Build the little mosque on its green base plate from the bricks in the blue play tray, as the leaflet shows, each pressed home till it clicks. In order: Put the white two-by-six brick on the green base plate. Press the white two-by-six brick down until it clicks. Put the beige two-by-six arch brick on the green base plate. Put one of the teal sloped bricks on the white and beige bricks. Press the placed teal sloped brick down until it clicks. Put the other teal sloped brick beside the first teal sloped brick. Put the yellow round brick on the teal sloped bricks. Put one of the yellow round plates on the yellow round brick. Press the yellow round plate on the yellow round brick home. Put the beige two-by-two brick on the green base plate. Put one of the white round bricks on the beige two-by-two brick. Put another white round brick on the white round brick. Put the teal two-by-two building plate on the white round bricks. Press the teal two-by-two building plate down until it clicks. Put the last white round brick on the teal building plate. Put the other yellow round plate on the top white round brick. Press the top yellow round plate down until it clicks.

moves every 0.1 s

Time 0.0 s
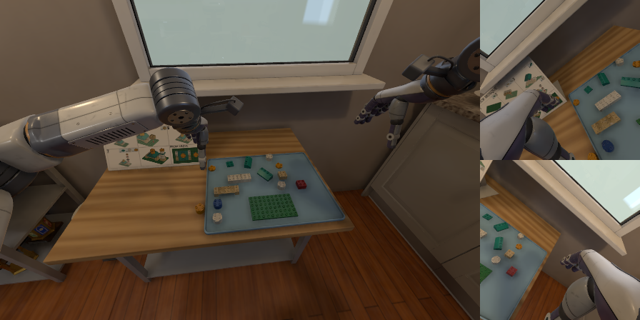C541 R588558347500600500489500599096t515488623i521606624m504606625r487607622l472604602e631564276 L474576348500600500511500401096t515512623i521394624m504394625r487393622l472396602e399546300 E493541

hold
R500498500 L500498500
R500493500e500493500 L500493500e500493500
R500485500e500485499 L500485500e500485500
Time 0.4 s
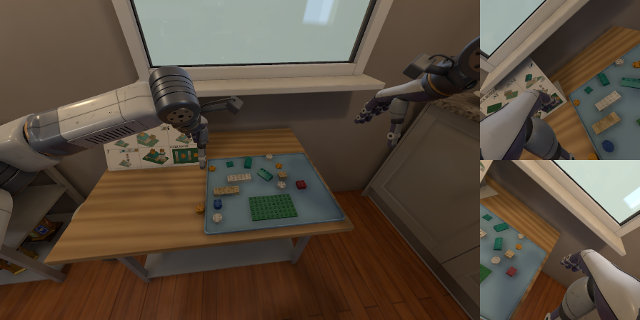C541 R588558347500600500489500599096t515488623i521606624m504606625r487607622l472604602e631565276 L474575348500600500511500401096t515512623i521394624m504394625r487393622l472396602e399546300 E493541

R500478500e500477499 L500478500e500478500
R500473499e499474501 L500473499e500474500
R500469500e498474504 L500470499e501472500
R500471500e499474503 L500472500e500473500
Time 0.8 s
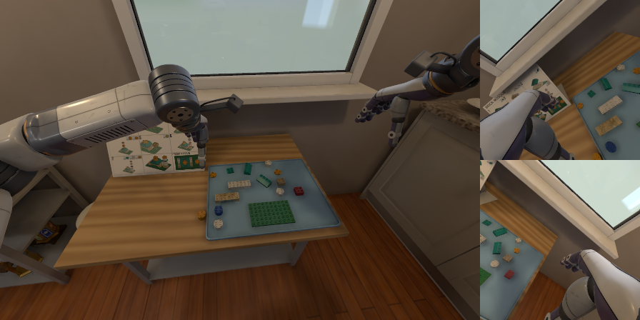C541 R588556347500600500489500599096t515488623i521606624m504606625r487607622l472604602e631566277 L474574348500600500511500401096t515512623i521394624m504394625r487393622l472396602e399546300 E493541

R500475500e500476501 L500475501e500476500
R500479500e500478499 L500479501e500479500
R500479500e500478500 L500478500e500478500
R500480500e500479500 L500479500e500478500
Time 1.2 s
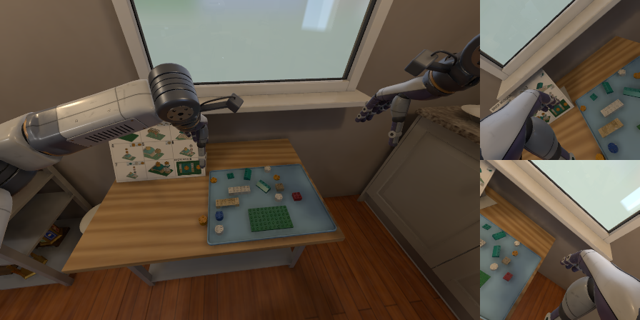C541 R588556347500600500489500599096t515488623i521606624m504606625r487607622l472604602e631565277 L474574348500600500511500401096t515512623i521394624m504394625r487393622l472396602e399546300 E493541

R500479500e500479500 L500479500e500479500
R500479500e500479500 L500479500e500479500
R500479500e500478500 L500479500e500479500
R500482500e501480498 L500482500e499481500
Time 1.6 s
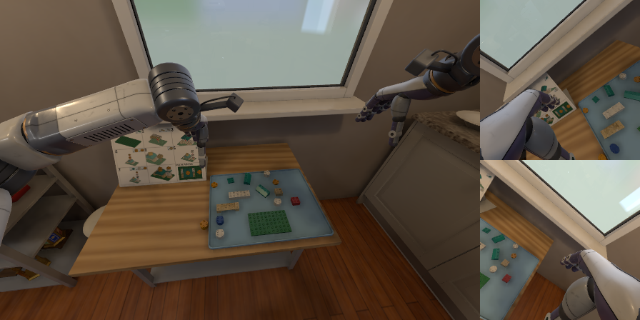C541 R588556347500600500489500599096t515488623i521606624m504606625r487607622l472604602e631565277 L474574348500600500511500401096t515512623i521394624m504394625r487393622l472396602e399546300 E493541

R500488500e502483495 L500488500e499485500
hold
hold
hold
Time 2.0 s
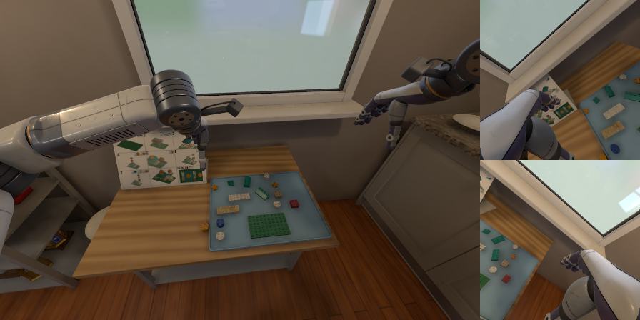C541 R588558347500600500489500599096t515488623i521606624m504606625r487607622l472604602e631565276 L474576348500600500511500401096t515512623i521394624m504394625r487393622l472396602e399546300 E493541

hold
hold
hold
B500503506
B500509518
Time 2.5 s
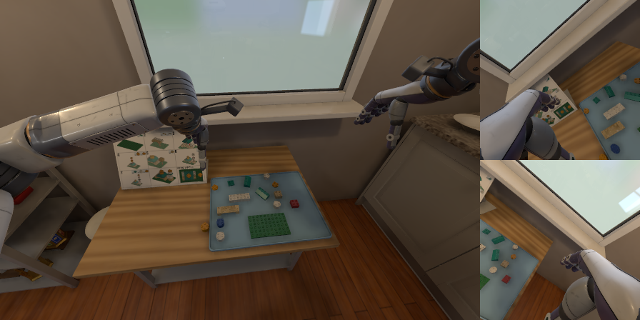C541 R588558347500600500489500599096t515488623i521606624m504606625r487607622l472604602e631565276 L474576348500600500511500401096t515512623i521394624m504394625r487393622l472396602e398546300 E493541

B500517533
B501525548
B502531560
B503535569
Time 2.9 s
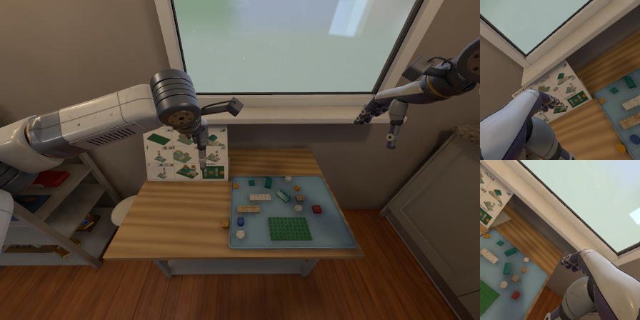C541 R588558347500600500489500599096t515488623i521606624m504606625r487607622l472604602e631565276 L474576348500600500511500401096t515512623i521394624m504394625r487393622l472396602e398546300 E493541

B505538574
B507538575
B509536572
B510533568
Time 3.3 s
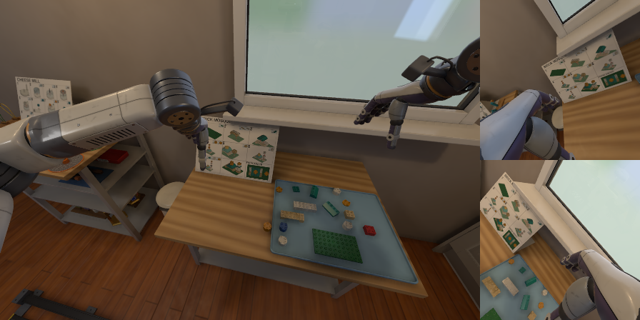C541 R588558347500600500489500599096t515488623i521606624m504606625r487607622l472604602e631565276 L474576348500600500511500401096t515512623i521394624m504394625r487393622l472396602e399546300 E493541

B510528559
L502499499 B510522549
B508515535
B504508519
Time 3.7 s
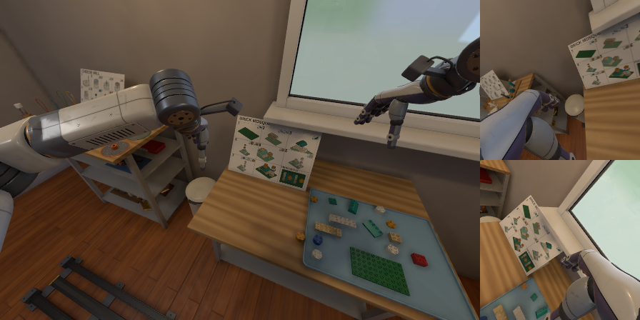C541 R588558346500600500489500599096t515488623i521606624m504606625r487607622l472604602e632565276 L475576348501600500511500401096t515512623i521394624m504394625r487393622l472396602e399546300 E493541

hold
hold
hold
hold
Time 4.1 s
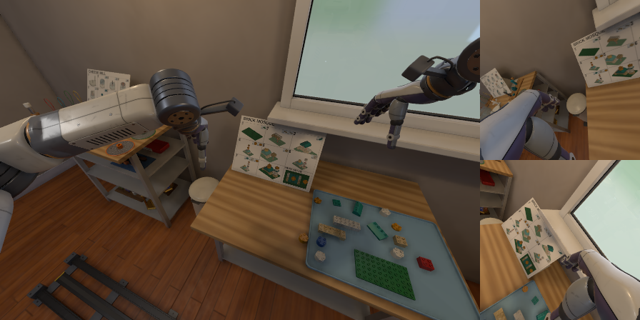C541 R588558347500600500489500599096t515488623i521606624m504606625r487607622l472604602e631565276 L474576348500600500511500401096t515512623i521394624m504394625r487393622l472396602e398546300 E493541

hold
hold
R500500500
hold
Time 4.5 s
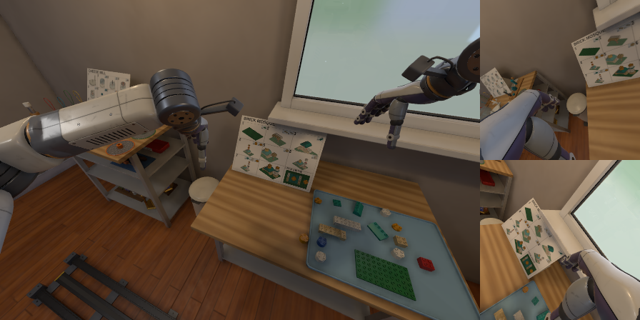C541 R588558347500600500489500599096t515488623i521606624m504606625r487607622l472604602e631565276 L474576348500600500511500401096t515512623i521394624m504394625r487393622l472396602e399546300 E493541

hold
hold
E498500
E483502
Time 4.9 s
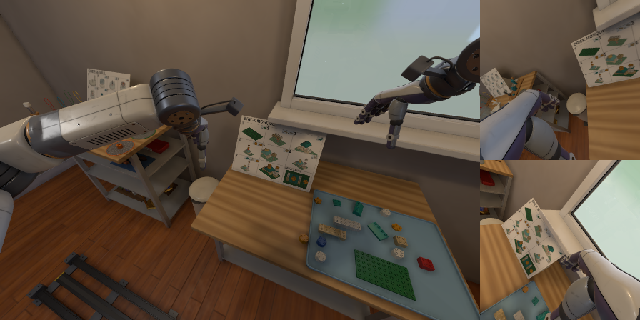C541 R587558347500600500489500599096t515488623i521606624m504606625r487607622l472604602e631565276 L474576348500600500511500401096t515512623i521394624m504394625r487393622l472396602e399546300 E493541

E455505
E421510
E389513
E367516
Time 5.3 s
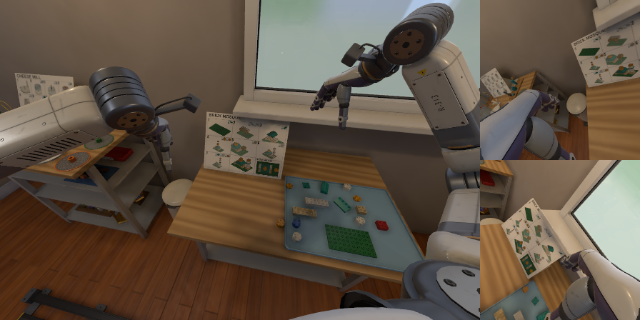C542 R554558366500600500464500593096t515488623i521606624m504606625r487607622l472604602e614564309 L444575338500600500536500407096t515512623i521394624m504394625r487393622l472396602e384545272 E478542

E360517
E367516
E389513
E422509
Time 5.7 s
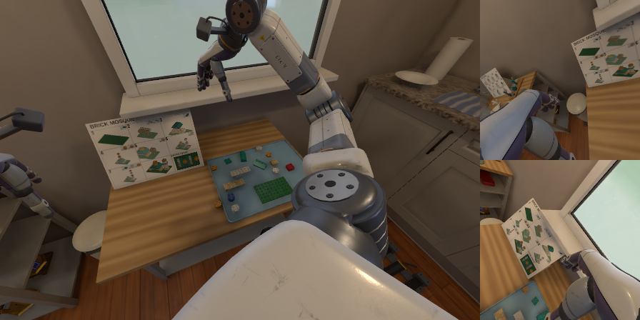C546 R473556375500600500420500560096t515488623i521606624m504606625r487607622l472604602e554563359 L395574293500600500580500440096t515512623i521394624m504394625r487393622l472396602e379544205 E446546

hold
hold
hold
hold
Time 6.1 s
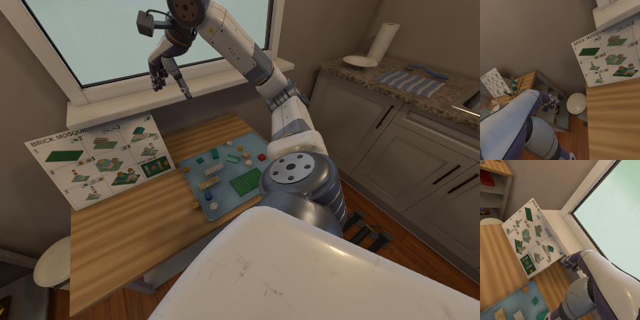C547 R452556370500600500412500547096t515488623i521606624m504606625r487607622l472604602e535563366 L387574277500600500588500453096t515512623i521394624m504394625r487393622l472396602e384544187 E438547

hold
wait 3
Ri501500500r500492501l500499501
Ri502500500m501500500r500462496l502480507
Rm502500500r502437471l505448499
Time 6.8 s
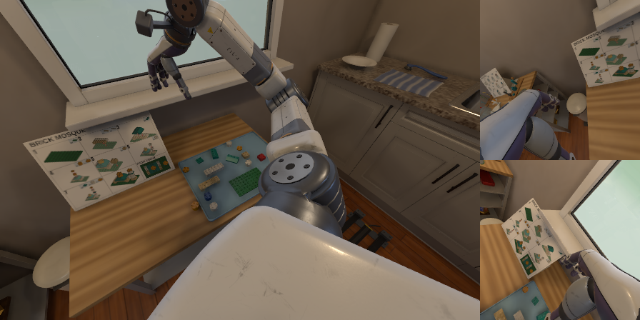C547 R452556369500600500412500547096t515488623i522605624m504606625r487583622l473593607e535563366 L387574277500600500588500453096t515512623i521394624m504394625r487393622l472396602e384543187 E438547

Ri502500500m502500500r502445450l507437472
Rr502472451l505457452
Rr501495472
Rl500500481
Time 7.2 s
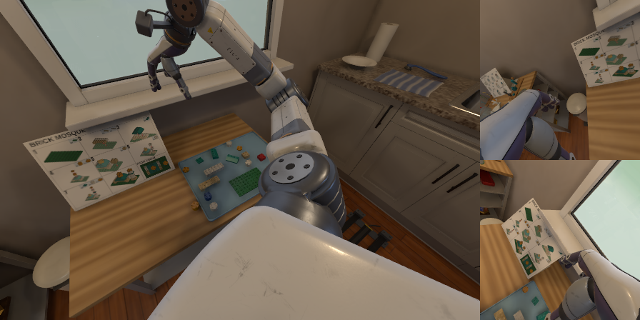C547 R452556369500600500412500547096t515488623i524605624m506606625r490540569l478539563e535563366 L387574277500600500588500453096t515512623i521394624m504394625r487393622l472396602e384544187 E438547

Rr500501497
Rr500500498l501500498
R498501498498500501500
R495502495496501503500
R491503491493501504500
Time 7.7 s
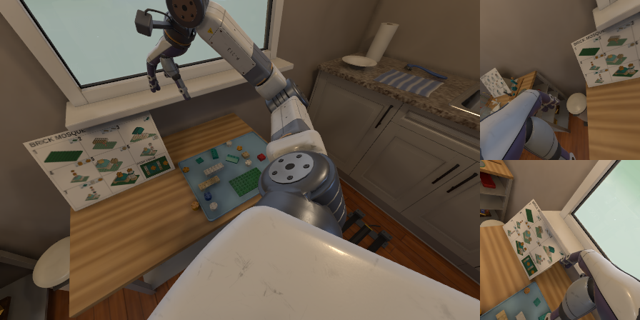C547 R451556369498600497412500547096t515488623i524605624m506606625r490540566l479539560e535563366 L387574277500600500588500453096t515512623i521394624m504394625r487393622l472396602e384544187 E438547

R488504487490501506500
R485505483486502508500e503504499
R482504479482503509500e505504499
R481503476477504510500e504505499
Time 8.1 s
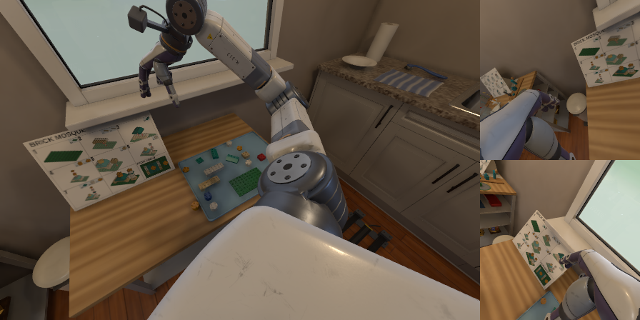C547 R445558361488597480413500550096t515488623i524605624m506606625r490540566l479539560e535565365 L387574277500600500588500453096t515512623i521394624m504394625r487393622l472396602e384543187 E438547

R479501472473505511500e503509498
R479499470469506511500e504510497
R479494468464507511500e505510497
R480490468459509510500e506511497
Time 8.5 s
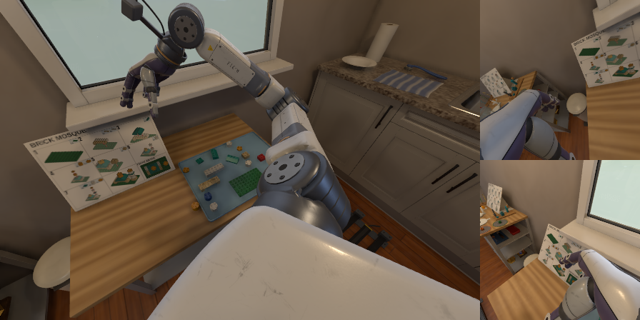C547 R435557348471577444417509555096t515488623i524605624m506606625r490540566l479539560e536569364 L387574277500600500588500453096t515512623i521394624m504394625r487393622l472396602e384544187 E438547

R482486470454510508500e507511497
R483481475450510507500e508512496
R485477482445511505500e508513495
R487473490440512502500e509514494
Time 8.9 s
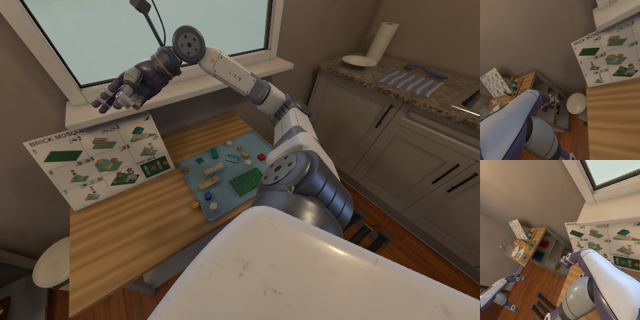C547 R428547336455523414423538550096t515488623i524605624m506606625r490540566l479539560e539573363 L387573277500600500588500453096t515512623i521394624m504394625r487393622l472396602e384543187 E438547

R489473501436511499500e510513494
R490475512433511497500e511512494
R491480523430510496500e511513493
R493487531427508495500
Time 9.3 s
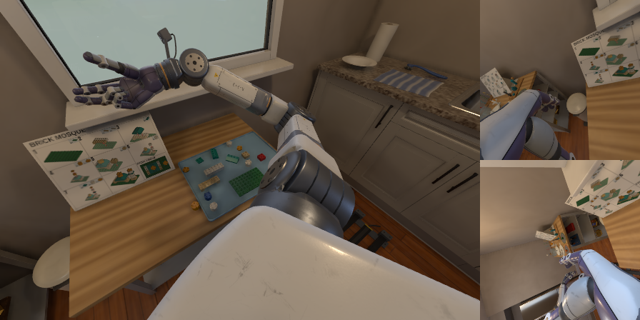C547 R423534341442450436429570509096t515488623i524605624m506606625r490540566l479539560e543578361 L387574277500600500588500453096t515512623i521394624m504394625r487393622l472396602e384544187 E438547

R495497537425506494500
R496508541423504494500
R498521545422504494500
R500536547421504494500
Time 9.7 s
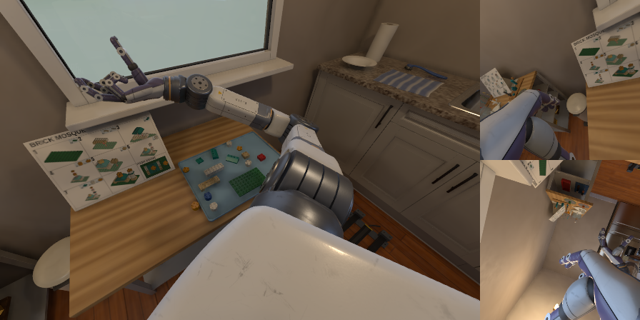C547 R421535360434426515433548444096t515488623i524605624m506606625r490540566l479539560e547585357 L387574277500600500588500453096t515512623i521394624m504394625r487393622l472396602e384544187 E438547

R503548545423504495500
R507559541424506496500
R511569535425508497500e513517486
R515575526427510498500e514514486
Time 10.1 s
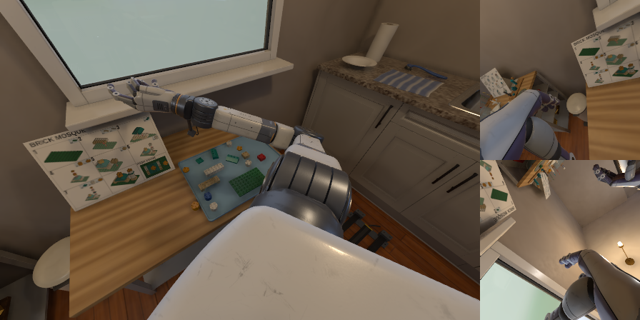C547 R424560379435483574428480433096t515488623i524605624m506606625r490540566l479539560e552592351 L387574277500600500588500453096t515512623i521394624m504394625r487393622l472396602e384544187 E438547

R519580519430513499500e514512486
R524583515434517498500e514510486
R530583515440521496500e513506489
R534580515447524494500e512503491
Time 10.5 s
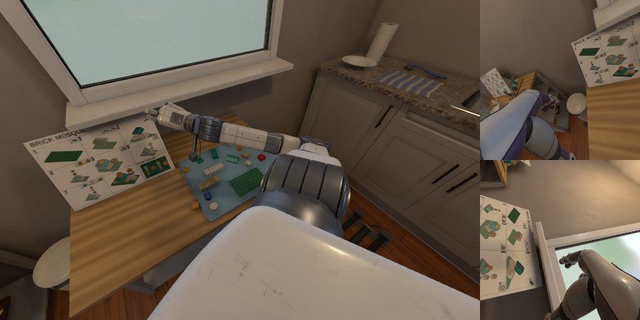C547 R434596386453555569419442491096t515488623i524605624m506606625r490540566l479539560e557596346 L387574277500600500588500453096t515512623i521394624m504394625r487393622l472396602e384544187 E438547

R537574513455525492500e510501494
R538566507461525491500e508500495
R539559502465525491500e507500496
R537550497470523492500e507499497
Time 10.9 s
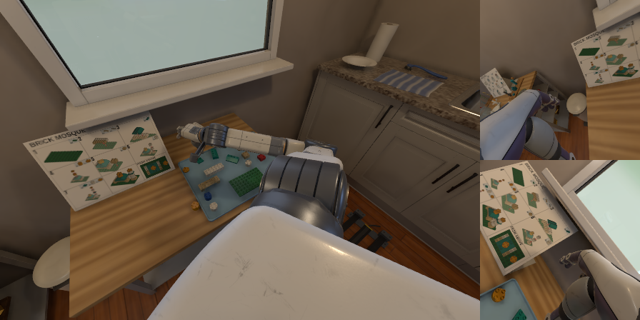C547 R450625388479591537421462549096t515488623i524605624m506606625r490540566l479539560e561597343 L387574277500600500588500453096t515512623i521394624m504394625r487393622l472396602e384544187 E438547

R535544494475521492500e506499497
R531536493479519492500e505498498
R527529493483516493500e504498498
R522522493487513494500e503499499
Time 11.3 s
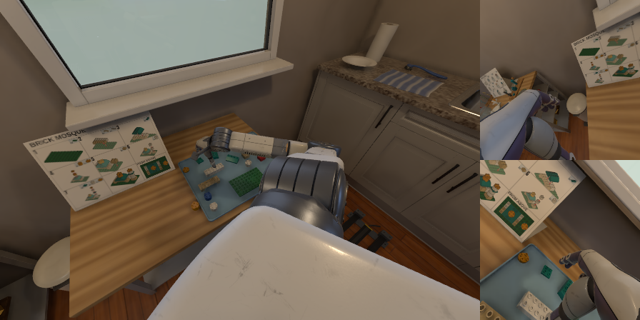C547 R464641384495599510436489576096t515488623i524605624m506606625r490540566l479539560e563596342 L387574277500600500588500453096t515512623i521394624m504394625r487393622l472396602e384544187 E438547

R517516494490510496500e502500499
R511510496493506497500
R505505498497503498500
hold
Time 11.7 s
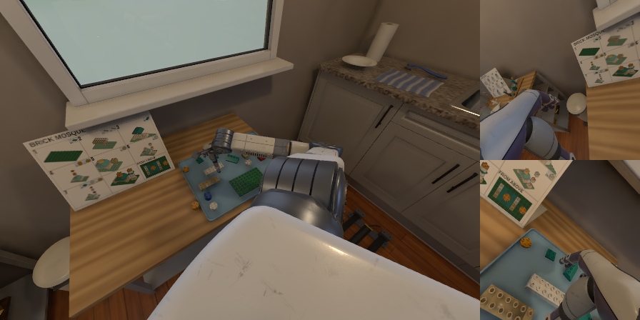C547 R469646382500600500444500583096t515488623i524605624m506606625r490540566l479539560e564596341 L387574277500600500588500453096t515512623i521394624m504394625r487393622l472396602e384543187 E438547

R500500500500500500500
hold
hold
Rt500504501i500494501m500495500
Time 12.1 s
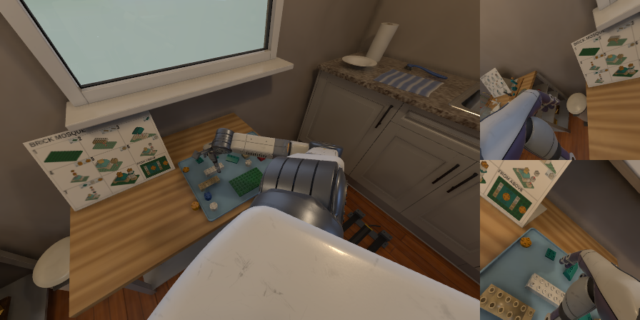C547 R469646382500600500444500583096t515488623i524605624m506606625r490540566l479539560e564596341 L387574277500600500588500453096t515512623i521394624m504394625r487393622l472396602e384543187 E438547

R500501500t500512501i500485501m500488500
R500502501t500511501i500486501m500488500
R500503501t500513500i500489500m500488500
R499504501t500512500i500489500m500488500
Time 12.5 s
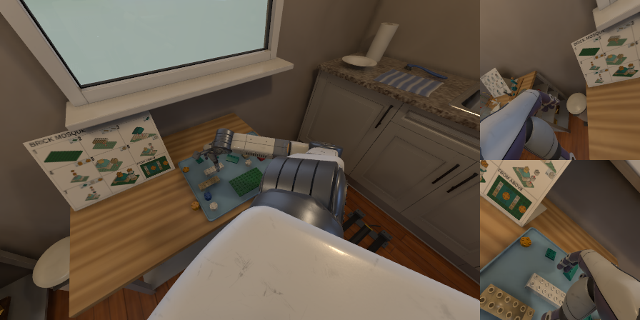C547 R469647383500600500444500583077t515500624i524590626m506593625r490540566l479539560e564596341 L387574277500600500588500453096t515512623i521394624m504394625r487393622l472396602e384543187 E438547

R499505501t500513500i500489500m500488500
R500505502t500512500i500490500m500488500
R500505502t500505500i500499500m500498500l500500499
R500506502t501515498i499494499m500494498r500500497l500500498
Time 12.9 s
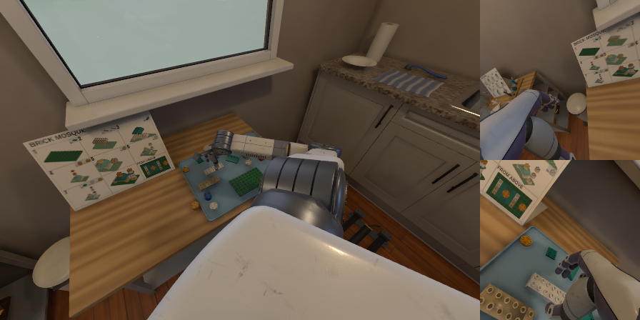C547 R469649383500600500444500583050t515514624i524579626m506580625r490540566l479539560e564597341 L387574277500600500588500453096t515512623i521394624m504394625r487393622l472396602e384543187 E438547

R500507501t500501500i500497500m500498500r500500499l500500499
R500507501t500512499i499491499m500491499r500500498l500501499
R500506501t499495501i500501500m500499501r500500502l500500501
R500506502
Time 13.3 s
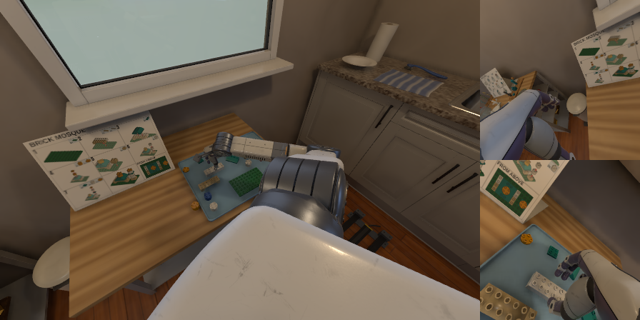C547 R469651384500600500444500583036t515522624i523573625m506575625r490540565l478539559e563598340 L387574277500600500588500453096t515512623i521394624m504394625r487393622l472396602e384543187 E438547

R500506502
R500506502
R500505502
R500504501
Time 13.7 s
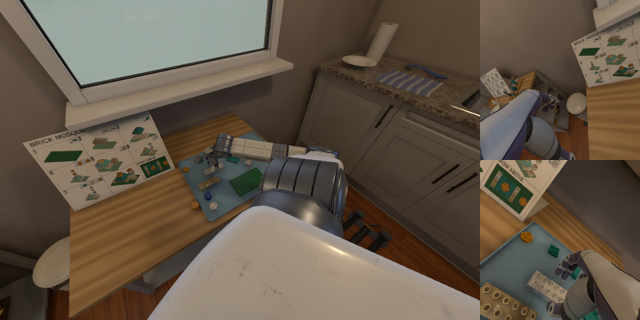C547 R469654384500600500444500583046t515516625i523577625m506577625r490540566l478539560e563599340 L387574277500600500588500453096t515512623i521394624m504394625r487393622l472396602e384543187 E438547

R500503501
R500503501
R500503501
R500508500
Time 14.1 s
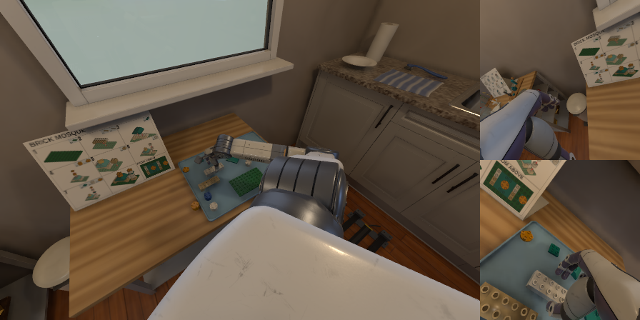C547 R469655385500600500444500583046t515516625i523577625m506577625r490540566l478539560e563600340 L387574277500600500588500453096t515512623i521394624m504394625r487393622l472396602e384543187 E438547

R499512500
R500513500
R500509500
R500505500
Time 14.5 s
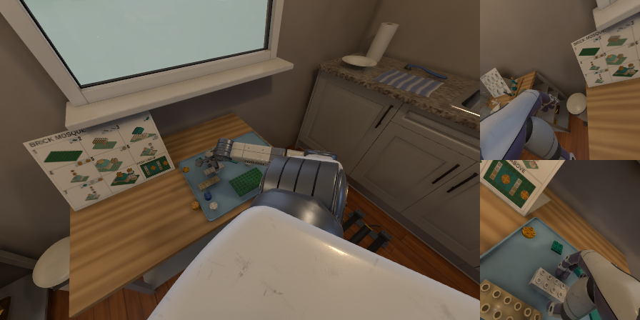C547 R469659385500600500444500583046t515516625i523577625m506577625r490540566l478539560e562602338 L387574277500600500588500453096t515512623i521394624m504394625r487393622l472396602e384543187 E438547

R500502500
hold
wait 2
Rt500506500i500496500m500495500
hold
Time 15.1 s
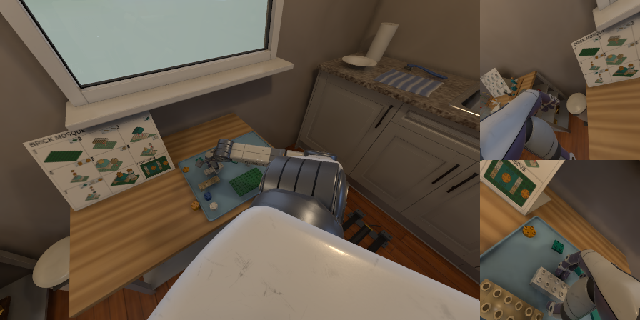C547 R469660385500600500444500583045t515517625i523576625m506576625r490540566l478539560e562602338 L387574277500600500588500453096t515512623i521394624m504394625r487393622l472396602e384543187 E438547

Ri500496500m500495500
Rt500505500i500496500m500495500
Rt500505500i500496500m500495500
Rt500505500i500496500m500495500
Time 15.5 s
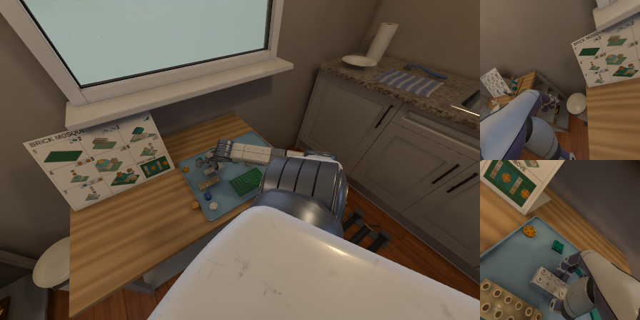C547 R469660385500600500444500583031t515524625i523571625m506569625r490540566l478539560e562602338 L387574277500600500588500453096t515512623i521394624m504394625r487393622l472396602e384543187 E438547

Rt500505500i500496500m500495500
Rt500500499i500496501m501500500
Rt500502499i500501500m500499499
Rt501510498i500498499m500496498r500500499l501500499
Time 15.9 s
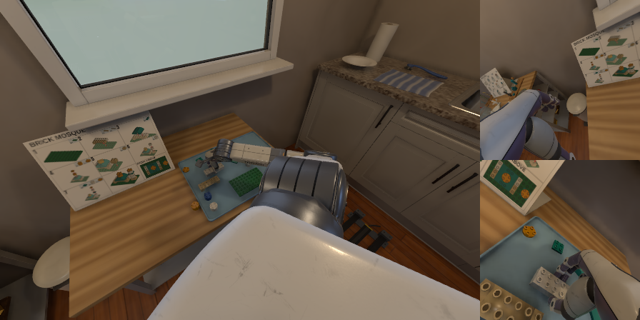C547 R469660385500600500444500583030t515524624i523569626m506568625r490540566l478539560e562602338 L387574277500600500588500453096t515512623i521394624m504394625r487393622l472396602e384543187 E438547

Rt502519496i499494498m499492497r500500497l501500497
Rt502522494i499491498m500489497
R500498500i499490497m500489496r500500497
R500495500r500500497l501501497
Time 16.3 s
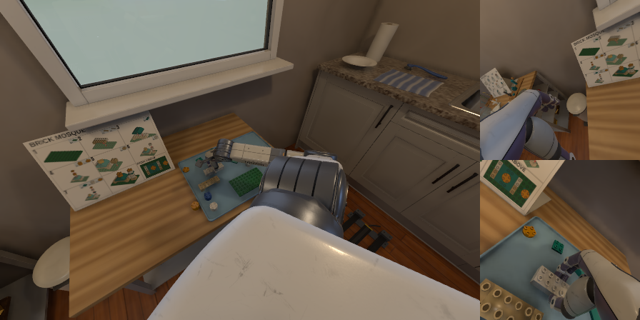C547 R469659385500600500444500583026t515527624i523568625m507568625r490540563l479539557e562602338 L387574277500600500588500453096t515512623i521394624m504394625r487393622l472396602e384543187 E438547

R503489499
R509481496m499489496r500500497
R520477491i499491498r500500497l500500498
R534480486500501500500
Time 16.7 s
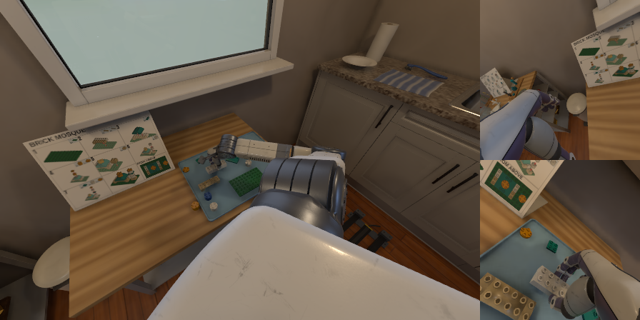C547 R475652382500600500444500583026t515527624i524568625m506568625r490540560l479540554e567598338 L387574277500600500588500453096t515512623i521394624m504394625r487393622l472396602e384543187 E438547

R545487482r500501497l500500498
R551494479
R552499479500501499500e542487459
R550502480r500501499l500501499e536490456
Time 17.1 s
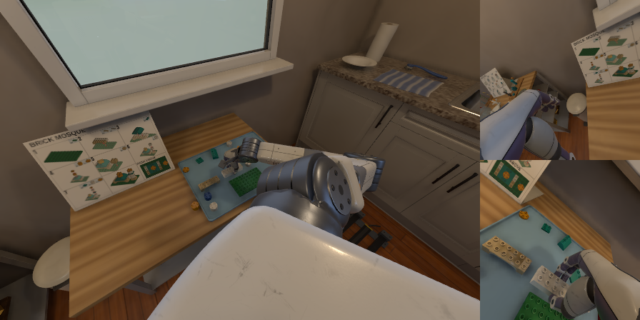C547 R494650374500600500446500584026t515527624i524568625m506568625r490541557l479540552e583592325 L387574277500600500588500453096t515512623i521394624m504394625r487393622l472396602e384544187 E438547

R541507484500501500500e526501454
R529515488e514510461
R515515494t501520494r499501499l500501499e505508478
R506510498
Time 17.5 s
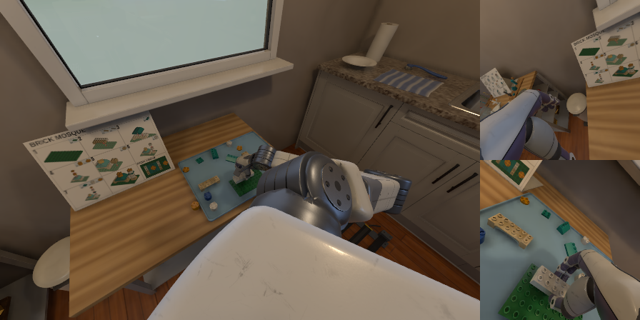C547 R505654370500600500446499584026t515527624i524568625m506568625r490542556l478541551e590594310 L387574277500600500588500453096t515512623i521394624m504394625r487393622l472396602e384544187 E438547

R501503500
hold
hold
R500504499500499499500
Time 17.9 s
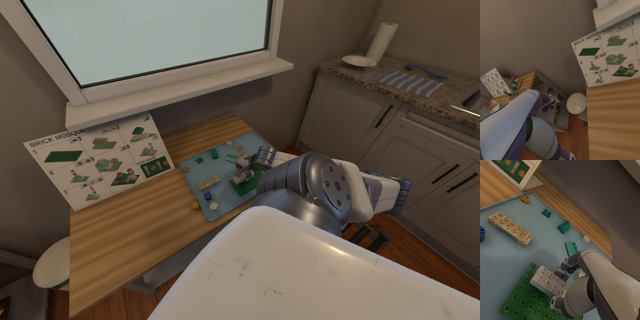C547 R505655370500600500446500584026t515527624i524568625m506568625r490542556l478542551e591594310 L387574277500600500588500453096t515512623i521394624m504394625r487393622l472396602e384544187 E438547

R501507499501498499500
R501508499
R501506500
R500503500
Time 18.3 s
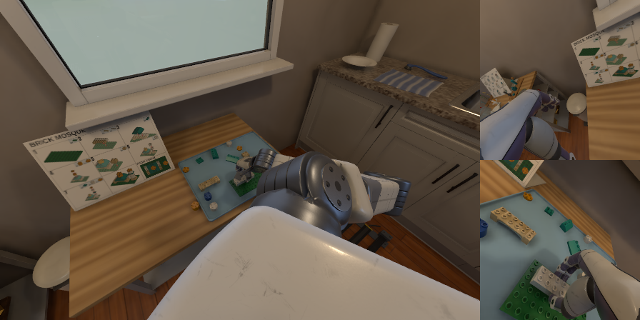C547 R505658370501600501445499583026t515527624i524568625m506568625r490542556l478542551e590594309 L387574277500600500588500453096t515512623i521394624m504394625r487393622l472396602e384544187 E438547

R500502500
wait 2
R500501500t501515496i499493498m500492497r500501500
R500500500t500505499i500498499m500497499
Rt500499500i500501500m500501500r500499500
Rt500497500i500503500m500503500r500499500
R500499500t500495500i500505500m500505500
R500498500t500493500i500506500m500506500r500499504l500499503
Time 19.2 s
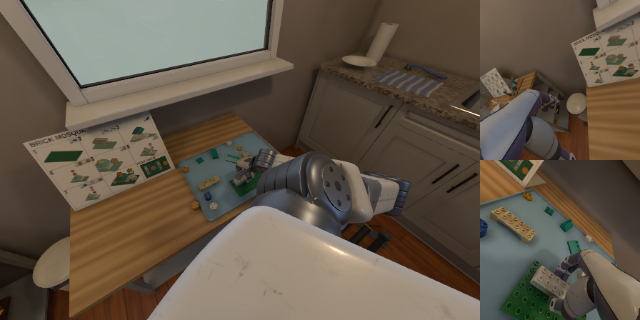C547 R505657370501600501445499583035t515523624i524572625m506572625r490542556l478542551e590594309 L387574277500600500588500453096t515512623i521394624m504394625r487393622l472396602e384544187 E438547

R500494500t500495500i500503500m500504500e501501497
R500490500501500501500t500498500m500501500r500499508l501498506e500504493
R500487499504501504500l501499503e500511480
R501487499506502505500e500514473
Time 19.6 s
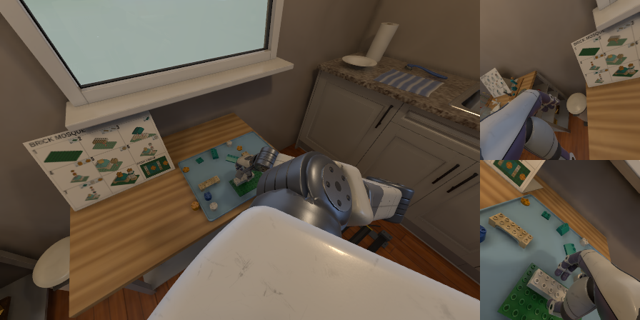C547 R505653369497600505445495584040t515519624i524575625m506574625r490540564l479539556e591596305 L387574277500600500588500453096t515512623i521394624m504394625r487393622l472396602e384543187 E438547

R501492499505502504500r500500502l500500502e500510479
Re500503492
Rr500500501
Rr500500501l500500502
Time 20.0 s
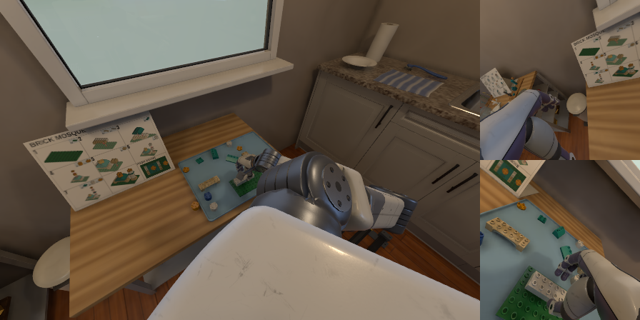C547 R505652370495600508447491584040t515519624i524575625m506574625r490540566l478539558e590599300 L387574277500600500588500453096t515512623i521394624m504394625r487393622l472396602e384544187 E438547

hold
Rt500512500i500489500m500488500
Rl501500501
Rt500512500i500489500m500487500
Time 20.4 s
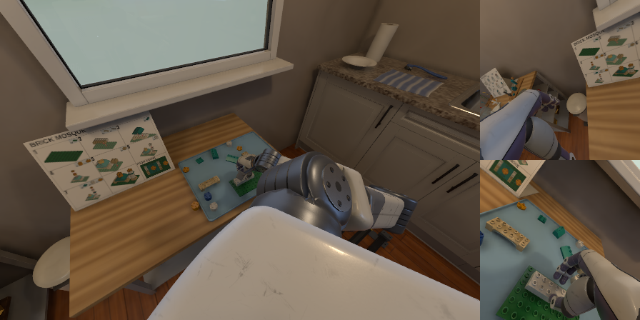C547 R505652370495600508447491584020t515529625i524565625m506564626r490540566l479539560e590599300 L387574277500600500588500453096t515512623i521394624m504394625r487393622l472396602e384544187 E438547

R500500500t500507500i500490500m500494500
Rt500503500i500496500m500494500
Rt500504500i500495500
Rt500503499i500499500m500497499
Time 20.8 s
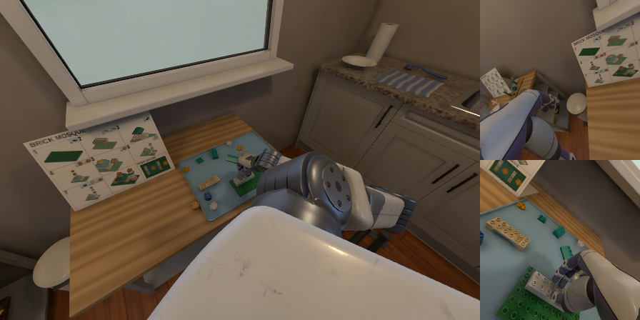C547 R505652370495600508447491584008t515534625i524558625m506557626r490540566l479539560e590599300 L387574277500600500588500453096t515512623i521394624m504394625r487393622l472396602e384544187 E438547

Rt501510497i499496499m500495498r500500498l500500498
R500502500t500504499i500499500m500498499r500500499l500500499
R500505500t500507498i499497499m500497499r500500498l500500498
R500508500t499495502i501502501m500502501r500500501l500500501
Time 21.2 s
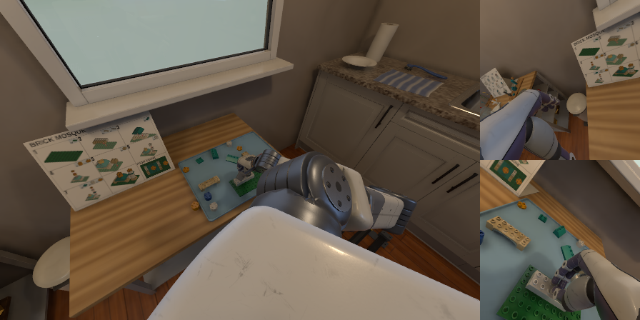C547 R505653370495600508446491584000t515542623i523556625m506554624r490540565l479539558e590599300 L387574277500600500588500453096t515512623i521394624m504394625r487393622l472396602e384544187 E438547

R500509500t499496501i500501500m500503501
R500513500t500494502
R501517500t500493502
R501520501499501500500t501492503
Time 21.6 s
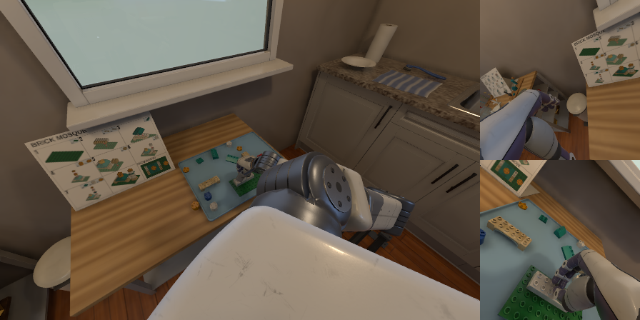C547 R505654371495599509446489584000t514541622i523557625m506556625r490540566l479539559e589600301 L387574277500600500588500453096t515512623i521394624m504394625r487393622l472396602e384544188 E438547

R502522501t501497501m500499500
R502522501t502501500i500498499m500497499r500500498l500500498
R502522502t503504499i499496499m500495498r500500497l501500497
R502520502t503505499i499495498
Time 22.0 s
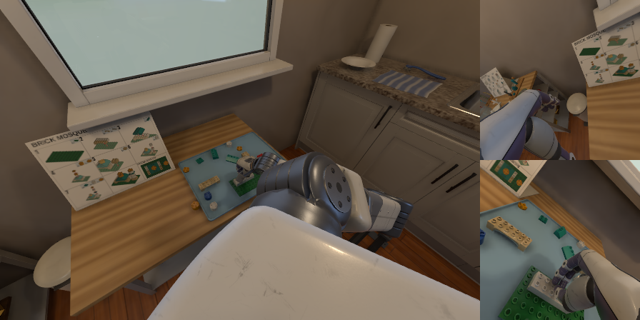C547 R504655371493599510447488584000t515543622i523554623m506552623r490540564l479539557e589601301 L387574277500600500588500453096t515512623i521394624m504394625r487393622l472396602e384544188 E438547

R503516501t503506498i499496499m500497499r500500497l501501497
R505511498r500500497
R505508498t501505499i500499501l500500498
R505505499t501504499i500499500m500499500r500500497l500500498
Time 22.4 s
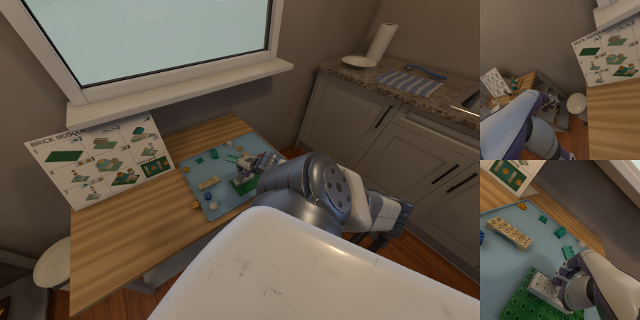C547 R504654370494599509447489584000t515544622i523554624m507553623r490540561l479540555e589601299 L387574277500600500588500453096t515512623i521394624m504394625r487393622l472396602e384544187 E438547

R504503500t501503499l500500498
R503500500t500492503i501503502m500504502r500500505l500499505
R502497500
R501491500m500504502
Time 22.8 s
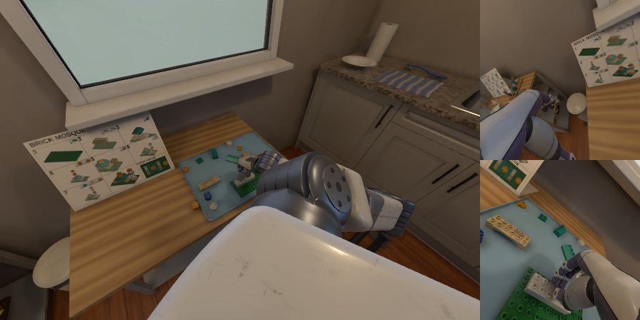C547 R505654370495600508447491584003t515538624i524557626m507556625r490540565l479539558e590600299 L387574277500600500588500453096t515512623i521394624m504394625r487393622l472396602e384544187 E438547

R500484500
R500484500t500499500r500500501e505491506
R500491499
hold
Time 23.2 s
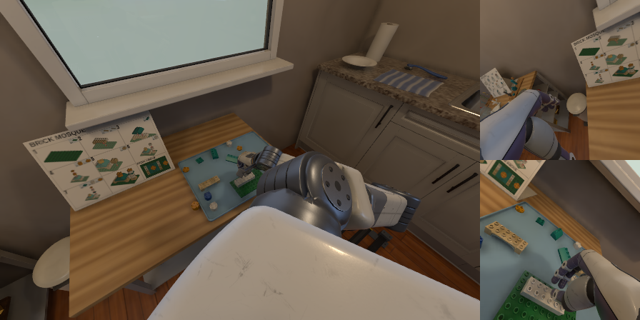C547 R505648369495600508447491584006t515537625i524557626m507557626r490540566l479539559e591597301 L387574277500600500588500453096t515512623i521394624m504394625r487393622l472396602e384543187 E438547

hold
hold
R501507498500498500500
R503513496500497500500
R503514497
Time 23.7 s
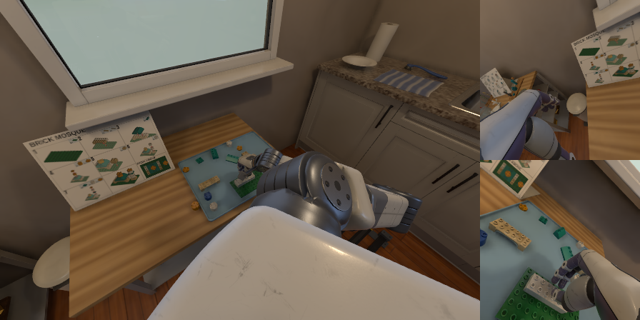C547 R506652368495600508445491583006t515537625i524557626m507557626r490540566l479539559e592597300 L387574277500600500588500453096t515512623i521394624m504394625r487393622l472396602e384543187 E438547

R501510499
R500510500 L500500500
R500511500
R501512500
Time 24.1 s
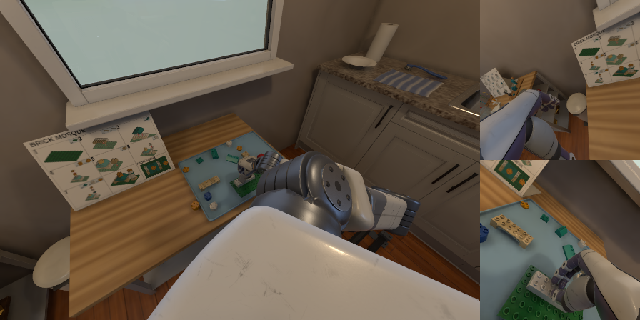C547 R506654369494599509445490583006t515536625i524557626m506556624r490540566l479539559e591598300 L387574277500600500588500453096t515512623i521394624m504394625r487393622l472396602e384543187 E438547

R501516499
R501519499m500501501
R501522500t500502500
R502523500m500501502
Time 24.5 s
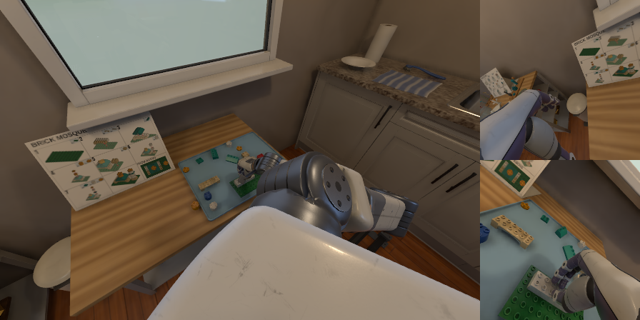C547 R505655370494599510445489582006t514536624i524557626m506556624r490540566l479539559e590599301 L387574277500600501588500453096t515512623i521394624m504394625r487393622l472396602e384544189 E438547

R502522501i500499499
R502519501
R502516501t502501500m500502503
R503512501
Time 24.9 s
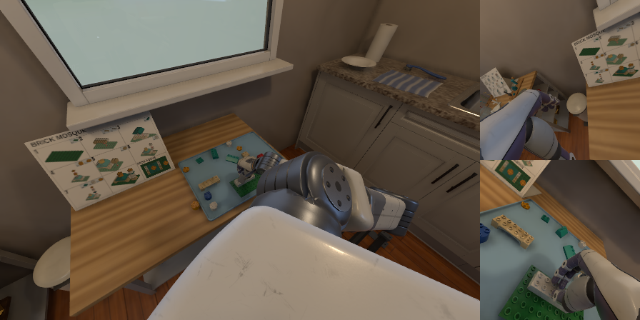C547 R505654369494599509445489583005t514536624i524557625m506556624r490540566l479539559e590599300 L387574277500600500588500453096t515512623i521394624m504394625r487393622l472396602e384544188 E438547

R503509501t503502500m501503503
R503506500
R502503500
R502500500m500504503
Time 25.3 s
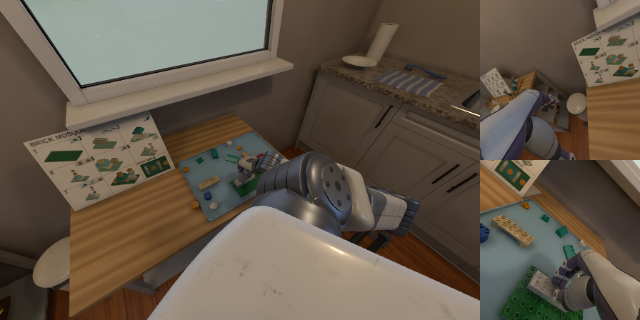C547 R506654368495600508445490583004t515537625i524556625m507556625r490540566l479539559e591598299 L387573277500600500588500453096t515512623i521394624m504394625r487393622l472396602e384543187 E438547

R501496501i500500501
R501489501500500500500
R500483500t500499500m500501500e502496500
R500486499t499499500m500498499e501499499
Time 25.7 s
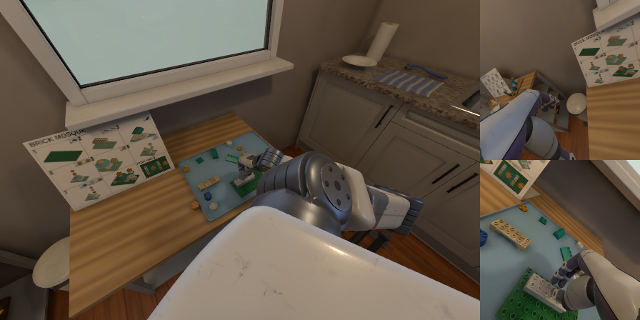C547 R506649368495600508445490583006t516537624i524557626m506559627r490540566l479539559e592597299 L387573277500600500588500453096t515512623i521394624m504394625r487393622l472396602e384543187 E438547

Rm500498498
hold
Rm500499499
hold
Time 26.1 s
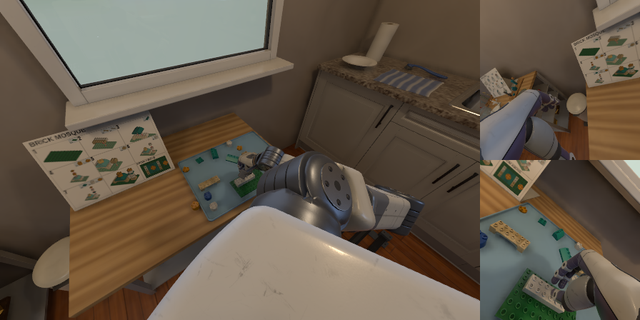C547 R506648368495600508445490583005t515537625i524557626m506557625r490540566l479539559e592597299 L387573277500600500588500453096t515512623i521394624m504394625r487393622l472396602e384543187 E438547

R499500500500499500500t500489500i500511500m500511500
R497500500500497500500t500477500i500524500m500521500e498502500
R494501500500493500500t500466500i501532500m500533500e497503502
R490501499499489500500t500465500i500536499m500537500e498499509
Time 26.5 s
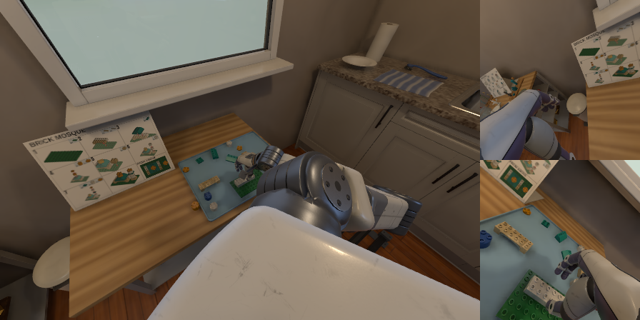C547 R505649368494600508439490579057t515511625i525583626m507583626r490540566l479539559e591598299 L387573277500600500588500453096t515512623i521394624m504394625r487393622l472396602e384543187 E438547

R487501499499486499500t500473499i499525499m500529500e500493517
R485501499499483499500t500483498m500517499e498493520
R484502499499482499500t500492498i499506498e496496519
R483501498499482500500i500503499e495498518
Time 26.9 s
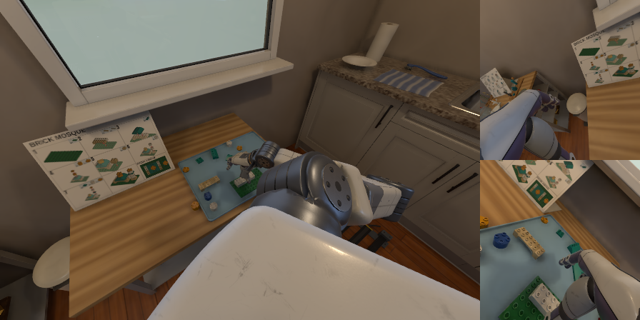C547 R498649368494600505423492563096t515488623i523603625m507606625r490540566l479539559e590596306 L387574277500600500588500453096t515512623i521394624m504394625r487393622l472396602e384543187 E438547

R484501498500482499500e495494522
R484502498500482499500e496488527
R484502499499482499500e494487529
R484502499499482499500e491493524
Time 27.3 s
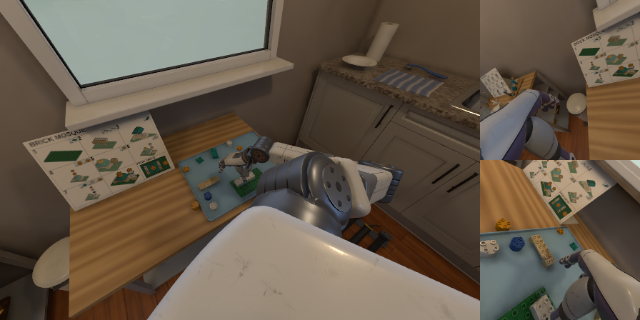C547 R492650367495600503409494542096t515488623i524606624m507606625r490540566l479539559e589592317 L387573277500600500588500453096t515512623i521394624m504394625r487393622l472396602e384543187 E438547

R483502499499482499500e489497522
R483502498500482499500
R483502498500481499500
R483502498499481499500
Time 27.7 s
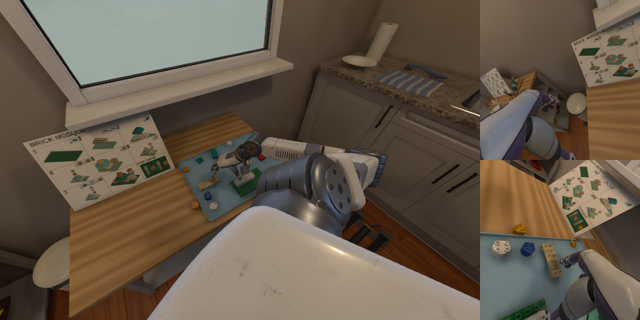C547 R485651366496600501401496516096t515488623i524606624m507606625r490540566l479539559e584589327 L387573277500600500588500453096t515512623i521394624m504394625r487393622l472396602e384543187 E438547

R483502499499482499500
R484502499500482499500
R484502498500482499500
R484502498500482499500
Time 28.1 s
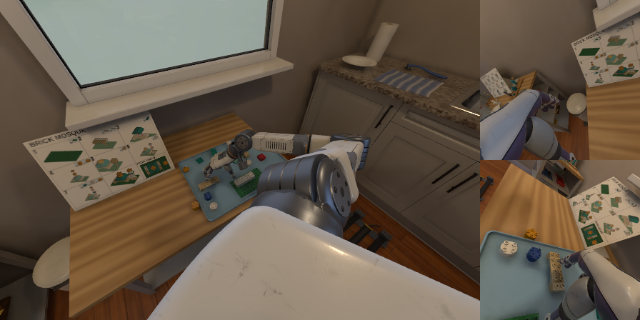C547 R478651365498600500400498491096t515488623i524606624m507606625r490540566l479539559e577585338 L387573277500600500588500453096t515512623i521394624m504394625r487393622l472396602e384543187 E438547

R483501498500482499500
R483501498500482499500
R483501498500482499500
R484502498500482499500
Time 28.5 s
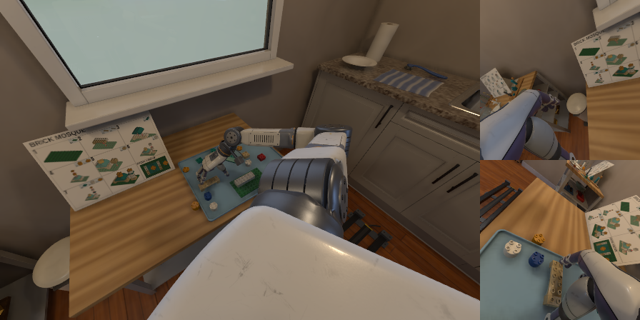C547 R472652365499600500406499466096t515488623i524606624m507606625r490540566l479539559e568584346 L387573277500600500588500453096t515512623i521394624m504394625r487393622l472396602e384543187 E438547

R484501499500483500500
R485500499500484500500
R488500499500487499500
R491500498500491499500
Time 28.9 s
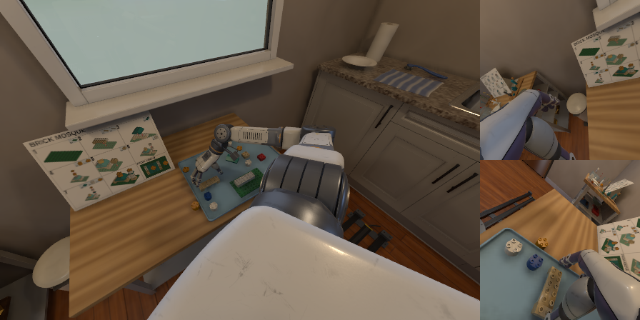C547 R466652364500600500415500447096t515488623i524606624m507606625r490540566l479539559e559587350 L387574277500600500588500453096t515512623i521394624m504394625r487393622l472396602e384543187 E438547

R495501499500495500500
hold
R500500500500499500500
hold
hold
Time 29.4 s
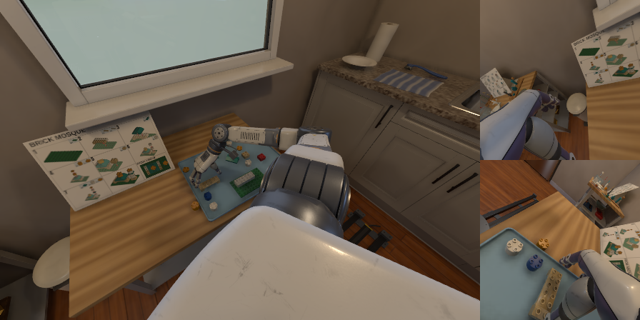C547 R465652364500600500417500445096t515488623i524606624m507606625r490540566l479539559e557589350 L387573277500600500588500453096t515512623i521394624m504394625r487393622l472396602e384543187 E438547

R500511500
R501520500
R501521499
R500513500
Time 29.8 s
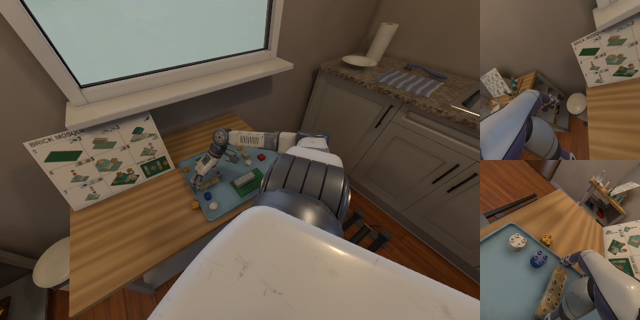C547 R466658364500600500417500445096t515488623i524606624m507606625r490540566l479539559e556592349 L387574277500600500588500453096t515512623i521394624m504394625r487393622l472396602e384543187 E438547

hold
R500502500
hold
hold
Rt500505501i500495501m500495500
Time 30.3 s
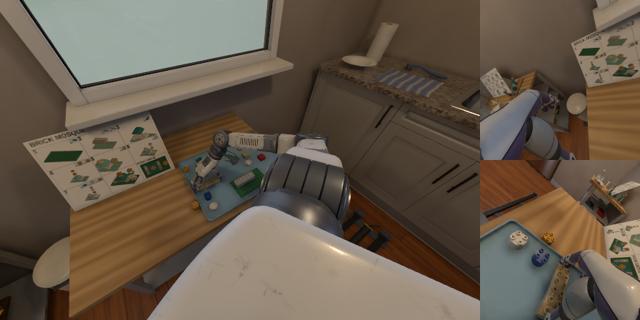C547 R466660364500600500417500445096t515488623i524606624m507606625r490540566l479539559e556593349 L387574277500600500588500453096t515512623i521394624m504394625r487393622l472396602e384543187 E438547

hold
Rt500506501i500495501m500495500
Rt500503501i500503499m500495500
Rm500495500
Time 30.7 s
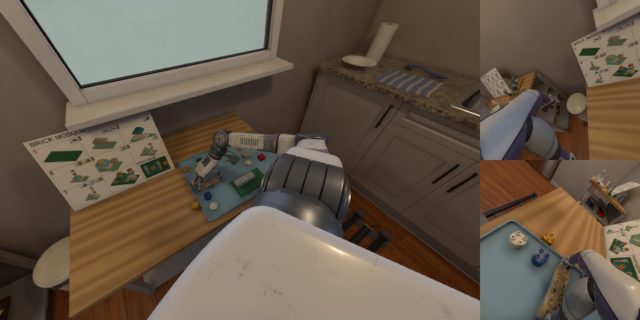C547 R466660364500600500417500445095t515490623i523601626m507599625r490540566l479539559e556593349 L387574277500600500588500453096t515512623i521394624m504394625r487393622l472396602e384543187 E438547

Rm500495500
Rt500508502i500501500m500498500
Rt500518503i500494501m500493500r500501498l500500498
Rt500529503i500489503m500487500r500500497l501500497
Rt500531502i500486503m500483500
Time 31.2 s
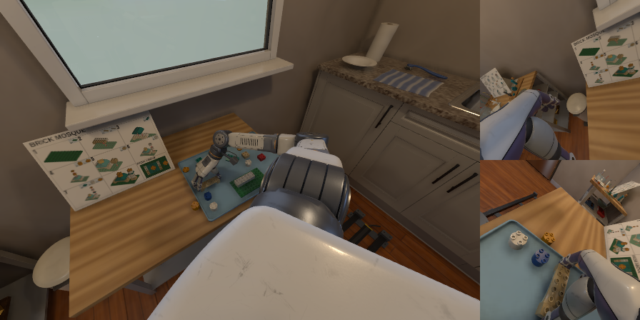C547 R466660364500600500417500445092t515493624i523601626m507600625r490540564l479539558e556593349 L387574277500600500588500453096t515512623i521394624m504394625r487393622l472396602e384543187 E438547

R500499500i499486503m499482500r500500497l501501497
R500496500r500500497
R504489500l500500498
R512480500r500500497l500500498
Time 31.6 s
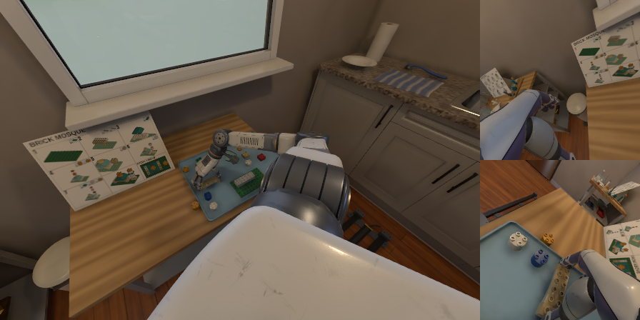C547 R466658364500600500417500445091t515494624i523601626m506599625r490540561l479540555e557591349 L387574277500600500588500453096t515512623i521394624m504394625r487393622l472396602e384543187 E438547

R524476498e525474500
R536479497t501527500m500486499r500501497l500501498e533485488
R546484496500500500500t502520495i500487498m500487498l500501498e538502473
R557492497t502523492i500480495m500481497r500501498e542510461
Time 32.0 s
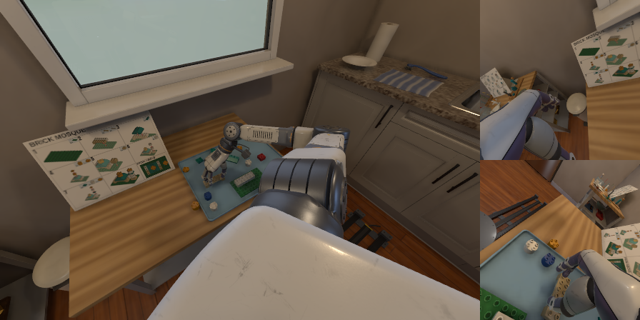C547 R479649363500600500417500445041t516526625i522584629m506581624r490541558l479540552e569586345 L387573277500600500588500453096t515512623i521394624m504394625r487393622l472396602e384543187 E438547

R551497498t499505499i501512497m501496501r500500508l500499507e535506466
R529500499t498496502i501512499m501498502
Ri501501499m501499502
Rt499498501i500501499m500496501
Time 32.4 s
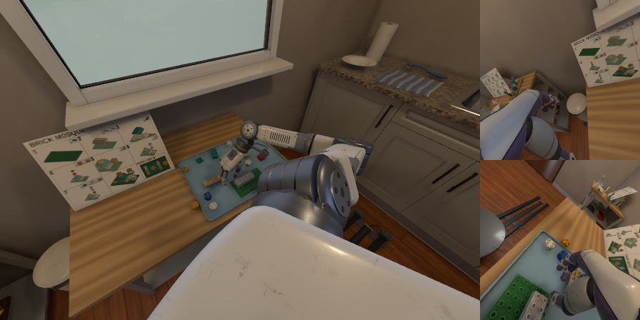C547 R492648362500600500417500445032t515532624i523586626m507572625r490540565l478539559e578587336 L387573277500600500588500453096t515512623i521394624m504394625r487393622l472396602e384543187 E438547

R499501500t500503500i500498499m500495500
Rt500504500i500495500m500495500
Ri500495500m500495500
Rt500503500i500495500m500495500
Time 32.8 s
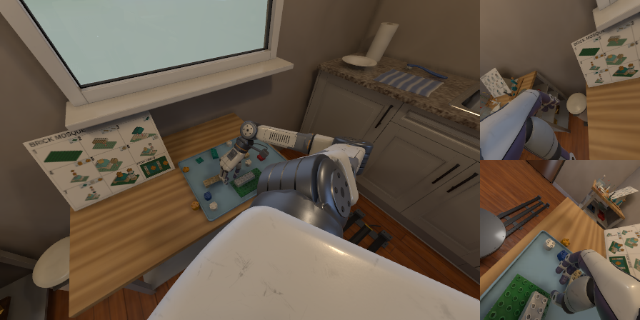C547 R492648362500600500417500445022t515535624i524579625m507565625r490541566l478539559e577587336 L387573277500600500588500453096t515512623i521394624m504394625r487393622l472396602e384543187 E438547

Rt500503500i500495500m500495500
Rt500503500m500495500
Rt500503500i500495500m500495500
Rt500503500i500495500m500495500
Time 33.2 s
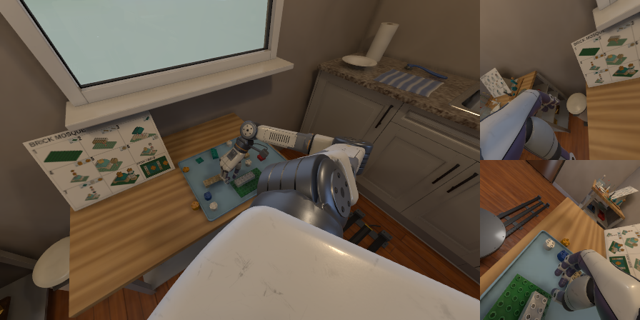C547 R492648362500600500417500445014t515538624i523574625m507559626r490541566l478539559e578587336 L387573277500600500588500453096t515512623i521394624m504394625r487393622l472396602e384543187 E438547

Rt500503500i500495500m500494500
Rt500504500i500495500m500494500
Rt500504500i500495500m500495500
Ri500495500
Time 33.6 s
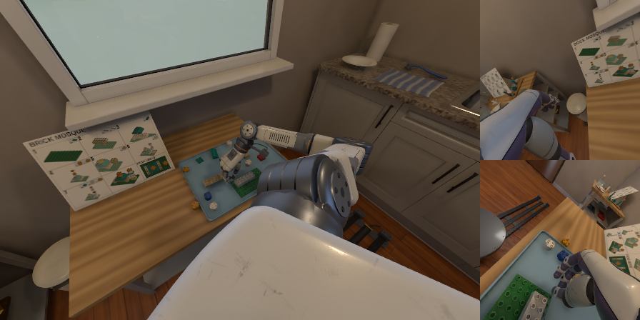C547 R492648362500600500417500445004t515542625i523568625m507553626r490541566l478539559e578587336 L387573277500600500588500453096t515512623i521394624m504394625r487393622l472396602e384543187 E438547

Rt500492500i500494500m500510500
R499500501t500482500i500507500m500518500
R497500501t500472500i500521500m500528500
R493500502t500460500i500533500m500537500
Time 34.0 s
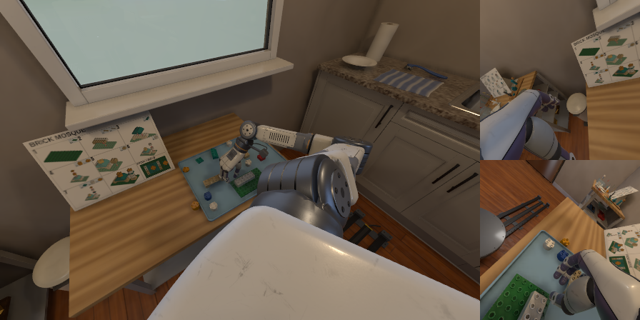C547 R492648362500600500417500445029t515527625i524573626m507569626r490541566l478539559e577587336 L387573277500600500588500453096t515512623i521394624m504394625r487393622l472396602e384543187 E438547

R490501503500501500500t500461498i500533498m500533500
R488502503m500526499
R488503503500501500500
R488502503500501500500
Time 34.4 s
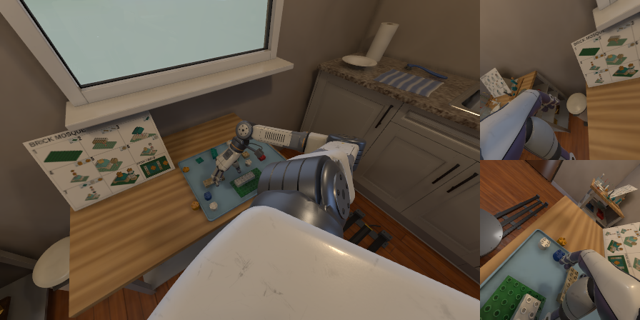C547 R487649364500600500416500445096t515489623i524605624m507605626r490541566l478539559e574587339 L387573277500600500588500453096t515512623i521394624m504394625r487393622l472396602e384543187 E438547

R487502504
R487503504500502500500
R487503503
R487503503
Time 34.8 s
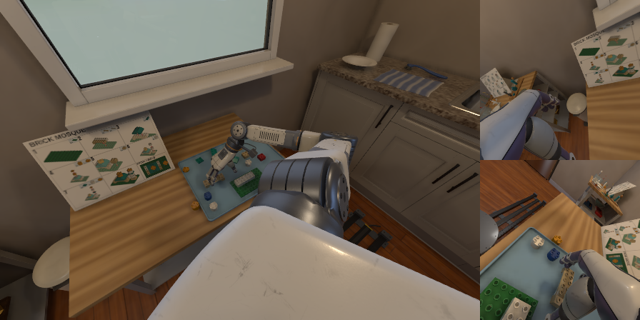C547 R482650365501600500415500447096t515488623i524606624m507606625r490541566l478539559e570587342 L387573277500600500588500453096t515512623i521394624m504394625r487393622l472396602e384543187 E438547

R487503504500501501500
R487503504
R487503503500501500500e491499507
R487502503501501500500
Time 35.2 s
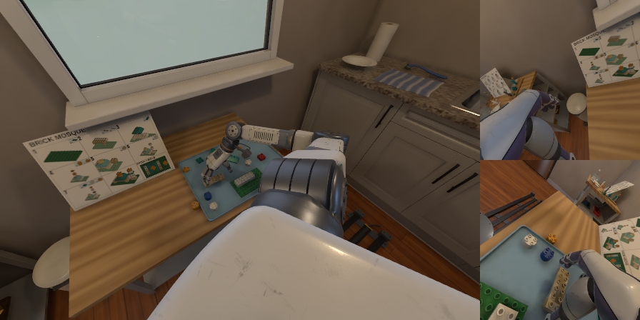C547 R477651366500600500414500448096t515488623i524606624m507606625r490541566l478539559e566588345 L387573277500600500588500453096t515512623i521394624m504394625r487393622l472396602e384543187 E438547

R487502503
R488502503500501500500
R489501503
R492501502500501500500
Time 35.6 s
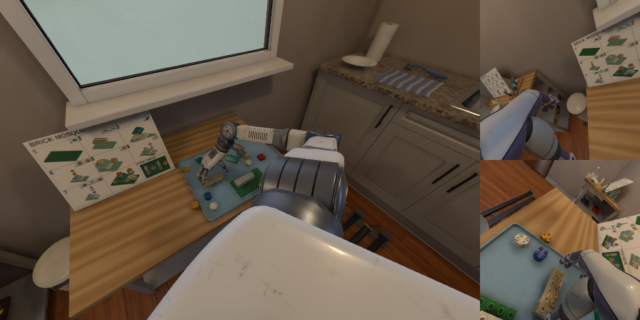C547 R472652368500600500414500449096t515488623i524606624m507606625r490541566l478539559e562589347 L387573277500600500588500453096t515512623i521394624m504394625r487393622l472396602e384543187 E438547

R495501501
hold
hold
R500500500
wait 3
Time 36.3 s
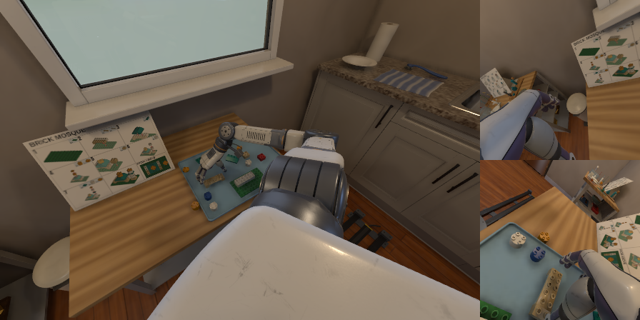C547 R471652368500600500414500450096t515488623i524606624m507606625r490541566l478539559e561590348 L387573277500600500588500453096t515512623i521394624m504394625r487393622l472396602e384543187 E438547

hold
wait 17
R500511500
R500520500
R500521499
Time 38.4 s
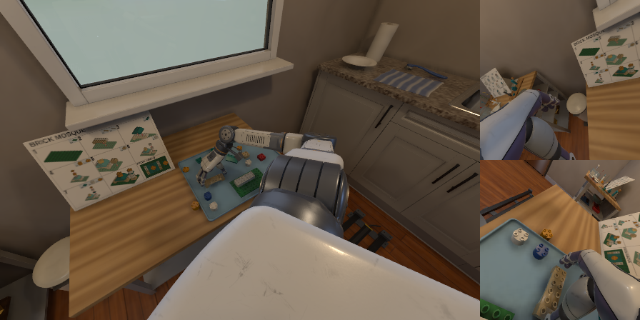C547 R471657368500600500414500450096t515488623i524606624m507606625r490541566l478539559e560592347 L387573277500600500588500453096t515512623i521394624m504394625r487393622l472396602e384543187 E438547

R499512500
R500506500
R500502500500500501500
R500500500
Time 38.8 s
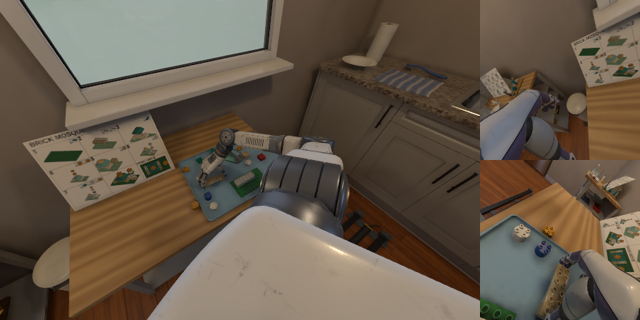C547 R471660368500600500414500450096t515488623i524606624m507606625r490541566l478539559e560594346 L387573277500600500588500453096t515512623i521394624m504394625r487393622l472396602e384543187 E438547

hold
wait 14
Rt500509502i500490502m499495500
hold
Rt500508501
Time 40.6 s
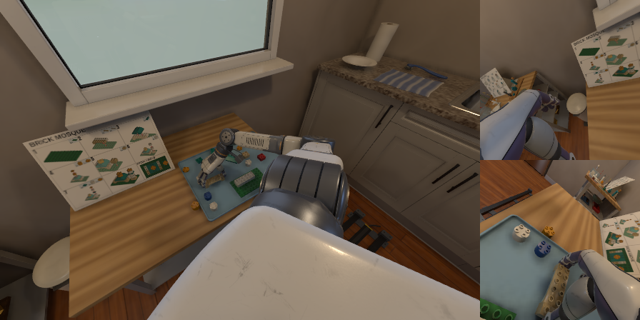C547 R471659368499600500414500450094t515492624i524600625m506602625r490541566l478539559e560594346 L387573277500600500588500453096t515512623i521394624m504394625r487393622l472396602e384543187 E438547

Rt500501500i500499500m500495500
hold
Rm501500500
Rt500514502i500494501m500497500r500500499
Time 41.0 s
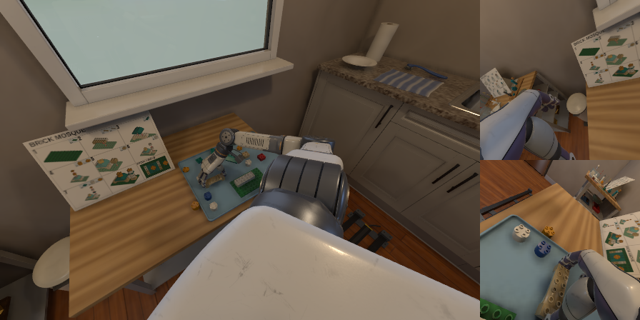C547 R471659368499600500414500450094t515491623i524600625m506600625r490541566l478539559e560594346 L387573277500600500588500453096t515512623i521394624m504394625r487393622l472396602e384543187 E438547

Rt500526503i499488502m500492500r500500497l500500498
Rt501534501i499483502m500486500l501500497
Rt501532501m500485500r500500497
R500499500i499482502r500500497l501501498
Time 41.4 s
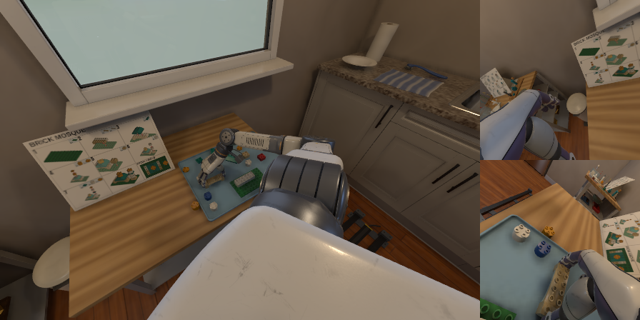C547 R471659368499600500414500450090t515495624i524600625m506600625r491541563l479539557e560594346 L387573277500600500588500453096t515512623i521394624m504394625r487393622l472396602e384543187 E438547

R500496500l501500498
R503489500r499500497l500500498
R510481499
R521476496500499500500r500500497l500500498
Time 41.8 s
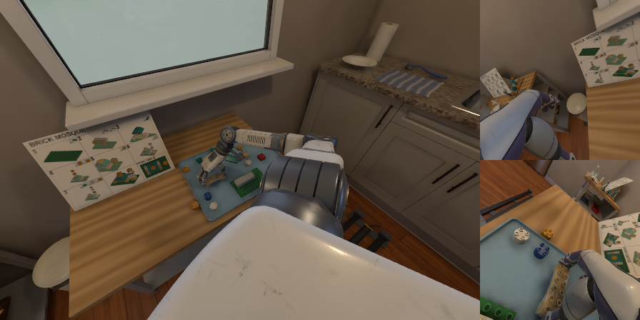C547 R472655368499600500414499450090t515495624i524600625m506600625r490540560l479540554e562591346 L387573277500600500588500453096t515512623i521394624m504394625r487393622l472396602e384543187 E438547

R536477493500498500500
R549483491499498500500r500501498l500501498
R557492491499497499500
R559498491
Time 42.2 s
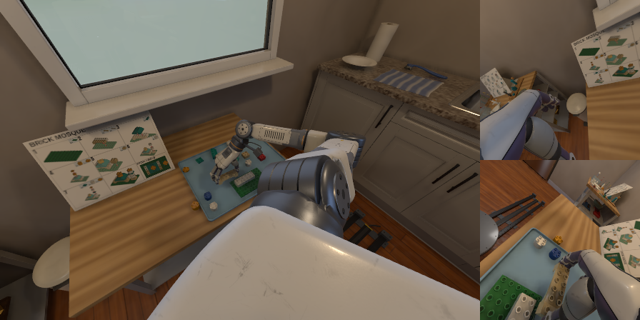C547 R489648365499600500415499447090t515495624i524600625m506600625r490541558l478541552e576586338 L387573277500600500588500453096t515512623i521394624m504394625r487393622l472396602e384543187 E438547

R557501491500497499500r500501499l500501499
R548503492e523511463
R534507494e512515471
R519509497499499500500r499501499
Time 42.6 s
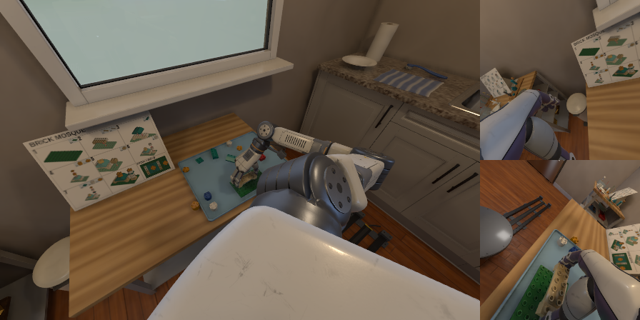C547 R509649361499600500416500445090t515495624i524600625m506600625r490542557l478541552e586590324 L387573277500600500588500453096t515512623i521394624m504394625r487393622l472396602e384543187 E438547

R508507499
hold
R500501500500500499500
hold
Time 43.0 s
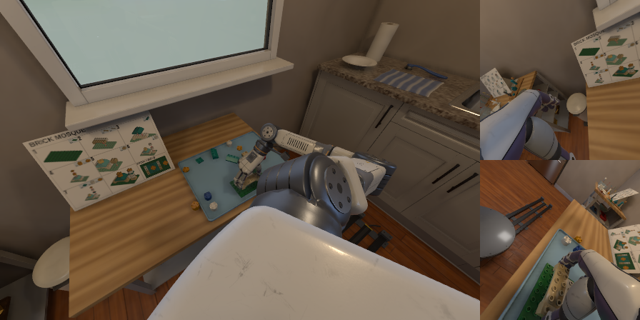C547 R511651361499600499417499445090t515495624i524600625m506600625r489543556l478542551e586591322 L387573277500600500588500453096t515512623i521394624m504394625r487393622l472396602e384543187 E438547

hold
R500504501
R501507502501501500500
R501509502
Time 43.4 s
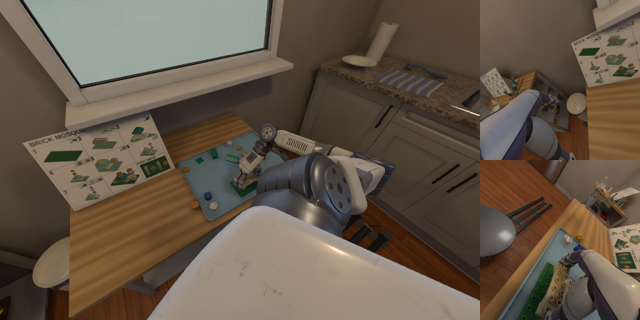C547 R511652362500600500417500445090t515495624i524600625m506600625r489543556l478542551e586591322 L387573277500600500588500453096t515512623i521394624m504394625r487393622l472396602e384543187 E438547

R501510500
R500509500t502530501m499484500
R499508501
R499507501
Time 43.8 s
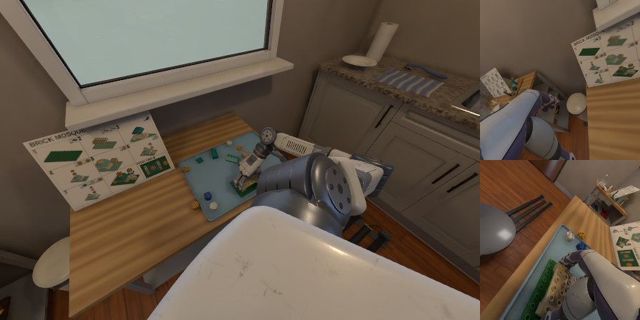C547 R511656362500600500416500445090t515495624i524600625m506600625r489543556l478542551e585592322 L387573277500600500588500453096t515512623i521394624m504394625r487393622l472396602e384543187 E438547

R499505501
R500503500
hold
hold
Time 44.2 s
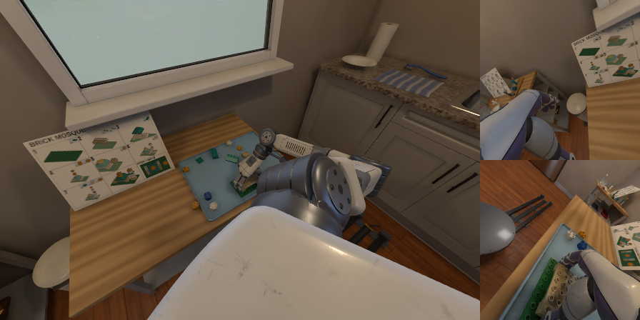C547 R511657362500600501416500445090t515495624i524600625m506600625r489543556l478542551e585593322 L387573277500600500588500453096t515512623i521394624m504394625r487393622l472396602e384543187 E438547

R500504500
R500507500
R500509500
R500510500
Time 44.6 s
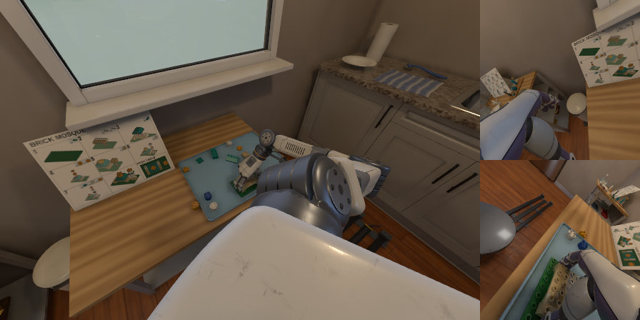C547 R511658362500600501416500445090t515494624i524599625m506600625r489543556l478542551e584593323 L387573277500600500588500453096t515512623i521394624m504394625r487393622l472396602e384543187 E438547

R501509500
hold
R501506501t501533501i499484502m500486500
R501504501
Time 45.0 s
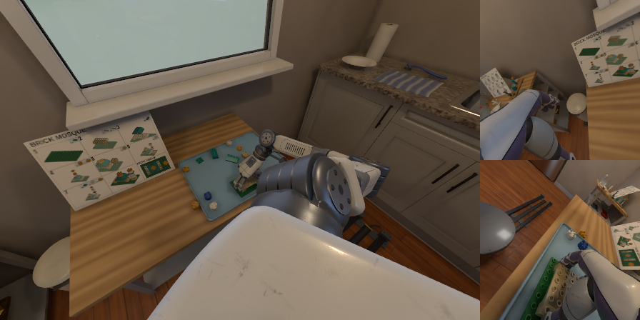C547 R511658362499600500416500445090t515494624i524599625m506599625r489543556l478542551e584594323 L387574277500600500588500453096t515512623i521394624m504394625r487393622l472396602e384543187 E438547

R501503500
R501501500
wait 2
R500501500t501524502i499487502m500489501
R500500500t500508501i500496501m500496500
Rt500499500i500501500m500501500
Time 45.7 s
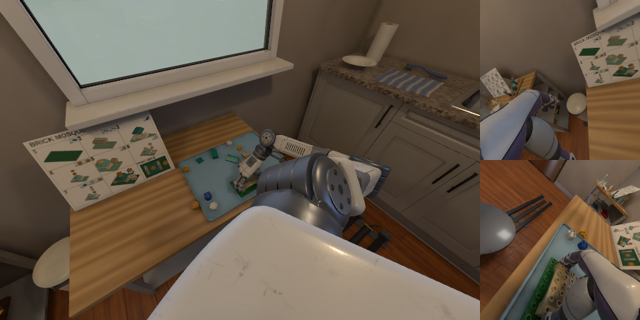C547 R511658362499600500416500445091t515494624i524600625m506600625r489543556l478542551e585593322 L387573277500600500588500453096t515512623i521394624m504394625r487393622l472396602e384543187 E438547

Rt500497500i500503500m500503500
R500499500t500496499m500505500
R500497500t500495499i500506499m500506500r500500503l500499502
R500488500i500504499m500504500r500499504l501497503
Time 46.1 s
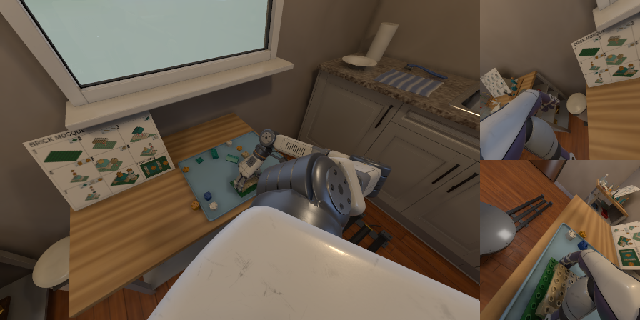C547 R511658362500600500416500445096t515489623i524604625m506605625r489542557l478541552e585593322 L387573277500600500588500453096t515512623i521394624m504394625r487393622l472396602e384543187 E438547

R499480502500501500500t500498499r501498507l501498505
R497479507500505500500i500499500r500499504l501499503
R492485515500510500500t500501500r500501504
R484492530500520500500r500500502l500500502
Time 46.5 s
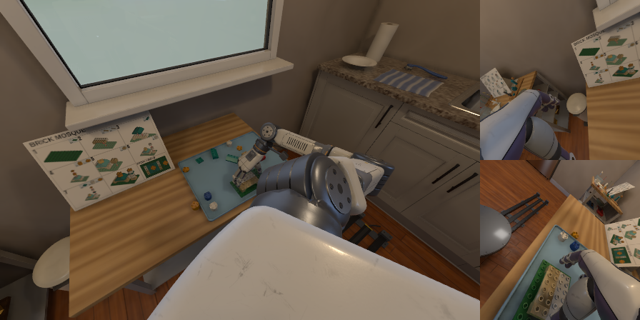C547 R510650365500600501413500451096t515488622i524606624m506607625r490541563l479539556e585592323 L387573277500600500588500453096t515512623i521394624m504394625r487393622l472396602e384543187 E438547

R477497545500530500500r500500502e487502517
R473500555500537500500
R471501559500540500500r500499501l500500502
R471500558500539500500r500499501
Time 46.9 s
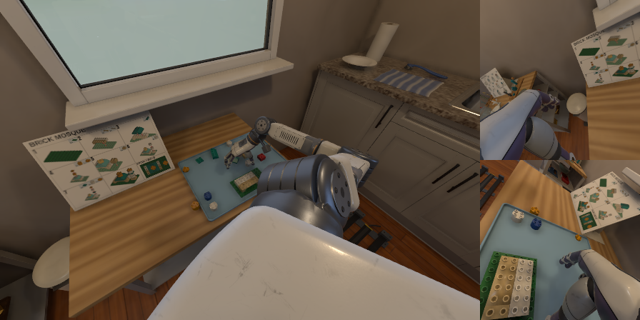C547 R500650385501600500400501496096t515488623i524606624m506607625r490541565l478539558e579593331 L387573277500600500588500453096t515512623i521394624m504394625r487393622l472396602e384543187 E438547

R473500553500535500500
R480504540501527500500r500500501l501500501
R488509525501517500500
R494508512501509500500
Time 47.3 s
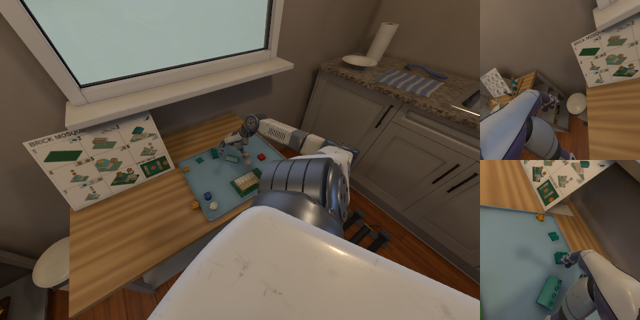C547 R492651401501600499406501533096t515488623i524606624m506607625r490540566l479539560e571593338 L387573277500600500588500453096t515512623i521394624m504394625r487393622l472396602e384543187 E438547

hold
hold
hold
hold
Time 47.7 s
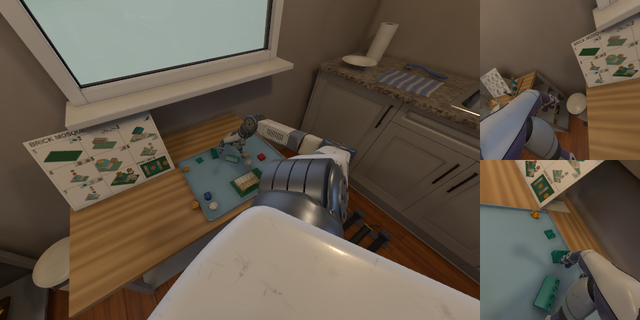C547 R491652403501600500407501536096t515488623i524606624m506607625r490540566l479539560e570593339 L387573277500600500588500453096t515512623i521394624m504394625r487393622l472396602e384543187 E438547

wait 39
R500502500t500511501i500490501m500491500
R500504500m500488500
R500507499501500501500t500510501i500492501m500488500
R500508499i500496500m500495500
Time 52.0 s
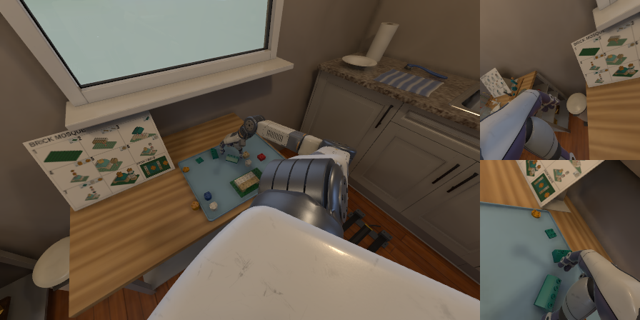C547 R491653403500600500407500536082t515498624i524596625m506596625r490540566l479539560e570594338 L387573277500600500588500453096t515512623i521394624m504394625r487393622l472396602e384543187 E438547

R500508499m500498500
R500506500500499500500i500498500
R500510500
R500514500
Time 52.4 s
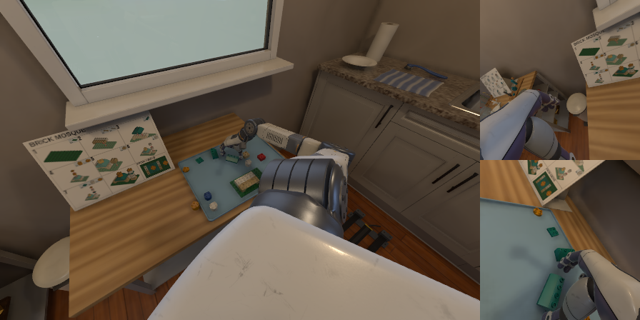C547 R491657402500600500407500536079t515500624i524593625m506594625r490540566l479539560e570595338 L387573277500600500588500453096t515512623i521394624m504394625r487393622l472396602e384543187 E438547

R500514500
R500509501
R500504500
hold
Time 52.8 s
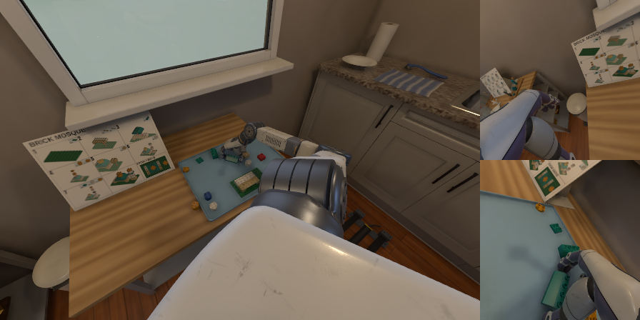C547 R491661402500600500407500536079t515500624i524593625m506594625r490540566l479539560e568597337 L387573277500600500588500453096t515512623i521394624m504394625r487393622l472396602e384543187 E438547

hold
hold
Rt500507500i500494500m500495500
hold
Ri500494500m500495500
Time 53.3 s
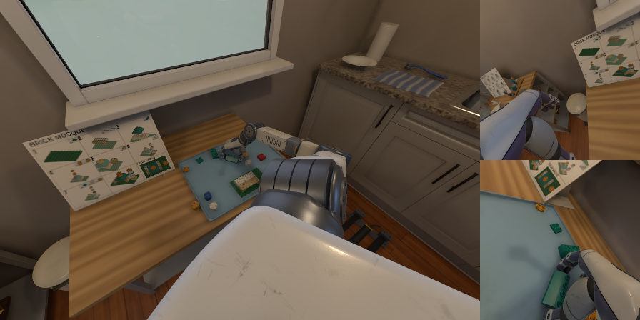C547 R491661402500600500407500536068t515505624i524588625m506590625r490540566l479539560e569597337 L387573277500600500588500453096t515512623i521394624m504394625r487393622l472396602e384543187 E438547

Rt500506500i500494500m500495500
Rt500506500i500494500m500495500
Ri500495500m500495500
Rt500500501i500499500m500495500
Rt500501500m501500500
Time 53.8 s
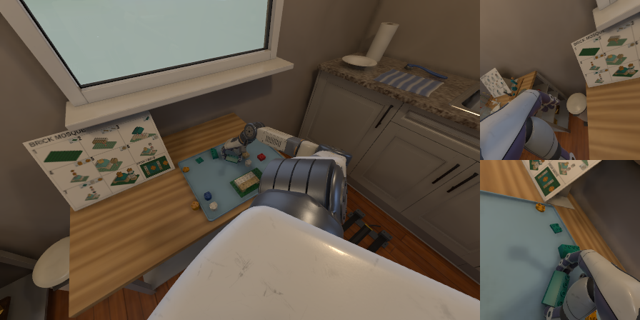C547 R491661402500600500407500536062t515507624i524584625m506584625r490540566l479539560e569597337 L387573277500600500588500453096t515512623i521394624m504394625r487393622l472396602e384543187 E438547

Rt501514499i499494500m500495499r500500499l500500499
Rt502528496i499488499m500490498r500500497l500500497
Rt502536493i499482498m499484497l501500497
Rt502534493r500500497
R500499500t502534493i499480498m500482497r500500497l501501497
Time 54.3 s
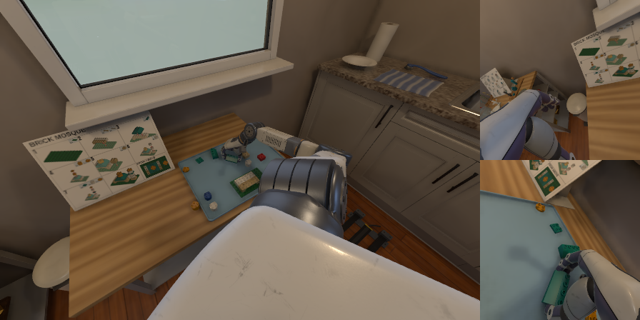C547 R491661402500600500407500536058t515511624i524584625m506584625r490540563l479539557e569597337 L387573277500600500588500453096t515512623i521394624m504394625r487393622l472396602e384543187 E438547

R500496500
R502489496500502500500r500500497
R504479490500505500500t503535492i498482497r500500497l500500498
R508474478500510500500
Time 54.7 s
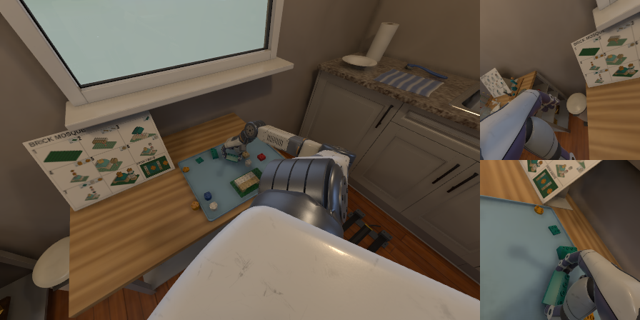C547 R492657401500600500408500538057t515511624i524583625m507583625r490540560l479540554e571595336 L387573277500600500588500453096t515512623i521394624m504394625r487393622l472396602e384543187 E438547

R513474463500516500500m499484496r500501497l500500498
R518481450500521500500
R521490443500525500500
R521497443500526500500i499482498r500501499l500501499
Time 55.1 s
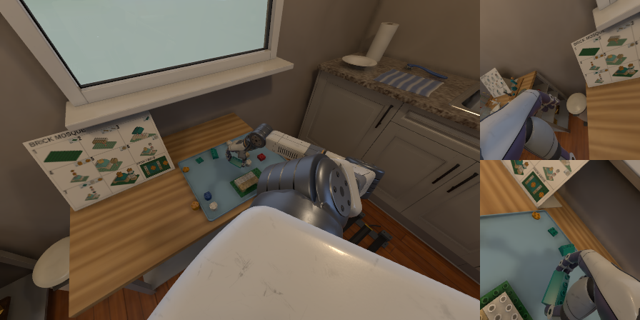C547 R498649383500600501421499562057t515511624i524583625m506583625r490541557l479540552e583597319 L387573277500600500588500453096t515512623i521394624m504394625r487393622l472396602e384543187 E438547

R520500446499525500500
R516503456499520500500
R511508469499514500500r499501499l500501499
R505509483500508500500
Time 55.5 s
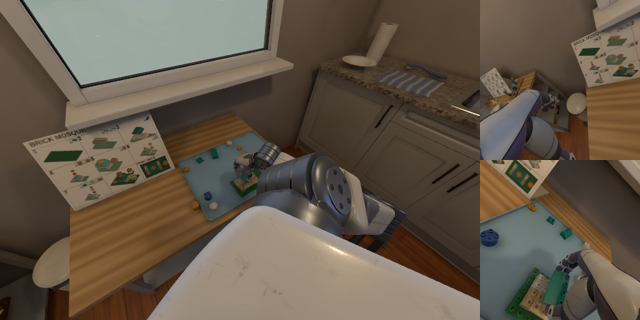C547 R505649365499600501442499581057t515511624i524583625m506584625r490542557l478541551e586605297 L387573277500600500588500453096t515512623i521394624m504394625r487393622l472396602e384543187 E438547

R502506493
hold
R500501499499500499500
hold
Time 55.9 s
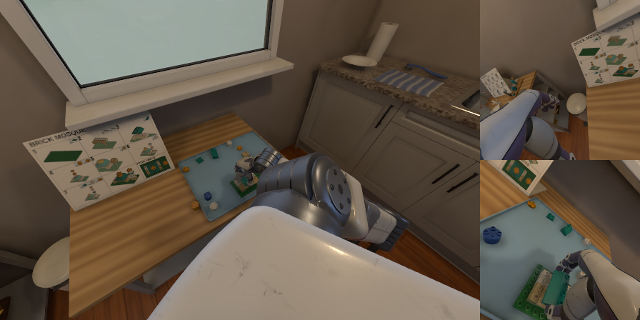C547 R505651363500600501445499583057t515511624i524583625m506584625r490542556l478542551e586607294 L387573277500600500588500453096t515512623i521394624m504394625r487393622l472396602e384543187 E438547

hold
R499503500
R499506500499501499500
R500507500
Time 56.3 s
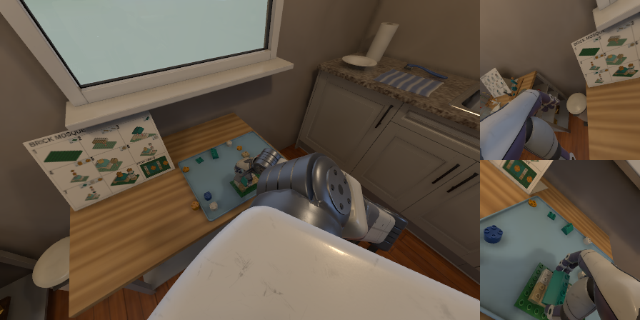C547 R505652363501600500445501584057t515511624i524583625m506584625r490542556l478542551e585607294 L387573277500600500588500453096t515512623i521394624m504394625r487393622l472396602e384543187 E438547

R500505500
R500504500
hold
R500502500
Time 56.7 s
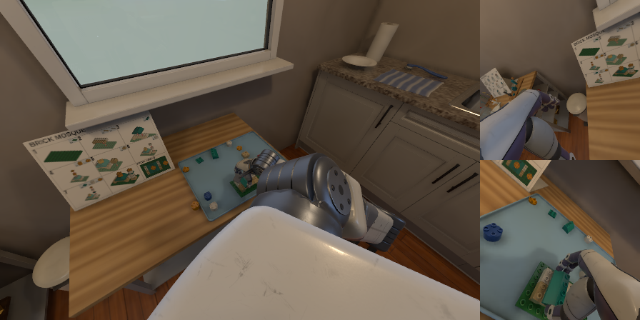C547 R505653363501600500446501584057t515511624i524583625m506583625r490542556l478542551e585608294 L387573277500600500588500453096t515512623i521394624m504394625r487393622l472396602e384543187 E438547

hold
hold
R500506500
R500510500
R500514500
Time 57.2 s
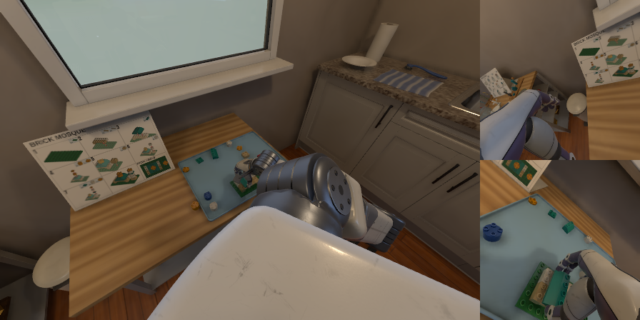C547 R505654363501600500446500584057t515510624i524583625m506583625r490542556l478542551e584608294 L387573277500600500588500453096t515512623i521394624m504394625r487393622l472396602e384543188 E438547

R501518500
R501518500
R501516500
R501508500
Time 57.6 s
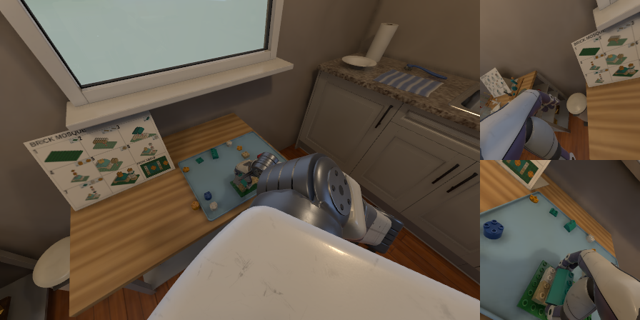C547 R505656363501600500445500584055t514511624i524581625m506581624r490542556l478542551e584609293 L387574277500600500588500453096t515512623i521394624m504394625r487393622l472396602e384543187 E438547

R502501499t503533493m500487498r500501500
R502500500t502526496i499487499m500490499
R501500500t504523496i498484498m500485497l500500501
R501500500t504524496i498483498r500500501
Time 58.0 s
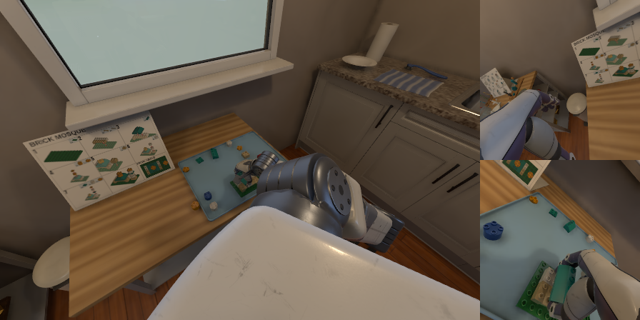C547 R505655363501600500445501584048t513517624i524580625m506580625r490543556l478542551e584608293 L387573277500600500588500453096t515512623i521394624m504394625r487393622l472396602e384543187 E438547

Rt504526495
Rt504529493m499486496
Rt504531492m499486496
hold
R500500500t502516497i499492499m500492498
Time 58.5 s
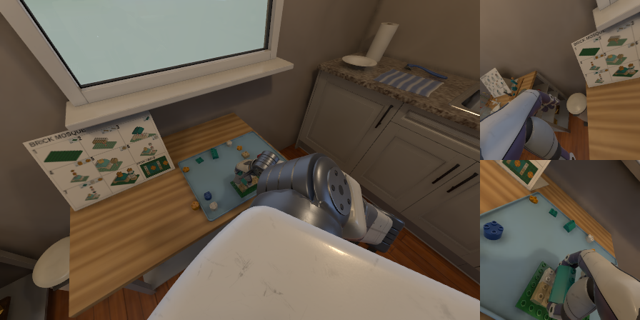C547 R505655363501600499445501584047t514516624i524578625m506578625r490543557l478542552e585608293 L387573277500600500588500453096t515512623i521394624m504394625r487393622l472396602e384543187 E438547

Rt500499500i500499500m501500500
R500499500t500497500i500502500m500502500
Rt500496500i500504500m500505500
Rt501490500i500510500m500511500r500500502l500500501
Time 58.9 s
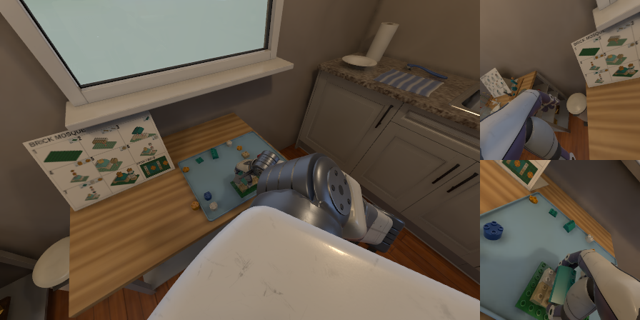C547 R505655363501600499446501584054t513512624i524581625m506581625r490543557l478542552e585608293 L387573277500600500588500453096t515512623i521394624m504394625r487393622l472396602e384543187 E438547

Rt501485500i500516500m500513500r500498504l500500503
Rt501489500i500511500r500500504l501498505
Rr500498505l501499503
Rr500499505l501498504
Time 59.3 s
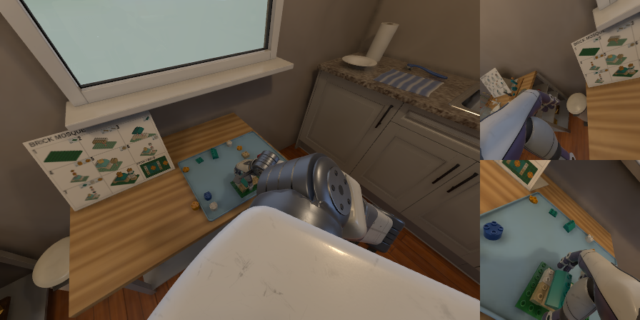C547 R505655363501600499446501584079t514500624i524594625m506593625r490541562l478540556e585608293 L387573277500600500588500453096t515512623i521394624m504394625r487393622l472396602e384543187 E438547

Rt501500500i500499500
R500499500l501499503
R500497500r500500501
R500496500l500500501
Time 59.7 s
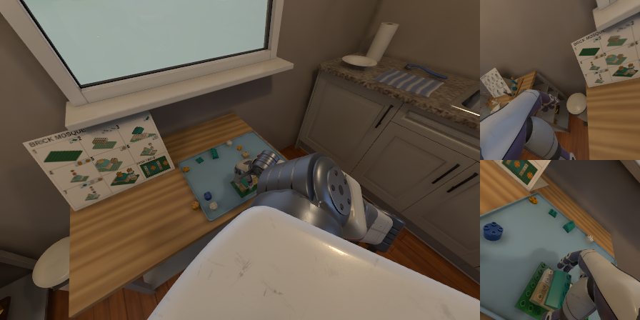C547 R505654363501600499446501584078t515500624i524593625m506593625r490541566l479539559e585608293 L387573277500600500588500453096t515512623i521394624m504394625r487393622l472396602e384543187 E438547

R500497500
R500498500
hold
hold
hold
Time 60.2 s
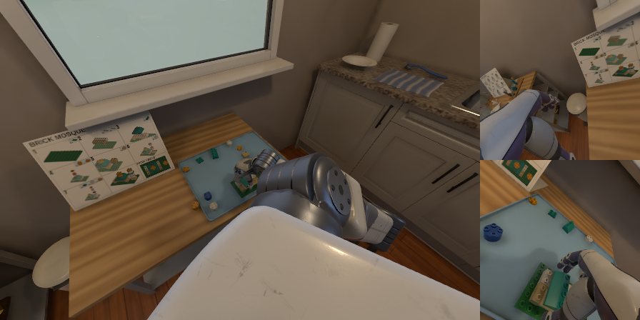C547 R505653363501600499446501584078t515500624i524593625m506593625r490541566l478539559e585608294 L387573277500600500588500453096t515512623i521394624m504394625r487393622l472396602e384543187 E438547

R501500502500498501500t500507500i500494500m500495500
R502501503500497501500
R502501502501497501500i500494500m500495500
R501500501t500506500i500494500m500495500
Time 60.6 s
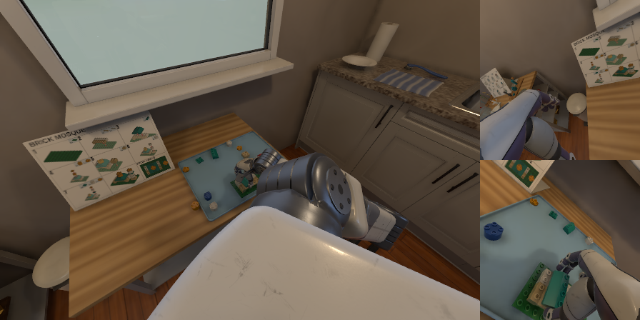C547 R505654363500600500443500582066t515506624i524587625m506588625r490541566l478539559e586607294 L387573277500600500588500453096t515512623i521394624m504394625r487393622l472396602e384543187 E438547

Rt500506500i500494500m500495500
Ri500494500m500495500
Rt500500501i499500500m500499500
Rt500513500i499494500m500495500r500500499l501500499
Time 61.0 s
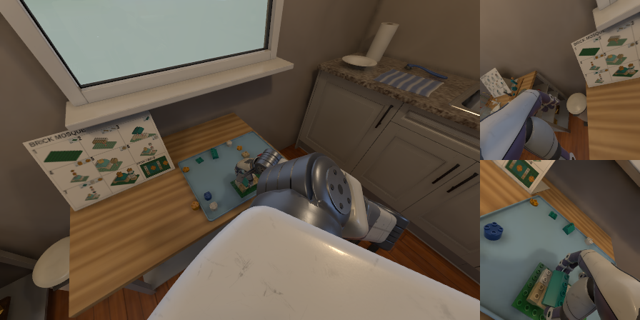C547 R506653364500600500443500582062t515508624i524584625m506585625r490541566l478539559e586606294 L387573277500600500588500453096t515512623i521394624m504394625r487393622l472396602e384543187 E438547

R500499500t501526497i499489499m500490498r500500497l501500497
R500498500t502536493i499483498m500485497
R500498500i499483498m500484497r500500497
Rt503534492i498481497m500483496r500500497l501500498
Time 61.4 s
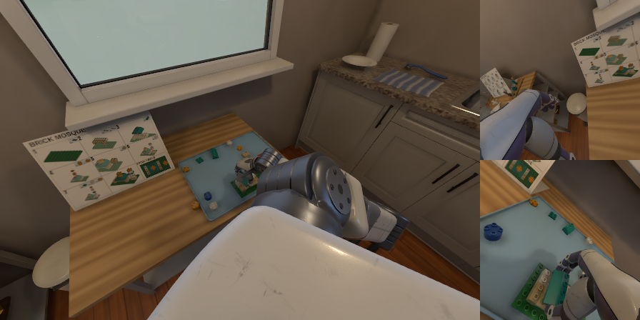C547 R506653364500600500443500582058t515511625i524583625m506584625r490540563l479539557e586606294 L387573277500600500588500453096t515512623i521394624m504394625r487393622l472396602e384543187 E438547

Rl501501498
Rr500500497l500501498
Ri499482498r500500497l500500498
R500501498499503500500
R500502496499507499500r500501497l500501498
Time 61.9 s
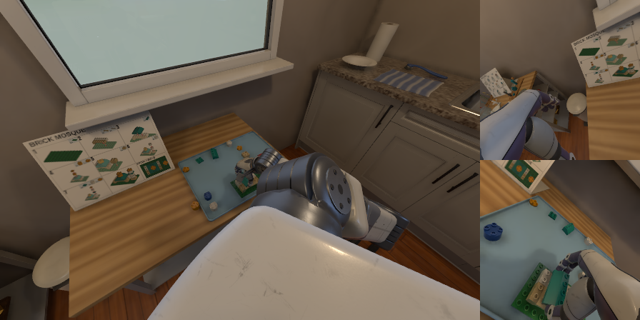C547 R506653363500600500444500583057t515511624i524583625m507584625r490540559l479540554e586607294 L387573277500600500588500453096t515512623i521394624m504394625r487393622l472396602e384543187 E438547

R500503496500508499500
R500502498
R501502499m499483497r500501499l500501499
hold
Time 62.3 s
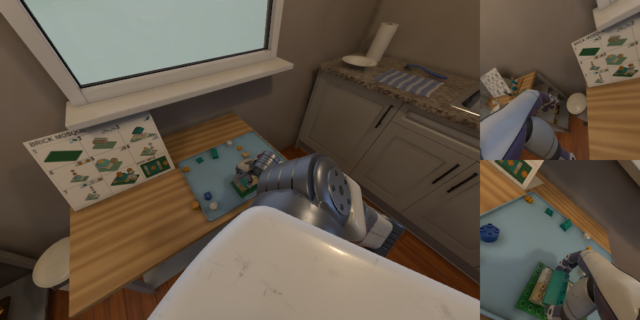C547 R506654362501600500450500586057t515511624i524583625m507584625r490541557l478541552e584609291 L387573277500600500588500453096t515512623i521394624m504394625r487393622l472396602e384543187 E438547

hold
Rr499501499
R500501500
hold
R500503500
R500505500
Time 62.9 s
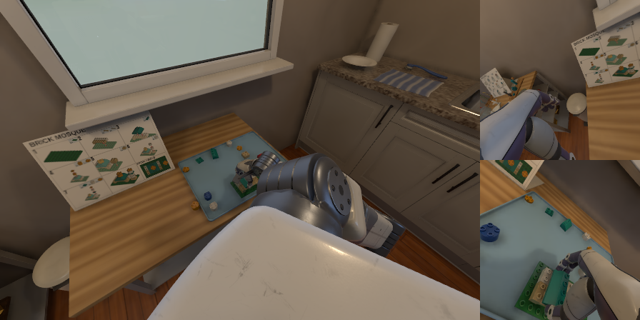C547 R506654362500600500450500586057t515511624i524583625m506584625r490543556l478542551e584609291 L387573277500600500588500453096t515512623i521394624m504394625r487393622l472396602e384543187 E438547

R500507500
R500509500
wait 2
R501509500
R501510500
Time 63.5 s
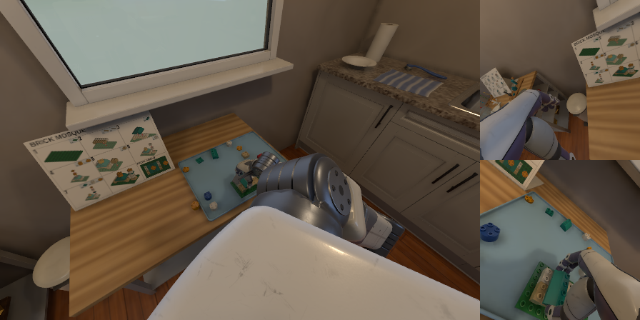C547 R505654363500600501450499586057t515511624i524583625m506584625r490543556l478542551e584610291 L387573277500600500588500453096t515512623i521394624m504394625r487393622l472396602e384543188 E438547

R501511500
R501512500
hold
hold
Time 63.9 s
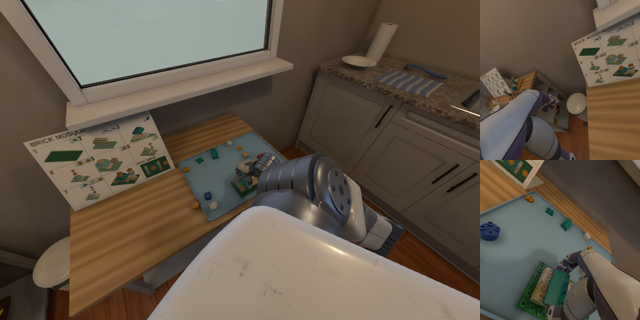C547 R505655363500600501449499586057t515510624i524583625m506583625r490543556l478542551e583610291 L387573277500600500588500453096t515512623i521394624m504394625r487393622l472396602e384543188 E438547

hold
R501508500
R501506500
R501504500
R501502500
hold
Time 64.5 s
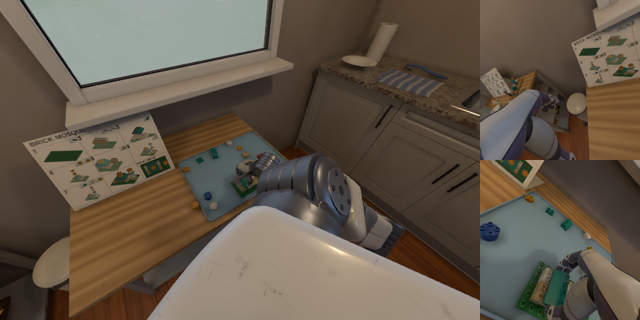C547 R506655362500600500450500586057t515511624i524583625m506584625r490543556l478542551e584610291 L387573277500600500588500453096t515512623i521394624m504394625r487393622l472396602e384543187 E438547

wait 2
R500501500t501518498i499491500m500492499
R500500500t500499500i500499500m500499500
Rt500498500i500502500m500502500
Rt500496500i500504500m500504500
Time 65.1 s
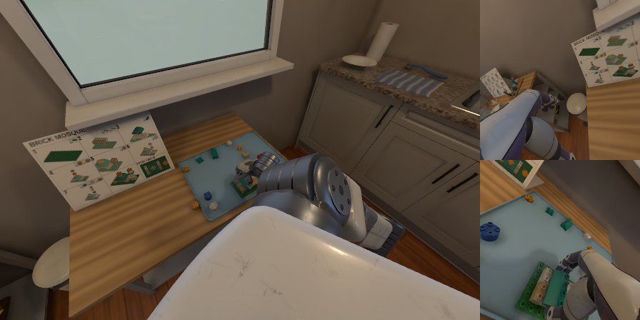C547 R506654362500600500450500586061t515508624i524584625m506585625r490543556l478542551e584610291 L387573277500600500588500453096t515512623i521394624m504394625r487393622l472396602e384543187 E438547

R500499500t500490500i500510500m500511500r500499502l500499501
R500497500t500489500i500511500m500512500r501497503l500498504
R500488500t500493500i500506500m500505500r500498506l500499503
R500481500t500499500r500499504l501498504
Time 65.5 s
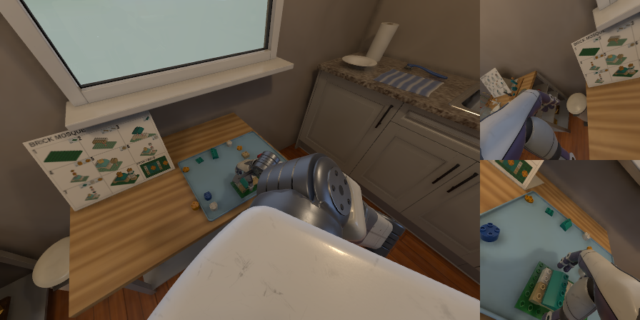C547 R506653362501600500450500586082t515498624i524595625m506596625r490540559l478540554e584609291 L387573277500600500588500453096t515512623i521394624m504394625r487393622l472396602e384543187 E438547

R499481501r500500503l501499504
R497487505500501500500r500500502l501499504
R489494514500502500500t501501500i500499500r500500502
R481498526500503500500r500500502
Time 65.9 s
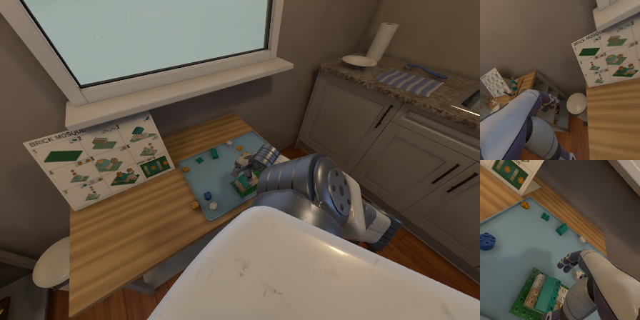C547 R504647365501600500451500587080t515499624i524594625m506594625r490540563l479539558e583609296 L387573277500600500588500453096t515512623i521394624m504394625r487393622l472396602e384543187 E438547

R471500539500504500500r500500502l500500501
R465501547500505500500r500500502e466510552
R462500552500505500500e461507554
R462500552500505500500
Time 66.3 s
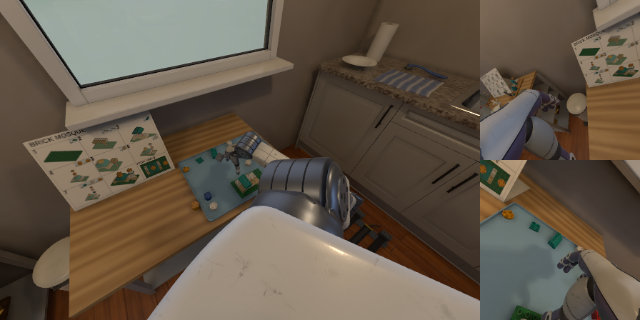C547 R491647382501600499456501590079t515500624i524593625m506594625r490540565l478539559e570614315 L387573277500600500588500453096t515512623i521394624m504394625r487393622l472396602e384543187 E438547

R461499552500505501500
R461499552501505500500
R461500553501506500500
R461501552501506500500
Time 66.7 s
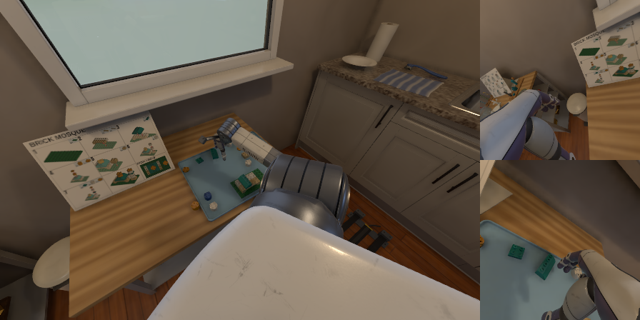C547 R476647404501600499463501593079t515500624i524593625m506594625r490540566l478539559e551614333 L387573277500600500588500453096t515512623i521394624m504394625r487393622l472396602e384543187 E438547

R463501549501505501500
R467503544501504501500
R475510533501503501500
R483517520501502500500
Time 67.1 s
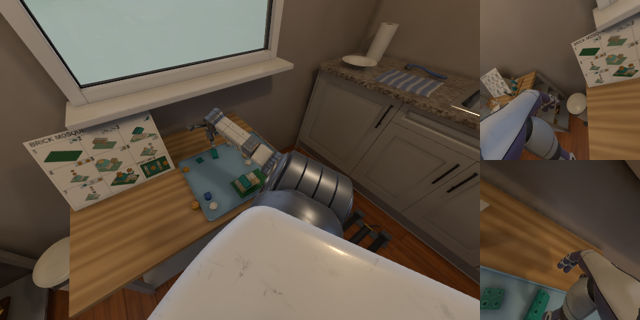C547 R463648422500600499469501595079t515500624i524593625m506594625r490540566l478539559e532611343 L387573277500600500588500453096t515512623i521394624m504394625r487393622l472396602e384543187 E438547

R492515508
hold
hold
hold
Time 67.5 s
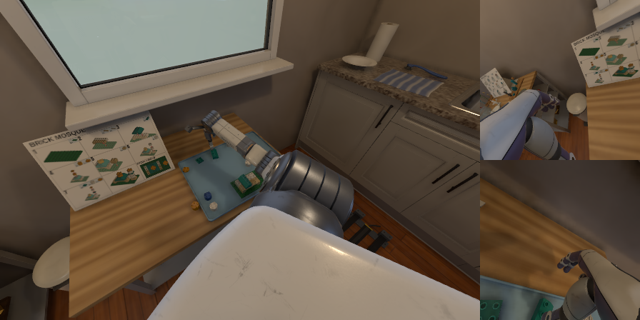C547 R461652424500600500470500595079t515500624i524593625m506594625r490540566l478539559e528611343 L387573277500600500588500453096t515512623i521394624m504394625r487393622l472396602e384543187 E438547

hold
R500507499
R500512499500500501500
R500513499
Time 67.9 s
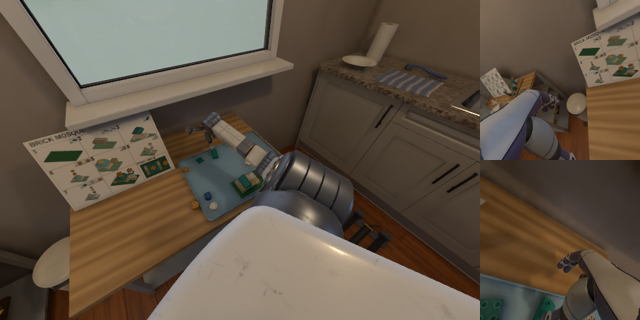C547 R461654423500600500470500595079t515500624i524593625m506594625r490540566l478539559e529612343 L387573277500600500588500453096t515512623i521394624m504394625r487393622l472396602e384543187 E438547

R500509500
R500506500
R501505499
R502505496
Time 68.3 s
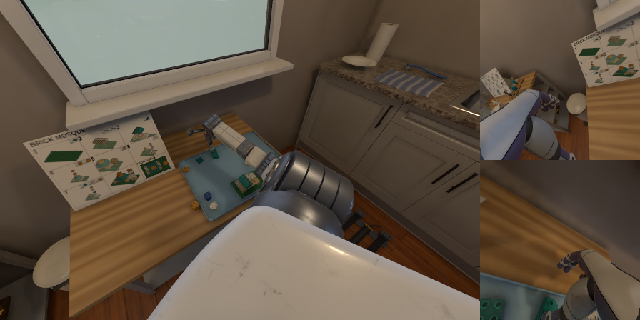C547 R461656424499600500470500595078t515500624i524593625m506594625r490540566l478539559e528612343 L387573277500600500588500453096t515512623i521394624m504394625r487393622l472396602e384543187 E438547

R504505493t499500500
R507505489
R509505486t499497500
R509505487
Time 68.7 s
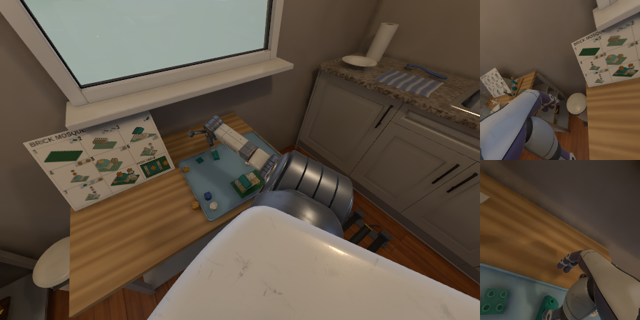C547 R463656420499600500470500595076t515503624i524593625m506594625r490540566l478539559e532614341 L387573277500600500588500453096t515512623i521394624m504394625r487393622l472396602e384543187 E438547

R507504490t500496500
R504502494
R502500497t500495500
R501496499
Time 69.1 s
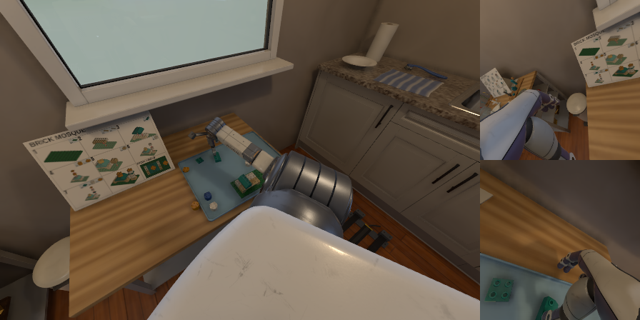C547 R465656417499600500470500595078t515500625i524593625m506594625r490540566l478539559e535614339 L387573277500600500588500453096t515512623i521394624m504394625r487393622l472396602e384543187 E438547

R501492497
R506491489
R511493480t500502500
R513497476
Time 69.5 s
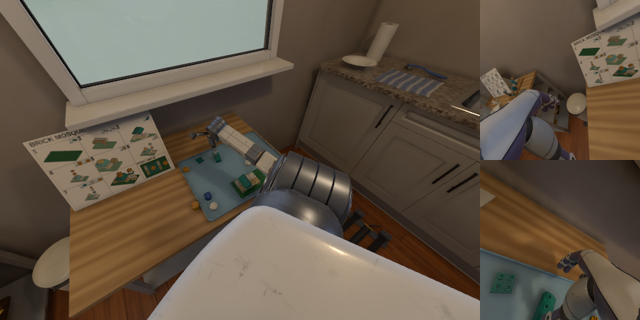C547 R467653413499600500470500595081t515498625i524593625m506594625r490540566l478539559e539615337 L387573277500600500588500453096t515512623i521394624m504394625r487393622l472396602e384543187 E438547

R512500478
R507501486t500501500
hold
R500500500
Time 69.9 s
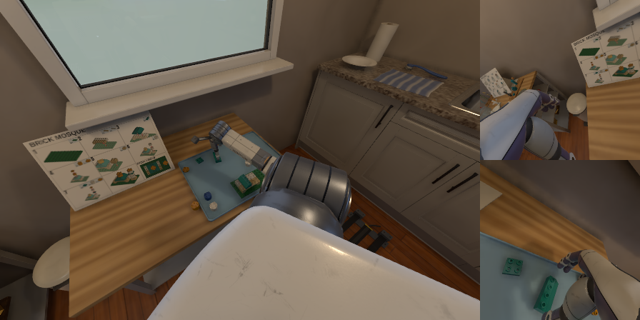C547 R470653407499600500470500595079t515500625i524593625m506594625r490540566l478539559e544616334 L387573277500600500588500453096t515512623i521394624m504394625r487393622l472396602e384543187 E438547

hold
hold
R501512499
R501523498500499499500
R502524497
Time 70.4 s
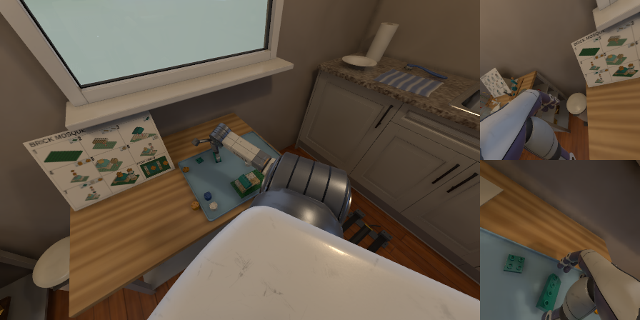C547 R471657407500600500469500595079t515500625i524593625m506594625r490540566l478539559e544617333 L387573277500600500588500453096t515512623i521394624m504394625r487393622l472396602e384543187 E438547

R502514499
R502506499500499500500
hold
R500500500
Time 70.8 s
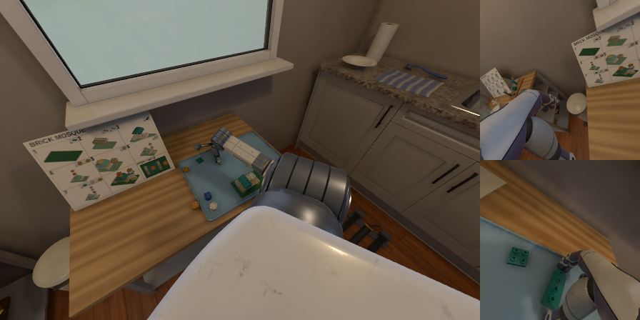C547 R471661406500600500468500595078t515500625i524593625m506594625r490540566l478539559e544618332 L387573277500600500588500453096t515512623i521394624m504394625r487393622l472396602e384543187 E438547

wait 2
Rt500504500i500495500m500495500
hold
Rt500504500i500495500m500495500
Rt500504500i500495500m500495500
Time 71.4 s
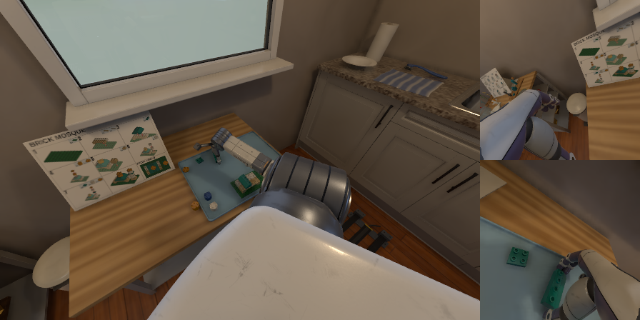C547 R471661406500600500468500595070t515504625i524589625m506589625r490540566l478539559e544618332 L387573277500600500588500453096t515512623i521394624m504394625r487393622l472396602e384543187 E438547

Rt500504500i500495500m500495500
Rt500504500i500495500m500495500
Rt500504500i500495500m500495500
Rt500499500i500495500m500495500
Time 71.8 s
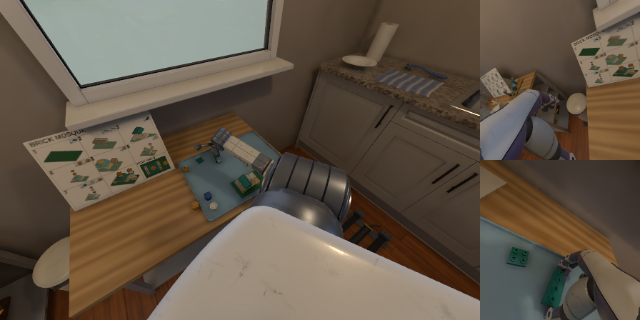C547 R471661406500600500468500595062t515507625i524583625m506584625r490540566l478539559e544618332 L387573277500600500588500453096t515512623i521394624m504394625r487393622l472396602e384543187 E438547

Ri499500500m501500500
Rt500513500i499495500m500496500r500500499l500500499
Rt501528497i499490499m500491498r500500497l501500497
Rt502536494i499484498m499485497
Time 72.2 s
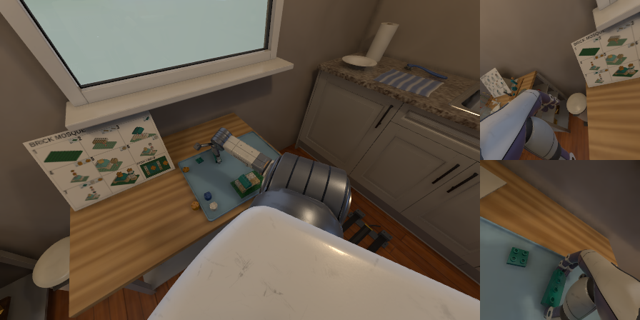C547 R471661406500600500468500595059t515509625i523582625m507583625r490540565l478539558e544618332 L387573277500600500588500453096t515512623i521394624m504394625r487393622l472396602e384543187 E438547

R500499500i499483498m499484496r500500497l501501497
R500496500t503534493i499481497m499482496r500500497l501501497
R503489497e507495503
R508480492500499500500r500500497l500500498
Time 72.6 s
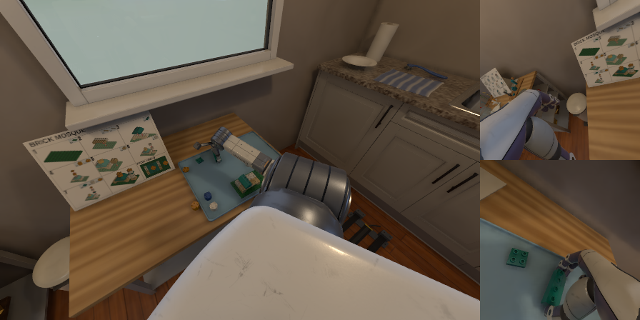C547 R471659406500600500468500595057t515510625i524582625m506582625r490540561l479540555e545617332 L387573277500600500588500453096t515512623i521394624m504394625r487393622l472396602e384543187 E438547

R519471483500497500500r500501497l500500498
R530464473500495500500
R541468463499493500500
R546481457499492500500r500501498l500501498
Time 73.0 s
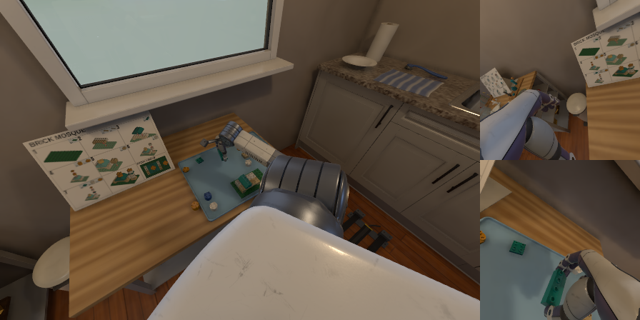C547 R482647396500600500462500593057t515509625i524582625m506582625r490541558l479540553e560613328 L387574277500600500588500453096t515512623i521394624m504394625r487393622l472396602e384543187 E438547

R549494455499492500500
R550499455499492500500
R549500457500492499500r499501499l500501499
R546500459500492499500
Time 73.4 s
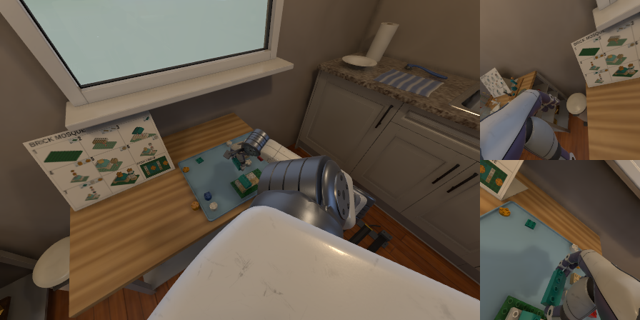C547 R501645378500600500452500588057t515509625i524582625m506582625r490541556l478541551e580609308 L387574277500600500588500453096t515512623i521394624m504394625r487393622l472396602e384543187 E438547

R537503466500494500500
R526508476499496500500
R514509487499497500500
hold
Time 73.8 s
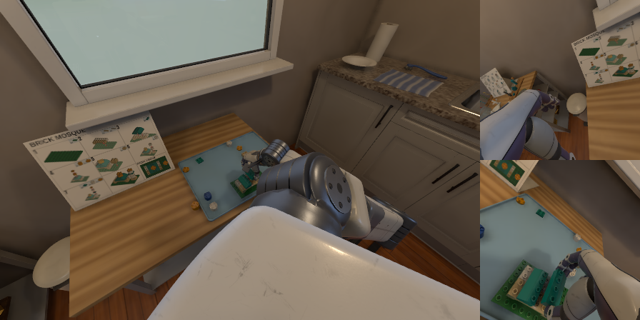C547 R513647368500600500446500584057t515509625i524582625m506582625r490542556l478542551e588604293 L387573277500600500588500453096t515512623i521394624m504394625r487393622l472396602e384543187 E438547

hold
R500501500
hold
R500501500
R499504499499501500500
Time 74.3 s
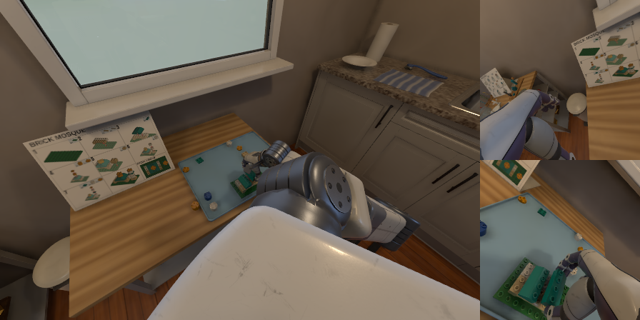C547 R513648367500600500446500584057t515509625i524582625m506582625r490542556l478542551e589603293 L387574277500600500588500453096t515512623i521394624m504394625r487393622l472396602e384543187 E438547

R498508498498501501500
R498510498
R499510500
R499509500
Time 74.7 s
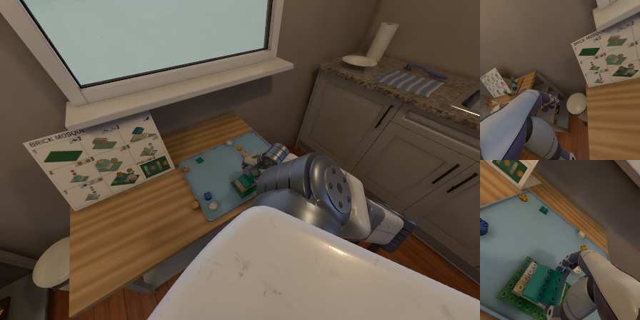C547 R513651367499600498446501584057t515509625i524582625m506582625r490542556l478542551e588605292 L387573277500600500588500453096t515512623i521394624m504394625r487393622l472396602e384543187 E438547

R500509499
R500506499
R500504500
R499503500
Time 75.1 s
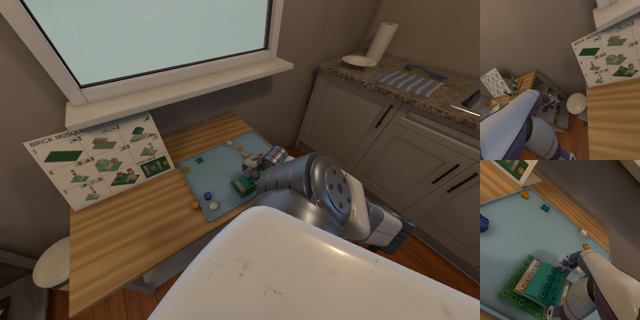C547 R512654367499600498446501584057t515509625i524582625m506582625r490542556l478542551e587606292 L387573277500600500588500453096t515512623i521394624m504394625r487393622l472396602e384543187 E438547

hold
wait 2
R500503500
R500506500
R500509500
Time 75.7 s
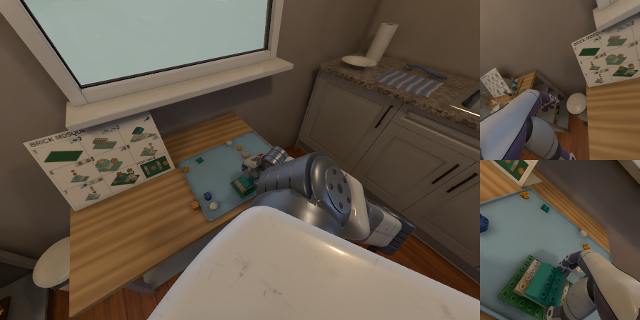C547 R512654367499600499446500584057t515508624i524581625m506581625r490542556l478542551e587606292 L387574277500600500588500453096t515512623i521394624m504394625r487393622l472396602e384543187 E438547

R500512500
R500514500
R500515499
R501514499
R501511499
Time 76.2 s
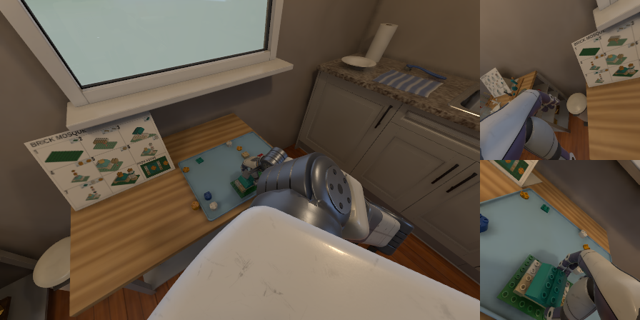C547 R512654368499600500446500584057t514508624i524580625m506580624r490542556l478542551e586606292 L387574277500600500588500453096t515512623i521394624m504394625r487393622l472396602e384544188 E438547

R501509499
R501507499
R501505499
hold
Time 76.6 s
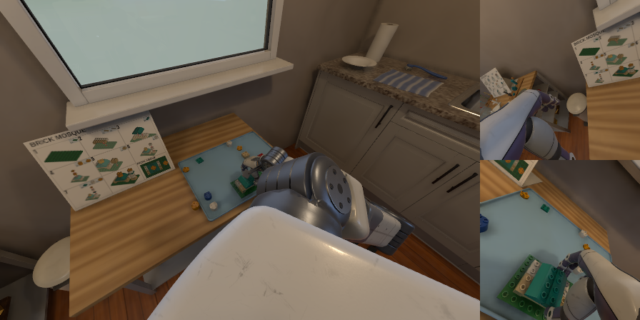C547 R512654367499600499447500585057t514508624i524580625m506580624r490542556l478542551e587606292 L387574277500600500588500453096t515512623i521394624m504394625r487393622l472396602e384543187 E438547

hold
hold
R500503499
R500502499
hold
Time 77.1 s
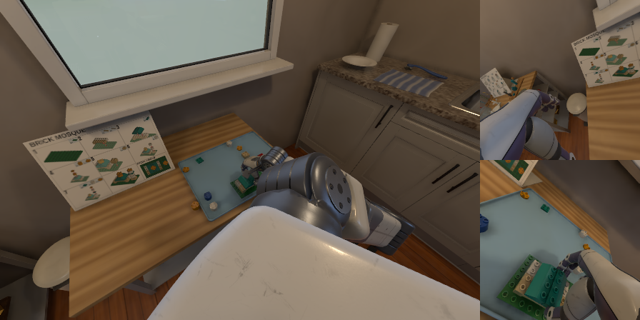C547 R512654367499600499447501585057t515508624i524580625m506580625r490542556l478542551e587606291 L387573277500600500588500453096t515512623i521394624m504394625r487393622l472396602e384543187 E438547

hold
R500502500
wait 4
R499502500
hold
hold
R499502500
hold
hold
hold
R500505500
R500509500
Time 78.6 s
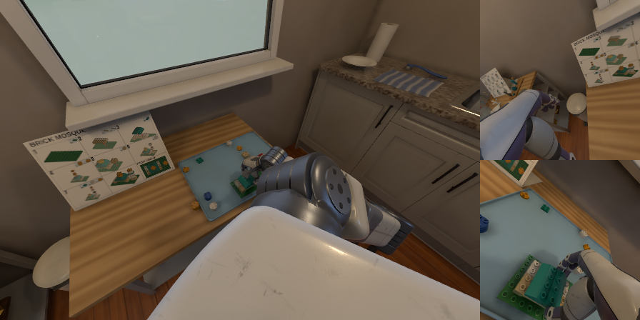C547 R512654367499600499446501584057t515508624i524580625m506580625r490542556l478542551e587606292 L387573277500600500588500453096t515512623i521394624m504394625r487393622l472396602e384543187 E438547

R500511500
R500513500
R500514500
hold
R501514500
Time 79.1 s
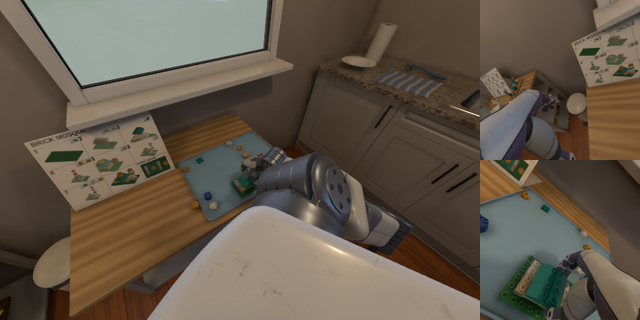C547 R511655368499600499446500584057t514507624i524579625m506579624r490542556l478542551e586607293 L387574277500600500588500453096t515512623i521394624m504394625r487393622l472396602e384544188 E438547

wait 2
R501510500
R501506499
R501503500
R500501500
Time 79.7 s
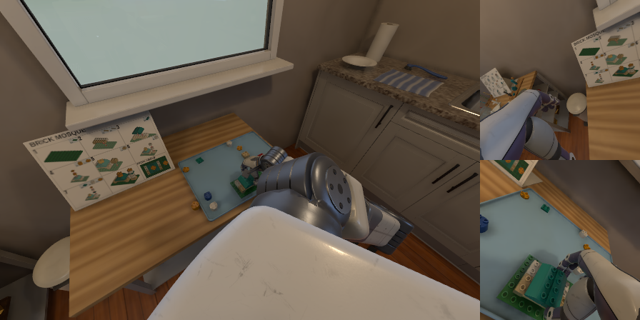C547 R512654367499600499446501584057t515507624i524580625m506580624r490542556l478542551e587606292 L387573277500600500588500453096t515512623i521394624m504394625r487393622l472396602e384543187 E438547

R500500499
R500499499
hold
hold
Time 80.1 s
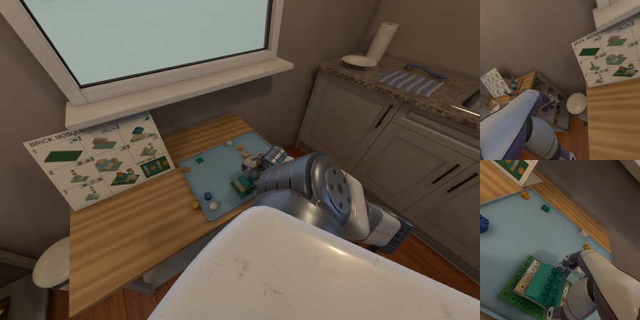C547 R512654367499600498446501584058t515508624i524580625m506580625r490542556l478542551e587606292 L387573277500600500588500453096t515512623i521394624m504394625r487393622l472396602e384543187 E438547

hold
R500500501501500500500
hold
R499500500501500499500
hold
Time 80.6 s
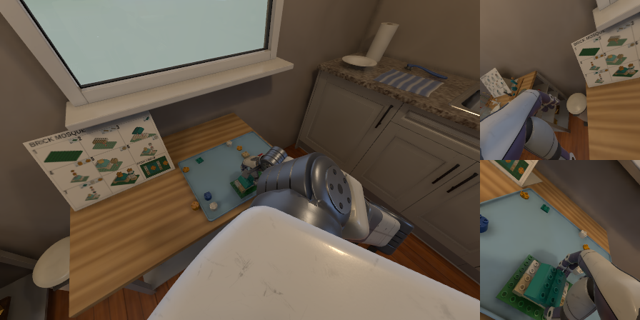C547 R512654367500600499446501584058t515508624i524580625m506580625r490542556l478542551e587606292 L387573277500600500588500453096t515512623i521394624m504394625r487393622l472396602e384543187 E438547

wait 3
R500501500
R500502500
R500503500
hold
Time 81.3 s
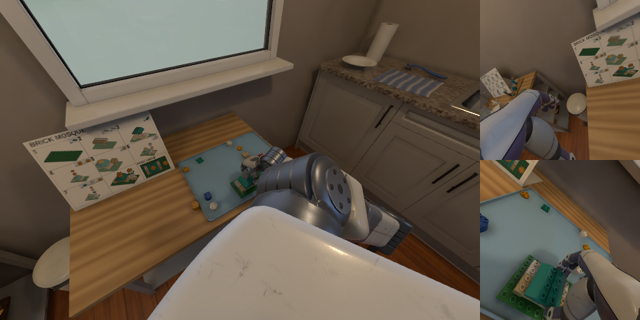C547 R512654367500600500446500584058t515508624i524580625m506580625r490542556l478542551e586607292 L387573277500600500588500453096t515512623i521394624m504394625r487393622l472396602e384543187 E438547

hold
R500504500
R500507500
R501509500
R501511500
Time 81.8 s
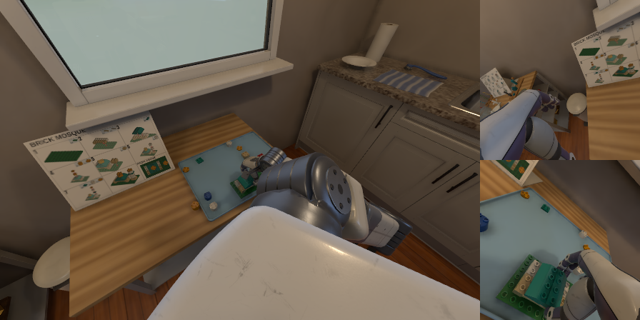C547 R511655367500600500446500584057t515507624i524580625m506580625r490542556l478542551e586607292 L387573277500600500588500453096t515512623i521394624m504394625r487393622l472396602e384543188 E438547

R501512501
R501512501
R501511500
R501510500
hold
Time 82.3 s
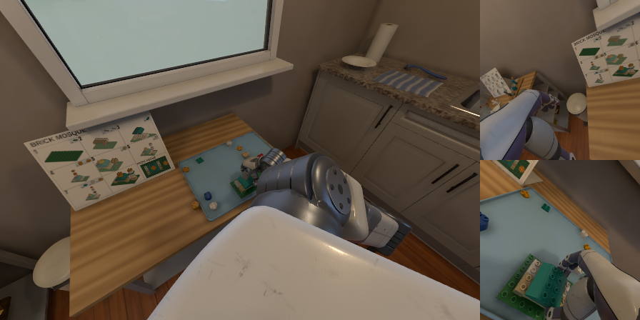C547 R511655368500600500446500584057t515507624i524580625m506580624r490542556l478542551e586607292 L387574277500600500588500453096t515512623i521394624m504394625r487393622l472396602e384544188 E438547

hold
R501508500
R501505500
R501504500
R501502500
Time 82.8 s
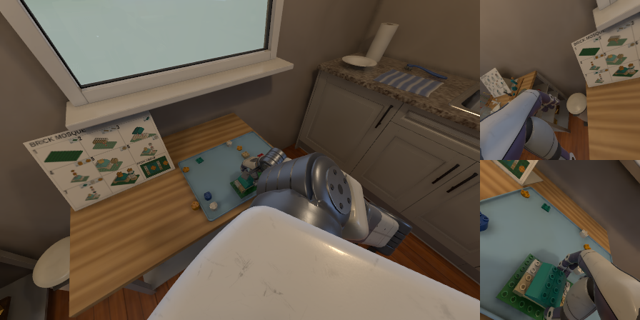C547 R512655367500600500446500584057t515507624i524580625m506580625r490542556l478542551e586607292 L387573277500600500588500453096t515512623i521394624m504394625r487393622l472396602e384543187 E438547

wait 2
R500501500t502528497i499488499m500489498r500501500
R500500500t500510500i500496500m500496500
Rt500499500i500501500m500501500r500499500
R501500500t500497500i500503500m500503500r500499500
R501499500t500495500i500505500m500505500
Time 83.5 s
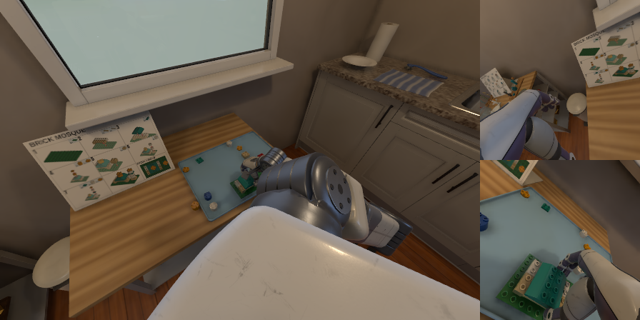C547 R512655367500600500447501584063t515505624i524583625m506583625r490542556l478542551e586607291 L387573277500600500588500453096t515512623i521394624m504394625r487393622l472396602e384543187 E438547

R500497500t500492500i500512500m500511500r500499504l500499503
R500488500t500496500i500509500
R499479500t500499500m500506500r500499507l501498506
R494475497t500502500m500501500l501499503
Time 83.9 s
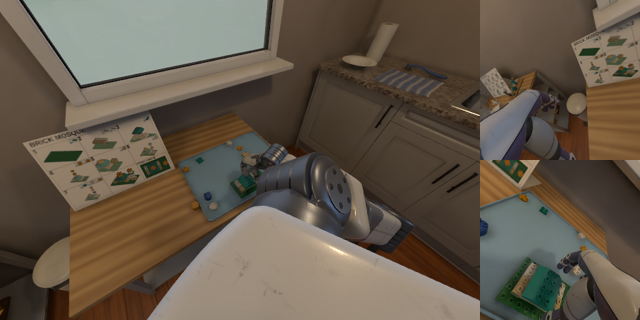C547 R512649367500600500447500585077t515500624i524592625m506592625r490540562l478540555e587606292 L387573277500600500588500453096t515512623i521394624m504394625r487393622l472396602e384543187 E438547

R486479493500499500500r500499503l500500502
R473488486500497500500r500500502l500500502
R460496480500495500500r500500502e487513515
R451499474500494500500r500500502e480518519
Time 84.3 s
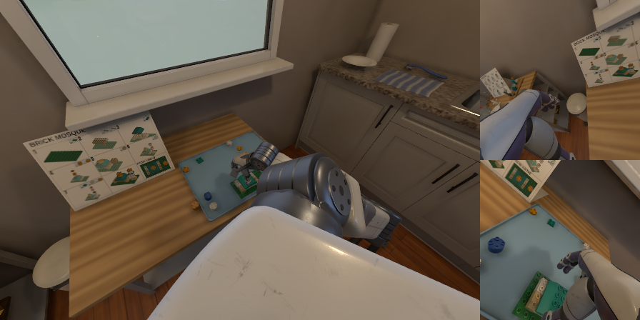C547 R499645361500600500443500582076t514501624i524592625m506592625r490540565l478540558e584608297 L387573277500600500588500453096t515512623i521394624m504394625r487393622l472396602e384543187 E438547

R447500472500494500500r500500502l500500502e474521521
R446500471500494500500
R446500471500494500500
R446500471500494500500l501500501
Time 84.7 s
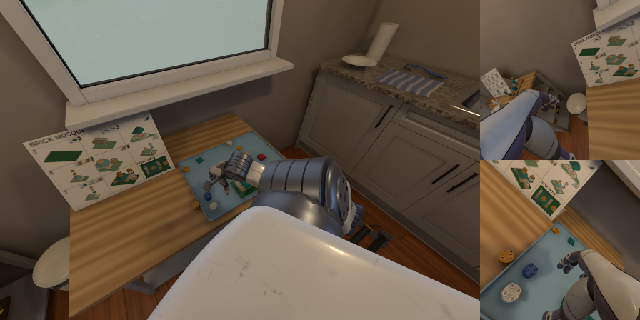C547 R478645349501600500436500577076t514501624i524592625m506592625r490540566l478540559e572617305 L387573277500600500588500453096t515512623i521394624m504394625r487393622l472396602e384543187 E438547

R446500472500494501500
R449504473500495501500
R455509476500495500500
R466517481500496500500
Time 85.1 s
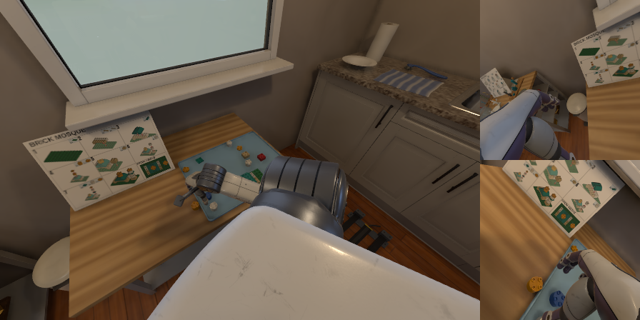C547 R458647339501600501431500572076t514501624i524592625m506592625r490540566l479539560e554626310 L387573277500600500588500453096t515512623i521394624m504394625r487393622l472396602e384543187 E438547

R478521488
R490516494499499501500
hold
R500501500
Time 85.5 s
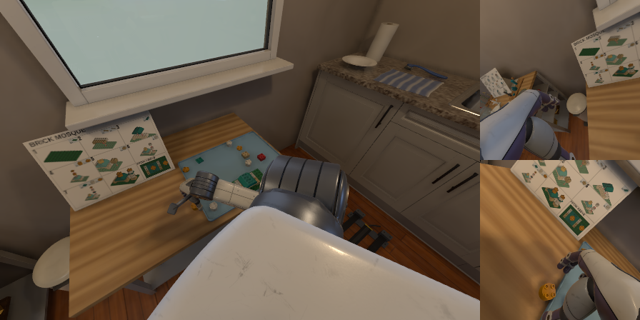C547 R454652337500600500430500571076t514501624i524592625m506592625r490540566l479539560e550628308 L387573277500600500588500453096t515512623i521394624m504394625r487393622l472396602e384543187 E438547

hold
hold
R500501500t501512500i500487500m500488500
R500502500
R500503500t500512500i500488500m500488500
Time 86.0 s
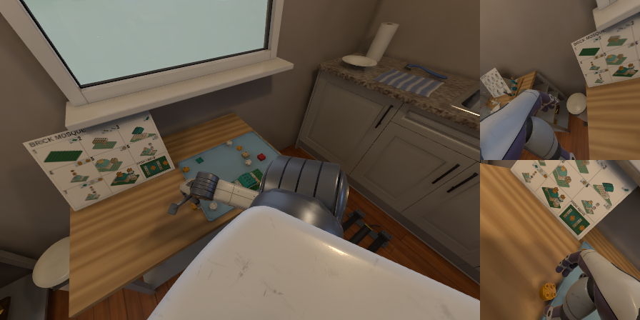C547 R454653337500600500430500571056t515511624i524581625m506582625r490540566l479539560e550628308 L387573277500600500588500453096t515512623i521394624m504394625r487393622l472396602e384543187 E438547

R500504500t500503500i500499500m500498500
R500505500t500513499i499494500m500494499r500501498l500500498
R500505500t500503500i500498500m500498500r500501500l500499500
R500505500t500509499i499493499m500494499r500500499l500500499
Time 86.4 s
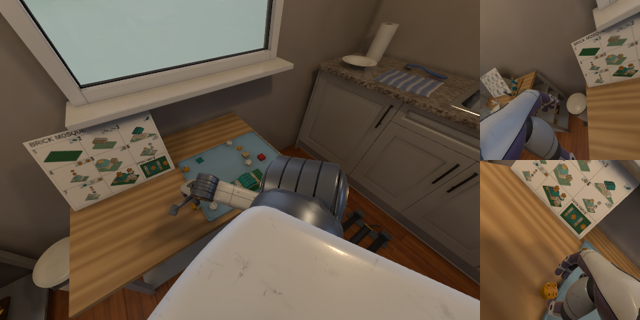C547 R454654337500600500430500571042t515519624i524576625m506577625r490541565l479539559e551628307 L387573277500600500588500453096t515512623i521394624m504394625r487393622l472396602e384543187 E438547

R500505500500499499500t500497500i500501500m500501500r500500501l500500501
R500504500
R500503501m500502501
R500508500
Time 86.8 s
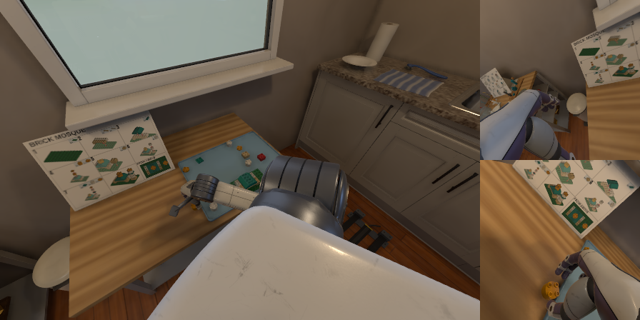C547 R454656337501600500429500571045t515517624i523577625m506577625r490541566l479539560e551628307 L387573277500600500588500453096t515512623i521394624m504394625r487393622l472396602e384543187 E438547

R500513500
R500514500
R500509500
R500505500
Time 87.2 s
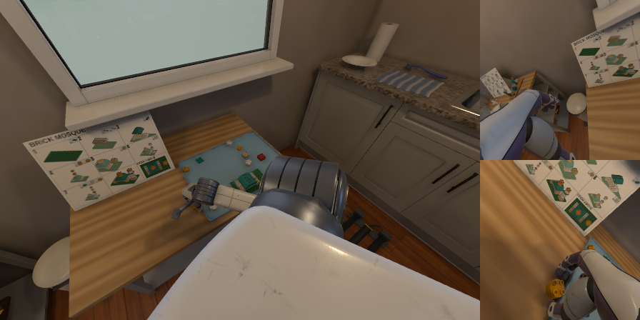C547 R454661337501600500429501571046t515517624i523577625m506577625r490541566l479539560e552628306 L387573277500600500588500453096t515512623i521394624m504394625r487393622l472396602e384543187 E438547

hold
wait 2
Rt500505500i500495500m500495500
hold
Rt500505500i500495500m500495500
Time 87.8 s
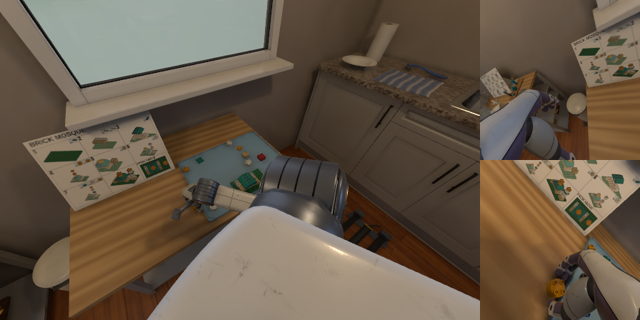C547 R454661337501600500429500571039t515520624i523574625m506574625r490541566l479539560e552628305 L387573277500600500588500453096t515512623i521394624m504394625r487393622l472396602e384543187 E438547

Rt500504500i500495500m500495500
Rt500503500i500495500m500495500
Rt500503500i500495500m500495500
Rt500503500i500495500m500495500
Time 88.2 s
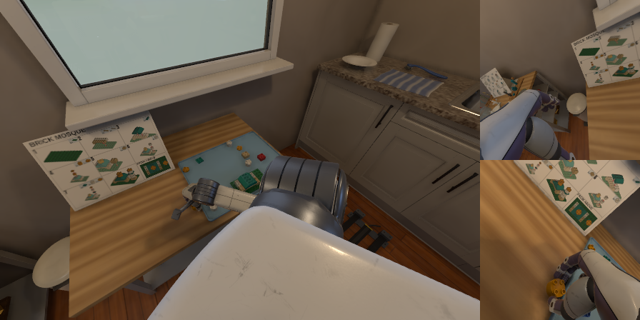C547 R454661337501600500429500571029t515524624i523568625m506568625r490541566l479539560e552628305 L387573277500600500588500453096t515512623i521394624m504394625r487393622l472396602e384543187 E438547

Rt500503500i500495500m500495500
Rt500499500i500497500m500499500
Rt501511498i499495499m500495498r500500499l500500499
Rt502523493i499491496m500490495r500500497l500500497
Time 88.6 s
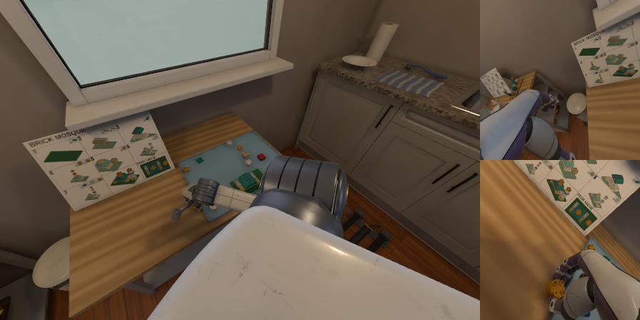C547 R454661337501600500429500571027t515523624i524565626m506565626r490541566l479539560e552628305 L387573277500600500588500453096t515512623i521394624m504394625r487393622l472396602e384543187 E438547

Rt503532489i498486495m499486494l501500497
R500498500r500500497
R500495500i498485495m499485494r500500497l501501498
R500489501l501500498
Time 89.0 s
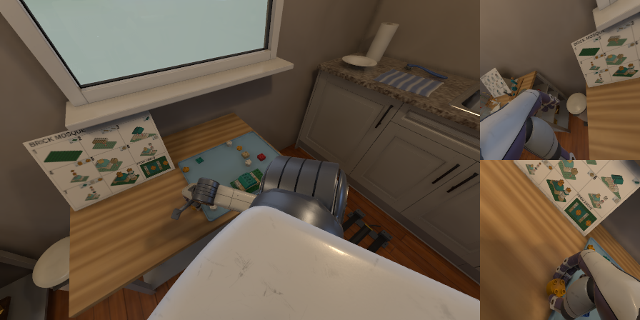C547 R454660337501600500429500571024t516526624i524565625m505565625r490541562l479540556e552628306 L387573277500600500588500453096t515512623i521394624m504394625r487393622l472396602e384543187 E438547

R502480501i498484495r500500497l500500498
R509470505500496500500r500500497l500500498
R521462511500491500500
R535465518500485500500t502530489r500501497l500501498
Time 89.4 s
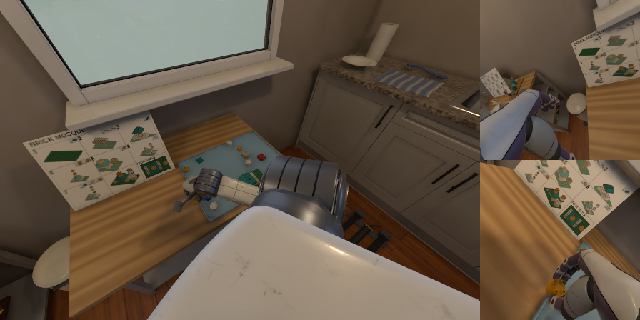C547 R458649339501600500425500567023t516526624i524565625m505565625r490540559l479540554e555625311 L387573277500600500588500453096t515512623i521394624m504394625r487393622l472396602e384543187 E438547

R547476523500479500500
R554489526500476500500
R557496529499475500500r500501499l500501499
R556499529499475500500e551443499
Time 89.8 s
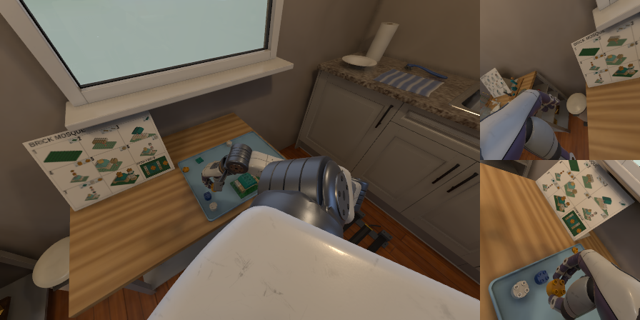C547 R478643349501600500409500540023t515526624i524565625m506565625r490541557l478541552e579604318 L387573277500600500588500453096t515512623i521394624m504394625r487393622l472396602e384543187 E438547

R556500530500475500500e535464486
R554500528500476500500r499501499l500500499e518491477
R552500526500477500500e507506478
R542502521500481500500e500510486
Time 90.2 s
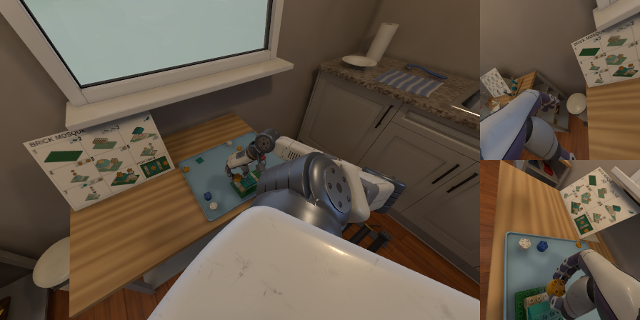C547 R500643360500600501400500508023t515526624i524565625m505565625r490542556l478541551e589596311 L387574277500600500588500453096t515512623i521394624m504394625r487393622l472396602e384543187 E438547

R529507514500487500500e498507495
R516509508499492500500
hold
R501502500500499499500
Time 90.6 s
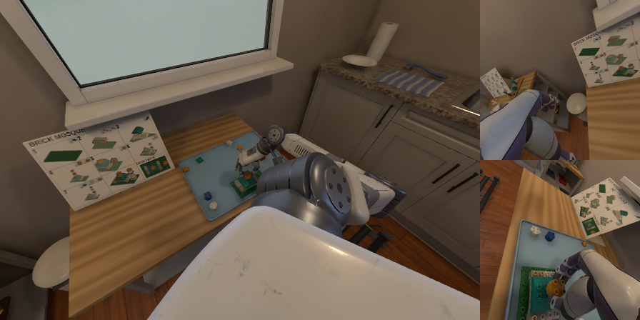C547 R509645364499600500400499495023t515526624i524565625m505565625r490543556l478541551e588597310 L387573277500600500588500453096t515512623i521394624m504394625r487393622l472396602e384543187 E438547

hold
hold
R500503500499499500500
R501506500
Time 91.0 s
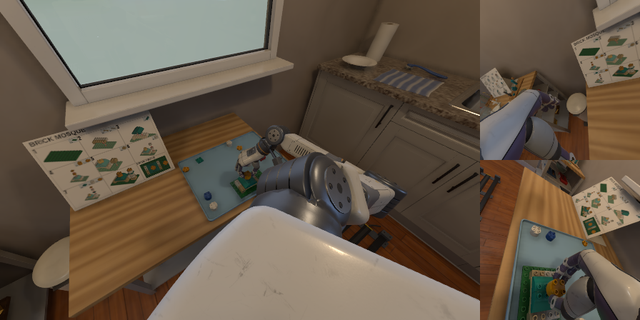C547 R509645364500600500400500495023t515526624i524565625m505565625r490543556l478541551e588597310 L387573277500600500588500453096t515512623i521394624m504394625r487393622l472396602e384543187 E438547

R501507500499499499500
R501506499
R500504500
R500502500
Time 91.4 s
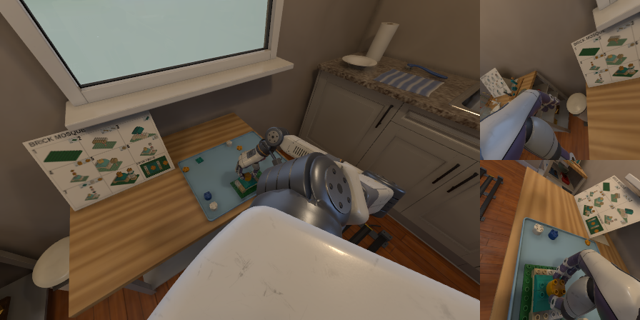C547 R509647364501600499400501494023t515526624i524565625m505565625r490543556l478541551e588598310 L387573277500600500588500453096t515512623i521394624m504394625r487393622l472396602e384543187 E438547

hold
hold
R500504500
R500507500
R500510500
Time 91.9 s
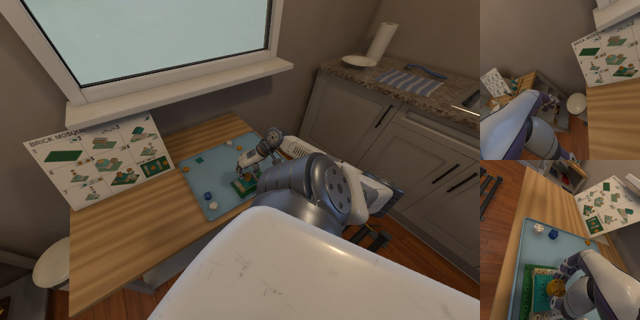C547 R509648364501600500400501494023t515526624i524564625m505564625r490543556l478541551e588598311 L387573277500600500588500453096t515512623i521394624m504394625r487393622l472396602e384543187 E438547

R500512500
hold
hold
R500507500499500500500
R500504500
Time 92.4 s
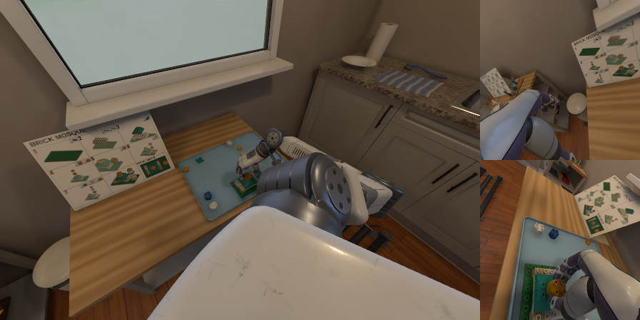C547 R509649364501600500400501494023t515526624i524564625m505564625r490543556l478541551e587598311 L387573277500600500588500453096t515512623i521394624m504394625r487393622l472396602e384543188 E438547

R500503500
R500501500
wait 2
R500501500t502523493i498489497m500489496
R500500500t501508498i499496499m500496499
Rt500499500i500501500m500501500
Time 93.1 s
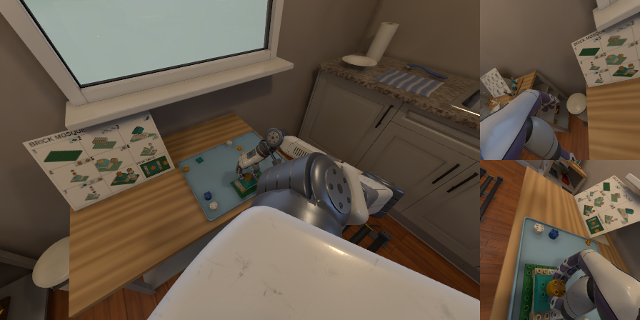C547 R509648364501600499400501494025t515525624i524565625m506565625r490543556l478541551e588598310 L387573277500600500588500453096t515512623i521394624m504394625r487393622l472396602e384543187 E438547

R500500500t500497500i500503500m500503500
R500499500t500495500i500505500m500505500
R500497500t500490500i500512500m500513500r500500503l500499504
R500492500t500492500m500511500r500499504l500499503
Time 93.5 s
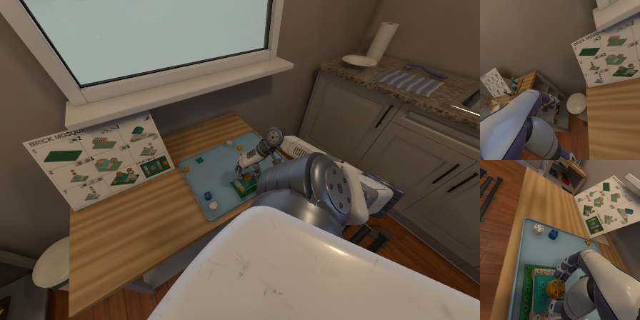C547 R509648364501600499400501494041t515518624i524574625m506574625r490542558l478541553e588598310 L387573277500600500588500453096t515512623i521394624m504394625r487393622l472396602e384543187 E438547

R500486500t500496500i500507500m501507500r501497505l501498506
R500481500r500498506l501500503
R500480500l500500503
R500486500r500501503l500500502
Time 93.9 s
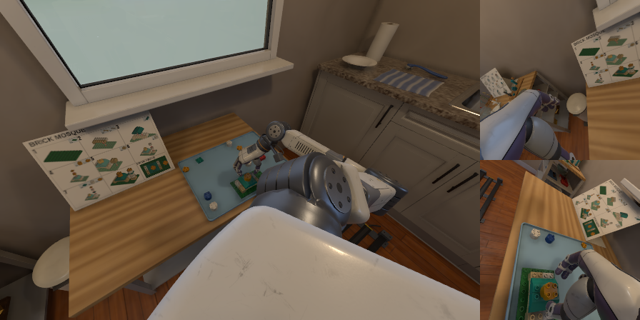C547 R509640364501600499400501494047t515516624i524578625m507578625r490540564l478540557e589596311 L387573277500600500588500453096t515512623i521394624m504394625r487393622l472396602e384543187 E438547

Rr500500502
Rr500500502
Rl501500501
hold
Ri500501500m500499500
Rt500494501i498508501m499489495
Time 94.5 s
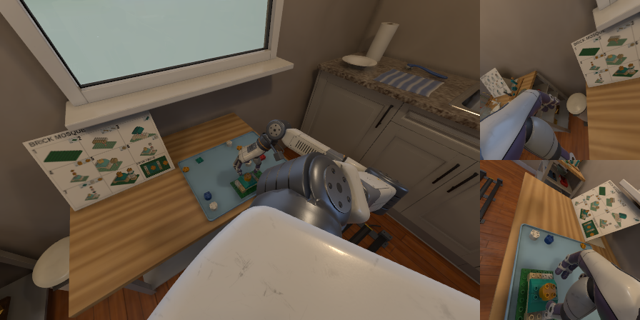C547 R509640364501600499400501494047t515516624i524578625m507577625r490540566l479540559e589596311 L387573277500600500588500453096t515512623i521394624m504394625r487393622l472396602e384543187 E438547

Rt500484501i495518501m498474480
Rt500479500i494521500m499468460
Rt500479498i494517498m501479461l500499501
Rt500486498i496511497m501491473
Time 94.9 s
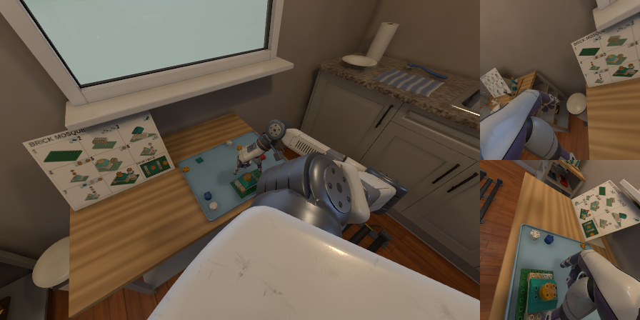C547 R509640364501600499400501494065t515493624i517602625m506545584r490540566l479539559e589596311 L387573277500600500588500453096t515512623i521394624m504394625r487393622l472396602e384543187 E438547

Rm501499488
Rt500497499m500499493
hold
hold
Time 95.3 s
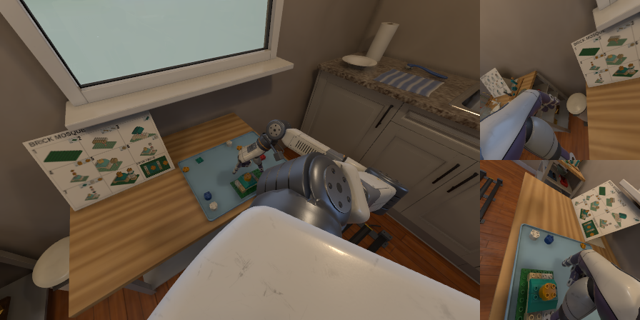C547 R509640364501600499400501494071t515488623i516605624m506543575r490540566l479539560e589596311 L387573277500600500588500453096t515512623i521394624m504394625r487393622l472396602e384543187 E438547

hold
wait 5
R493502502500502500500t500508502i499495501
R484503505500506500500t500516500i499488501
R470506509500512500500t500517498i500488501
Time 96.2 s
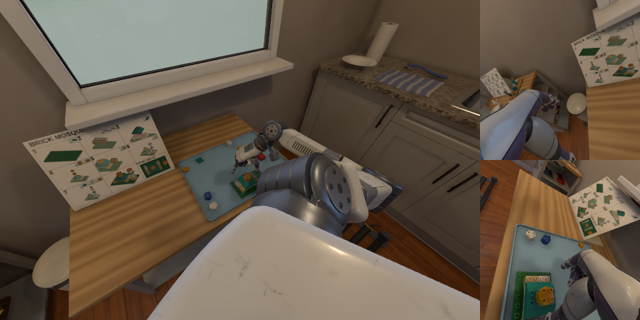C547 R505641365501600499400501499055t515499624i515595626m506543575r490540566l479539560e588596313 L387573277500600500588500453096t515512623i521394624m504394625r487393622l472396602e384543187 E438547

R458508513501517500500t500513494i500492500
R447510515501521500500t500511487i500491490
R442512517501523501500t501510486i500490486
R440514517501524501500t500505491i501489483
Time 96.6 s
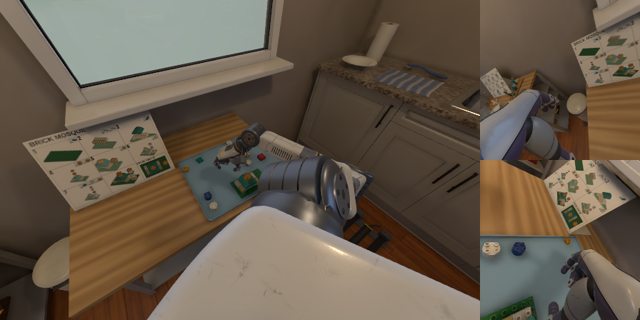C547 R484645371500600499404501528033t516514610i515581615m506543575r490540566l479539560e578601323 L387573277500600500588500453096t515512623i521394624m504394625r487393622l472396602e384543187 E438547

R440514518501525501500t500502496i501495494e453527522
R440514518501525500500t500507497i500497503m500500498r500500499l500501499e445531516
R440515517501524500500t500503498i500499499m501500500r500500499l500501500e438534510
R440515517501524500500t500503501i501496497m500500499l500500499
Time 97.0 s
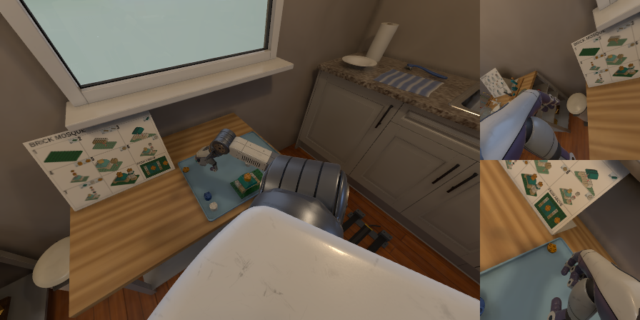C547 R460651379501600499418501558026t516519607i516577612m506543574r490540566l478539559e557612330 L387573277500600500588500453096t515512623i521394624m504394625r487393622l472396602e384543187 E438547

R440514517501524501500t500508499i502489491m500500497r500500497l501500498
R442512517501523501500t501501499i500502500m500500501r500500501l501500500
R448510514501521500500t501498498i500503499m500500501r500500501
R462507510501516500500
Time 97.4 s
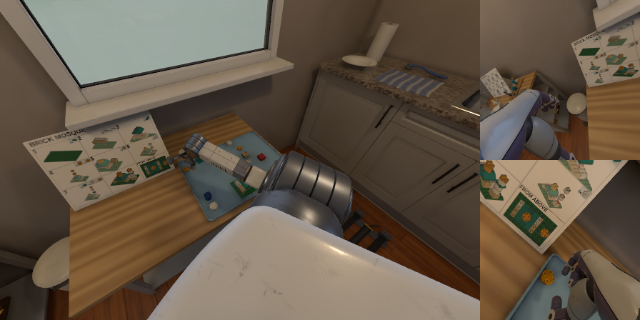C547 R439656385500600500440500580025t517520606i516576608m506543574r490540566l479539559e530622331 L387573277500600500588500453096t515512623i521394624m504394625r487393622l472396602e384543187 E438547

R475504506501510500500t500497500i500501499
R489503503501505500500
R496501501500502500500
hold
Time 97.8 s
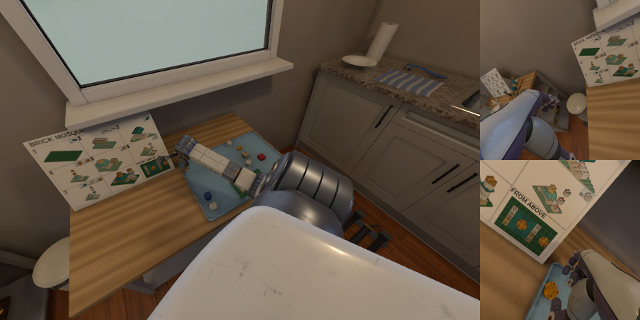C547 R434657387500600500445500583027t516518606i516576608m506543574r490540566l479539559e521623330 L387573277500600500588500453096t515512623i521394624m504394625r487393622l472396602e384543187 E438547

hold
hold
R500515500
R501528500
R501528499
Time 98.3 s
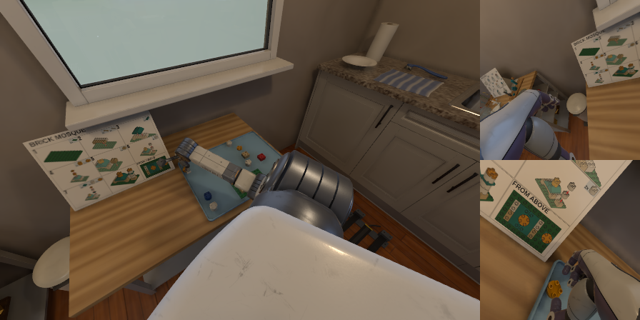C547 R434662387500600500445500583027t516518606i516576608m506543574r490540566l479539559e521624329 L387573277500600500588500453096t515512623i521394624m504394625r487393622l472396602e384543187 E438547

R500516499
hold
hold
hold
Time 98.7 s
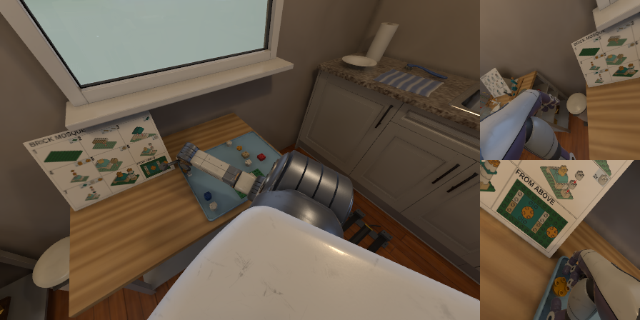C547 R434666387500600500445500583027t516518606i516576607m506543574r490540566l479539559e521624328 L387573277500600500588500453096t515512623i521394624m504394625r487393622l472396602e384543187 E438547

hold
Rt500505500i500495500
hold
hold
Ri500496501
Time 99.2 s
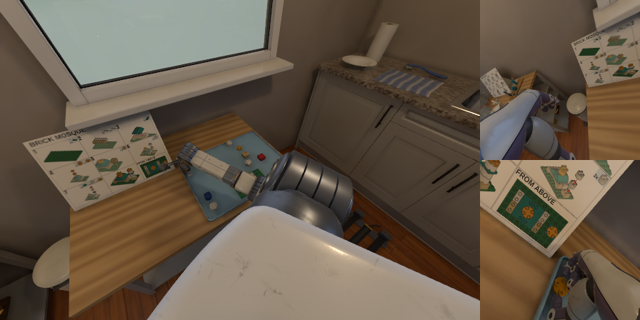C547 R434666387500600500445500583020t516522606i517571607m506543574r490540566l479539559e521624328 L387573277500600500588500453096t515512623i521394624m504394625r487393622l472396602e384543187 E438547

Ri500496501
Rt500498500i500496500
Rt500496500i501495500
Ri501495500
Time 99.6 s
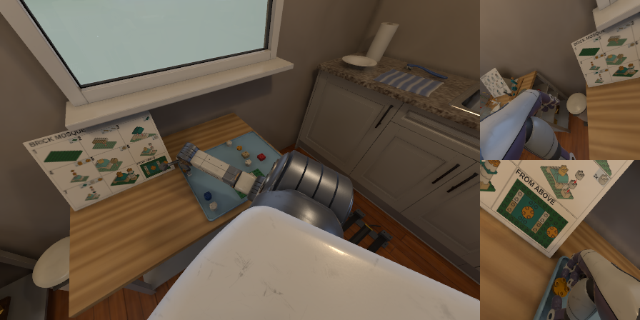C547 R434666387500600500445500583019t516521606i517566607m506543574r490540566l479539559e521624327 L387573277500600500588500453096t515512623i521394624m504394625r487393622l472396602e384543187 E438547

hold
hold
Rt501502500r500500499
Rt501504499i500499499m500500497r500500497l500500498
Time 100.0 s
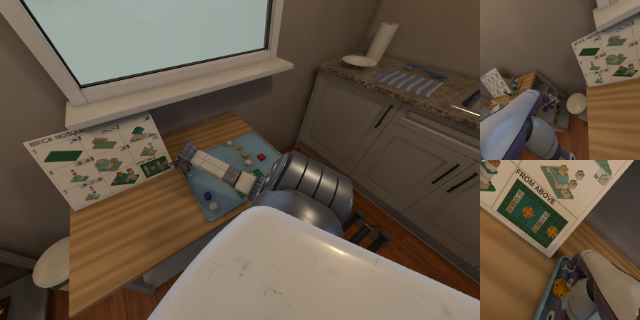C547 R434666387500600500445500583019t517520606i518564607m506543574r490540566l479539559e521624328 L387573277500600500588500453096t515512623i521394624m504394625r487393622l472396602e384543187 E438547

R500500500i500498499
R500498500t500503499i500497499m500500497r500500497l500500497
R501490500t499502500m500500497r500500497
R503480500t499501500m500500497l500500498
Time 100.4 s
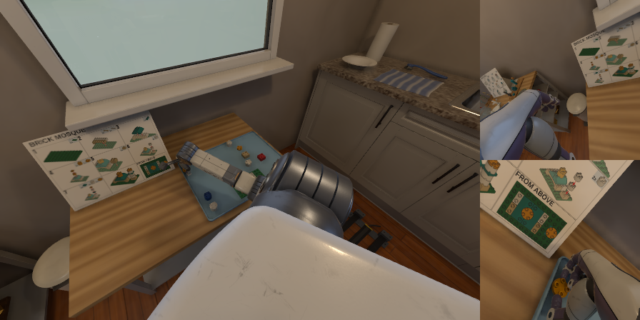C547 R435663386500600500445500583017t517522606i518565607m506543570r490540562l479539556e522624328 L387573277500600500588500453096t515512623i521394624m504394625r487393622l472396602e384543187 E438547

R509468498500498500500i500497499r500501498l500501498
R520459494500495500500
R533457491500491500500
R545463487500489500500
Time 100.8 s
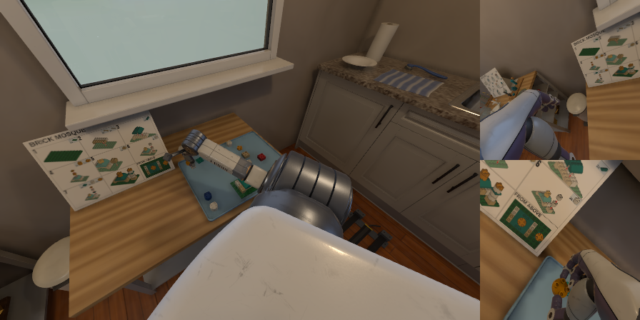C547 R444648384500600501438499579017t516522606i518565607m506543568r490541560l478541554e530622331 L387573277500600500588500453096t515512623i521394624m504394625r487393622l472396602e384543187 E438547

R552476485500487500500
R555488484499486499500
R556497484499486499500
R555500485499486500500i501496499m500501499r500501499
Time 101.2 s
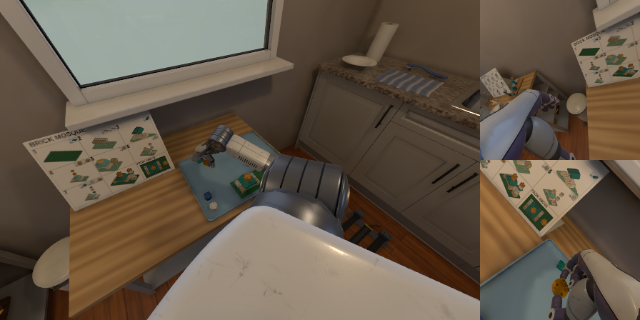C547 R466643377500600501425500566017t516522606i518565607m506543568r490541560l478541554e554616329 L387573277500600500588500453096t515512623i521394624m504394625r487393622l472396602e384543187 E438547

R555501484500486500500
R555500484500486500500
R555500484499486500500t500502499m500500499l500500499
R555500485499487500500
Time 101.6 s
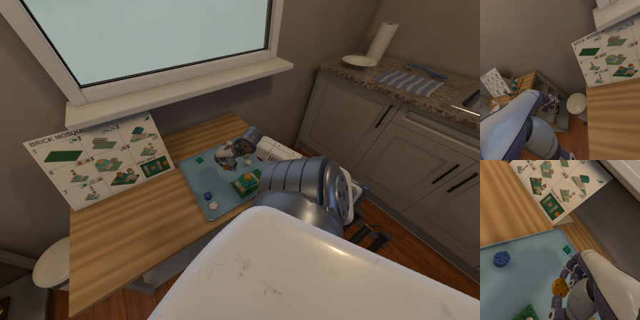C547 R488643370500600501413499550017t517522606i518564608m506544567r490542559l478541554e576607317 L387573277500600500588500453096t515512623i521394624m504394625r487393622l472396602e384543187 E438547

R553500485500487499500
R550501486500488499500e530481467
R541503488500490500500
R528508492499493500500
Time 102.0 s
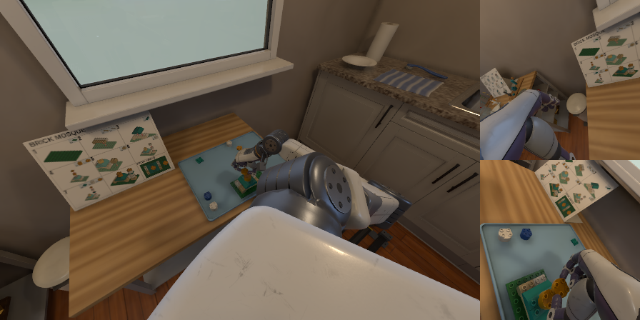C547 R506644365499600501407499536017t517523606i518565608m506544567r490542559l478540553e589600304 L387573277500600500588500453096t515512623i521394624m504394625r487393622l472396602e384543187 E438547

R515509496499496500500
R506506499t499500500i500498499
Rm500500501l501500501
R500500500500500499500r500500501
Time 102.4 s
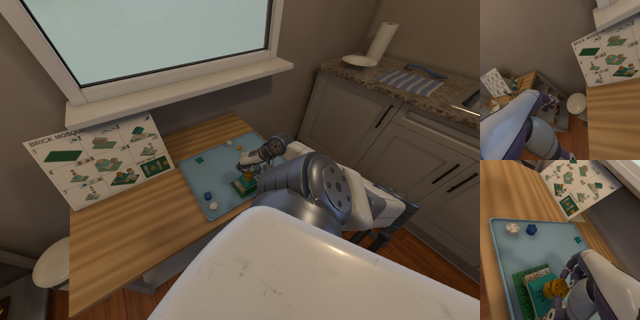C547 R509646364500600500406500534017t516522607i518565608m506544567r490542559l479540554e590598301 L387573277500600500588500453096t515512623i521394624m504394625r487393622l472396602e384543187 E438547

Rt500501499i500497499
hold
R499501500
R498504500499503500500
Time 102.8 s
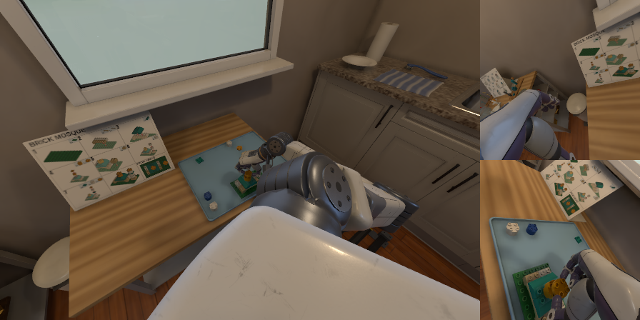C547 R509646364500600500406500534017t516522606i518565608m506544567r490542560l479540554e590598301 L387573277500600500588500453096t515512623i521394624m504394625r487393622l472396602e384543187 E438547

R497506499498505499500
R498507499498505499500
R499505500
R500504500
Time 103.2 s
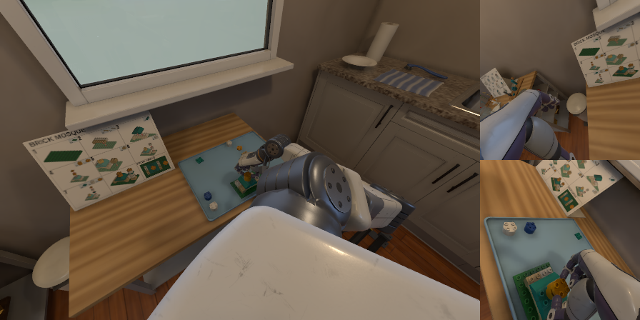C547 R508648364501600498408502539017t516522606i518565608m506544567r490542560l479540554e589600301 L387573277500600500588500453096t515512623i521394624m504394625r487393622l472396602e384543187 E438547

hold
hold
R500501500
hold
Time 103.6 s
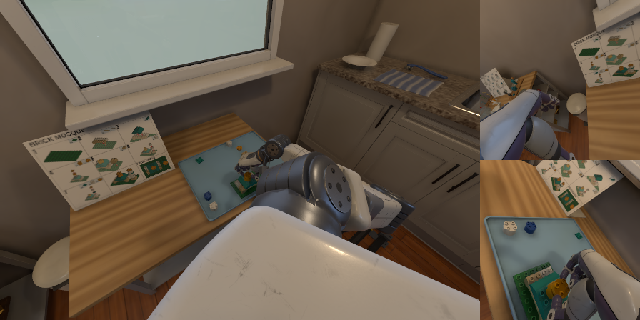C547 R508649364501600498408502539017t516522606i518565608m506544567r490542560l479540554e589600301 L387573277500600500588500453096t515512623i521394624m504394625r487393622l472396602e384543187 E438547

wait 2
R500500500i500499500
R500499500t500499500i500499500
Rt500498500i500502500
R500499500t499496500i499504499
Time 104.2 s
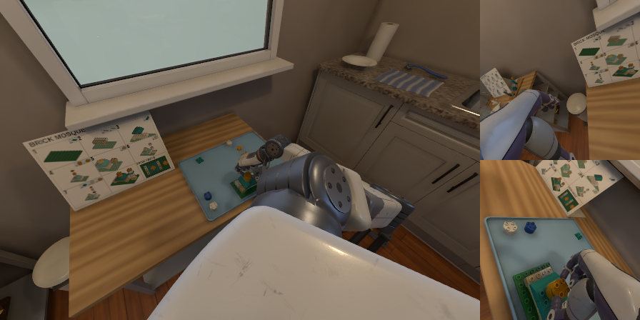C547 R508649364501600498408502539019t516521606i517566608m506544567r490542560l479540554e589600301 L387573277500600500588500453096t515512623i521394624m504394625r487393622l472396602e384543187 E438547

Rt498491504i498515500m500500502r500499501l500500501
R500497500t499488513i498519513m500499504r500500502l500500502
R500491500t500489514i499515513m500499505r500500502
R500484500t500493509i500506509m500500504r500500502
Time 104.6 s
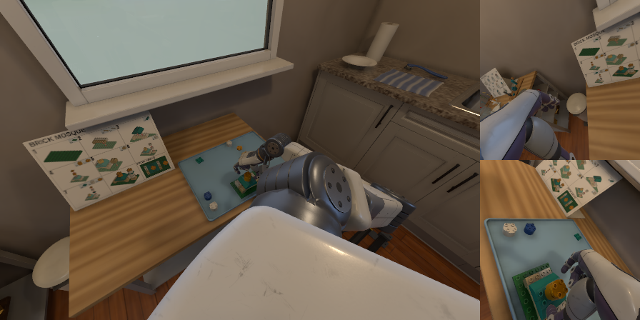C547 R508646364501600498408502539041t515508619i515585620m506543572r490542562l479540556e590599301 L387573277500600500588500453096t515512623i521394624m504394625r487393622l472396602e384543187 E438547

R502481499t498498503i500503503m500500503r500500502l500500502e499502498
R505482498t499499500e496508492
R513488495501500501500m500500501r500500502e499508482
R521495492t501499500l500499501e501507473
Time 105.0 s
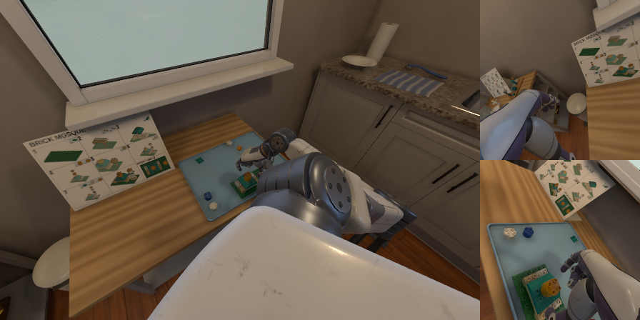C547 R512640362500600499408501539044t514506620i515588621m506543574r490541564l478540558e589601298 L387573277500600500588500453096t515512623i521394624m504394625r487393622l472396602e384543187 E438547

R524501490501500501500e498510469
R520503492r500499501e498508474
R511506496l501500501
R504508499
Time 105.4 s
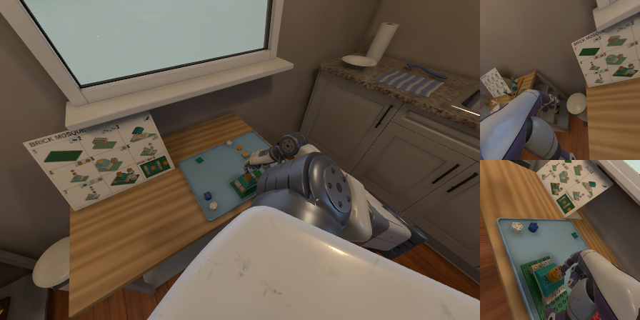C547 R518642360499600500408500539044t515506620i515588621m506543574r490540566l479539559e589604288 L387573277500600500588500453096t515512623i521394624m504394625r487393622l472396602e384543187 E438547

R500509500
R500509500
R500510500
R500513500
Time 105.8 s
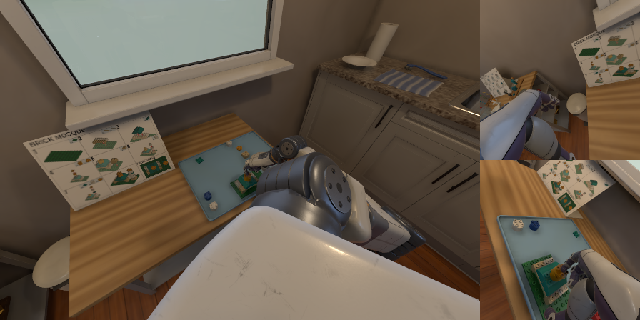C547 R518644360499600500408499539044t515506620i515587621m506543574r490540566l479540559e588605288 L387573277500600500588500453096t515512623i521394624m504394625r487393622l472396602e384543187 E438547

R500512500500500499500
R501510500
R501506500
R501503500
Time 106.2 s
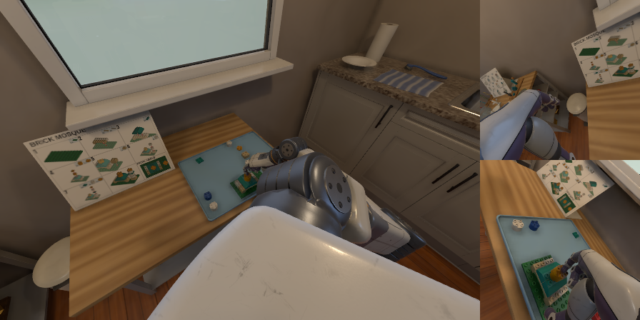C547 R518645360498600501408498539044t515506620i515587620m506543574r490540566l479540559e588605287 L387573277500600500588500453096t515512623i521394624m504394625r487393622l472396602e384543187 E438547

R501500500
R501498500i500501501
R500495500i500501501
R500491500
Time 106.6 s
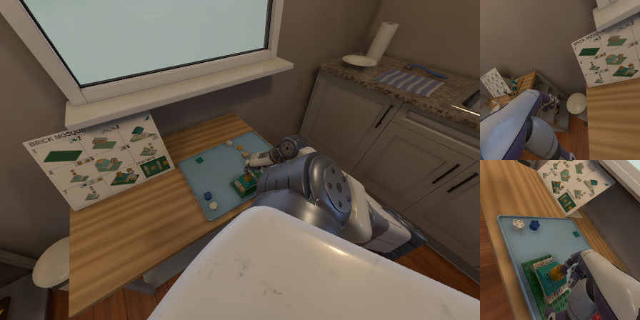C547 R518643360500600500408500539045t515506620i515588622m506543574r490540566l479540559e589604287 L387573277500600500588500453096t515512623i521394624m504394625r487393622l472396602e384543187 E438547

R500485500
R500481500i500499499
R500486500
hold
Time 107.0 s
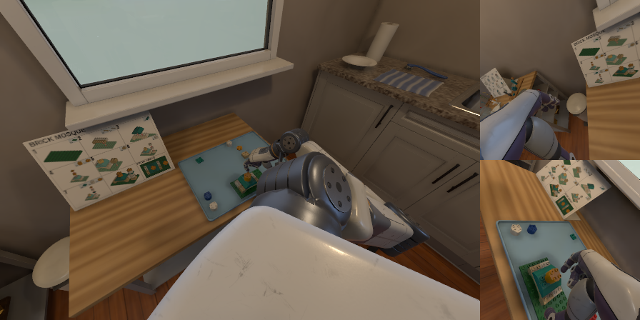C547 R518637360500600500408500539044t515506620i515587621m506543574r490540566l479540559e590603289 L387573277500600500588500453096t515512623i521394624m504394625r487393622l472396602e384543187 E438547

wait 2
Ri500501501m500500501
Rt501496502i502505503m499501512
Rt501490503i505509504m499510532
Rt499485503i506513503m499538547
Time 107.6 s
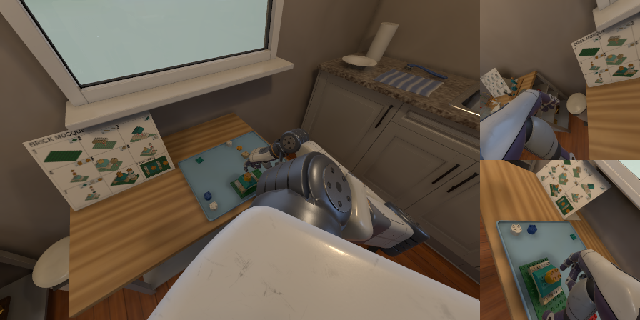C547 R518637360500600500408500539056t516499623i518595624m505547596r490540566l479540559e590602289 L387573277500600500588500453096t515512623i521394624m504394625r487393622l472396602e384543187 E438547

Rt499487501i506511501m501559538
Rt500492499i504506500m501546519
Rt501496499i503504499m501527502
Rm501512499
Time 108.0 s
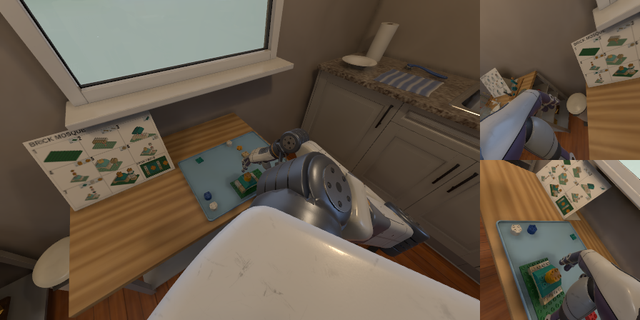C547 R518637360500600500408500539096t515488623i523604625m506600625r490540566l479540559e590602289 L387573277500600500588500453096t515512623i521394624m504394625r487393622l472396602e384543187 E438547

Rt500499500
hold
hold
hold
R499502507500502500500t500511501i500484501m500487500
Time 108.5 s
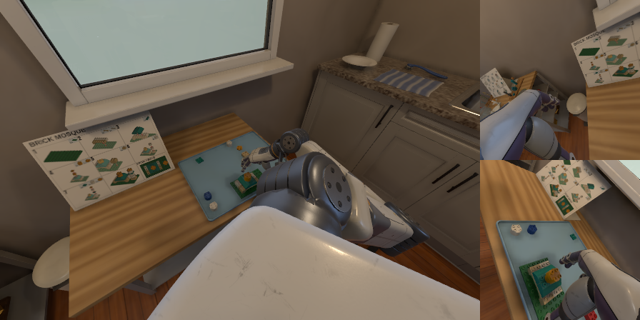C547 R518638360500600500408500539096t515488623i524605624m507606625r490540566l479540559e590602289 L387573277500600500588500453096t515512623i521394624m504394625r487393622l472396602e384543187 E438547

R497505515500505500500
R493509529500510500500t500513501i500486501m500487501
R491512542500514500500t500512500i500488500m500488500
R489514551500517500500t500513500i500488500m500488500
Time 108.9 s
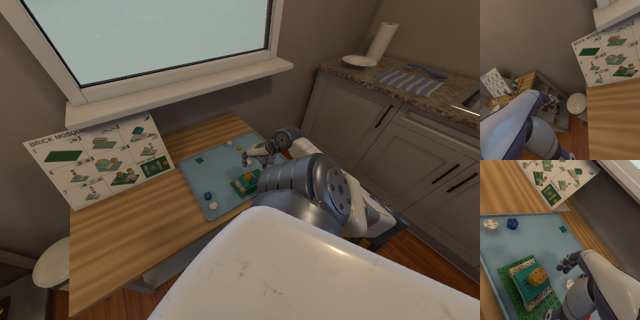C547 R515641373500600500415500552067t515504624i524585626m507588625r490540566l479540559e586606296 L387573277500600500588500453096t515512623i521394624m504394625r487393622l472396602e384543187 E438547

R489516556500518500500t500512500i500490500m500488500
R488517557501519500500t500505500m500495500
R488517557501519500500t500504500m500495500
R488516554501519500500t500503500
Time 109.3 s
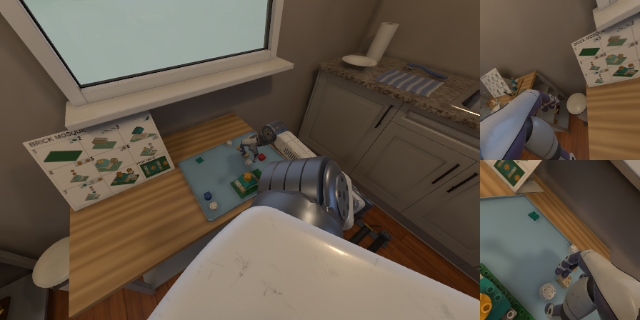C547 R511648396500600499431500572050t515513624i524578626m507579625r490540566l479540559e576610311 L387573277500600500588500453096t515512623i521394624m504394625r487393622l472396602e384543187 E438547

R490513549501517500500t500504500
R492510536501512500500i500498500m500498500
R495506524501508500500t499500500i500499500m500499500
R498503511t500501500i500500499
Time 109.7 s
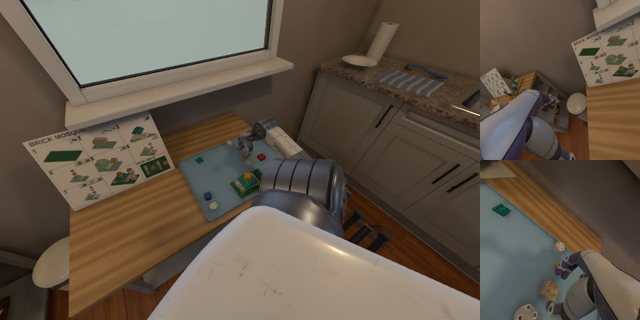C547 R508652409499600499443500582046t515516624i524576626m507577625r490540566l479540559e567612321 L387573277500600500588500453096t515512623i521394624m504394625r487393622l472396602e384543187 E438547

Ri500501500
hold
hold
R500511500
R500521500500501499500
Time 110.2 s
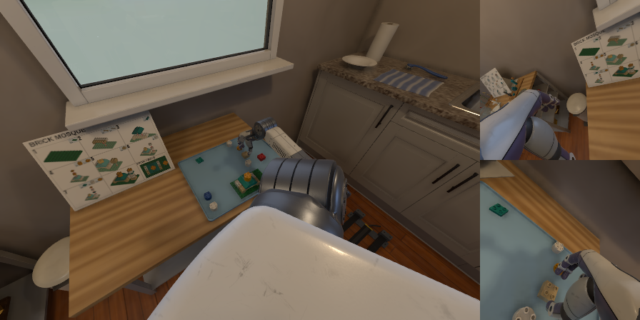C547 R508653410500600500443500582046t515517624i524577626m507577625r490540566l479540559e567613321 L387573277500600500588500453096t515512623i521394624m504394625r487393622l472396602e384543187 E438547

R500522499
R500513500
R500505500501500500500
hold
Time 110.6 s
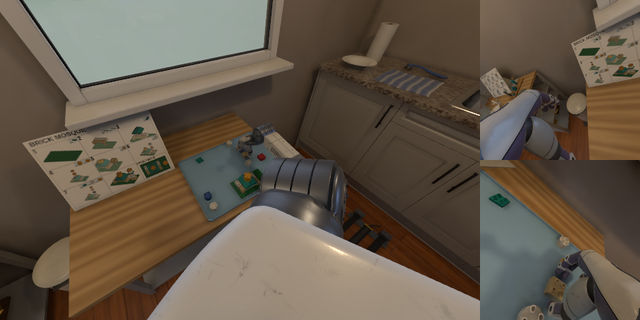C547 R508659409500600500444500583046t515517624i524577626m507577625r490540566l479540559e565614320 L387573277500600500588500453096t515512623i521394624m504394625r487393622l472396602e384543187 E438547

hold
R500500500
hold
Rt500505500i500495500m500495500
hold
Rt500505500i500494500m500495500
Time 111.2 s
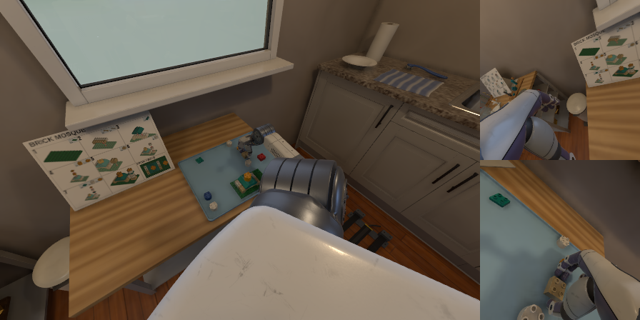C547 R508659409500600500444500583039t515520624i524574626m507573625r490540566l479540559e565615320 L387573277500600500588500453096t515512623i521394624m504394625r487393622l472396602e384543187 E438547

Rt500504500i500494500m500495500
Rt500504500i500494500m500495500
Rt500504500i500494500m500495500
Rt500504500i500494500m500495500
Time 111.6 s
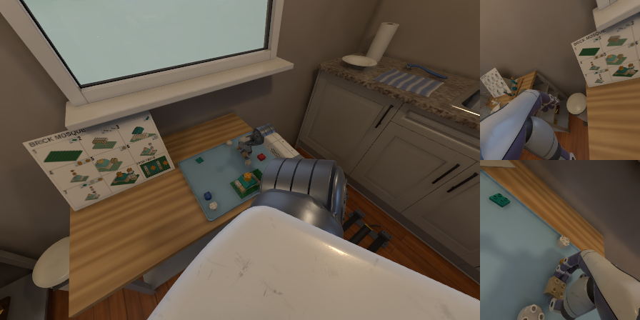C547 R508659409500600500444500583030t515523625i524568626m507568626r490540566l479540559e565615320 L387573277500600500588500453096t515512623i521394624m504394625r487393622l472396602e384543187 E438547

Rt500502500i500498500m500499500
Rt501513497i499494498m499495498r500500499l500500499
Rt502525492i498490496m499490495r500500497l500500497
Rt503531489i498486495m499487494
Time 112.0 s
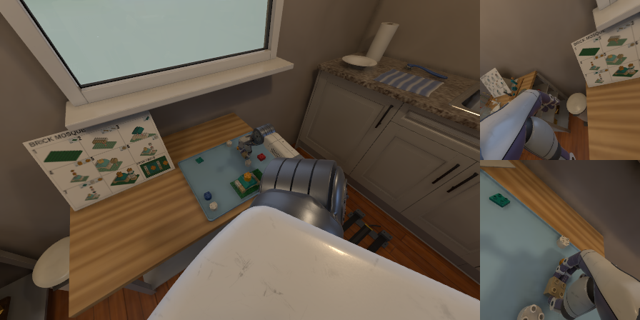C547 R508659409500600500444500583027t515525624i524566625m506567625r490540565l479540558e565615320 L387573277500600500588500453096t515512623i521394624m504394625r487393622l472396602e384543187 E438547

Ri498485495r500500497
R500499500t503529490i498484495m500486495r500500497l500500498
R500496500l501501498
R500489499r500500497l501501498
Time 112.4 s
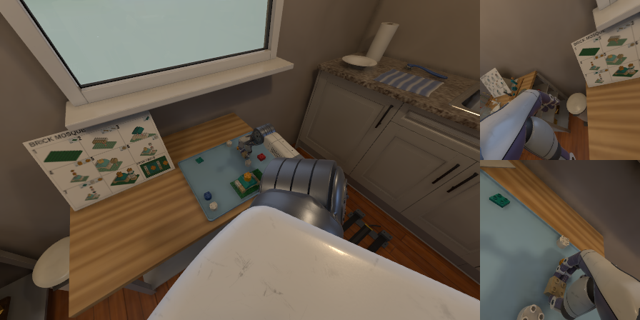C547 R508659409500600500444500583026t515526624i524566625m507567625r491540561l479540555e566614320 L387573277500600500588500453096t515512623i521394624m504394625r487393622l472396602e384543187 E438547

R501480497r499500497l500501498
R505477489
R512480477r500501497l500500498
R520487462500501500500
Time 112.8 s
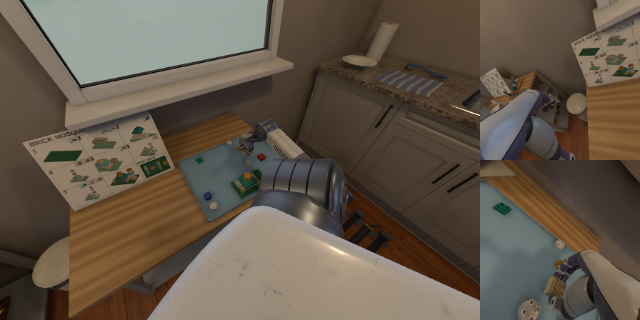C547 R510651405500600501444500583026t515526624i524566625m507567625r490540558l479541553e570613317 L387573277500600500588500453096t515512623i521394624m504394625r487393622l472396602e384543187 E438547

R527494449500502500500l500501498
R529499443
R529502443499501500500r499501499
R524507454499501500500
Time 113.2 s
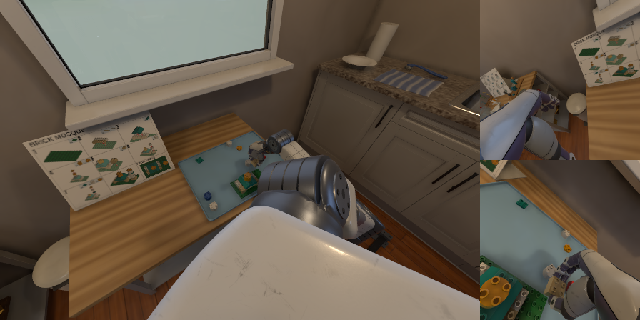C547 R521649384500600501446499584026t515526624i524566625m507567625r490541556l478542551e579613296 L387573277500600500588500453096t515512623i521394624m504394625r487393622l472396602e384543187 E438547

R517515468
R509516482
R503510493
hold
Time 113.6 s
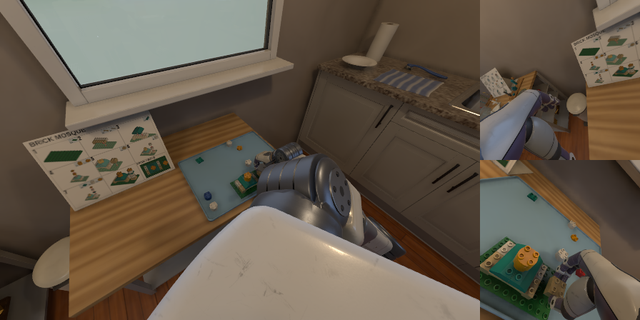C547 R526654374500600501447500585026t515526624i524566625m507567625r490542556l478542551e581613284 L387573277500600500588500453096t515512623i521394624m504394625r487393622l472396602e384543187 E438547

hold
hold
R500504500
R500507500500501500500
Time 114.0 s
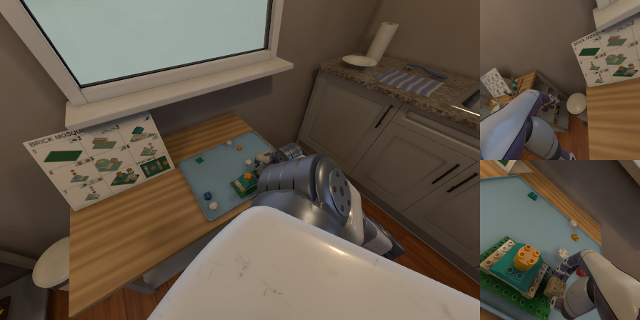C547 R526655374500600500447500585026t515526624i524566625m507567625r490542556l478542551e581613284 L387573277500600500588500453096t515512623i521394624m504394625r487393622l472396602e384543187 E438547

R500508500
R500505500
R500503501
R500502501
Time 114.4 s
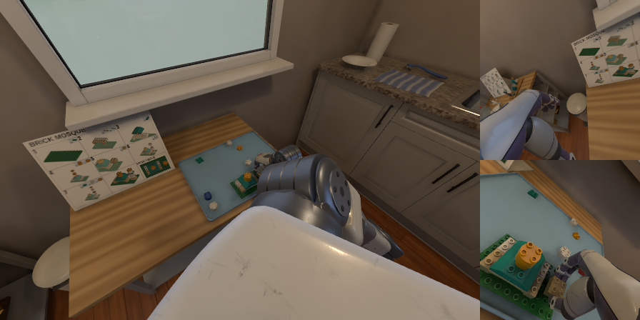C547 R526657375500600500447500585026t515526624i524566625m507566625r490542556l478542551e580614284 L387573277500600500588500453096t515512623i521394624m504394625r487393622l472396602e384543187 E438547

hold
hold
R500501500
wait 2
R500504500
R500508500
R500510500
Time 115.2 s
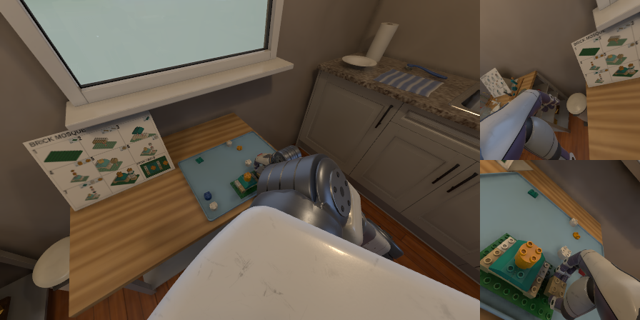C547 R526658375500600501447499585026t515526624i524566625m507566625r490542556l478542551e580614284 L387573277500600500588500453096t515512623i521394624m504394625r487393622l472396602e384543187 E438547

R500512500
R500510500
hold
R500508500
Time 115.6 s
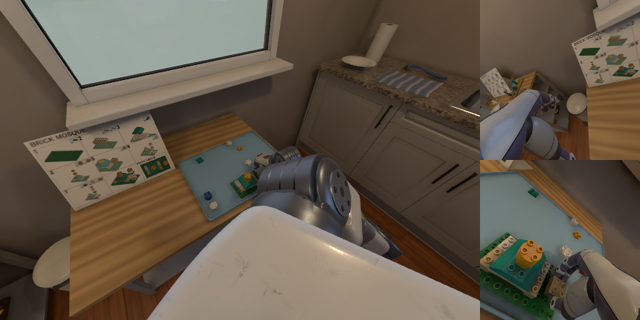C547 R526658375500600501447499585026t515525624i524566625m507566625r490542556l478542551e580614284 L387573277500600500588500453096t515512623i521394624m504394625r487393622l472396602e384543188 E438547

R500505500
R500503500
R500502500
R500502500
hold
R500502500
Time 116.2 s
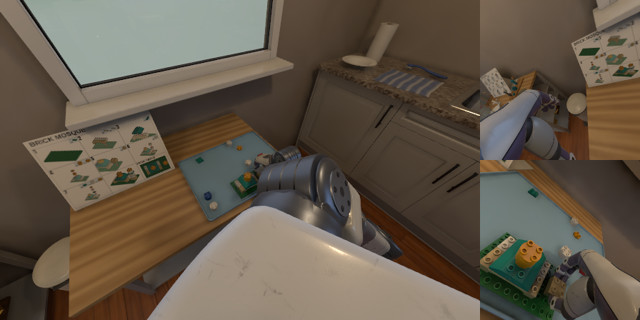C547 R526658375500600501447500585026t515525624i524566625m506567625r490542556l478542551e580614284 L387573277500600500588500453096t515512623i521394624m504394625r487393622l472396602e384543187 E438547

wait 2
R500501500t501516496i499492498m499493498
R500500500t499500500i500499500m500499500
Rt500498500i500502500m500502500
Rt500496500i500504500m500504500
R501499500t500491500i500511500m500511500r500499502l500499501
R500497500t500491500m500510500r500499506l500500503
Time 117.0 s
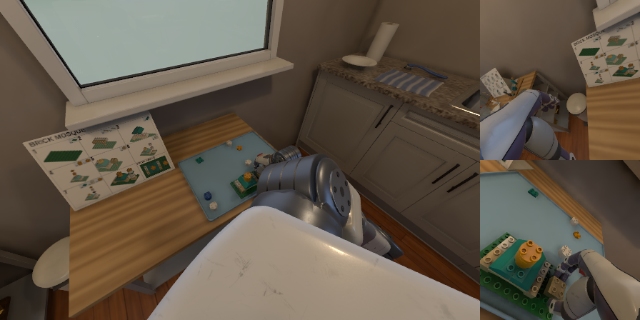C547 R526658375500600500447500585040t515518625i524574626m507574625r490541557l478541552e580614284 L387573277500600500588500453096t515512623i521394624m504394625r487393622l472396602e384543187 E438547

R500488500t500495500m500506500r500500505l500499503
R499480501i500502500r500499503l501498506e501498504
R497479505500503500500t500501500r500500502
R492485511500508500500r500500502l500500503
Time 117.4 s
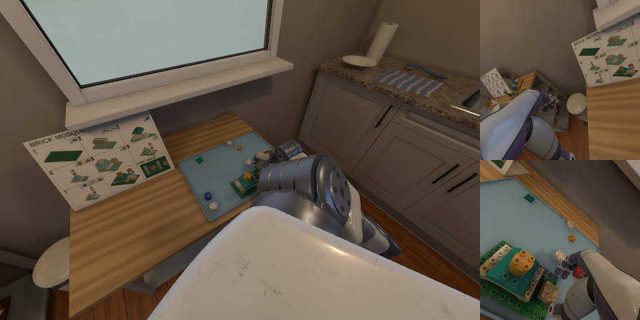C547 R525651376500600500449500586047t515516624i524578626m507577625r490541562l479539558e580614285 L387573277500600500588500453096t515512623i521394624m504394625r487393622l472396602e384543187 E438547

R484492522499515500500r500500502l500500502
R476498531499520500500r500500502
R473500537500523500500r500500502
R474501536500524500500r500500502
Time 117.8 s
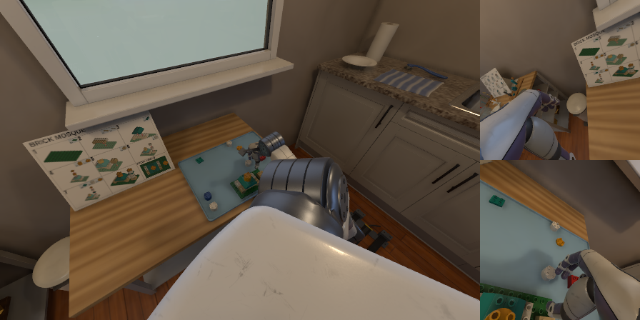C547 R516650388500600500475500597047t515516624i524578626m507577625r490541564l478539559e569621296 L387573277500600500588500453096t515512623i521394624m504394625r487393622l472396602e384543187 E438547

R480504528500519500500
R487508518500512500500
R494507508501506499500r500500501l501500501
R498503502
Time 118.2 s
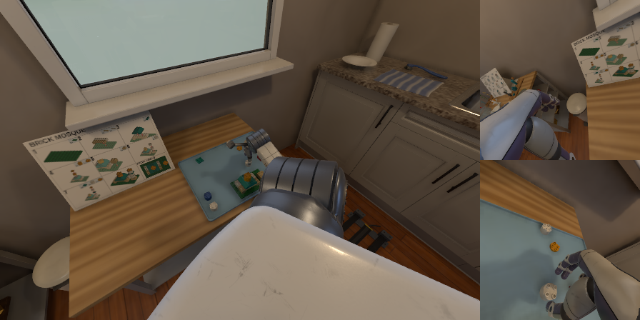C547 R511652395500600500491500600047t515516624i524578626m507577625r490541566l479539560e558626304 L387573277500600500588500453096t515512623i521394624m504394625r487393622l472396602e384543187 E438547

hold
hold
hold
R500511500
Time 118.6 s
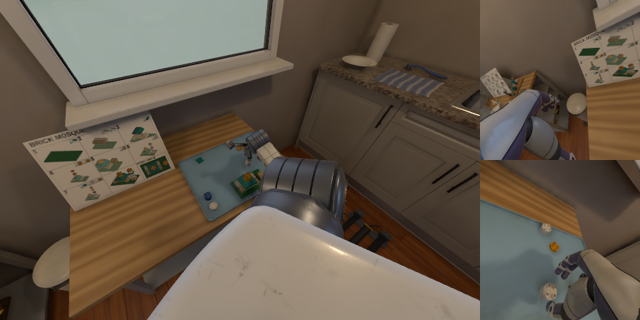C547 R511652395500600500491500600047t515516624i524578626m507577625r490541566l479539560e558626304 L387573277500600500588500453096t515512623i521394624m504394625r487393622l472396602e384543187 E438547

R500521500500499501500
R501522500
R501514500
hold
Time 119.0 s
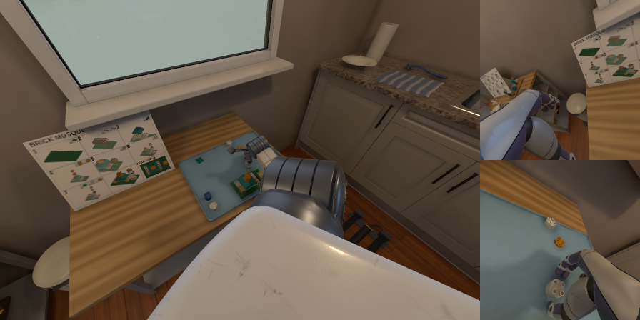C547 R511660395500600500490500600047t515516624i524578626m507577625r490541566l479539560e558627301 L387573277500600500588500453096t515512623i521394624m504394625r487393622l472396602e384543187 E438547

hold
R500500500
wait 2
Rt500505500i500495500m500495500
hold
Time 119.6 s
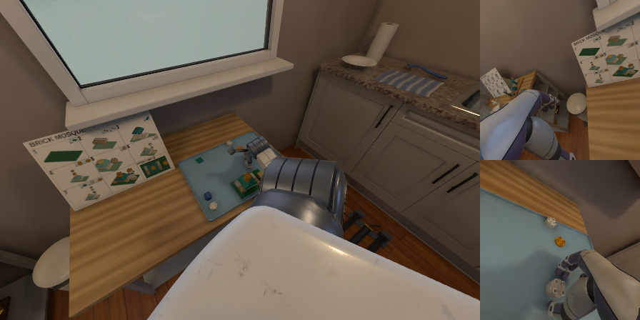C547 R511660395500600500490500600042t515518625i524575626m507575625r490541566l479539560e557627301 L387573277500600500588500453096t515512623i521394624m504394625r487393622l472396602e384543187 E438547

Rt500505500i500495500m500495500
Rt500505500i500494500m500495500
Rt500504500i500494500m500495500
Rt500504500i500494500m500495500
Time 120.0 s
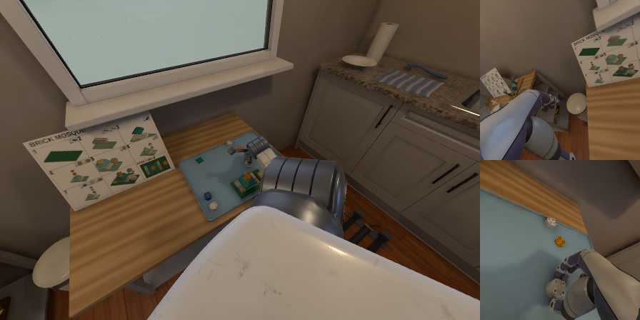C547 R511660395500600500490500600030t515523625i524568626m507569625r490541566l479539560e557627301 L387573277500600500588500453096t515512623i521394624m504394625r487393622l472396602e384543187 E438547

Rt500505500i500494500m500495500
Rt500505500i500494500m500495500
Rt500502499i500498499m500499499
Rt501513497i499494498m499495498r500500498l500500498
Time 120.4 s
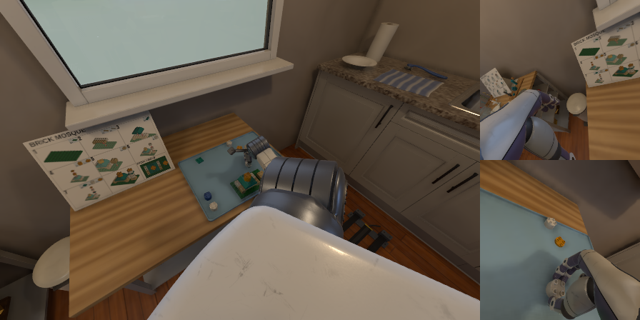C547 R511660395500600500490500600027t515524625i524565626m507566625r490541566l479539560e557627301 L387573277500600500588500453096t515512623i521394624m504394625r487393622l472396602e384543187 E438547

Rt502525492i498489496m499490495r500500497
Rt503532488i498485495m499486494l500500497
R500498500r500500497
R500496500i497484495m500485494r500500497l501500497
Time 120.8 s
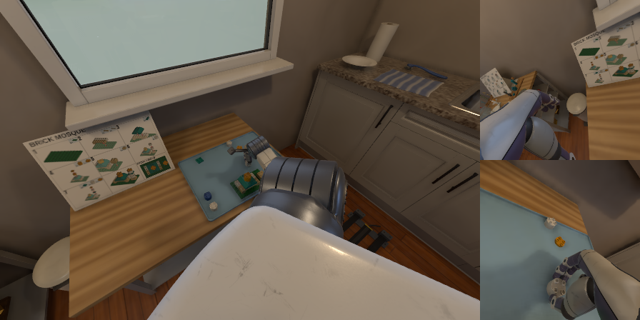C547 R511659395500600500490500600023t515527624i525565625m506566625r490540563l479539557e557627301 L387573277500600500588500453096t515512623i521394624m504394625r487393622l472396602e384543187 E438547

R502489497500499500500t503529489
R505480493500498500500i497483494r500500497l501501498
R512474484500495500500l500500498
R519473473500492500500
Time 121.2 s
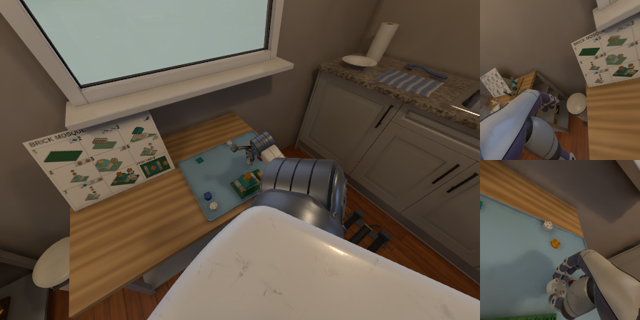C547 R515651390500600500485500599023t515527624i524565625m506566625r490540560l479540554e561625300 L387574277500600500588500453096t515512623i521394624m504394625r487393622l472396602e384543187 E438547

R525480465499490500500r500501497l500500498
R527489462499489500500
R524500468500490500500
R517508477500493500500r500501499l500501499
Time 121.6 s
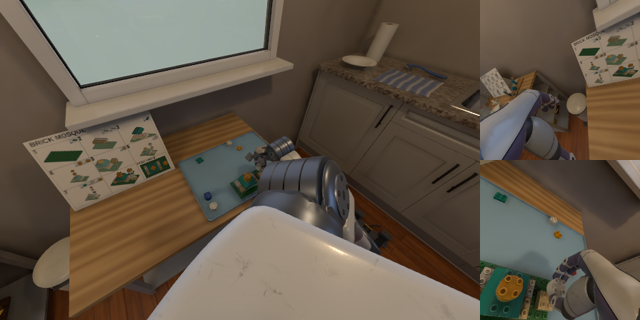C547 R524648377500600500472500596023t515527624i525565625m506566625r490541557l479540552e573620287 L387573277500600500588500453096t515512623i521394624m504394625r487393622l472396602e384543187 E438547

R509509488500496500500
hold
R501502499r499501499l500501499
R500501500499500500500
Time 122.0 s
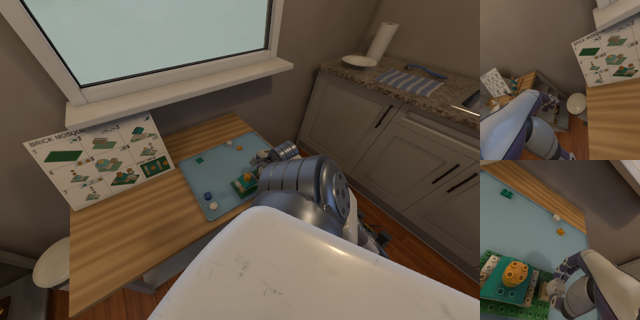C547 R526650374500600500470500595023t515527624i525565625m506566625r490542556l478541551e575618282 L387573277500600500588500453096t515512623i521394624m504394625r487393622l472396602e384543187 E438547

hold
hold
R500504499500501501500
R500507499501502502500
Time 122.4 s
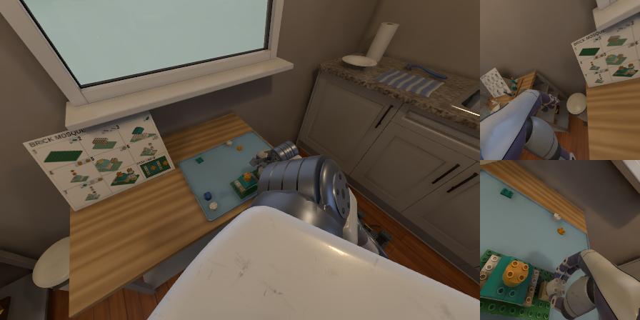C547 R526651374499600500470500595023t515527624i525565625m506566625r490543556l478542551e575618282 L387573277500600500588500453096t515512623i521394624m504394625r487393622l472396602e384543187 E438547

R500508499
R500505499
R500504500
hold
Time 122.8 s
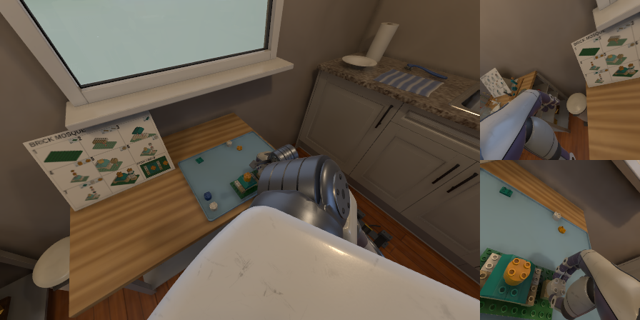C547 R526653374498600501471499596023t515527624i525565625m506566625r490543556l478542551e574619280 L387573277500600500588500453096t515512623i521394624m504394625r487393622l472396602e384543187 E438547

hold
hold
R500504500
R500507500
R500510500
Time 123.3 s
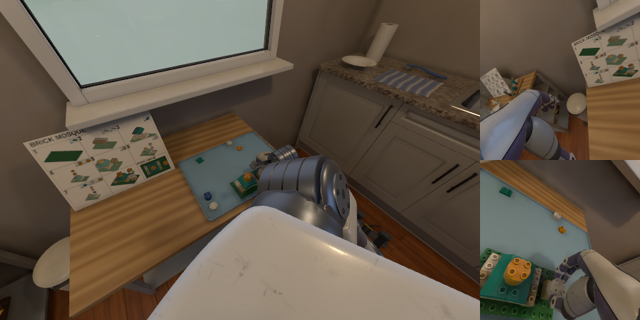C547 R526653375498600501471498596023t515527624i525565625m506565625r490543556l478542551e574619280 L387573277500600500588500453096t515512623i521394624m504394625r487393622l472396602e384543187 E438547

R501512500
hold
Rt504530489
R500507500
R500504500
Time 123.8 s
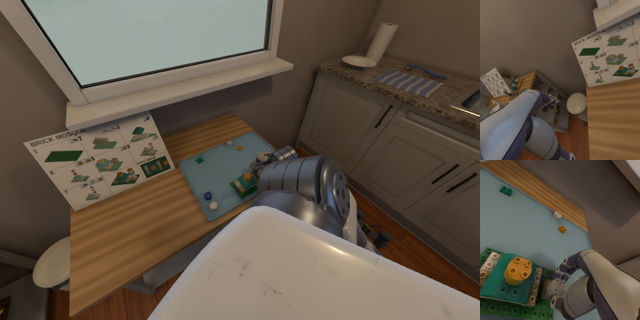C547 R526654375498600501471498596023t515527624i524564625m506565625r490543556l478542551e573620280 L387574277500600500588500453096t515512623i521394624m504394625r487393622l472396602e384543188 E438547

R500502500
R501501500
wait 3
R500501500t502516496i498492498m500493498
R500500500t500499500i500499500m500499500
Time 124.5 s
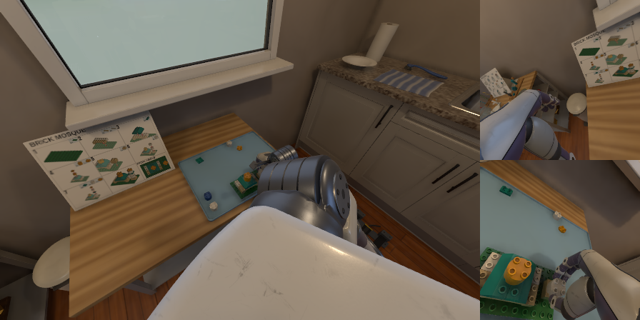C547 R526654374498600501471499596024t515526624i525565625m506566625r490543556l478542551e574619280 L387573277500600500588500453096t515512623i521394624m504394625r487393622l472396602e384543187 E438547

Rt500498500i500502500m500502500
Rt500496500i500504500m500504500
R500499499t500491500i500511500m500511500r500499502l500499501
R500497499t500490500i499512500m500512500r501497503l500500503
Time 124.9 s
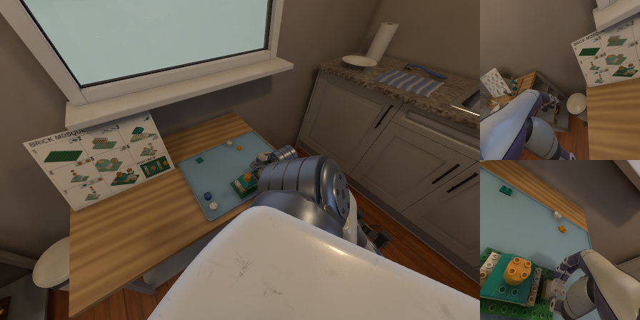C547 R526654374498600500471499596033t515522624i525570625m506570625r490542556l478542551e574619280 L387573277500600500588500453096t515512623i521394624m504394625r487393622l472396602e384543187 E438547

R499487499t500493500i499508500m500507500r500498506l500499504
R496477498500501500500t500498500r500499504l501497504
R488466492500504500500t500501500r500500503l501498505
R478462484500506500500r500500502
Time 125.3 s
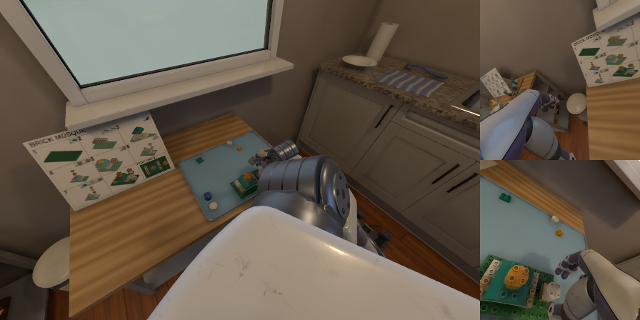C547 R524645373498600500473499596047t515515624i524578625m506577625r490540562l478539556e574619282 L387573277500600500588500453096t515512623i521394624m504394625r487393622l472396602e384543187 E438547

R467471476500509499500r500500502
R460485470499511499500r500500502l500500502
R456495467499513500500r500500502e471519504
R455498466499513500500r500500502e477513510
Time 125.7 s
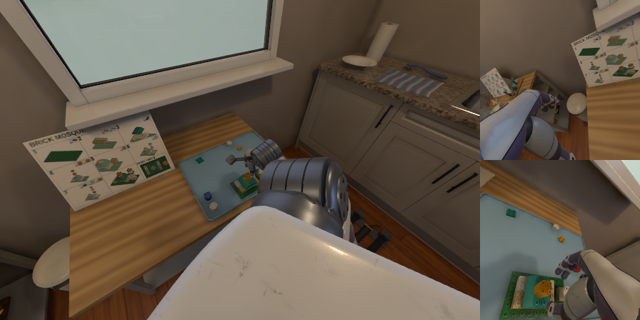C547 R509637362499600501488499599046t515516624i524578625m506577625r490540564l478539559e565625284 L387573277500600500588500453096t515512623i521394624m504394625r487393622l472396602e384543187 E438547

R455500467499513499500r500500502e474514513
R455501467500513499500e463517509
R454502467500513500500e460517511
R455505466499513500500e462514512
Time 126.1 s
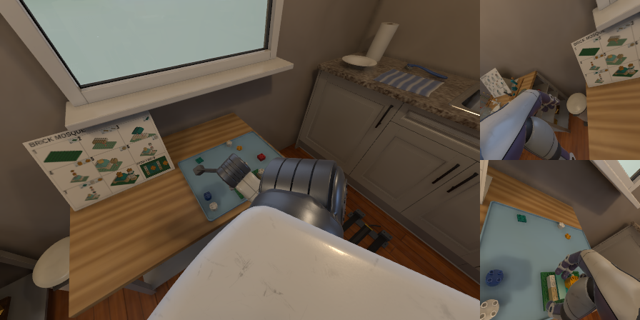C547 R491637348499600501506499600046t515516624i524578625m506577625r490540566l478539560e552631288 L387573277500600500588500453096t515512623i521394624m504394625r487393622l472396602e384543187 E438547

R459518469499512500500e466511501
R462532471499510500500e470509485
R472536478499507500500e481506480
R481530486500505500500e490503484
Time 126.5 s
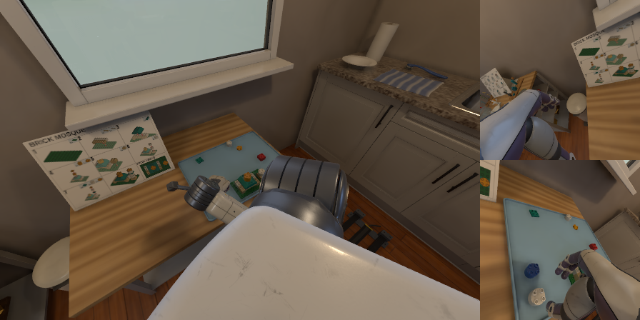C547 R476647337500600500521500598046t515516624i524578625m506577625r490540566l478539560e541635285 L387573277500600500588500453096t515512623i521394624m504394625r487393622l472396602e384543187 E438547

R492519494
hold
hold
hold
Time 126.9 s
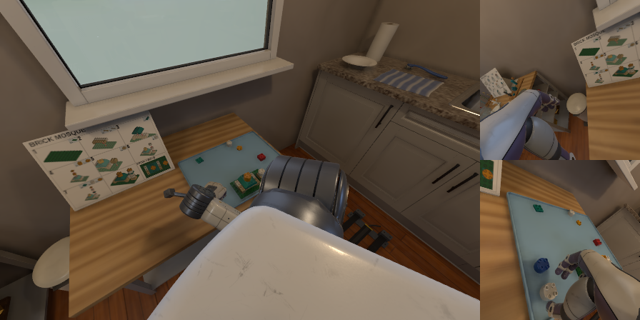C547 R473652335500600501523500597046t515516624i524578625m506577625r490540566l478539560e540635282 L387573277500600500588500453096t515512623i521394624m504394625r487393622l472396602e384543187 E438547

hold
R500511500499500500500
R500521500
R500521500
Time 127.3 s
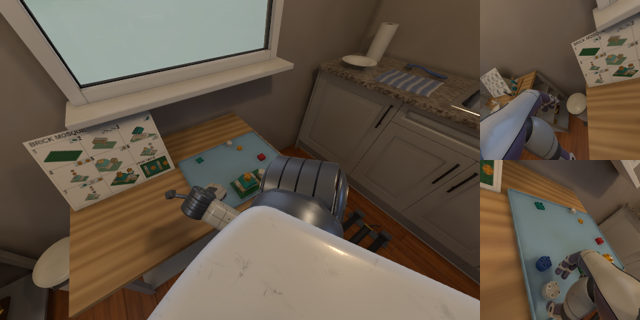C547 R474656335500600500523500597046t515516624i524578625m506577625r490540566l478539560e541635281 L387573277500600500588500453096t515512623i521394624m504394625r487393622l472396602e384543187 E438547

R500512501
R500505500
R500502500
R500501500500499499500
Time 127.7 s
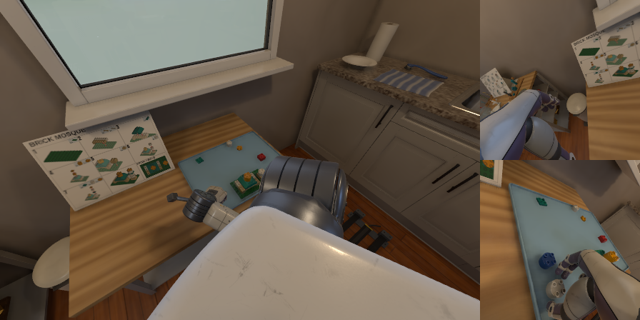C547 R473659336500600500523500597046t515516624i524578625m506577625r490540566l478539560e542635280 L387573277500600500588500453096t515512623i521394624m504394625r487393622l472396602e384543187 E438547

R500500500
R500500500500500500500
Rt500505500i500495500m500495500
hold
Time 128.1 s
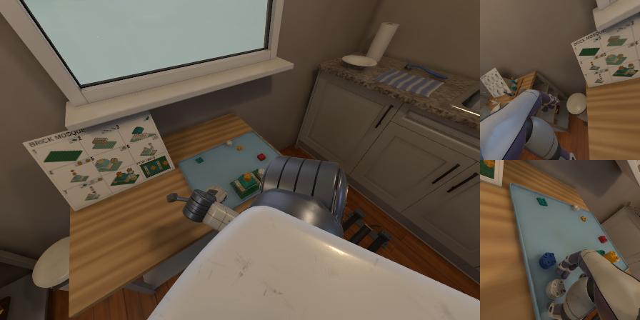C547 R474660336500600500523500597045t515517624i524577625m506577625r490540566l478539560e542635281 L387573277500600500588500453096t515512623i521394624m504394625r487393622l472396602e384543187 E438547

Ri500495500m500495500
Rt500504500i500495500m500495500
Ri500495500m500495500
Rt500504500i500495500m500495500
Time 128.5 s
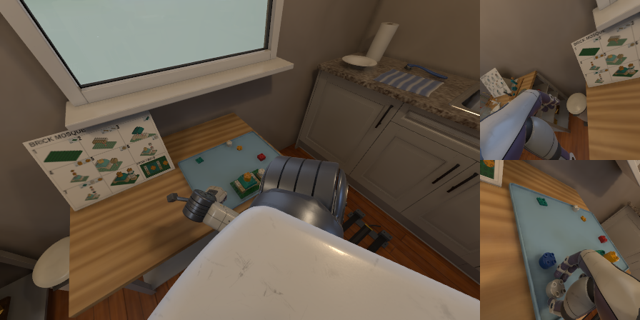C547 R474660336500600500523500597033t515522624i524570625m506570625r490540566l478539560e542635281 L387573277500600500588500453096t515512623i521394624m504394625r487393622l472396602e384543187 E438547

Rt500504500i500495500m500495500
Rt500504500i500495500m500495500
Rt500499500i500495500m500499500
Rt500506499i500497499m500497499
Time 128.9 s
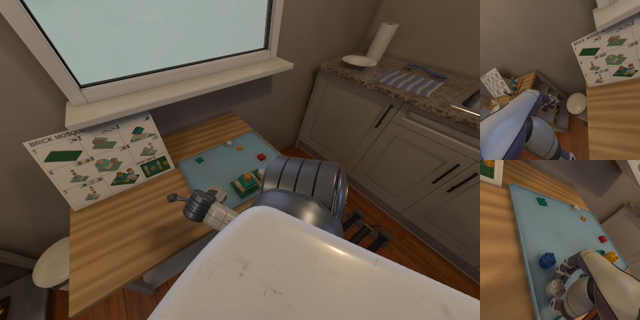C547 R474659336500600500523500597027t515523625i524565626m506566626r490540566l478539560e542635281 L387573277500600500588500453096t515512623i521394624m504394625r487393622l472396602e384543187 E438547

Rt501519495i499493497m499492496r500500498l501500498
Rt503529491i498489496m499488495r500500497
R500498500t502523493i498491497m499491496l501501497
R500495500i498489497m500490496r500500497
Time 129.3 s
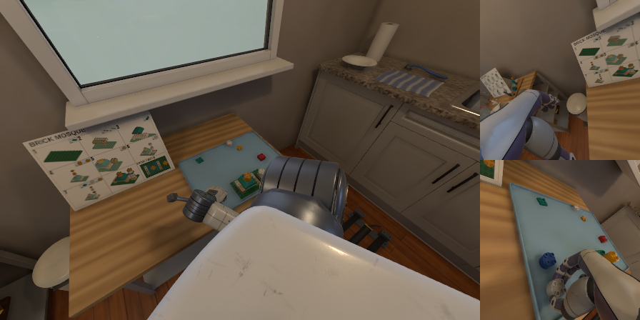C547 R474659336500600500523500597024t515526624i524565625m506565625r490540564l479539558e542635281 L387573277500600500588500453096t515512623i521394624m504394625r487393622l472396602e384543187 E438547

R503489502m500489496r500500497l501500497
R508481506t502522493l500500498e502499509
R518470514t502523493r500500497l500500498e506498515
R530459523t502524492i498488496m500488495l500500498e510497521
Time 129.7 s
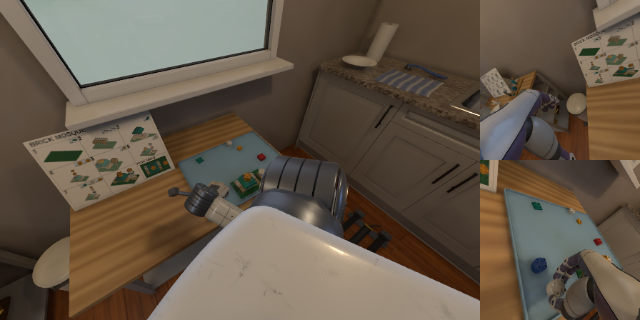C547 R477652338500600500523500597024t515526624i524565625m506565625r490540561l479540555e543635284 L387573277500600500588500453096t515512623i521394624m504394625r487393622l472396602e384543187 E438547

R540457530i498487496r500501497l500501498e515494522
R546464535t502525492l500501498e522491520
R549477537t503528490i498486495m500486494r500501498l500501498e527489513
R549490537t503530489i498485495m499485494r500501498e531488505
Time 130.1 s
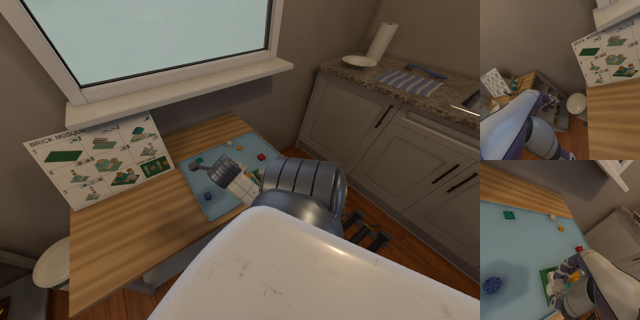C547 R494638351500600499523501597024t515526624i523565625m506565625r490541558l478541552e551632291 L387573277500600500588500453096t515512623i521394624m504394625r487393622l472396602e384543187 E438547

R548498537l500501499
R549500537r499501499l500501499
R547502536r499502499
R544506534
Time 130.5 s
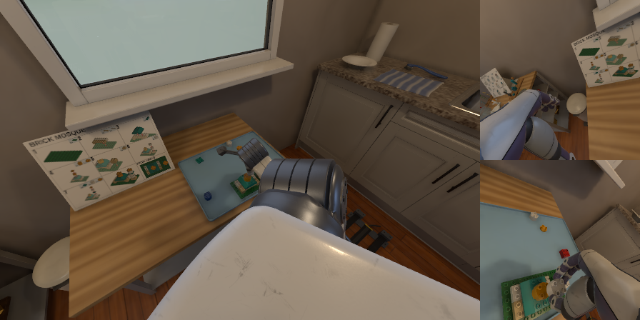C547 R514637366500600499523501597023t515526624i523565625m505565625r490542556l478542551e562627291 L387573277500600500588500453096t515512623i521394624m504394625r487393622l472396602e384543187 E438547

R536513528
R525520519e513493492
R514520510
R506512504
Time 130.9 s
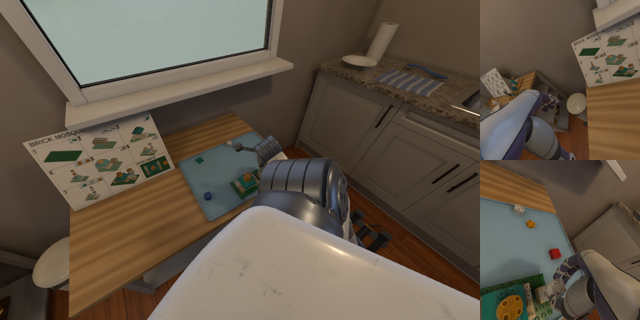C547 R525644374500600499523501597023t515526624i523565625m505565625r490543556l478542551e567624288 L387573277500600500588500453096t515512623i521394624m504394625r487393622l472396602e384543187 E438547

hold
hold
hold
R499503498500499500500
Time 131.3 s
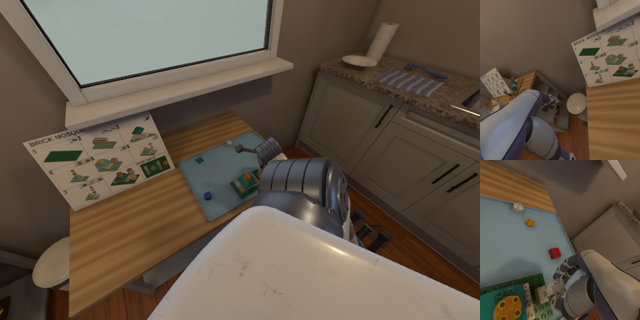C547 R526645375500600500523500597023t515526624i523565625m505565625r490543556l478542551e567624288 L387573277500600500588500453096t515512623i521394624m504394625r487393622l472396602e384543187 E438547

R499507498500498500500
R500508498
R500506499
hold
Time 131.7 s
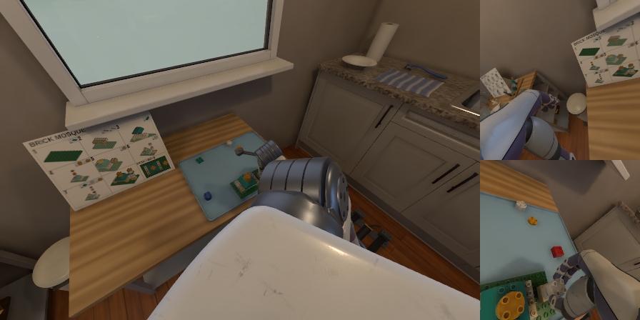C547 R525647374500600500521500598023t515526624i523565625m505565625r490543556l478542551e568624286 L387573277500600500588500453096t515512623i521394624m504394625r487393622l472396602e384543187 E438547

R500502500
hold
hold
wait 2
R500504500
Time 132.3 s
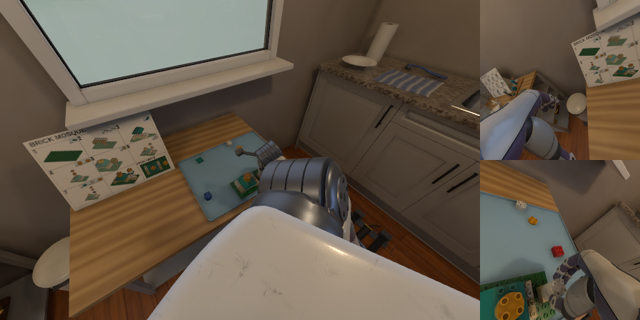C547 R525648374500600500521500598023t515527624i523565625m505565625r490543556l478542551e568624286 L387573277500600500588500453096t515512623i521394624m504394625r487393622l472396602e384543187 E438547

R500507500
R500509500
R500511500
R500510500t502529489i498484495
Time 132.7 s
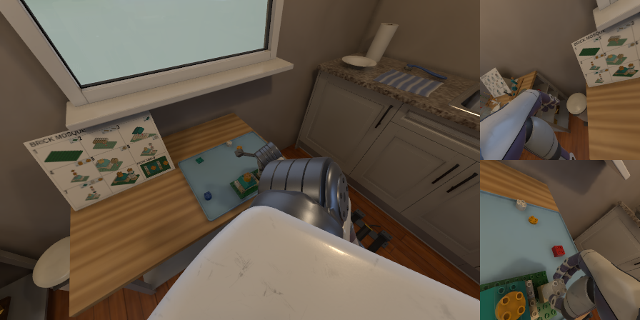C547 R525649375500600500521500598023t515526624i523565625m505565625r490543556l478542551e567624285 L387573277500600500588500453096t515512623i521394624m504394625r487393622l472396602e384543188 E438547

hold
R500506500
R500504500
R500502500
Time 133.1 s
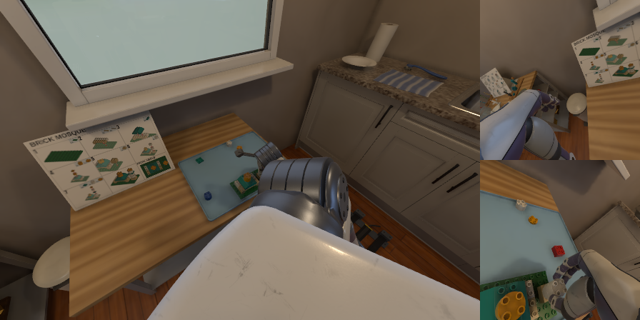C547 R525649374500600500521500598023t515527624i524565625m505565625r490543556l478542551e567624285 L387573277500600500588500453096t515512623i521394624m504394625r487393622l472396602e384543187 E438547

R500501500
hold
R500501500
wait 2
Rt500515496i499492498m501493498
R500500500t500501500i500499500m500499500
Rt500498500i500502500m500502500
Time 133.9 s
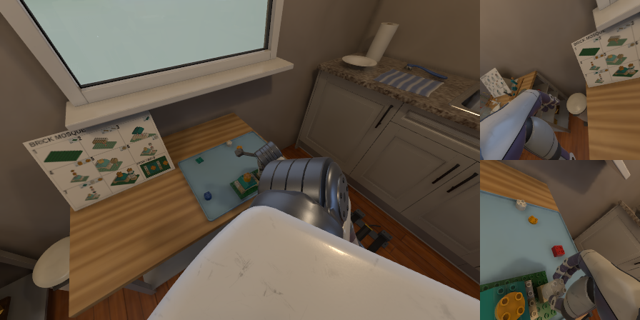C547 R525648374500600500521500598026t515525624i524565626m505566625r490543556l478542551e567624285 L387573277500600500588500453096t515512623i521394624m504394625r487393622l472396602e384543187 E438547

Rt500496500i500504500m499504500
R500499500t500491500i500511500m500511500r500499502l500499501
R500497500t500490500i500512500m501512500r501497503l500500503
R500491500t500494500i500508500m501508500r500498506l500499504
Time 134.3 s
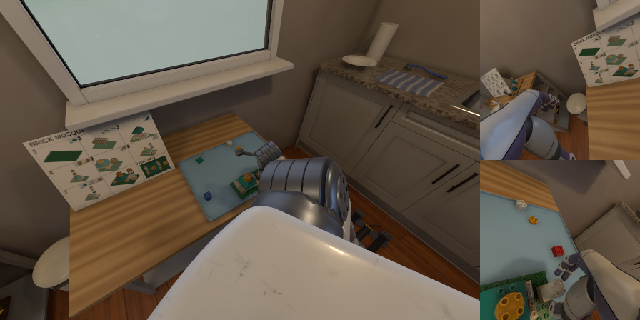C547 R525648374500600500521500598046t515516624i524577626m505577625r490541558l478541553e567624285 L387573277500600500588500453096t515512623i521394624m504394625r487393622l472396602e384543187 E438547

R500485500m501502500r500499504l501498506
R500481500t500501500r500500503
R500480500r500500502l500499502
R500486501r500500502l500500502
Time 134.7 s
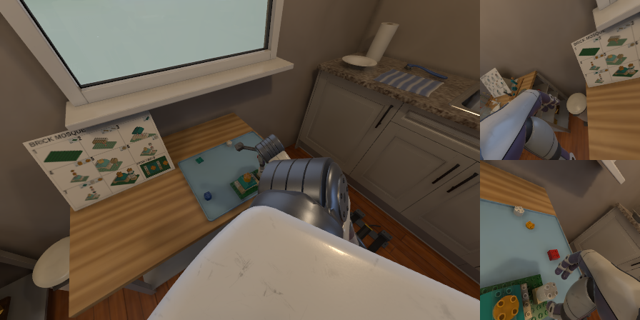C547 R525640374500600500521500598046t515516624i524578626m506577625r490540562l478539557e568624288 L387573277500600500588500453096t515512623i521394624m504394625r487393622l472396602e384543187 E438547

Rr500500502
Rr500500502
Rr500500502l501500501
Rr500500502
Rt500499500i499501500
Rt500493501i498508501m499490495
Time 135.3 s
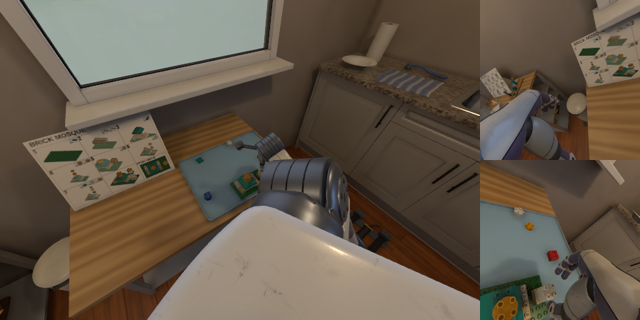C547 R525640374500600500521500598046t515516624i524578626m506577625r490540566l479539559e568623289 L387573277500600500588500453096t515512623i521394624m504394625r487393622l472396602e384543187 E438547

Rt500483501i495518501m499475480
Rt500477500i494521500m500468460
Rt501479498i494519497m501479461
Rt501487498i496511497m501490473
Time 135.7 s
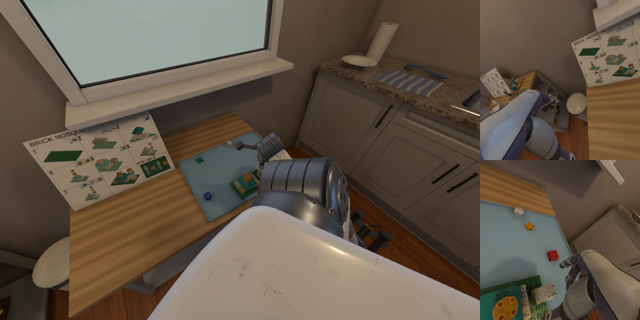C547 R525640374500600500521500598064t515494625i518601626m505545589r490540566l479539559e568623289 L387573277500600500588500453096t515512623i521394624m504394625r487393622l472396602e384543187 E438547

Rm501498487
Rm500499494
Rt500499500m500500496
R496497501500501500500t499511501i499489501
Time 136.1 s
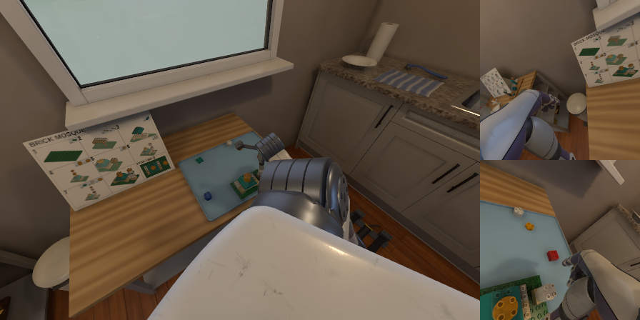C547 R525640374500600500521500598071t515488623i516606624m506543576r490540566l479539559e568623289 L387573277500600500588500453096t515512623i521394624m504394625r487393622l472396602e384543187 E438547

R490493503500503500500t500513501
R477492508500505500500t500514501i500487501
R462495514500508500500i500487490e471509538
R450499518500511500500i500487486e459510545
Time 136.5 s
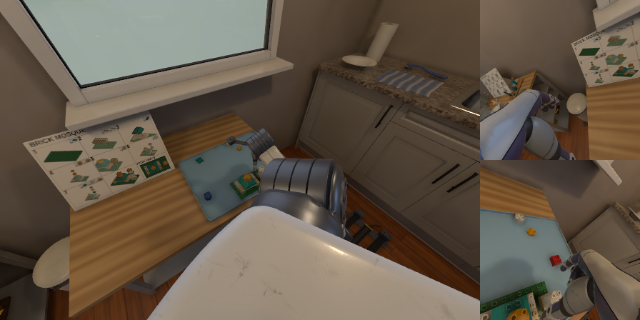C547 R517637377500600500528500596047t515504626i515589624m506543575r490540566l479539559e561626298 L387573277500600500588500453096t515512623i521394624m504394625r487393622l472396602e384543187 E438547

R443500520500514499500t500500497i501489483e448508547
R440500521500515499500t500505494i500498493e441506544
R439499521500514500500t501511486i501497496e437501540
R439499521500514500500t500511484e436498534
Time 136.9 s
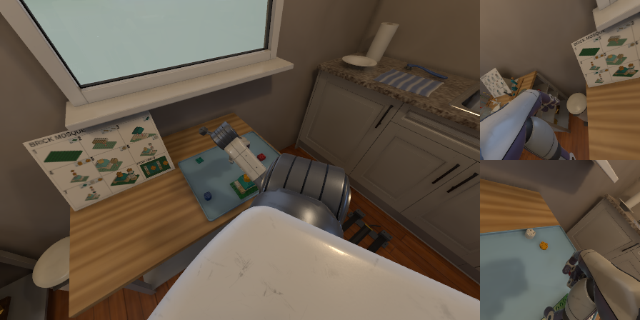C547 R494638385500600500546500589037t516509619i515579609m506543575r490540566l479539559e538628316 L387573277500600500588500453096t515512623i521394624m504394625r487393622l472396602e384543187 E438547

R439499521500514500500t500508490i500499499
R439504521500514500500t499502503i501494498m500500498r500500499l500500499
R439511521500514501500t500499500i500499500m500500499r500500501l500499500
R440523521501514501500t500501499i501496499r500500499
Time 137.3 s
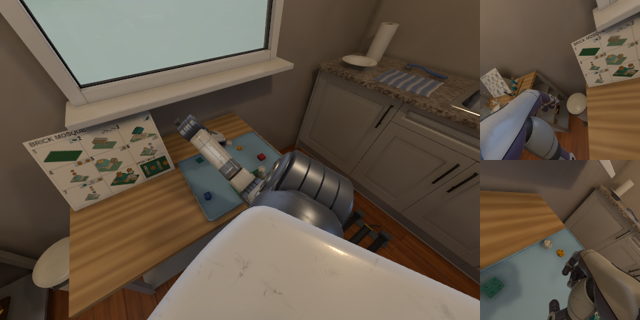C547 R469639394500600499563500578028t516516613i516574607m506543573r490540565l479539559e511624326 L387573277500600500588500453096t515512623i521394624m504394625r487393622l472396602e384543187 E438547

R444536519501513500500t500508495i501493498m500500498r500500498l500500498
R455542515501510500500t500502496i500501500m500500501r500500501l501500500
R469538510500507501500t500500499i500499500m500500501r500500501
R484526506500504501500t500497498i499506501l500500502
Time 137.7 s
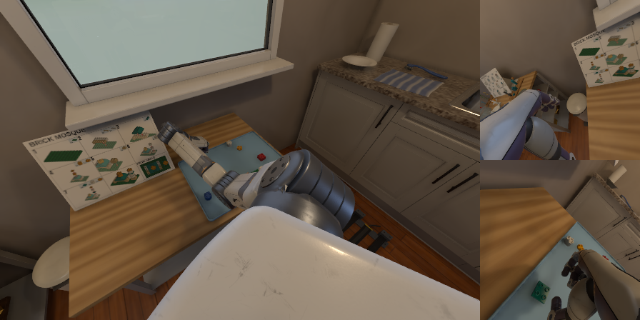C547 R451653401501600499574500567024t516519608i517573607m506543574r490540566l479539559e492618327 L387573277500600500588500453096t515512623i521394624m504394625r487393622l472396602e384543187 E438547

R494513502
hold
hold
hold
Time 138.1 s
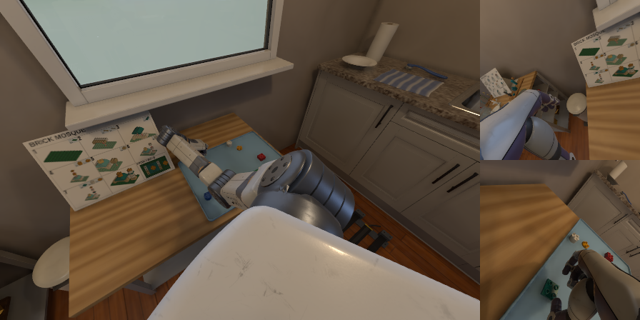C547 R449657402500600500575500566027t516518606i516576607m506543574r490540566l478539560e490617327 L387573277500600500588500453096t515512623i521394624m504394625r487393622l472396602e384543187 E438547

R500515500
R501528501
R501527501
R501516501501500501500
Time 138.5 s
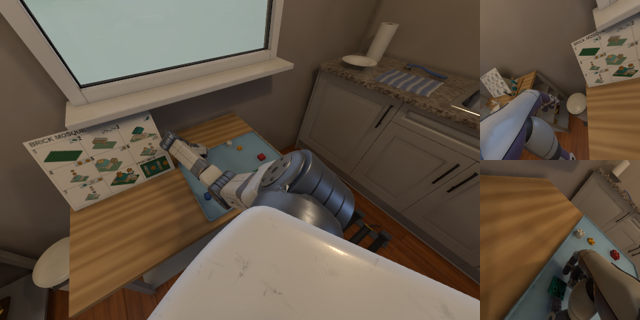C547 R449665402500600499575500566027t516518606i516576607m506543574r490540566l478539560e490618327 L387573277500600500588500453096t515512623i521394624m504394625r487393622l472396602e384543187 E438547

R500506500
hold
Ri500500501
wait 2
Rt501504500i500496501
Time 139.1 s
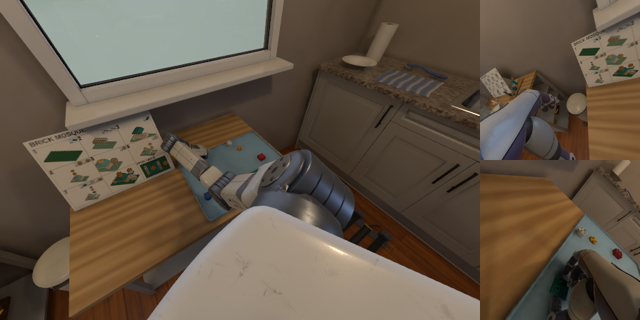C547 R449666402499600501575500566027t516518606i516576607m506543574r490540566l478539560e490618326 L387573277500600500588500453096t515512623i521394624m504394625r487393622l472396602e384543187 E438547

hold
Rt501504500i501495500
Rt500503500i500495500
Rt500502500i500495500
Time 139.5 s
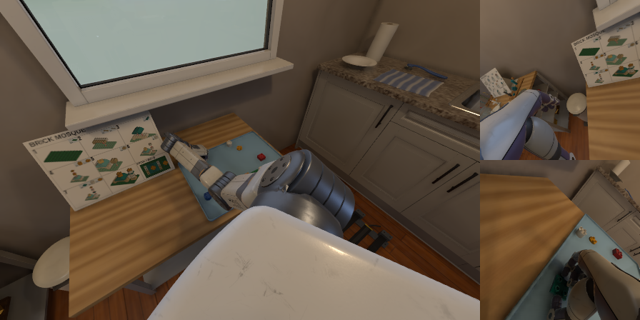C547 R449666402500600501575500566020t517522606i517571607m506543574r490540566l478539560e490618326 L387573277500600500588500453096t515512623i521394624m504394625r487393622l472396602e384543187 E438547

Rt500498500
Rt500496500i501496501
Ri501496501
Ri501496501
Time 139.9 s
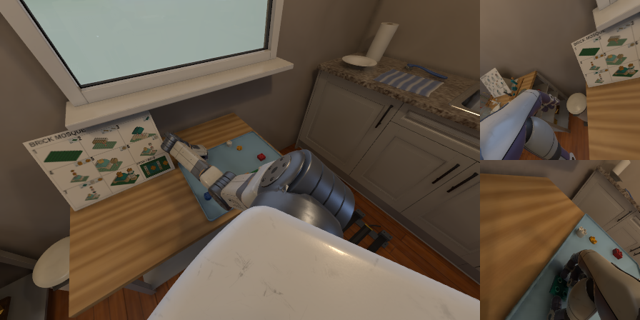C547 R449666402499600501575500566020t517520606i518566607m506543574r490540566l478539560e490618326 L387573277500600500588500453096t515512623i521394624m504394625r487393622l472396602e384543187 E438547

Ri500496500
Ri500496500
Ri499500500
Rt500502500i500499500l500500499
Rt500505500i500497499m500500497r500500497l501500497
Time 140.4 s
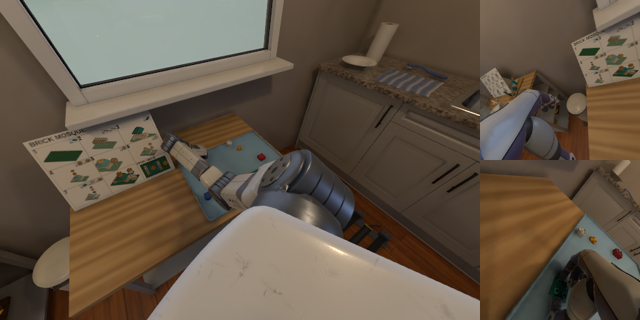C547 R449666402499600501575500566019t517519606i518563607m506543574r490540566l478539560e490618326 L387573277500600500588500453096t515512623i521394624m504394625r487393622l472396602e384543187 E438547

Rt500506499i501495498
Rm500500497r500500497
R500501500t500505498i501493497m500500497r500500497l501501497
R500498500m500500497
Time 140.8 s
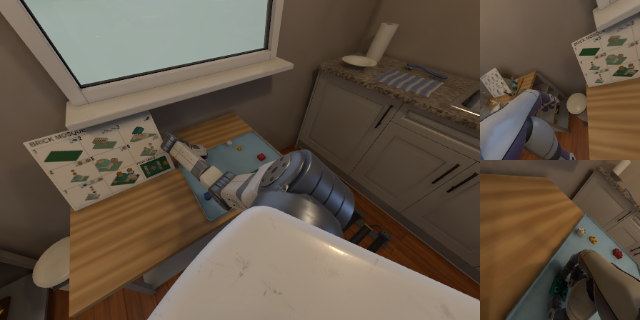C547 R449666402499600500575500566017t517522607i518564608m506543570r490540563l479539557e490618326 L387573277500600500588500453096t515512623i521394624m504394625r487393622l472396602e384543187 E438547

R504491499500498499500i501492497m500500497r500500497e509502502
R511481497500494499500m500500497r500500497l500500498
R522470493500488500500
R535461488500482501500m500500497r500501497l500500498
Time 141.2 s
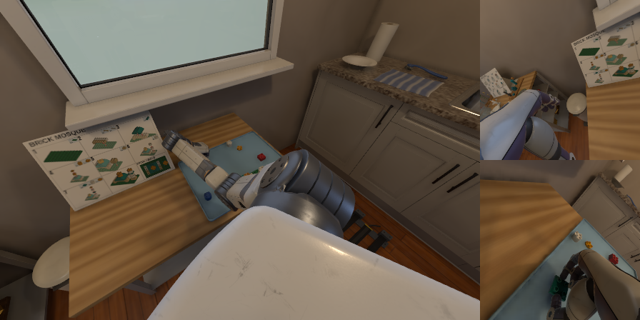C547 R453659400500600500569500572016t517523607i517565608m506543567r490540559l479540554e497621326 L387573277500600500588500453096t515512623i521394624m504394625r487393622l472396602e384543187 E438547

R546459484500477500500
R555465482499472500500
R560475480499469500500t499503498m500501498r499501499l500501499
R562487479500467500500e590502482
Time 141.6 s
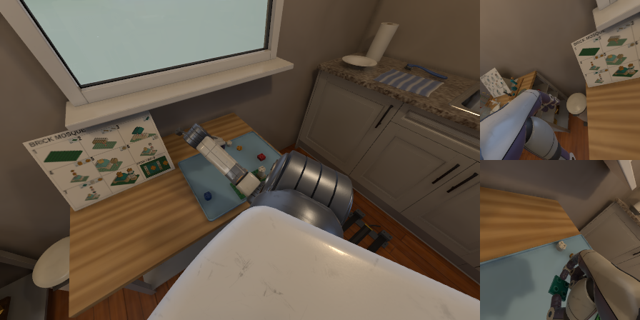C547 R473645393499600500539500592016t517523607i517565608m506544564r490541557l479540552e525627322 L387573277500600500588500453096t515512623i521394624m504394625r487393622l472396602e384543187 E438547

R562495478500467499500
R562499478500467499500m500501499r500501499l500501499
R561500479499468500500
R560500479499468500500
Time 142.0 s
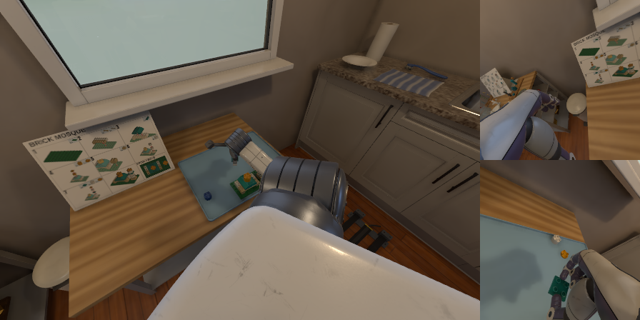C547 R498644384500600500493500600017t517523607i517565608m506545563r490542556l478542551e561623309 L387573277500600500588500453096t515512623i521394624m504394625r487393622l472396602e384543187 E438547

R559500479500469500500
R557500480500471500500
R549502483500475501500
R535507489500482501500
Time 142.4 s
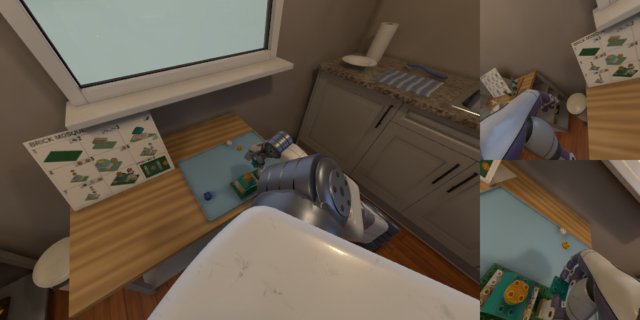C547 R520643376500600500455500589017t517523607i517565608m506545563r490542556l478542551e585608293 L387573277500600500588500453096t515512623i521394624m504394625r487393622l472396602e384543187 E438547

R521509494500489500500
R508506497t498503497r500501500
R502503499
hold
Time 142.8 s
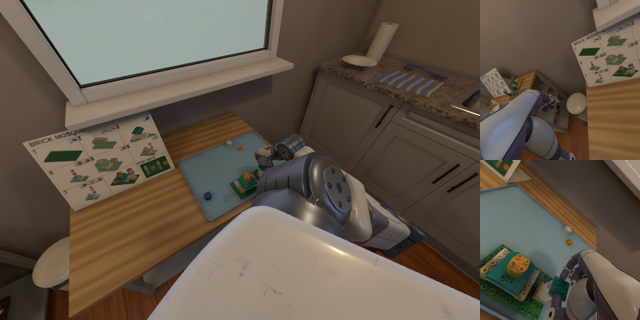C547 R526646374500600500446500584017t517523607i517565608m506545563r490543556l478542551e589604289 L387573277500600500588500453096t515512623i521394624m504394625r487393622l472396602e384543187 E438547

hold
hold
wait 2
R500501499
hold
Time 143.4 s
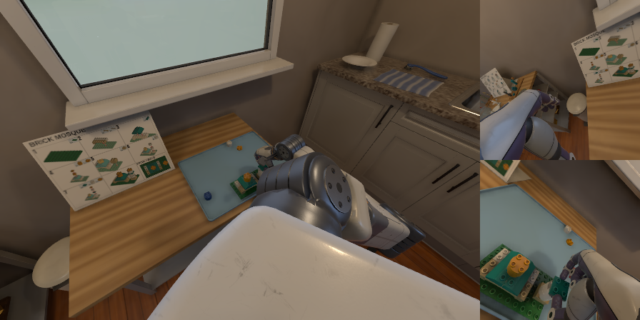C547 R526646374500600500446500584017t516523607i517565608m506545563r490543556l478542551e589604289 L387573277500600500588500453096t515512623i521394624m504394625r487393622l472396602e384543187 E438547

hold
hold
R499502501493501508500
R499505502488502514500
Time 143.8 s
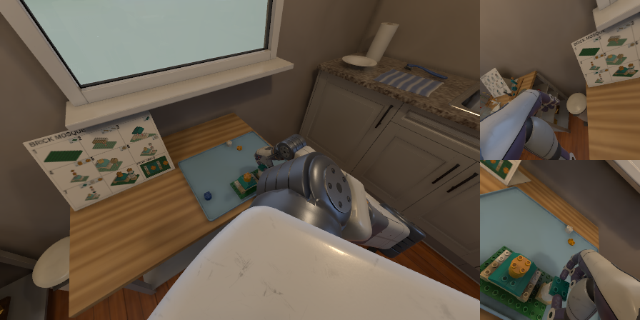C547 R525647374493600495447501585017t516523607i517565608m506545563r490543556l478542551e589604289 L387573277500600500588500453096t515512623i521394624m504394625r487393622l472396602e384543187 E438547

R500505502490502512500
R500504501
R500503500
hold
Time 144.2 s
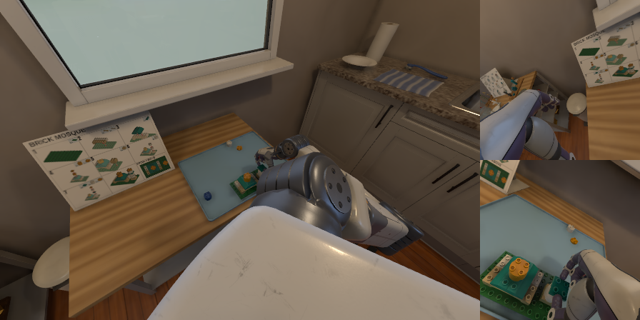C547 R525648374486598489448502585017t516523607i517565608m506545563r490543556l478542551e589604290 L387573277500600500588500453096t515512623i521394624m504394625r487393622l472396602e384543187 E438547

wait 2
Rt499502499i501493497
R500500500t500501499i501498499
Rt500499500i500501500
R500499500t500496500i500503500
Rt499494501i499506500
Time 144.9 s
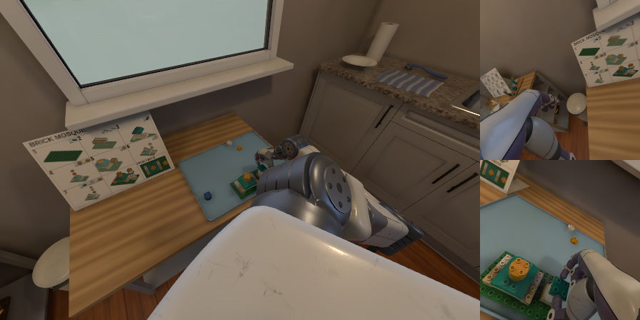C547 R525648374486598489448502585020t516520607i517567608m506545563r490543556l478542551e589604290 L387573277500600500588500453096t515512623i521394624m504394625r487393622l472396602e384543187 E438547

R500497500t498489508i497519507m500499505r500498503l500498504
R500492500t499487514i498518512m500498507r500497504l500499503
R500485500t499491511i499513510m500499508r500498506l501498506
R500481499i500506505m500500506l500500503e500500500
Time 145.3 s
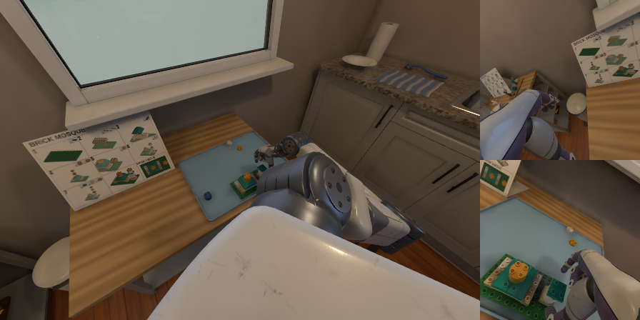C547 R525644374486598489448502585042t515507620i515586620m506543570r490540561l478540556e589603291 L387573277500600500588500453096t515512623i521394624m504394625r487393622l472396602e384543187 E438547

R502482496501500499500t498500501i500502502m500500505r500500503l500500503e495507495
R507489488504500495500t499499500r500500502l500500502e497506483
R511496480507500491500t501499500r500500502e501501474
R512500478507500490500r500500502e498504469
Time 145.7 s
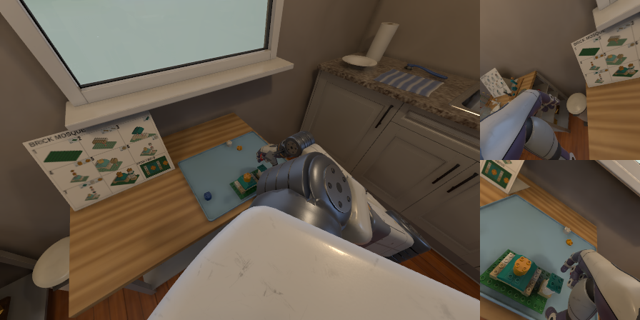C547 R528640369494600495448501586044t514507620i515588621m506543574r490540564l478540558e589604285 L387573277500600500588500453096t515512623i521394624m504394625r487393622l472396602e384543187 E438547

R510502481506500492500r500500502l501500501e491510471
R506505490504500495500e491510481
R502508496
R500509500l500499501
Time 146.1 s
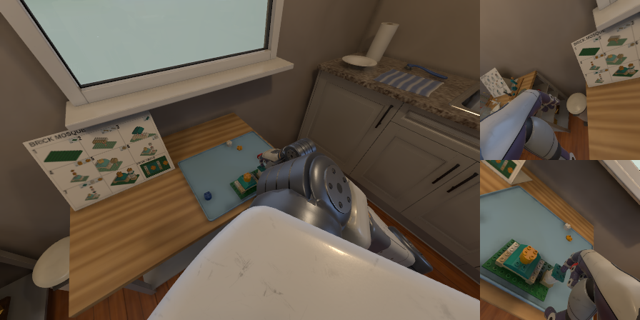C547 R530642365500600500448500586044t515507620i515588621m506543574r490540566l479540559e586608276 L387573277500600500588500453096t515512623i521394624m504394625r487393622l472396602e384543187 E438547

R500510501
R500511500
R500512499
R501511499
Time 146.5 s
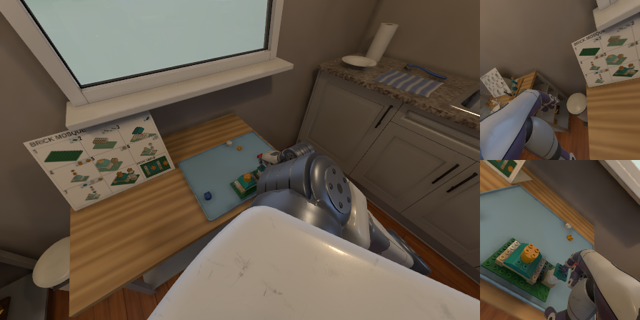C547 R530644366499600502448498585044t515507620i514587620m506543574r490540566l479539560e585609276 L387573277500600500588500453096t515512623i521394624m504394625r487393622l472396602e384543188 E438547

R501510500
R501507501
R501503500
R501500500
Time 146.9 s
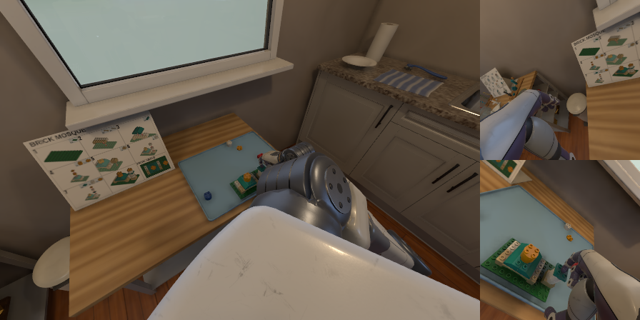C547 R530644366499600502448498586044t515507620i515587621m506543574r490540566l479539560e585609275 L387573277500600500588500453096t515512623i521394624m504394625r487393622l472396602e384543187 E438547

R501498500i501501501
R501495500i501500501
R500492500
R500485500
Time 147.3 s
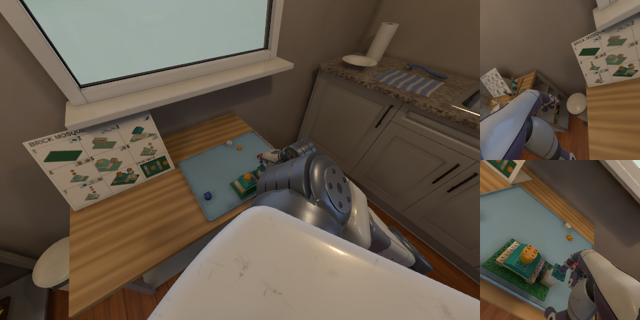C547 R530642365500600500448500586044t515507620i516588622m506543574r490540566l479539560e586608276 L387573277500600500588500453096t515512623i521394624m504394625r487393622l472396602e384543187 E438547

R500481500
R500486500
hold
hold
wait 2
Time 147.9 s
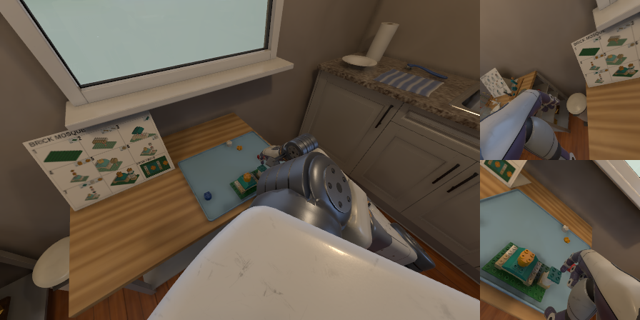C547 R530637365500600500448500586044t515507620i516587622m506543574r490540566l479539560e587606278 L387573277500600500588500453096t515512623i521394624m504394625r487393622l472396602e384543187 E438547

hold
R501499501
hold
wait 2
R500507499
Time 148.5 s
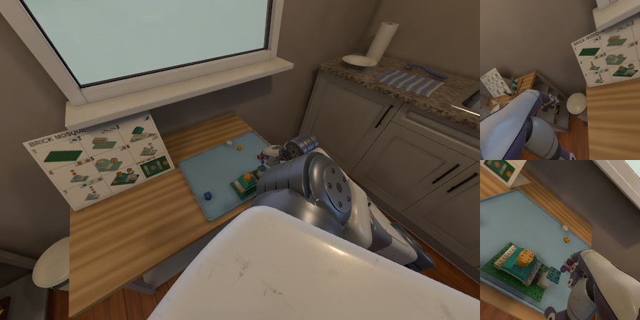C547 R531637366500600500448500586044t515507620i516587622m506543574r490540566l479539560e587606278 L387573277500600500588500453096t515512623i521394624m504394625r487393622l472396602e384543187 E438547

R499514498
R499515499
R500511500
R500508500
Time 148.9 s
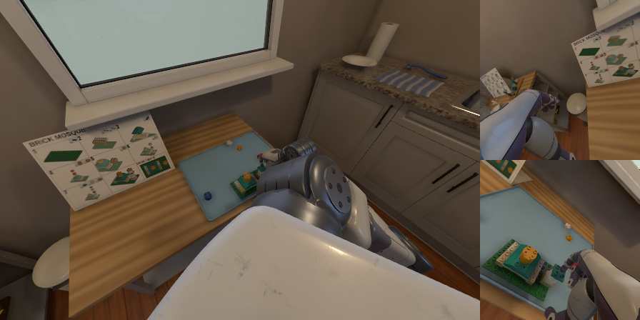C547 R530642365500600500448500586044t515507620i516587622m506543574r490540566l479539560e586607276 L387573277500600500588500453096t515512623i521394624m504394625r487393622l472396602e384543187 E438547

R500509500
R500511500
R500513500
R501513499i499501500
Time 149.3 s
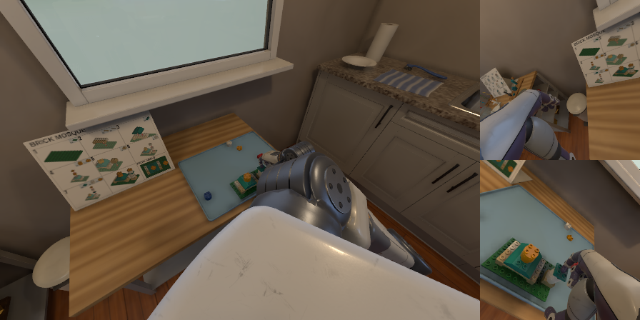C547 R530644366499600502448498585043t515507620i515587621m506543574r490540566l479539560e585608276 L387573277500600500588500453096t515512623i521394624m504394625r487393622l472396602e384543188 E438547

hold
R501508500
R502504500
R501500500i501502501
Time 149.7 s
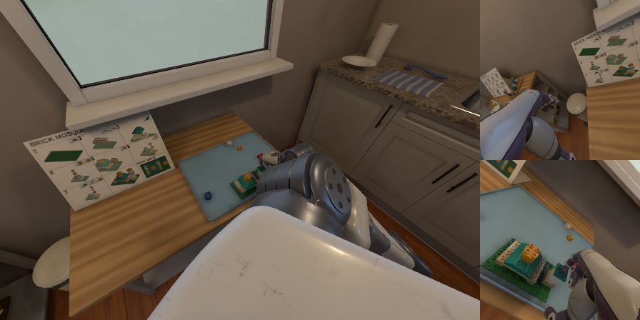C547 R530645366499600502448497585043t515507620i514587621m506543574r490540566l479539560e585608275 L387573277500600500588500453096t515512623i521394624m504394625r487393622l472396602e384543187 E438547

R501498500
R501495500
R500491500
R500485500
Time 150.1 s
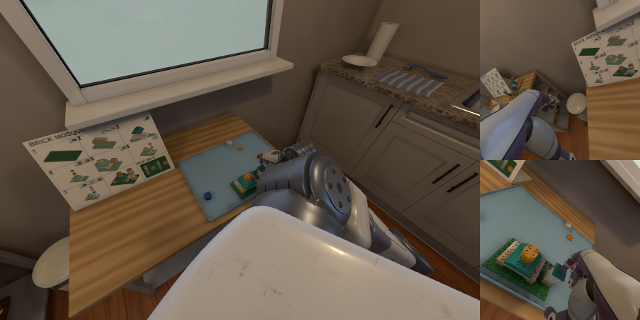C547 R531643365500600500448500586044t515507620i515588621m506543574r490540566l479539560e586608276 L387573277500600500588500453096t515512623i521394624m504394625r487393622l472396602e384543187 E438547

R500481500i500499500
R500486500
hold
hold
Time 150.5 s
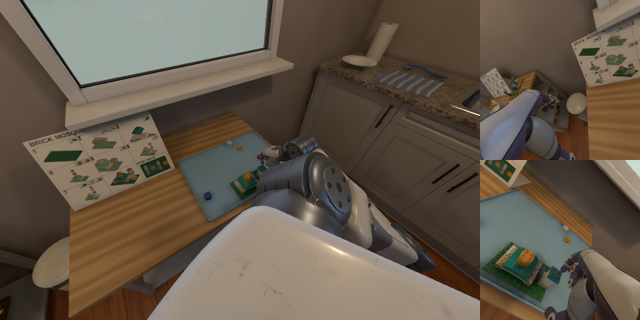C547 R530638365500600500448500586044t515507620i515587621m506543574r490540566l479539560e587606277 L387573277500600500588500453096t515512623i521394624m504394625r487393622l472396602e384543187 E438547

R500500500
hold
Rt500499501i500501501m500500501
Rt500495503i502505503m499501512
Rt502488504i505512504m499510532
Rt501486503i507515502m499538547
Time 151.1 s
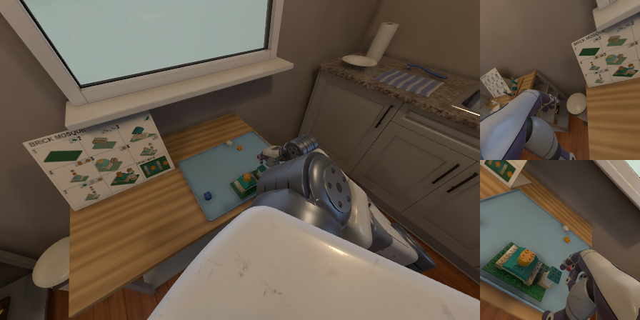C547 R530638365500600500448500586058t516498623i518597625m505547596r490540566l479539560e587606278 L387573277500600500588500453096t515512623i521394624m504394625r487393622l472396602e384543187 E438547

Rt500487500i506509501m501559538
Ri504505499m501546519
Rt499496499i502502499m501527502
Ri501502499m500512499
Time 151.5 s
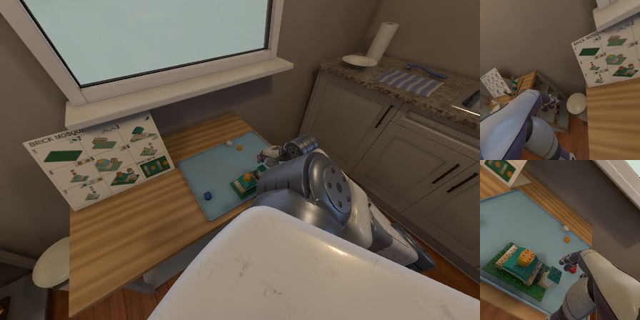C547 R530638365500600500448500586096t515488623i523604624m506600625r490540566l479539560e587606278 L387573277500600500588500453096t515512623i521394624m504394625r487393622l472396602e384543187 E438547

Rm500508500
hold
hold
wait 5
R499488502500501500500t500515502i500486502m500490500
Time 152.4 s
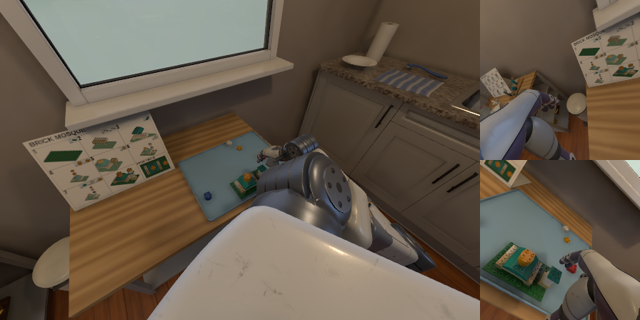C547 R530638365500600500448500586096t515488623i524606624m506607625r490540566l479539560e587606278 L387573277500600500588500453096t515512623i521394624m504394625r487393622l472396602e384543187 E438547

R497477505500503500500t500517502i500483502m500488500
R491472513500510500500t500515501i500485501m500488500
R484475523500518500500t500510500i500490500m500488500
R476484535500526500500t500510500i500490500m500488500
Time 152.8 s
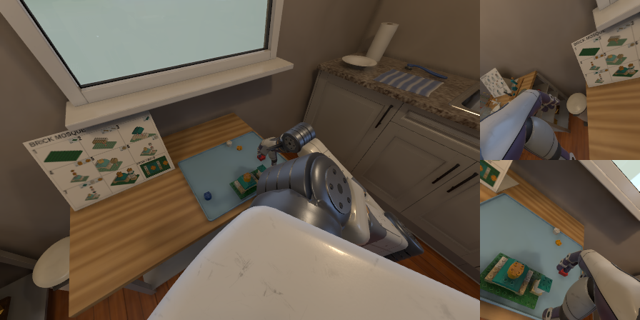C547 R527628370500600500460500592070t515505625i524588626m506593625r490540566l479539560e586607288 L387573277500600500588500453096t515512623i521394624m504394625r487393622l472396602e384543187 E438547

R470494543500532500500t500506500i500490500m500488500
R467500548500536500500t500504500i500496500m500489500
R467500549500537499500t500503500i500496500m500495500
R467499549500537499500m500496500
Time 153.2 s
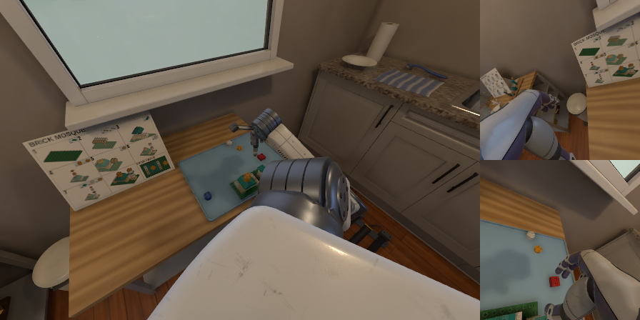C547 R515627388499600499506501600052t515512625i524579626m506579626r490540566l479539560e571613315 L387573277500600500588500453096t515512623i521394624m504394625r487393622l472396602e384543187 E438547

R467500548500537499500t500503500
R467502548500537500500t500500499m500499500
R467506548501537500500t500505499i500497499m500497499r500500499l500501499
R468518547501536500500t500502500i500500499m501500500r500500501l500501500
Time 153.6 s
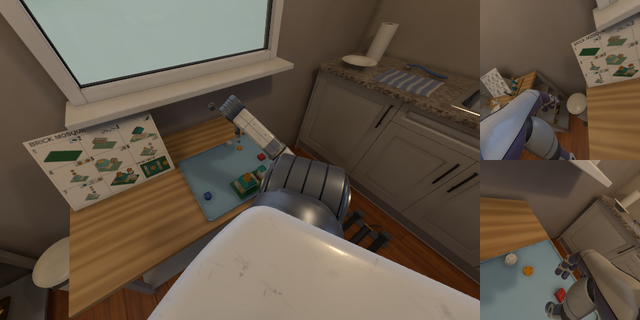C547 R502628408500600499555501584047t515515624i524577626m506577625r490540566l479539560e547611338 L387573277500600500588500453096t515512623i521394624m504394625r487393622l472396602e384543187 E438547

R469530545501534500500i500501500
R472538539500529500500m500501500r500500501
R476538533501524500500
R479538528501522500500
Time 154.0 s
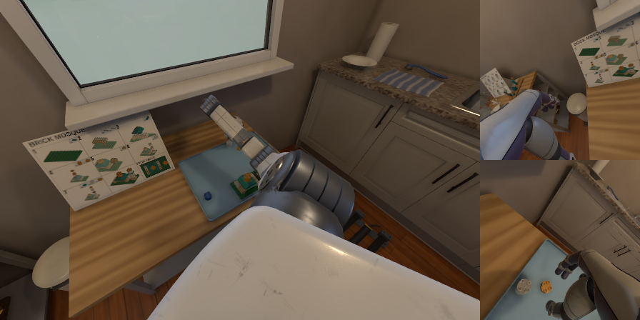C547 R492640424500600499585500553046t515516625i524578626m506577625r490540566l478540560e521608347 L387573277500600500588500453096t515512623i521394624m504394625r487393622l472396602e384543187 E438547

R483534522501517500500
R487529515500512500500
R492518507500506501500
R496508502501502501500
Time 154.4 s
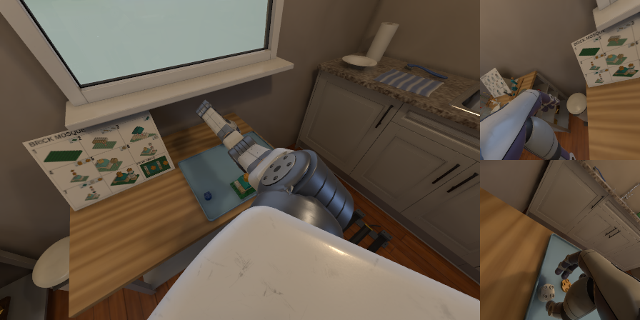C547 R487651431501600499593500536046t515516625i524578626m506577625r490540566l478540560e505601350 L387573277500600500588500453096t515512623i521394624m504394625r487393622l472396602e384543187 E438547

hold
hold
R499501500
hold
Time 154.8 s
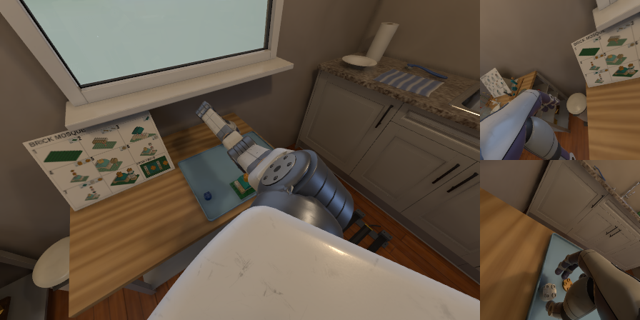C547 R486652431500600500593500536046t515516625i524578626m506577625r490540566l478540560e505601350 L387573277500600500588500453096t515512623i521394624m504394625r487393622l472396602e384543187 E438547

hold
hold
R500511500
R500521500
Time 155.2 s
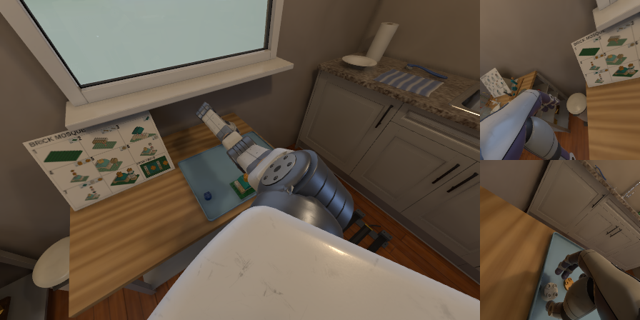C547 R486654431500600500593500536046t515516625i524578626m506577625r490540566l478540560e505601350 L387573277500600500588500453096t515512623i521394624m504394625r487393622l472396602e384543187 E438547

R500522500
R500514500
hold
hold
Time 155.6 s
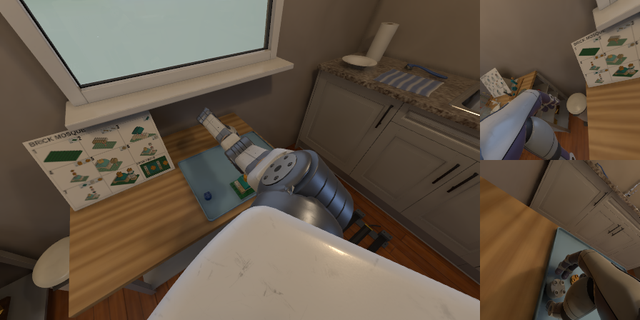C547 R486659431500600500593500536046t515516625i524578626m506577625r490540566l478540560e503601349 L387573277500600500588500453096t515512623i521394624m504394625r487393622l472396602e384543187 E438547

hold
hold
Rt500506500i500495500m500496500
hold
Ri500494500m500496501
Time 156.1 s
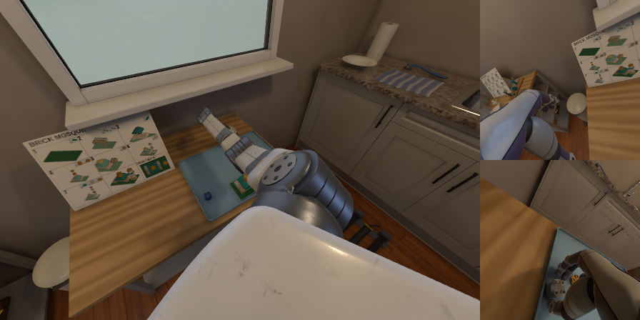C547 R486659431500600500593500536037t515521625i524573626m506574625r490540566l478540560e503601349 L387573277500600500588500453096t515512623i521394624m504394625r487393622l472396602e384543187 E438547

Rt500505500i500494500m500496501
Rt500504500i500494500m500495500
Rt499505500i500494500m500494500
Rt499505500i500494500m500494500
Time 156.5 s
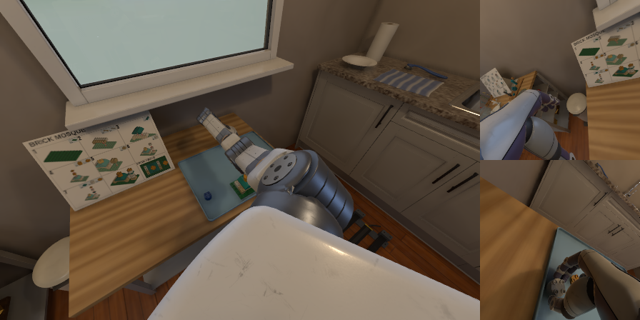C547 R486659431500600500593500536028t515525625i524567626m506568626r490540566l478540560e503601349 L387573277500600500588500453096t515512623i521394624m504394625r487393622l472396602e384543187 E438547

Rt500500499i500499500m500494500
Rt501507499i500496499m500497499r500500499
Rt502519494i499491497m500493496r500500497l501500498
Rt503530490i498486495m500489494
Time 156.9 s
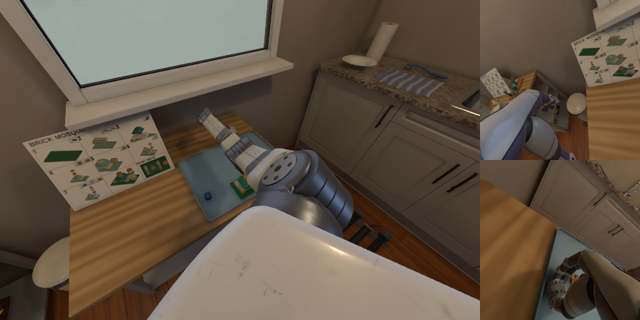C547 R486659431500600500593500536025t515526624i524565626m506566625r490540565l479540559e503601349 L387573277500600500588500453096t515512623i521394624m504394625r487393622l472396602e384543187 E438547

Rt502524493i498489497m500490496r500500497l501500497
Rr500500497
R500497500i498488496r500500497l500500498
R501493499500499500500t502523492r500500497l500500498
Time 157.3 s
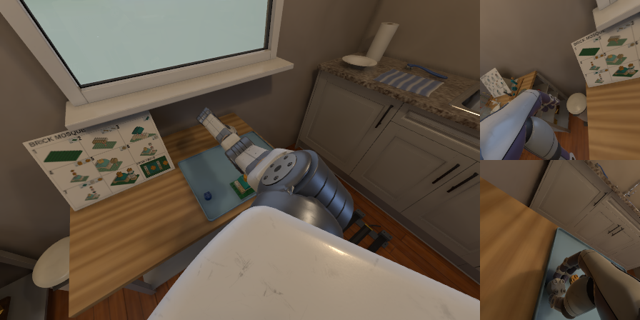C547 R486659431500600500593500536024t515527624i524566626m507567625r490540561l479540556e503601349 L387573277500600500588500453096t515512623i521394624m504394625r487393622l472396602e384543187 E438547

R504485495500496500500
R508478489500492500500r500500497l500501498
R514470481500488501500t502524492i498487496m499489495l500501498e546519491
R519465474499484501500t502526491i498486496m499487495r500501497l500501498e554517490
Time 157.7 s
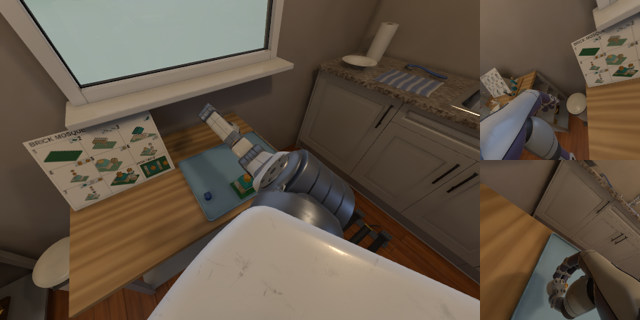C547 R490649426500600501588500548024t515527624i524566625m506566625r490540559l479541553e515608347 L387574277500600500588500453096t515512623i521394624m504394625r487393622l472396602e384543187 E438547

R522464469499481500500t503530489i498484495m499485494l500501498e558514487
R526467462499476500500m500486494l500501498e564512483
R530472456500473500500r499501499
R533483452499470500500
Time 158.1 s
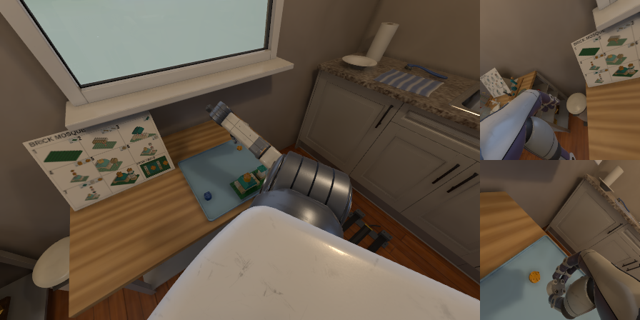C547 R501636410500600501567500574023t515527624i525565625m507566625r490541557l478542551e540613339 L387573277500600500588500453096t515512623i521394624m504394625r487393622l472396602e384543187 E438547

R534493451499469500500
R534500451499469500500r500502499
R535500450500469500500
R535500451499469500500e560490439
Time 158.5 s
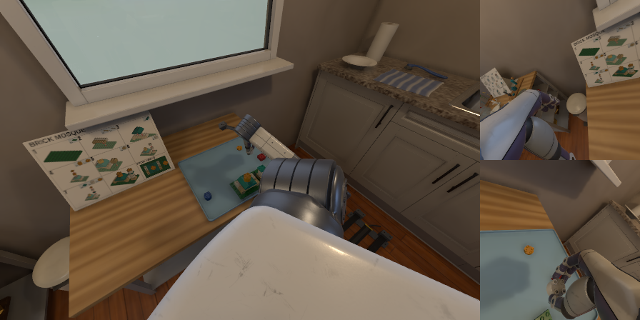C547 R514636390500600500529500596023t515527624i525565625m507566625r490543556l478542551e567614320 L387573277500600500588500453096t515512623i521394624m504394625r487393622l472396602e384543187 E438547

R533500453500471500500e554484438
R528500460500475500500
R521501470500481500500
R512505483500489500500
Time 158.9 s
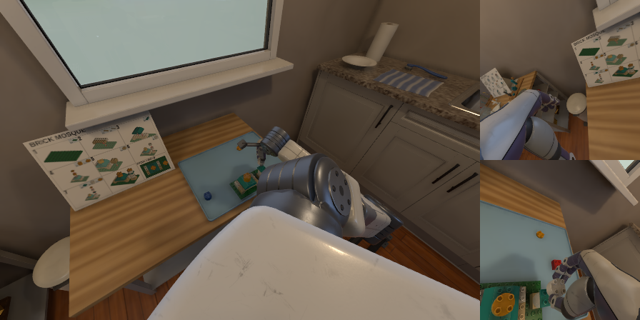C547 R524636375500600500497500600023t515527624i525565625m507566625r490543556l478542551e584607297 L387573277500600500588500453096t515512623i521394624m504394625r487393622l472396602e384543187 E438547

R505510492499495500500
R502508498
hold
hold
hold
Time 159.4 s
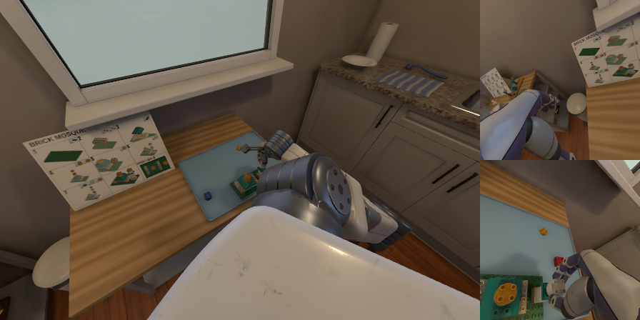C547 R525638374500600499495501600023t515527624i525565625m507566625r490543556l478542551e586606293 L387573277500600500588500453096t515512623i521394624m504394625r487393622l472396602e384543187 E438547

R500504499500502501500
R500508499500502502500
R500509499500502502500
R500506500
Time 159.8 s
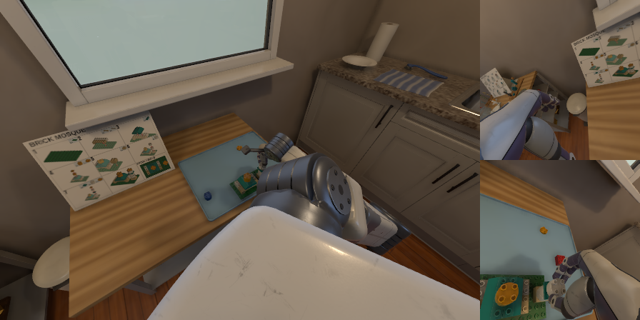C547 R525641374498600499497500600023t515527624i525565625m507566625r490543556l478542551e585608291 L387573277500600500588500453096t515512623i521394624m504394625r487393622l472396602e384543187 E438547

R500503500t504531488
R500502500
hold
hold
R500504500
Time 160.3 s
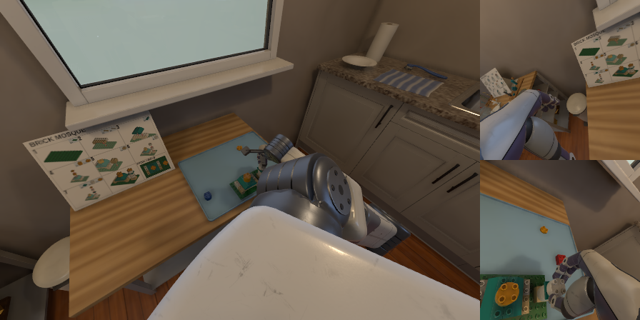C547 R525641374498600500498500600023t515527624i525565625m507566625r490543556l478542551e585608291 L387573277500600500588500453096t515512623i521394624m504394625r487393622l472396602e384543187 E438547

R500507500
R500510500
R500512500i496484495m499486495
hold
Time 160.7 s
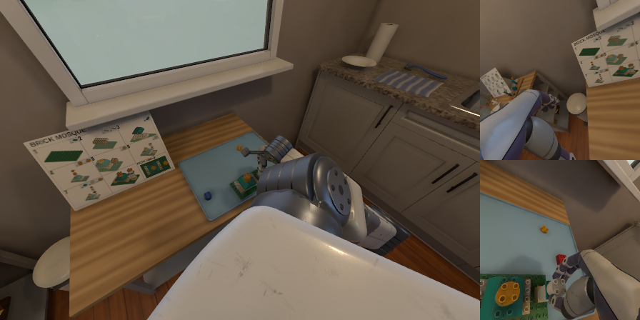C547 R525642374498600501497499600023t515527624i524565625m506566625r490543556l478542551e585609291 L387573277500600500588500453096t515512623i521394624m504394625r487393622l472396602e384543188 E438547

hold
R501507501
R501505501
R501503500
R501502500
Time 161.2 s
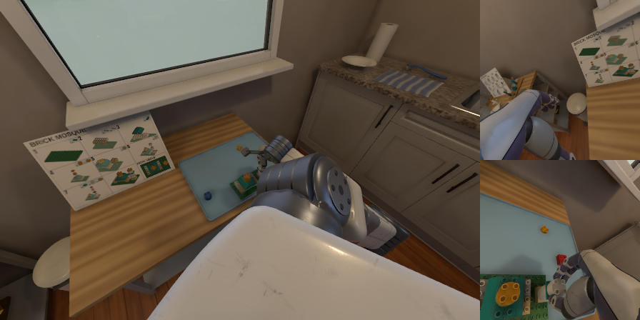C547 R525642374498600500497500600023t515527624i523565625m506566625r490543556l478542551e585609291 L387573277500600500588500453096t515512623i521394624m504394625r487393622l472396602e384543187 E438547

R501502501
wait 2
R501502500
R501501500t503516496i499491498m500493498
Rt500499500i500499500m500499500
R501500500t500498500i500502500m500502500
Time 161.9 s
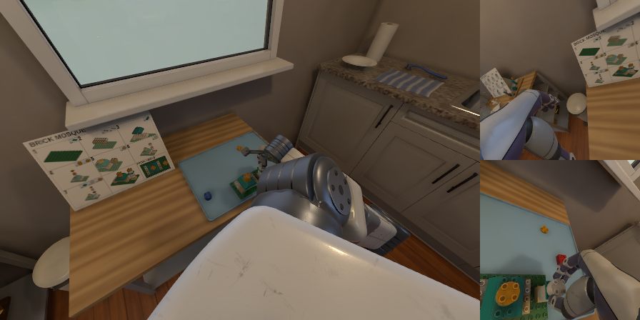C547 R525642374498600500497500600026t515526624i523566626m506567625r490543556l478542551e585608291 L387573277500600500588500453096t515512623i521394624m504394625r487393622l472396602e384543187 E438547

Rt500496500i500504500m500504500
R500500500t500491500i500511500m500511500r500499502l500499501
R500499500t500489500i500511500m500512500r500497503l500500503
R500495500t500493500i500507500m500506500r500499505l500499504
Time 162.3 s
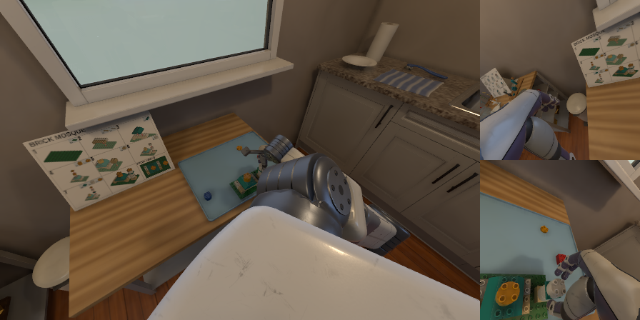C547 R525642373498600499498500600046t515516624i523577626m506578625r490541558l478541553e585608291 L387573277500600500588500453096t515512623i521394624m504394625r487393622l472396602e384543187 E438547

R500488500r500499503
R500483500t500501500r500501505l501498505
R500480500r500499505e504493509
R500483501r500499505
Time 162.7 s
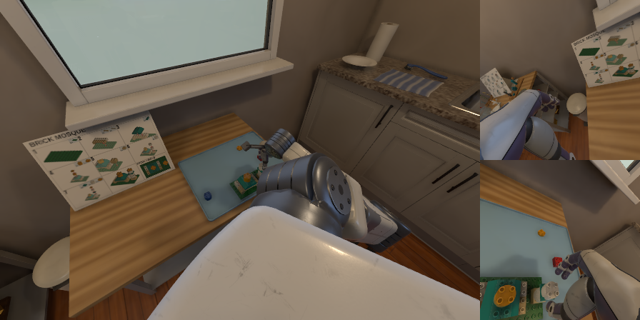C547 R525635374498600500498500600046t515516624i523578626m506577625r490541564l479539558e586607293 L387573277500600500588500453096t515512623i521394624m504394625r487393622l472396602e384543187 E438547

R499491500l500500502
R500497500
hold
R500500500
hold
Rt500497501i499504501m500496498
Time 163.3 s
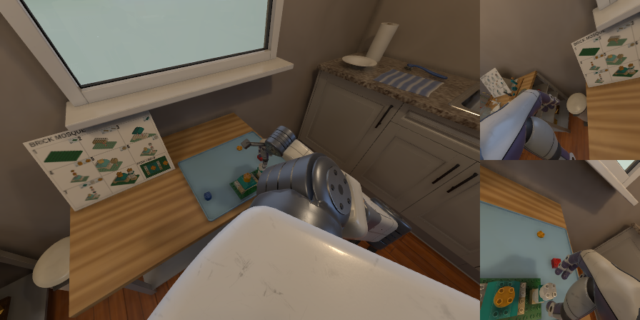C547 R525634374498600500498500600046t515516624i523578626m506577625r490540566l478539560e586606294 L387573277500600500588500453096t515512623i521394624m504394625r487393622l472396602e384543187 E438547

Rt500488501i497513501m499480487
Rt500479500i495521500m499472472
Rt501477498i495519498m500472458
Rt500482497i494515496m501485464
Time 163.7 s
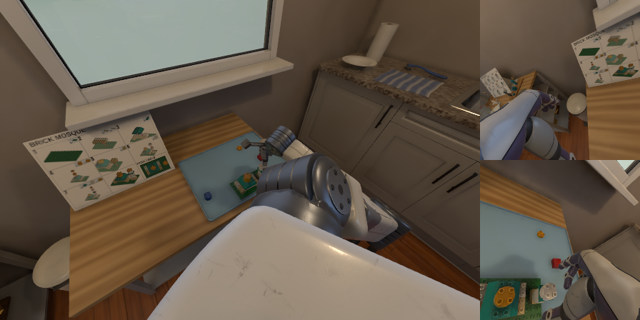C547 R525634374498600500498500600061t515498625i519598626m505549597r490540566l478539560e586606294 L387573277500600500588500453096t515512623i521394624m504394625r487393622l472396602e384543187 E438547

Rt500490498i496508497m501495482
Rm501498493
Rm500500496
hold
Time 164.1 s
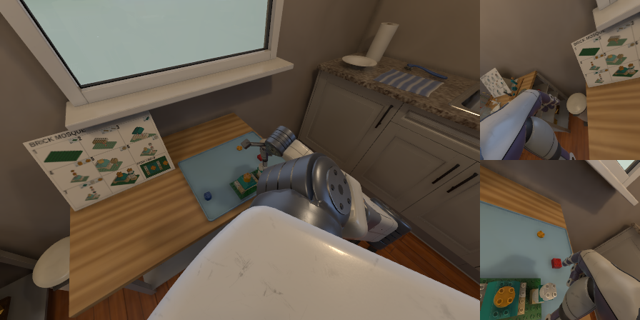C547 R525634374498600500498500600072t515487623i515606623m506543577r490540566l478539560e586606294 L387573277500600500588500453096t515512623i521394624m504394625r487393622l472396602e384543187 E438547

hold
hold
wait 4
R497500506500498500500t501505501i500490502
R493500514500496500500t501512501i500481497
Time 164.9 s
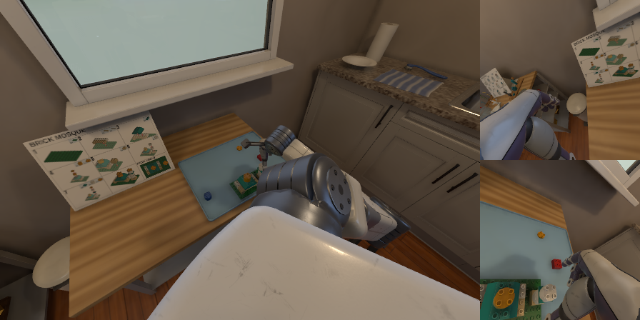C547 R524634375498600500496500600067t515490624i515600625m506544575r490540566l478539560e586606295 L387573277500600500588500453096t515512623i521394624m504394625r487393622l472396602e384543187 E438547

R487500527501492499500t500514501
R482500538501489499500t500512498i500486487
R477500547500486499500t500511492i501488485
R474500552500484500500t501513484i501491488e487486552
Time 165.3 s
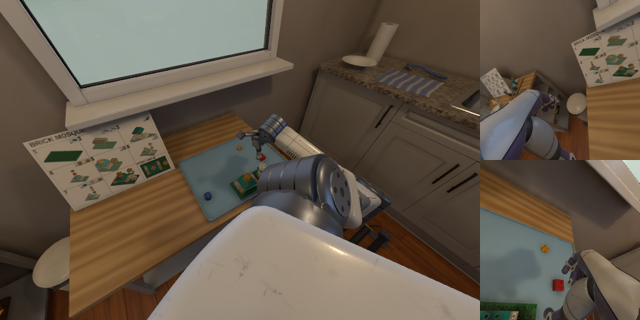C547 R517634391499600499480501598038t516508620i516578610m506544575r490540566l478539560e583604309 L387573277500600500588500453096t515512623i521394624m504394625r487393622l472396602e384543187 E438547

R473500553501484500500t500511485i500497495e485483551
R474503553501484500500t500507494i500500499
R474514553501484500500t499506499i501493498m500500498r500500498l501500498
R475528551501485500500t499500500i500498499m500500499r500501500l501500500
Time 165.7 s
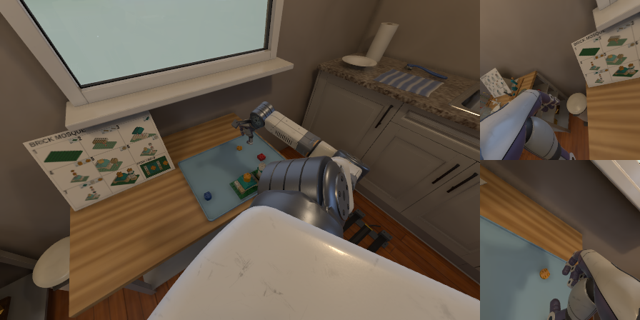C547 R507637412500600499458500591026t516518610i517573607m506544574r490540565l479539559e576597330 L387573277500600500588500453096t515512623i521394624m504394625r487393622l472396602e384543187 E438547

R478541544501487500500t500504498i501494498m500500498r500500498l501500498
R483547534501490500500t501499497i500504501m500500501r500500501l500500501
R490542520501494500500t500499500i500500501
R495532509501497500500t500499498i499504501
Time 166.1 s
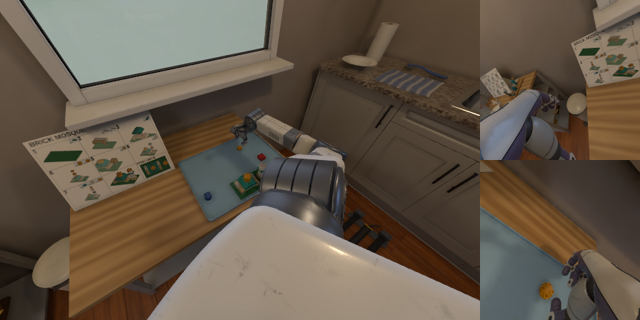C547 R501654424501600500448501585026t516518608i517574607m506544574r490540566l479539559e566596340 L387573277500600500588500453096t515512623i521394624m504394625r487393622l472396602e384543187 E438547

R498518502
R500508499
hold
R500501499
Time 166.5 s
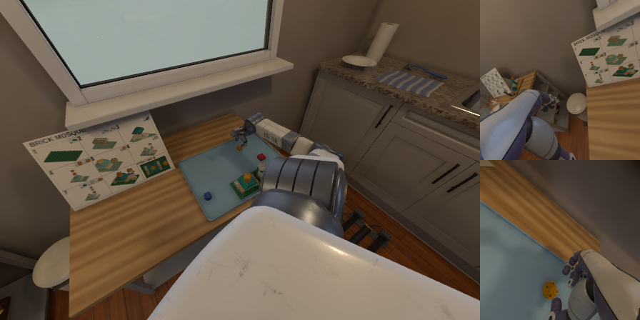C547 R501657425500600500447500585027t516518606i516576607m506544574r490540566l479539560e564598340 L387573277500600500588500453096t515512623i521394624m504394625r487393622l472396602e384543187 E438547

hold
R500508500
R500522500
R500528499
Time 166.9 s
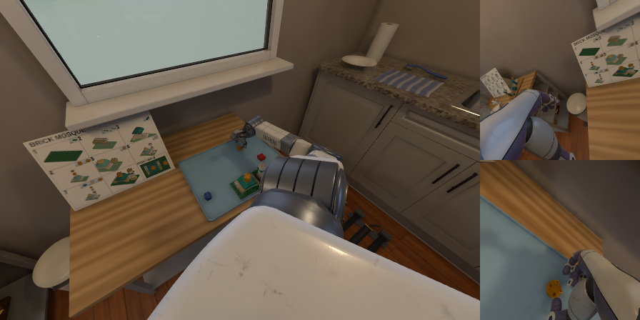C547 R501662425500600500447500585027t516518606i516576607m506544574r490540566l479539560e563599340 L387573277500600500588500453096t515512623i521394624m504394625r487393622l472396602e384543187 E438547

R499521500
R499510500
R500504500
Ri500501501
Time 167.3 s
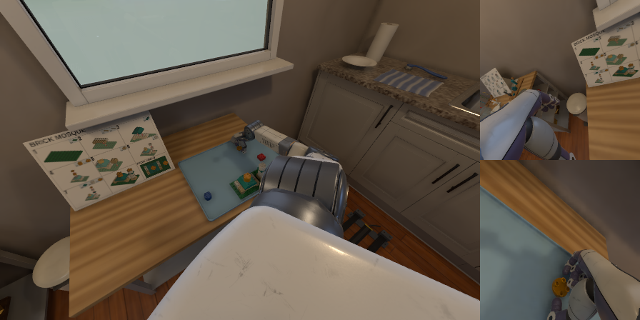C547 R500666425500600500447500585026t516518606i516576607m506544574r490540566l479539560e561602339 L387573277500600500588500453096t515512623i521394624m504394625r487393622l472396602e384543187 E438547

hold
Rt501499501
Rt501504500i500496501
hold
Ri501495501
Rt500503500i500495500
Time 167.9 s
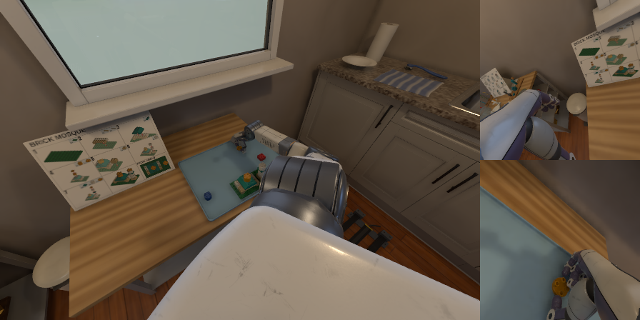C547 R500666425500600501447499585021t516522606i517572607m506544574r490540566l479539560e561602339 L387573277500600500588500453096t515512623i521394624m504394625r487393622l472396602e384543187 E438547

R501502499
Ri500496500
R500502499500500500500t500496501i501496501
Rt500498500i500500501
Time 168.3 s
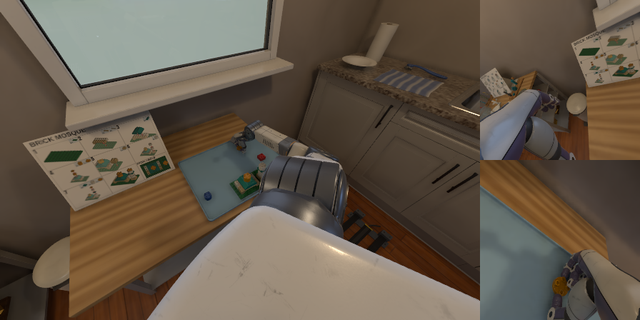C547 R500666425500600501447499585018t516523606i517568607m506544574r490540566l479539560e561602339 L387573277500600500588500453096t515512623i521394624m504394625r487393622l472396602e384543187 E438547

Rt500501500i500499500m500500499r500500499l500500499
Rt501504499i500498499m500500497r500500497l500500497
R501502500
R501499500m500500497r500500497
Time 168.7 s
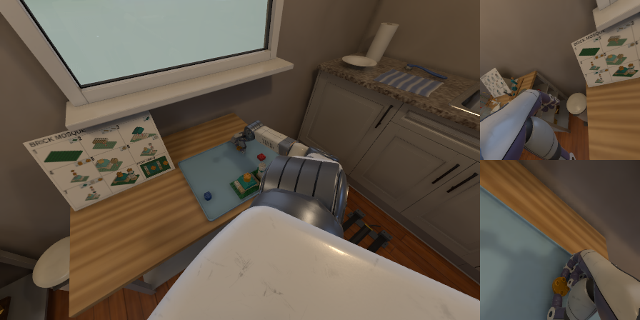C547 R500666425500600501447499585016t517524606i517567607m506544572r490540564l478539557e561602339 L387573277500600500588500453096t515512623i521394624m504394625r487393622l472396602e384543187 E438547

R501495500t500502500i500497500m500500497r500500497l501501498
R501486499m500500497l501501498
R502476496500498500500m500500497r500501498l500501498
R507464486500495500500
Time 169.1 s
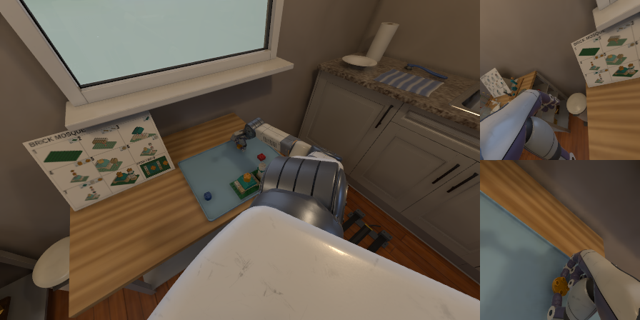C547 R501661424500600501447499585016t517525606i517568608m506544568r490540561l479540555e564600339 L387573277500600500588500453096t515512623i521394624m504394625r487393622l472396602e384543187 E438547

R512454475500490500500
R519450462499486500500
R523453453499482500500
R526466448499480500500
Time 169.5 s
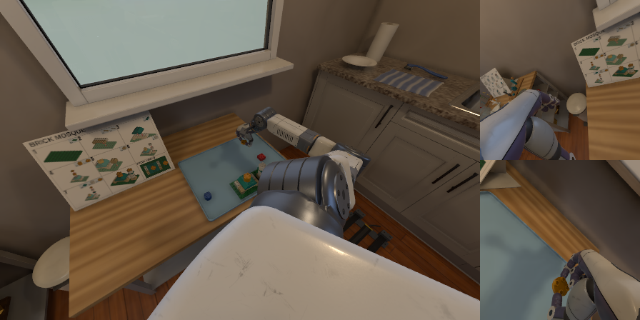C547 R507642410500600501433499574016t517525606i517568608m506544567r490541560l478541554e578592331 L387573277500600500588500453096t515512623i521394624m504394625r487393622l472396602e384543187 E438547

R526480448499479500500t499501499
R527492448499479500500e523508456
R526498448499480500500i501496498e515516453
R525501450499481500500m500500499r499501499e507523453
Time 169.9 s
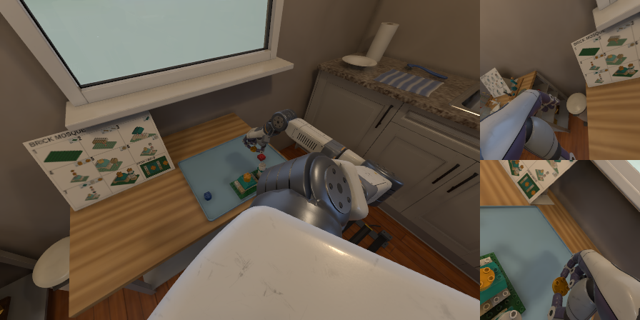C547 R518637389500600501415499552016t517525606i517568608m506544567r490541560l478541554e588595313 L387573277500600500588500453096t515512623i521394624m504394625r487393622l472396602e384543187 E438547

R522502455499482500500l500500499e506516459
R516506467499487500500
R511509479499491500500
R505508490
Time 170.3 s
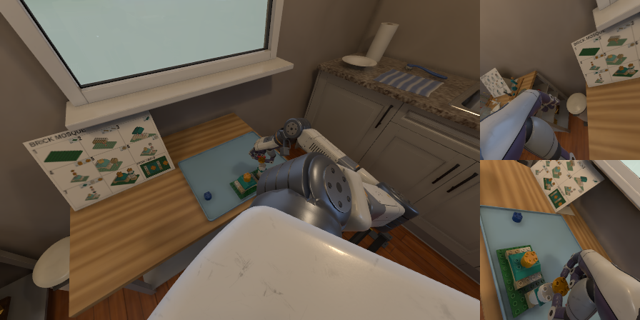C547 R524638375500600501406500535016t517525606i518567607m506544566r490542559l478541554e590599301 L387573277500600500588500453096t515512623i521394624m504394625r487393622l472396602e384543187 E438547

Ri500498500l501500500
R500501500m500500501l501500501
Rr500500501
Ri501497499
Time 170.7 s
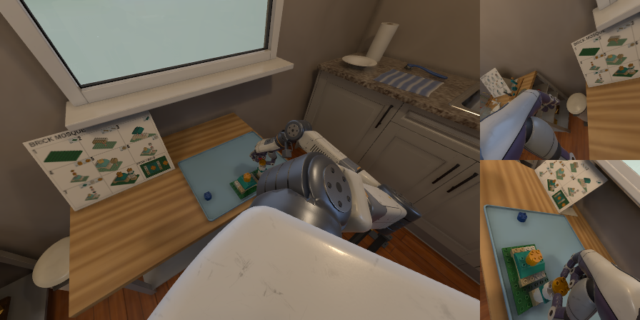C547 R525639374500600500406500534016t516525606i517568608m506544567r490542560l479541554e590599300 L387573277500600500588500453096t515512623i521394624m504394625r487393622l472396602e384543187 E438547

R500502499500501500500
R501506498500503500500
R501508498500504500500
R501507498
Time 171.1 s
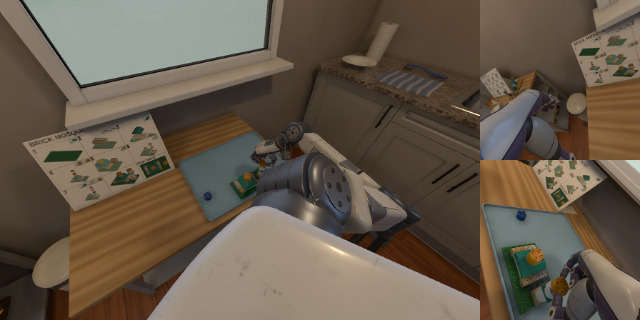C547 R525641374500600500407500537016t516525606i518568608m506544567r490542560l479541555e590600298 L387573277500600500588500453096t515512623i521394624m504394625r487393622l472396602e384543187 E438547

R500504499
R500503500
hold
hold
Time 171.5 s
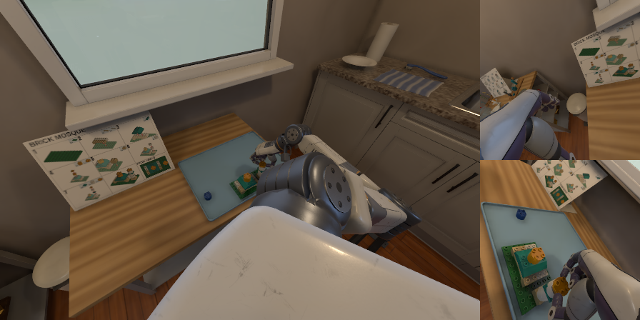C547 R525642374500600500407500538016t516525606i518568608m506544567r490542560l479541555e590600298 L387573277500600500588500453096t515512623i521394624m504394625r487393622l472396602e384543187 E438547

hold
R500500501t500501500i500499500
Rt500499500i500501500
R500500500t500496500i500503500
R500499500t499494501i499505500
R500497500t498487508i497518509m500500503r500500502l500500502
R500491500t498486513i498517513m500500505r500498503l500498503e496505500
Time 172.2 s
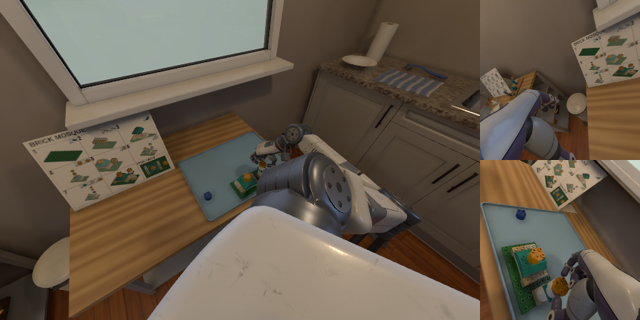C547 R525642374500600500407500538026t516518608i517575610m506544568r490542561l479541555e590600298 L387573277500600500588500453096t515512623i521394624m504394625r487393622l472396602e384543187 E438547

R500484500t499488512m500500505r500498503l500499504e493510499
R501480499i500504505m500500504r500499503l501499503e495506500
R504481498t498498502
R513488495t500500501r500500502
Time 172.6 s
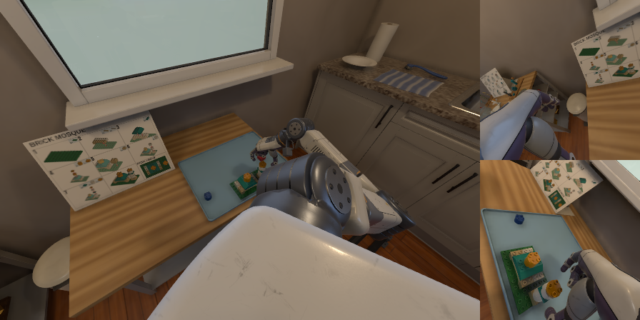C547 R526635373500600500407500538044t514506620i515588621m506544574r490540565l479539559e589602297 L387574277500600500588500453096t515512623i521394624m504394625r487393622l472396602e384543187 E438547

R520496492t501500500
R522502491e500505482
R518503493e493513485
R511505496e493512490
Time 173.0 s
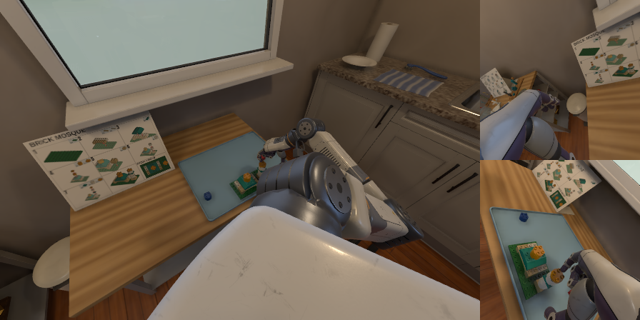C547 R533634370500600500407499537044t515507620i515588621m506544574r490540566l479539559e589604291 L387573277500600500588500453096t515512623i521394624m504394625r487393622l472396602e384543187 E438547

R504507498
R500509500
R500509500
R500511500
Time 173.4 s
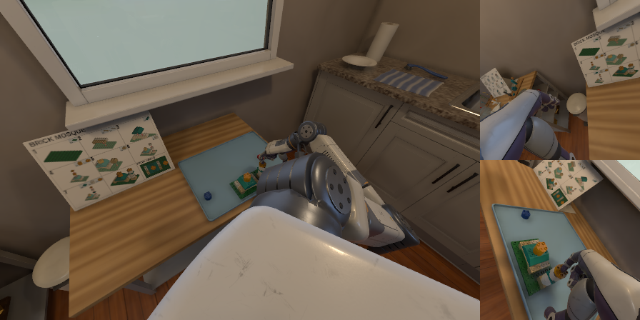C547 R534637370500600500407499537044t515507620i515588621m506544574r490540566l479539559e588605290 L387573277500600500588500453096t515512623i521394624m504394625r487393622l472396602e384543187 E438547

R500513500
R500512500i500499500
Ri500500501
R501506500498500498500
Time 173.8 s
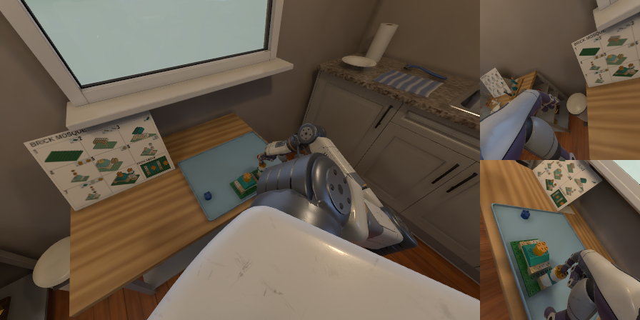C547 R534639370498600502407497537044t515507620i515587620m506544574r490540566l479539559e587607290 L387573277500600500588500453096t515512623i521394624m504394625r487393622l472396602e384543188 E438547

R501503500
R501500501
R501498500
R501495500
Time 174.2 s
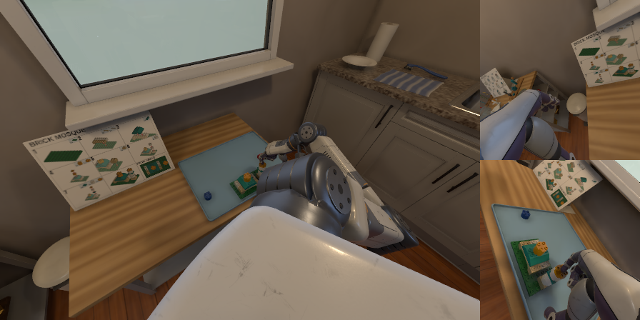C547 R535638370499600500407499538044t515507620i515587621m506544574r490540566l479539559e587606289 L387573277500600500588500453096t515512623i521394624m504394625r487393622l472396602e384543187 E438547

R500492500
R500485500
R500481500
R500486500
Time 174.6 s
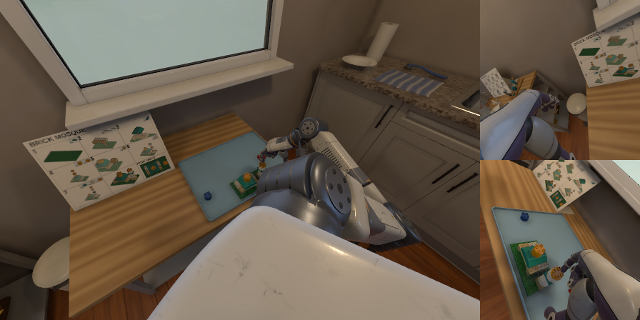C547 R535633370500600500407500538044t515507620i515587621m506544574r490540566l479539559e589604291 L387573277500600500588500453096t515512623i521394624m504394625r487393622l472396602e384543187 E438547

hold
R500499500
hold
hold
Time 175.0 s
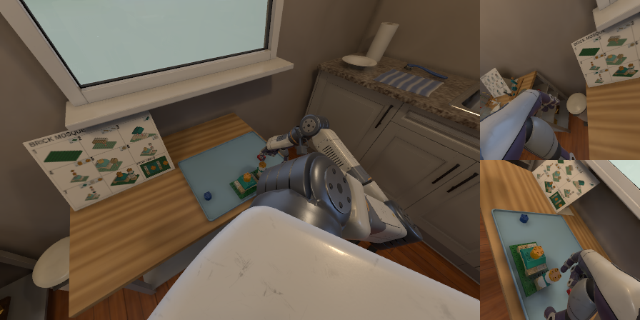C547 R535631370500600500407500537044t515507620i515587621m506544574r490540566l479539559e589603291 L387573277500600500588500453096t515512623i521394624m504394625r487393622l472396602e384543187 E438547

R507489499t500493504i500512504
R515477499t498485504i500513504e504494500
R528466498t500487503e500499500
R535464497t501491500i501505499e502498499
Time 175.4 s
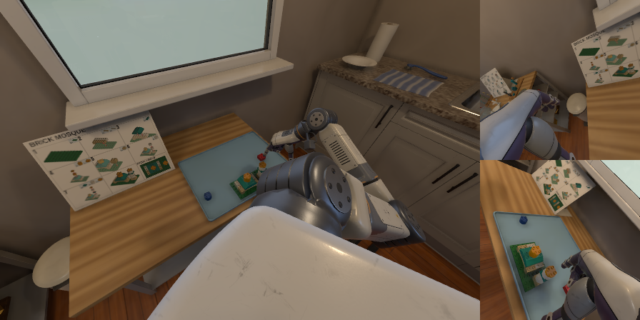C547 R540623369500600500407500537063t514494624i515601625m506544574r490540566l479539559e590602291 L387573277500600500588500453096t515512623i521394624m504394625r487393622l472396602e384543187 E438547

R533474496t501497499i500502499e504496498
R524488497
R512497499
hold
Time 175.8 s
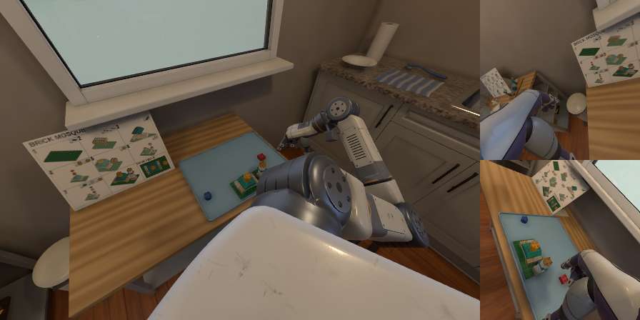C547 R550616368499600500407499537065t515491624i515599626m506544574r490540566l479539559e591601290 L387573277500600500588500453096t515512623i521394624m504394625r487393622l472396602e384543187 E438547

hold
hold
hold
hold
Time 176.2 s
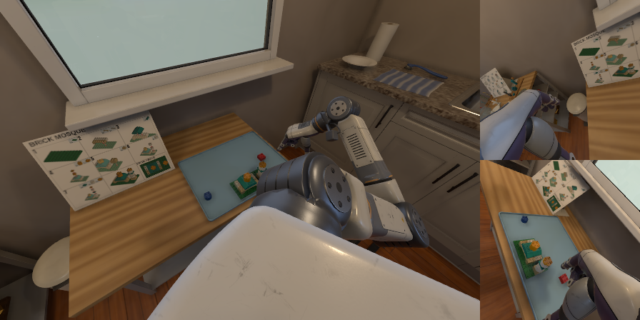C547 R551616368500600500407500537065t515491623i515599626m506544574r490540566l479539559e591601290 L387573277500600500588500453096t515512623i521394624m504394625r487393622l472396602e384543187 E438547

hold
hold
hold
hold
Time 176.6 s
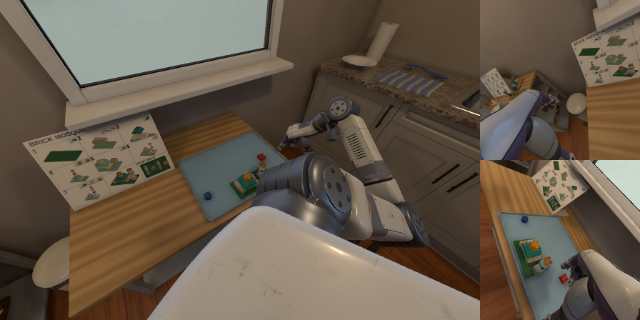C547 R551616368500600500407500537065t515491623i515599626m506544574r490540566l479539559e591601290 L387573277500600500588500453096t515512623i521394624m504394625r487393622l472396602e384543187 E438547

done
